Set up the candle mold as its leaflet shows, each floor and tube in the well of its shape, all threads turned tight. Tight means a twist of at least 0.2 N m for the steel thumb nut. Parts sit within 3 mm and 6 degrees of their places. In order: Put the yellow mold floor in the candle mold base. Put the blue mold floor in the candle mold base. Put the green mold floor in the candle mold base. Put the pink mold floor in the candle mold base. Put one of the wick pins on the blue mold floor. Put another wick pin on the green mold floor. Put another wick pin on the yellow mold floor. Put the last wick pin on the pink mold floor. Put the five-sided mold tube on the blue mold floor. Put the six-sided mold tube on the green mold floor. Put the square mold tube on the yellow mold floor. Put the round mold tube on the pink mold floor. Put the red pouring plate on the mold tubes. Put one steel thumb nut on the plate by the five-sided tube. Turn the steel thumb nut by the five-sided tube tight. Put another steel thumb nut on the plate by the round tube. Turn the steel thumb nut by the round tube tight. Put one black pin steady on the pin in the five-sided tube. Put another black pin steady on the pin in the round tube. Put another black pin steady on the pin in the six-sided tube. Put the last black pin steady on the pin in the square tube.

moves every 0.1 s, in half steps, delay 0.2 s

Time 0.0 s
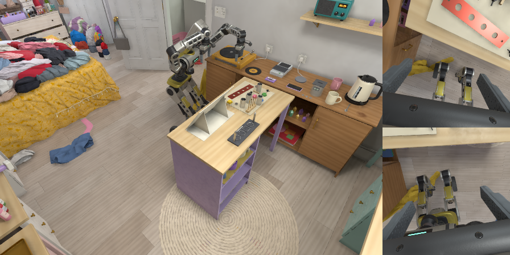C544 R525717677500600500446500416110e462687654 L605741723500600500446500416110e581699790

hold
R500496500 L500496500
R500484500e500484500 L500484500e500484500
R500468500e500466500 L500468500e500466500
R499456502e500456500 L500456500e500456500
R500448500e501456502 L500448500e499456498
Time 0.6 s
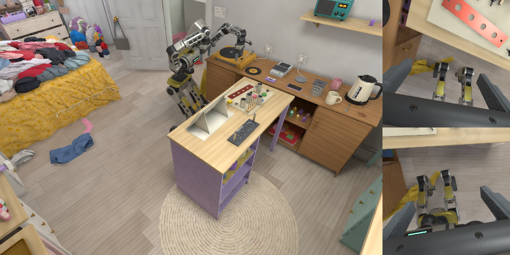C544 R525714677500600500446500416110e462686654 L605739723500600500446500416110e581698790

R500450500e501458502 L500448500e499458498
R500458500e500460500 L500458500e500460500
R500460500e500460500 L500462500e500460500
R500460500e500460500 L500462500e500460500
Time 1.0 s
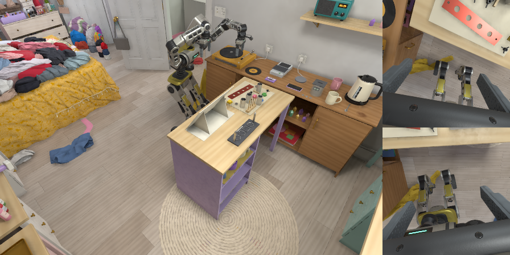C544 R525703677500600500446500416110e462676654 L605728723500600500446500416110e581689790

R500460500e500460500 L500460500e500460500
R500464500e500460500 L500462500e500460500
R500470500e499462498 L500468500e501462502
R500480500e497470495 L500480500e503470503
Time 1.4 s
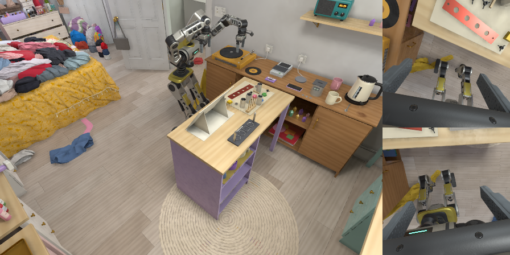C544 R525694677500600500446500416110e462668654 L605719723500600500446500416110e581680790

hold
hold
hold
hold
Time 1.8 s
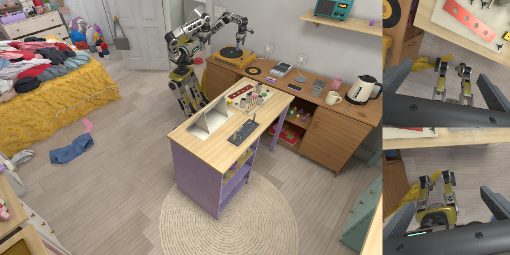C544 R525691677500600500446500416110e462661654 L605716723500600500446500416110e581674790

hold
B500500496
B500500486
B500500475
L499500498 B500500474
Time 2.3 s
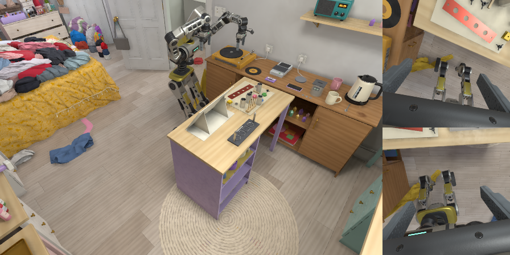C544 R525691677500600500446500416110e461662654 L605716723500600500446500416110e581674790

B500500484
L501500502
B500500499
B500500497
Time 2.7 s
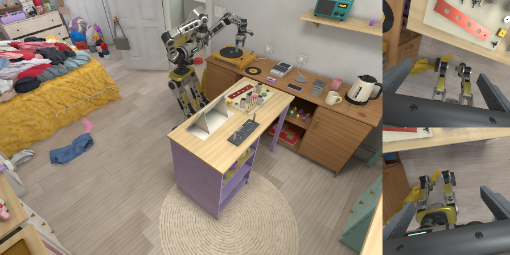C544 R520691674500600500440500420110e455662655 L602716715500600500440500420110e583674783

B500500495
B500500493
B500500491
B500500489
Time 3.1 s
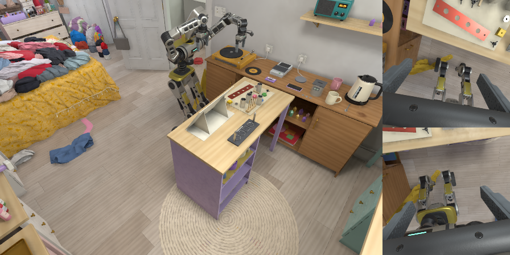C544 R519691674500600500440500420110e454662656 L602716714500600500440500420110e584674783

B500500488
B500500488
B500500487
B500500485
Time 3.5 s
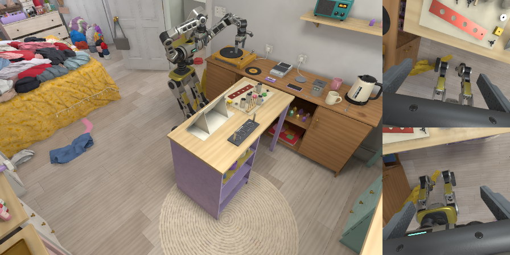C544 R517691673500600500437500422110e451662657 L601716710500600500437500422110e585674779

B500500484
B500500484
B500500483
B500500483
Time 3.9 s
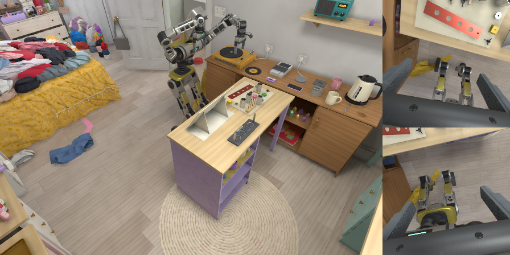C544 R513691672500600500434500425110e447662658 L599716705500600500434500425110e586674775

B500500483
B500500483
B500500482
B500500483
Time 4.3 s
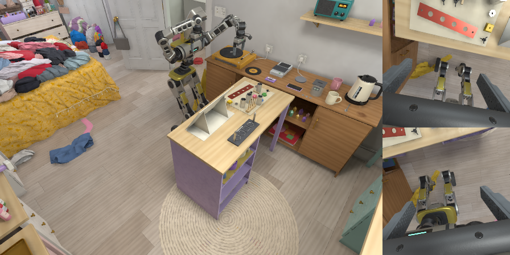C544 R509691670500600500430500429110e442662660 L596716699500600500430500429110e587674770

B500500484
B500500484
B500500485
B500500486
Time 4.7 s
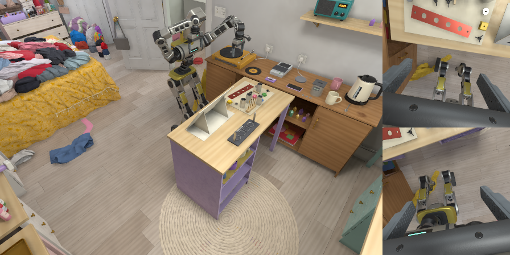C544 R505691669500600500426500432110e438662662 L594716694500600500426500432110e588674764

B500500487
B500500488
B500500490
B500500491
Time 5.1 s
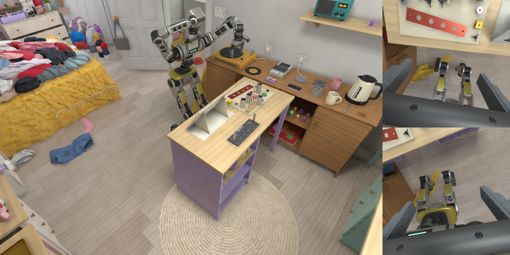C544 R501691668500600500423500436110e434662664 L591716689500600500423500436110e588674760

B500500492
B500500494
B500500496
hold
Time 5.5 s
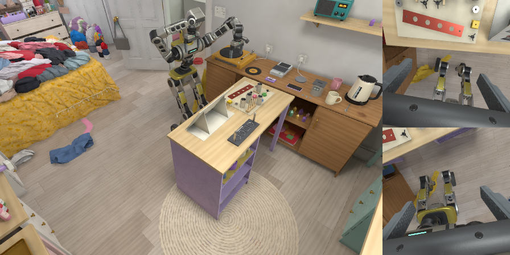C544 R499691668500600500422500438110e431662666 L589716686500600500422500438110e588674757

B500500499
hold
B500500499
B500500498
B500500498
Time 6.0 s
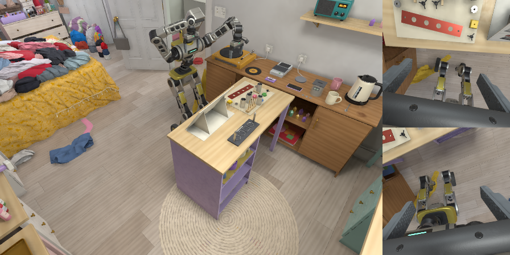C544 R498691668500600500421500439110e431662666 L589716685500600500421500439110e588674756

B500500497
B500500497
B500500496
B500500496
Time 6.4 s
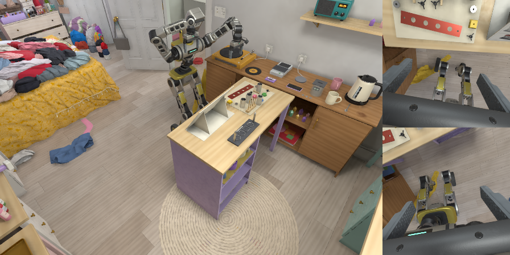C544 R497691667500600500420500439110e430662667 L588716684500600500421500439110e588674755

B500500495
B500500495
B500500494
B500500494
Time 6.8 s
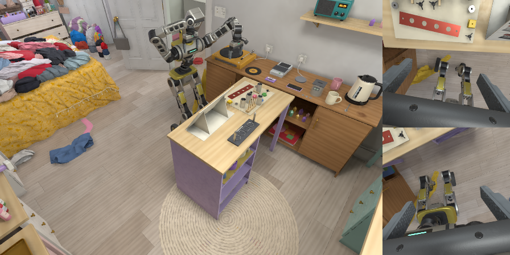C544 R496691667500600500420500440110e429662667 L587716682500600500420500440110e588674754

B500500493
B500500493
B500500492
B500500492
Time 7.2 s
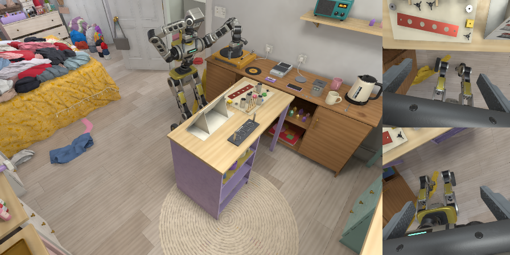C544 R495691667500600500419500442110e427662668 L586716680500600500419500442110e588674752

B500500492
B500500492
B500500492
B500500491
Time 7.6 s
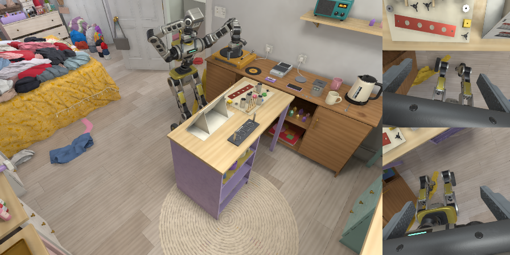C544 R493691667500600500417500444110e425662670 L584716678500600500417500444110e588674749

B500500491
B500500491
B500500491
B500500491
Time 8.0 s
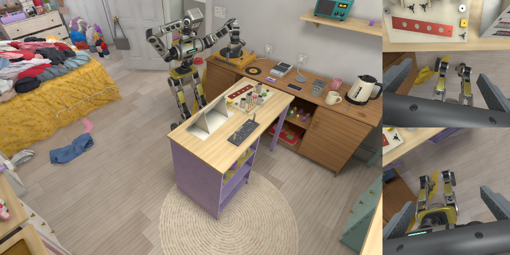C544 R490691667500600500416500446110e423662671 L582716675500600500416500446110e588674746

B500500492
B500500492
B500500491
B500500491
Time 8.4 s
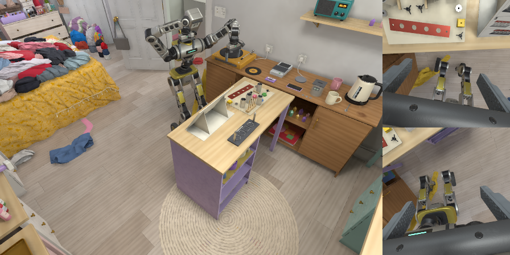C544 R488691666500600500414500448110e421662673 L580716673500600500414500448110e588674743

B500500492
B500500492
B500500492
B500500493
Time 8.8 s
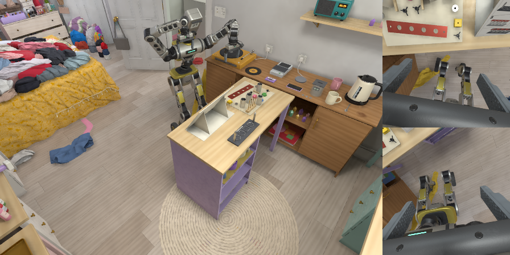C544 R486691666500600500413500451110e419662674 L578716670500600500413500451110e588674741

B500500493
B500500493
B500500494
B500500494
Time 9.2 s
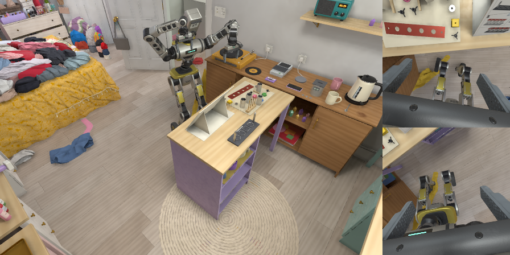C544 R484691666500600500412500453110e417662676 L576716668500600500412500453110e587674738

B500500495
B500500495
B500500496
B500500496
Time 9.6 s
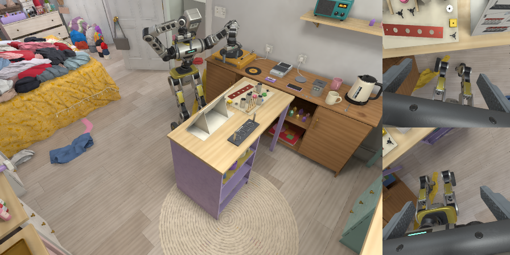C544 R482691666500600500411500454110e416662677 L574716667500600500411500454110e587674736

B500500497
B500500497
hold
B500500498
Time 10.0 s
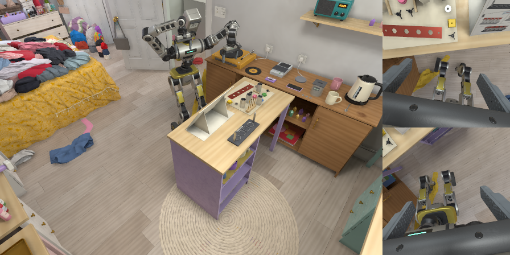C544 R482691666500600500411500455110e415662678 L574716666500600500411500455110e587674735

hold
hold
B500500495
B500500488
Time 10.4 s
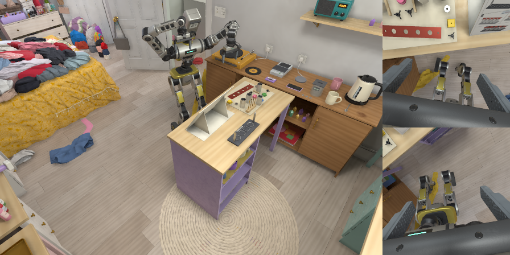C544 R481691666500600500410500456110e415662678 L573716665500600500410500456110e587674735

L498500499 B500500479
B500500470
R498500499 L498500499 B500500462
B500500455
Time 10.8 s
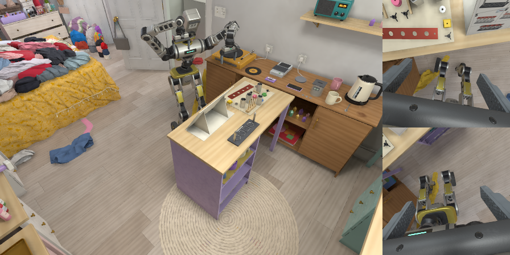C544 R477691666500600500408500460110e412662681 L569716661500600500409500460110e586674731

L499500498 B500500449
B500500442
L498500499 B500500436
B500500431
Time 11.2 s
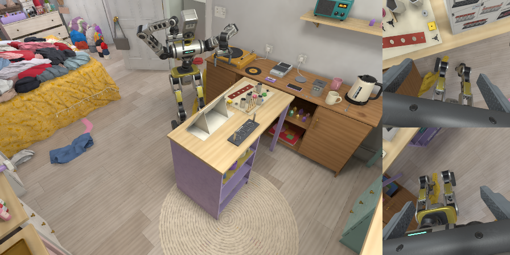C544 R465691668500600500404500473110e403662691 L555716649500600500404500473110e582674717

B500500427
B500500424
B500500421
R499500502 B500500419
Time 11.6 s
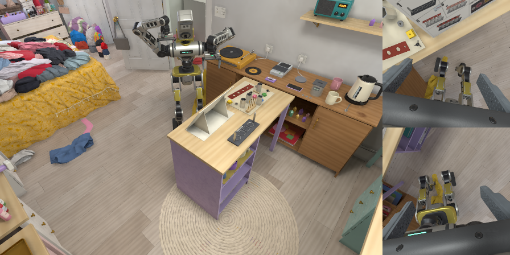C544 R447691674500600500400500495110e392662709 L531716636500600500400500495110e573674697

B500500418
B500500419
R500500500 B500500420
L500500500 B500500421
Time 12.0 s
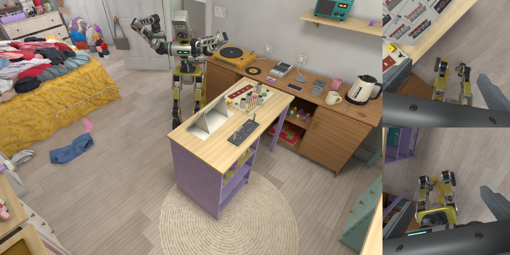C544 R429691685500600500402500519110e384662732 L501716628500600500402500519110e557674677

B500500423
B500500427
B500500432
B500500437
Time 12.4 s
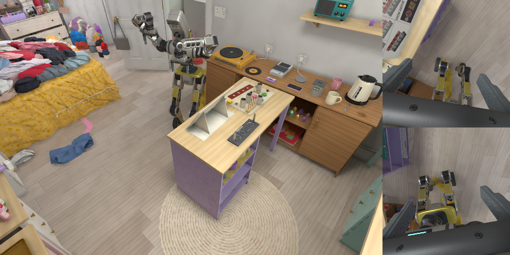C544 R415691700500600500409500542110e383662757 L471716627500600500409500542110e537674661

B500500443
B500500449
B500500456
L502500499 B500500464
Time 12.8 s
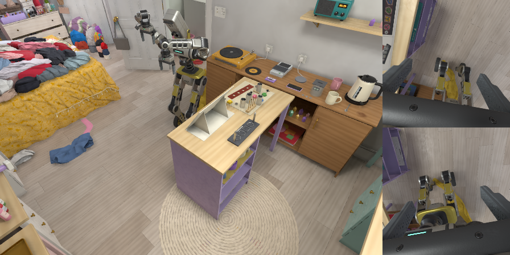C544 R407691714500600500419500558110e386662776 L448716632500600500419500558110e518674653

R501500498 B500500472
B500500480
B500500488
R501500498 L502500501 B501500496
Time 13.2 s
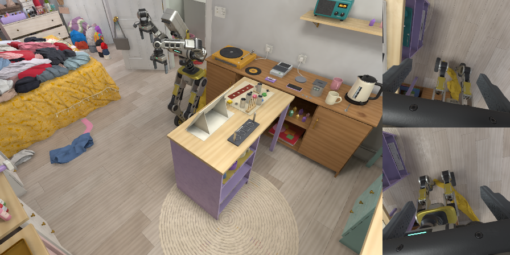C544 R403691722500600500425500566110e389662787 L436716636500600500425500566110e507674649

B505500500
L501500498 B512500500
B520500500
B528500500
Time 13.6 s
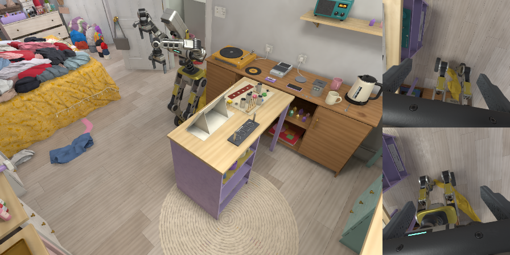C544 R402691722500600500426500567110e389662788 L434716636500600500426500567110e504674648

B535500500
B541500500
B547500500
B552500500
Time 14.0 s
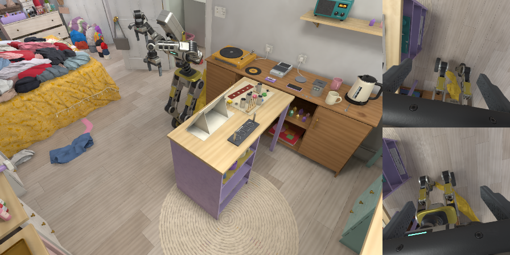C544 R393691712500600500426500567110e382662780 L425716626500600500426500567110e497674640

B557500500
B562500500
B565500500
B567500500
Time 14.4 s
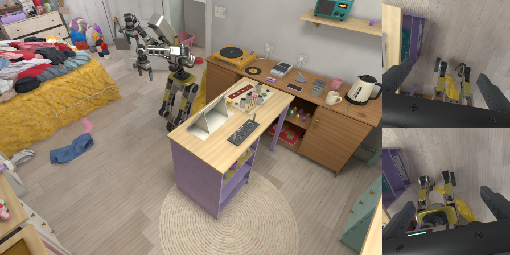C544 R375691692500600500426500567110e362662758 L407716606500600500426500567110e477674618

B569500500
B571500500
B571500500
B570500500
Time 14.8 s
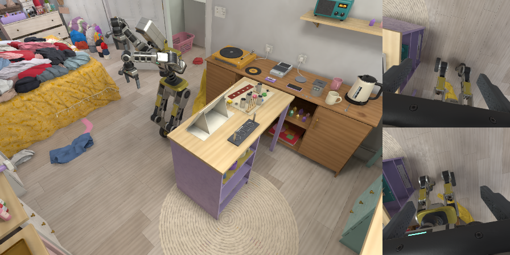C544 R357691672500600500426500567110e347662741 L389716586500600500426500567110e462674601

B568500500
B566500500
B563500500
B559500500
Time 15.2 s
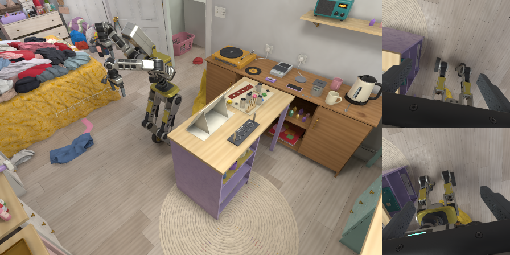C544 R336691649500600500426500567110e326662718 L368716563500600500426500567110e441674578

B555500500
B550500500
B544500500
B537500500
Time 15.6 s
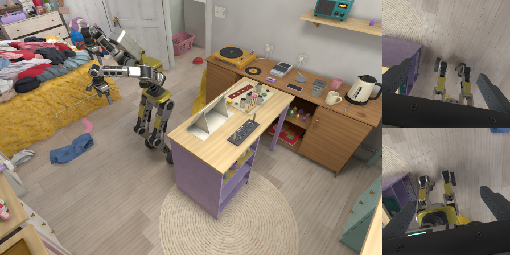C544 R319691630500600500426500567110e308662699 L351716544500600500426500567110e423674559

B530500500
B523500500
B516500500
B509500500
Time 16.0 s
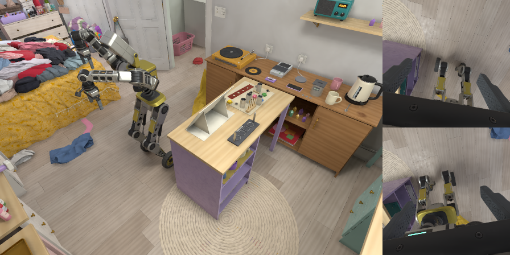C544 R308691619500600500426500567110e297662686 L341716533500600500426500567110e411674546

hold
B504500503
B508500507
B514500511
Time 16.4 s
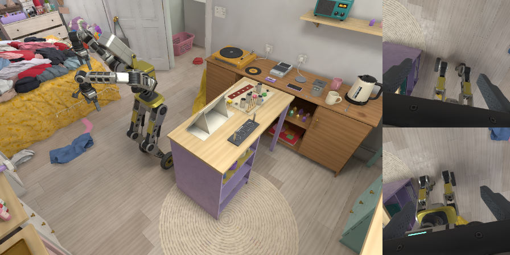C544 R306691616500600500426500567110e293662683 L339716530500600500426500567110e408674543

B519500515
B523500519
B527500523
B531501526
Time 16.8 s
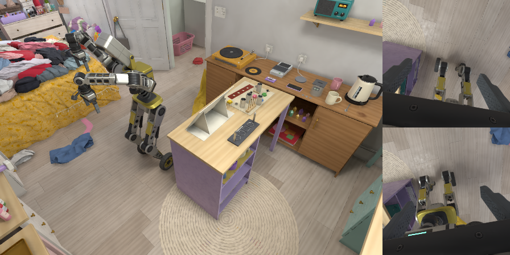C544 R303691609500600500424500564110e289662676 L339716524500600500423500564110e408674539

L501500498 B536501529
R501500498 B540501533
B543501536
B546502539
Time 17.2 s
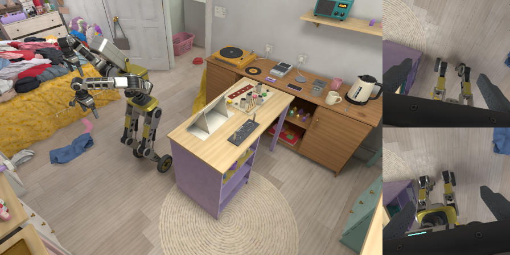C544 R297691591500600500418500558110e278662658 L340716509500600500418500558110e408674531

B550502542
B554502545
L501502498 B557503547
B560503550
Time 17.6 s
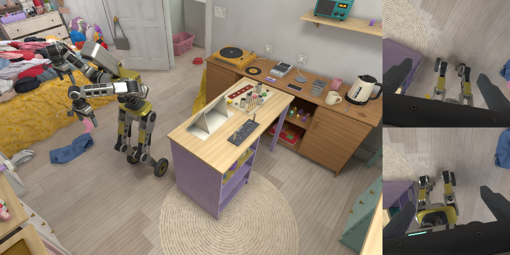C544 R292691564500600500412500547110e265662629 L344715488500600500412500547110e408674519

R502500499 B562503552
B565503554
B567503556
B569504558
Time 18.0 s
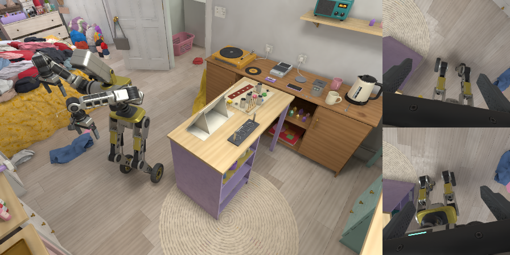C544 R289691524500600500405500531110e250662579 L354716459500600500405500531110e413674499

B570504559
B571504560
B573504561
B574504561
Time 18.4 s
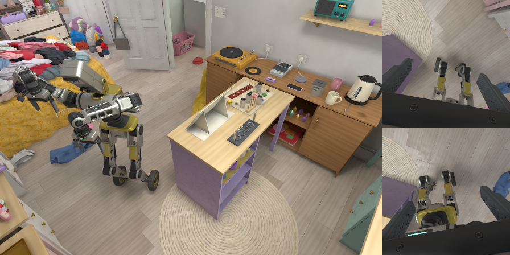C544 R294691484500600500401500514110e246662531 L369716431500600500401500513110e420674481

B574504562
B574504562
B574505562
B574505562
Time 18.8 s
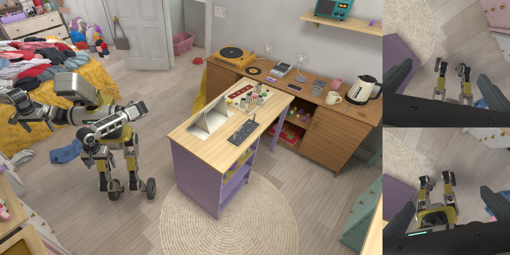C544 R304691448500600500400500497110e248662493 L388716409500600500400500497110e428674468

B574504562
B573504561
R500500500 B571504560
B570504558
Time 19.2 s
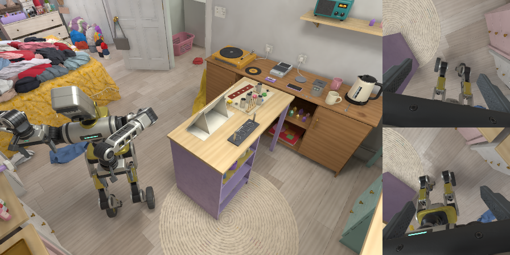C544 R327691406500600500403500476110e265662432 L416716385500600500403500476110e445674450

B568503557
B566503555
B564503553
B561503551
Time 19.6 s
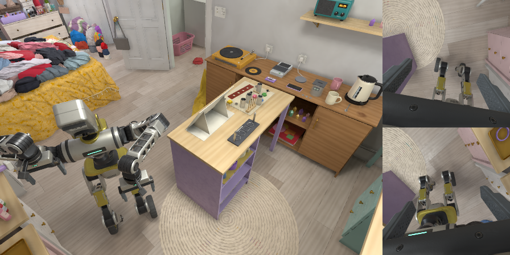C544 R348691378500600500408500461110e280662399 L440716372500600500408500461110e456674442

B559503550
B556502547
B552502544
B549502541
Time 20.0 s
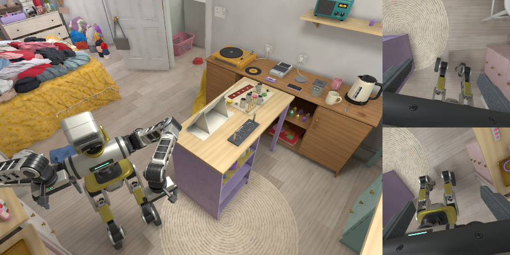C544 R374691354500600500415500447110e304662364 L466716362500600500415500447110e471674434

B546502538
B542501535
B538501532
B534501528
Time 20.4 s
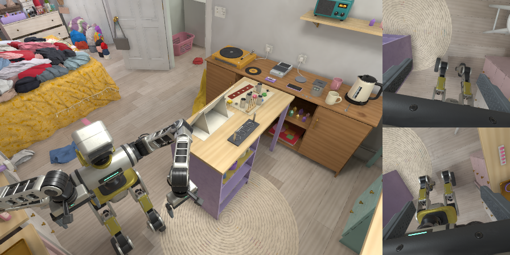C544 R397691339500600500422500437110e327662339 L487716358500600500422500437110e484674429

B529501525
B525500521
R498500501 B521500517
R496500499 L497500497 B517500514
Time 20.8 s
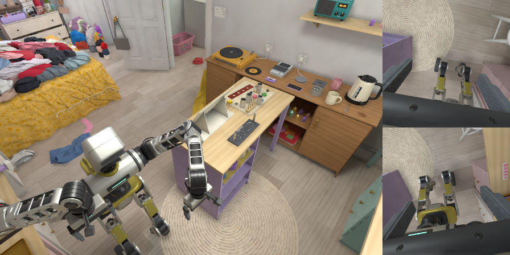C544 R413691330500600500428500431110e344662323 L501716356500600500428500431110e493674427

L499500498 B512500510
B507500506
hold
hold
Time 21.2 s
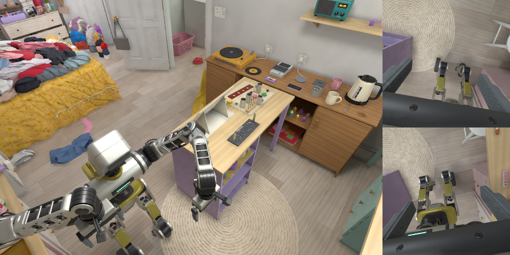C544 R421691326500600500430500428110e353662315 L508716355500600500430500428110e497674426

hold
hold
L500500500
hold
hold
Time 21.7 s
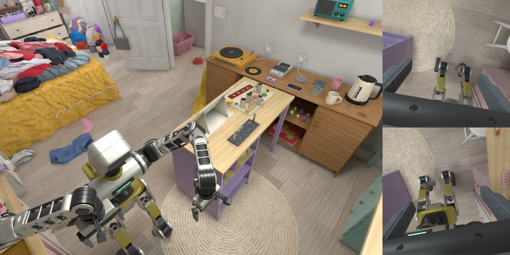C544 R421691326500600500430500428110e354662315 L508716355500600500431500428110e498674426

B501500501
B504500503
B508500507
B513500512
B518500516
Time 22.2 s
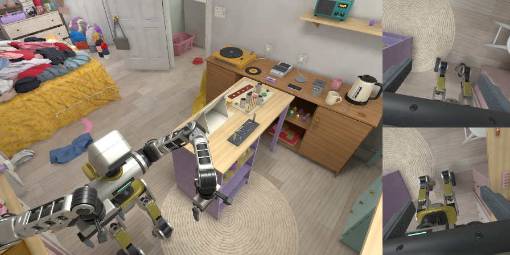C544 R422691325500600500431500428110e355662314 L509716355500600500431500428110e498674426

B523500519
B527501522
B531501526
R502500501 B535501530
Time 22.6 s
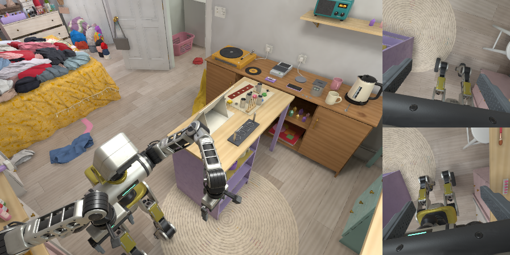C544 R434691320500600500435500424110e369662305 L519716356500600500436500424110e505674425

L502502501 B539501533
B543501536
B546502540
B550502543
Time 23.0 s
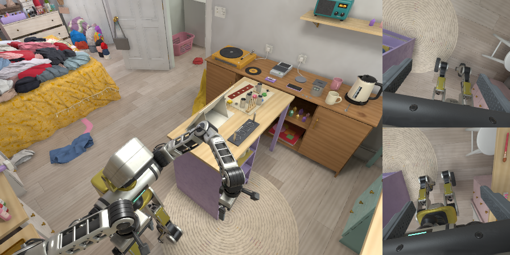C544 R456691313500600500443500418110e392662292 L536716357500600500443500418110e515674425

B553502546
B556503548
R502500501 L500500500 B559503550
B562503553
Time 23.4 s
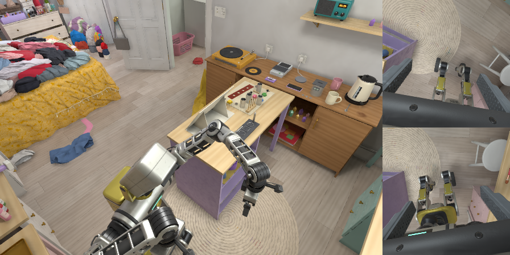C544 R481691308500600500454500411110e416662281 L557716362500600500454500411110e525674426

B565503555
B567503557
L501500502 B568504559
B570504560
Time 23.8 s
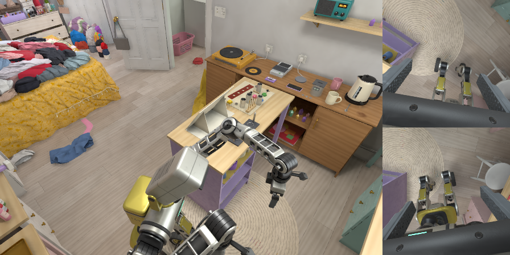C544 R518691307500600500469500405110e457662269 L583716371500600500469500405110e541674430

B571504561
B573504562
B574504563
B574504563
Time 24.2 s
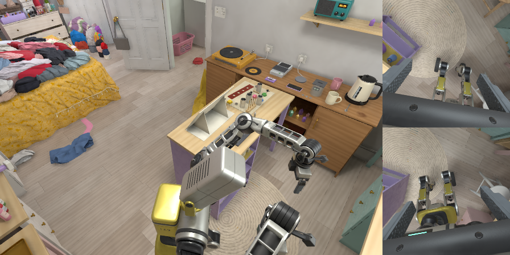C544 R559691312500600500487500401110e505662264 L611716388500600500487500401110e559674437

B574505564
B574505564
B574504564
B574504563
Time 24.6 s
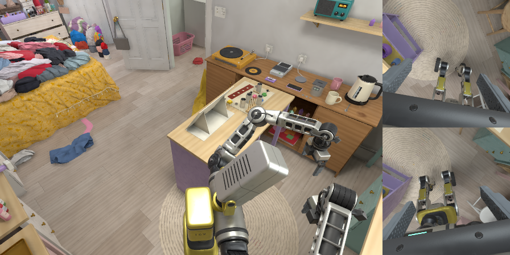C544 R605691328500600500509500400110e569662270 L639716413500600500509500400110e579674451

B573504562
B572504561
B571504561
B569504559
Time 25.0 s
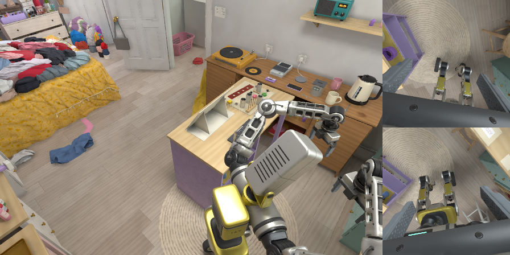C544 R637691346500600500526500403110e606662281 L656716436500600500526500403110e589674462

B567504557
B565503555
B562503554
B560503552
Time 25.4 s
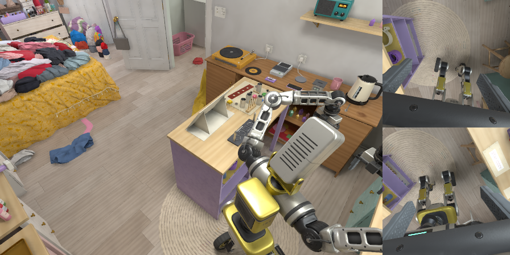C544 R667691372500600500542500409110e649662303 L670716464500600500542500409110e600674477

B557503549
L500500500 B554502546
B551502543
B547502540
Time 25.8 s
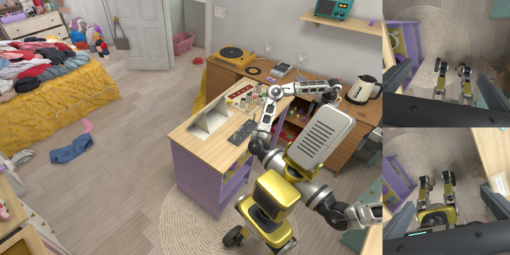C544 R690691398500600500556500417110e683662328 L678716490500600500556500417110e607674492

B543501538
B540501535
B536501531
B532501527
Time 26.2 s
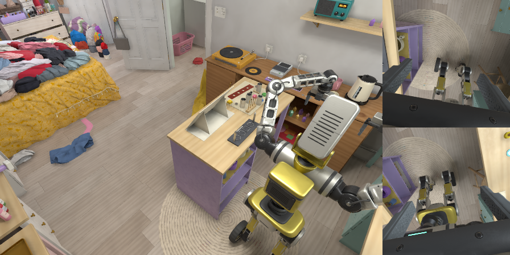C544 R704691421500600500566500425110e707662351 L681716510500600500566500425110e610674504

B528500523
R499500498 B524500520
L501500498 B519500516
L501500498 B514500513
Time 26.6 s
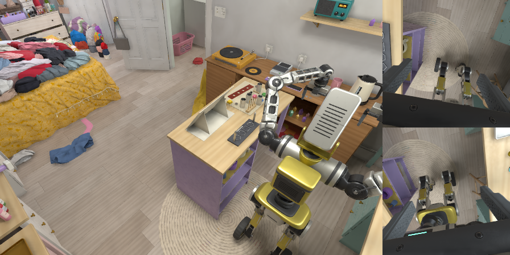C544 R712691437500600500571500430110e721662368 L683716524500600500571500430110e612674513

B510500509
B505500505
R501500498
hold
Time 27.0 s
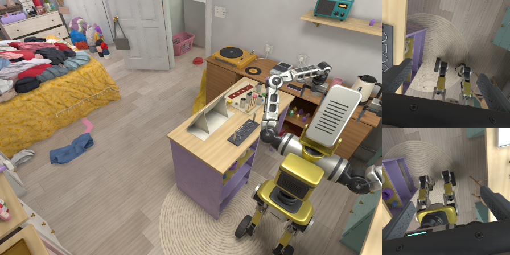C544 R715691443500600500574500433110e727662377 L683716529500600500574500433110e613674517

hold
hold
hold
hold
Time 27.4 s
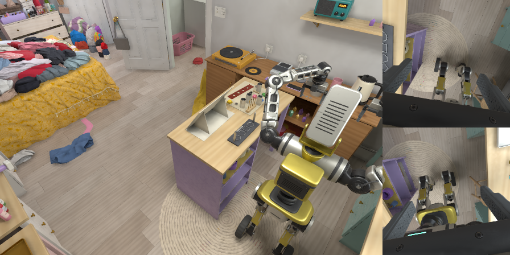C544 R715691443500600500574500433110e728662377 L682716529500600500574500433110e613674517

hold
B503500501
B510500503
B519500506
B527500509
B535500511
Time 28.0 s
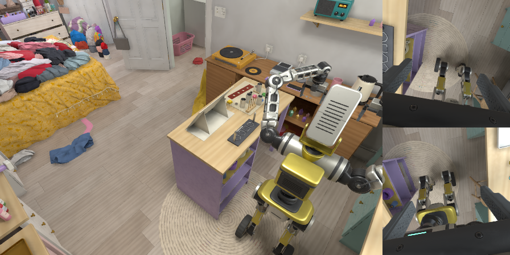C544 R716691444500600500574500433110e729662379 L683715530500600500574500433110e613674518

B542501513
B548501515
B553501517
B558501519
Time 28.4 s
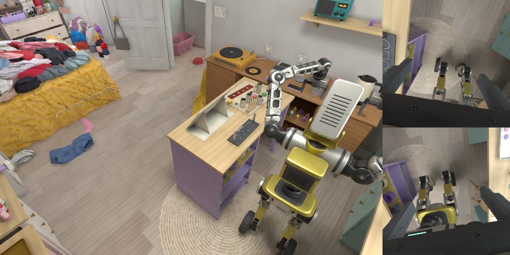C544 R724691458500600500576500435110e740662393 L689716543500600500576500435110e620674529

B562501521
B565501521
B568501522
B570502522
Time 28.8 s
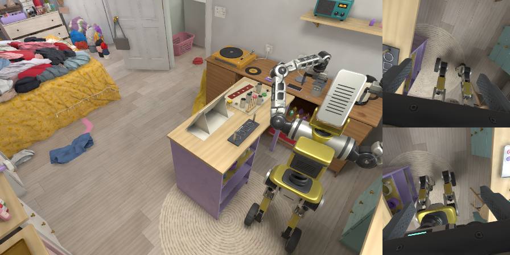C544 R738691482500600500580500440110e757662418 L698716565500600500580500440110e630674547

B571502523
B570502523
B568501522
B566501521
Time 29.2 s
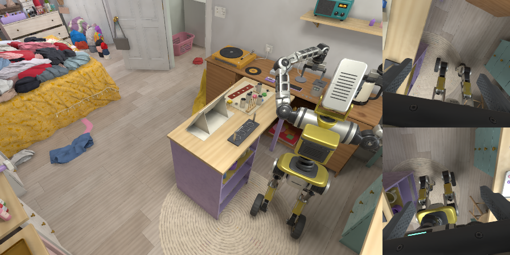C544 R753691513500600500584500445110e777662450 L707716593500600500584500446110e640674569

B563501521
B559501519
L498500499 B555501517
B549501516
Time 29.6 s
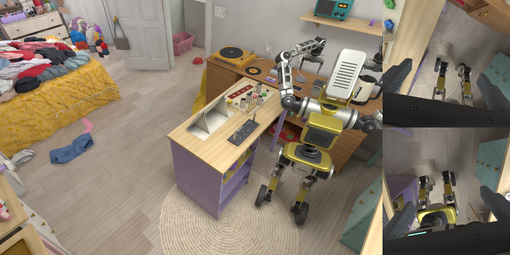C544 R766691543500600500587500451110e793662481 L715716619500600500587500451110e649674592

B542501514
B536500512
B529500509
B521500507
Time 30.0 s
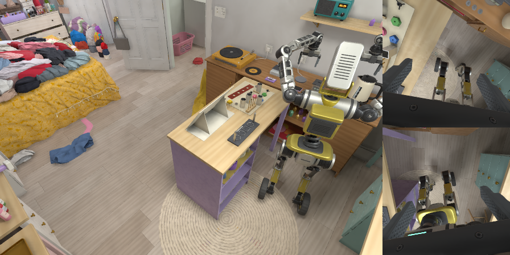C544 R773691566500600500590500455110e804662505 L718716640500600500590500456110e654674609

B513500504
hold
B500500503
B499500507
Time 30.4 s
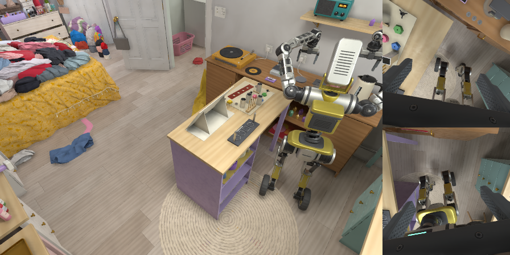C544 R776691576500600500591500457110e808662517 L720716649500600500591500458110e657674617

L500500500 B500500512
B501500517
B501500522
L498500499 B500500527
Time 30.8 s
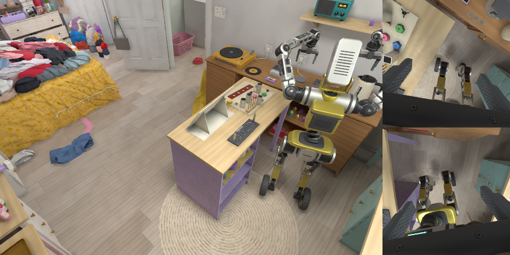C544 R775691577500600500591500459110e808662518 L717716649500600500591500459110e655674615

B500500532
B500500536
R499500502 B500500540
B500500545
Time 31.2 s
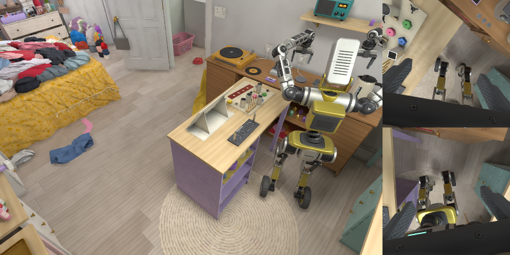C544 R771691583500600500594500467110e809662527 L707716649500600500594500467110e648674611

B500500549
B500500553
B500500557
L498500499 B500500561
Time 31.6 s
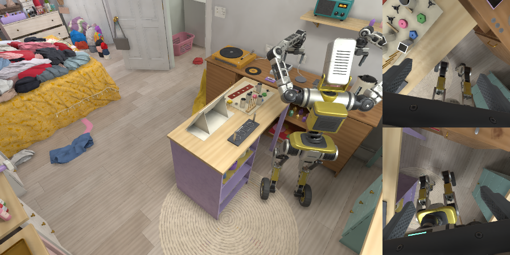C544 R762691591500600500598500480110e807662540 L691716648500600500598500480110e637674602

R498500499 B500500564
B500500568
B500500571
B500500573
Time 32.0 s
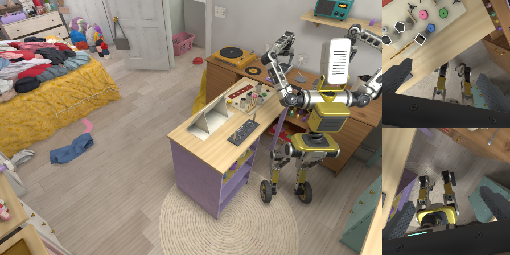C544 R747691601500600500600500501110e801662563 L665716642500600500600500501110e620674583

B500500575
B500500578
B500500580
B500500581
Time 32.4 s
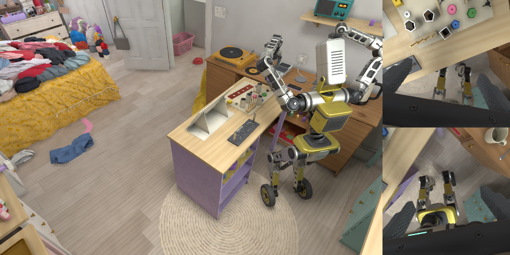C544 R731691607500600500598500520110e793662578 L643716631500600500598500520110e612674567

B500500583
R500500500 B500500584
B500500585
B500500586
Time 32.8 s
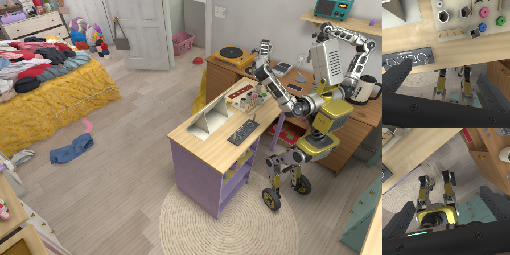C544 R710691610500600500590500544110e777662598 L619716611500600500590500544110e604674542

B500500586
B500500586
B500500585
B500500585
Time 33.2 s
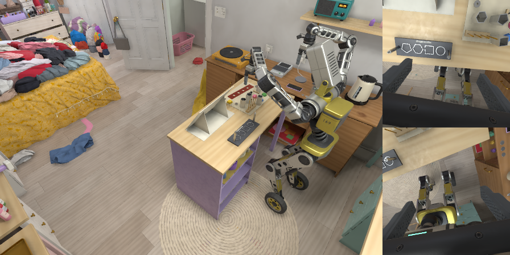C544 R688691608500600500575500566110e755662613 L599716585500600500575500566110e603674514

B500500584
B500500583
B500500581
B500500579
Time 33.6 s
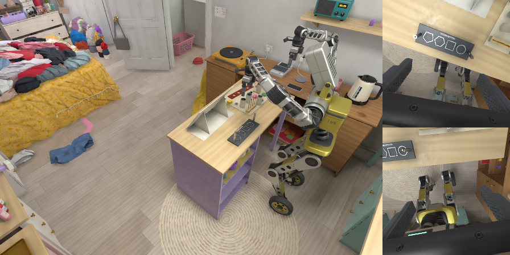C544 R667691600500600500556500583110e731662622 L587716555500600500556500583110e609674487

B500500577
B500500575
B500500573
B500500570
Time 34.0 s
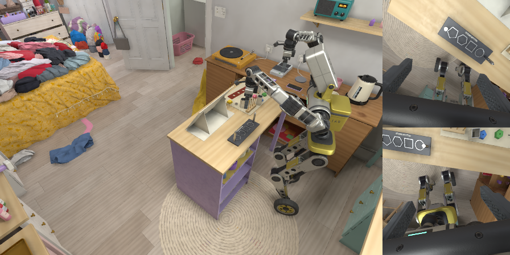C544 R650691587500600500534500594110e707662625 L583716524500600500534500594110e621674464

B500500567
B500500563
B500500560
B500500556
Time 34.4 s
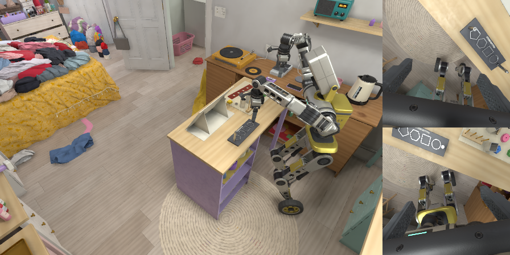C544 R638691573500600500513500599110e685662622 L586716497500600500513500599110e636674447

B500500552
B500500548
B500500544
B500500540
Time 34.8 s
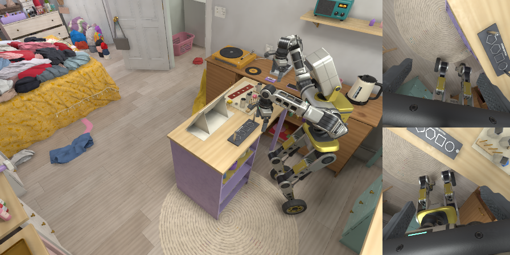C544 R631691560500600500496500600110e669662617 L593716477500600500495500600110e651674436

R499500502 L499500502 B500500535
B500500530
B500500526
B500500521
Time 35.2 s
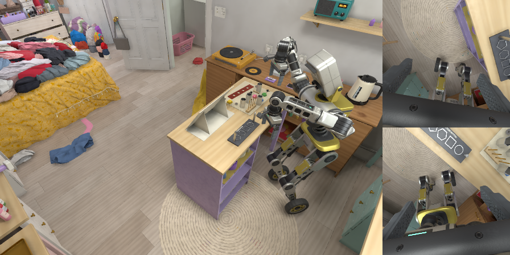C544 R627691551500600500483500599110e657662611 L600716463500600500483500599110e662674429

R502500501 B500500516
L498500501 B500500511
B500500506
hold
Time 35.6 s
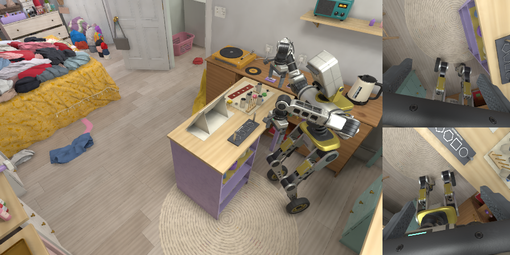C544 R625691545500600500477500597110e652662608 L604716456500600500476500597110e669674427

hold
R490516522500504500500
R479534546500508500460
R469548568500514500460e484548560
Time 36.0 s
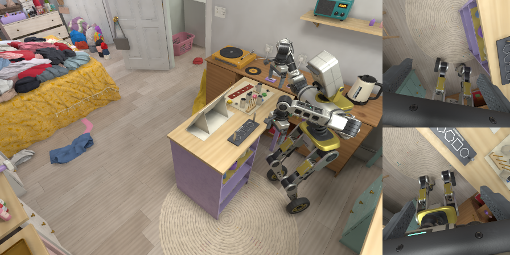C544 R625691545500600500476500597110e651662607 L605716455500600500475500597110e669674427

R464556577500518500460
R463560583500518500480
R463560583500520500500
R463560583500522500500
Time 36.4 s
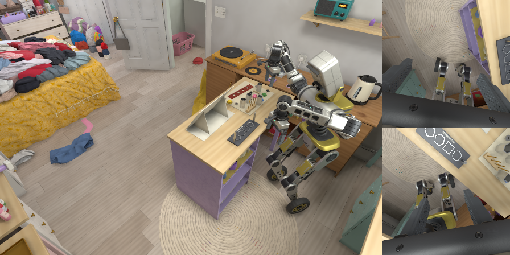C544 R618703560500600500487500599050e648675623 L604716455500600500476500597110e669674426

R463562583502522501500
R463562583502522501500
R463562583500522500500
R463562583500524500500
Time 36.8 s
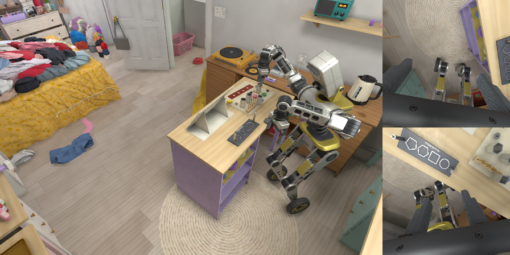C544 R611715576500600500501500600050e649686632 L605716455500600500475500597110e669674426

R463564581502524501500e511568530
R463564581502524501500e512568526
R463564581500524500500e515556521
R463566581500526500500
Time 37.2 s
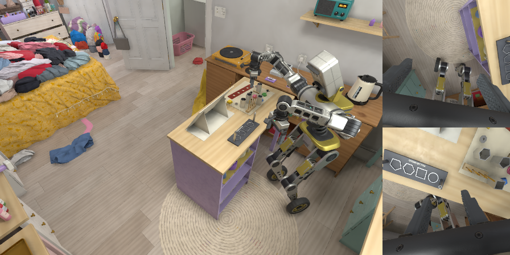C544 R603729594500600500519500598050e652701640 L605716455500600500475500597110e669674426

R464568579502526501500
R462570577502524501500
R463570575501524502500
R465574574501524502500
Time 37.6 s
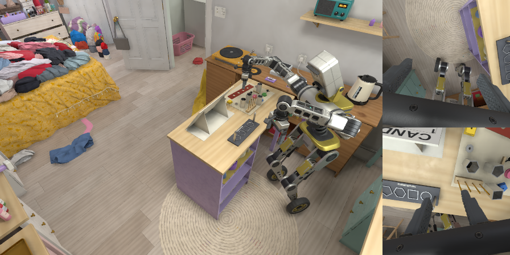C544 R594745614501600500539500592050e656714645 L605716455500600500475500597110e669674427

R466576572500522500500
R467578570500522500500
R468580566501522502500
R471586561501522502500
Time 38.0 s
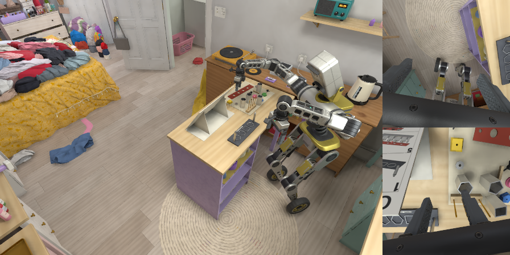C544 R588760629501600500553500585050e657717645 L605716455500600500475500597110e669674427

R473590555501520502500e479508492 Le500500500
R475592545501518502500
R480592534499516502500
R485576519499512502500
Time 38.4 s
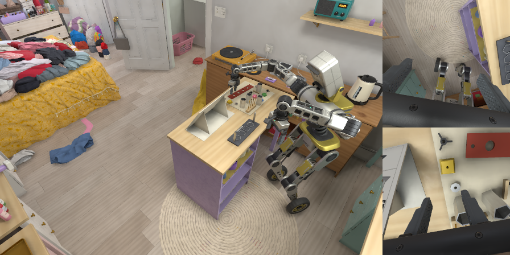C544 R582778642501600500566499575050e654718644 L605716455500600500475500597110e669674427

R490556506499508502500
R496530501
R498508499501502502500
hold
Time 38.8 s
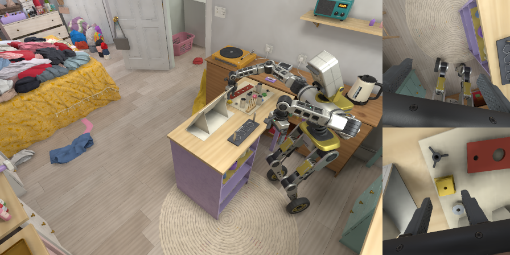C544 R580795647501600500573500568050e648720642 L604716455500600500475500597110e669674427

hold
hold
hold
R499522504498500499500
R498544506
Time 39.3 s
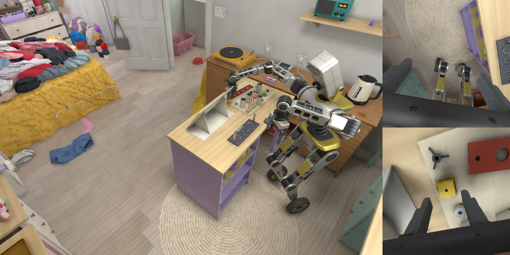C544 R580797647500600500574500568050e648720642 L605716455500600500475500597110e669674427

R499548504
R498538499
R500522500
hold
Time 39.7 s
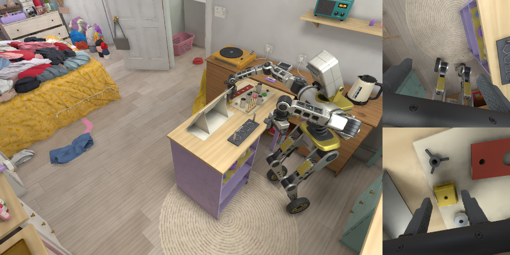C544 R579804648500600500573500568050e646721640 L604716455500600500475500597110e669674427

hold
hold
R500500500500500500470
hold
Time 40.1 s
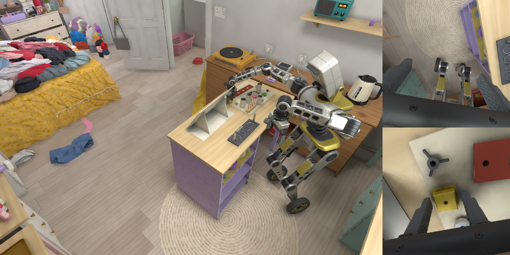C544 R579807648500600500574500568050e645722640 L605716455500600500475500597110e669674427

hold
hold
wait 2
R500474500
R501444498
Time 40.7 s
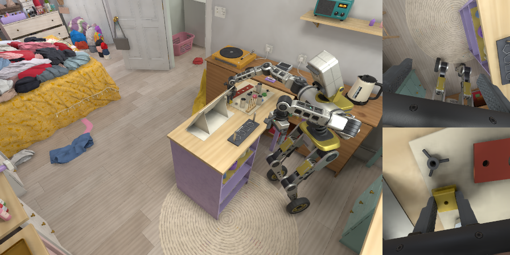C544 R579807648500600500574500568032e645722640 L605716455500600500475500597110e669674427

R502418494
R507402489501498498500
R514396481
R521400468
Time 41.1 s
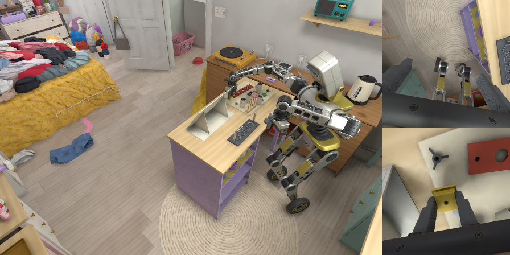C544 R580793647500600500573501568032e649720642 L605716455500600500475500597110e669674427

R532408453500498500500
R539420440
R547440426
R551462412499498498500
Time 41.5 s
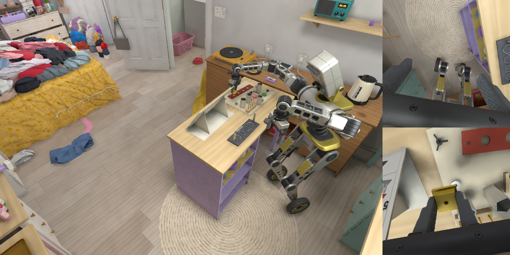C544 R585772639499600500572500569032e656720645 L605716455500600500475500597110e669674427

R549488404
R546508399499498498500
R541524397
R535534395498498499500
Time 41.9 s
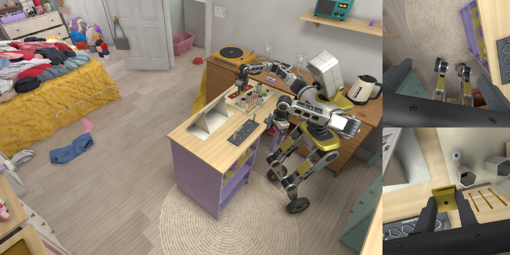C544 R597766617500600501571500570032e662722647 L605716455500600500475500597110e669674427

R526542395498496499500
R520546396
R513552398e439478471
R506556400498498499500e429476464
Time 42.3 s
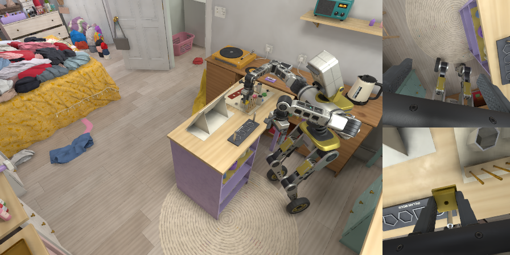C544 R602773598500600501570500571032e658720646 L605716455500600500475500597110e669674427

R502558403e421482454
R501562405498498499500e420486445
R497566412
R494566424
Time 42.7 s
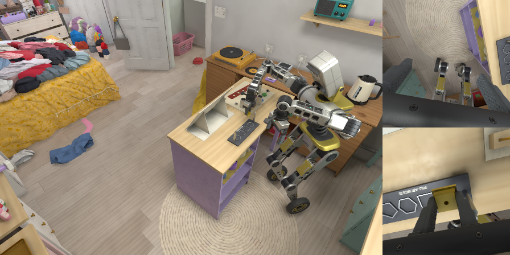C544 R603785577500600501569500572032e642716638 L605716455500600500475500597110e669674427

R499560444498498499500
R499550466
R500530485
hold
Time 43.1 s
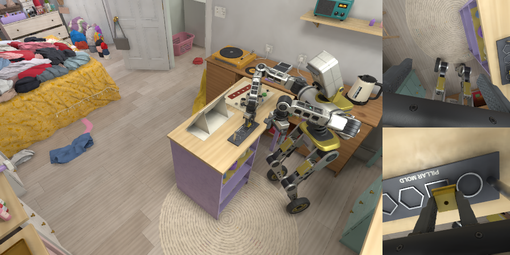C544 R602798562500600500569500573032e628716626 L604716455500600500475500597110e669674427

hold
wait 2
R496502499
R493506496
R491506495
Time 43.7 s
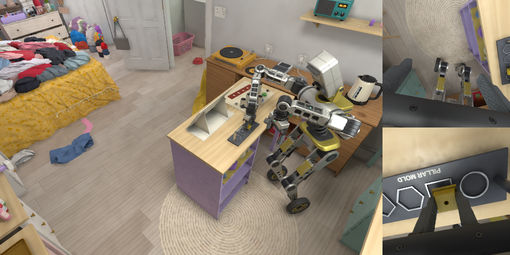C544 R602800561500600500569500573032e626718624 L605716455500600500475500597110e669674427

R491504495
R493506496
R497508497
R498508499
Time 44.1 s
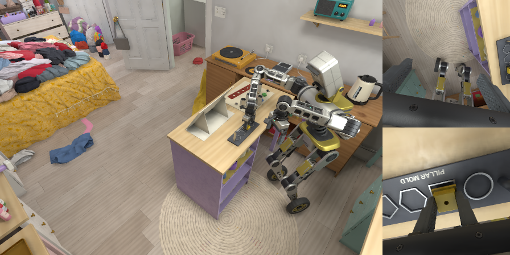C544 R600801560500600500569500573032e625718622 L605716455500600500475500597110e669674427

R500510500
R500510500
R500510500
R500510500
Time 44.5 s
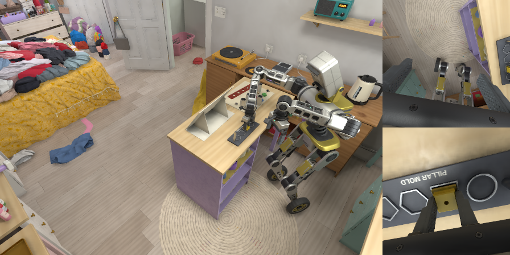C544 R600803560500600500569500573032e624719622 L605716455500600500475500597110e669674427

R500510500
hold
hold
hold
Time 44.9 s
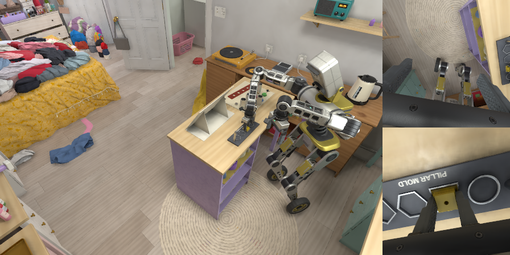C544 R600805560500600500568500573032e624720621 L605716455500600500475500597110e669674427

R500500500
hold
hold
hold
R500500500500500500510
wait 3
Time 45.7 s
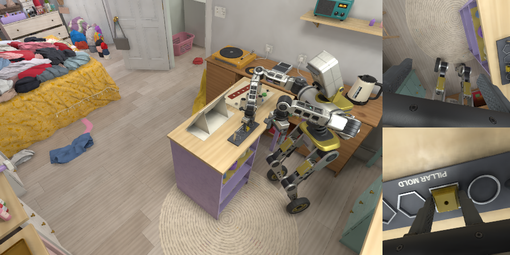C544 R600805560500600500569500573042e624720621 L605716455500600500475500597110e669674427

R500492500
R500472500
R500450506500504500500
R503430519500510500500
R508420538500516500504
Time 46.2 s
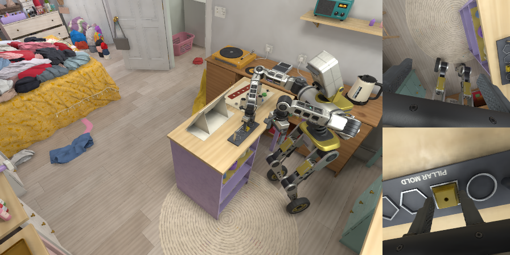C544 R600799561500600500569500572042e625718623 L604716455500600500475500597110e669674427

R514422556500518500500
R517434573501520498510
R520450586501522498500
R525464592500522500500
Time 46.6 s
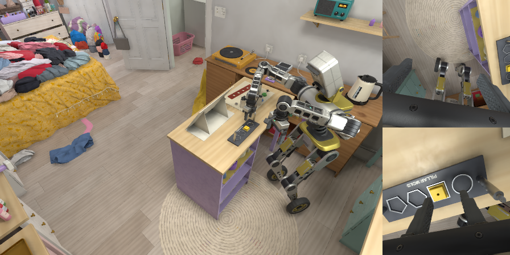C544 R602784570499600499577501564054e633715631 L605716455500600500475500597110e669674427

R530474595502522501500
R531480598502524499500
R534480596501526498500
R538480595501526498500
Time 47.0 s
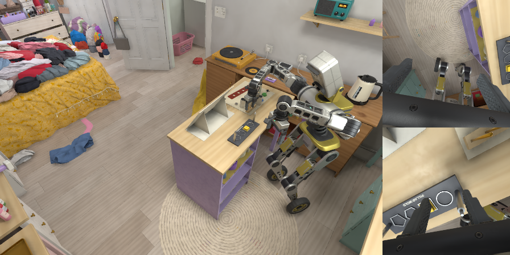C544 R608777590499600499587501550054e653719644 L605716455500600500475500597110e669674427

R545480595502526499500e592552513
R548480592502526501500e588552503
R553482587500526500500e591530500
R557482586502526499500e590506498
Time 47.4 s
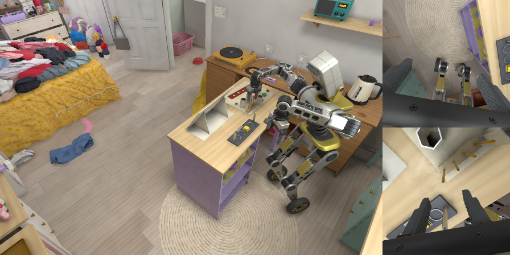C544 R617772610500600499595501532054e674729649 L605716455500600500476500597110e669674427

R560480583502526499500e587488493
R563480581501526498500e592478488
R568482579501526498500e594464482
R567496574502524499500e589454477
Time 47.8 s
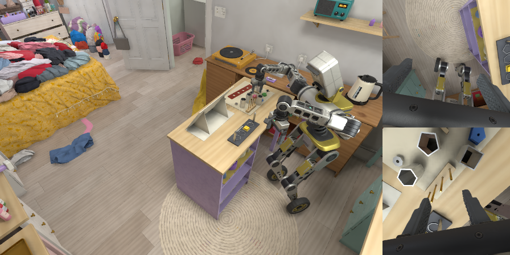C544 R630768628500600499599501513054e694732648 L604716455500600500475500597110e669674427

R564522569502524499500e578468472
R556548559500524500500
R546574546500522500500
R532588534502520501500e532514482
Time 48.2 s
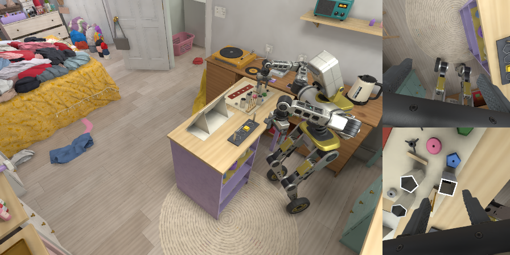C544 R645771646500600499600500492054e717725641 L605716455500600500476500597110e669674426

R521590520502518501500e518518488
R513582512500516500500e508518494
R507566506500512500500e501514498
R501544502e498516499
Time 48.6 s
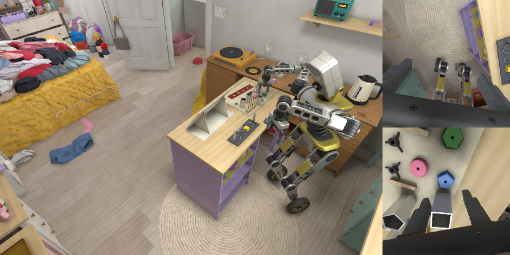C544 R651790651500600499598500478054e722728639 L605716455500600500476500597110e669674427

R500520500502502501500e498510499
hold
hold
hold
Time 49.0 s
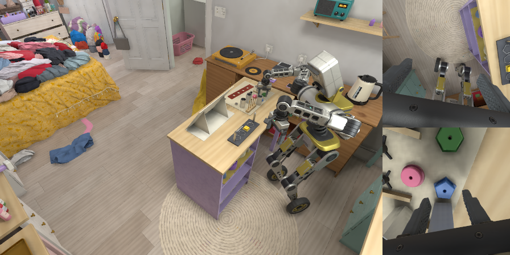C544 R651796651500600500597500475054e721730639 L604716455500600500475500597110e669674427

R499522502498502499500
R497544503498504499500e487492509
R497548503e482484512
R499538502
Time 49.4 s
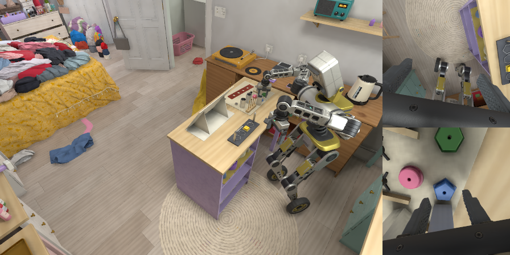C544 R651800651500600499597500474054e721730639 L605716455500600500475500597110e669674427

R502520501
R500506500
hold
hold
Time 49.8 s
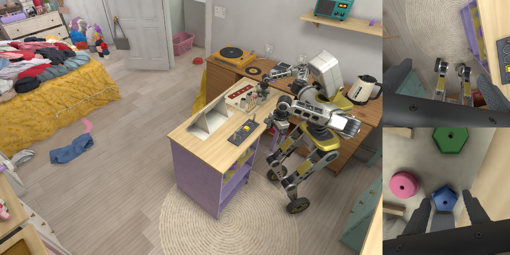C544 R651806652500600499596500473054e718728641 L605716455500600500475500597110e669674427

R501500498500500500470
hold
R500500500
hold
hold
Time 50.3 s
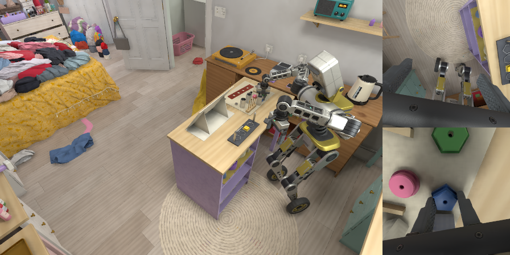C544 R651806651500600499596500473036e718729640 L605716455500600500475500597110e669674427

hold
R500476500
R500448500
R501424498500502500500e514482494
R499408496500504500500e512486493
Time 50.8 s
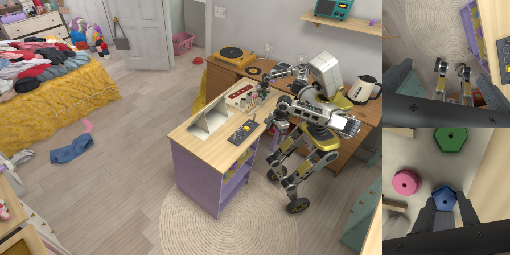C544 R651803652500600499596500473036e719728640 L604716455500600500475500597110e669674427

R494400492500506500500e502482499
R490398485501506498500e497480503
R483400472501506498500e488482507 Le501500498
R475406462498508499500e476482512 Le502500499
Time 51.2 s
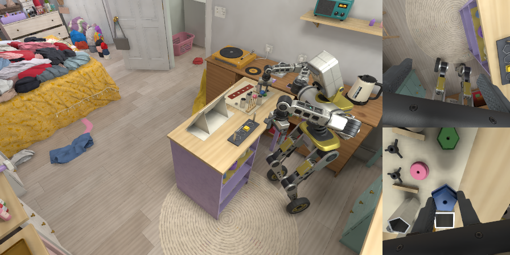C544 R650782650500600500595500470036e721724639 L605716455500600500475500597110e669674427

R465426445498508499500e464488519
R457444430500508500500e450488524
R450474418500510500500e439492527
R445500412498510499500e426494528
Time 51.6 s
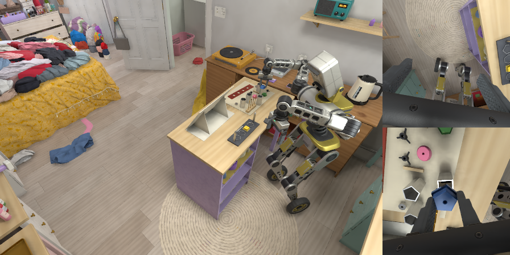C544 R644764640500600500594500465036e716720642 L605716455500600500475500597110e669674427

R444512410498508499500e412500526
R444514410500508500500
R444514410499510502500
R444516410499510502500
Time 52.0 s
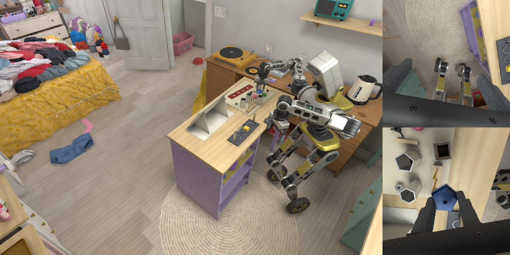C544 R632763621501600500591499459036e700719648 L605716455500600500476500597110e669674427

R446516411500510500500
R446514411498510499500
R443514412498510501500
R443514412499510502500
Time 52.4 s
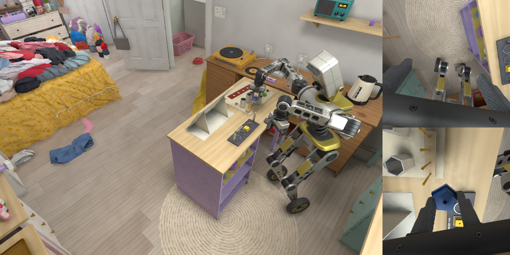C544 R620767602501600500588499452036e676719650 L605716455500600500475500597110e669674427

R446514411499510502500
R446514411499508502500
R446514411500508500500
R443514412500510500500e407512431
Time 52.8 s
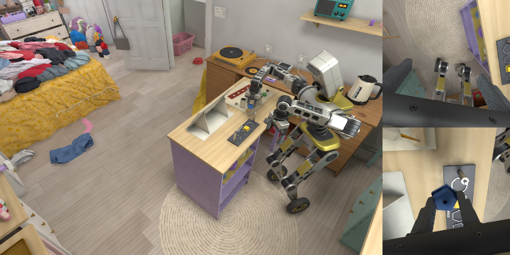C544 R607770582500600500584500446036e651723643 L604716455500600500475500597110e669674427

R443514412499510502500e418508428
R445514412499508502500
R447520413500508500500
R447526413499508502500
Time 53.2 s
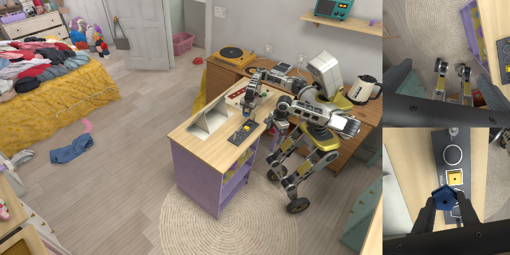C544 R595773562500600500580500440036e630726628 L604716455500600500475500597110e669674427

R449542420499508502500
R456560432499506502500
R467574447499506502500
R475578462498506501500
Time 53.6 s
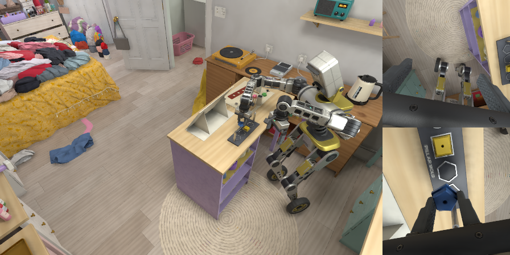C544 R584781544501600501576500435036e617729610 L605716455500600500475500597110e669674427

R485570479
R491554494499504502500
R498530499
R499510502500500500500
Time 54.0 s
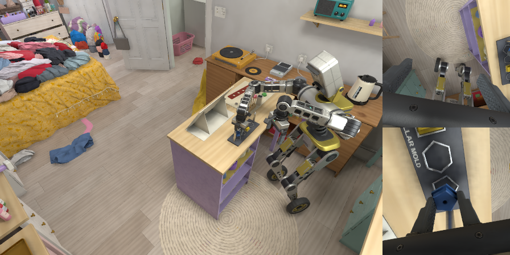C544 R579796537500600500574500432036e614736600 L604716455500600500475500597110e669674427

R499500502
hold
hold
R500504500
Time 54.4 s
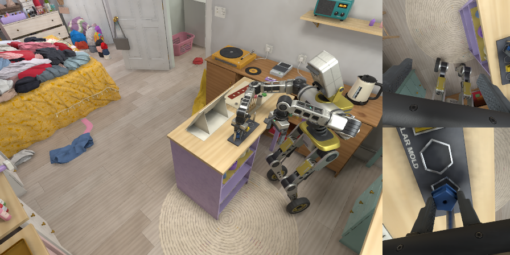C544 R579799537500600500573500432036e614738600 L605716455500600500475500597110e669674427

R502508501
R502510501
R502508501
R500508500
R500510500
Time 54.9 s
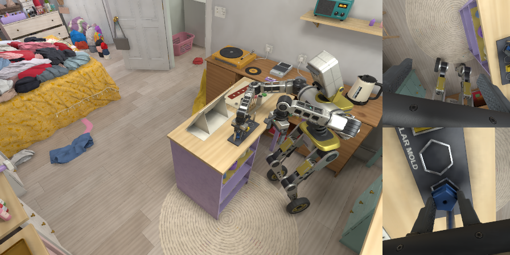C544 R579800537500600500573500432036e614739600 L605716455500600500475500597110e669674427

R500510500
R500508500
R500508500
R500510500
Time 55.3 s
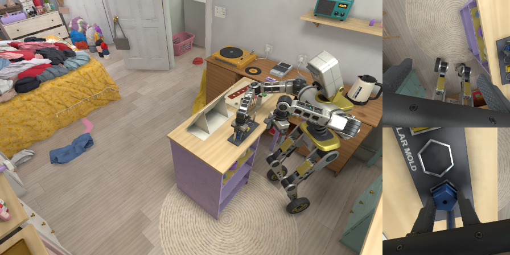C544 R579802537500600500573500432036e614740600 L605716455500600500475500597110e669674427

R500510500
R500508500
hold
hold
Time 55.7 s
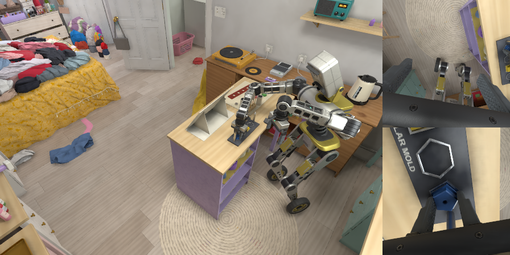C544 R579804537500600500573500432036e615741599 L605716455500600500475500597110e669674427

hold
R500500500500500500510
hold
hold
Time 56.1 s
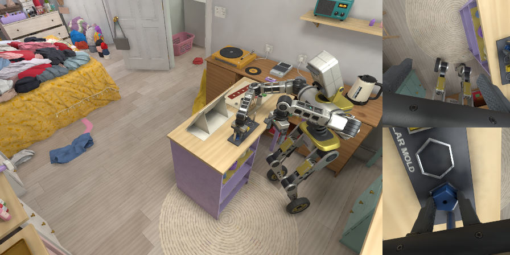C544 R579805537500600500573500432037e615741599 L605716455500600500475500597110e669674427

hold
R500488500
R500464500
R504440507500504500500
R513422522500508500500
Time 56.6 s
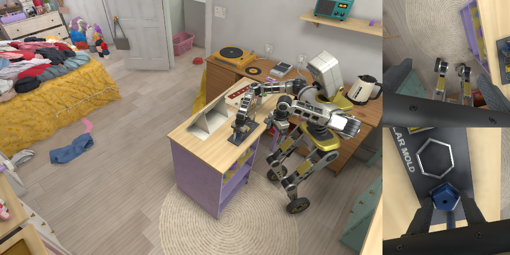C544 R579803537500600500573500432046e614739600 L604716455500600500475500597110e669674427

R528422543500514500503
R539434562500518500500
R547448577501518498504
R552460585501520498500
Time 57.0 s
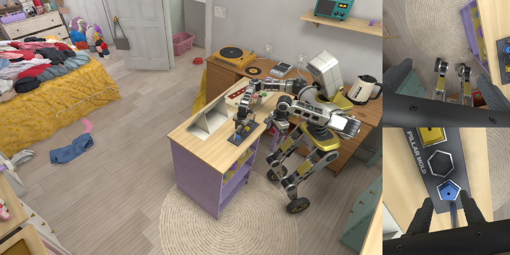C544 R582789542500600500569500428047e616734606 L604716455500600500475500597110e669674427

R555470588501522498500e558476582
R554476589501522498500
R556484590501524498500
R556490590501524498500
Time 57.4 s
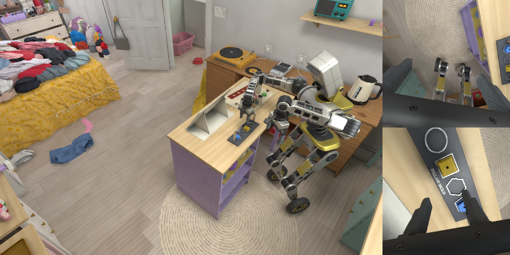C544 R593779560500600500557500418051e626729624 L604716455500600500476500597110e669674427

R556494592501524498500
R558494592501524498500
R558494591500526500500
R556494590500526500500
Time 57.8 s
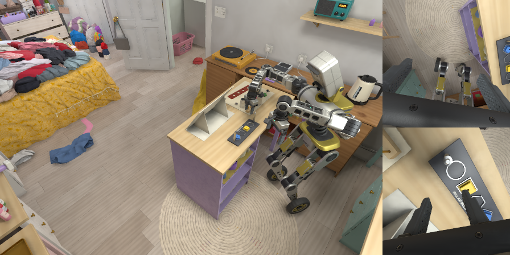C544 R607776582500600500539500408051e651723643 L605716455500600500475500597110e669674427

R556494592501526498500e618478530
R556492592501526498500e621484519
R556492590500526500500e621484506
R556494590500526500500e618478495
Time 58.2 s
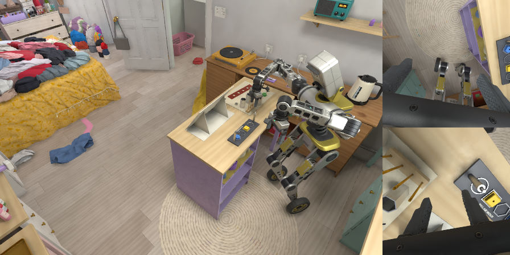C544 R618775600500600500523500403051e671719649 L605716455500600500475500597110e669674427

R556494590501526498500e608480486
R554492591502526499500e601484480
R554494591502524499500e592488475
R556494590500524500500e583496471
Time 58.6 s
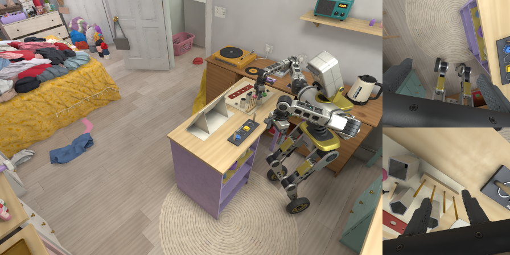C544 R631773619500600499503499400051e697715648 L605716455500600500475500597110e669674427

R556496590500524500500
R556500590501524498500
R556510590501524498500
R554522589502522501500e537508479
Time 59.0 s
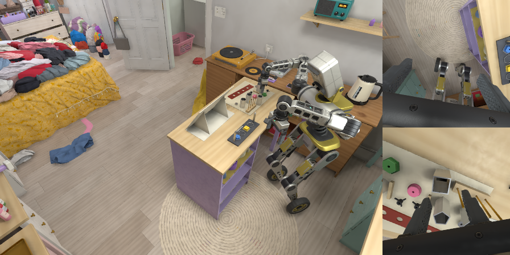C544 R643772639499600499485499401051e715714642 L605716455500600500475500597110e669674427

R552536585502522501500
R547548579500522500500
R542562567501520498500
R533574553502516499500e499524502
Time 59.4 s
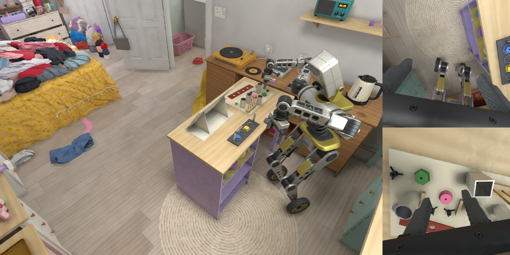C544 R655777658500600499467499405051e724714637 L605716455500600500476500597110e669674427

R522572535502514501500e497526503
R509560519502510501500e495524505 Le499502502
R504538507502506501500
R500516500
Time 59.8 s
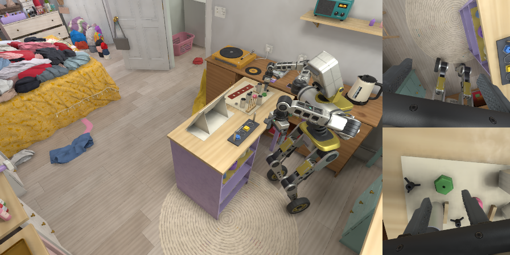C544 R663792670500600499455499411051e724719637 L604716455500600500475500597110e669675427

R500504500500502500500
R500500500
hold
R500510500
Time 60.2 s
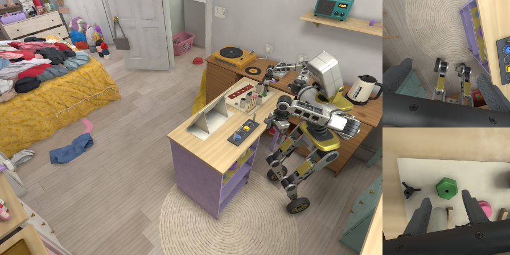C544 R663797671500600500452500412051e723721638 L605716455500600500475500597110e669675427

R499532498
R499546498501502498500
R499542498
R499528498
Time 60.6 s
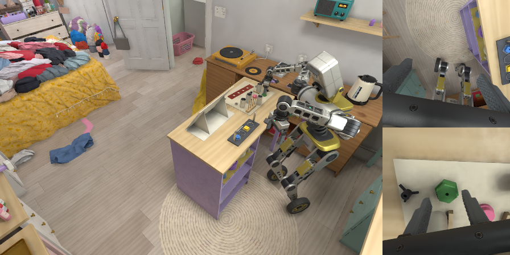C544 R663801671500600500452500412051e723722638 L605716455500600500475500597110e669675427

R500512500
hold
hold
hold
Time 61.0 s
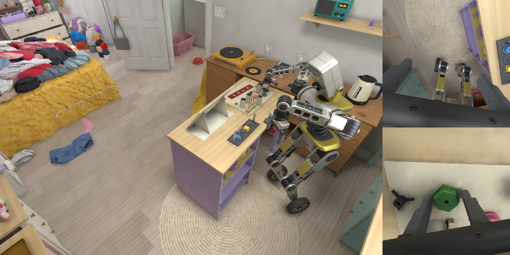C544 R663806671501600500452500413051e721723639 L605716455500600500475500597110e669675427

R500500500500500500470
hold
hold
hold
hold
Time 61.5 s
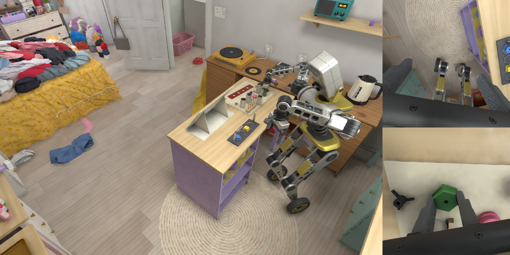C544 R663806671501600500452500413034e721723639 L605716455500600500475500597110e669675427

hold
R500474500
R499448498
R494424490500498500500
R489410480
R479408463500496500500
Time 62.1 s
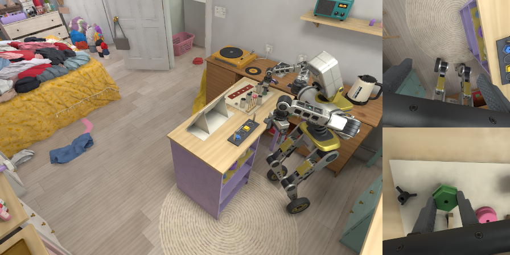C544 R663801671501600500452500413034e722721639 L605716455500600500475500597110e669675427

R469416446500496500500e504474495
R459430431500496500500e496484501
R453444423498494499500e485486508
R448458415498494499500e473490515
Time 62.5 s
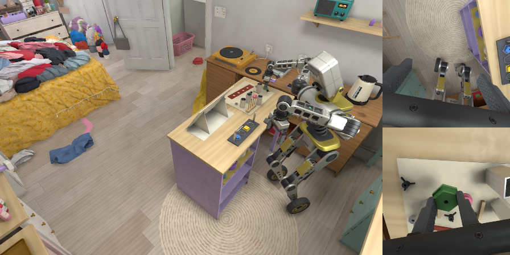C544 R657779661500600501454501411034e724712637 L605716455500600500476500597110e669674427

R448470411498496499500e466492520
R446482409498494499500e456500525
R444492408498494499500
R442498408500494500500
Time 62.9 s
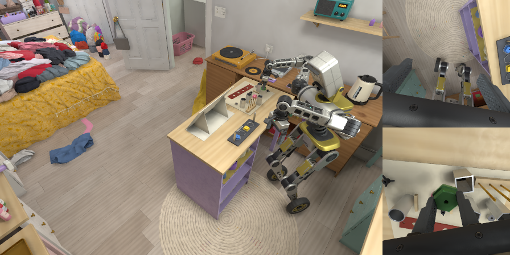C544 R647771645501600500457501410034e719711640 L605716455500600500475500597110e669674427

R445502406500494500500
R445502406498494501500
R444500408498496501500
R444500408499496502500
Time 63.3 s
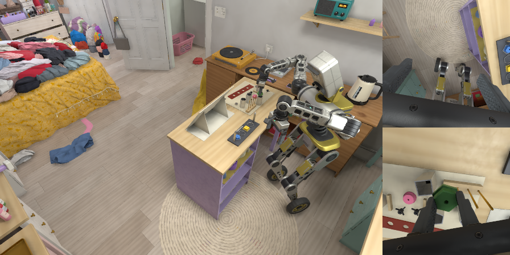C544 R633771622501600501462501408034e698712648 L605716455500600500475500597110e669674427

R445502406500494500500
R443502406500494500500
R442502408500494500500
R444502408498494499500
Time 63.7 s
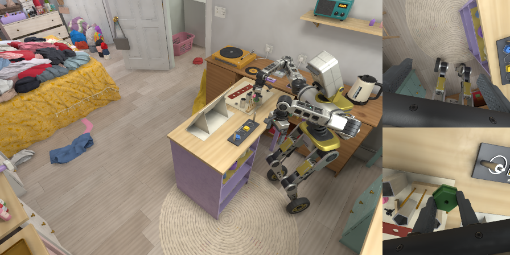C544 R623771604501600500465500406034e678716650 L605716455500600500475500597110e669674427

R445502406498494501500
R445506406499494502500e389530445
R444514408
R446524411500496500500
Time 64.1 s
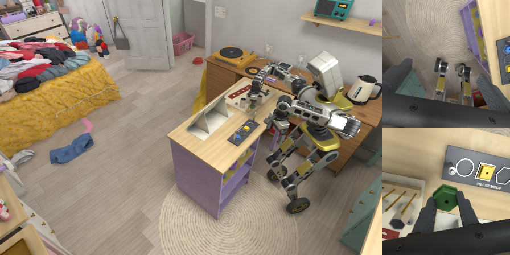C544 R609771581501600499470500405034e645726639 L605716455500600500475500597110e669674427

R449538414500494500500
R454552419499494502500
R456562426498496501500
R464574441498496501500
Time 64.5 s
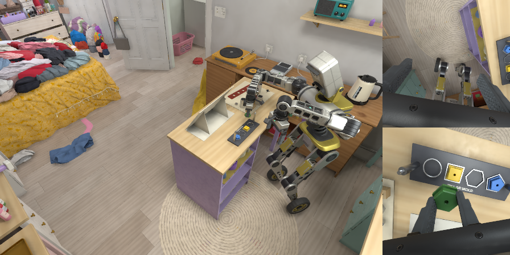C544 R598776564501600501473501404034e630731628 L604716455500600500475500597110e669674427

R473580455499496502500
R484570475499496502500
R492554490
R497530497
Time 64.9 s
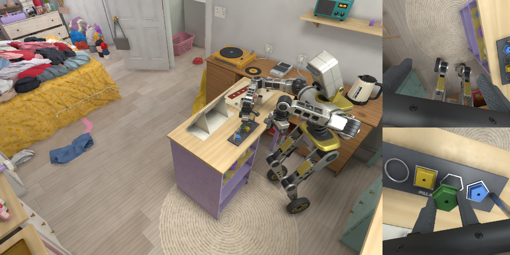C544 R590794550501600500476500403034e621740614 L604716455500600500475500597110e669674427

R500512500
hold
hold
hold
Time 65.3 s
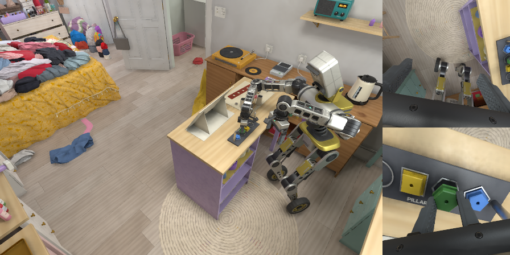C544 R589799549500600500476500403034e621741613 L605716455500600500475500597110e669674427

R500504500
R502508501501500498500
R502510501
R499508502
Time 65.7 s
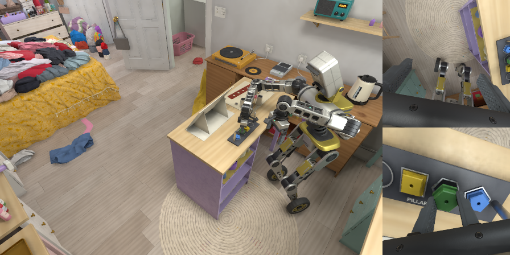C544 R589800549500600500476500403034e621742613 L605716455500600500475500597110e669674427

R500508500500498500500
R500510500
R500510500
R500510500
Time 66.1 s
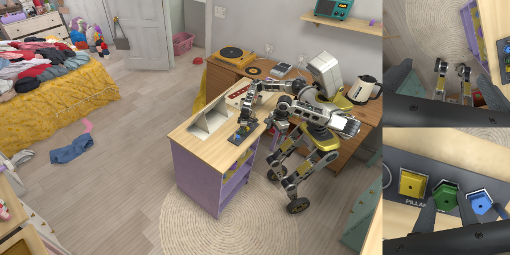C544 R589802549501600500477500403034e622742613 L605716455500600500475500597110e669674427

R500508500
R500508500
R500508500
R500510500
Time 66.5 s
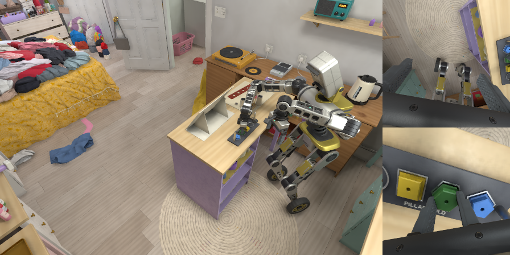C544 R589804549501600500477500403034e622743613 L605716455500600500475500597110e669674427

R500508500
hold
hold
R500504500500500500510
hold
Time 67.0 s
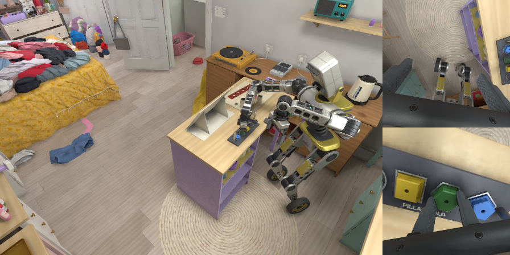C544 R589805549501600500477500403034e622744613 L605716455500600500475500597110e669674427

hold
hold
R499486502
R499462502
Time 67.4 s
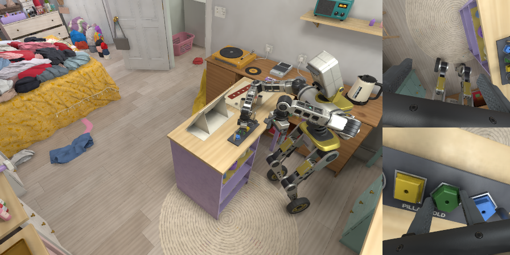C544 R590805549501600500477500403044e622744613 L605716455500600500475500597110e669674427

R504436509499500498500
R512420526
R520416547499498498506e519454545
R530424566499496496500
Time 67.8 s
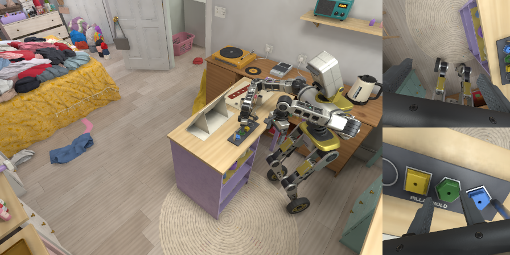C544 R590795551502600499477500403044e622741614 L604716455500600500475500597110e669674427

R534438580499496496508
R538450587501496496500
R541460594502496494500
R542472596500496494500
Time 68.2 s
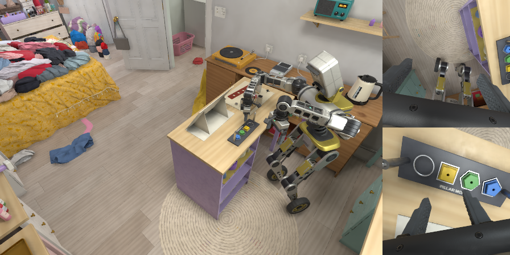C544 R598779568504600499480500402054e633730630 L604716455500600500475500597110e669674427

R544482599499496496500
R543488601499496496500
R543490601500496494500
R544492599500494494500
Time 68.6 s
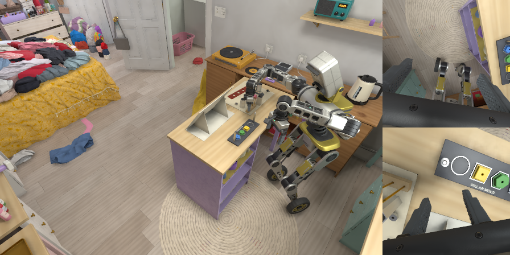C544 R606774587507600498483500401054e647726641 L605716455500600500475500597110e669674427

R543494601500494494500
R543494601502496494500
R543494601501496496500
R543494601499496496500e580476503
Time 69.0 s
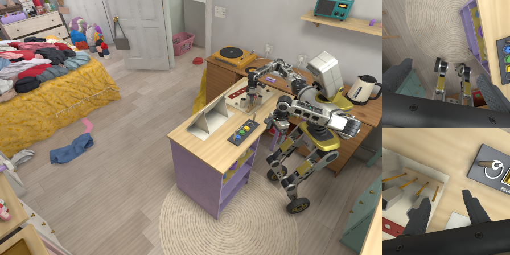C544 R616772609511599498487500401054e668719648 L605716455500600500475500597110e669674427

R543494601500496494500e568484500
R543500601502496494500e563486496
R542510598501496496500e554486494
R542520596501496496500e543490493
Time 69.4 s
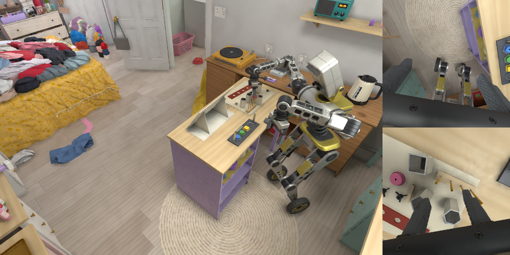C544 R625771631514599498490500401054e686714649 L605716455500600500476500597110e669674427

R541532594501496496500
R538548589501496496500
R533562577501496496500
R525574561501496496500
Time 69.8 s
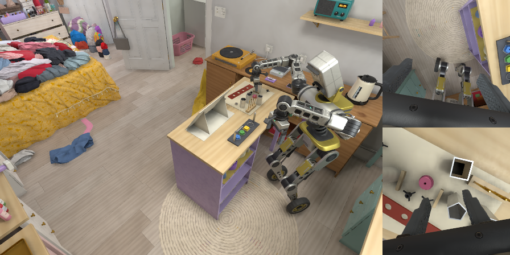C544 R634777652517598498492500400054e695711648 L605716455500600500475500597110e669674427

R516574540
R509562521501498498500e484512504
R504540507e489512503
R501518502e498508501
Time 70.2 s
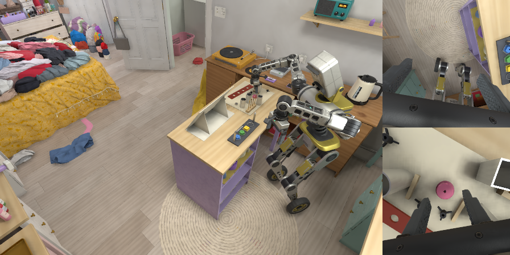C544 R640792664520598499495500400054e694711648 L604716455500600500475500597110e669674427

hold
hold
hold
R498522499
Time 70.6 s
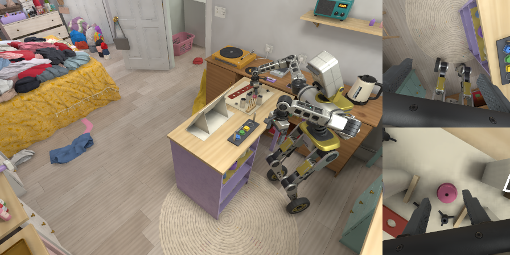C544 R640796664520598499495500400054e693713649 L605716455500600500476500597110e669674427

R498544499
R498548501
R500538500
R500520500
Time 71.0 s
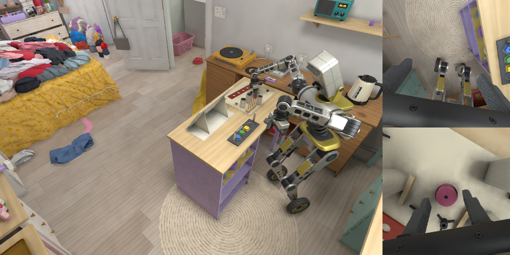C544 R640802664520598499495500400054e691714649 L604716455500600500475500597110e669674427

hold
hold
hold
R500500500499500502470
hold
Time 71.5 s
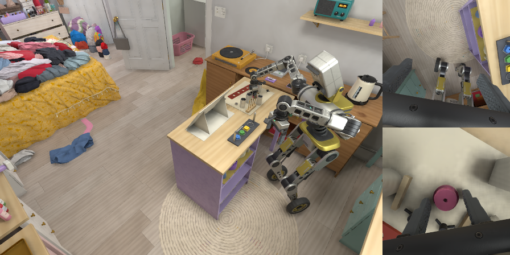C544 R639806664520598499495500400054e688715649 L605716455500600500475500597110e669674427

R500500500500500500500
R500500500
hold
hold
R500476500
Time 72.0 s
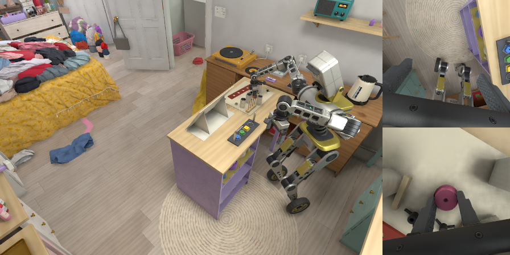C544 R640806664520598499495500400035e688715649 L605716455500600500475500597110e669674427

R500448500500498500500
R499424498500494500500e530492496
R493408494500492500500
R483402487500490500500
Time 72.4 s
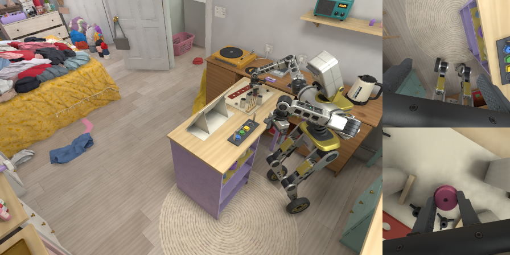C544 R639796664519598500497500400035e693713649 L605716455500600500475500597110e669674427

R473406478499486498500
R452424462499486498500
R435448449500486500500
R426466438500484500500e438522508
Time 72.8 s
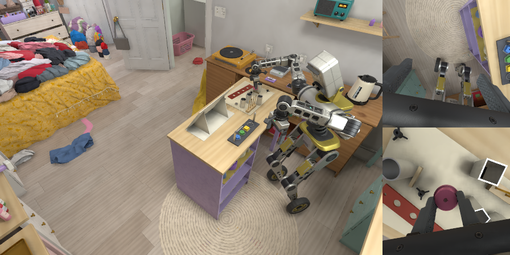C544 R633776659519598501506500400035e693711648 L605716455500600500475500597110e669674427

R421476431500482500500
R425480426500482500500
R432480423500484500500
R437480419498484499500
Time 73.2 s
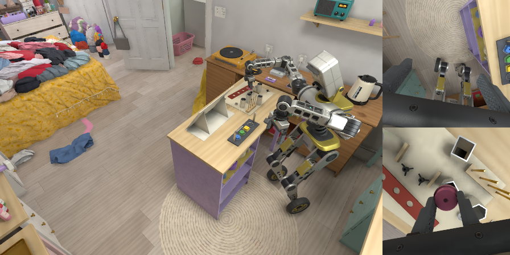C544 R618770647519598504518500402035e682714650 L605716455500600500475500597110e669674427

R445478412498482499500
R457478407500482500500
R469478402500482500500
R482478400500482500500
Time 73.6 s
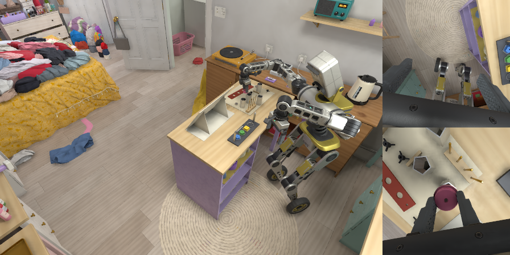C544 R605765626519598506532500405035e662720647 L604716455500600500475500597110e669674427

R492478398500482500500
R503478397498482499500
R511480397498482499500e443498472
R519480399500482500500e446488469
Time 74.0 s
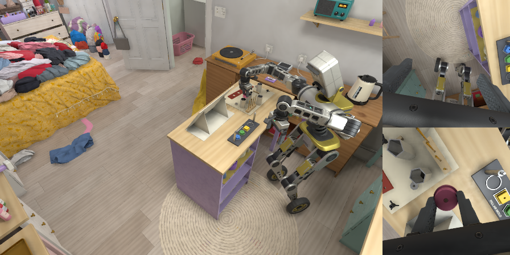C544 R602761606518598509543500410035e651723643 L605716455500600500475500597110e669674427

R523482401500482500500e447486465 Le501500498
R525504407498484499500e451490466
R524528419498484499500e461494469 Le500502500
R520562443498484499500e475506479
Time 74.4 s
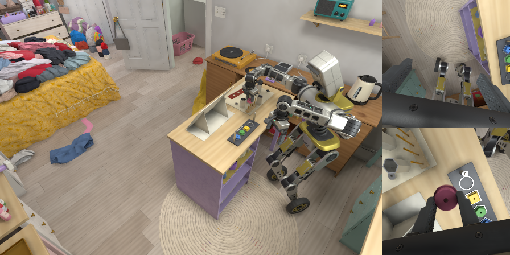C544 R606757584516598511555501417035e639722636 L605716455500600500475500597110e669674426

R512588464498484499500
R508602479498486499500
R504604486500486500500
R502602492500486500500
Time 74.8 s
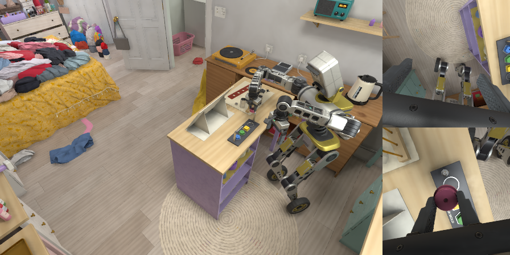C544 R610772573515598513565500424035e633724631 L604716455500600500475500597110e669675427

R502594494499488502500
R501574498499492502500
R500554500500494500500
R500528500
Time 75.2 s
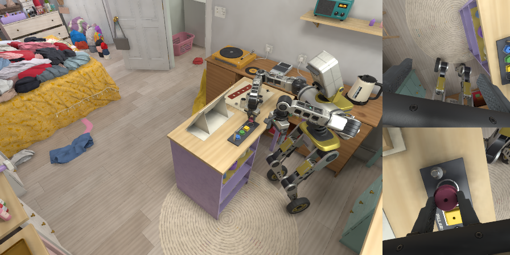C544 R610795571514598514572500431035e632732629 L604716455500600500475500597110e669674427

R500508500
R500500500
hold
R500500500
R500504500
R500508500
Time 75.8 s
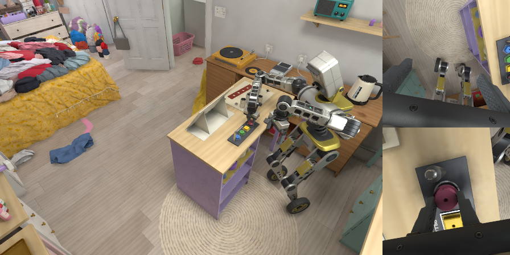C544 R610799571514598515573500432035e632734628 L605716455500600500475500597110e669674427

R500510500499500502500
R500510500
R502508501
R502508501
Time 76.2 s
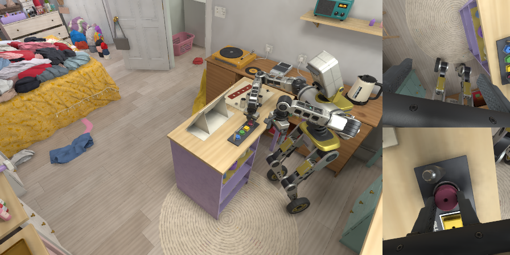C544 R610801571513598514573500432035e632734628 L604716455500600500475500597110e669674427

R500510500
R500510500
R500510500
R500510500
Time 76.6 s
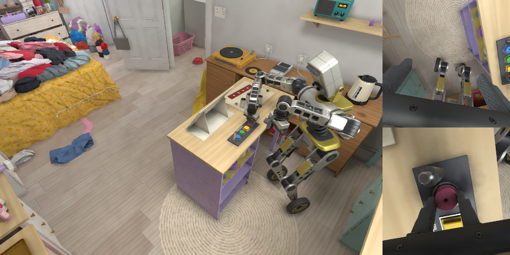C544 R611803571513598514573500432035e632735628 L605716455500600500475500597110e669674427

R500508500
R500508500
hold
hold
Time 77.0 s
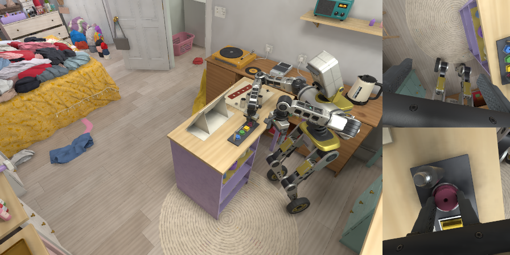C544 R611804571513598514573500432035e632736628 L605716455500600500475500597110e669674427

R500500500
hold
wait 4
R500500500500500500511
hold
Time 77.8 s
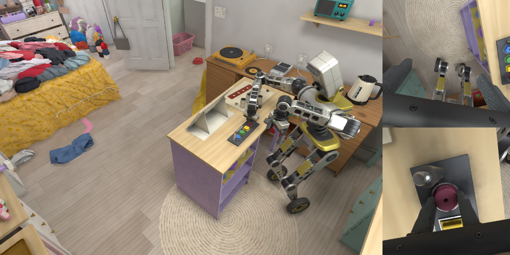C544 R611804571513598514573500432035e632736628 L605716455500600500475500597110e669674427

hold
hold
R500488500
R500466500
R499440502
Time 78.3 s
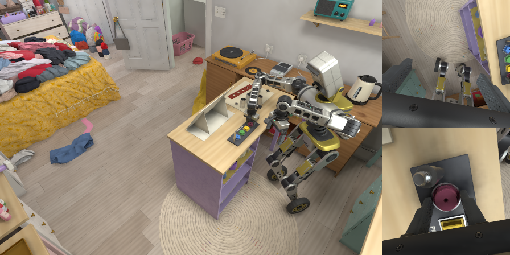C544 R611804571513598514573500432046e632736628 L605716455500600500475500597110e669674427

R501418504498498499500
R506408516498496501500
R511410534495494503500
R516418554495494505481
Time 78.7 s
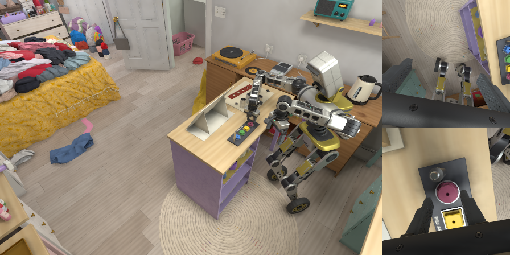C544 R611792572513598514573500432046e633732630 L604716455500600500475500597110e669674427

R521430568495494505500
R526446580495492503484
R530462587495492503500
R531474591493492504500
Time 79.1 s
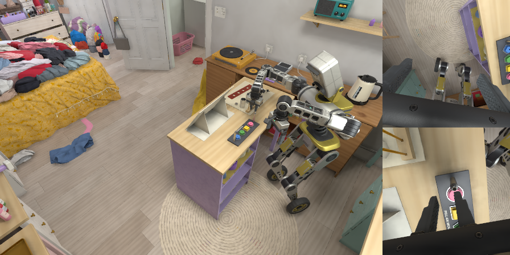C544 R614774582508599510576500435027e645725640 L605716455500600500475500597110e669674427

R532486596493492504500
R534494596495492505500e621488519
R532498596495494505500e616492507
R531500593495494505500e604494497
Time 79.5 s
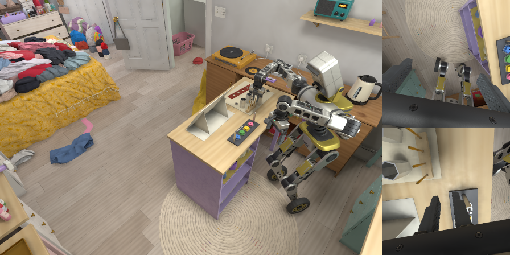C544 R621768602505600505580499440021e670720649 L605716455500600500475500597110e669675427

R531504591495494503500e591496492
R525508577495494503500e567498489
R520514557498496501500e544500491
R511514534
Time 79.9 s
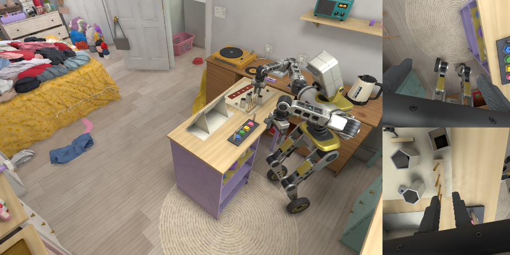C544 R628768623501600501583500444021e694718649 L605716455500600500476500597110e669674427

R505506514
R501502502
hold
hold
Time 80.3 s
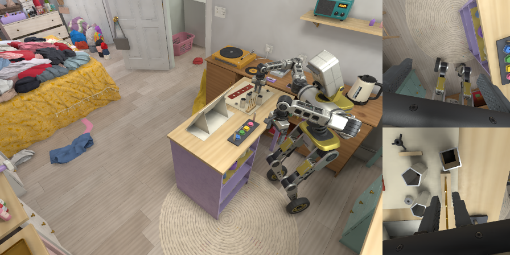C544 R631770631500600500584499446021e701718648 L605716455500600500475500597110e669674426

R500526500
R500556500499498502500
R499574502
R500578500e493504502
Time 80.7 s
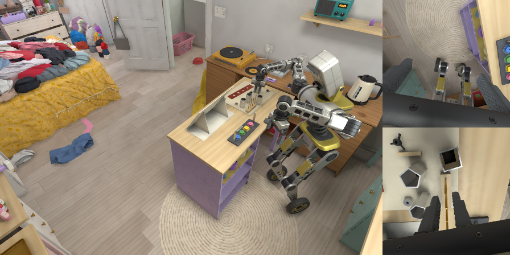C544 R631774631500600500584499446021e701718648 L605716455500600500475500597110e669674426

R500568500
R500548500
R500524500
hold
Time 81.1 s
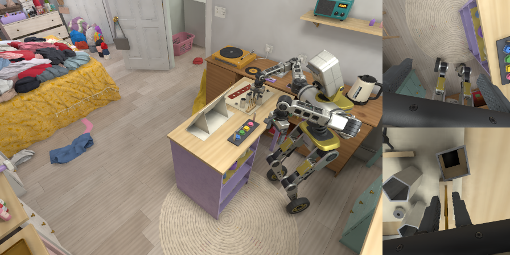C544 R631791631500600500584500446021e699718648 L604716455500600500475500597110e669674426

hold
hold
R500500500500500500479
hold
hold
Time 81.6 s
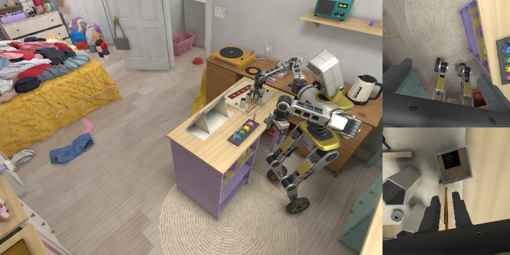C544 R631792631500600500584500446019e699718648 L605716455500600500475500597110e669674426

hold
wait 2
R500476500
R501448498
R498426491500496500500e507506498
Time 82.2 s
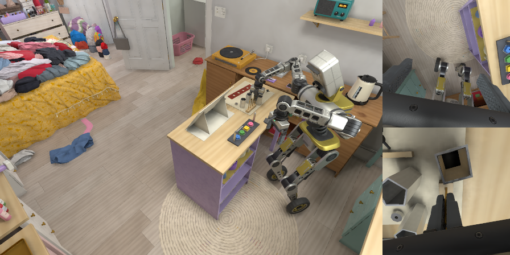C544 R631791631500600500584500446004e699718648 L605716455500600500475500597110e669674426

R496414478500490500500
R491416456500486500500
R485426434501484498500
R479440418501482498500
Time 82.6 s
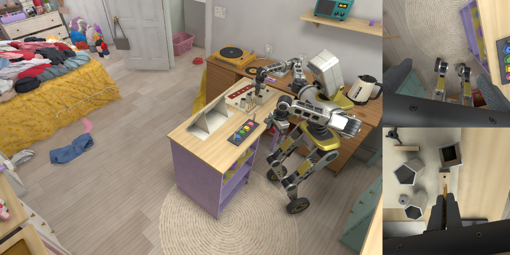C544 R630772626499600500588501452004e699718648 L605716455500600500475500597110e669673426

R477454409500480500500
R474468404500478500500e405510505
R469478400498476499500
R465488399498476499500
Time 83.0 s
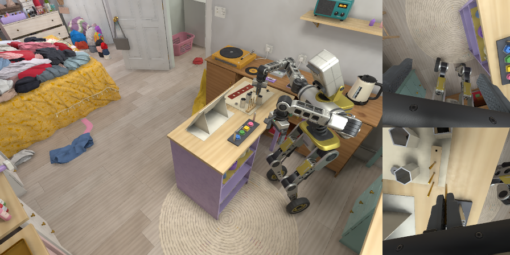C544 R626762610499600500593501463004e687718650 L605716455500600500475500597110e669673426

R463494401498478499500
R458500402498478499500
R454502404500476500500
R449502407500476500500
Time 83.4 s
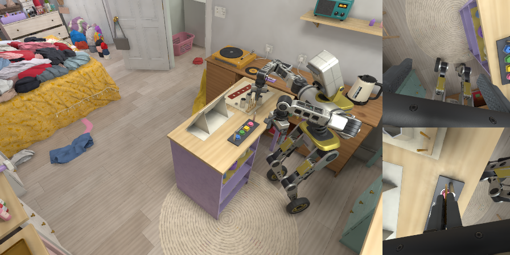C544 R618759588500600500598500480004e662719647 L605716455500600500475500597110e669674426

R446502409499476502500
R441506411499476502500e411502430
R436510416498478501500e422500427
R433516419498478499500e433502428
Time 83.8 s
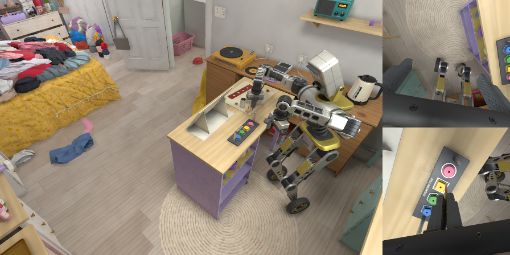C544 R606760568500600500600500499004e637721634 L605716455500600500475500597110e669674426

R432524423499478502500
R433534428499478502500
R435546433499480502500
R441558442499482502500
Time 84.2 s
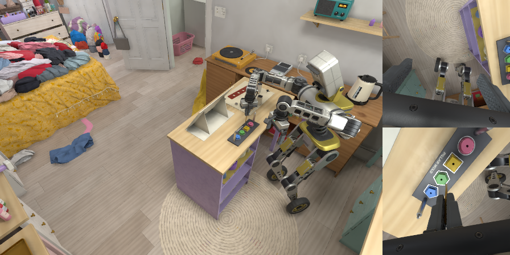C544 R592764550501600500599499515004e621722617 L604716455500600500475500597110e669674426

R452566456499484502500
R468560473498488501500
R485550488499492502500
R492528498499496502500
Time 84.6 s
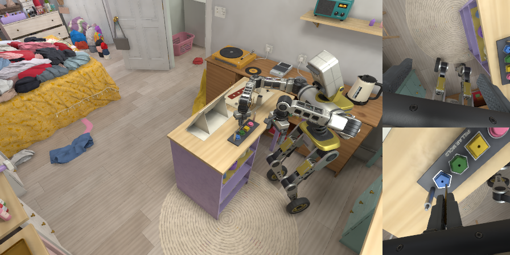C544 R580777538501600500596499528004e614726603 L604716455500600500475500597110e669674426

hold
R499500502
hold
hold
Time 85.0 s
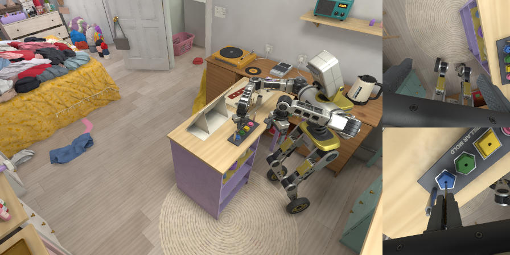C544 R579782537500600499595500530004e613729601 L605716455500600500475500597110e669674426

R500504500
R498508501
R498510501
R500510500
R500510500
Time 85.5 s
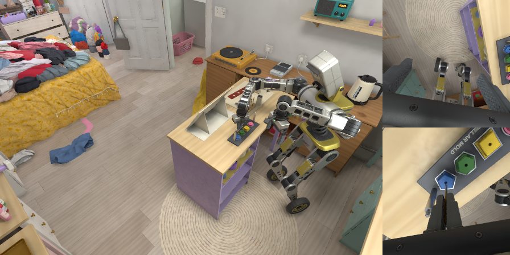C544 R579783537500600499595500530004e613730601 L605716455500600500475500597110e669674426

R500510500
R500510500
R500510500
R500510500
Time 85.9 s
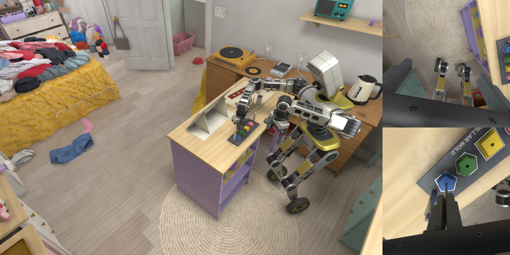C544 R579785537500600500595500530004e613731601 L605716455500600500475500597110e669674426

R500510500
R500510500
R500510500
R500510500
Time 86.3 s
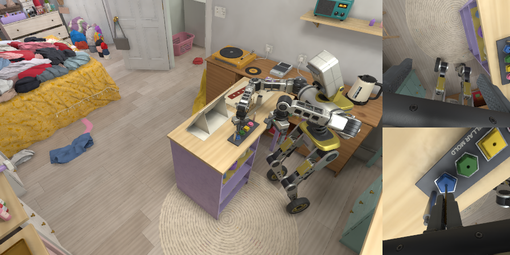C544 R579787537500600499595500530004e613732601 L605716455500600500475500597110e669674426

R500508500
R500508500
R500508500
hold
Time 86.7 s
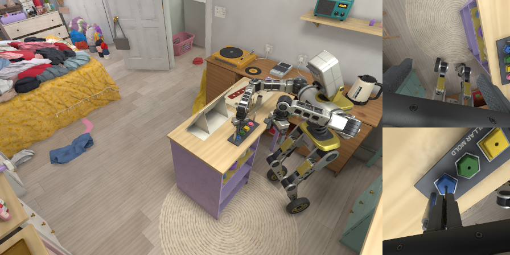C544 R579790537500600500595500530004e614733601 L605716455500600500475500597110e669674426

hold
R500504500501500498510
hold
hold
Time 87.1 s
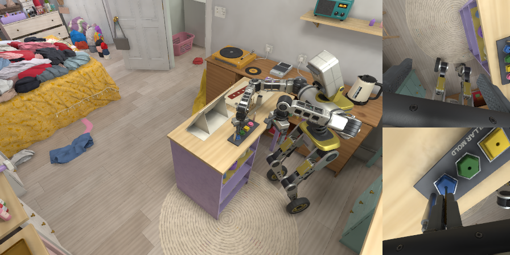C544 R579790537500600500595500530009e613733601 L605716455500600500475500597110e669674426

hold
R500484500
R500460500
R498434499
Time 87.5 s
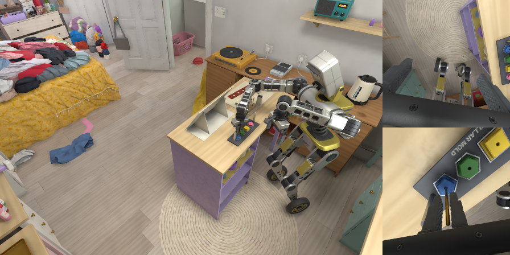C544 R579790538501600500595499530014e613733601 L605716455500600500475500597110e669674426

R500412500
R506406514500502500500
R518416540500506500500
R529438568500510500507
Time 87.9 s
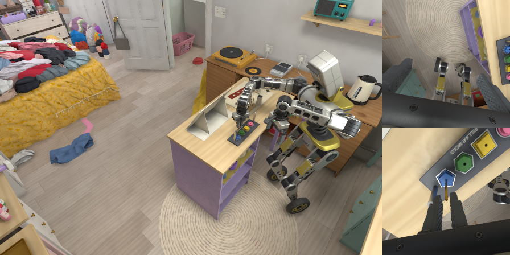C544 R579774538501600499595500530014e613727601 L604716455500600500475500597110e669674426

R538464587500512500500
R544482597500512500500
R545494599501512498500
R545500599501514498500
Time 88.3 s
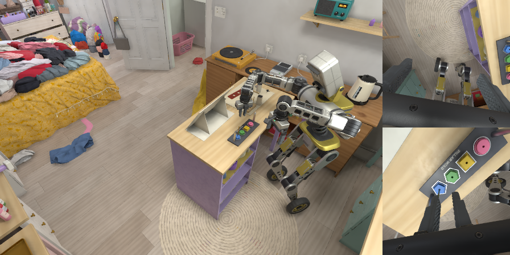C544 R586763553500600499597500523021e618722613 L605716455500600500475500597110e669674426

R545506601501514498500
R545508601502514499500
R545510599502514499500
R545512599500514500500
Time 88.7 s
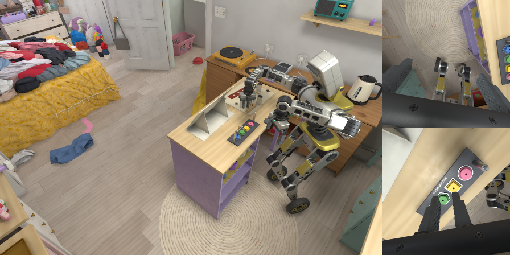C544 R596763575500600499599500513021e634722632 L605716455500600500475500597110e669674426

R545516599500514500500
R544516597501514498500
R541518592501512498500
R536518580500510500500
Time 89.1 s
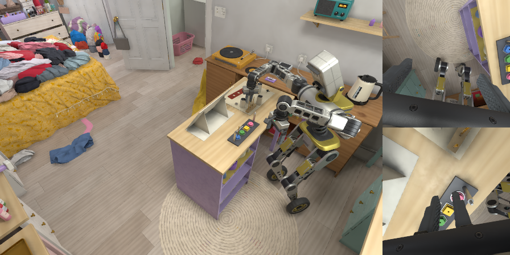C544 R606766597500600500600500502021e656721645 L605716455500600500475500597110e669674426

R527518561500506500500
R517514538e536502506
R506506516502502501500
hold
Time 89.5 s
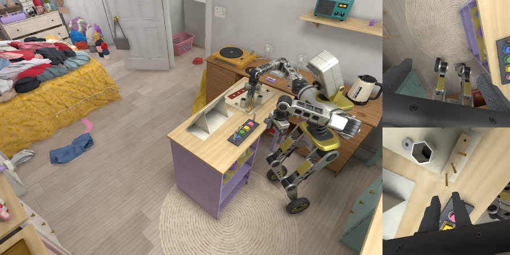C544 R613770613500600499600500496021e674718649 L605716455500600500475500597110e669674426

hold
R501528498501500498500
R501558496
R501576498
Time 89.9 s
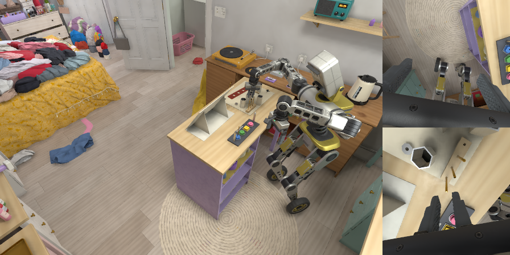C544 R613770614500600500600500495021e676719650 L605716455500600500475500597110e669674426

R501580498
R500568500
R500548500
R500524500
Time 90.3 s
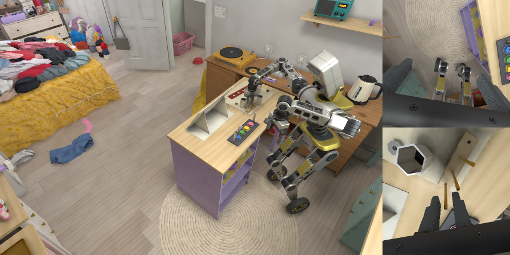C544 R614787613501600500600499495021e674718649 L605716455500600500475500597110e669674426

hold
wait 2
R500500500500500500479
hold
hold
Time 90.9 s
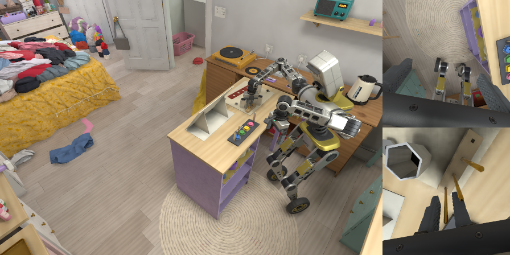C544 R614792613501600500600499495021e673718649 L605716455500600500475500597110e669674426

hold
hold
hold
R500476500
R500450500
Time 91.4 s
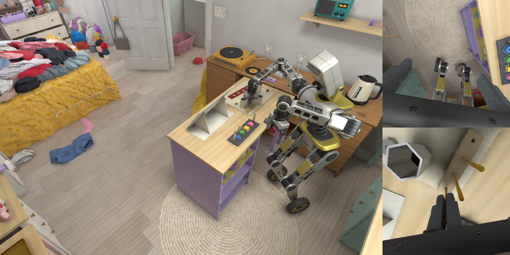C544 R613792613500600500600500495004e673718649 L605716455500600500475500597110e669674426

R500428500
R498418493500498500500
R486436461500494500500
R472464426500490500500
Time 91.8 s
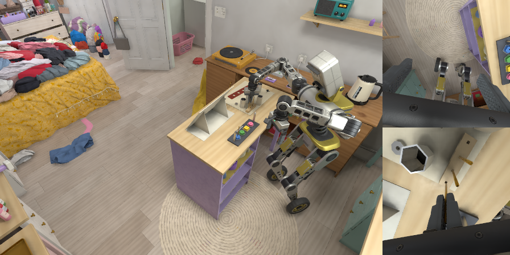C544 R613780613500600500600500495004e675718650 L605716455500600500475500597110e669674426

R465486408501488498500
R464498405500486500500
R466506406500484500500
R466510404498484499500e408512458
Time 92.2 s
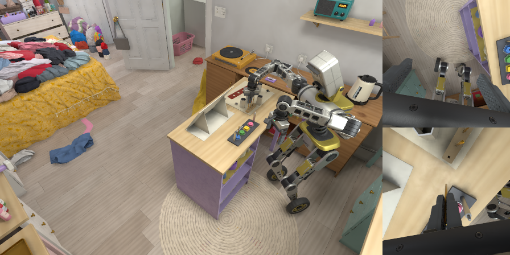C544 R606773595501600500600499505004e657721645 L604716455500600500475500597110e669674426

R464514403498484501500e410508449
R466514406499484502500
R467518408500484500500
R467520408500486500500
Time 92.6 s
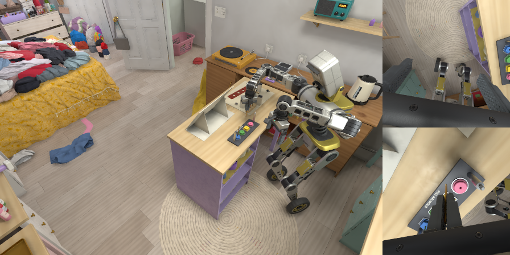C544 R599775574501600500599499517004e637724634 L605716455500600500475500597110e669674426

R468520411499486502500
R470520419499488502500
R478522438498492501500
R485520456498494501500
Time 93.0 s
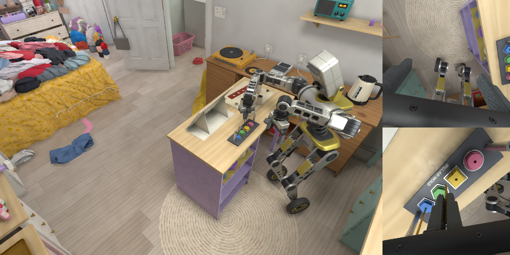C544 R593779557501600501597499526004e625727623 L604716455500600500475500597110e669674426

R492510477
hold
R500500500500500500500
hold
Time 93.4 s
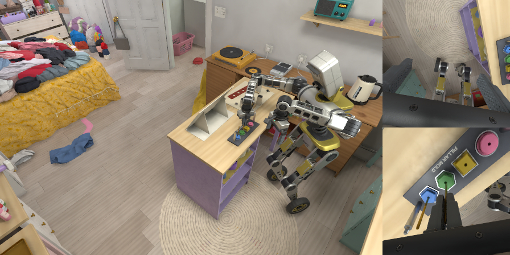C544 R590782548500600500596500530004e620729614 L604716455500600500475500597110e669674426

hold
R499504502
R498508501
R498510499
R500510500
R500510500502500501500
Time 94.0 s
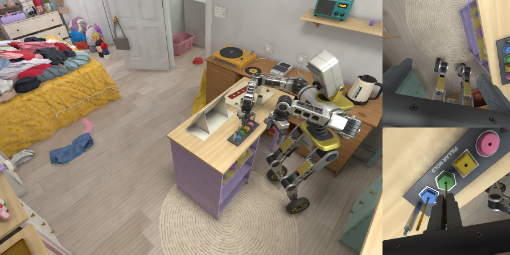C544 R590783549500600500596500530004e620729614 L605716455500600500475500597110e669674426

R500510500
R500510500
R500510500
R500510500
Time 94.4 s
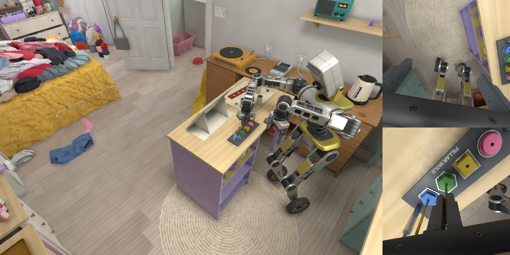C544 R589786549500600501596500530004e619730614 L605716455500600500475500597110e669674426

R500508500
R500508500
R500510500
R500510500
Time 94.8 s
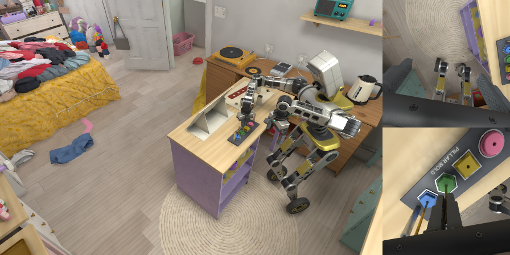C544 R589787549500600501596500530004e620731614 L605716455500600500475500597110e669674426

R500510500
R500510500
R500508500
hold
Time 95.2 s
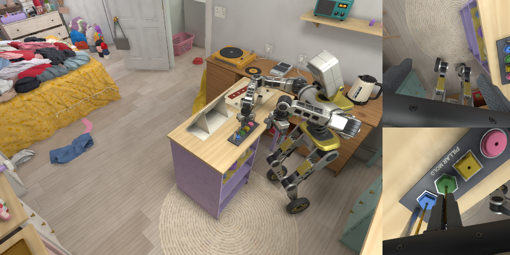C544 R589790549500600501596500530004e620732614 L605716455500600500475500597110e669674426

hold
R500500500
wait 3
R500500500500500500510
hold
hold
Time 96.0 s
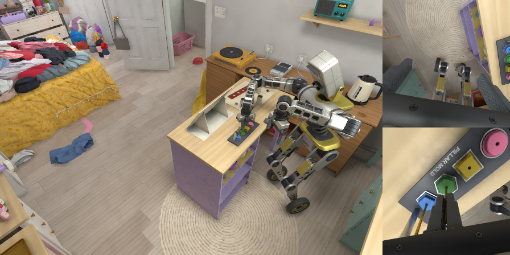C544 R589790549500600501596500530004e620732614 L605716455500600500475500597110e669674426

hold
R500492500
R500472500
R500446500
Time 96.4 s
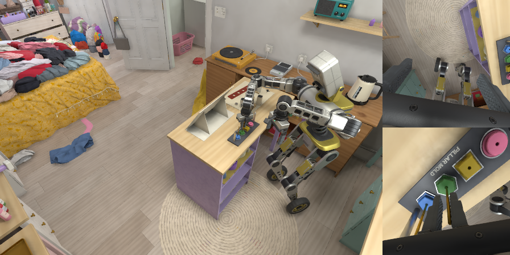C544 R589790549500600501596500530014e620732614 L605716455500600500475500597110e669674426

R500420500
R503404505
R506402516500502500500
R513416535500506500504
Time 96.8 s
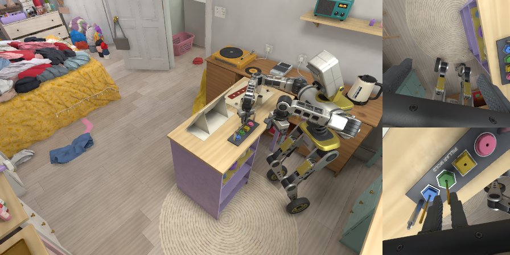C544 R589776549500600500596500530014e619728614 L605716455500600500475500597110e669674426

R526444565501510498500
R536470589501512498503
R542488598500514500500
R542500598500514500500
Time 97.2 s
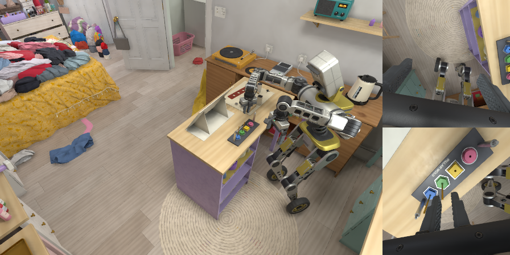C544 R594761559500600500597500524021e623722620 L604716455500600500475500597110e669674426

R542508598501514498500
R542512598501514498500
R542514598500514500500
R540516598500514500500
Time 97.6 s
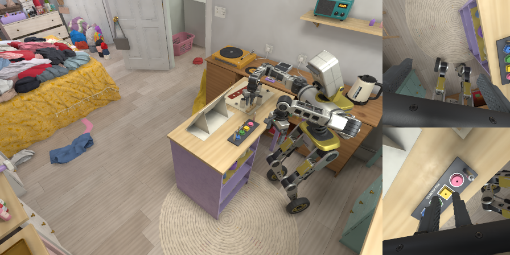C544 R603761581500600500599500514021e641721637 L604716455500600500475500597110e669674426

R540520598501514498500
R538522595501514498500
R537522591500514500500e597494518
R534520582500510500500
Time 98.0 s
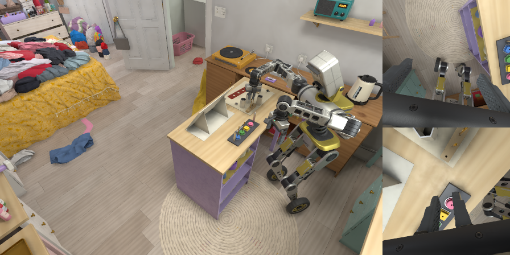C544 R612765603500600500600500503021e664720648 L605716455500600500475500597110e669674426

R526520563500506500500
R518518540502506501500
R507510519
hold
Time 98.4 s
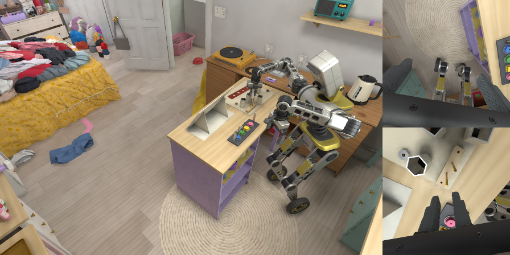C544 R619770619500600500600500496021e684718650 L605716455500600500475500597110e669674426

hold
R499526498501500498500
R499556498
R500574500
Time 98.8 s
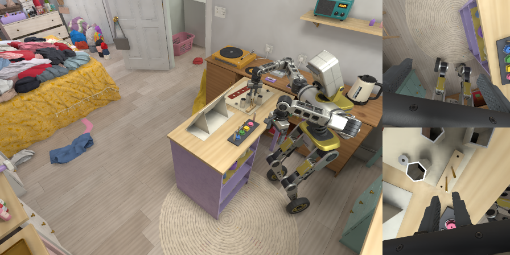C544 R619771620500600500600500495021e685718650 L605716455500600500475500597110e669674426

R502580501
R500568500
R500548500
R500524500
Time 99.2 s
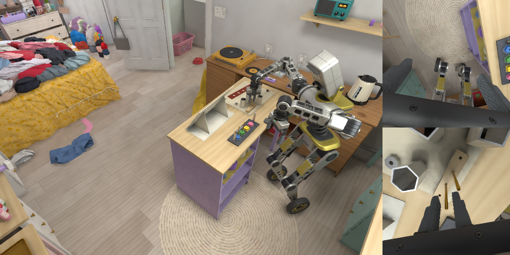C544 R619787619501600500600499495021e683717650 L605716455500600500475500597110e669674426

hold
hold
R500498500500498500479
hold
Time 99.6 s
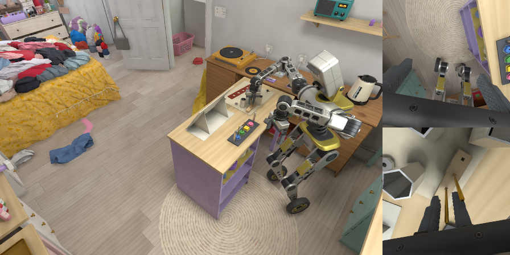C544 R619791620501600500600499495021e681717650 L605716455500600500475500597110e669674426

R500500500500500500500
hold
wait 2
R500476500e506508500
R501448498
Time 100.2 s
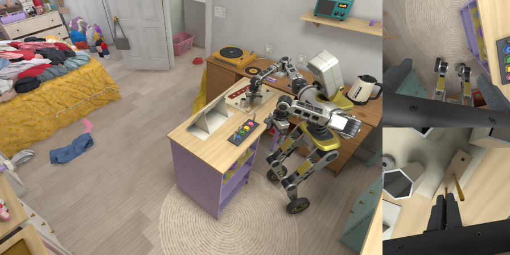C544 R619791620501600500600499496004e681717650 L605716455500600500475500597110e669674426

R499424496
R495416486500498500500
R484436454500492500500
R473466418501488498500
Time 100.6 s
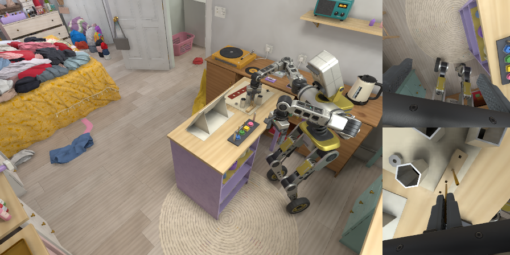C544 R619776618500600500600500496004e683717650 L605716455500600500475500597110e669674426

R467492400501484498500
R468504398500482500500
R470510398498482501500
R468514398498482501500
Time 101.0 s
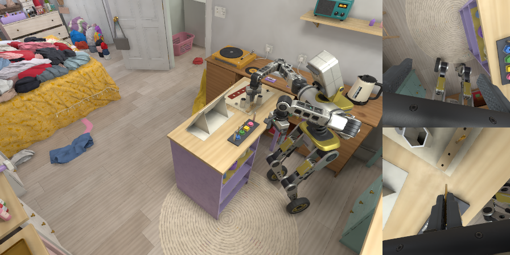C544 R613772601501600501600499506004e670719649 L604716455500600500475500597110e669674426

R468518398500482500500e396512455
R469520400500482500500
R470522405499484502500
R472526412498486501500
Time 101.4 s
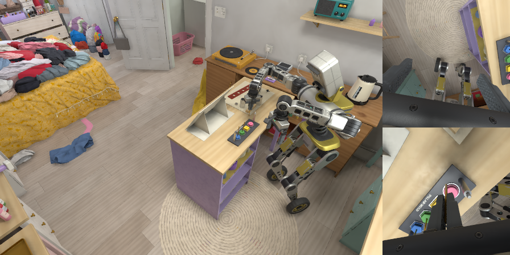C544 R606776579501600501598499520004e647723641 L604716455500600500476500597110e669674426

R477524432498490499500
R486520453500492500500
R494512476
hold
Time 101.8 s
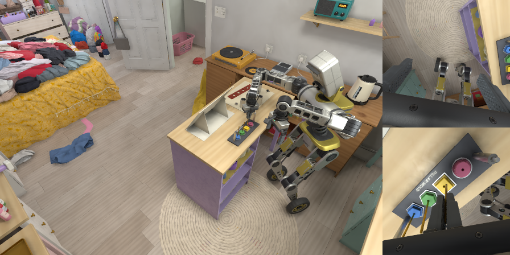C544 R601781562501600500596499529004e631727629 L604716455500600500475500597110e669674426

hold
hold
R500500500
R500504500
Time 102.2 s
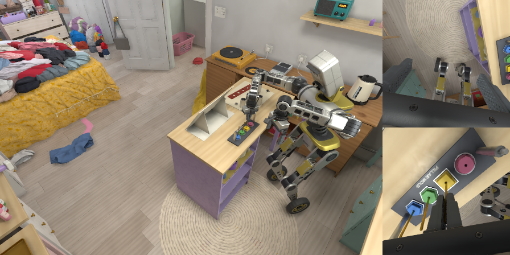C544 R600782560500600500595499530004e628727626 L605716455500600500475500597110e669674426

R498508499
R498510499
R500510500
R499508502
R499508502
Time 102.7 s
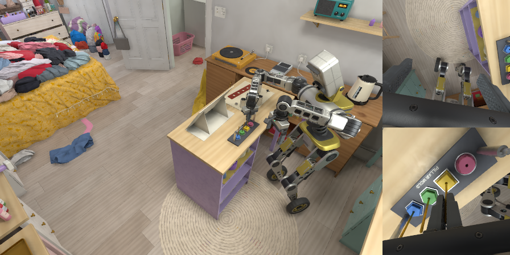C544 R600783560501600500595499530004e628728626 L605716455500600500475500597110e669674426

R500510500
R500510500
R500508500
R500508500
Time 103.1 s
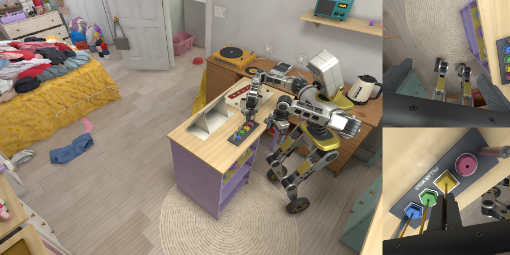C544 R600785560501600500595499530004e628729626 L605716455500600500475500597110e669674426

R500510500
R500510500
R500510500
R500510500
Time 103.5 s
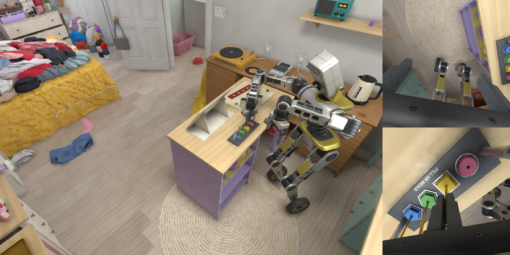C544 R600788560501600500595499530004e628729626 L605716455500600500475500597110e669674426

R500508500
R500508500
hold
hold
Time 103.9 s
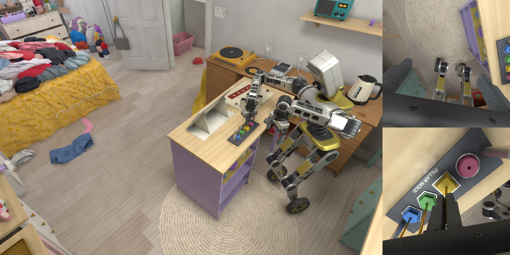C544 R600790560500600500595499530004e629730626 L605716455500600500475500597110e669674426

R500502500498500499510
hold
hold
hold
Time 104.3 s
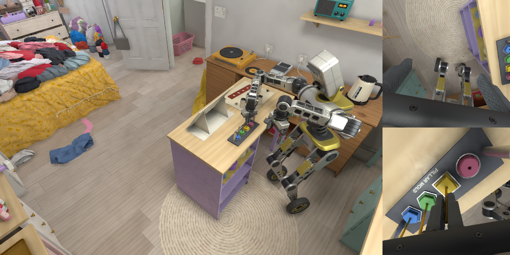C544 R600790560501600500595499530014e629730626 L605716455500600500475500597110e669674426

R500496500
R500476500
R500450500
R500422500
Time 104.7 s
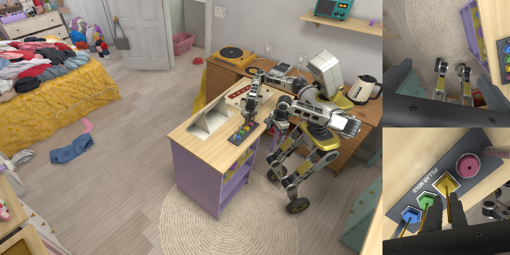C544 R600789560501600500595499530014e629730626 L605716455500600500475500597110e669674426

R501406504e498462501
R510410525
R519424551502502501507
R529450576500504500500
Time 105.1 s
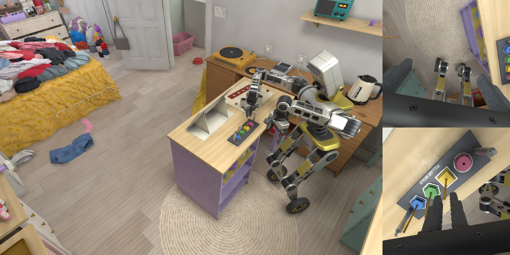C544 R600772561500600499595500530014e629725627 L605716455500600500475500597110e669674426

R535474592500504500500
R537492601500504500500
R539500602501504498500
R539506602501504498500
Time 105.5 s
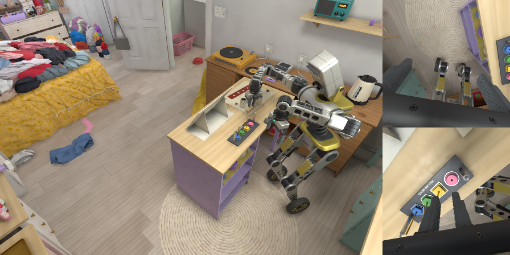C544 R607762579500600500596501527021e641721638 L605716455500600500476500597110e669674426

R537510599
R537514601502504501500
R539516600502504499500
R536518595501504498500e597498508
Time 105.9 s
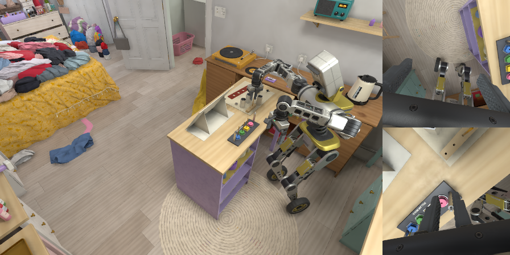C544 R615764601500600499597500525021e665720648 L605716455500600500475500597110e669674426

R534520590500504500500e585502500
R526520571
R518518548
R508512525
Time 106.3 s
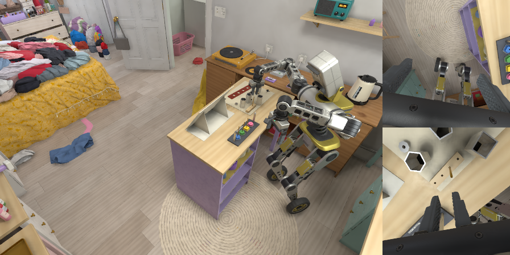C544 R623768621500600499598500522021e687719650 L604716455500600500476500597110e669674426

hold
hold
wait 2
R502526499500502500500
R502556499
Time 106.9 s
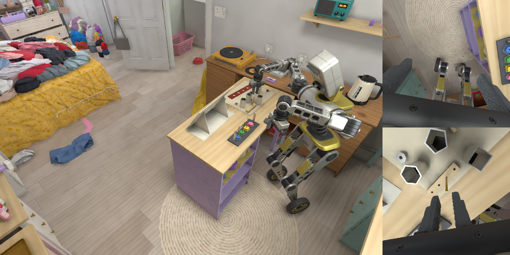C544 R625770626500600500598500522021e693719649 L605716455500600500475500597110e669674426

R500576500
R500580500e487502501
R500566500e489504501
R500546500e489502501
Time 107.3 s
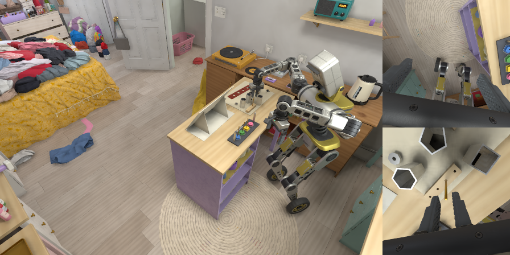C544 R625783625500600500598500521021e692718649 L605716455500600500475500597110e669674426

R502526501
hold
hold
hold
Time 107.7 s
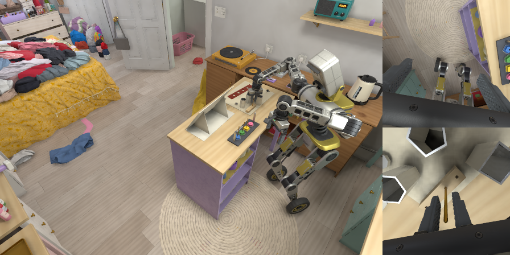C544 R625791625500600500598500521021e691718650 L604716455500600500475500597110e669673426

R500498500500500500479
hold
hold
hold
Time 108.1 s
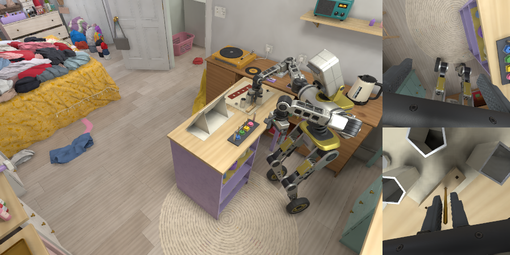C544 R625791625500600500598500521004e691718650 L605716455500600500475500597110e669673426

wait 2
R500476500e506514500 Le501510504
R500450500
R499426498
R492416492
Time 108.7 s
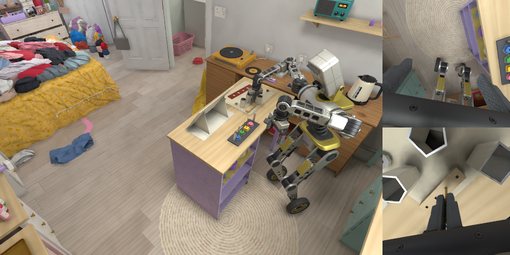C544 R625790626500600500598500521004e691719649 L604716455500600500475500597110e669674426

R470436467
R446466440501498498500
R436490422501496498500
R438502415500494500500
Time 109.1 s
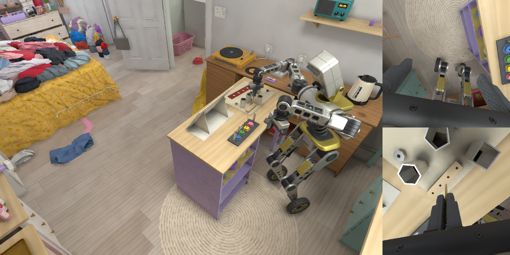C544 R622774622500600500598500521004e689720650 L605716455500600500476500597110e669674427

R452510408499494502500
R467514402499496502500
R484518400499496502500
R496522399498494499500
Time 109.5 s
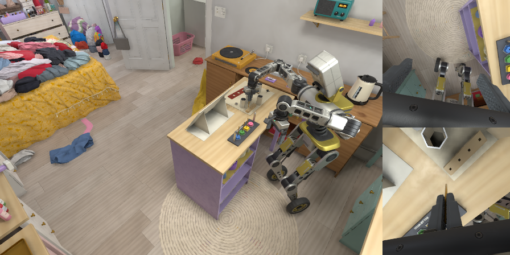C544 R610773604501600500597499525004e666721648 L605716455500600500475500597110e669674427

R509524405e429506470
R515524413500496500500e436504468
R515520431e451502474
R511518451498498499500e466508478
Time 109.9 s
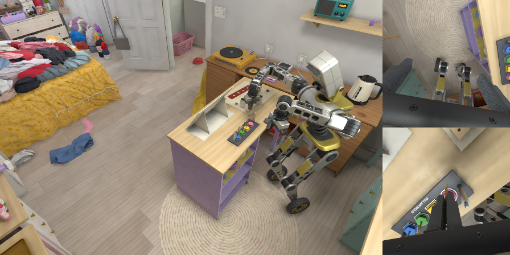C544 R608778583501600500596499528004e649723642 L604716455500600500476500597110e669674427

R507512475e484506489
hold
hold
hold
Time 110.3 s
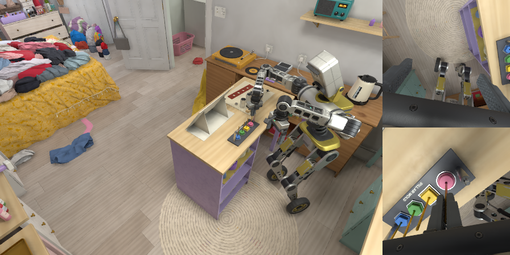C544 R611782571501600500596499529004e641724637 L604716455500600500475500597110e669674426

R500502500
R498506499
R498508499501500502500
R500510500
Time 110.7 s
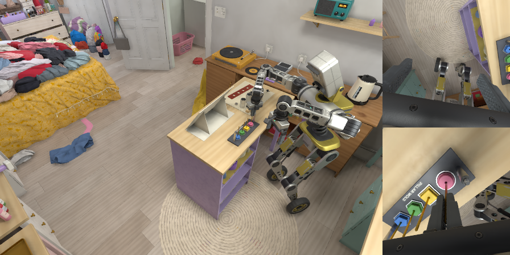C544 R611782571501600500596499529004e641724637 L605716455500600500475500597110e669674426

R500510500
R500510500
R500510500
R499508502
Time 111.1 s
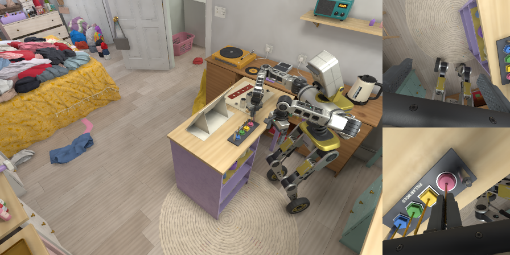C544 R610784571500600500596500529004e640725637 L605716455500600500475500597110e669674426

R499508502
R500510500
R500510500
R500510500
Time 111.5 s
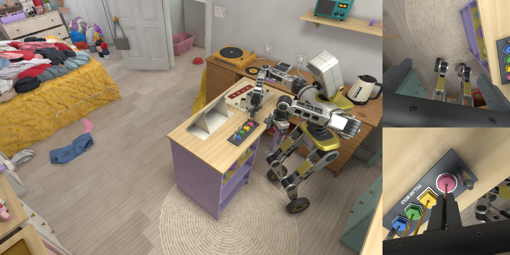C544 R610786571500600500596500529004e640725637 L605716455500600500475500597110e669674426

R500508500
R500508500
R500510500
R500510500
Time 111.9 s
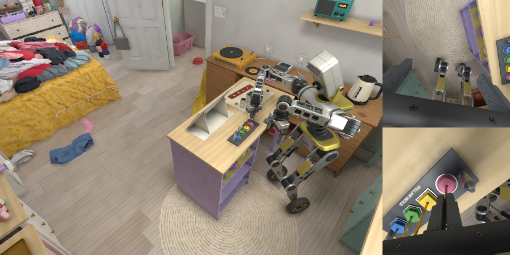C544 R610788571500600500596500529004e640726637 L605716455500600500475500597110e669674426

R500506500
hold
hold
R500502500500500500510
hold
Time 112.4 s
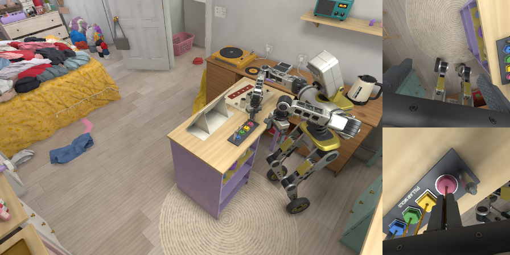C544 R610790571500600500596500529004e640726637 L605716455500600500475500597110e669674426

hold
hold
R500486500
R500462500
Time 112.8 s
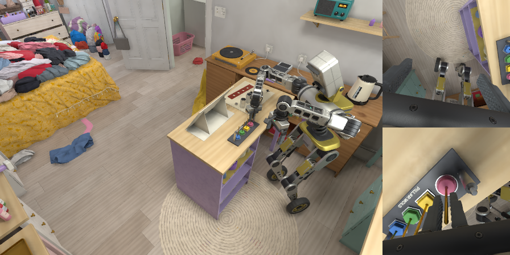C544 R610790571500600500596500529014e640726637 L605716455500600500475500597110e669674426

R500436500
R500414500
R501404511
R502406530500502500500
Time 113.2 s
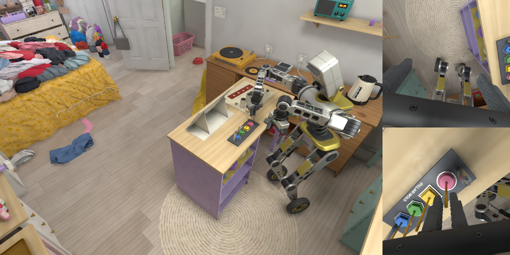C544 R610780571500600500596500529014e641724637 L605716455500600500475500597110e669674426

R506424555501504498539
R508454583501506498500
R512482601500506500540
R512504607500506500514
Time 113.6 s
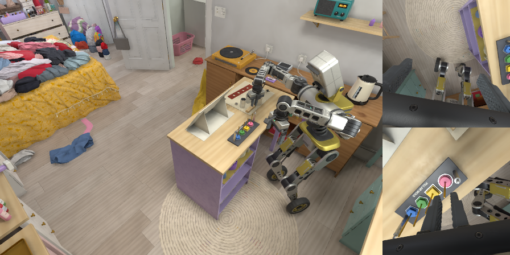C544 R611762580500600500596500528032e646720640 L605716455500600500475500597110e669674426

R512516607501506498500
R511524605501506498500e588508520
R511530603502506501500e582510512 Le500506500
R511534603502506501500e574504510
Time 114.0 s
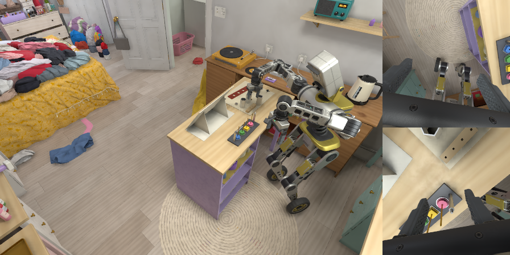C544 R614764606500600499597500522061e671721649 L605716455500600500475500597110e669674427

R511536603500506500500e565498503
R512540601500506500500e553500502
R511540596502506501500e544502499
R510536594502506501500e535500499
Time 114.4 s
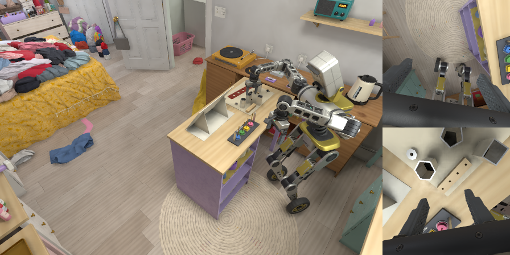C544 R617771626500600499598500519061e683721650 L605716455500600500475500597110e669674426

R509532581e521500499
R508528562502502501500e513500499
R505520536
R502508515
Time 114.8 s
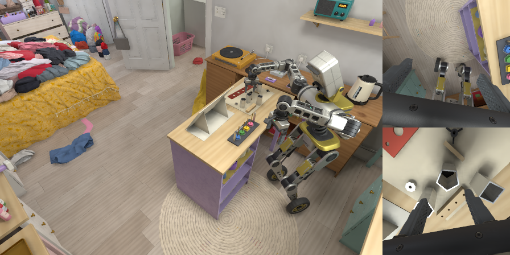C544 R619779646500600500599500515061e691721649 L605716455500600500475500597110e669674426

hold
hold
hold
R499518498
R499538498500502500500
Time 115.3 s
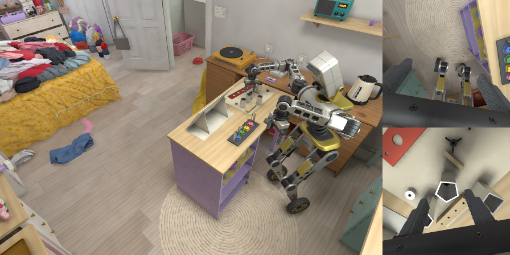C544 R620780648500600500599500515061e692721649 L605716455500600500475500597110e669674426

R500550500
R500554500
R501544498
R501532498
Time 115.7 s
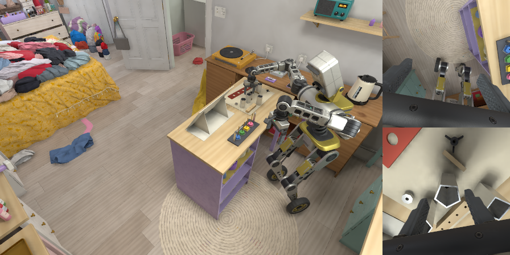C544 R619787648500600500599500514061e691721650 L604716455500600500475500597110e669674426

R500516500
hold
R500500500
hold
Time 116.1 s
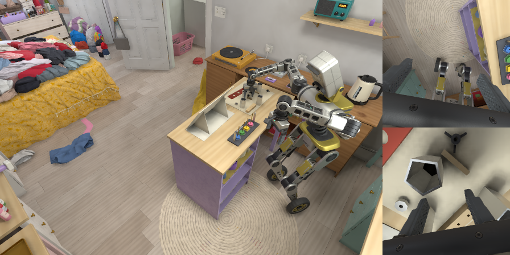C544 R619794648500600500599500514061e689721650 L605716455500600500475500597110e669674426

R500496500
R500480500e506506502
R499462502e508508500
R496444507500502500500
R491436516498504499500
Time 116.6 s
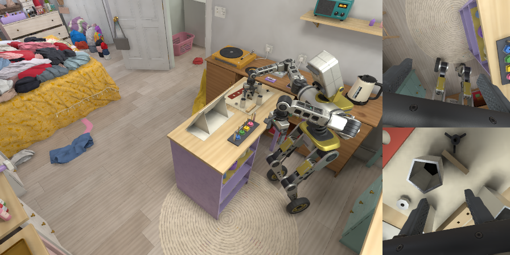C544 R619792648500600500599500514061e690721650 L604716455500600500475500597110e669674426

R480446534498506499500
R472466548500506500500
R474490543
R481504532502502501500
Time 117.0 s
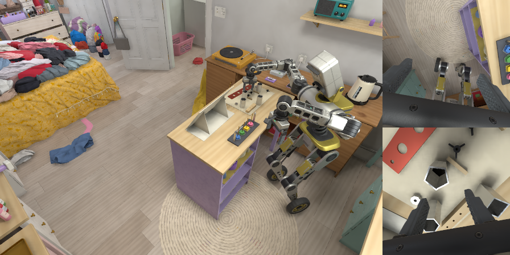C544 R616779653500600499599500511061e689721650 L605716455500600500475500597110e669674426

R491506518502502501500
hold
hold
hold
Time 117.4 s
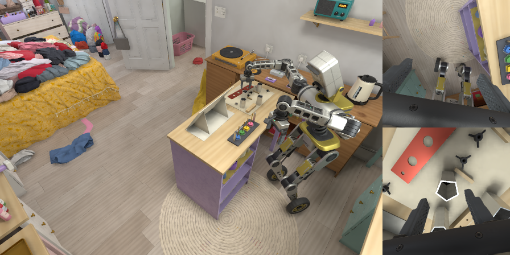C544 R613780659500600500600500509061e685721650 L605716455500600500475500597110e669674426

R500522500
R500542500
R501554498501500498500e493506502
R501554498e491506502
R500546500e491502502
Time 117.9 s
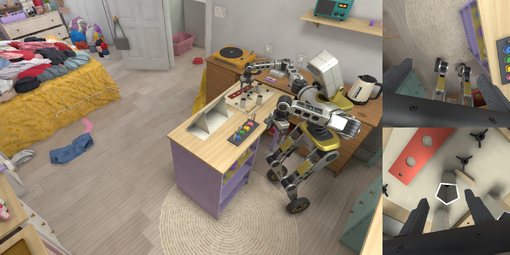C544 R613784659500600500600500509061e684721650 L605716455500600500475500597110e669674426

R500534500e493500502
R500518500e498500501
Re500500500
hold
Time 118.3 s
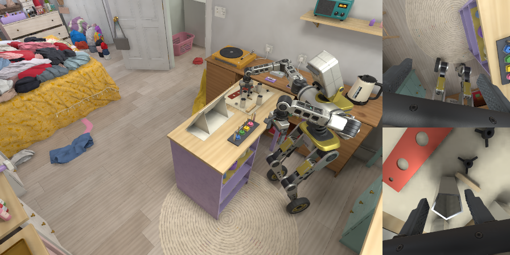C544 R613794659501600500600499509061e682722650 L605716455500600500476500597110e669674426

hold
R500500500500500500470
hold
hold
hold
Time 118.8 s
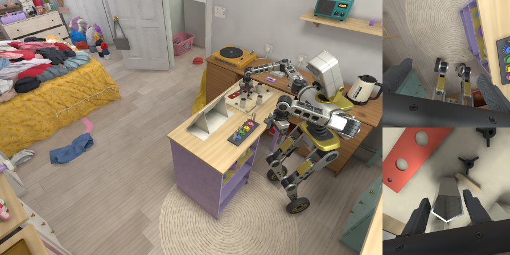C544 R613795659500600500600500509044e682722650 L605716455500600500475500597110e669674426

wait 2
R500474500
R499444498
R495422486
R491412471500502500500
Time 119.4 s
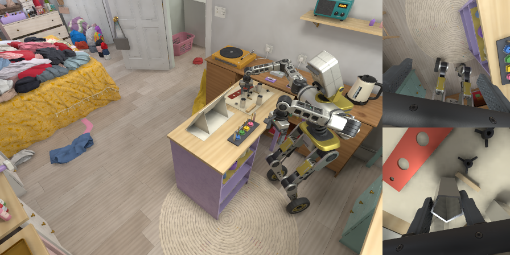C544 R613789659500600500600500509044e683721650 L604716455500600500475500597110e669674426

R486418446500504500500e491502502
R479432424500504500500e477508500
R473446408498504499500
R471458401498506499500
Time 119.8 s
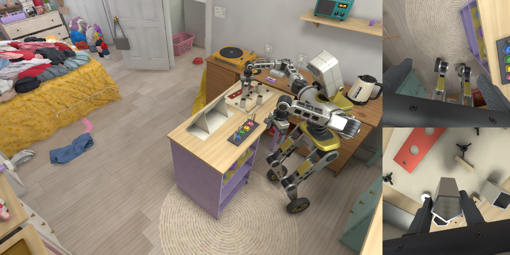C544 R611773650500600501600500507044e683721650 L605716455500600500475500597110e669674426

R470468398500506500500
R470474397500504500500
R471480395498504499500
R471486393498506499500
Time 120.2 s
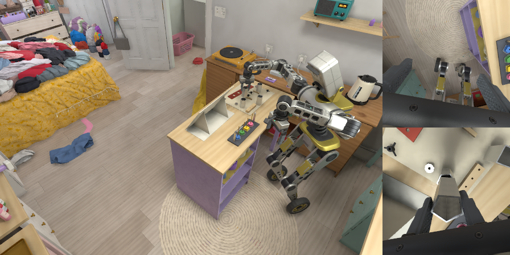C544 R604765629500600501600500503044e674721649 L605716455500600500475500597110e669674426

R469490392500506500500
R469490394500506500500
R469488394500506500500e421492462
R471488395498506499500e420488458
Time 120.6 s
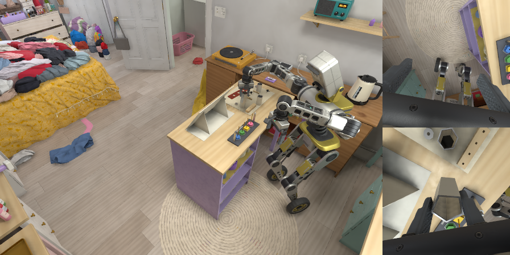C544 R597761602501600501600499498044e653721644 L604716455500600500475500597110e669674426

R471488395499506502500
R471490393499504502500
R469488392500504500500
R469488394498506499500
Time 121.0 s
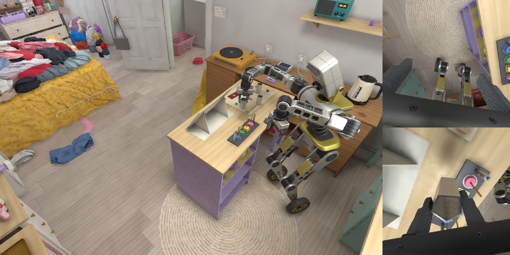C544 R591759582500600501600500494044e640719636 L605716455500600500475500597110e669674426

R469490394
R471492395499504502500
R472496397499504502500
R474500404500504500500e458486418
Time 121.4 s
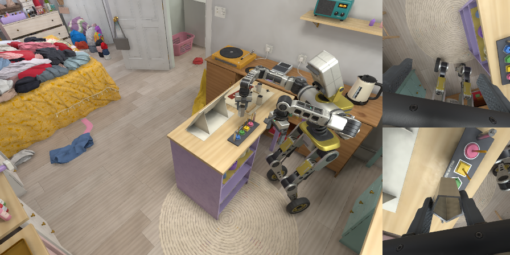C544 R584757558501600500600499491044e623717620 L605716455500600500475500597110e669674426

R479506424500504500500
R484510446
R490508475
R498502493
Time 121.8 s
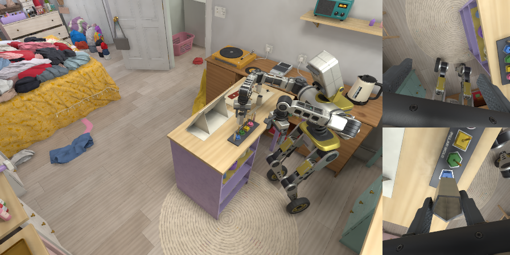C544 R579757539501600501599499488044e613715603 L604716455500600500475500597110e669674426

hold
hold
R500524500
R500550500
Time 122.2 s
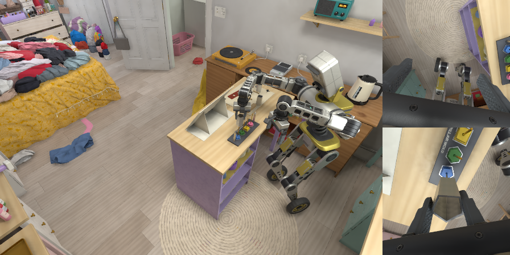C544 R578758537500600500599500488044e612715600 L605716455500600500475500597110e669674426

R501570502
R501580502
R500582500
R501576498
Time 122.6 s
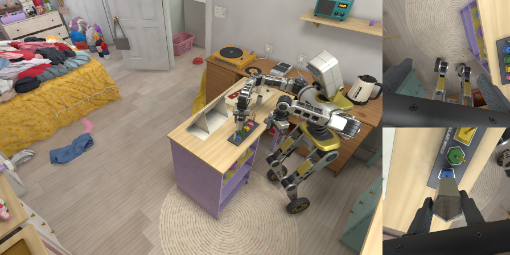C544 R578772538501600500599499488044e612722601 L605716455500600500475500597110e669674426

R500560500
R500540500
R500520500
hold
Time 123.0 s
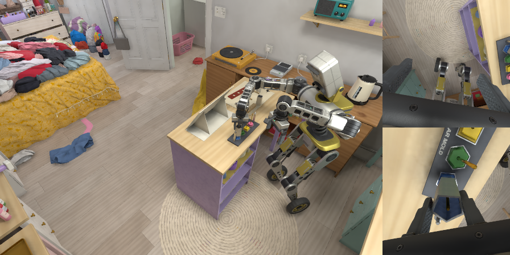C544 R578786538501600500599499488044e613728601 L604716455500600500475500597110e669674426

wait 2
R500500500
R500504500
R500508500
R500510500
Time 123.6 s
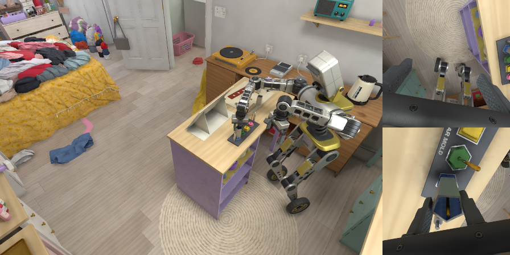C544 R578787537501600500599500488044e613728601 L605716455500600500475500597110e669674426

R502510499
R502510499
R500510500
R500510500
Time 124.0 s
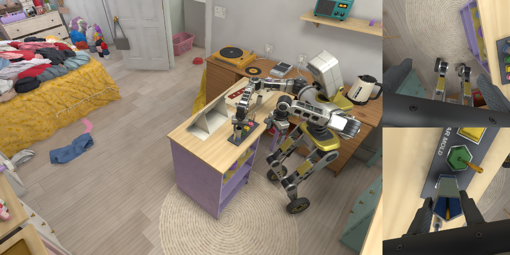C544 R579789537500600500599500488044e613729600 L604716455500600500475500597110e669674426

R500508500
R500508500
hold
R500504500
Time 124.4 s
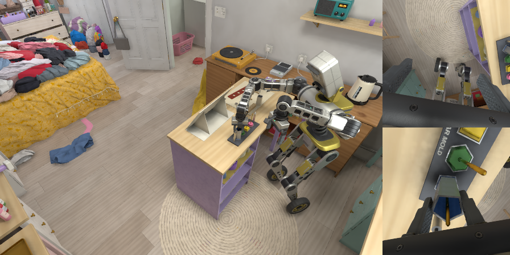C544 R578791537501600500599499488044e613730600 L605716455500600500475500597110e669674426

hold
hold
R500500500
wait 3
R500500500500500500510
R500500500500500500509
hold
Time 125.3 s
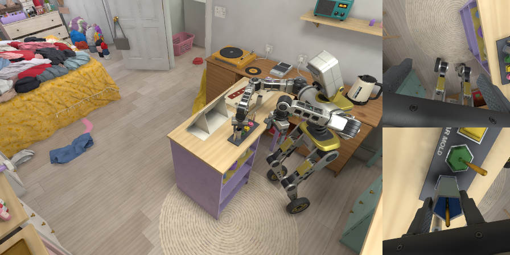C544 R579791537500600500599500488054e613730600 L605716455500600500475500597110e669674426

hold
R500492500
R500470500
R499444502
R499422502
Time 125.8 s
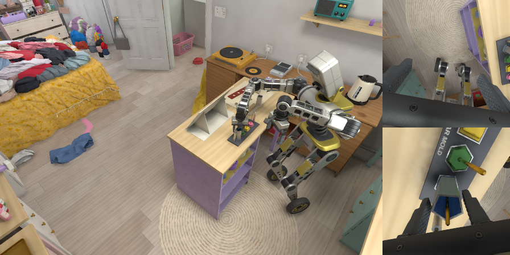C544 R578789537500600500599500488053e613729601 L604716455500600500475500597110e669674426

R505418518500504500500
R516438554500508500500
R524466587500512500505
R526486601500514500500
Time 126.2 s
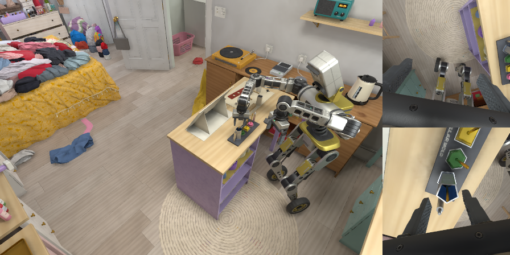C544 R579774540500600500599500486053e613724602 L604716455500600500475500597110e669674426

R528496603501514498500
R528502603501516498500
R528506603500518500500
R530508603500518500500
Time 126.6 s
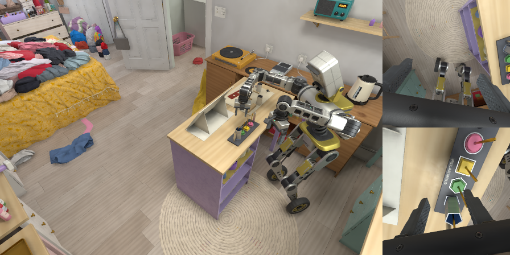C544 R586771565500600500597500474058e627722625 L605716455500600500475500597110e669674426

R530508603501516498500
R528508601501518498500
R528508601500518500500
R528510603500518500500
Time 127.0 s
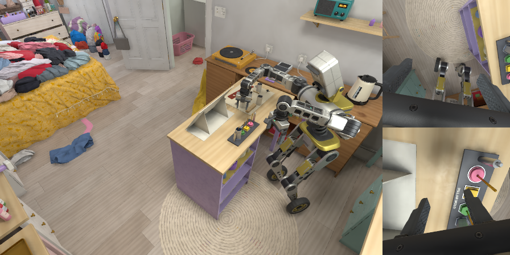C544 R592773585500600500593500463058e639723636 L605716455500600500475500597110e669674426

R528512603502516499500
R528514603502516499500
R528514601500516500500
R528516597500514500500
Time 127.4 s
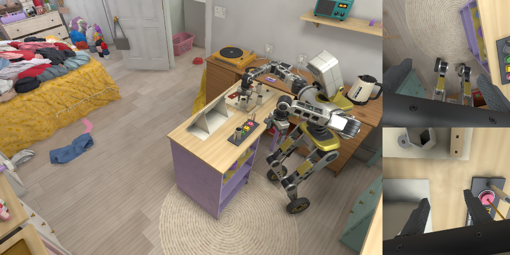C544 R599775610500600500586500450058e661721647 L604716455500600500475500597110e669674426

R522516585500512500500e551498512
R518518565500508500500e537502508
R511514542502506501500
R505508520
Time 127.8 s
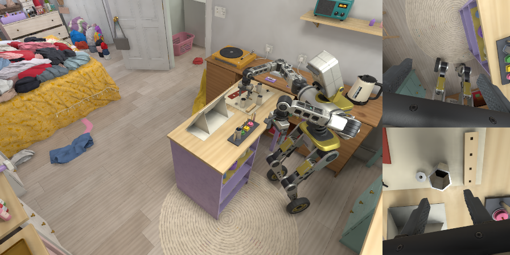C544 R604778627500600499582499443058e671720649 L605716455500600500475500597110e669675426

hold
hold
hold
R501518498
R501538498
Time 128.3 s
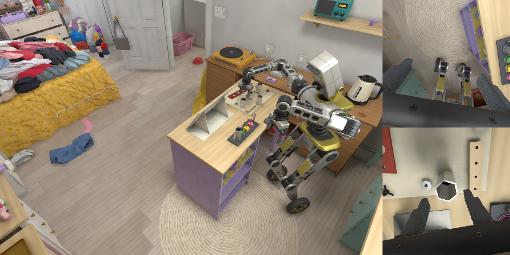C544 R605780631500600500581500441058e675720650 L605716455500600500475500597110e669674426

R500552500
R500554500
R500544500
R500532500
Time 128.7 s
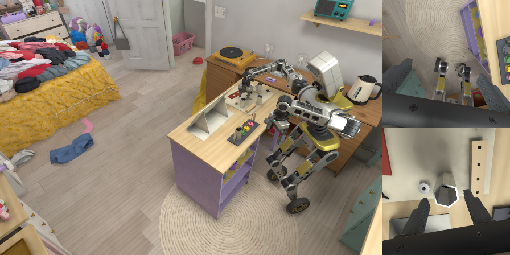C544 R605787631500600500581500441058e674720649 L605716455500600500475500597110e669674426

R500516500
hold
R500500500
hold
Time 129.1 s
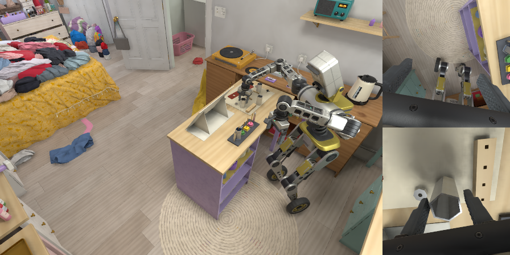C544 R605794631500600500581500441058e672720649 L604716455500600500475500597110e669674426

R500500500498500499470
hold
R500500500500500500500
hold
hold
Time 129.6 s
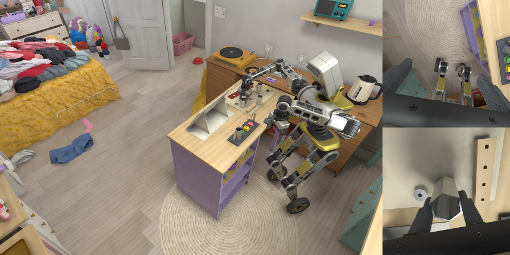C544 R605794631500600500581500441041e672720649 L605716455500600500475500597110e669674426

hold
R499476498
R498452493
R495436474500502500500
R492430452
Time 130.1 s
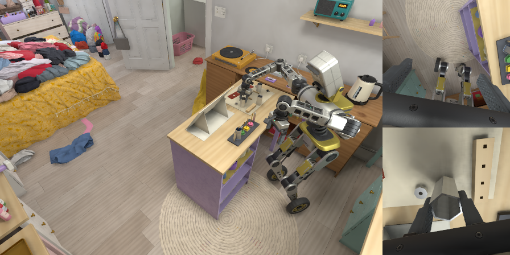C544 R605791631500600500581500441041e672720649 L604716455500600500475500597110e669674426

R487432432500502500500
R486440422500504500500
R484448415501504498500
R482454412501504498500
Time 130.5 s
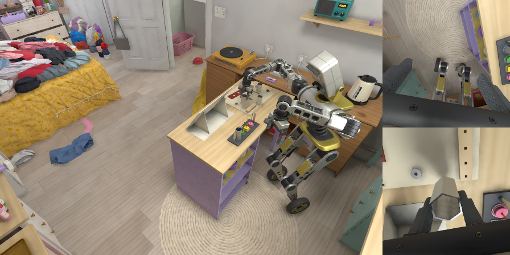C544 R603777619500600500580500440041e670720649 L605716455500600500475500597110e669674426

R482460408498504499500
R484464407498504499500
R483470404500504500500e426494465 Le500500500
R481474402499504502500
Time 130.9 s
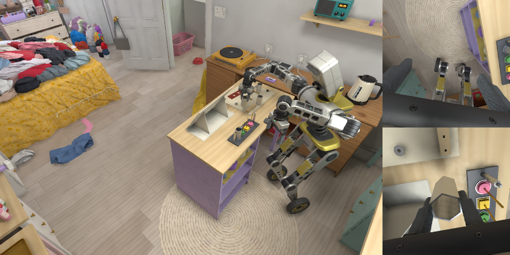C544 R599767600500600500578499437041e656721645 L605716455500600500475500597110e669674426

R481474404499504502500
R483476404500504500500
R483478402
R483480402498504499500
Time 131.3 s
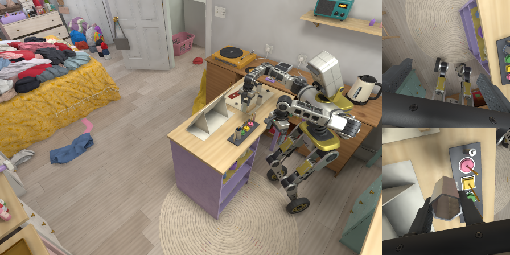C544 R595761578500600500576500435041e640720636 L605716455500600500475500597110e669674426

R482484406e441486434
R484490415500502500500e449484434
R487500432500502500500
R493506450
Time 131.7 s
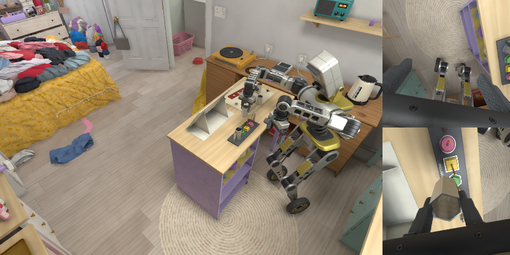C544 R591757555501600500574499433041e622717618 L605716455500600500475500597110e669675426

R497506474
hold
hold
hold
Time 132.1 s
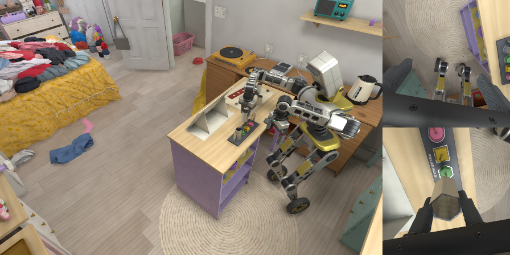C544 R590758549501600500574499432041e619717613 L604716455500600500475500597110e669675427

R499522502499502502500
R499548502
R500570500
R500582500
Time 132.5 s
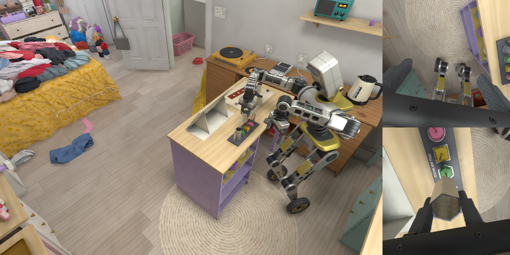C544 R589763549500600499573500432041e619719614 L605716455500600500475500597110e669675427

R500584500
R500574500
R500558500
R500540500
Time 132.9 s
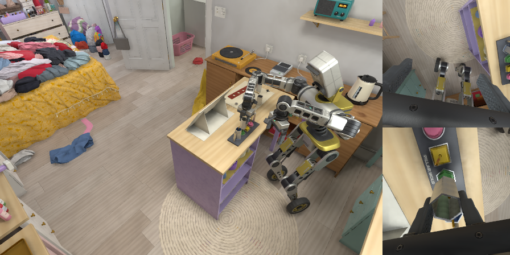C544 R589779549500600500573500432041e619725615 L604716455500600500475500597110e669675427

R500520500
R500506500
hold
hold
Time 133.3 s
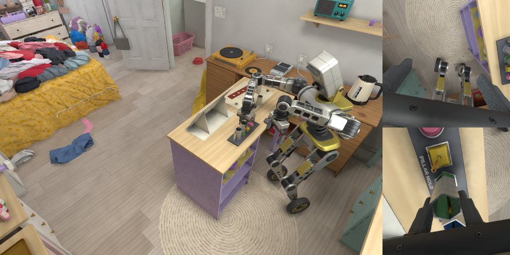C544 R589786549500600499573500432041e620729615 L604716455500600500475500597110e669675427

R502500501
R502504501
R500508500
R500510500
R500510500
R500510500
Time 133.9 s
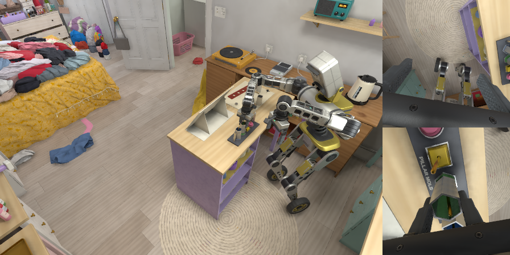C544 R590788549500600499573500432041e620729615 L604716455500600500475500597110e669675427

R500510500
R500510500
R500508500
R500508500
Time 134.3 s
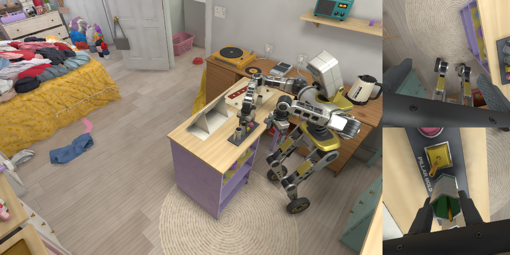C544 R590790549500600499573500432041e620730615 L605716455500600500475500597110e669675427

R500508500
hold
hold
R500500500
hold
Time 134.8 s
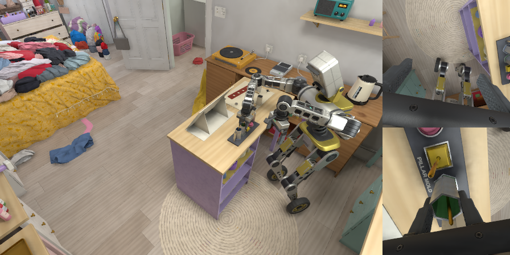C544 R590791549500600500573500432041e620731614 L605716455500600500475500597110e669675427

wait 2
R500500500500500500510
R500500500500500500509
hold
R500484500
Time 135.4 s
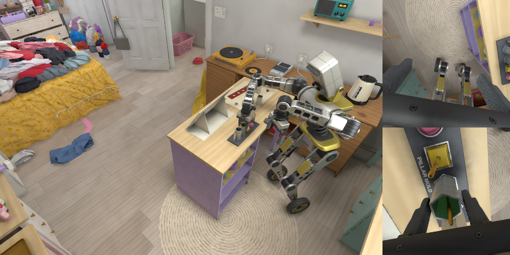C544 R590791549500600499573500432051e620731614 L605716455500600500475500597110e669675427

R500462500
R500434500
R503416503
R517428529500498500500
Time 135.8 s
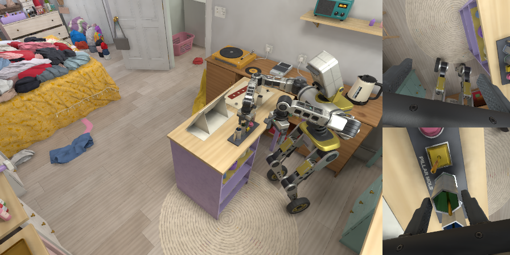C544 R590785549500600499573500432050e620729615 L605716455500600500475500597110e669675427

R535454563500496500506
R548476583501494498500
R552490589501494498500
R552498589502494501500
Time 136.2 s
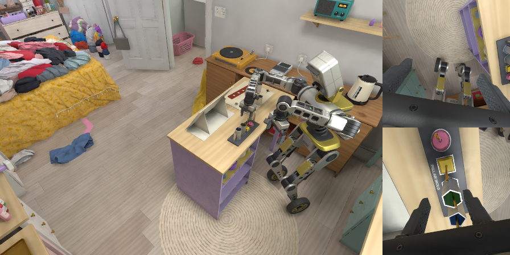C544 R595772558499600499574500433056e624724621 L604716455500600500475500597110e669675426

R552502589500494500500
R552504589501492498500
R552506591501492498500
R550508590501492498500
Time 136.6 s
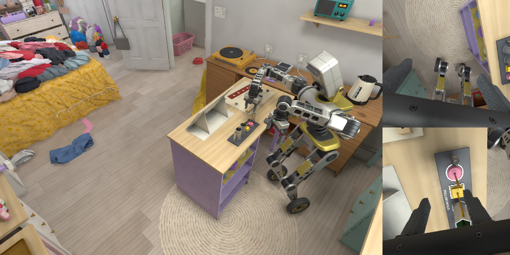C544 R606771577499600499577500437056e641723638 L605716455500600500475500597110e669675426

R551508588501494498500
R552506589502494501500
R552506589502492501500e618494518
R552508589501492498500e614498506
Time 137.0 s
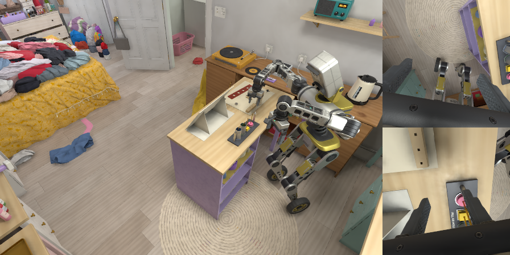C544 R618773597500600499581500441056e665721648 L604716455500600500475500597110e669675426

R551510588501494498500e609496496
R550512590500494500500e603494487
R551512588500494500500e598494481
R549514586502494501500e585496478
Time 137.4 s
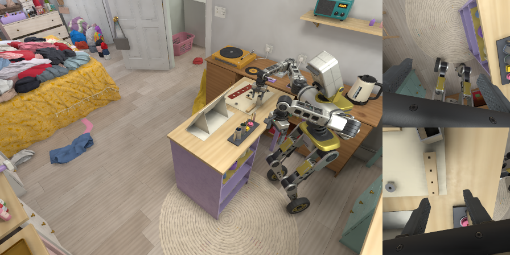C544 R629775617500600499584500446056e691720649 L605716455500600500475500597110e669675426

R545516579502494499500e566498479
R536516564501496498500
R527516547500496500500
R515510527
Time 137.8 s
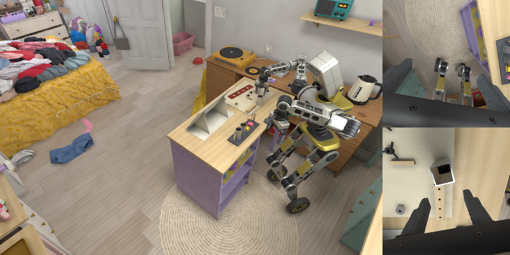C544 R640778634500600500586500449056e710719645 L605716455500600500476500597110e669675427

R506504510
hold
hold
hold
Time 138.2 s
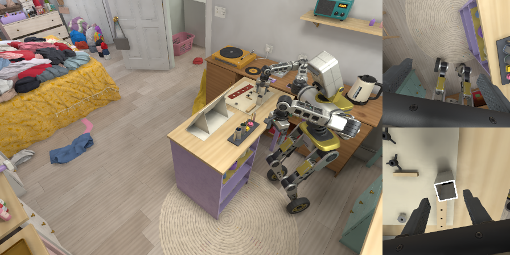C544 R642780639500600500587500451056e714719643 L605716455500600500475500597110e669675427

R501520498
R499540498
R498550499501502498500e490510506
R500554500
R500546500
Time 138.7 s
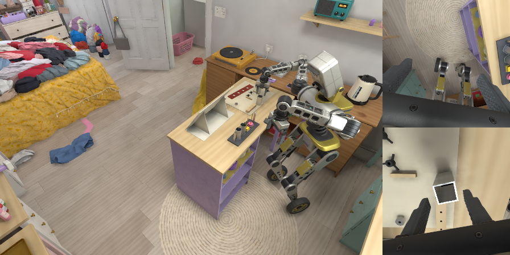C544 R642784639500600500587500451056e714719643 L605716455500600500475500597110e669675427

R500532500
R500516500
hold
R502500501
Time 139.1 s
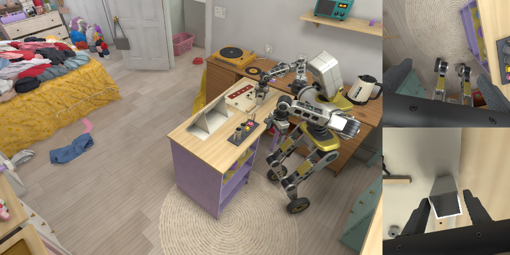C544 R642794639501600500586499450056e711720644 L605716455500600500475500597110e669675427

hold
hold
hold
R500500500500500500470
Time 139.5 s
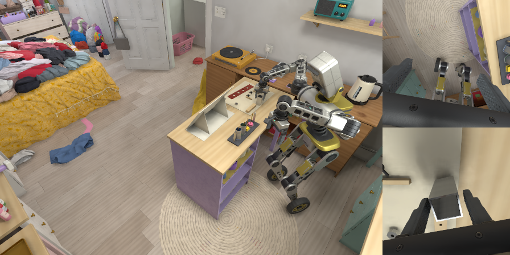C544 R642794639501600500586500450056e711720644 L605716455500600500475500597110e669675427

hold
hold
hold
hold
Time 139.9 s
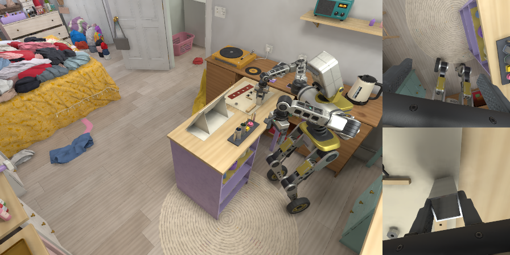C544 R642794639501600500586500450039e711720644 L605716455500600500475500597110e669675427

hold
R500476500
R499452498
R495432488e505496497
R486424475500502500500e499500502
R473430453500504500500e472500511
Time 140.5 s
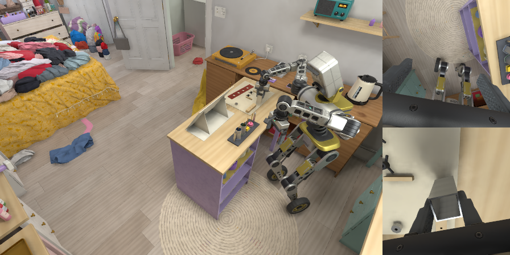C544 R642788639501600500586500450039e712719644 L605716455500600500475500597110e669675427

R465442432500506500500e452500518
R459450422500506500500e432502521
R458456420500506500500
R456460418500508500500
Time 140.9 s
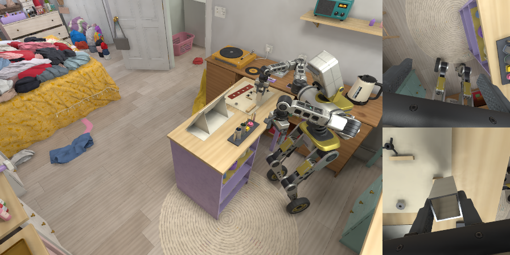C544 R636773627500600500585500447039e707719646 L605716455500600500475500597110e669674426

R457464416498508499500
R455466415498506499500
R455470415500508500500
R455472415500508500500
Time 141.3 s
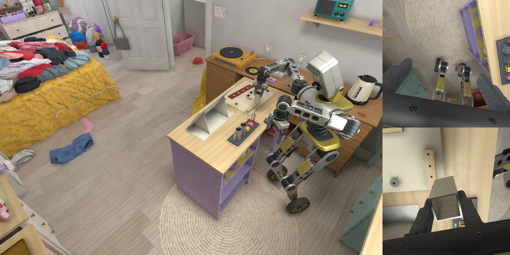C544 R626764609500600500582500442039e688719650 L605716455500600500475500597110e669675427

R453474413500508500500
R453476413500508500500
R453476413499508502500
R453478413498506501500e399496445 Le500500500
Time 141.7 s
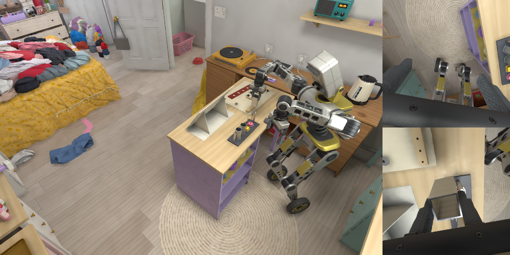C544 R616758590501600501578500438039e661720647 L605716455500600500475500597110e669675427

R453484413498506499500
R457494416500506500500
R461504423499506502500
R470516444499504502500
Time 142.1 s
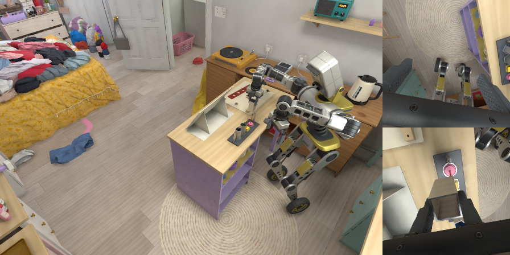C544 R606754571501600500575499434039e638720635 L605716455500600500475500597110e669675427

R480522466
R492516483
hold
R500500500
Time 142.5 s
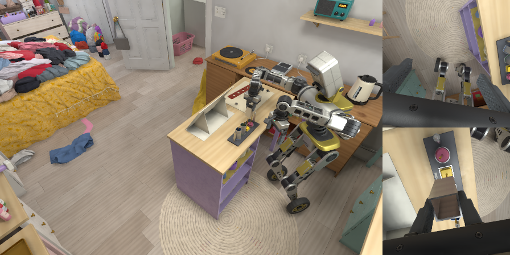C544 R600758560501600500573500432039e626721624 L604716455500600500475500597110e669675427

hold
R499504502
R499522502500502500500
R500546500
R500568500498502499500
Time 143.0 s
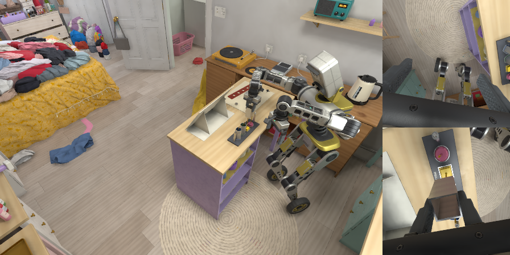C544 R600758560500600500573500432039e626722624 L604716455500600500475500597110e669675427

R500582500
R500582500500500500500
R500574500
R500556500
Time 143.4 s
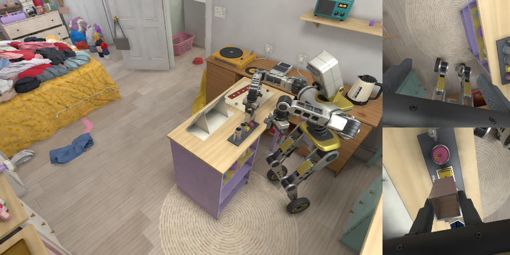C544 R600772560501600499572499431039e628727626 L605716455500600500475500597110e669675427

R502540501
R500520500e501498502
hold
hold
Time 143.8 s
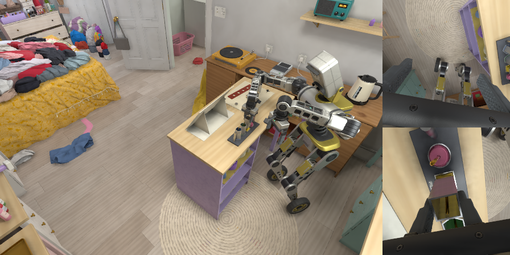C544 R600785560501600500572499431039e629731626 L604716455500600500475500597110e669675427

hold
R500502500
R502506501
R502508501
R502508501
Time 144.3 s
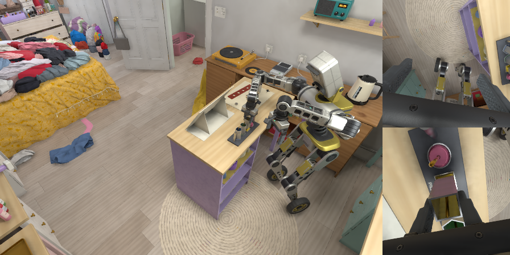C544 R600786560501600500572499431039e629731626 L605716455500600500475500597110e669675427

R501510498500498500500
R501510498
R500510500
R500510500
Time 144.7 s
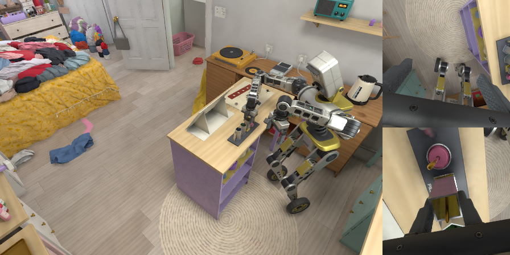C544 R600788560501600500573499431039e629731626 L605716455500600500475500597110e669675427

R500508500
R500508500
R500506500
hold
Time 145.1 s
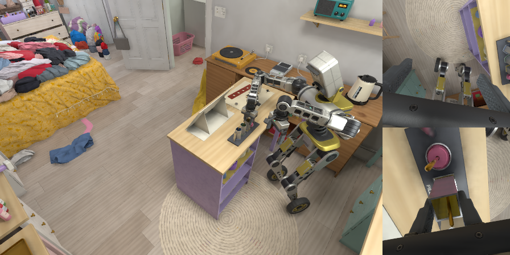C544 R600791560501600500573499432039e629732626 L605716455500600500475500597110e669675427

hold
hold
R500500500
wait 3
R500500500500500500510
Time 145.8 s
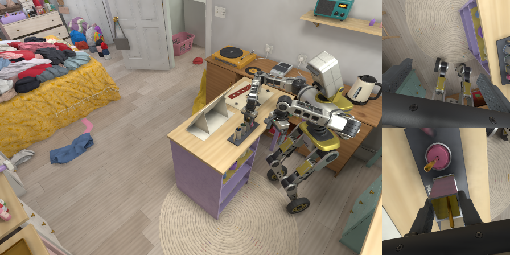C544 R600791560501600500573499432039e629732626 L605716455500600500475500597110e669675427

R500500500500500500509
hold
hold
R500492500
R500470500
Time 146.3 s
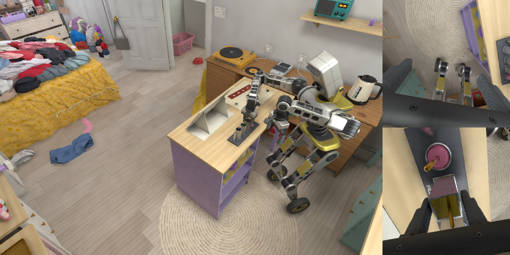C544 R600791560501600500573499432048e629732626 L605716455500600500475500597110e669675427

R501444502
R501420504
R509418521500500500504
R524440558
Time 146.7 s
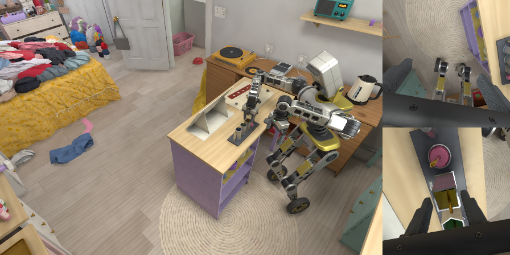C544 R600782560500600500573500432048e629730626 L605716455500600500475500597110e669675427

R536468589500502500512
R542486598
R543496601501502498500
R543500601
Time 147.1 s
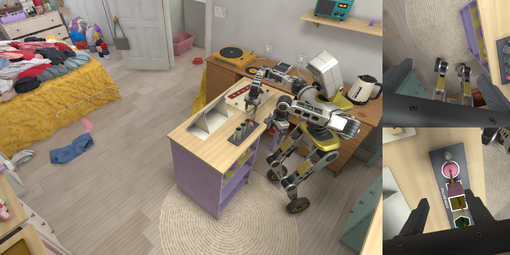C544 R606771574500600499572500431060e638725635 L605716455500600500476500597110e669675427

R541502600502502499500
R541504600
R541506600500502500500e616482521
R543506601e615486511
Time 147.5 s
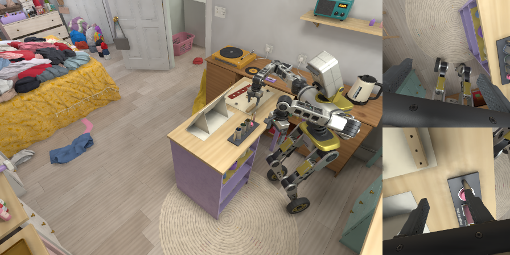C544 R615771596500600500571500430060e662721647 L605716455500600500475500597110e669675427

R542504603500502500500e606486500
R541504602e597486493
R541506600502502501500e584492488
R543506601502504501500
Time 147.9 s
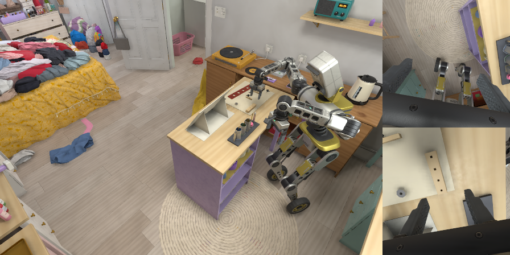C544 R625772619500600499570499429060e687717650 L605716455500600500475500597110e669675427

R543506601
R541506600501502498500
R541506600e539498486
R543506601500502500500e535504487
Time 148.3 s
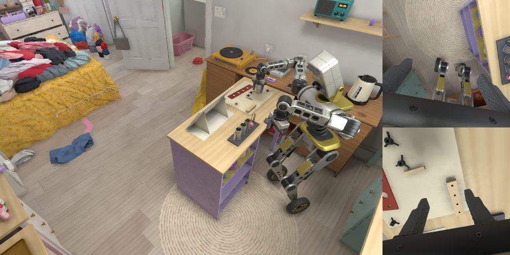C544 R634773641500600500569500428060e705715646 L605716455500600500475500597110e669674426

R543508601e525508490
R541510600502502501500
R539512600
R538514595
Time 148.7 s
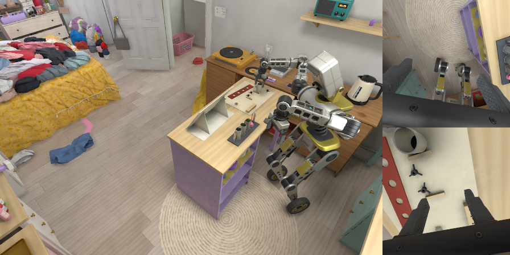C544 R645775666500600499568499427060e713716643 L605716455500600500476500597110e669674427

R535514584
R526516565502502501500e490512506
R516514542
R507508519
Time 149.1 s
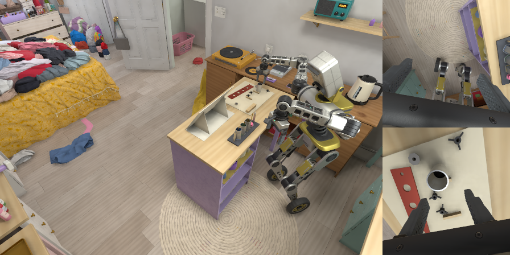C544 R652778683500600500568500426060e712716644 L605716455500600500475500597110e669675426

hold
hold
hold
hold
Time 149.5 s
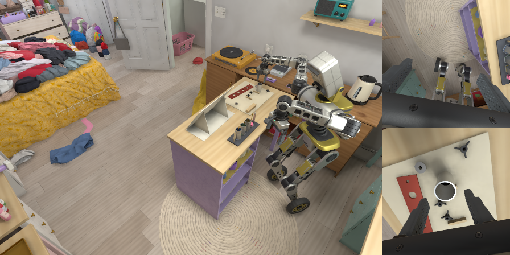C544 R653780686500600500567500426060e712718644 L605716455500600500475500597110e669675426

R498520501
R496540501
R496552501
R498554501
R498546499500500500500
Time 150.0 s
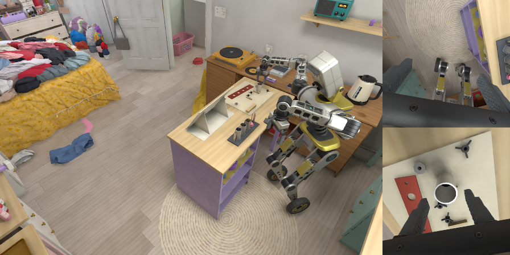C544 R653785686500600500567500426060e710719645 L605716455500600500475500597110e669675426

R500534500e495516505
R500518500
hold
hold
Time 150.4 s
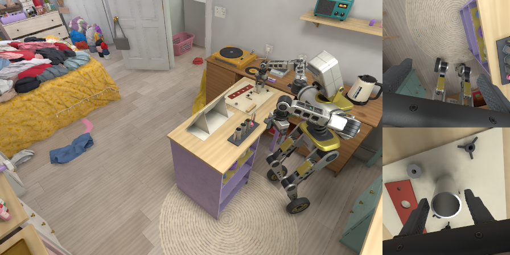C544 R653794686500600500567500426060e709721645 L604716455500600500475500597110e669675426

R500500500500500500470
hold
hold
hold
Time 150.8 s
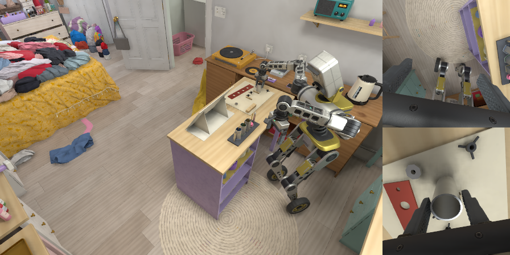C544 R653795686500600500567500426042e709722645 L605716455500600500475500597110e669675426

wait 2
R500476500
R499452496
R490446468
R477450440e514482494
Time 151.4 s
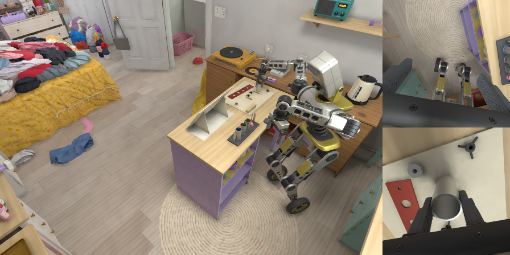C544 R652790686500600500567500426043e710720645 L604716455500600500475500597110e669675427

R470456419501498498500e514490494
R468460411498498499500
R467464408498498499500
R467468408498498499500
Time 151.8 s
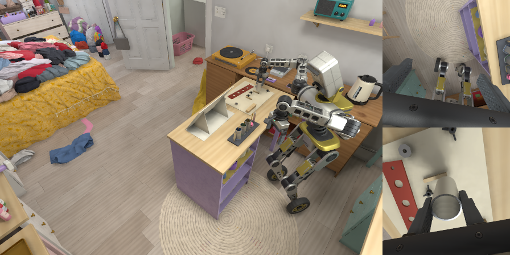C544 R647781673500600501568500426043e713718644 L604716455500600500475500597110e669675427

R466472406e488498505
R466474406499498502500e486502506
R466476406e475500510
R466476406498498499500e459500514
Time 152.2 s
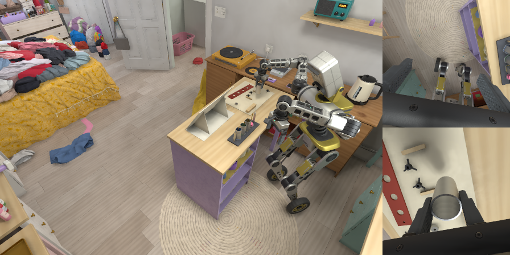C544 R640774652500600500569500427043e712715644 L605716455500600500475500597110e669674426

R464478405498496499500e454502516
R466478406e446502516
R466478406500498500500e431506516
R466478406
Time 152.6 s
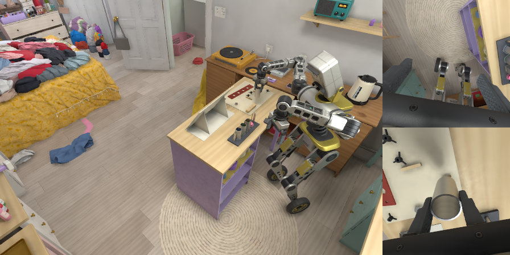C544 R632769631500600500570500429043e704715646 L604716455500600500475500597110e669675426

R464478403498498499500
R466476404
R466476406500498500500
R466478406
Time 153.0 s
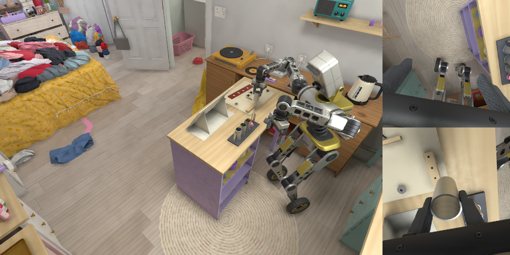C544 R625764610501600500571500430043e687717650 L605716455500600500475500597110e669674426

R466478406500498500500
R466480406498498499500
R467484408498498501500
R469490415499498502500
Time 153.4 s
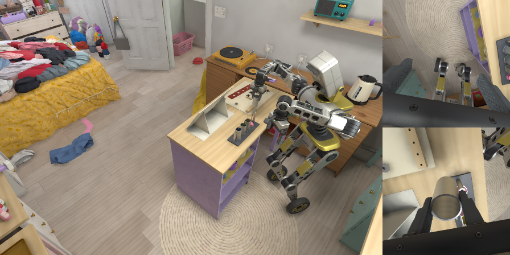C544 R617759590501600501572500431043e662720647 L605716455500600500475500597110e669674426

R477500434
R484508454
R490506476
hold
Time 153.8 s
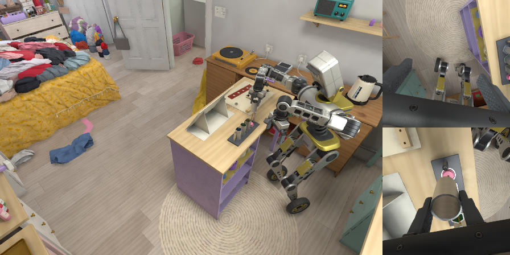C544 R611758573500600500573500432043e640723637 L604716455500600500475500597110e669674426

R500500500
hold
R500504500
R502522501
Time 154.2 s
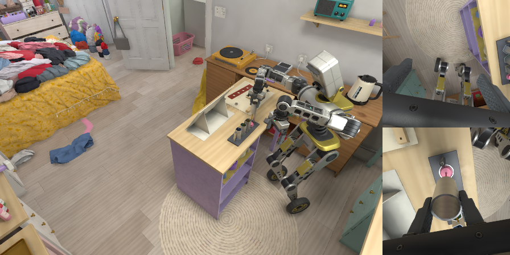C544 R610758571500600500573500431043e638724635 L605716455500600500475500597110e669674426

R502546501
R500568500
R500582500
R502582499
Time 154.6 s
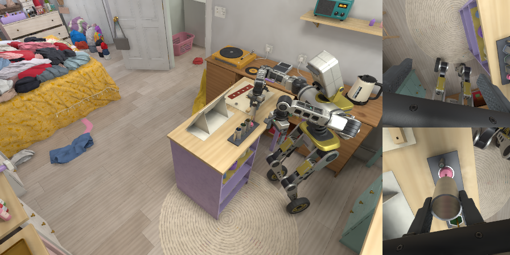C544 R610765571500600500573500431043e639725635 L605716455500600500475500597110e669674426

R502572501
R500556500e505508504
R500540500e502504501
R500520500e500500500
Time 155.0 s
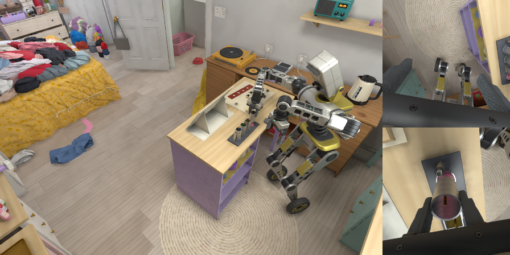C544 R611784571500600500573500432043e641730637 L605716455500600500475500597110e669674426

hold
hold
hold
hold
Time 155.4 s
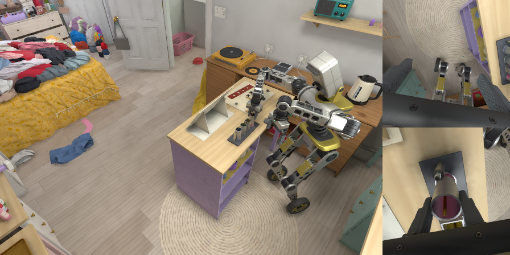C544 R611786571500600500573500431043e641730637 L604716455500600500475500597110e669675426

R498504499
R498508499
R500508500
R500508500
R500508500
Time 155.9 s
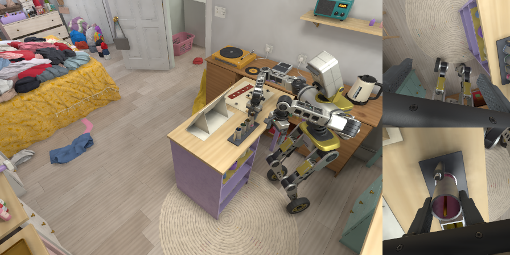C544 R610787571500600500573500431043e641730637 L605716455500600500475500597110e669675427

R500510500
R500510500
R500510500
R500508500
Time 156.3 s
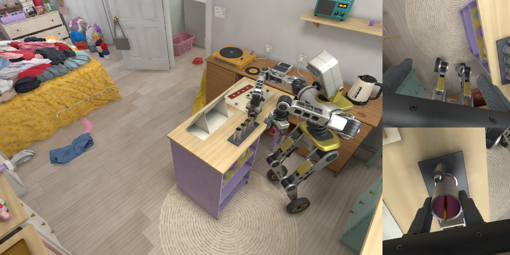C544 R610790571500600500573500431043e641731637 L605716455500600500475500597110e669675427

R500508500
hold
hold
hold
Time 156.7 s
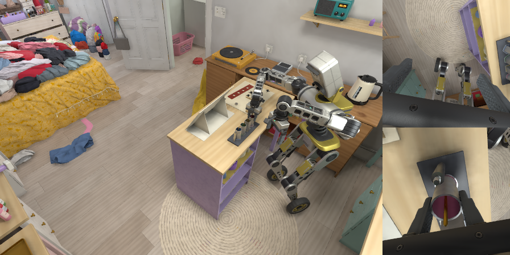C544 R610791571500600500573500431043e641731636 L605716455500600500475500597110e669675427

R500502500498500499510
R500502500498500499509
hold
hold
R500486500
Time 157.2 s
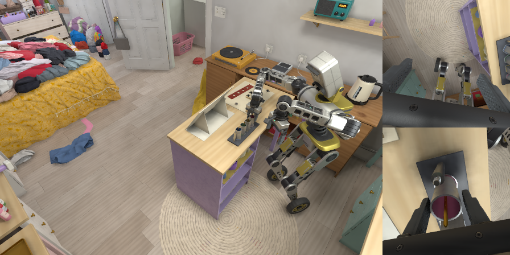C544 R610791571500600499573499431053e641731637 L605716455500600500475500597110e669675427

R500464500
R499438502
R499418502
R499424525500500500504
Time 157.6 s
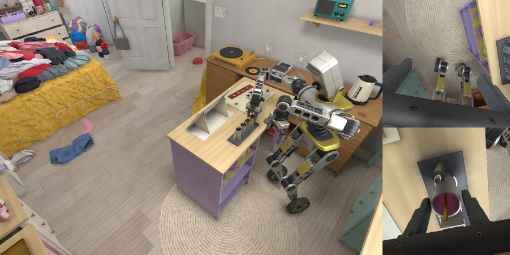C544 R610788571500600499573499431052e641730637 L604716455500600500475500597110e669675427

R502452563
R501480594501504498516
R501500604
R501510604502504501500
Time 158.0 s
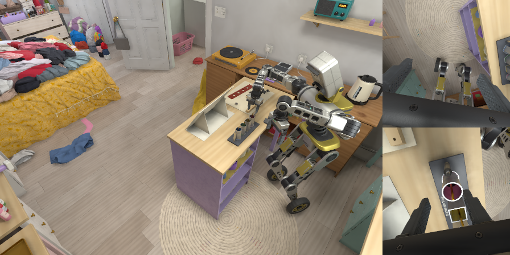C544 R610773578500600499573500431056e646725641 L604716455500600500475500597110e669675427

R501516604502504501500
R501520604500504500500
R501522604500504500500
R501522604500506500500e552486506
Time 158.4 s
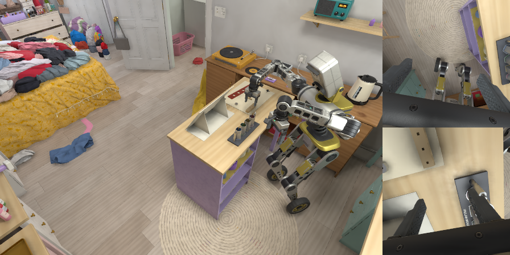C544 R611775603500600499570499429072e669718649 L605716455500600500475500597110e669675426

R499520603e543490503
R499520603502504501500e537490502
R501522604502506501500e527492501
R501520602e516496500
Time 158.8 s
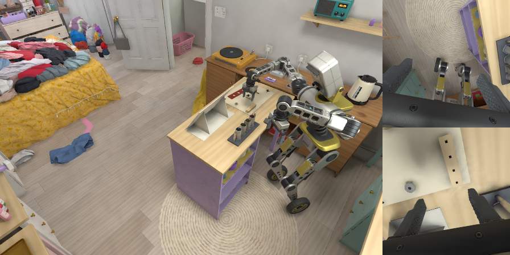C544 R611779623500600499568499427072e678716650 L605716455500600500475500597110e669675427

R501520604500504500500e508498500
R501524604502506501500
R499524601502504501500
R500526599500504500500
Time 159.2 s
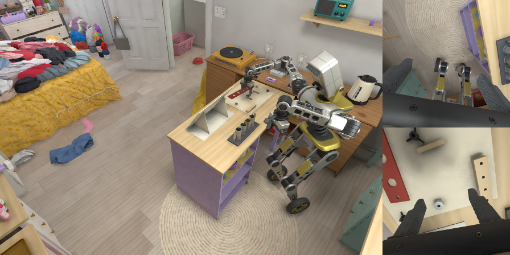C544 R611784646501600499565499424072e682715650 L605716455500600500475500597110e669675427

R501528602500504500500
R500528599502504501500
R499528593
R499526579502502501500
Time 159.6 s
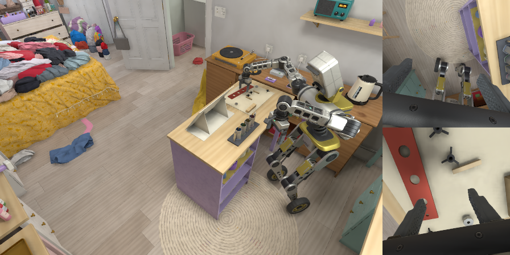C544 R611790669501600499563499422072e678716650 L605716455500600500475500597110e669675427

R500524560
R498516537502502501500
R498506514
hold
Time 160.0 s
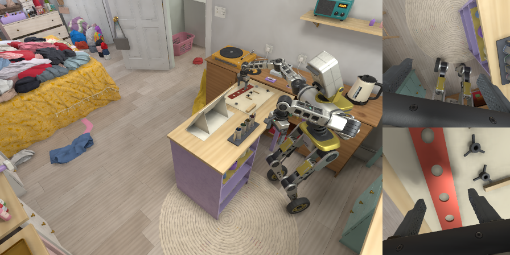C544 R612795686501600499561499421072e669720649 L605716455500600500475500597110e669675427

hold
R500518500
R500536500
R501544498
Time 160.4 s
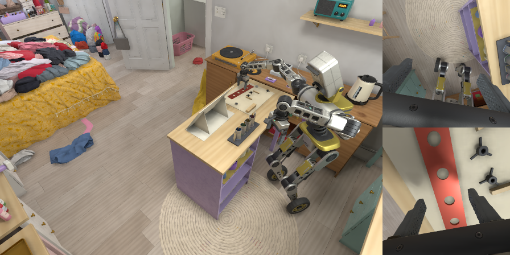C544 R612796688500600500561500421072e668720649 L605716455500600500475500597110e669675427

R502544501
R500536500
R500526500
R500514500
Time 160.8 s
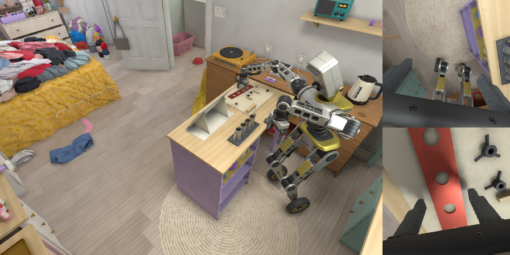C544 R612805688500600500561500421072e665722648 L605716455500600500475500597110e669675427

hold
R500500500
hold
R500500500499500502470
hold
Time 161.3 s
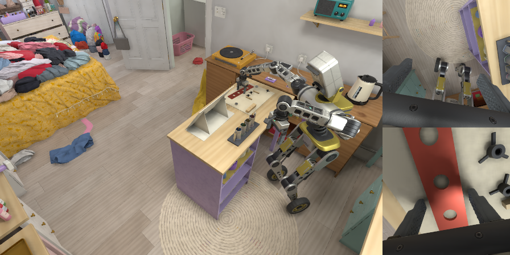C544 R612808688500600500561500421072e663724647 L605716455500600500475500597110e669675427

hold
hold
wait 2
R500476500
R501452496
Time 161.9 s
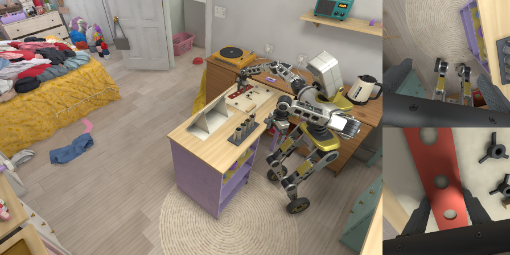C544 R612808688499600500561500421055e663723647 L605716455500600500475500597110e669675427

R509438474
R519434447500498500500e572468511
R526440426e581472508
R531452415500498500500
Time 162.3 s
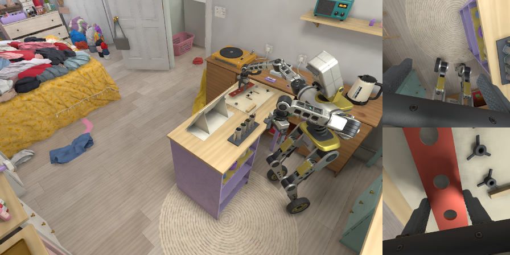C544 R613799684500600500561500421055e669720649 L604716455500600500475500597110e669675427

R531460409498496499500
R530464405498496499500
R529468402e547482494
R527472402498496499500e539488494
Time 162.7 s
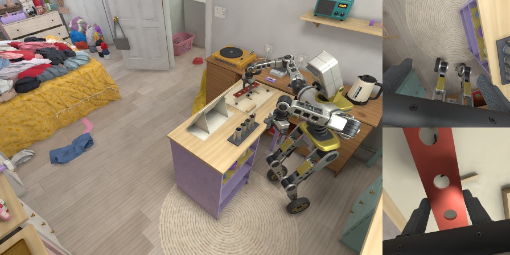C544 R619788666499600501563501422055e686713649 L604716455500600500475500597110e669675427

R521476400e526490495
R517478399498496499500e516492496
R512478395498496499500e502496499
R508480396499496498500e489502503
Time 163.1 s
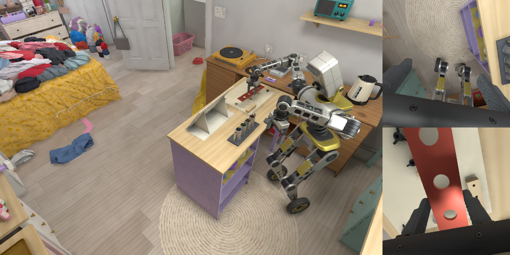C544 R625782644499600501565501424055e694710648 L605716455500600500475500597110e669675427

R499480396498496499500
R494480395498496499500
R487480397498496499500
R480480399498496499500
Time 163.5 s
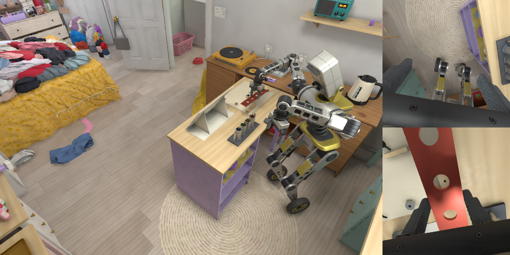C544 R625778622499600501567501426055e693710648 L605716455500600500475500597110e669674426

R473480401498496499500
R469480402498496499500
R464480403500496500500
R457480405500496500500
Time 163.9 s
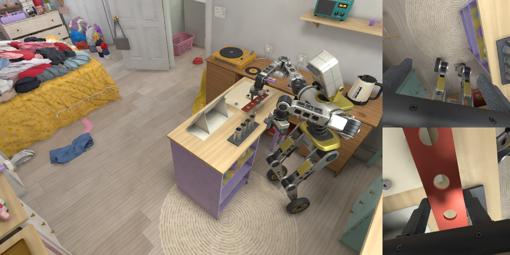C544 R621774600500600500569500428055e676715649 L605716455500600500475500597110e669674426

R452482408498496499500
R450484410498496499500
R448488411499496502500
R445492412e407518429
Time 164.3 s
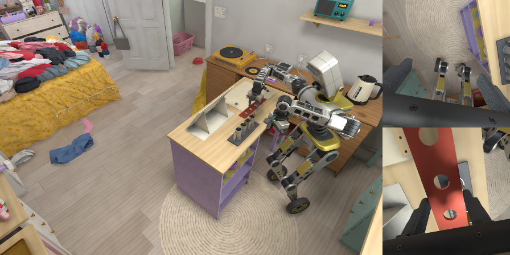C544 R611770579501600500571499430055e650725642 L604716455500600500475500597110e669674426

R446502417500498500500e421516427
R450508426500496500500e436514431
R463518444
R476524465
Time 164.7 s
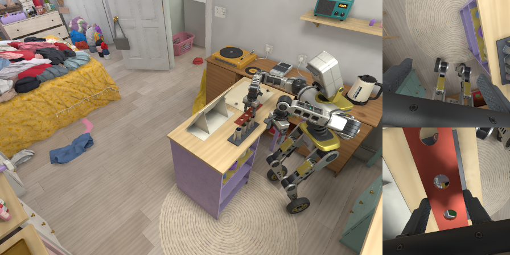C544 R598770559501600500573500431055e626731623 L604716455500600500476500597110e669674427

R488516484
hold
hold
hold
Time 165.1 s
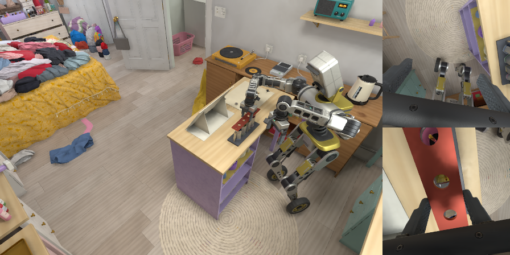C544 R595773554500600500573500432055e623733619 L604716455500600500475500597110e669675426

hold
R501506502500502500500
R503512505
R502514501
R501514496500498500500
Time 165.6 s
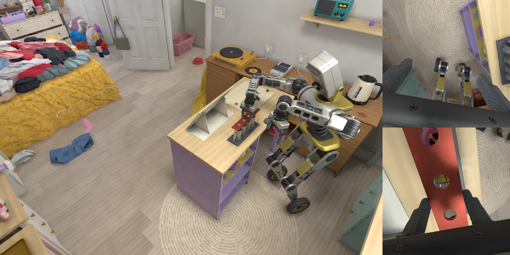C544 R595773554500600500573500431055e623733619 L604716455500600500475500597110e669675427

R501510496
R500508500
hold
hold
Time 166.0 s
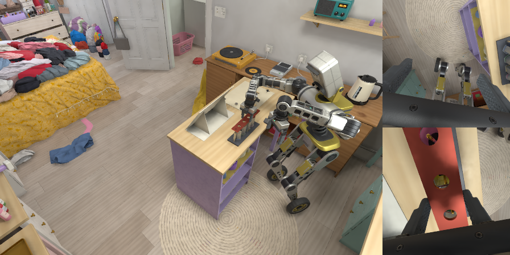C544 R595777554500600500573500432055e624734619 L604716455500600500475500597110e669675427

hold
R500500500
R499502502499502502500
R499506502
R500506500498498499500
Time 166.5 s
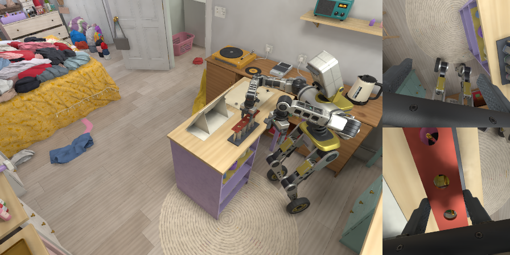C544 R595777554500600500573500432055e624734619 L604716455500600500475500597110e669675427

R501506498
R501508498500498500500
R501508498
R501508498
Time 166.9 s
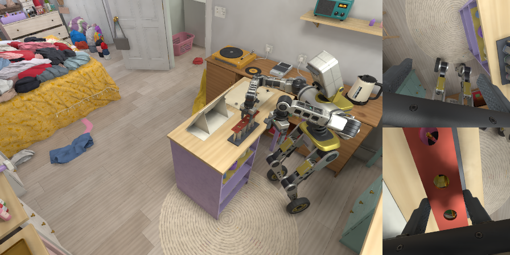C544 R595779555500600499573500432055e624735620 L604716455500600500475500597110e669675426

R500508500
R500510500
R500508500
R500508500
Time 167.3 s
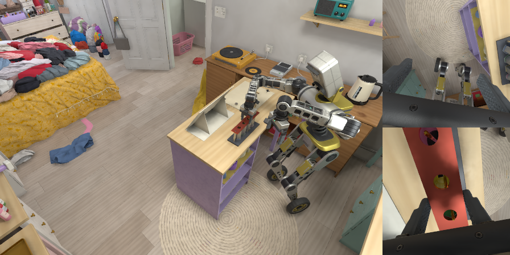C544 R595781554500600499574500432055e624736620 L604716455500600500475500597110e669675426

R500508500
R500508500
R500504500
hold
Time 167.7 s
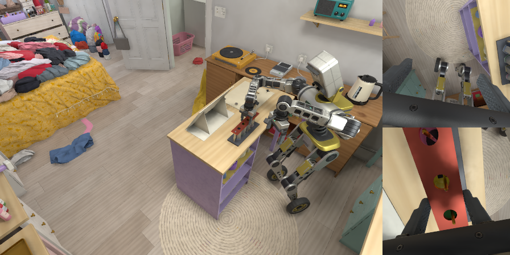C544 R595784554500600499574500432055e625737620 L604716455500600500475500597110e669675427

hold
R500498500
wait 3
R500500500500500500510
R500500500500500500509
hold
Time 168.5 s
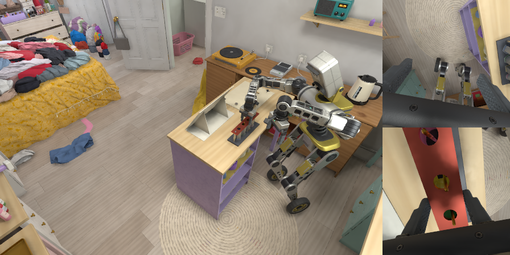C544 R595784554500600499574500432064e625737620 L605716455500600500475500597110e669675426

hold
R500492500
R500472500
R506452510
R515444535500496500500
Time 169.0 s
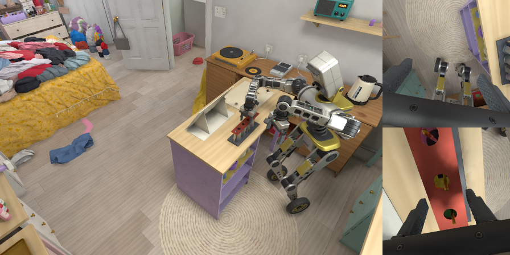C544 R595782554500600500574500432064e625737620 L604716455500600500475500597110e669675426

R524450565500494500480
R531468585501492498500
R536488595501490498500
R537502599500490500500
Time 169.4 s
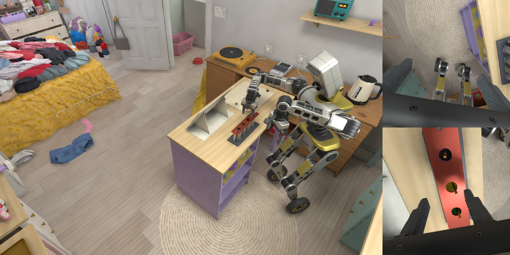C544 R600771567500600499576500435044e632731630 L605716455500600500475500597110e669675426

R537508599500490500500
R538514597501488498500
R538516597501488498500
R537518599500488500500
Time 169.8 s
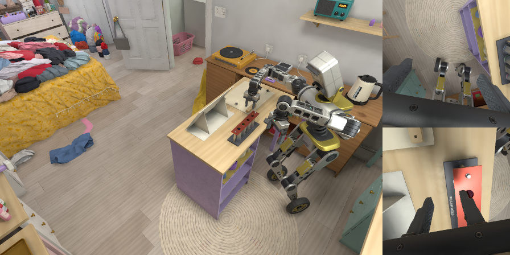C544 R608772588500600499581500442044e654724644 L605716455500600500475500597110e669675426

R538518597500488500500
R538516597502488501500e596462512
R536516597502488501500
R535518599500488500500
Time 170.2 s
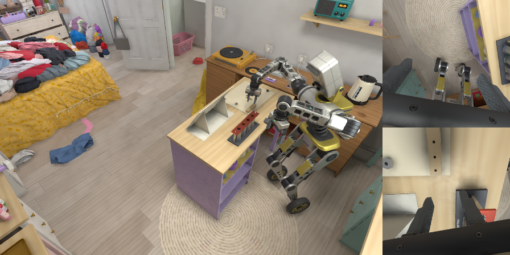C544 R615776607500600499586500449044e671716649 L605716455500600500475500597110e669675426

R537518599501488498500
R538518597500488500500
R538518597500486500500
R538518597500486500500e542494491
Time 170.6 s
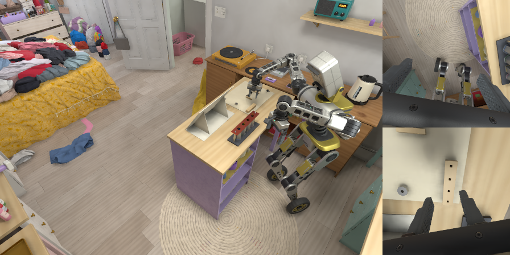C544 R623780629500600499590500457044e689709649 L605716455500600500475500597110e669675426

R537518599502488501500e533502492
R535518599502488501500
R538516597502488501500
R538516597501488498500
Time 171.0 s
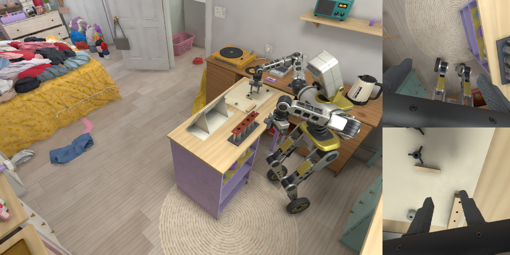C544 R632784650500600499594500465044e700707646 L605716455500600500475500597110e669675426

R536518597501488498500
R536522597502488501500e499518504
R536522597502488501500e496524505
R536522597500488500500e488526507
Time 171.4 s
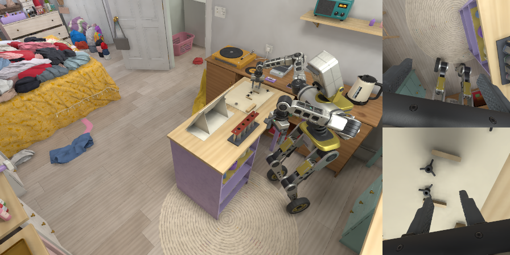C544 R640788672500600499597499474044e702707646 L605716455500600500475500597110e669675426

R534524594500490500500
R534526590502492501500
R530524579502492501500
R522522562502494501500
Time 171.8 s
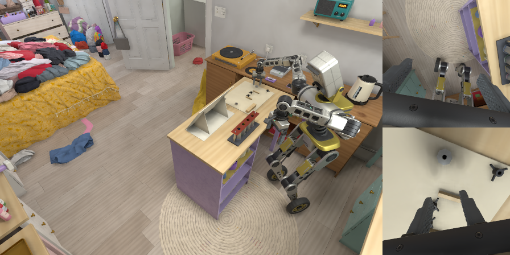C544 R649794695500600499598500482044e698714648 L605716455500600500475500597110e669675426

R514518541502496499500
R505508518
hold
R500500500500500500500
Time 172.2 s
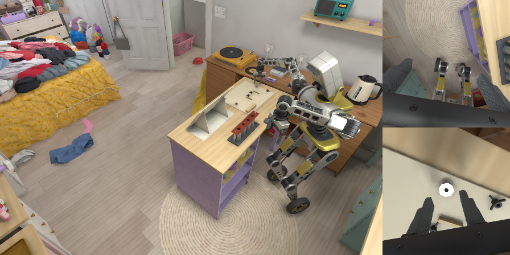C544 R652797705500600500599500485044e692719649 L604716455500600500475500597110e669675426

hold
hold
R498524499
R499546498
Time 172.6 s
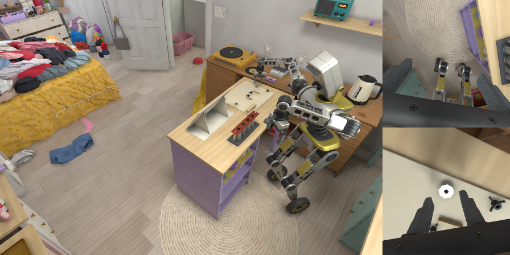C544 R653797705500600500599500485044e692719649 L605716455500600500475500597110e669675426

R498550499
R500540500
R500522500
hold
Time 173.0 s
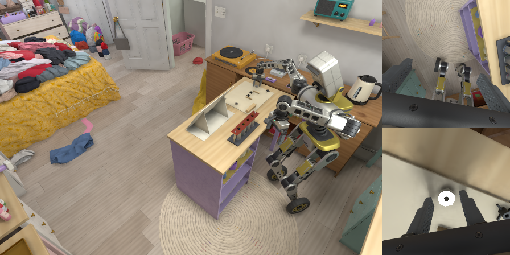C544 R652806705500600500599500486044e689722650 L604716455500600500475500597110e669675426

hold
R500500500500500500470
hold
hold
hold
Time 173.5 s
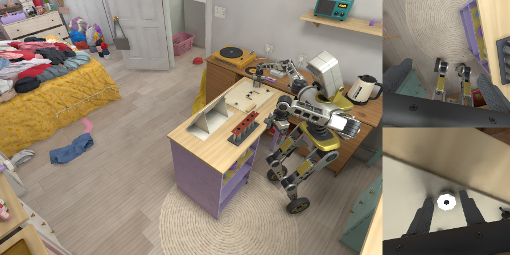C544 R652808705500600500599500485030e688723650 L605716455500600500475500597110e669675426

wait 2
R497476495500498500500
R494452486500496500500e528478497
R484444460500490500500e543470493
R470446434499482502500
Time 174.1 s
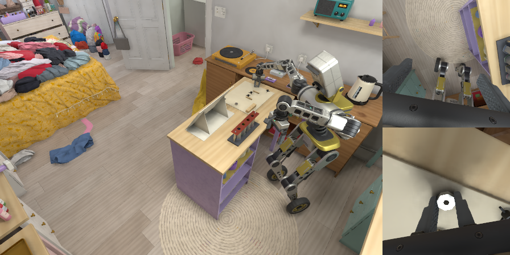C544 R652806704500600500599500486027e689722650 L604716455500600500475500597110e669675426

R462452417500478500500
R459460408500476500500
R458466404498476499500
R456472403498474499500
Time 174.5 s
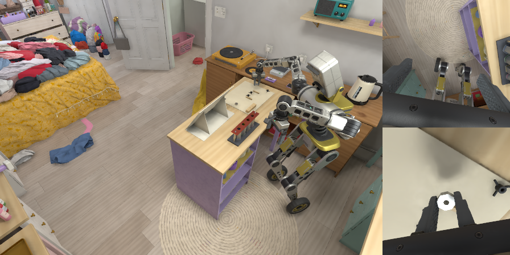C544 R645793689500600501600500500027e700712647 L605716455500600500475500597110e669674426

R454478402498474499500e502496499
R455482401498472499500
R455484401498472501500
R456486403498470499500
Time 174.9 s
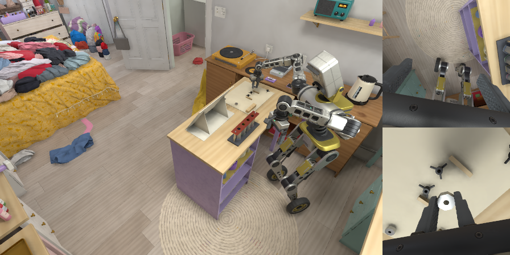C544 R637788670500600501599500517027e701710647 L605716455500600500475500597110e669675426

R456486403500470500500
R455486401500470500500
R455484401498470499500
R454484402498468499500e448522509
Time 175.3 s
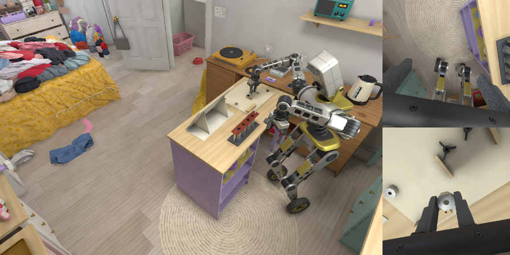C544 R627784649500600500592500539027e696709648 L605716455500600500475500597110e669675427

R456486403500468500500e438526506
R455486401500468500500e427526503
R455484401498468499500e418528498
R455484401498468499500
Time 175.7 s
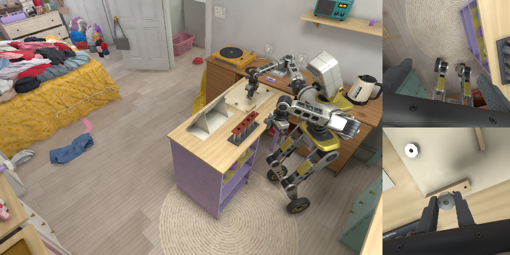C544 R617781627500600500580500560027e684713649 L604716455500600500475500597110e669675427

R454484402499470502500
R456486403499470502500
R456486403500468500500
R455486401500468500500e398528456
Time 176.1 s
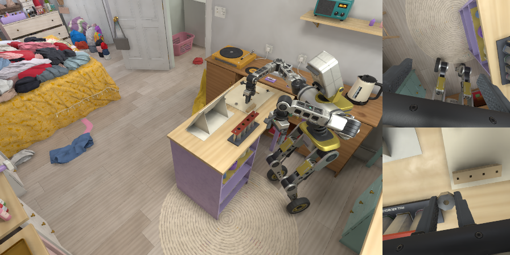C544 R607778605500600500564500577027e665720648 L605716455500600500475500597110e669675427

R455484401500470500500
R454484402500472500500
R456486401498472499500
R455484401498470501500
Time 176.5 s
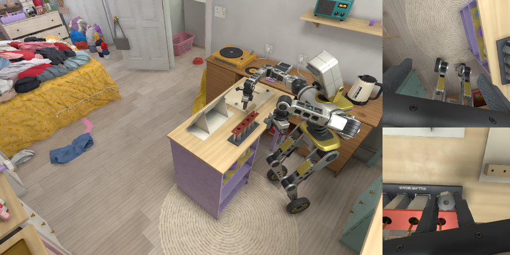C544 R597774584500600500544500590027e643727638 L604716455500600500476500597110e669675427

R454484402499472502500
R456486403499474502500
R456486401500474500500
R454488402500476500500
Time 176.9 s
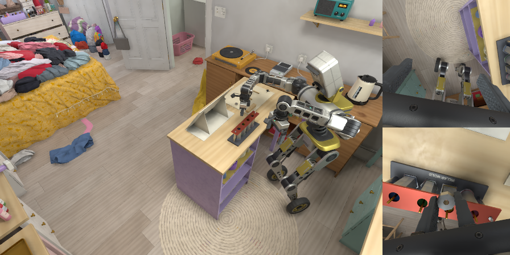C544 R587771562500600500523500597027e625730622 L605716455500600500475500597110e669675427

R457492405499478502500
R460496412499480502500
R468504429499484502500
R476510450499490502500
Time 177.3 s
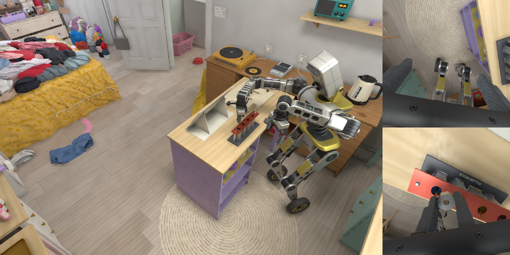C544 R577769541501600500505500600027e613729601 L604716455500600500475500597110e669675427

R488508476
hold
hold
hold
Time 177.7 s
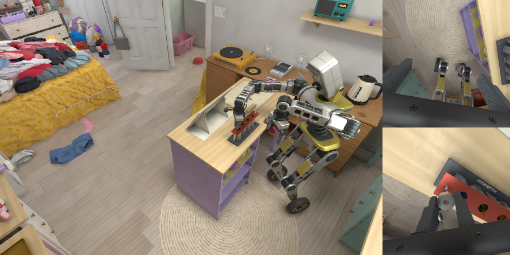C544 R572770529500600501497499600027e610728589 L604716455500600500475500597110e669675427

R499524502498498499500
R499546502
R499548502
R498534499
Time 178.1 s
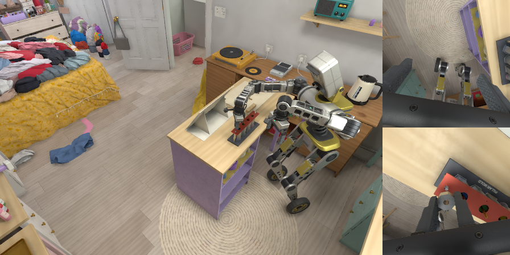C544 R572772529500600500496500600027e610729590 L605716455500600500475500597110e669675427

R500522500
R500514500
R500508500
hold
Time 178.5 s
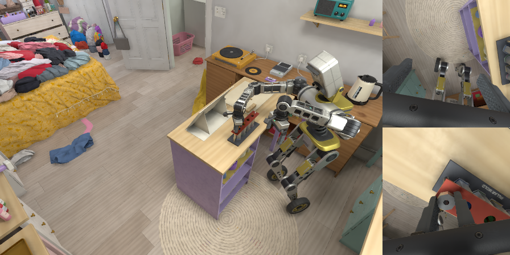C544 R572780530500600499496501600027e610733590 L605716455500600500475500597110e669675427

hold
R500504500500546500506
R500504500500590500500
R500504500501606498500
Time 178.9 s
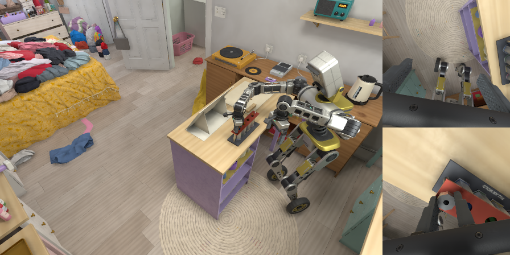C544 R572780529500600500500500600027e610733590 L605716455500600500475500597110e669675427

R500504500501608498500
R500504500500610500500
R500504500500610500500
R500504500500608500500
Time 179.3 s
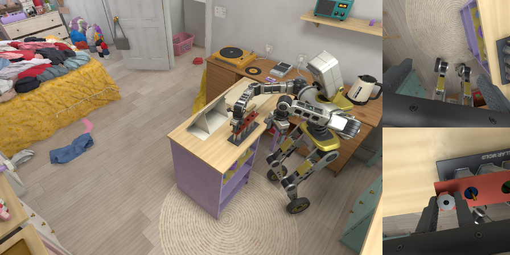C544 R572780530500600500578500562027e611735590 L605716455500600500475500597110e669675427

R500504500501608498500
R500504500501608498500
R500502500500608500500
R500502500500608500500
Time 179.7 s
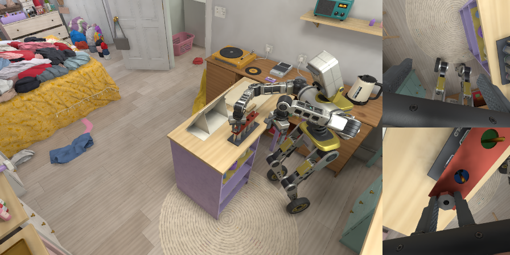C544 R572781530500600500600500497027e611736589 L605716455500600500475500597110e669675427

R500502500501610498500
R500502500501608498500
R500502500500608500500
R500502500500608500500
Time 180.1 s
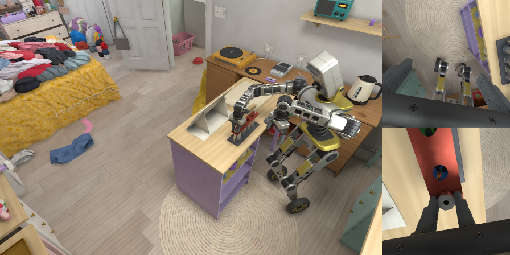C544 R572781530500600500566500425027e611738589 L605716455500600500475500597110e669675427

R500502500501608498500
R498502499501606498500
R498502499500606500500
R500502500500608500500e499496502
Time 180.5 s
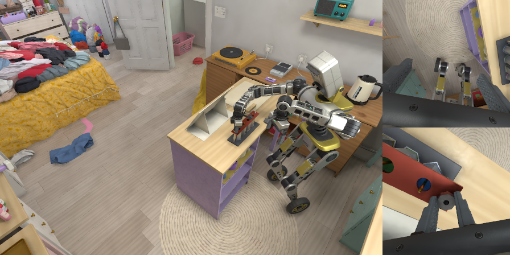C544 R572781529500600500491500400027e611740588 L605716455500600500475500597110e669675427

R500502500500608500500
R500502500500608500500
R500502500501608498500e500500500
R500502500501606498500
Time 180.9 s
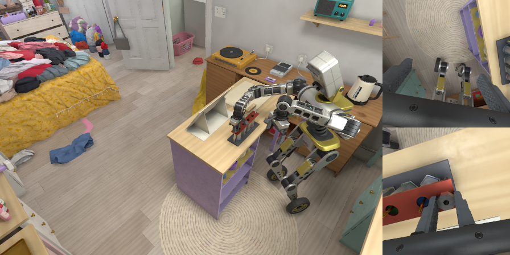C544 R572781529500600500422500438027e611740588 L605716455500600500475500597110e669674426

R500502500500600500500
R499502502500562500500
R500502500501522498500
hold
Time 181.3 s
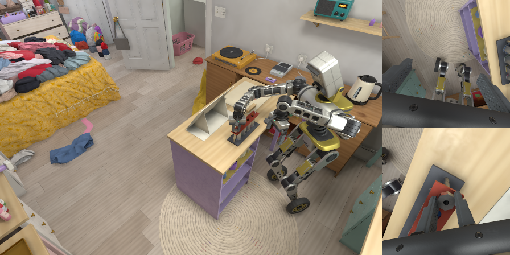C544 R572781529500600500400500508027e612741588 L605716455500600500475500597110e669675426

hold
R500502500500500500511
hold
R499500502500492500500
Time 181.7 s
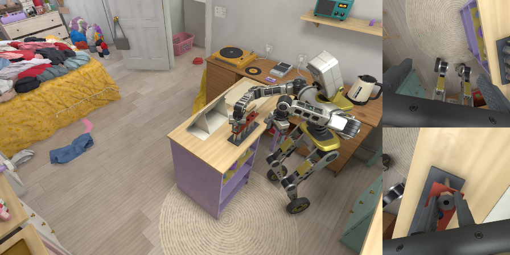C544 R572781529500600500401500512032e612741588 L605716455500600500475500597110e669675427

R500498500500456500500
R500498500500416500500
R500500500500400500500
R498500499500396500500
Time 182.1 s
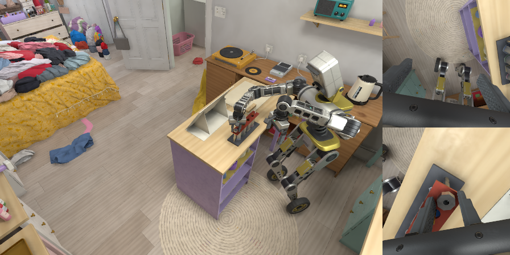C544 R572781530500600500402500480038e611740588 L605716455500600500475500597110e669675427

R500500500500396500500
R500500500500396500500
R500500500500396500500
R500500500500396500500
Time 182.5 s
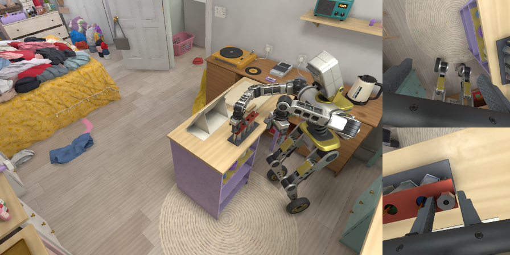C544 R572781530500600500437500422038e611738589 L605716455500600500475500597110e669675427

R500500500500396500500
R500500500500396500500
R500500500498398499500
R500500500498398499500
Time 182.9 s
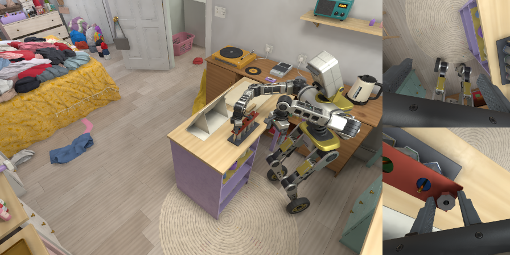C544 R572781530500600500511500401038e611736589 L605716455500600500475500597110e669675427

R500500500500396500500
R500500500500396500500
R500500500500396500500
R500500500500396500500
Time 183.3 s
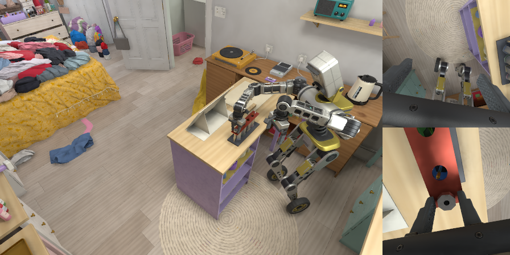C544 R572781530501600500583499445038e610734590 L605716455500600500475500597110e669675426

R500498500500396500500
R500500500498396499500
R500500500498396499500
R500500500500396500500
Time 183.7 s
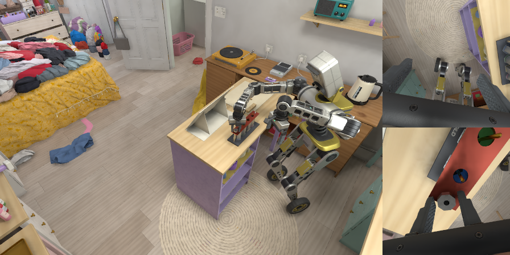C544 R572781530500600500599500511038e610733590 L605716455500600500475500597110e669675426

R500500500500396500500
R500500500500396500500
R500500500500398500500
R500500500498398499500
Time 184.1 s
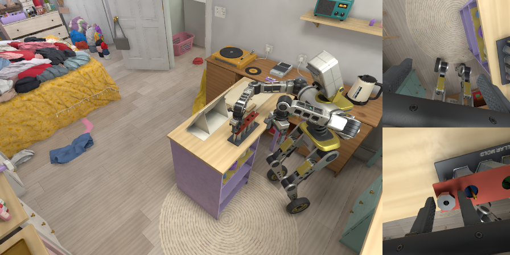C544 R572781530500600500555500584038e610731590 L605716455500600500475500597110e669675426

R500500500498396499500
R500500500500396500500
R500500500500396500500
R500500500500404500500
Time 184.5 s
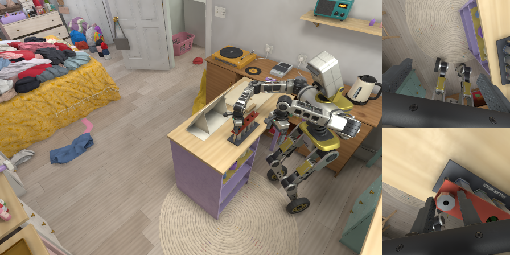C544 R572781530501600500480500598038e610730590 L605716455500600500475500597110e669675426

R500500500500440500500
R500500500500478500500
hold
R500500500500500500485
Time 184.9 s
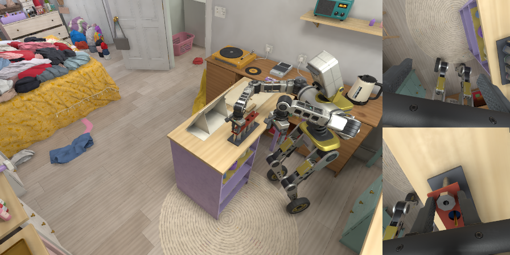C544 R572781530501600500438500579038e610730590 L605716455500600500475500597110e669675426

hold
hold
hold
R500500500500504500495
R500502500500518500500
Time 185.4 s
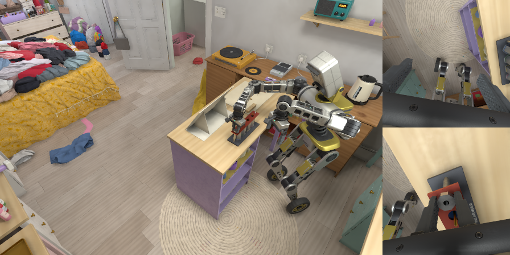C544 R572781529501600500438500578027e610730590 L605716455500600500475500597110e669675426

R500502500500536500500
R500502500500566500500
R500502500500594500500
R500502500500606500500
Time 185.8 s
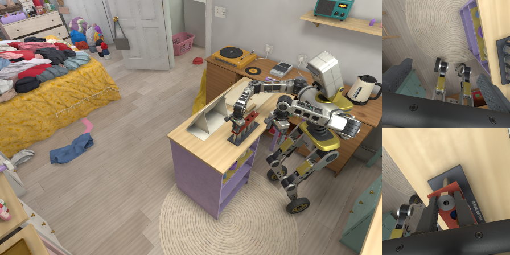C544 R572781529501600500449500586027e610730590 L605716455500600500475500597110e669675426

R500502500500610500500
R500502500500610500500
R500502500500610500500
R500502500500610500500
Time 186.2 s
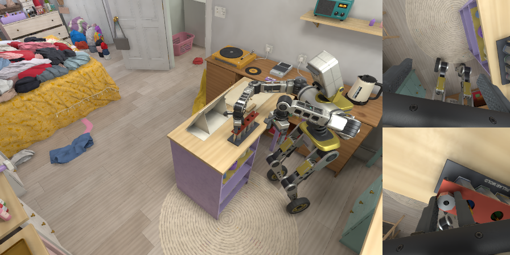C544 R572781529500600500523500597027e610731590 L605716455500600500475500597110e669675427

R500502500501608498500
R500502500501608498500
R500502500500610500500
R500502500502610499500
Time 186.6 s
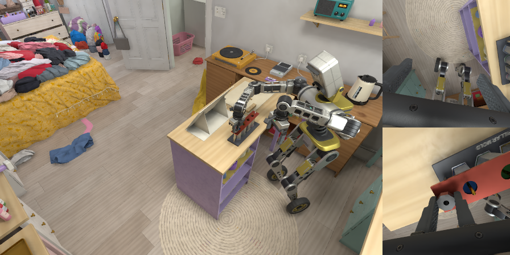C544 R572781530500600499587500550027e610732590 L605716455500600500475500597110e669675426

R500502500501610498500
R500502500500610500500
R500502500500610500500
R500502500500610500500
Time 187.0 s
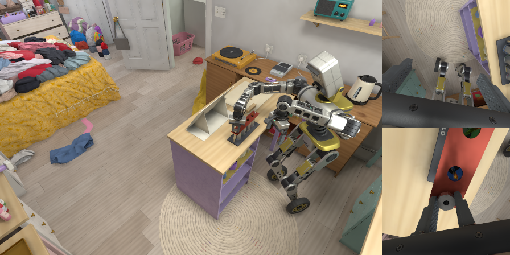C544 R572781530500600500595500469027e610733590 L605716455500600500475500597110e669675426

R498502499500610500500
R498502499501608498500
R498500499500608500500
R498500499500610500500
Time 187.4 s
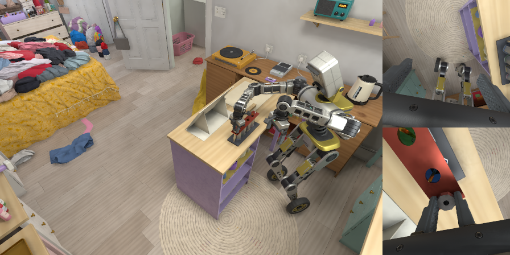C544 R572781530500600500532500405027e611735590 L605716455500600500475500597110e669675426

R498500499500610500500
R498500499500610500500
R499500502500610500500
R499500502500610500500
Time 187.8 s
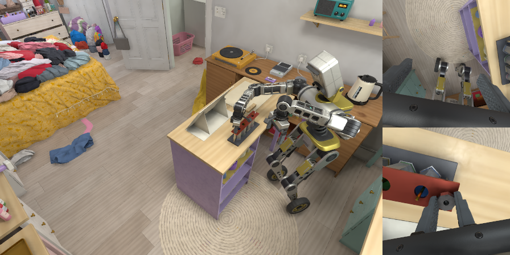C544 R572781529500600500462500408027e611736589 L605716455500600500475500597110e669675426

R499500502501610498500
R500500500501610498500
R500500500500602500500
R500500500500564500500
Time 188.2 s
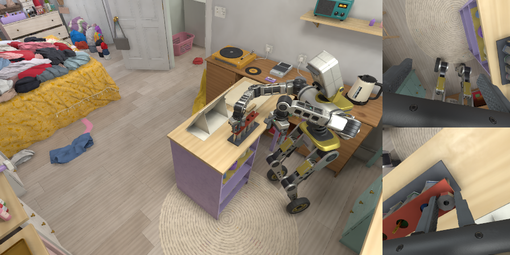C544 R572781529500600500403500476027e611739589 L605716455500600500475500597110e669675426

hold
hold
hold
R499500502501500498511
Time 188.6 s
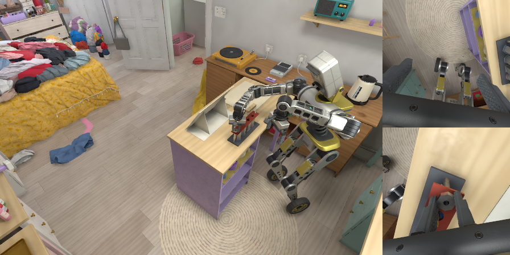C544 R572781529500600500401500514027e611740588 L605716455500600500475500597110e669675427

hold
R500500500500500500500
hold
R501500498500476500500
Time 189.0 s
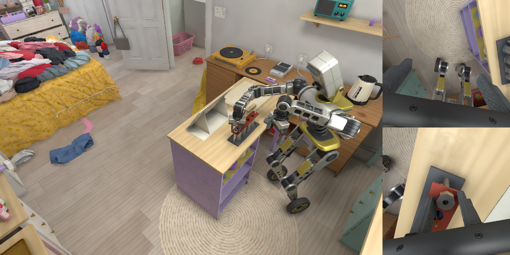C544 R572781530501600500401501514038e611740588 L605716455500600500475500597110e669675427

R500500500500434500500
R500500500500406500500
R500500500500398500500
R500500500500396500500
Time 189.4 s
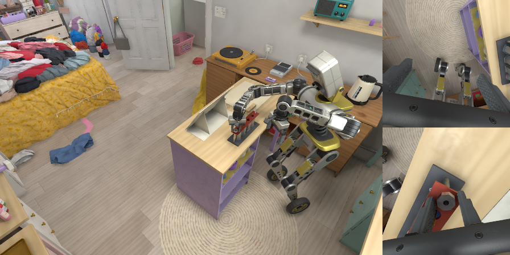C544 R572781530500600500402500482038e611739589 L605716455500600500475500597110e669675427

R500500500500396500500
R500500500498396499500
R500500500498396499500
R500500500499396502500
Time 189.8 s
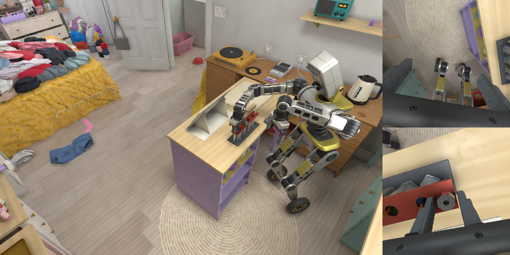C544 R572781529501600500443500418038e611736589 L605716455500600500475500597110e669675426

R500500500499396502500
R500500500500396500500
R500500500500398500500
R500500500500398500500
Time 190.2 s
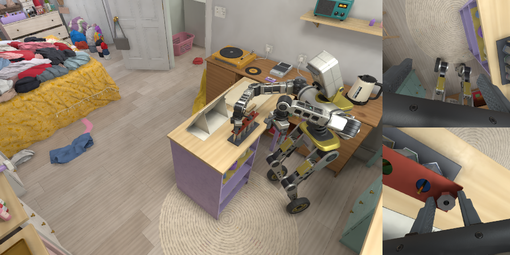C544 R572781530500600500508500400038e611735590 L605716455500600500475500597110e669675426

R500500500500396500500
R498500499500396500500
R500500500500396500500
R500500500498396499500
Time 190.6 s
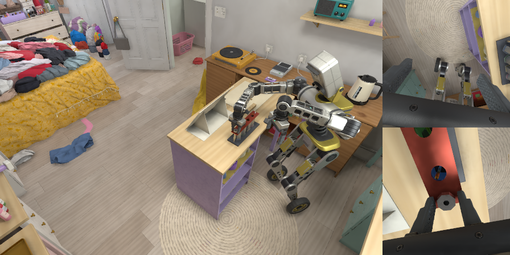C544 R572781530500600500576500435038e610733590 L605716455500600500475500597110e669675426

R500500500498396499500
R500500500500396500500
R500500500500396500500
R500498500500396500500
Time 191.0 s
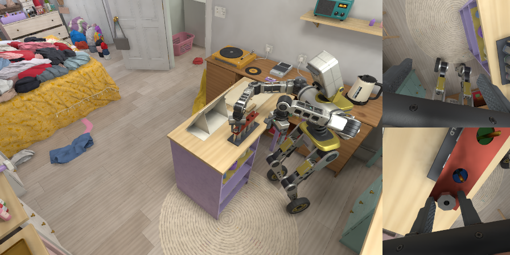C544 R572781530500600500600500508038e610732590 L605716455500600500475500597110e669675426

R500500500500396500500
R500500500500396500500
R500500500500398500500
R500500500500398500500
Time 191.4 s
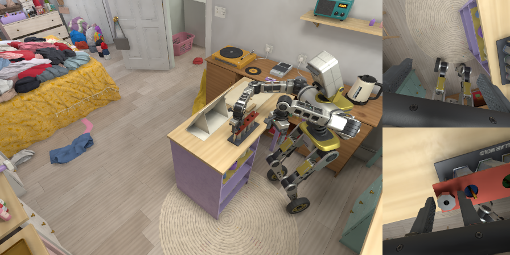C544 R572781529500600500565500576038e610731590 L605716455500600500475500597110e669675426

R500500500500396500500
R500500500500396500500
R500500500500396500500
R500500500500420500500
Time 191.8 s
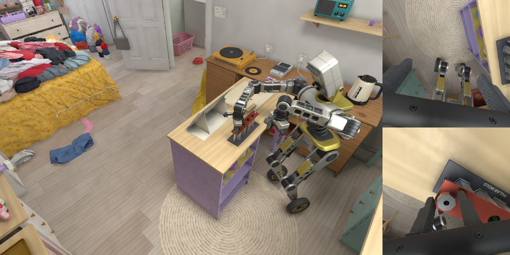C544 R572781529500600500492500600038e610730590 L605716455500600500475500597110e669675426

R500500500500462500500
hold
hold
R500500500500500500485
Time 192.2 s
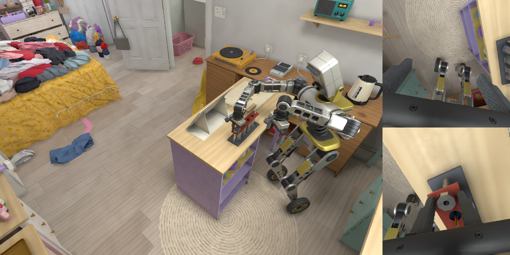C544 R572781529500600500440500580038e610729590 L605716455500600500475500597110e669675426

hold
hold
hold
R500500500500510500495
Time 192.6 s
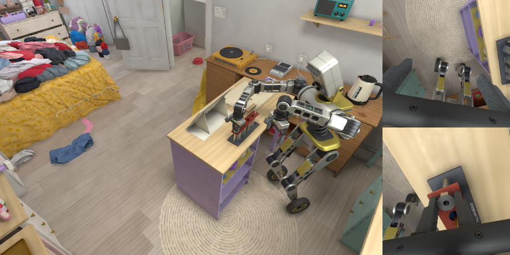C544 R572781529500600500440500580027e610729590 L605716455500600500475500597110e669675426

R500502500500524500500
R500502500500550500500
R500502500500582500500
R500502500500602500500
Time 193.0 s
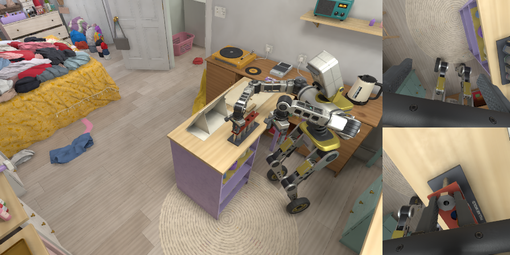C544 R572781529500600500451500587027e610729590 L605716455500600500475500597110e669675426

R500502500500608500500
R500502500500608500500
R500502500500608500500
R500502500500610500500
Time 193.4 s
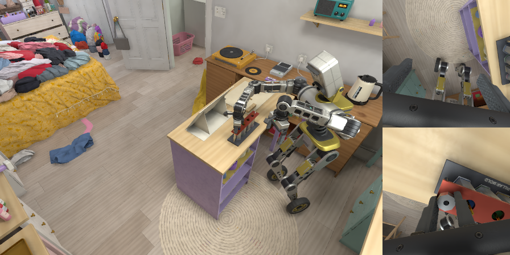C544 R572781530500600500525500597027e610730590 L605716455500600500475500597110e669675427

R500502500500610500500
R500502500500608500500
R500502500500608500500
R500502500500608500500
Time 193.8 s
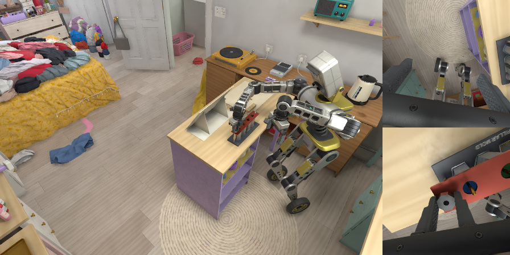C544 R572781530500600500588500548027e610731590 L605716455500600500475500597110e669675426

R500502500500608500500
R500502500500610500500
R498502499500610500500
R498502499500608500500
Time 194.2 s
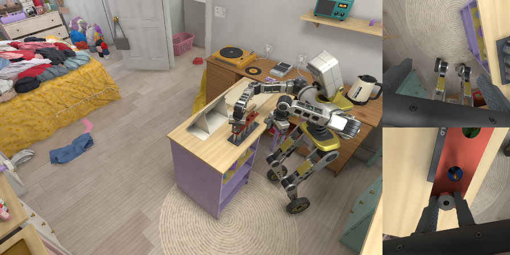C544 R572781530500600500595500469027e610732590 L605716455500600500475500597110e669675426

R498502499500608500500e501512496
R498500499500610500500
R498500499500610500500
R498500499500608500500
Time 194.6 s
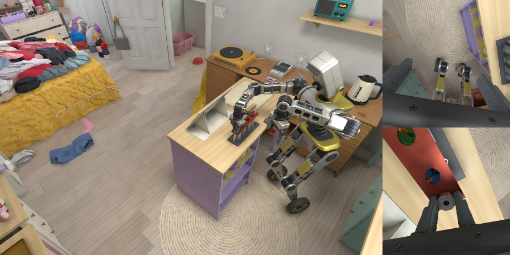C544 R572781530500600500542500409027e611734590 L605716455500600500475500597110e669675426

R498500499500608500500
R498500499500610500500
R498500501500610500500
R498500501500608500500
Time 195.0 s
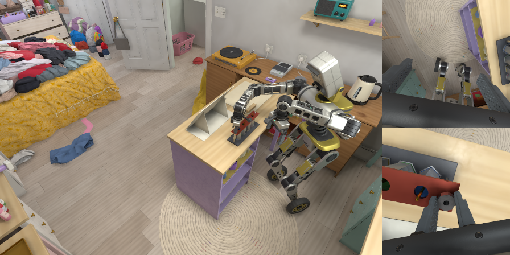C544 R572781529500600500462500408027e611736589 L605716455500600500475500597110e669675426

R498500501500608500500
R498500501500610500500
R499500502500610500500
R499500502500584500500
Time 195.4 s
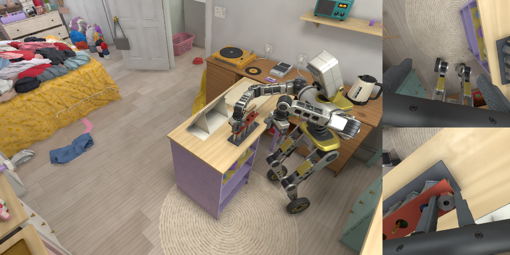C544 R572781529500600500406500465027e611738589 L605716455500600500475500597110e669675426

R499500502500540500500
hold
hold
R499500502500500500511
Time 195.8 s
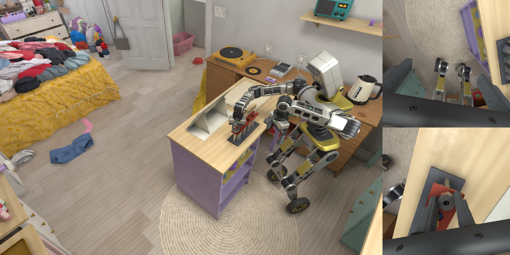C544 R572781529500600500401500513027e611740588 L605716455500600500475500597110e669675426

hold
hold
hold
R501500498500492500500
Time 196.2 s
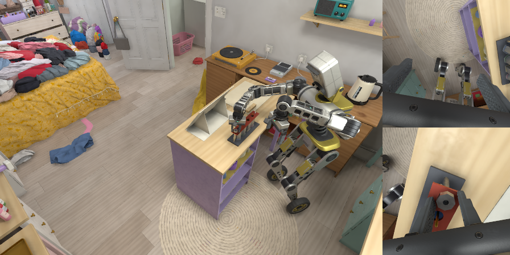C544 R572782530500600500401500514038e611740588 L605716455500600500475500597110e669675427

R501500498500456500500
R500500500500418500500
R500498500500400500500
R500500500500396500500
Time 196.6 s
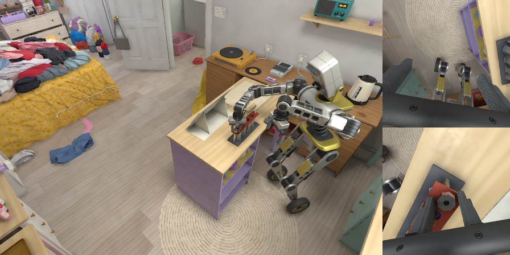C544 R572782530500600500402500482038e611739589 L605716455500600500475500597110e669675426

R500500500500396500500
R500500500500396500500
R498500499498396499500
R499500502500396500500
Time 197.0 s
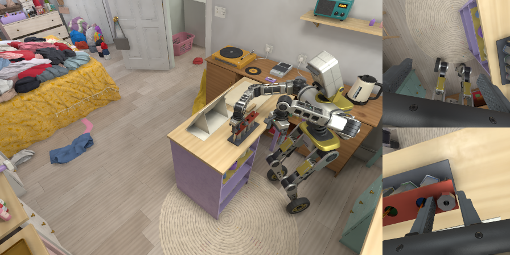C544 R572781529500600500436500423038e611737589 L605716455500600500475500597110e669675426

R499500502500396500500
R500500500500396500500
R501500498500398500500
R501500498500398500500
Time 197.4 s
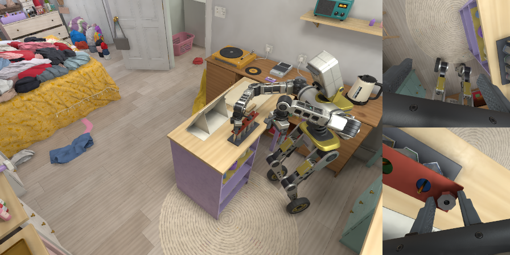C544 R572782530500600500509500400038e611735590 L605716455500600500475500597110e669675426

R500500500498396499500
R500500500498396499500
R500500500500396500500
R500500500500396500500
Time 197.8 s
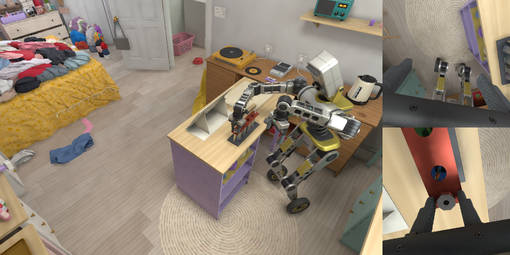C544 R572782530501600500576499436038e610734590 L605716455500600500475500597110e669675426

R500500500500396500500
R500500500500396500500
R500500500500396500500
R500500500498396499500
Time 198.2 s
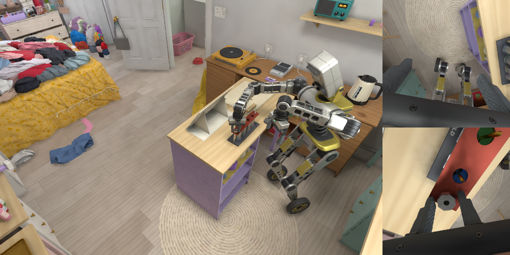C544 R572782530500600500600500509038e610732590 L605716455500600500475500597110e669675426

R500500500498396499500
R500500500500396500500
R500500500500398500500
R500500500500398500500
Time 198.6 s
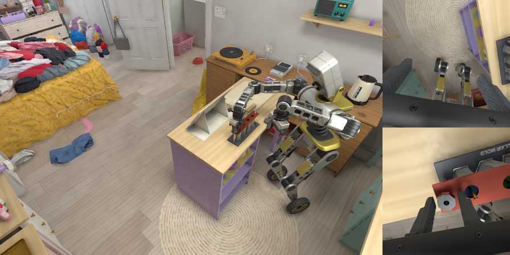C544 R572782529500600500564500577038e610731590 L605716455500600500475500597110e669675426

R499500502500396500500
R500498500500396500500
R500500500500396500500
R500500500498404499500
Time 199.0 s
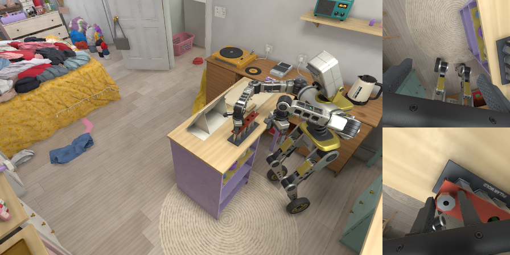C544 R572782530500600500491500600038e610730590 L605716455500600500475500597110e669675426

R500500500498440499500
R500500500500478500500
hold
R500500500500500500485
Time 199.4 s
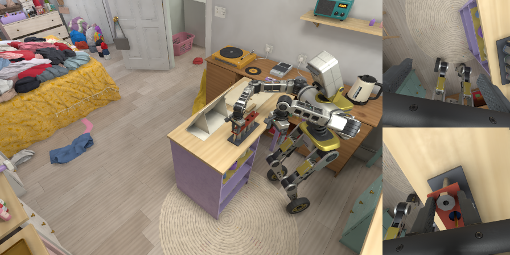C544 R572781530501600499440501580038e610729591 L605716455500600500475500597110e669675426

hold
hold
hold
R500500500500504500500
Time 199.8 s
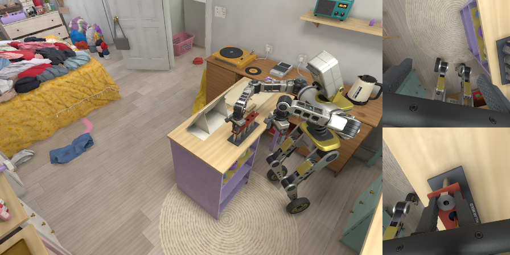C544 R572781529501600500439501579027e610729591 L605716455500600500475500597110e669675426

R500502500500518500495
R500502500500536500500
R500502500502566501500
R500502500502594501500
R500502500500606500500
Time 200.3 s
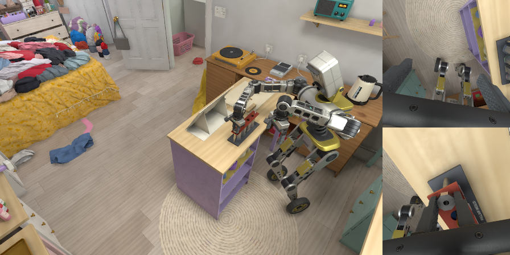C544 R572781529501600500456501590027e610730591 L605716455500600500475500597110e669675426

R500502500500608500500
R500502500500608500500
R500502500500610500500
R500502500501610498500
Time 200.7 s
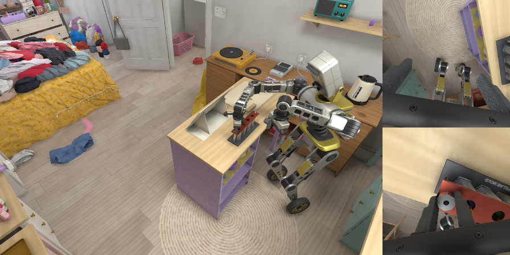C544 R572782529500600499524500597027e610730591 L605716455500600500475500597110e669675426

R500502500501608498500
R500502500501608498500
R500502500501610498500
R500502500502610499500
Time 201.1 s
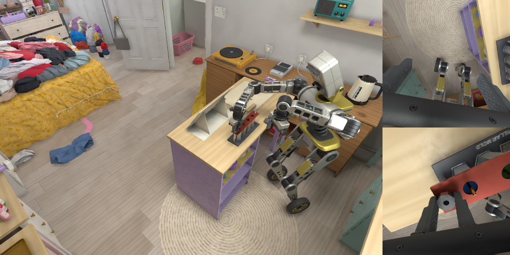C544 R572782529500600499587500549027e610732591 L605716455500600500475500597110e669675426

R500502500502608499500
R500502500500608500500
R500502500500610500500
R500500500500610500500
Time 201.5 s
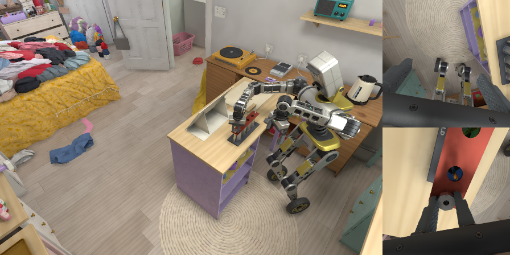C544 R572782530500600500595500469027e610733590 L605716455500600500475500597110e669675426

R500500500500608500500e501514496
R500500500500608500500
R500500500500610500500
R500500500501610498500
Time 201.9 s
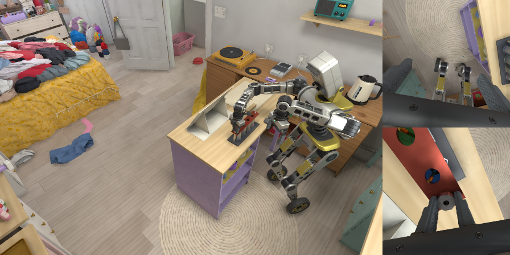C544 R572782529500600500532500405027e611736590 L605716455500600500475500597110e669675427

R500500500501608498500
R500500500500608500500
R500500500500610500500
R500500500500610500500
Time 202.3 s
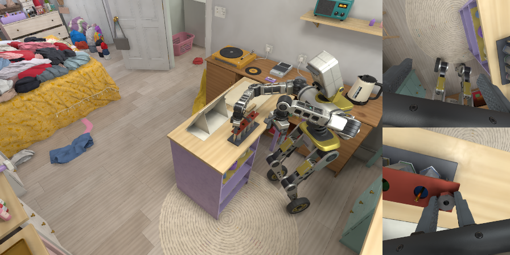C544 R572782529500600500453500412027e611737589 L605716455500600500475500597110e669675427

R500500500500608500500
R500500500500608500500
R500500500501602498500
R500500500501564498500
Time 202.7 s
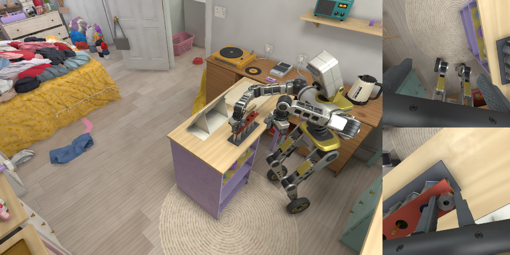C544 R572782529500600500406500465027e611739589 L605716455500600500475500597110e669675427

R500500500500522500500
hold
hold
R500500500500500500511
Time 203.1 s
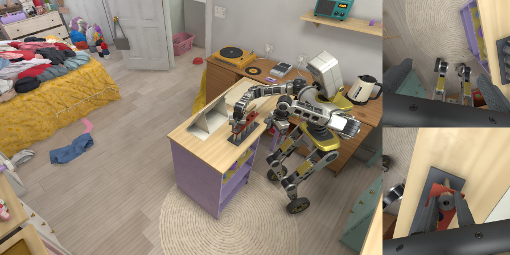C544 R572782529500600500401500513027e611740588 L605716455500600500475500597110e669675427

hold
hold
hold
R500500500500494500500
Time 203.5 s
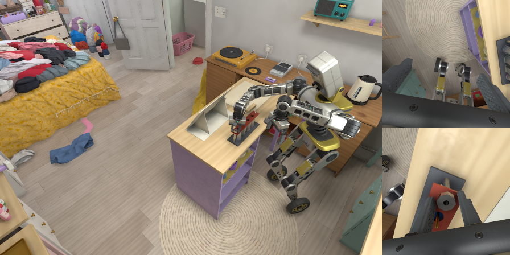C544 R572782529500600500401500514038e611740588 L605716455500600500475500597110e669675427

R500500500500456500500
R500500500500418500500
R500500500500400500500
R500500500500396500500
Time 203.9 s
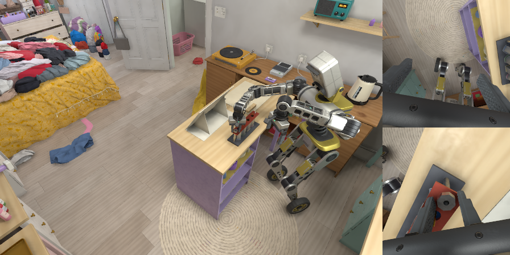C544 R572782529500600500400500491038e611740588 L605716455500600500475500597110e669675427

R499500502500396500500
R499500502500396500500
R498500499500396500500
R500500500500396500500
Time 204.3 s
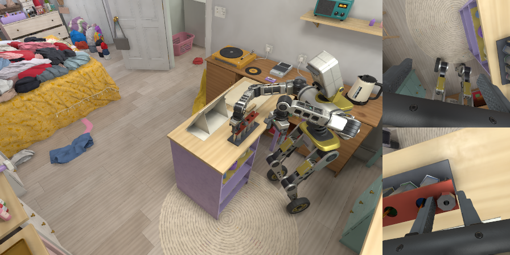C544 R572782530500600500436500424038e611738589 L605716455500600500475500597110e669675427

R500500500500396500500
R500500500500396500500
R500500500498398499500
R500500500498398499500
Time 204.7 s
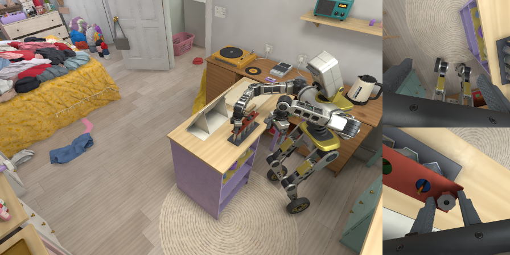C544 R572782530500600500509500400038e611736589 L605716455500600500475500597110e669675427

R500500500500396500500
R500498500500396500500
R501498498500396500500
R500500500500396500500
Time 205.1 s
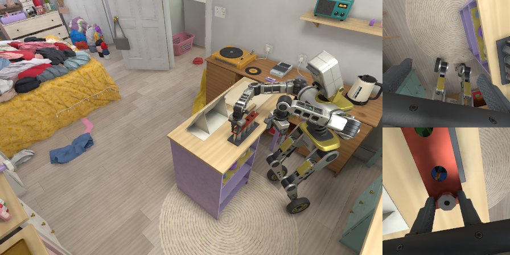C544 R572782530501600500582500443038e610734590 L605716455500600500475500597110e669675427

R500502500498396499500
R500500500498396499500
R500500500500396500500
R500500500500396500500
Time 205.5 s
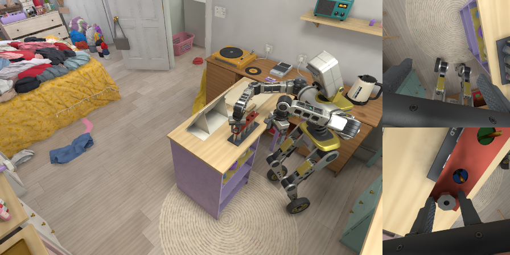C544 R572782530501600500600499508038e610733590 L605716455500600500475500597110e669675427

R500500500500396500500
R500500500500396500500
R500500500498396499500
R500500500498398499500
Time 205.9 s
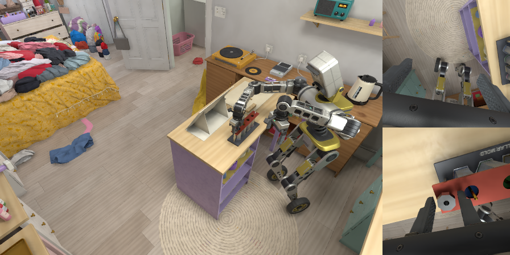C544 R572782530500600500564500577038e610731590 L605716455500600500475500597110e669675427

R500500500500398500500
R500500500500396500500
R500500500500396500500
R499500502500404500500
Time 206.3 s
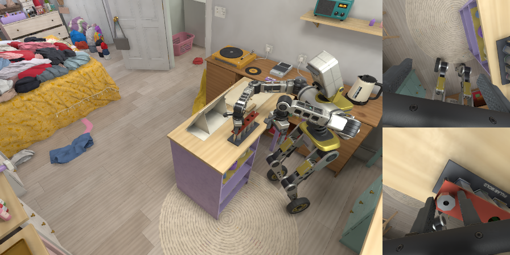C544 R572782529501600500492500600038e610730590 L605716455500600500475500597110e669675427

R500500500500440500500
R500500500500478500500
hold
R500500500500500500485
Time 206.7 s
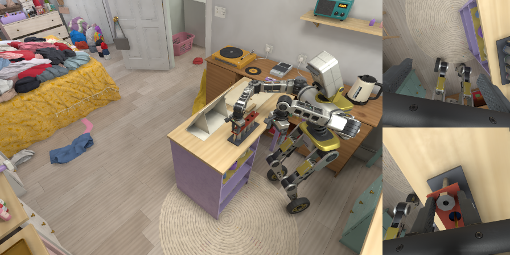C544 R572782530501600500440500580038e610729590 L605716455500600500475500597110e669675427

hold
hold
hold
R500500500500504500500
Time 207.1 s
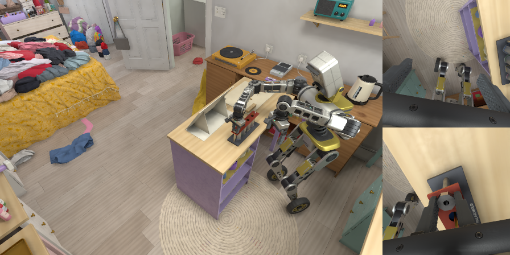C544 R572782529501600500439500579027e610729590 L605716455500600500475500597110e669675427

R500500500500518500495
R500500500500536500500
R500502500500562500500
R500502500500586500500
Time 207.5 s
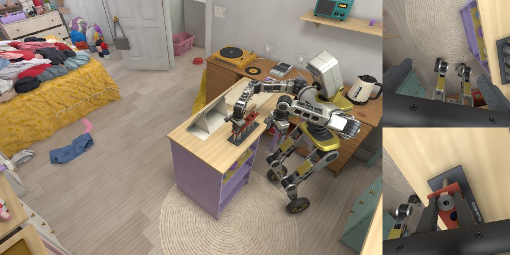C544 R572782529501600500447500585027e610730590 L605716455500600500475500597110e669675427

R500500500500596500500
R500500500500598500500
R500500500500600500500
R500500500500600500500
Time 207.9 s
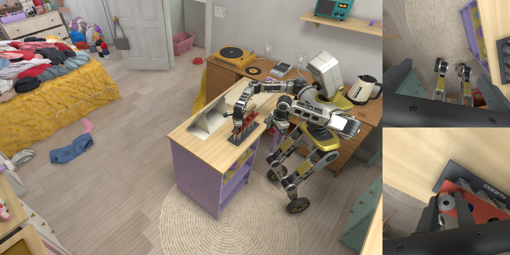C544 R572782529500600500508500600027e610730591 L605716455500600500475500597110e669675427

R500500500500600500500
R500500500500598500500
R500500500501598498500
R500500500501600498500
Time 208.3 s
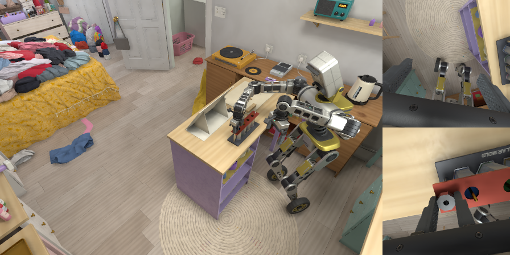C544 R572782529500600499580500560027e610732591 L605716455500600500475500597110e669675427

R500500500502600499500
R500500500502600499500
R500500500500600500500
R500500500500598500500
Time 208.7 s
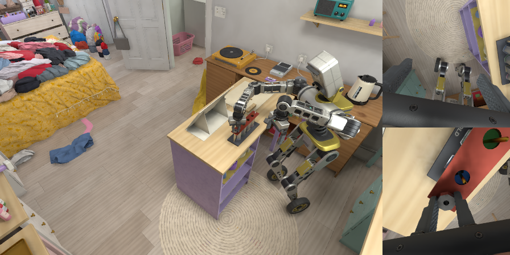C544 R572782529500600500600500499027e610732590 L605716455500600500475500597110e669675427

R500500500500598500500
R500500500500600500500
R500500500500600500500
R500500500500596500500
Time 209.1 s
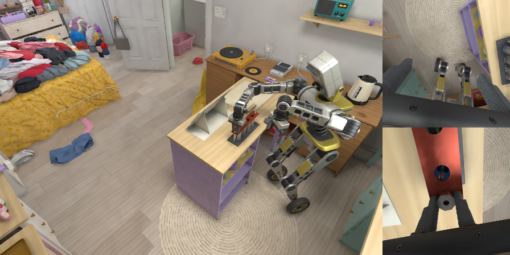C544 R572782529500600500565500424027e610734590 L605716455500600500475500597110e669675427

R500500500500584500500
R500500500501574498500
R500500500501568498500
R500500500500566500500
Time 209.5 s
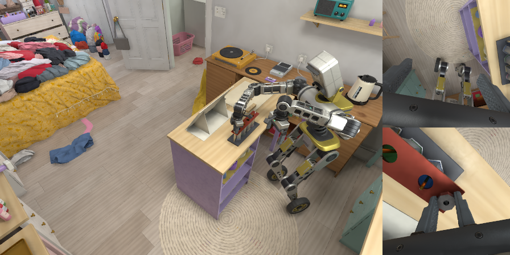C544 R572782529500600500513500401027e611735590 L605716455500600500475500597110e669675427

R500500500500566500500
R500500500500562500500
R500500500500540500500
hold
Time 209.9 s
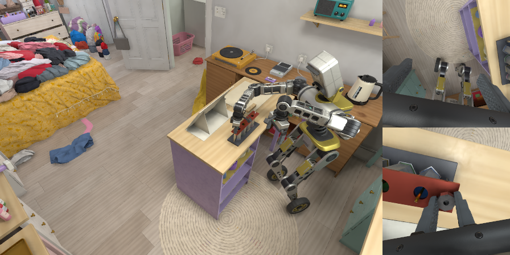C544 R572782529500600500465500406027e611736590 L605716455500600500475500597110e669675427

hold
R500500500500504500512
hold
hold
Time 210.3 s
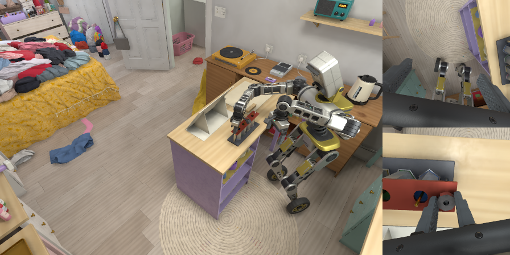C544 R572782529500600500455500411027e611736589 L605716455500600500475500597110e669675427

hold
R500496500
R500474500
R501452502500498500500
R512438516500488500500
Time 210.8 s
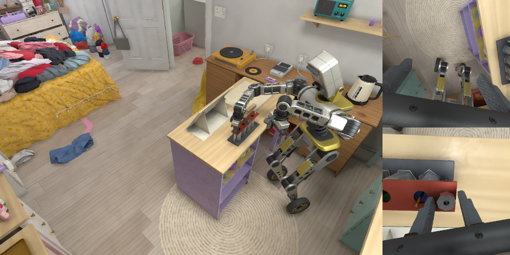C544 R572782530500600500453500412039e611736589 L605716455500600500475500597110e669675427

R526438532500476500503e504466538
R541456546500468500500e511458559
R551476555500466500505e520470572
R553492558501464498500e525488569
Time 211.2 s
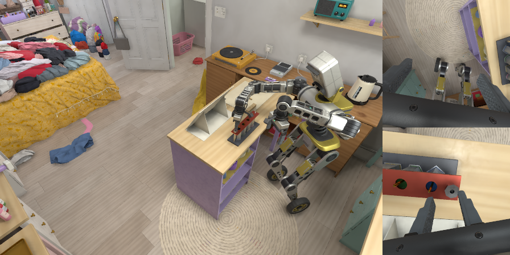C544 R576768534500600500465500406042e612728597 L605716455500600500476500597110e669674426

R550500559501462498500
R546502558501462498500
R543504555500464500500
R541508555500464500500
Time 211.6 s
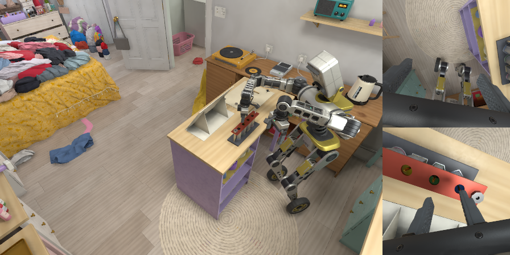C544 R586767545500600500488500401044e616727609 L604716455500600500475500597110e669674426

R537508554501464498500
R533508555501464498500
R530510556501462498500
R528512555500462500500
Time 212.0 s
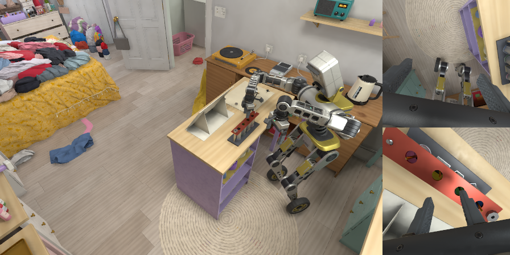C544 R595768557500600500516500401044e624727622 L605716455500600500475500597110e669674426

R526512555500464500500
R522512556500464500500
R518510557500464500500
R515510558501464498500
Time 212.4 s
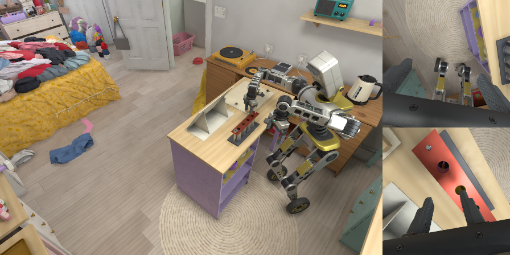C544 R601770570500600500543500410044e635727632 L605716455500600500475500597110e669674426

R513512559501462498500
R508512560500462500500
R504512561500464500500
R500510560502464501500
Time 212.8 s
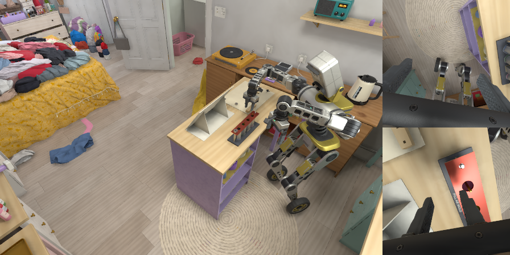C544 R605773584500600500569499428044e650724642 L605716455500600500475500597110e669674426

R498512560500462500500
R496512561500462500500
R491514562500464500500
R489516561500464500500
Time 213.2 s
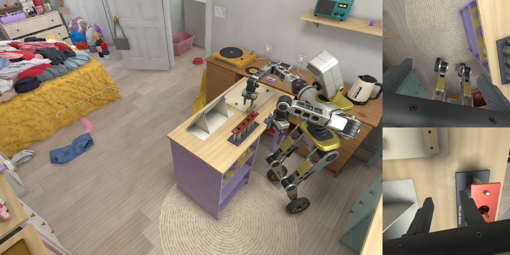C544 R605775596500600500585500447044e657722645 L605716455500600500475500597110e669674426

R488518561500462500500
R486520560500462500500
R484522560502462501500
R481524561501462502500
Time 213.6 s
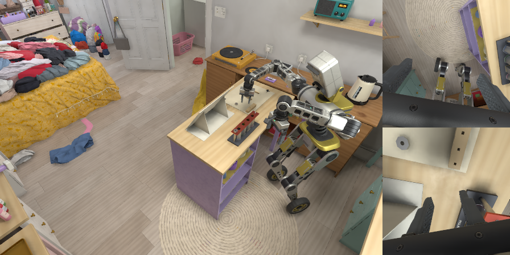C544 R603779609501600499596499472044e664720648 L605716455500600500475500597110e669674426

R479526563499464502500
R478530565500464500500
R477534562500462500500
R475540560500464500500
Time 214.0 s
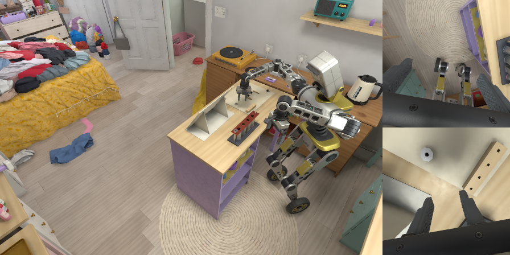C544 R599784623500600500600500500044e666720648 L605716455500600500475500597110e669674426

R478544556502466501500
R485542541502472501500
R491538525500480500500
R495522509
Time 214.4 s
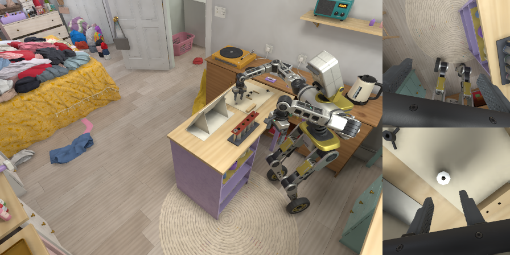C544 R594793636500600500596500527044e663721647 L605716455500600500475500597110e669674426

hold
R500500500
hold
R499504502
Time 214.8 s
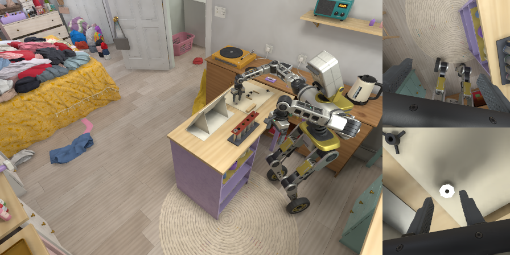C544 R593798639500600500594500535044e661722647 L605716455500600500475500597110e669674426

R502522501502498501500
R504542501501498502500
R502546501
R502538501
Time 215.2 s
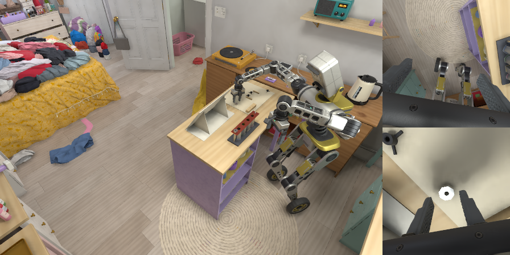C544 R593801639500600500593500536044e661723647 L605716455500600500475500597110e669674426

R501522498
hold
hold
hold
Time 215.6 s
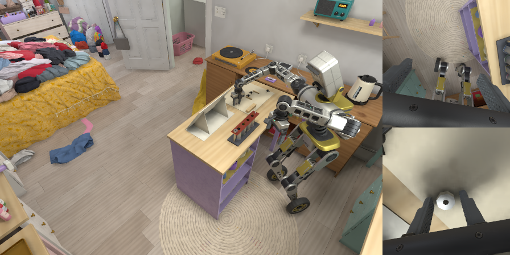C544 R593808639499600500593500536044e659724646 L605716455500600500475500597110e669674426

R499500502500500500470
hold
hold
hold
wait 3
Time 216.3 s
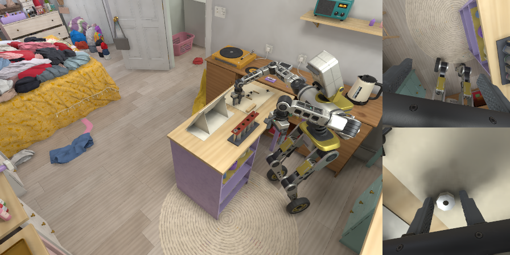C544 R593808640499600500593501536044e659724646 L605716455500600500475500597110e669674426

hold
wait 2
R501478496500498500500
R503454490500492500500
R509442475500482500500
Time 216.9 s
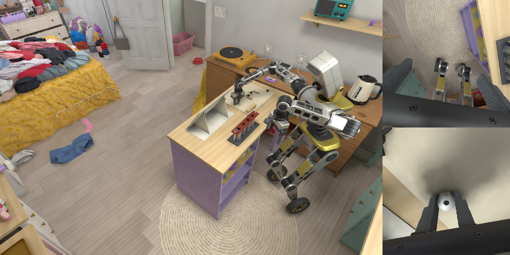C544 R593808640499600500593500536027e659724646 L605716455500600500475500597110e669674426

R517444459501472498500
R520448449500468500500
R523452446498466499500
R523458446498466499500e513498506
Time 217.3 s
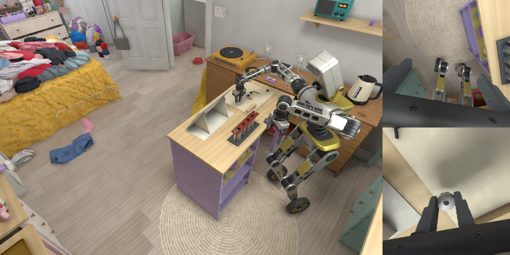C544 R595797634499600501588500548027e663721647 L605716455500600500475500597110e669674426

R521462448501466498500e509502505
R521464448501466498500e504502501
R522466448500466500500
R522470448498466499500
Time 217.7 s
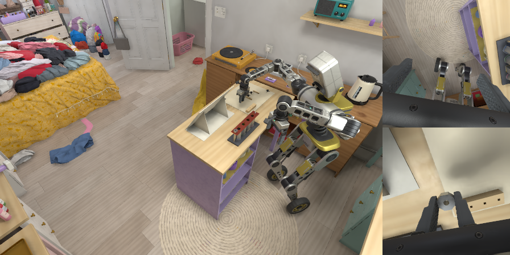C544 R600787623499600500573500569027e667720648 L605716455500600500475500597110e669675427

R522472448499466498500
R521474446500464500500
R522474444500464500500
R522474444500466500500
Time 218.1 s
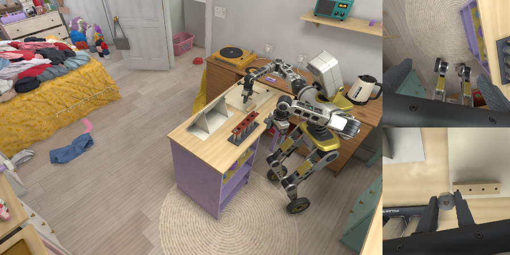C544 R605780610500600500549500587027e666720648 L604716455500600500475500597110e669675427

R524474442499466498500
R525472440499466498500
R525472438500466500500
R526478436500468500500
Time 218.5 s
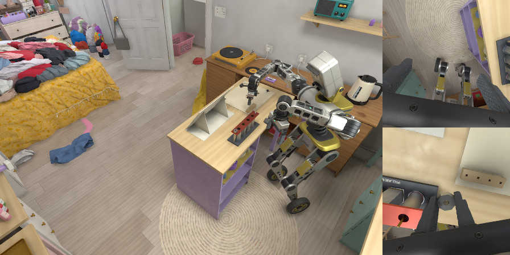C544 R610775599500600500528500596027e663721647 L605716455500600500475500597110e669675427

R525484438500470500500
R522494448500476500500
R517502459498482499500
R510504478
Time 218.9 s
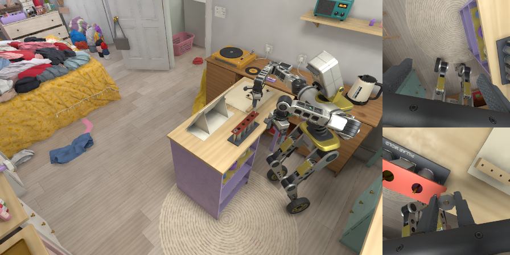C544 R616769584499600500501500600027e653723644 L604716455500600500475500597110e669675427

hold
hold
hold
R501524498502500501500
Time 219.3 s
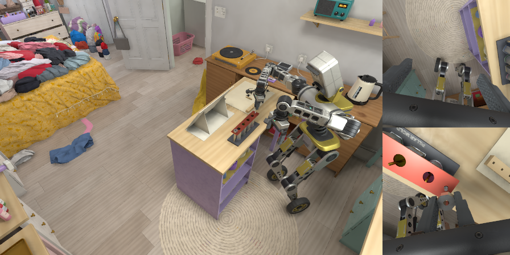C544 R618770580500600499495500600027e651724643 L605716455500600500475500597110e669675427

R501544498
R501544498
R500532500
R500522500
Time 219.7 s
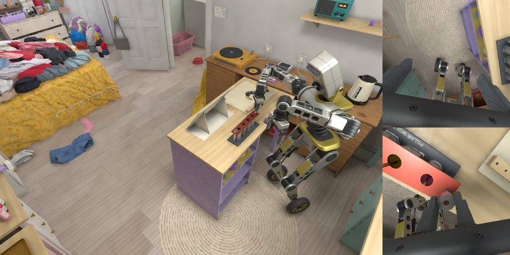C544 R618776579500600500495500600027e651725643 L604716455500600500475500597110e669675427

R500516500
R500508500
hold
hold
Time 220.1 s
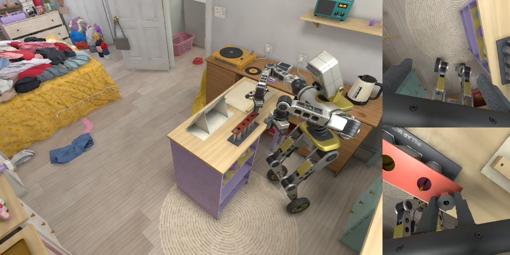C544 R618780579500600500495500600027e651726643 L605716455500600500475500597110e669675427

R500502500500544500506e498496499
R500502500500588500500
R500502500500604500500
R500502500500606500500
R501502498500606500500
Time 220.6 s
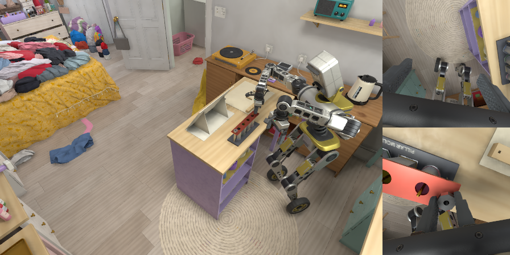C544 R618780579500600500527500596027e651725643 L605716455500600500476500597110e669675426

R501502498500606500500
R499502498500606500500
R499500498500606500500
R499500498499606502500
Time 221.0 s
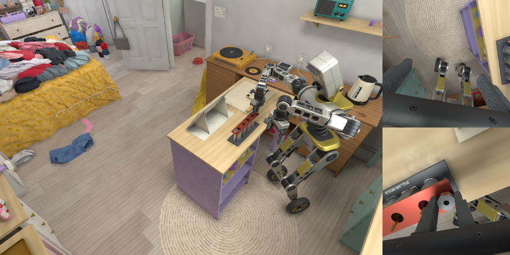C544 R618781579500600500592500539027e651726643 L605716455500600500475500597110e669675426

R499500498499606502500
R499500498500606500500e498496501
R499500498499606502500
R497500497499606502500
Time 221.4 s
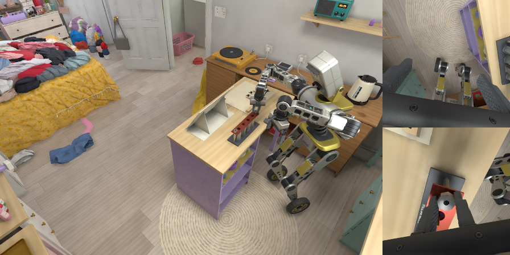C544 R618781579500600500596500471027e651726643 L605716455500600500475500597110e669675426

R496500499499606502500
R496500499499606502500
R496500499499606502500
R496500499501606502500
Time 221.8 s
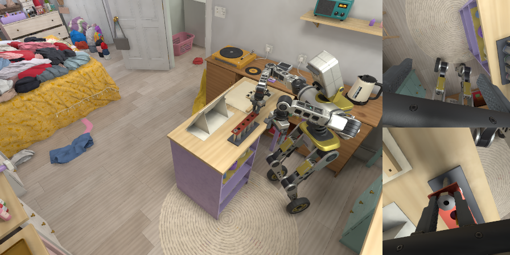C544 R618781579500600500546500411027e652725643 L605716455500600500475500597110e669675426

R496500499501606502500
R496500499499608502500
R496500499499608502500
R496500499502606501500
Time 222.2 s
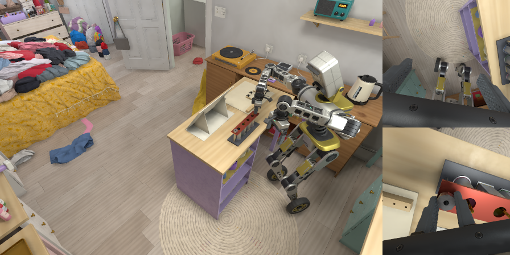C544 R618781579500600500469500405027e651726643 L605716455500600500475500597110e669675426

R498500501500606500500e498496499
R498500501499606502500
R498500501501598502500
R498500501502562501500
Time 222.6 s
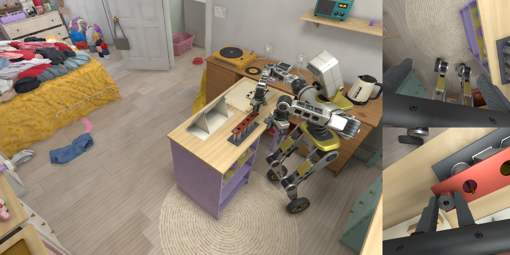C544 R618781579500600500410500456027e651726643 L605716455500600500475500597110e669675426

R498500501500522500500
hold
hold
R498500501499500502511
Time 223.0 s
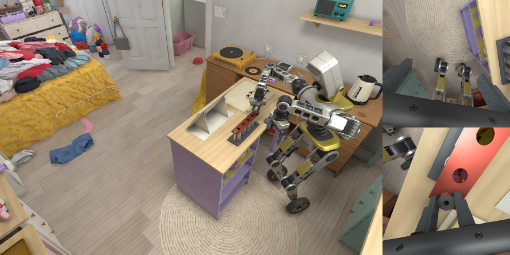C544 R618781579500600500400500502027e651726643 L605716455500600500475500597110e669675426

hold
R500500500
hold
R500500500501476498500
R500500500501434498500
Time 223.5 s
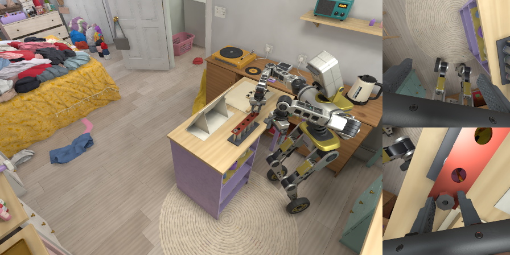C544 R618781579500600500400500502038e652726643 L604716455500600500475500597110e669675427

R500500500500406500500
R500500500500398500500
R500500500500396500500
R500500500500396500500
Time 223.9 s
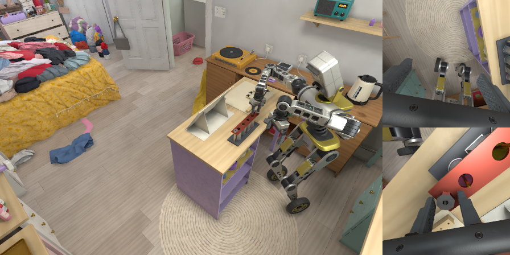C544 R618781579500600500408500461038e651726643 L604716455500600500475500597110e669675427

R500500500500396500500
R500500500500396500500
R500500500500396500500e498492501
R500500500500396500500
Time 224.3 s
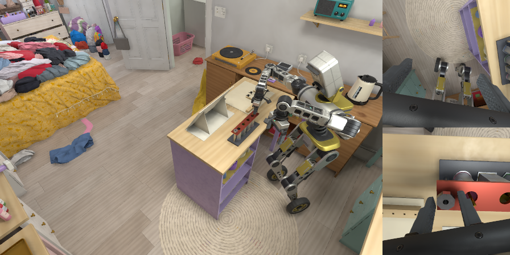C544 R618781579500600500462500407038e651726643 L605716455500600500475500597110e669675426

R500498500500396500500
R502500501500396500500
R500500500500396500500
R500500500500398500500
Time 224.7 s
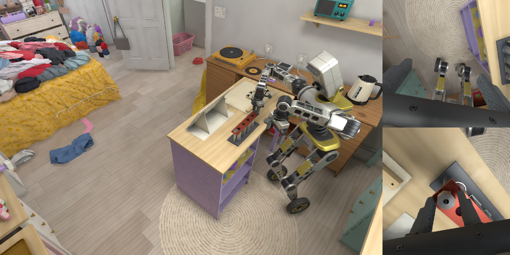C544 R618781579500600501539501408038e651725643 L605716455500600500475500597110e669675426

R500500500501398498500
R500500500501396498500
R500500500500396500500
R500500500500396500500
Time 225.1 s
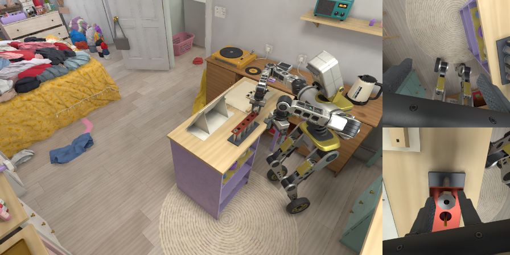C544 R618781579500600501592500462038e651725643 L605716455500600500475500597110e669675427

R500500500500396500500
R498500499500396500500
R500500500500396500500
R500500500501396498500
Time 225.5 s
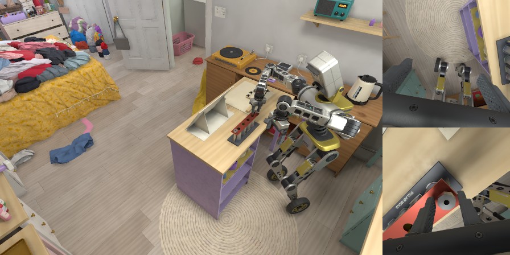C544 R618781579500600501592500539038e651726643 L605716455500600500475500597110e669675427

R500500500501396498500
R500500500500396500500
R500500500500396500500
R500500500500396500500e498494499
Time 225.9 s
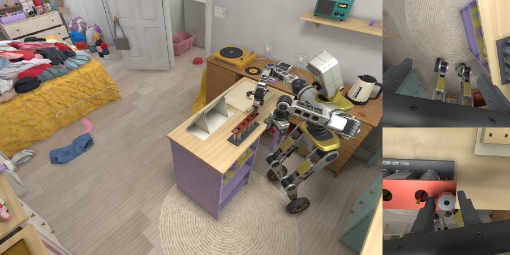C544 R618781579500600500538500593038e651726643 L605716455500600500475500597110e669675427

R500500500500398500500
R500500500500398500500
R500502500501420498500
R500500500500460500500
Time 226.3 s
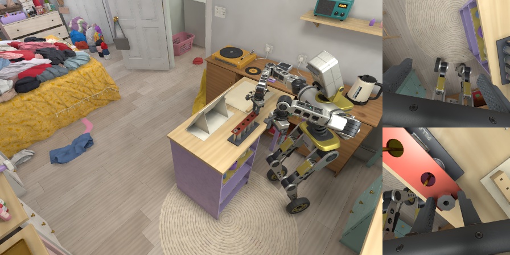C544 R618781579500600500461500592038e652725643 L605716455500600500476500597110e669674426

hold
hold
R500500500500502500485
hold
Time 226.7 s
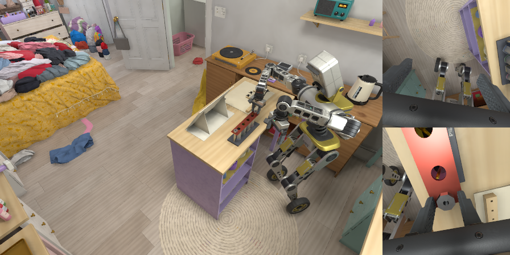C544 R618781579500600500430500572038e652725643 L605716455500600500475500597110e669674426

hold
hold
R500500500502508501500
R500502500502524501495
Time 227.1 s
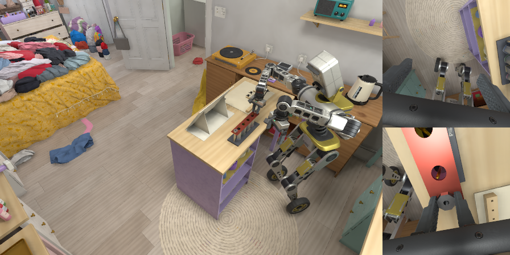C544 R618781579500600500431500572027e652725643 L605716455500600500475500597110e669674426

R500502500500550500500
R500502500500582500500
R500502500500602500500
R500502500500608500500
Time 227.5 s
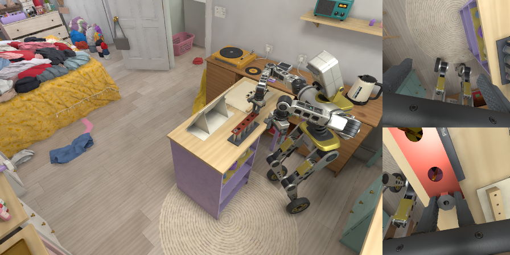C544 R618781579500600500454500589027e651725643 L605716455500600500475500597110e669674426

R500502500500610500500
R500502500500610500500
R500502500500608500500
R501502498499608502500
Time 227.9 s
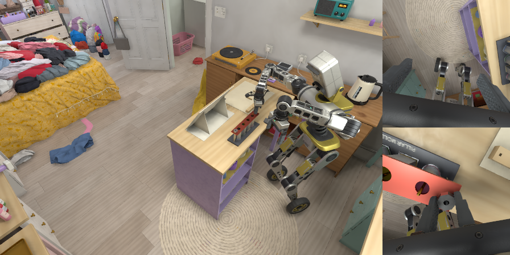C544 R618781579500600501523499597027e651726643 L605716455500600500475500597110e669674426

R501502498499610502500
R499502498500610500500e496494501
R499502498500608500500
R499502498499608502500
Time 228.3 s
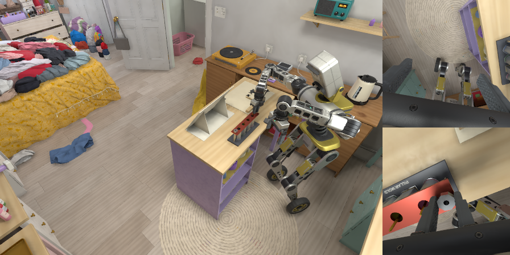C544 R618781579500600501587500549027e651726643 L605716455500600500475500597110e669674426

R499502498499608502500
R499502498499610502500
R499502498499610502500
R499502498499608502500
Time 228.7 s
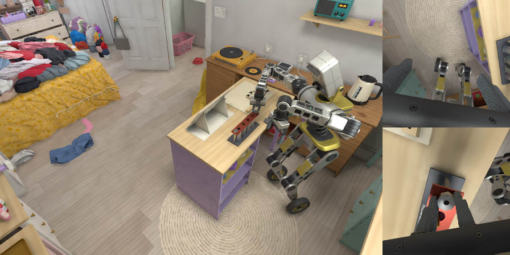C544 R618781579500600500595500470027e651725643 L605716455500600500475500597110e669674426

R496502499499608502500
R496502499501610502500
R496502499501610502500
R496500499501608502500
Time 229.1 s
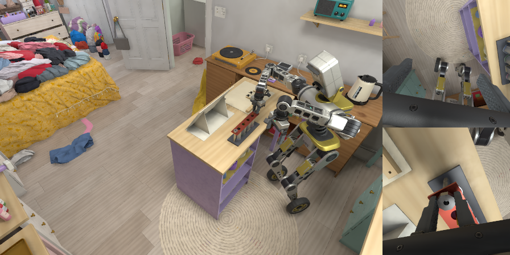C544 R618781579501600500543500410027e652725643 L605716455500600500475500597110e669674426

R496500499501608502500
R496500499501610502500
R496500499499610502500
R498500501499610502500
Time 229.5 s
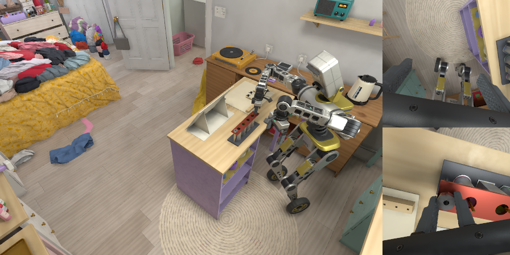C544 R618781579500600500463500407027e651726643 L605716455500600500475500597110e669674426

R498500501502610501500
R498500501502608501500e496494501
R498500501499584502500
R498500501500542500500
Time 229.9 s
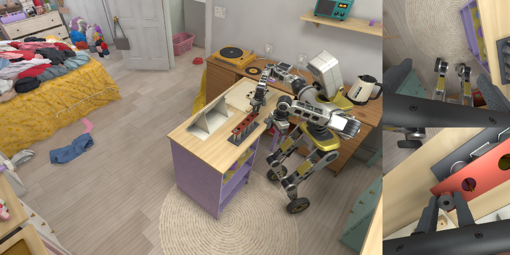C544 R618781579500600500406500465027e651726643 L605716455500600500475500597110e669674426

hold
hold
R498500501502500501511
hold
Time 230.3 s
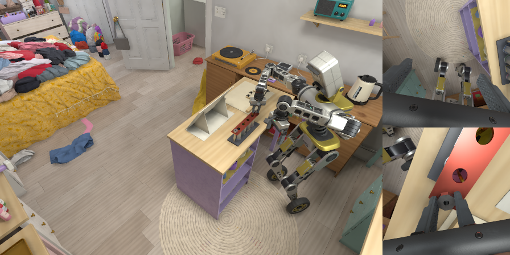C544 R618781579500600500400500503027e651725643 L605716455500600500475500597110e669674426

R498500499500498500500
hold
R500500500500492500500
R500500500500456500500
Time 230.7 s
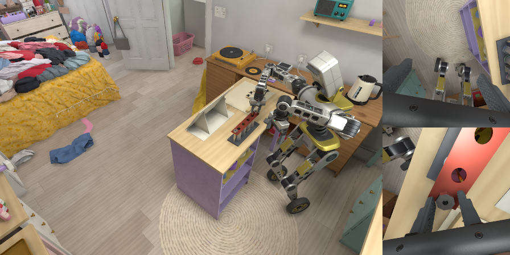C544 R618781579500600501400500503038e651725643 L604716455500600500475500597110e669674426

R502500501500418500500
R502500501500400500500
R500500500500396500500
R500500500500396500500
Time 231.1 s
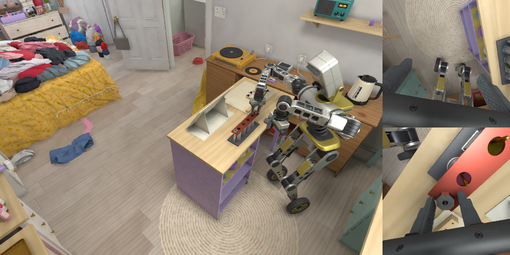C544 R618781579500600500404500471038e651725643 L605716455500600500475500597110e669674426

R500500500500396500500
R500500500500396500500
R500500500500396500500
R500500500500396500500
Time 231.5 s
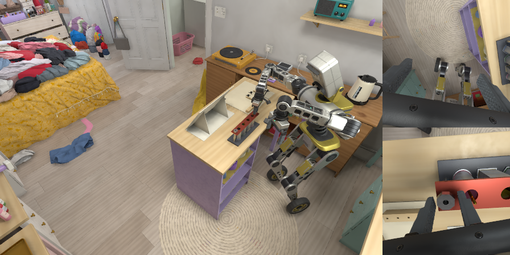C544 R618781579500600500453500412038e651726643 L605716455500600500475500597110e669674426

R500500500500396500500
R500500500500396500500
R500500500500396500500
R500500500501398498500
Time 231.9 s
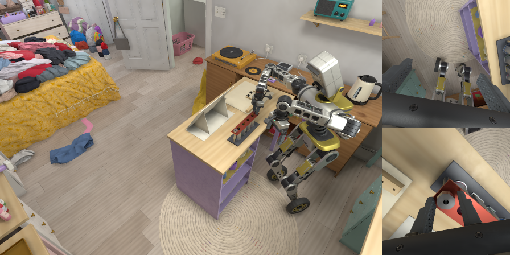C544 R618781579500600500529500404038e651726643 L605716455500600500475500597110e669674426

R500500500501398498500
R500500500500396500500
R500500500500396500500e499492502
R500500500500396500500
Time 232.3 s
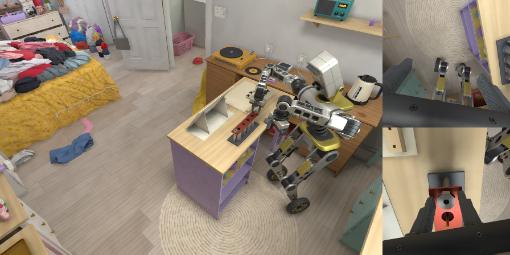C544 R618781579500600501588500453038e651726643 L605716455500600500475500597110e669674426

R498500499500396500500
R500502500501396498500
R500500500501396498500
R500500500500396500500
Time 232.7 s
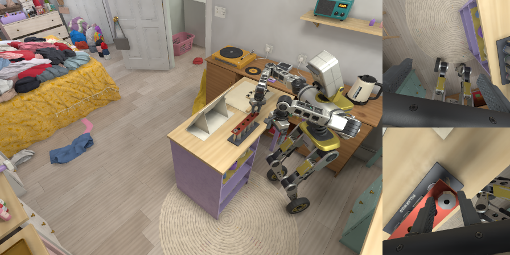C544 R618781579500600500596500529038e651725643 L605716455500600500475500597110e669674426

R500500500500396500500
R500500500500396500500
R500500500500396500500
R500500500500398500500
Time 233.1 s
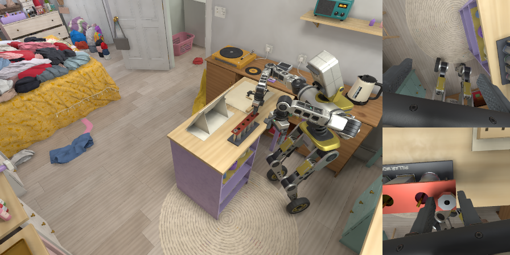C544 R618781579500600501547500588038e651725643 L605716455500600500475500597110e669674426

R500500500501398498500
R500500500501396498500
R500500500500402500500
R500500500500440500500
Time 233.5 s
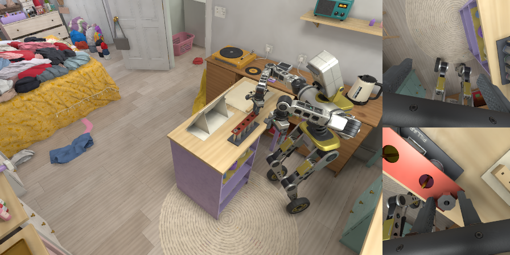C544 R618781579500600500471500596038e651726643 L605716455500600500475500597110e669674426

R500500500500480500500
hold
R500500500500500500485
hold
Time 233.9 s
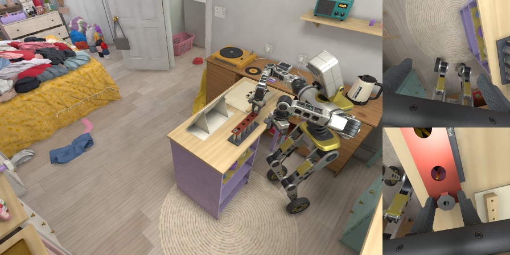C544 R618781579500600500431500572038e651726643 L605716455500600500475500597110e669674426

hold
hold
hold
hold
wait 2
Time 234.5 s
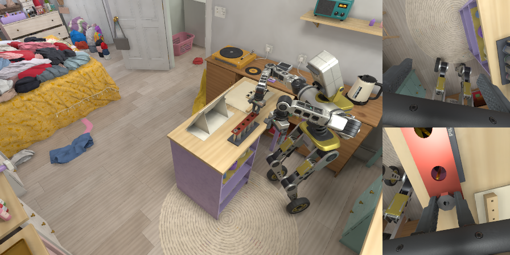C544 R618781579500600500431500572027e651726643 L605716455500600500475500597110e669674426

R499500502500502500495
R499500502500516500500
R500502500500536500500
R500502500500568500500
R500502500500594500500
R500502500500606500500
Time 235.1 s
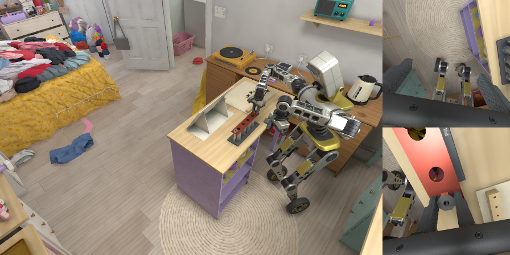C544 R618781579500600500447500585027e651726643 L605716455500600500475500597110e669674426

R500502500500610500500e498494501
R500502500500610500500
R500502500500608500500
R501502498500608500500
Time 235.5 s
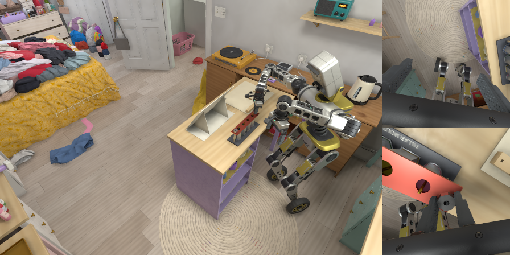C544 R618781579500600500513500599027e651725643 L605716455500600500475500597110e669674426

R501502498499608502500
R501502498499608502500
R501502498500610500500
R499502498500610500500
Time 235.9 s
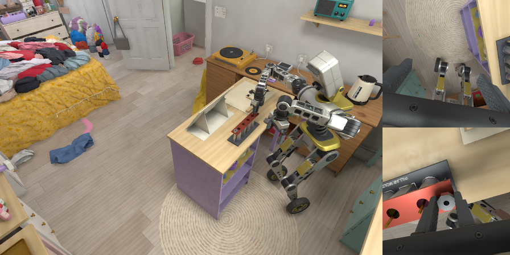C544 R618781580500600500581500558027e652725643 L605716455500600500475500597110e669674426

R499502498500608500500
R499502498500608500500
R499502498500608500500
R497500497500608500500
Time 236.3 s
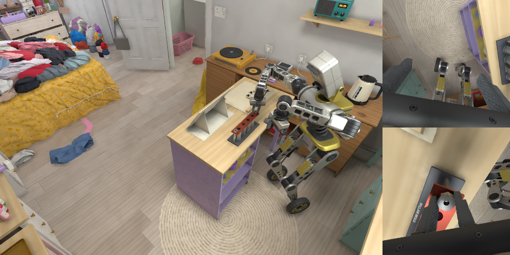C544 R618781580500600500598500480027e652726643 L605716455500600500475500597110e669674426

R497500497501610502500
R497500497501610502500
R496500499499608502500e496494499
R496500499499608502500
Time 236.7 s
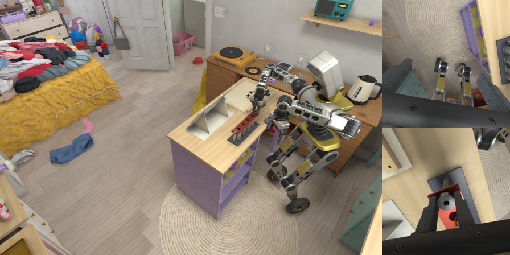C544 R618781579500600500552500414027e652726643 L605716455500600500475500597110e669674426

R496500499499610502500
R496500499501610502500
R496500499501608502500
R496500501501608502500
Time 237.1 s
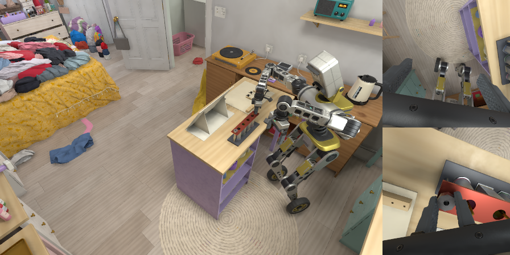C544 R618781579500600500462500407027e651725643 L605716455500600500475500597110e669675426

R496500501500608500500
R498500501500610500500
R498500501502602501500
R498500501502564501500
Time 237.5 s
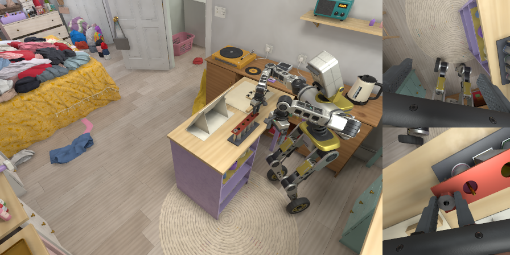C544 R618781579500600500411500454027e651726643 L605716455500600500475500597110e669675426

hold
hold
hold
R498500501502500501511
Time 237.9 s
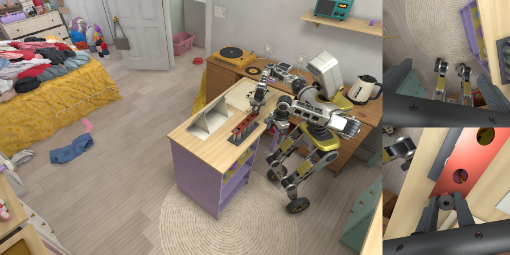C544 R618781579500600500400500502027e651726643 L605716455500600500475500597110e669675427

hold
hold
hold
R500500500500476500500
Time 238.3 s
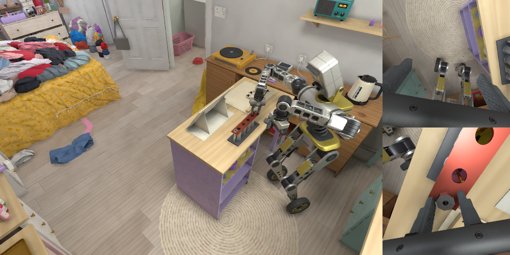C544 R618781579500600501400500502038e651726643 L604716455500600500475500597110e669675427

R500500500500434500500
R500500500500406500500
R502500501500398500500
R500500500500396500500
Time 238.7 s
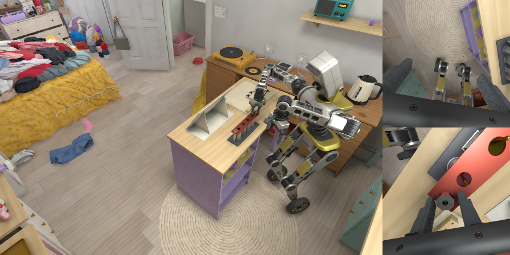C544 R618781579500600501404500470038e651726643 L605716455500600500475500597110e669675427

R500500500500396500500
R500500500500396500500e499492502
R500500500500396500500
R500500500501396498500
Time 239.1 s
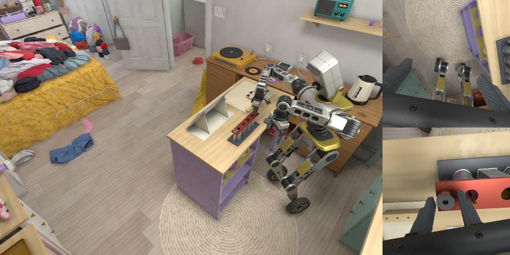C544 R618781579500600501453500412038e651726643 L605716455500600500475500597110e669675426

R502500501501396498500
R500500500500396500500
R500500500500396500500
R500500500500396500500
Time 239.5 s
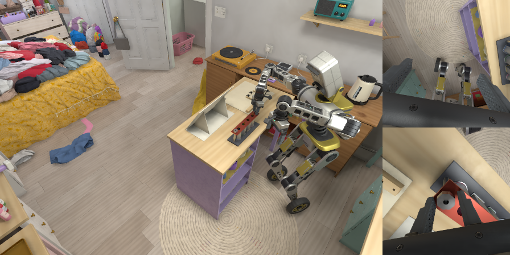C544 R618781579500600501530501404038e651725643 L604716455500600500475500597110e669675426

R500500500500396500500
R500500500500396500500
R500500500501396498500
R500500500501398498500
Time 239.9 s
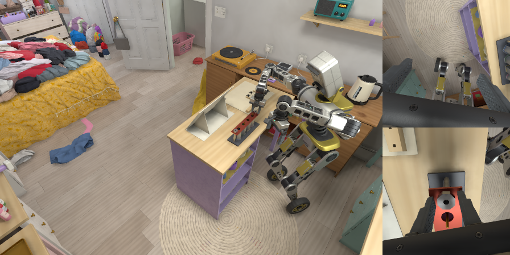C544 R618781579499600500589501454038e651726643 L605716455500600500475500597110e669675426

R500500500500398500500
R500500500500396500500
R500500500500396500500
R498500499501396498500
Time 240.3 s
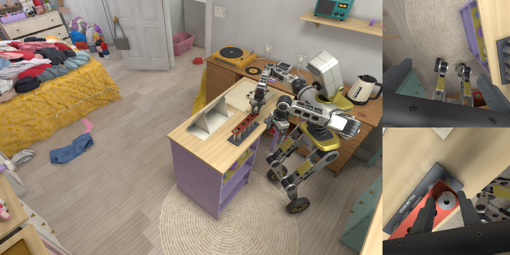C544 R618781579500600500596500529038e651726643 L605716455500600500475500597110e669675426

R500500500501396498500
R500500500500396500500e498494499
R500500500500396500500
R500500500500396500500
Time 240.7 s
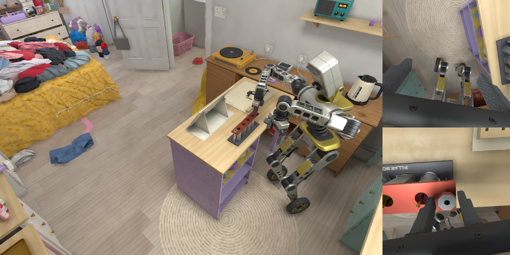C544 R618781579500600501547499588038e651726643 L604716455500600500475500597110e669675426

R500500500501396498500
R500500500500396500500
R500500500500396500500
R500500500500420500500
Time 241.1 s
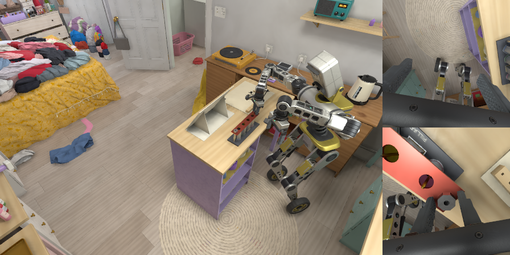C544 R618781579500600501470499595038e651726643 L605716455500600500475500597110e669675426

R500500500500462500500
hold
hold
R500500500500500500485
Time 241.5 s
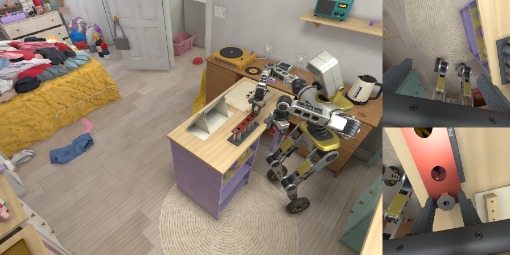C544 R618781579500600500430500572038e651726643 L605716455500600500475500597110e669675426

hold
hold
hold
R500500500500510500495
R500502500500524500500
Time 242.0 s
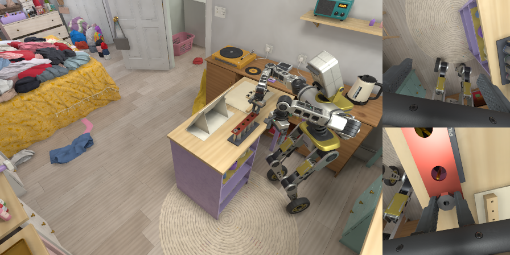C544 R618781579500600500430500572027e651726643 L605716455500600500475500597110e669675426

R500502500500550500500
R500502500500582500500
R500502500500602500500
R500502500500608500500
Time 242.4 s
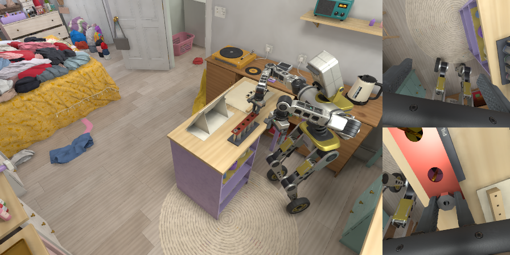C544 R618781579500600500446500584027e651726643 L605716455500600500475500597110e669675426

R500502500500610500500
R500502500500610500500
R500502500500608500500e498494501
R501502498500608500500
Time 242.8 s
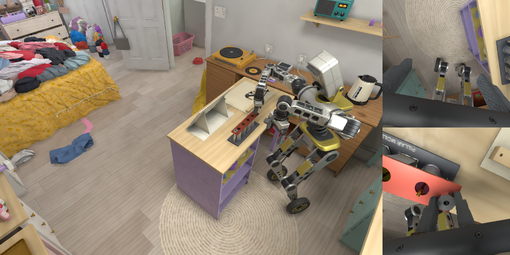C544 R618781579500600500523500597027e651726643 L605716455500600500475500597110e669675426

R501502498500610500500
R501502498499610502500
R499502498499608502500
R499502498500608500500
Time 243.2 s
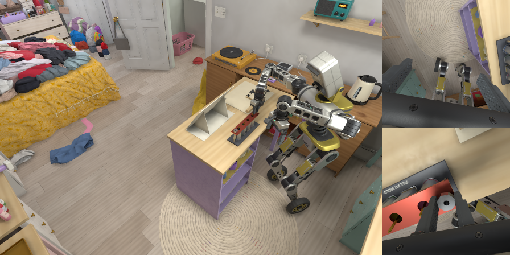C544 R618781580500600500587500549027e651725643 L605716455500600500475500597110e669675427

R499502498499610502500
R499502498499610502500
R499500498499608502500
R497500497499608502500
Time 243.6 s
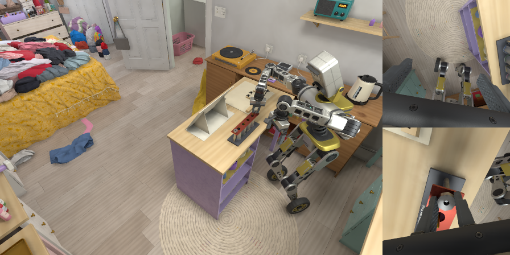C544 R618781580500600500595500470027e651726643 L605716455500600500475500597110e669675427

R497500497499610502500
R496500499501610502500
R496500499501608502500
R496500499501608502500
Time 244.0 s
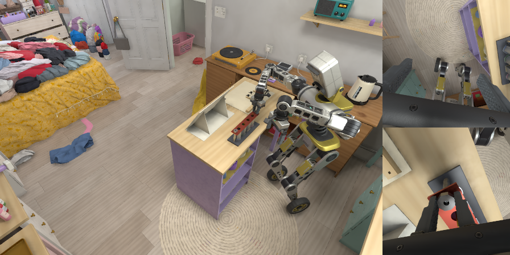C544 R618781579500600500543500410027e652726643 L605716455500600500475500597110e669675427

R496500499501610502500e496494501
R496500499501610502500
R496500501499608502500
R496500501500608500500
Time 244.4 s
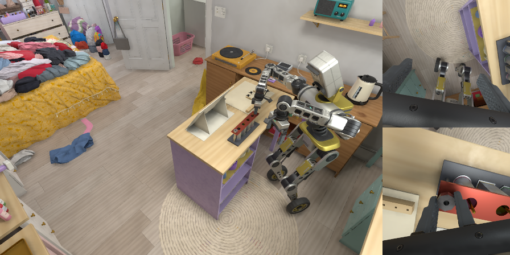C544 R618781579500600500453500412027e651725643 L605716455500600500475500597110e669675427

R498500501502610501500
R498500501502610501500
R498500501502584501500
R498500501502542501500
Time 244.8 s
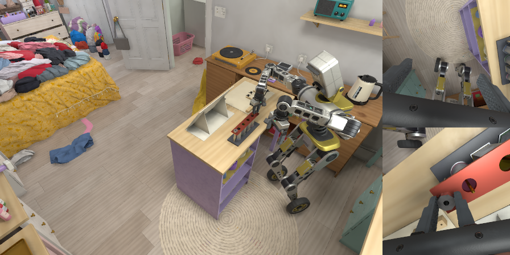C544 R618781579500600500407500464027e651726643 L605716455500600500475500597110e669675426

hold
hold
R498500501500498500511
hold
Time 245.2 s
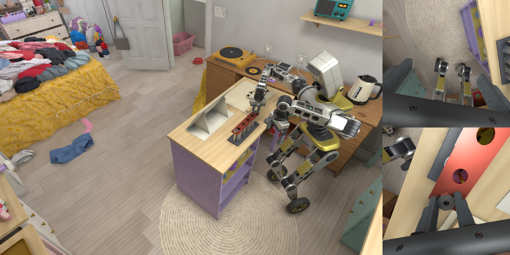C544 R618782579500600500400500503027e651726643 L605716455500600500475500597110e669675426

hold
hold
R500500500500494500500
R500500500500456500500
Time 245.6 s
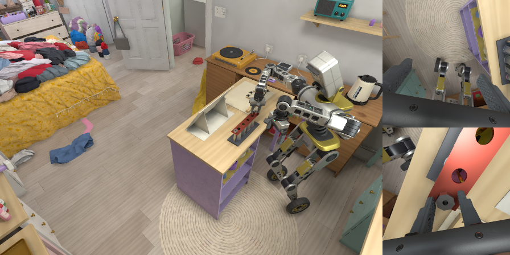C544 R618782579500600500400500502038e651726643 L604716455500600500475500597110e669675427

R500500500500418500500
R500500500500400500500
R500500500500396500500
R502500501500396500500
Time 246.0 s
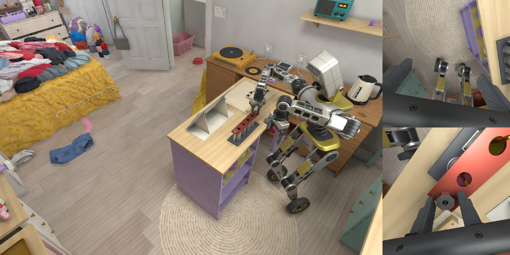C544 R618782579500600500404500471038e651726643 L605716455500600500475500597110e669675426

R502500501500396500500
R500500500500396500500
R498500499500396500500
R498500499500396500500
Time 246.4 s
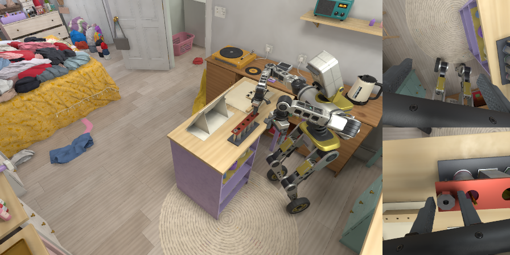C544 R618782579500600500453500412038e651726643 L605716455500600500475500597110e669675426

R500500500500396500500e499494502
R502500501500396500500
R500500500500398500500
R500500500500398500500
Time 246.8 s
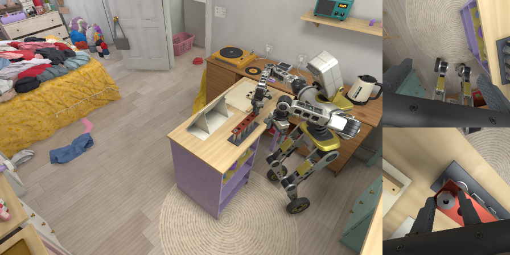C544 R618782579500600501530501405038e651726643 L605716455500600500475500597110e669675426

R500500500500396500500
R500500500501396498500
R500500500501396498500
R500500500500396500500
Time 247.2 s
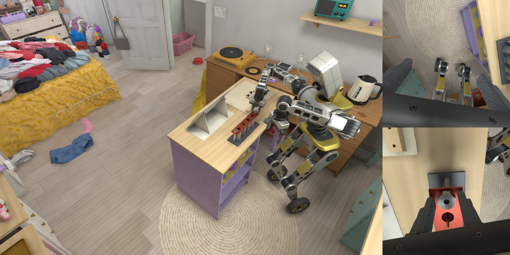C544 R618781579500600500588501453038e651726643 L605716455500600500475500597110e669675426

R500500500500396500500
R500500500500396500500
R500500500500396500500
R500500500501396498500
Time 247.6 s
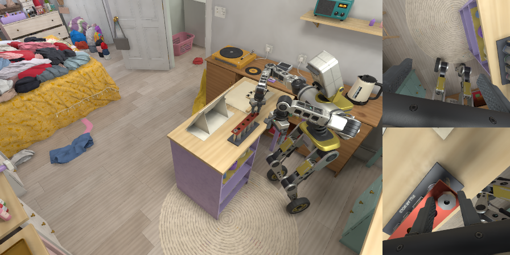C544 R618781579500600501596500530038e651726643 L605716455500600500475500597110e669675426

R500500500501396498500
R500500500500396500500e498494499
R500500500500398500500
R500500500500398500500
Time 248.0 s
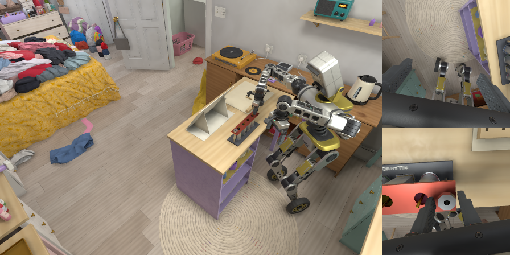C544 R618782579500600501538499593038e651726643 L604716455500600500475500597110e669675426

R500500500501396498500
R500500500500396500500
R500500500500404500500
R500500500500440500500
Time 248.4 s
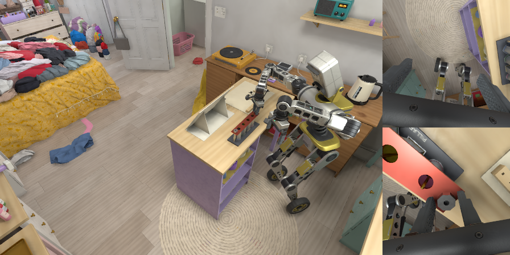C544 R618781579500600500461500592038e651726643 L605716455500600500475500597110e669675426

R500500500500478500500
hold
R500500500500500500485
hold
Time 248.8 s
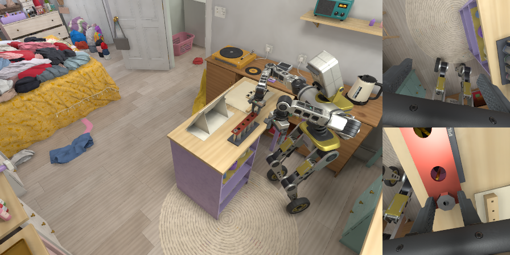C544 R618781579500600500431500572038e651726643 L605716455500600500475500597110e669675426

hold
hold
R500500500500504500500
R500500500500516500495
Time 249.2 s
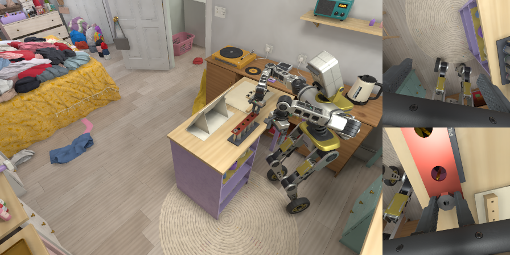C544 R618781579500600500431500572027e651726643 L605716455500600500475500597110e669675426

R500502500500536500500
R500502500500564500500
R500502500500588500500
R500502500500600500500
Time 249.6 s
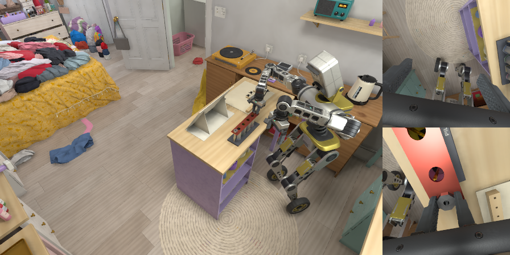C544 R618781579500600500441500581027e651726643 L605716455500600500475500597110e669675426

R500502500500604500500
R500502500500602500500
R500502500500602500500
R500502500500602500500
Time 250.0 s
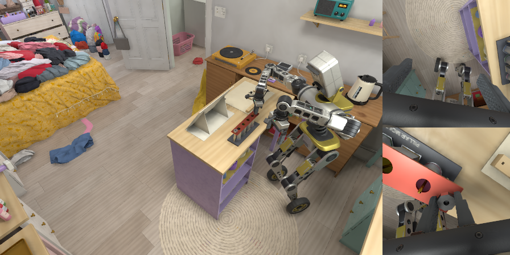C544 R618782579500600500508500600027e651726643 L605716455500600500475500597110e669675426

R501502498500602500500e496496499
R501502498500602500500
R501502498500602500500
R499500498500602500500
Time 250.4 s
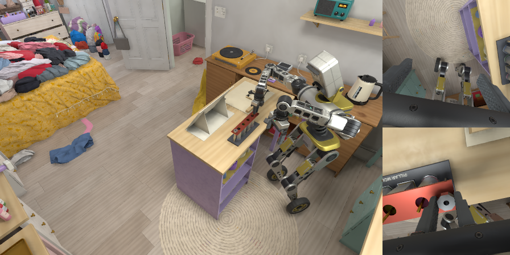C544 R618782579500600500575500566027e651726643 L605716455500600500475500597110e669675426

R499500498500602500500
R499500498499602502500
R499500498499602502500
R499500498500602500500
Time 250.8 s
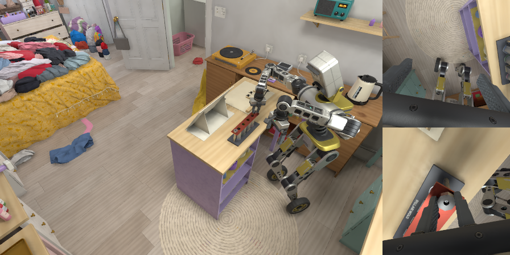C544 R618782580500600500600500494027e652726643 L605716455500600500475500597110e669675426

R497500497502602501500
R497500497501604502500
R496500499499600502500
R496500499499586502500
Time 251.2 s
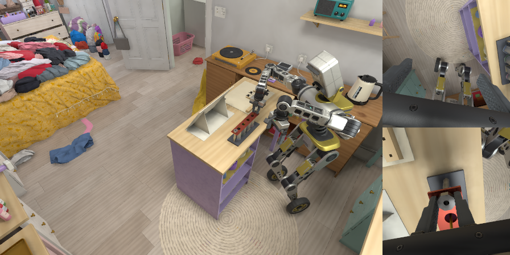C544 R618782579501600500568500426027e651726643 L605716455500600500475500597110e669675426

R496500499499574502500
R496500499499568502500e498496499
R496500499501566502500
R496500499501566502500
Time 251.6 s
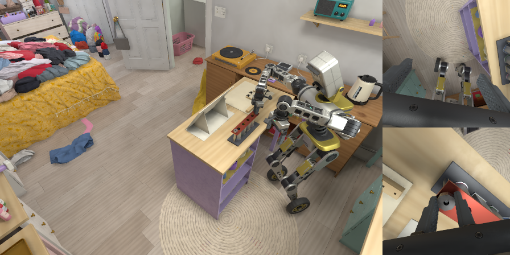C544 R618782579501600500508500400027e651726643 L605716455500600500475500597110e669675426

R496500499501562502500
R496500499499540502500
R498500499499518502500
R498500499
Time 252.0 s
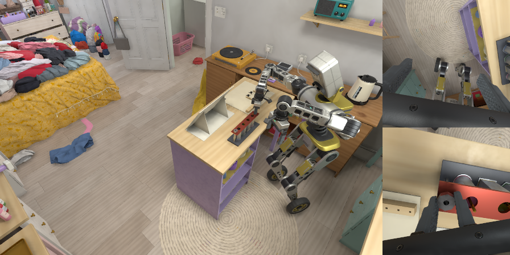C544 R618782579500600501459501409028e651726643 L605716455500600500475500597110e669675427

hold
R498500499500502500511
hold
hold
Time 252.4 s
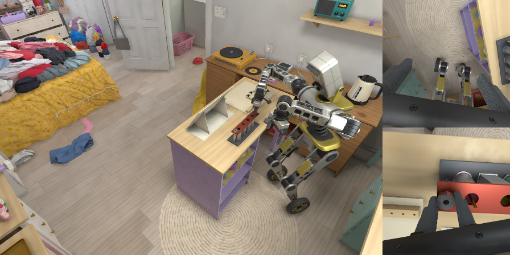C544 R618782579500600501455500411028e651726643 L605716455500600500475500597110e669675427

hold
R500496500
R502478501
R502458507
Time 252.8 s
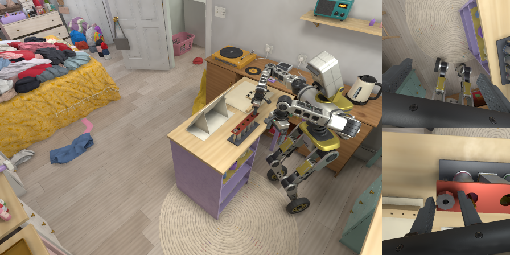C544 R618782579500600501455501411039e651726643 L605716455500600500475500597110e669675427

R508458538500496500500
R518470571498490499493
R523486591498488499500
R525500598500488500500e614468523
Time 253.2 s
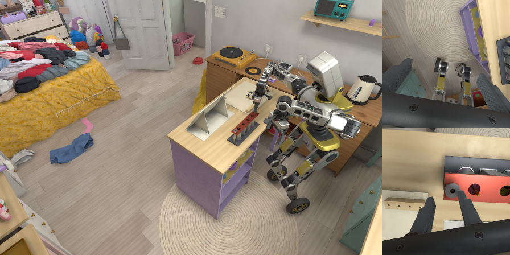C544 R619774585500600501457500410039e655723645 L604716455500600500475500597110e669675426

R527508599501488498500
R529512597500486500500
R531514598502484501500
R533514598502484501500
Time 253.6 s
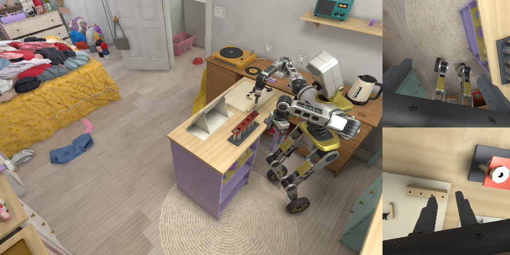C544 R625774606500600500465500406032e679716650 L605716455500600500475500597110e669675426

R536516595500484500500e577486484
R539516593500484500500e571492482
R543516593500484500500e563492480
R546516591502484501500e555492480
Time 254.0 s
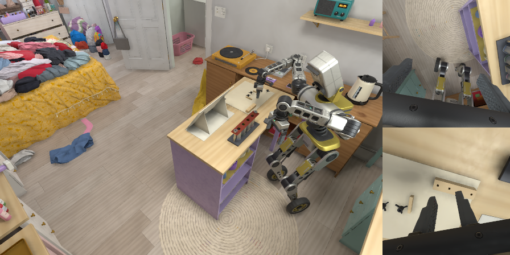C544 R632778627500600500477500403032e699711647 L605716455500600500475500597110e669675426

R548516590502484501500e549494480
R552516589501484498500e545496481
R555516586501484498500e540502482
R558516582502484501500
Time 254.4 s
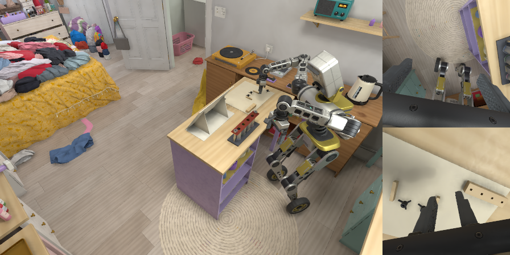C544 R644782650500600500490500401032e714709642 L605716455500600500475500597110e669675426

R559520580502484501500
R561524579500484500500
R562528577500486500500e519520493
R562530575500486500500
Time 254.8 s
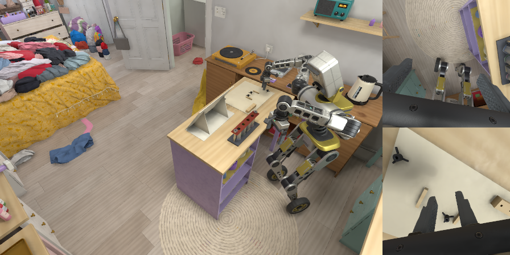C544 R656785665500600500500500400032e719710639 L605716455500600500475500597110e669675427

R562534569501486498500
R556534561502490499500
R539534546502492501500
R525532530502494501500
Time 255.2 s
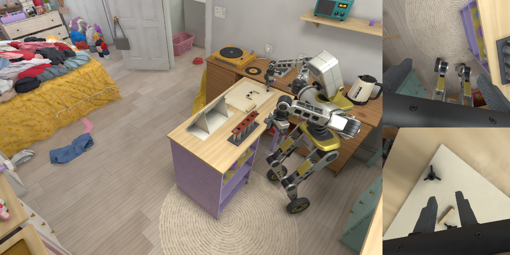C544 R671793683500600500511500401032e722715638 L605716455500600500475500597110e669674426

R511520513
hold
R500498500
hold
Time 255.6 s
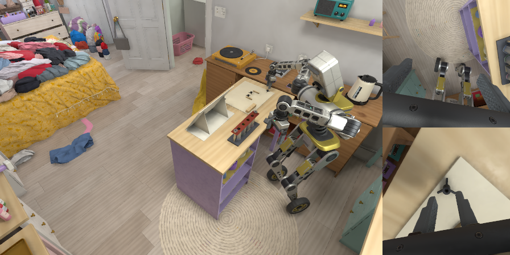C544 R674798687500600500513500401032e722717639 L605716455500600500475500597110e669674426

hold
R500500500
R500512500
R502532499498500499500e495520505
R502544499e495528505
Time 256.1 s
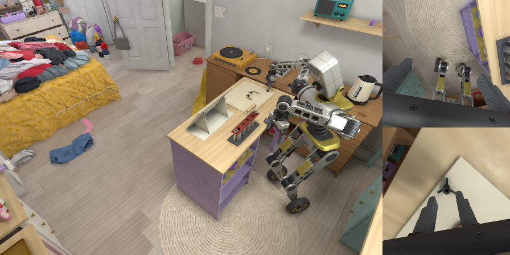C544 R674798687500600500513500401032e722717638 L605716455500600500475500597110e669674426

R500542500
R500528500
R500512500
hold
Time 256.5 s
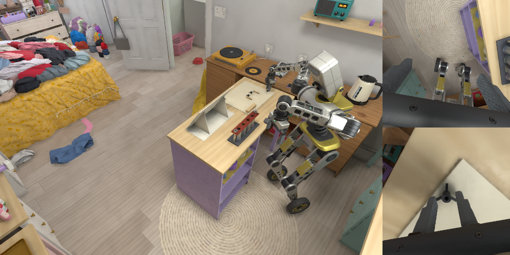C544 R675806686500600499513499401032e721722639 L605716455500600500475500597110e669675427

hold
R500500500500500500468
hold
hold
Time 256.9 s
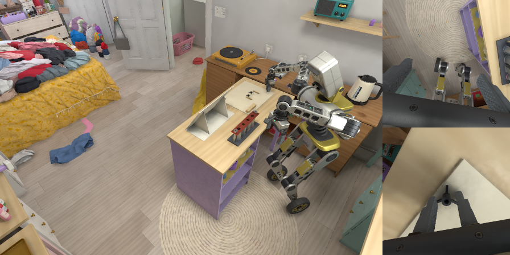C544 R675807686500600499513499401032e720722640 L605716455500600500475500597110e669675427

hold
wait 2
R497476495500498500500
R493452488500496500500
R478444465500490500500
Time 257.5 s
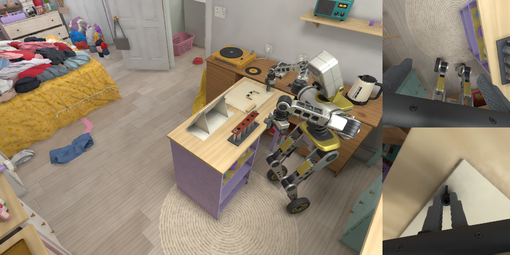C544 R675807686500600499513499401014e720722640 L605716455500600500475500597110e669675427

R462446440500484500500e513468489
R452450425500480500500e511476491
R448458417498478499500
R445464414498478499500
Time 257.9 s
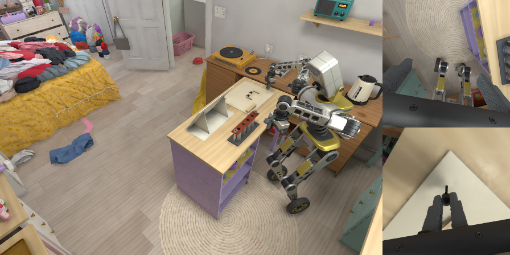C544 R670796679500600500521500402014e723715638 L605716455500600500475500597110e669675427

R443470412500478500500
R443474412500476500500e483494510
R443478412498474499500
R441480411498474501500
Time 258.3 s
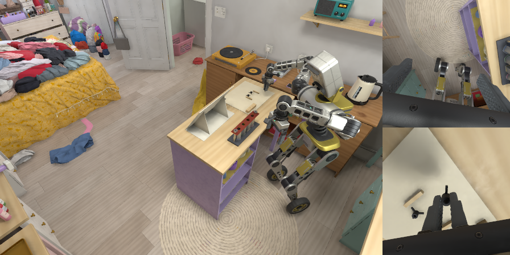C544 R658788660500600501537500407014e722710637 L605716455500600500475500597110e669675427

R444482410498474499500
R444482410500472500500
R443482412500472500500e436516528
R441482411498472501500
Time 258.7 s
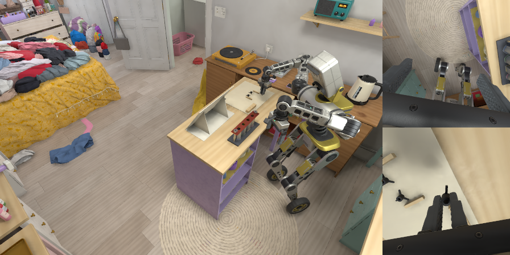C544 R645783641501600500554500416014e715709641 L605716455500600500475500597110e669674426

R441482411498472501500
R444484410500472500500
R444484410500472500500
R441482411498472499500
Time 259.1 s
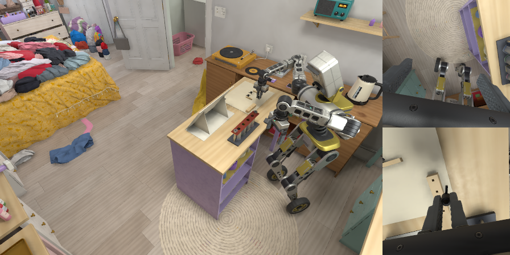C544 R633779621500600500571500430014e699712648 L605716455500600500475500597110e669675426

R441482411498472499500
R443482412500472500500
R443482412500472500500
R442482409499472502500
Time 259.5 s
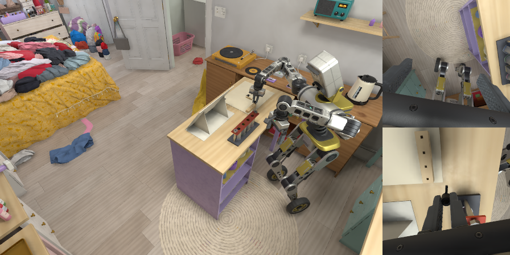C544 R620775602501600500585499447014e674718649 L605716455500600500475500597110e669675426

R442482409499474502500
R444482410500474500500e395516444
R444482410500474500500
R442482409499474502500
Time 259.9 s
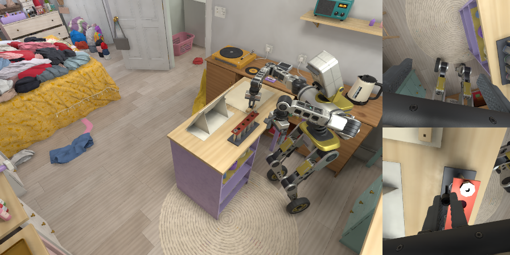C544 R606771580501600500595499468014e642725638 L605716455500600500475500597110e669675427

R442484409498476501500
R443488412500476500500
R443494412500478500500
R445502414499480502500
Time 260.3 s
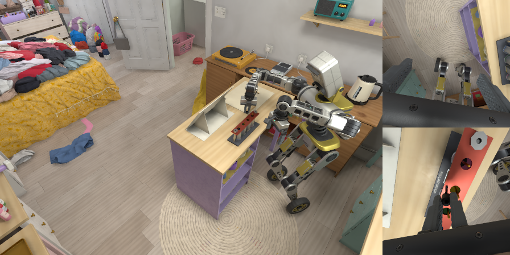C544 R595767562501600500599499484014e627726625 L605716455500600500475500597110e669675427

R449510422499482502500
R462520440499486502500
R475526462499490502500
R488518484
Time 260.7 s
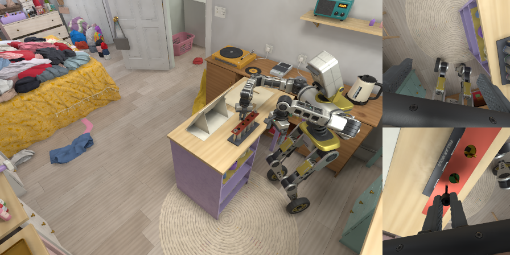C544 R583767544501600501600499500014e615727606 L605716455500600500475500597110e669675427

R497508497
hold
hold
R500500500
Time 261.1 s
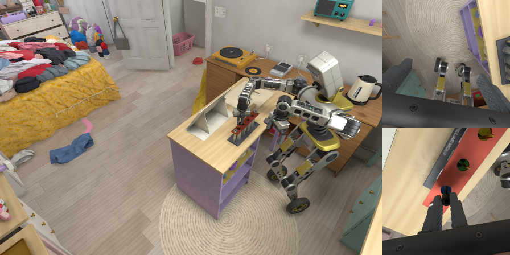C544 R579771539500600500600500504014e613728601 L605716455500600500475500597110e669675427

R499504498
R497508495498500499500
R497508495
R497506495
R499508496
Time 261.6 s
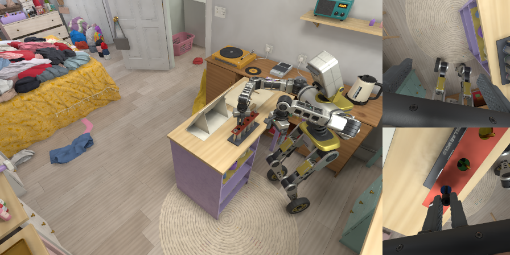C544 R579772538501600500600499504014e613729601 L605716455500600500475500597110e669675426

R501510498500502500500
R500510500
R500510500
R500510500
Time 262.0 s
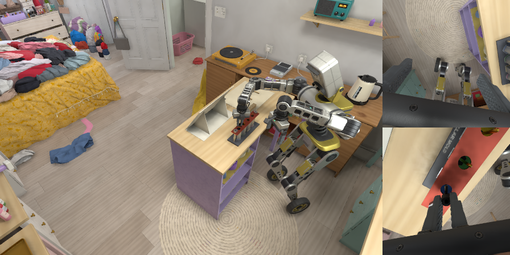C544 R579774537501600499600499503014e613730600 L605716455500600500475500597110e669675426

R500508500
R500508500
R500510500
R500510500
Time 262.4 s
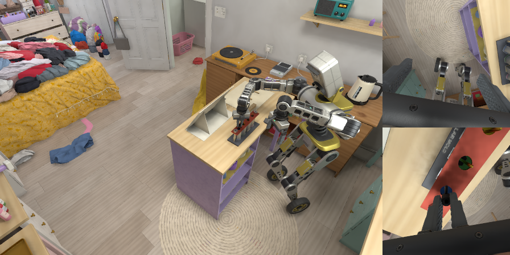C544 R579776537501600500600499503014e613730600 L605716455500600500475500597110e669675426

R500510500
R500510500
R500510500
R500510500
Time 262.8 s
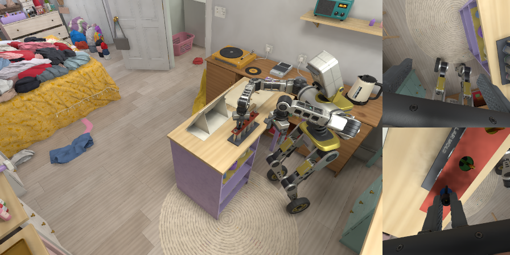C544 R579778537501600500600499503014e613731600 L605716455500600500475500597110e669675426

R500510500
R500510500
R500508500
hold
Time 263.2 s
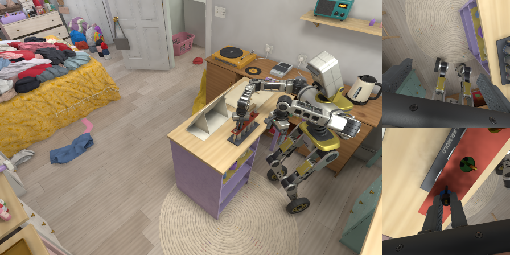C544 R579780537501600500600499503014e613732600 L605716455500600500475500597110e669675426

R500502500
hold
hold
R500502500500500500510
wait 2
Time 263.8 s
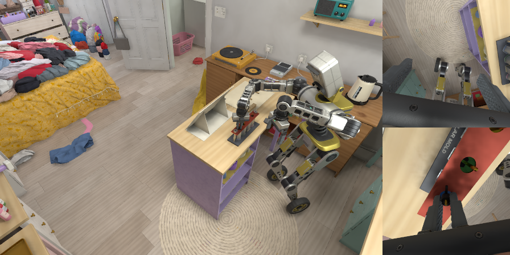C544 R579781537501600500600499503014e613733600 L605716455500600500475500597110e669675426

hold
R500486500
R500464500
R501438504
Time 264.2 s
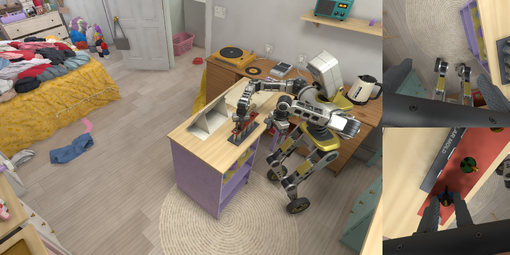C544 R579781537501600500600499503024e613733600 L605716455500600500475500597110e669675426

R505420512
R513430535500504500504
R527462568500508500500
R535492592500512500504
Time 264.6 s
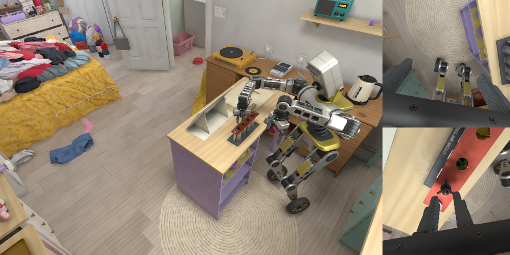C544 R580767539500600499600500503024e613728601 L605716455500600500475500597110e669675426

R537510601500512500500
R537518599501512498500
R538522597501514498500
R538522597501514498500
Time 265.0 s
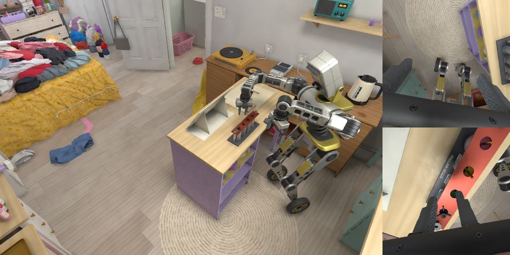C544 R587766559500600499600500495032e621726618 L605716455500600500476500597110e669675427

R538522597501514498500
R538522597500516500500
R538522597500516500500
R538522597500516500500
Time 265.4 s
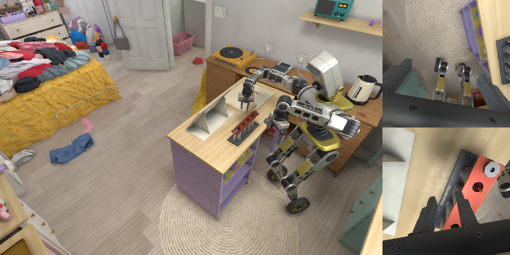C544 R596770580500600499599500484032e638726635 L605716455500600500475500597110e669675426

R536522597502516499500
R535524599502516499500
R535524599500516500500
R538522597500516500500e585476517
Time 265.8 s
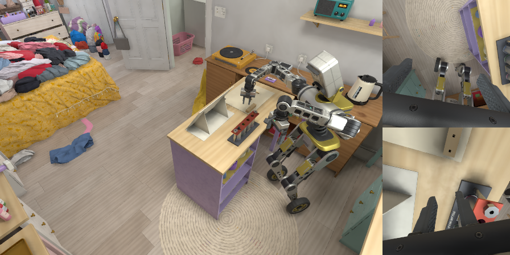C544 R604775602500600500596500472032e658722646 L605716455500600500475500597110e669675426

R538522597500516500500e576480508
R536522597500516500500e571484505
R538522597500516500500
R536522597502516501500
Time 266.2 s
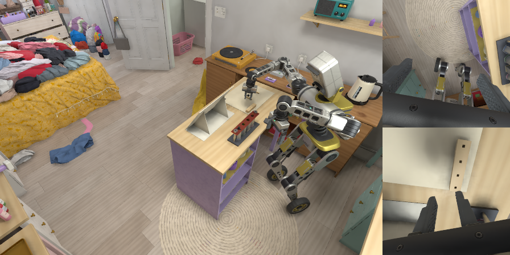C544 R612781623500600499592500460032e677717650 L605716455500600500475500597110e669675427

R538522597502516499500
R536522597500514500500
R536526597500514500500e532496496
R538528597502514501500e521502498
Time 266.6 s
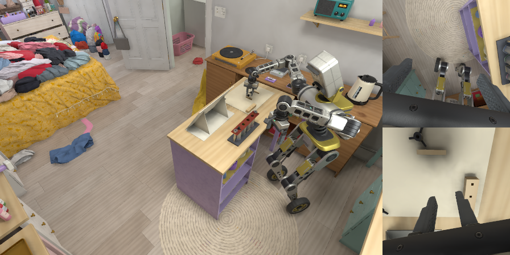C544 R620785645500600500586499449032e689713649 L605716455500600500475500597110e669675426

R536528597502514501500e515502498
R535530592500512500500e506506500
R534530588500510500500
R529526576502508501500
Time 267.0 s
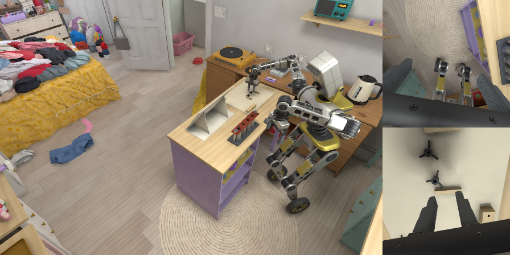C544 R629792668500600499580500440032e694713649 L605716455500600500475500597110e669675426

R520522557502508501500
R511516534
R504508516
hold
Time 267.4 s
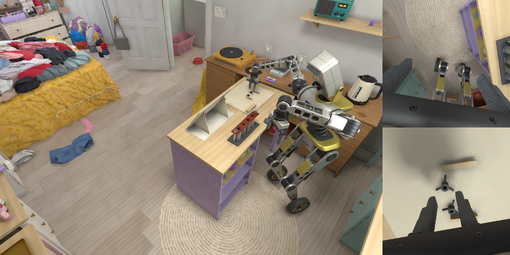C544 R634797681500600500577500436032e693714649 L605716455500600500475500597110e669675426

hold
R503522497
R504542495501502498500
R501544496
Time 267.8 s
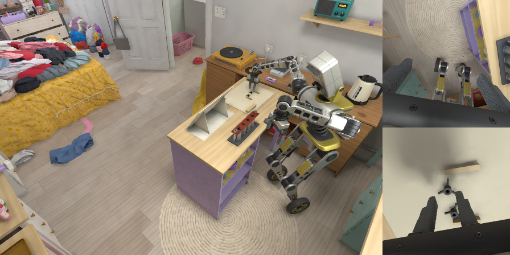C544 R634798682500600500577500436032e692715649 L605716455500600500475500597110e669675426

R501536498
R500520500
hold
hold
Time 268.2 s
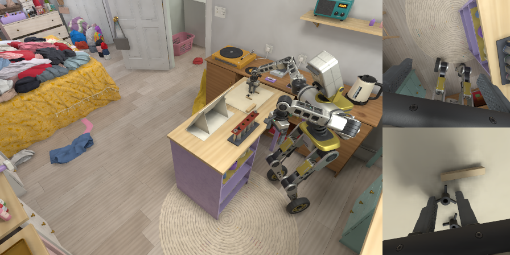C544 R635807681501600500576499435032e689716649 L605716455500600500475500597110e669675426

hold
R500500500500500500468
hold
hold
hold
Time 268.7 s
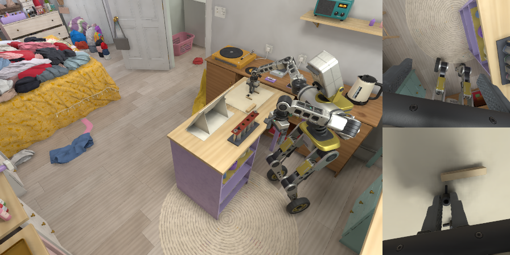C544 R635807681501600500576500435015e689717650 L605716455500600500475500597110e669675426

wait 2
R499476496500498500500e515496498
R498450485500496500500e528494497
R491440456500492500500
R484442429500486500500
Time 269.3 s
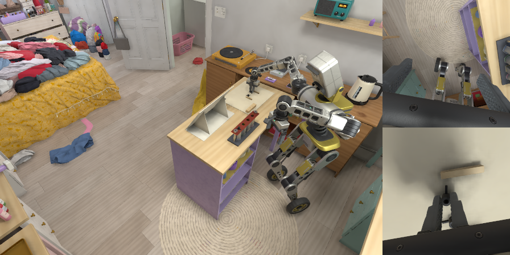C544 R634804680501600500577500436014e690716649 L604716455500600500475500597110e669675426

R481446412500482500500
R481452404500482500500
R479458401498482499500
R478462399498480499500e500500500
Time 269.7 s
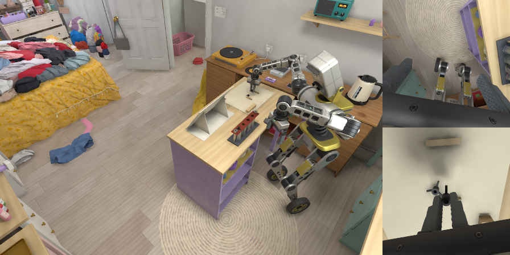C544 R631791664500600501583500445014e696712648 L605716455500600500475500597110e669675426

R476468396498478499500e489506503
R476472396498478499500e478506504
R477476394498478499500e467508506
R477476394500478500500e457512507
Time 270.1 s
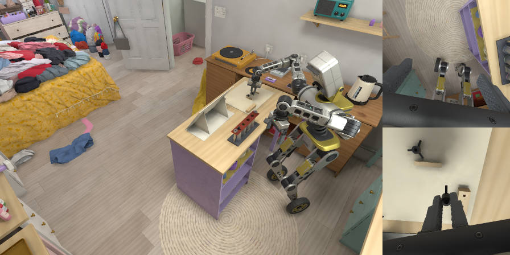C544 R626783642500600501591500458014e697711648 L605716455500600500475500597110e669674427

R475476394500478500500e444516508
R477476394498476499500
R477476394498478499500
R477474394498480499500
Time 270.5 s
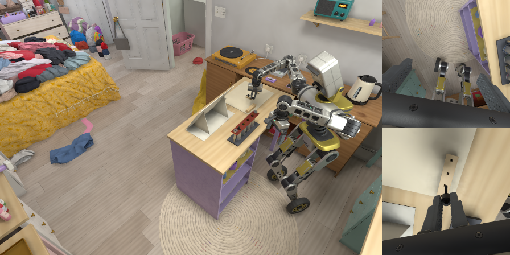C544 R621778619500600501597500474014e687713649 L605716455500600500475500597110e669675427

R477476394500480500500
R477478394500480500500
R478482399498482499500
R478488405498484499500
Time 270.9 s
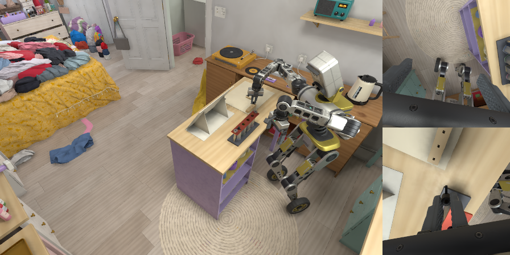C544 R615772593500600501600500492014e662721647 L605716455500600500475500597110e669675427

R484498423500488500500
R488506445500492500500e442508468
R493506471e472502482
R498502491
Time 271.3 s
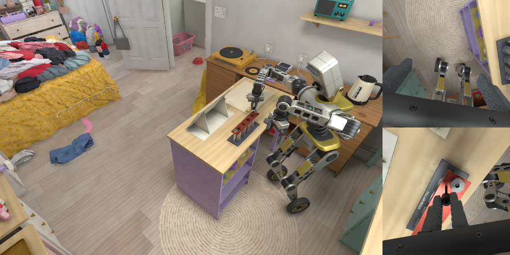C544 R612770577501600501600499501014e646726640 L604716455500600500475500597110e669675427

hold
hold
hold
R499504498
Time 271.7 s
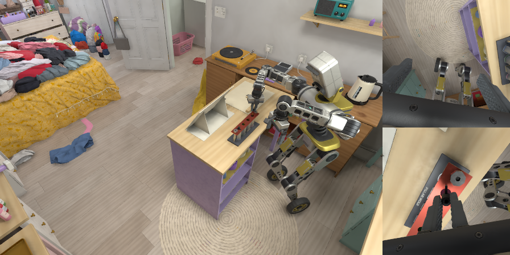C544 R611771574500600500600500501014e643726638 L605716455500600500475500597110e669675427

R498506493
R498506491
R498504491
R498504493
R498506493
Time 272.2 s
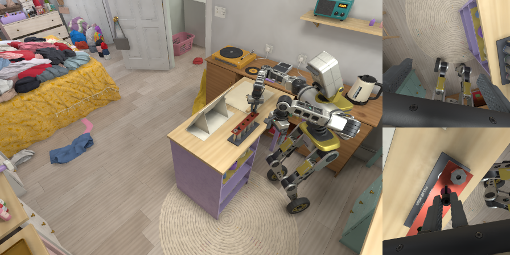C544 R611772573500600500600500502014e642727638 L604716455500600500475500597110e669675427

R497508495
R499508498
R501508498
R501508498
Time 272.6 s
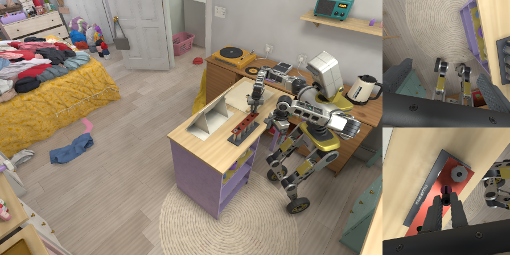C544 R610773572500600500600500501014e640727637 L605716455500600500475500597110e669675427

R500510500
R500510500
R499510502
R500510500
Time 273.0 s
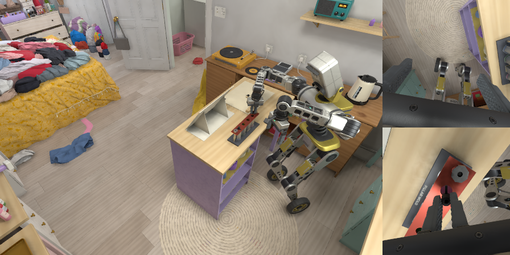C544 R610775571501600500600499502014e640728637 L605716455500600500475500597110e669675427

R500510500
R500510500
R500508500
R500508500
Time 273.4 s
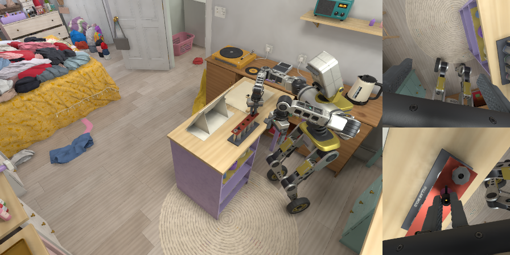C544 R610777572500600500600500501014e640728637 L605716455500600500475500597110e669675427

R500510500
R500510500
R500510500
R500508500
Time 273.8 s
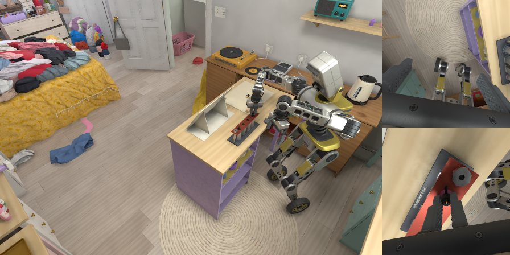C544 R610779572500600500600500502014e641729637 L605716455500600500475500597110e669675427

R500504500
hold
hold
R500502500500500500510
hold
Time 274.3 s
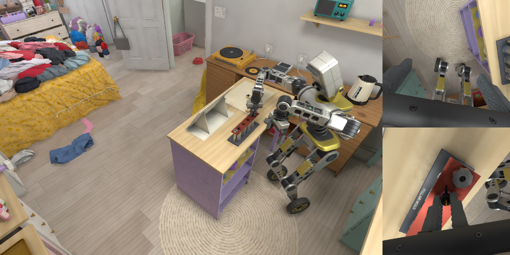C544 R610781572500600500600500501014e641729637 L605716455500600500475500597110e669675427

hold
hold
R500486500
R500464500
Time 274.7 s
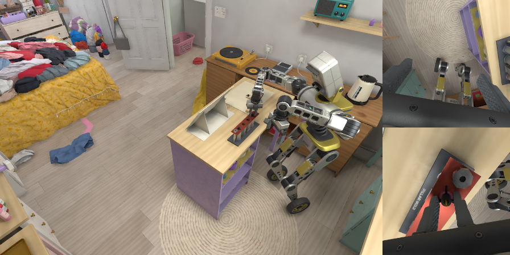C544 R610781572501600500600499501024e641729637 L605716455500600500475500597110e669675427

R501442502
R500424506500502500500
R504434530500506500503
R511466567500510500500
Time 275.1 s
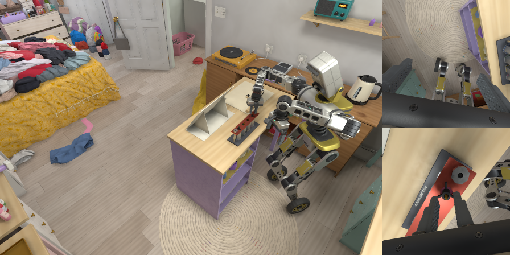C544 R611772572500600500600500501024e640727637 L605716455500600500475500597110e669675427

R515498591500514500504
R515516597500516500500
R515526597500518500500
R515532597500520500500
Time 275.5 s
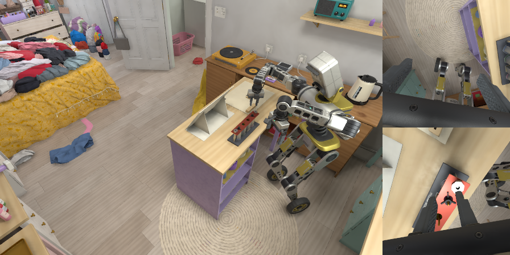C544 R612765584500600500600500494032e652723643 L605716455500600500475500597110e669675427

R513532597500520500500
R513532597502520499500
R515532595502520501500
R515532595500520500500e558482499
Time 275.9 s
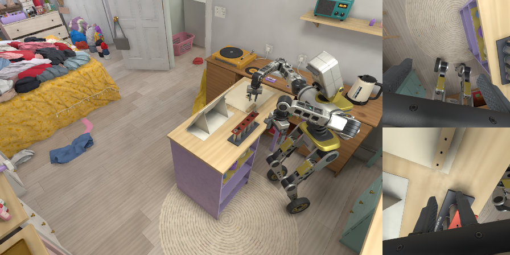C544 R616772606500600499598500480032e673717649 L605716455500600500475500597110e669675427

R514532595500522500500e550490499
R514534595500522500500e536494497
R514536595502520501500
R514536595502520501500
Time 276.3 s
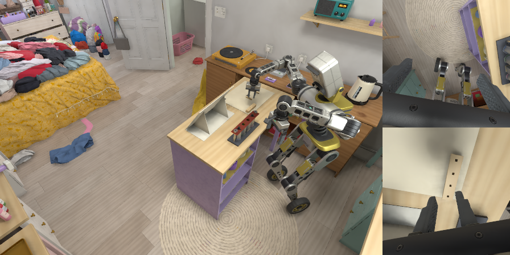C544 R619780629500600500593500463032e688713649 L605716455500600500476500597110e669674426

R514538593500520500500
R514540593500518500500
R513540591502516501500
R512536584502514501500e493512502
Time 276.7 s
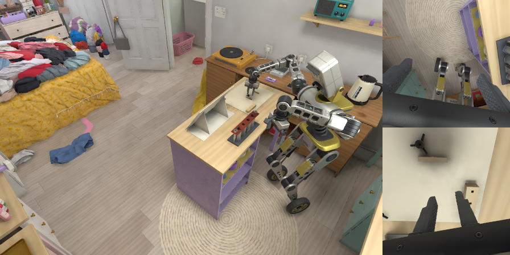C544 R622787647501600500587499450032e691712649 L605716455500600500475500597110e669675426

R512532572502512501500
R508526554499510502500
R505518535500506500500
hold
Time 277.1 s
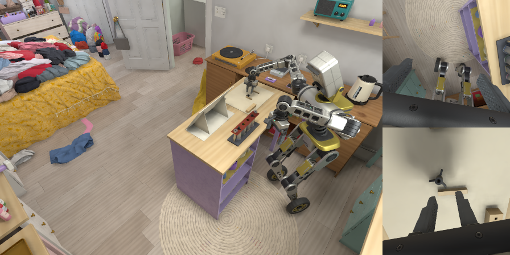C544 R625795666500600500581500441032e690713649 L605716455500600500475500597110e669675426

R499500502
hold
hold
R501522498
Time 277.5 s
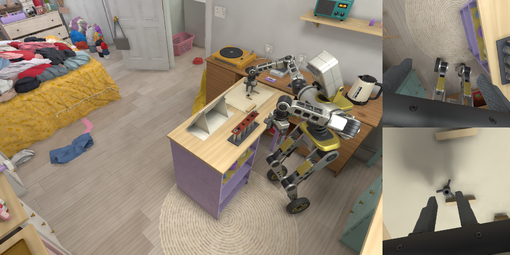C544 R625798670500600500579500439032e688714649 L605716455500600500475500597110e669675426

R501544498
R499546498
R500534500
R500518500
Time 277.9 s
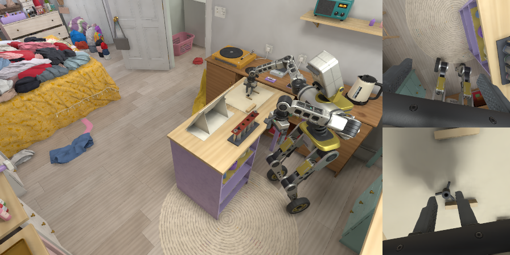C544 R626802670500600500579500439032e686715650 L605716455500600500475500597110e669675426

R500506500
hold
hold
R500500500500500500468
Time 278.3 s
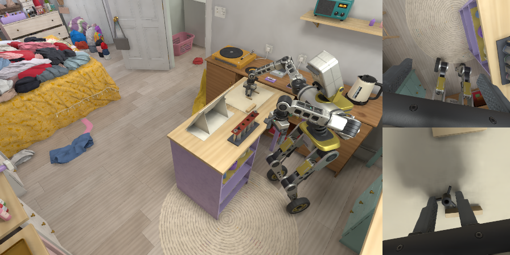C544 R626807670500600500579500439032e684716650 L605716455500600500475500597110e669674426

hold
hold
hold
hold
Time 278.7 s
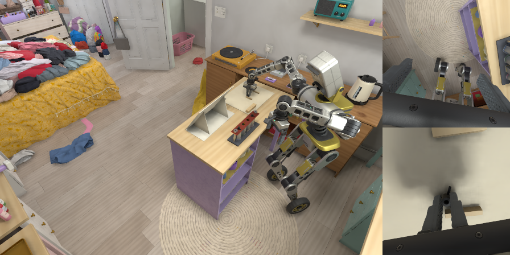C544 R626807670500600500579500439014e684716650 L605716455500600500475500597110e669674426

hold
R500476500
R498454493
R490446468500494500500e528492497
R481450439500488500500
R475456418500484500500
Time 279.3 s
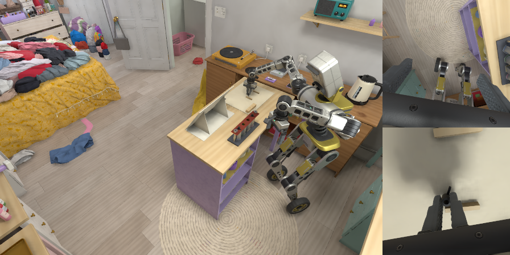C544 R625801669500600500580500440014e688714649 L605716455500600500475500597110e669675426

R473462410500480500500
R472466405500478500500
R472470405498478499500
R470472405498478499500
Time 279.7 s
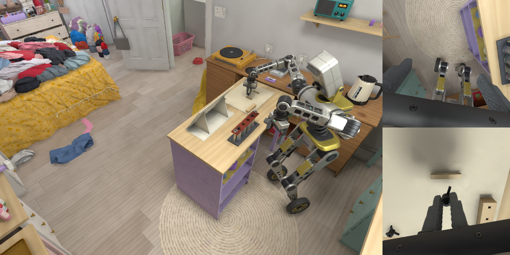C544 R620791651500600501587501451014e688713649 L605716455500600500475500597110e669675427

R470474405500478500500e462518502
R471476403500476500500e456524502
R471476403498474499500
R471478403498474499500
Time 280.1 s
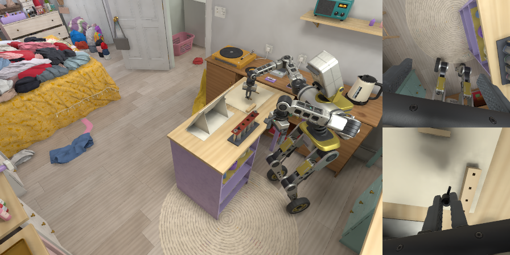C544 R614786632500600501593500464014e682715650 L605716455500600500475500597110e669675427

R471480403500476500500
R471478403500476500500
R471478403500474500500
R471478403500474500500
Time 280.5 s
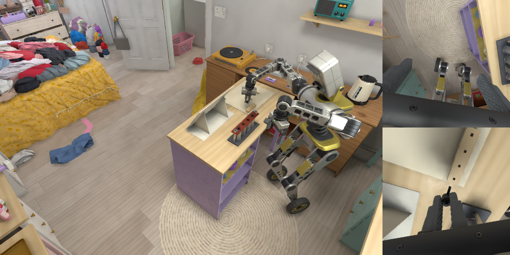C544 R607780608500600500599500485014e664720648 L605716455500600500475500597110e669674426

R471478403500476500500
R471478403498476499500
R471476403498478499500
R471478403500478500500
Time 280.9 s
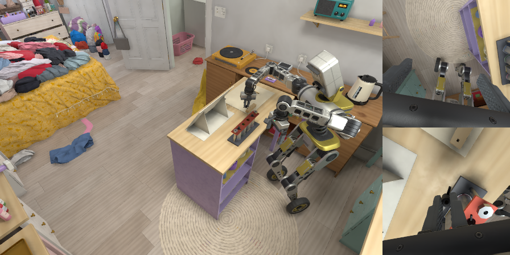C544 R601776590500600501600500502014e650724642 L605716455500600500475500597110e669674426

R470480405500478500500
R471484407500482500500
R474490414500484500500
R479500432499488502500
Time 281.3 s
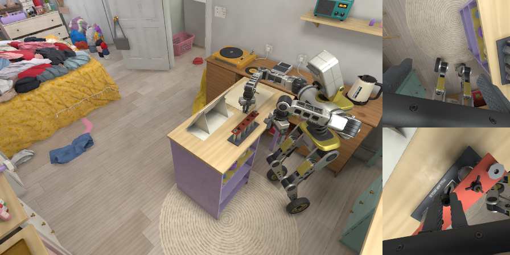C544 R594771568500600500598500519014e631727629 L605716455500600500475500597110e669674426

R486508453499492502500
R492508475
R498504491498498499500
hold
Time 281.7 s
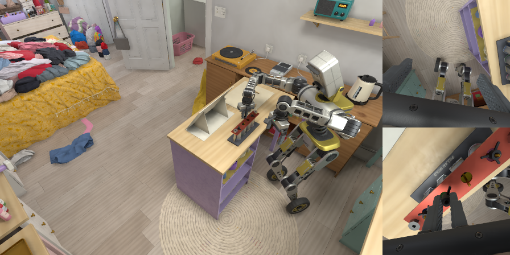C544 R590770553500600501596500528014e621728617 L605716455500600500475500597110e669674426

hold
hold
R501502496
R504504495
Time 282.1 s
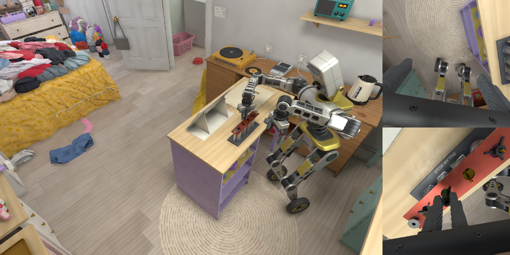C544 R589771552500600500596500529014e620728616 L605716455500600500475500597110e669674426

R504506493
R503506490
R503504490
R505504491502502501500
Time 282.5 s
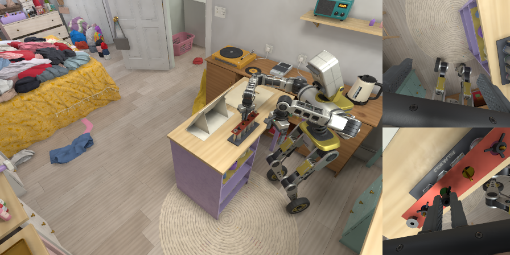C544 R590772551500600500596500529014e620729615 L605716455500600500475500597110e669674426

R504506493
R502506494
R501508496
R501510498
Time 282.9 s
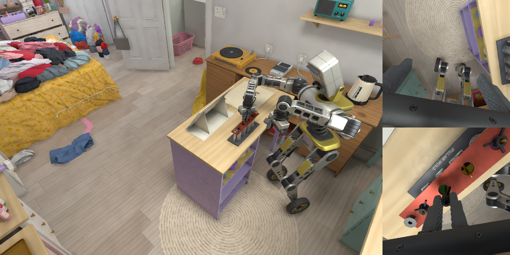C544 R591773549500600501596500528014e619729614 L605716455500600500475500597110e669674426

R500510500
R500510500
R499510502
R499510502
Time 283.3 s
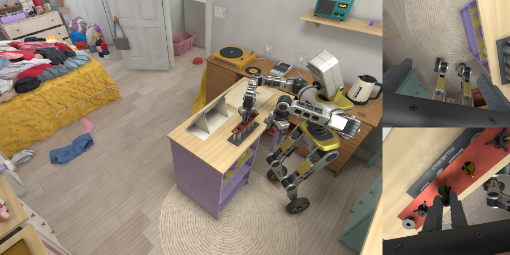C544 R591775548500600501596500528014e619730614 L605716455500600500475500597110e669674426

R500510500
R498510499
R496510501
R495510503
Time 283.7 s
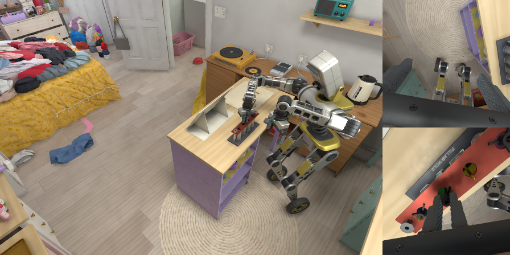C544 R591777549500600501596500528014e619731614 L605716455500600500475500597110e669674426

R495510503
R498510501
R498510499
R500510500
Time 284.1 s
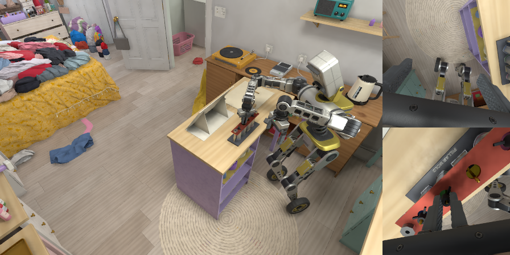C544 R590779549500600501596500528014e620732614 L605716455500600500475500597110e669674426

R500506500
hold
hold
R500502500500500500510
hold
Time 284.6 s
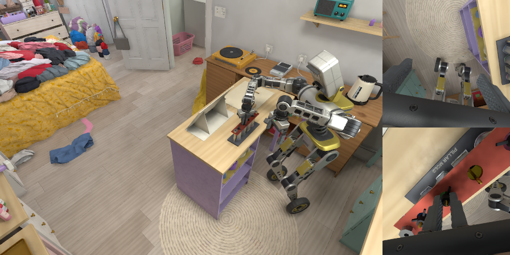C544 R589781549500600501596500528014e620732614 L605716455500600500475500597110e669674426

hold
hold
R500492500
R500470500
R499444502
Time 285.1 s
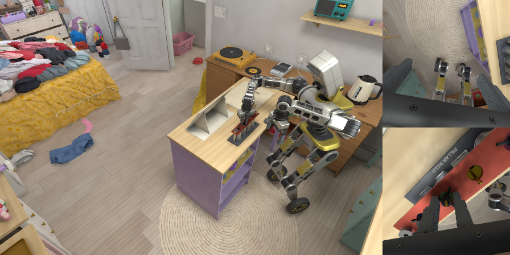C544 R590781549500600501596500528024e620732614 L605716455500600500475500597110e669674426

R502424507
R510424525500504500503
R523448560500508500500
R532474588501510498507
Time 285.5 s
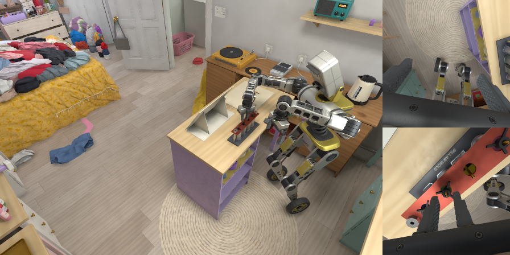C544 R590770550500600500596500528024e619728614 L605716455500600500475500597110e669674426

R534488596501512498500
R531496598500514500500
R529498599500514500500
R524500602501514498500
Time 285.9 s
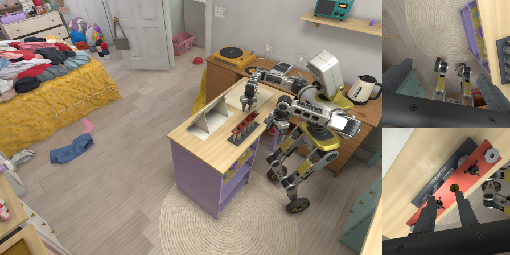C544 R596762566500600500598500521032e629725627 L605716455500600500476500597110e669674426

R518502602501516498500
R511504603500516500500
R503506602500516500500
R492506604500518500500
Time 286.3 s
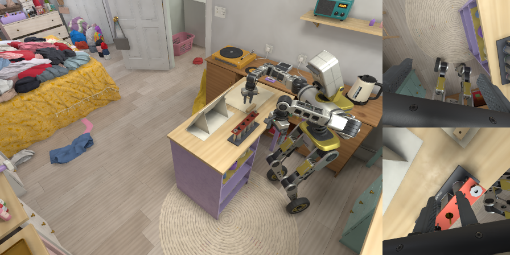C544 R601762588500600500600500510032e648723641 L605716455500600500475500597110e669674426

R482506603502518501500
R473506600502516501500e525500507
R464506596500516500500e506506502
R456508592500516500500
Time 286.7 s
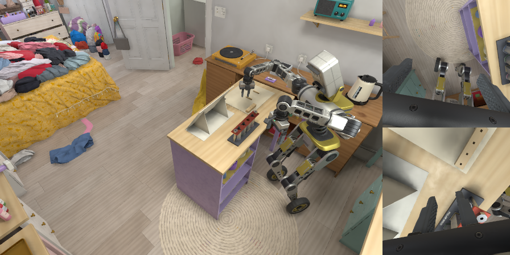C544 R600764611500600500600500497032e662720647 L605716455500600500475500597110e669674426

R449514588502516501500
R442520584502516501500
R439526581502516501500
R436534576502514501500e445512481
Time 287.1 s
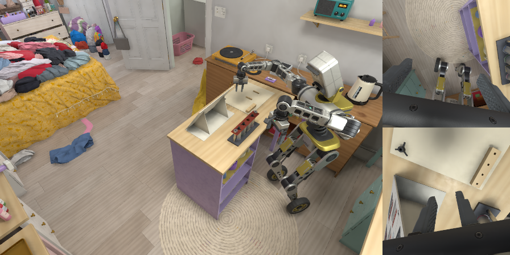C544 R589766634500600500599500483032e658722646 L605716455500600500475500597110e669675427

R435542569502514501500e439510473
R439548562502514501500
R446556554501512502500
R455562542501510502500
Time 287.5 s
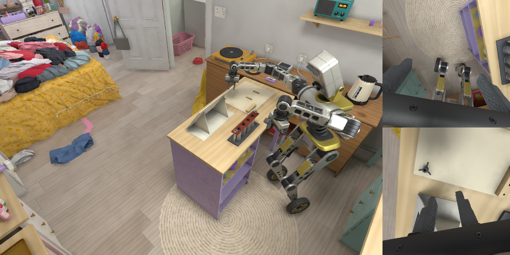C544 R578773649501600500596499473032e649724642 L605716455500600500476500597110e669674426

R472556526502506501500
R485542510502504501500
R493520502
R497506497
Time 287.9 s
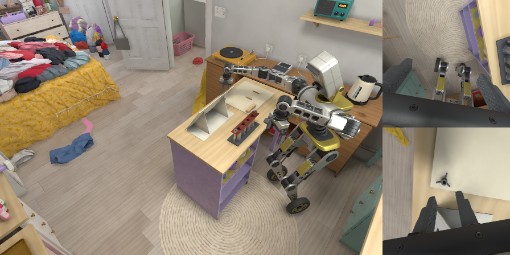C544 R569785658501600499594499466032e636728634 L604716455500600500475500597110e669675426

R499500498
hold
R500502500 L500504500
R498514499e500514500 L500514500e500516500
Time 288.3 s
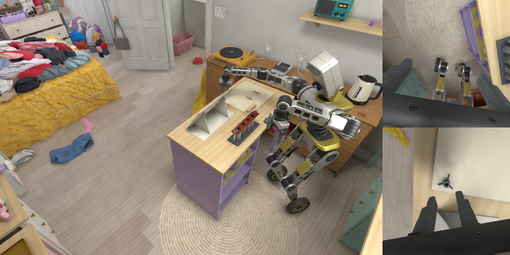C544 R568788659500600500594500465032e635729633 L605716455500600500475500597110e669675426

R498530499e500532500 L500530500e500532500
R498540499e500540500 L500540500e500540500
R500538500e502538501 L500536500e499538502
R500524500e502526501 L500524500e499526502
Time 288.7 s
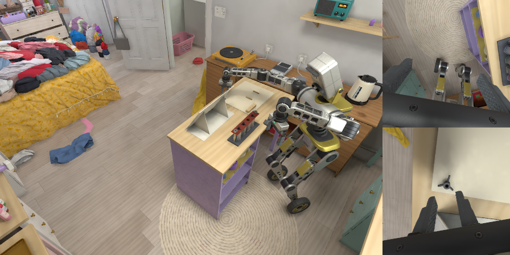C544 R568791659500600500594500465032e635732633 L605719455500600500475500597110e669678426

hold
hold
hold
hold
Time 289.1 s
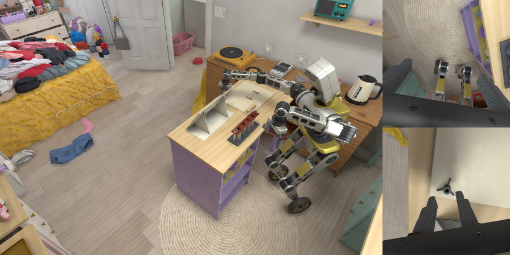C544 R568797659500600500594500465032e635738633 L604725455500600500475500597110e669684427

hold
R502526499
R502548499
R502550501
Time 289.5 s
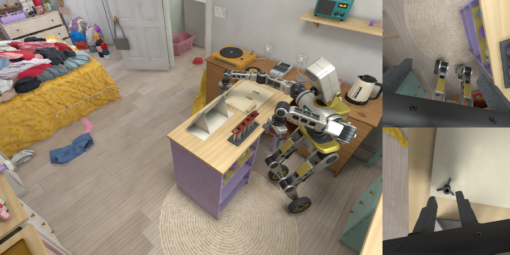C544 R568799658500600500594500465032e636738633 L605725455500600500475500597110e669684427

R500540500
R500522500
hold
R500500500
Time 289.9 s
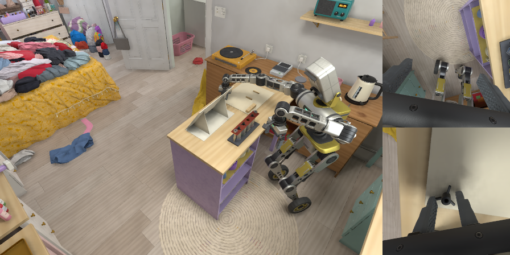C544 R569807658500600500594500465032e635741632 L605725455500600500475500597110e669684427

hold
R500500500500500500468
hold
hold
hold
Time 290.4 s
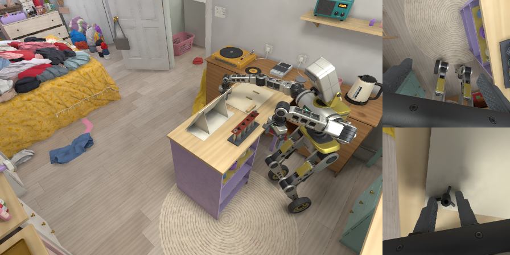C544 R569807658500600500594500465018e635742631 L605725455500600500475500597110e669684427

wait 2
R500474500
R501446498
R506420493500494500500
R510404486500490500500
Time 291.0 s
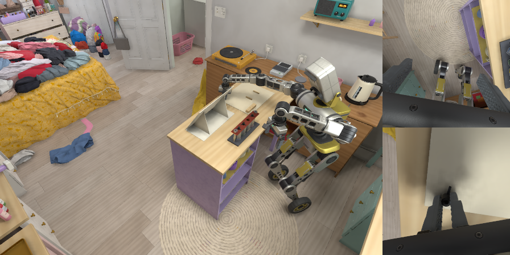C544 R569803658500600500594500465015e636739633 L604725455500600500475500597110e669684427

R520400472500488500500
R530406458498486499500
R538416444498484499500
R544428431499482498500
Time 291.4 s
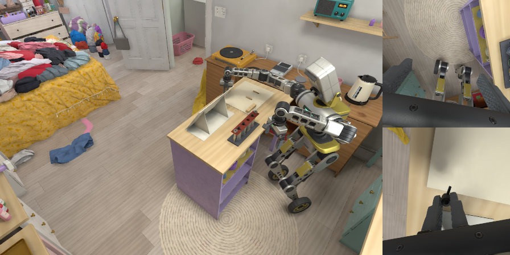C544 R572783654499600501596501472015e644733639 L605725455500600500475500597110e669684427

R550442422499482498500
R552454415499482498500
R552470407498480499500
R552486402498480499500
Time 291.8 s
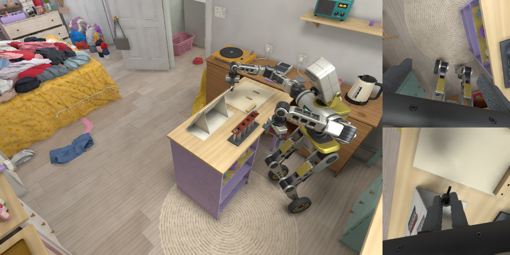C544 R580769641500600501599501484015e651731643 L605725455500600500475500597110e669684427

R547496397499482498500
R542504393499482498500
R536506392499480498500
R530506390499480498500
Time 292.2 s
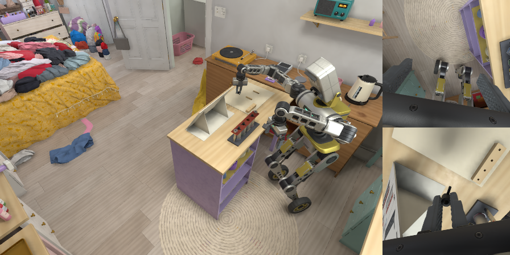C544 R592765617499600501600501500015e656730645 L605725455500600500475500597110e669684427

R524508388499482498500
R520508389498482499500e445502473
R514508388498482499500e439500467
R510510389498484499500e431504456
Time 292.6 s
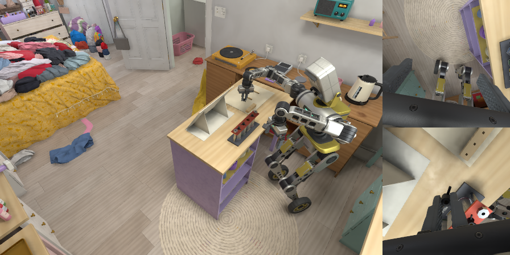C544 R598766597500600501599500512015e649731642 L605725455500600500475500597110e669684427

R506514394498486499500e433508451
R504514402498486499500e436508445
R505514421498490499500e448506448
R503516445500494500500
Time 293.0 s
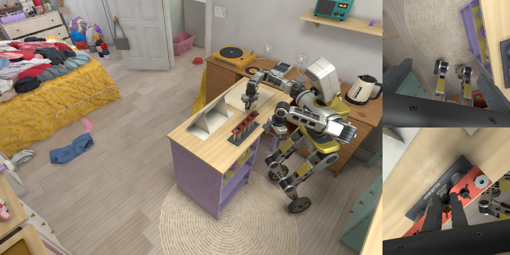C544 R600768573500600501597500524015e635732633 L604725455500600500475500597110e669683426

R499510473
R500504492
hold
hold
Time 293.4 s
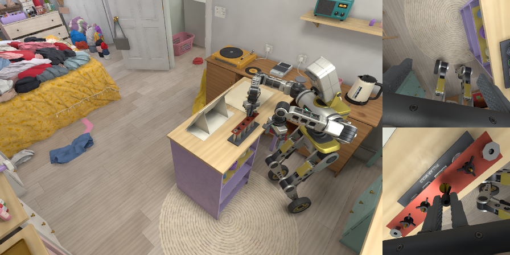C544 R601771560500600501596500530015e627733625 L604725455500600500475500597110e669683426

hold
R499504498
R499508496
R498508493
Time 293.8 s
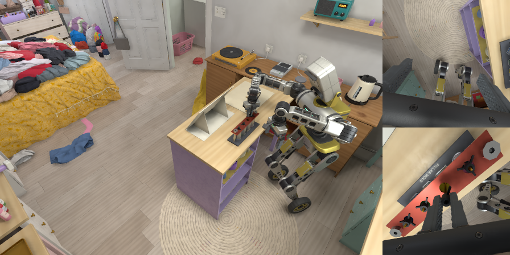C544 R601771560500600500596500530015e627733625 L605725455500600500475500597110e669683426

R498508493
R500508494
R501508496
R500510500
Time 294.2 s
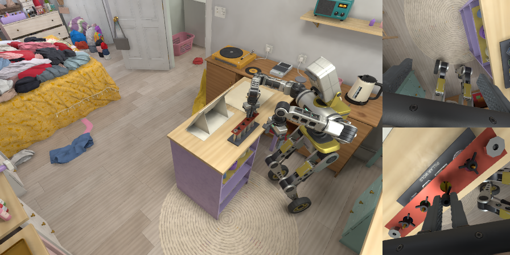C544 R600773558500600500596500529015e626734624 L605725455500600500475500597110e669683426

R500512500
R500510500
R500510500
R499510502
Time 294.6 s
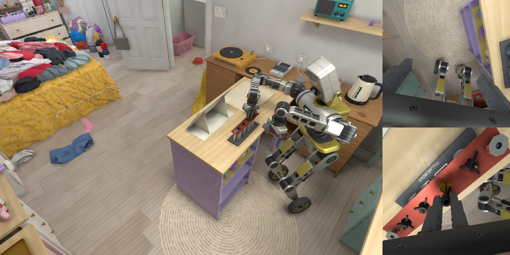C544 R600775558500600500596500530015e626735624 L605725455500600500475500597110e669683426

R499510502
R499510504
R498510506
R498508506
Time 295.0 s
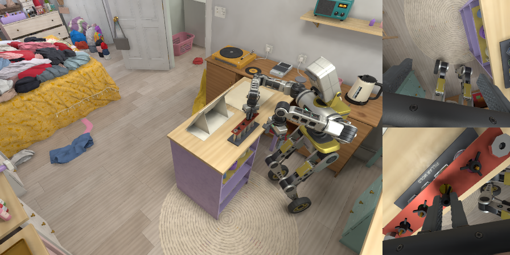C544 R600778558500600500596500530015e626736624 L605725455500600500475500597110e669683426

R500508506
R500508506
R499510504
R498510501
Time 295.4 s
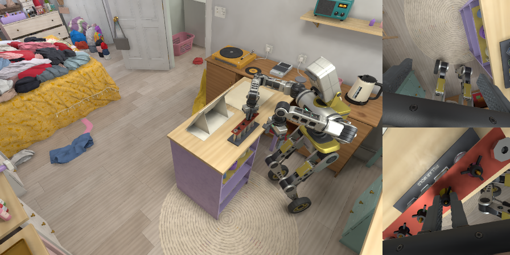C544 R600779560500600500596500529015e627736625 L605725455500600500475500597110e669683426

R500508500
R500504500
R500502500
hold
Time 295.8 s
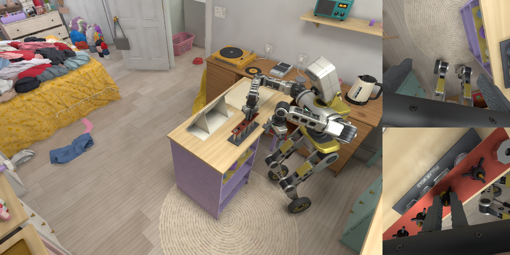C544 R600781560500600500596500530015e628737626 L605725455500600500475500597110e669683426

hold
R500502500500498500510
hold
R500502500500500500500
hold
R500488500
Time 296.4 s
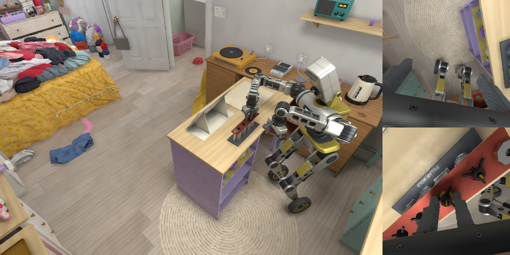C544 R600781560500600500595500530025e628737626 L605725455500600500475500597110e669683426

R500468500
R501444504
R503426513
R508424533500500500532
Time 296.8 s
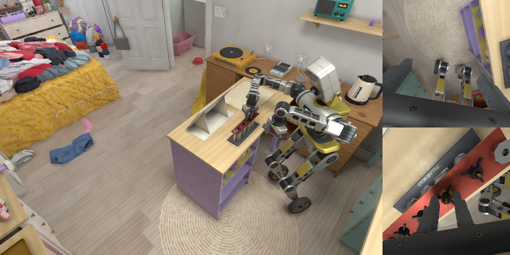C544 R600778560500600500595500530025e628736625 L604725455500600500475500597110e669683426

R513434559
R516450577500500500530
R517464583
R515480573
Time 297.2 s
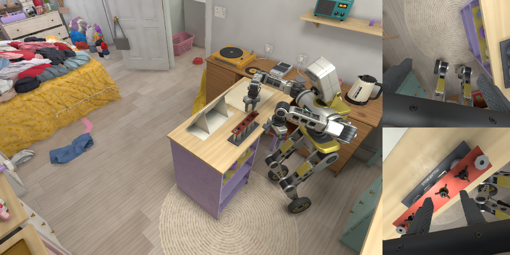C544 R602761570500600500595500530060e634730632 L605725455500600500475500597110e669683426

R512500553
R508508531
R503506513
hold
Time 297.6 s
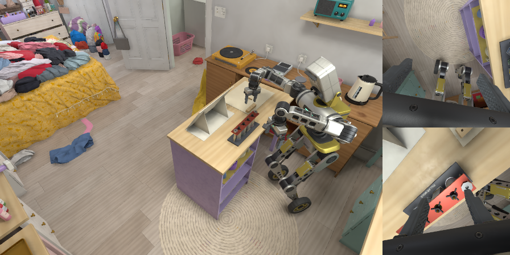C544 R605758583500600500595501530060e643729639 L605725455500600500475500597110e669683426

hold
hold
hold
hold
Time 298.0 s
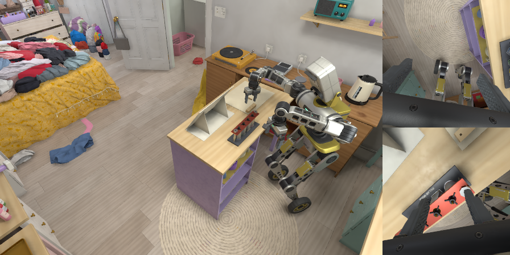C544 R605759584500600500595500530060e644729639 L605725455500600500475500597110e669683426

hold
hold
hold
hold
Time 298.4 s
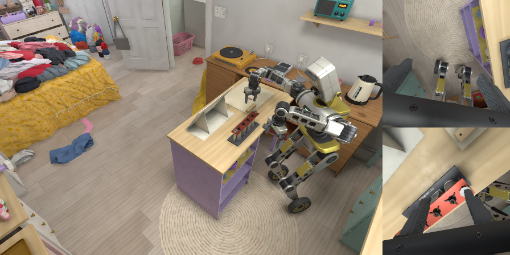C544 R605759584500600500595500530060e644729639 L605725455500600500475500597110e669683426

hold
hold
hold
hold
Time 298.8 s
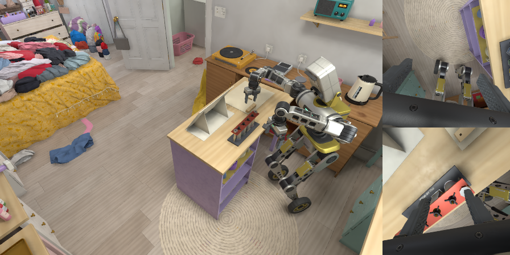C544 R605759584500600500595500530060e644729639 L605725455500600500475500597110e669683426

done
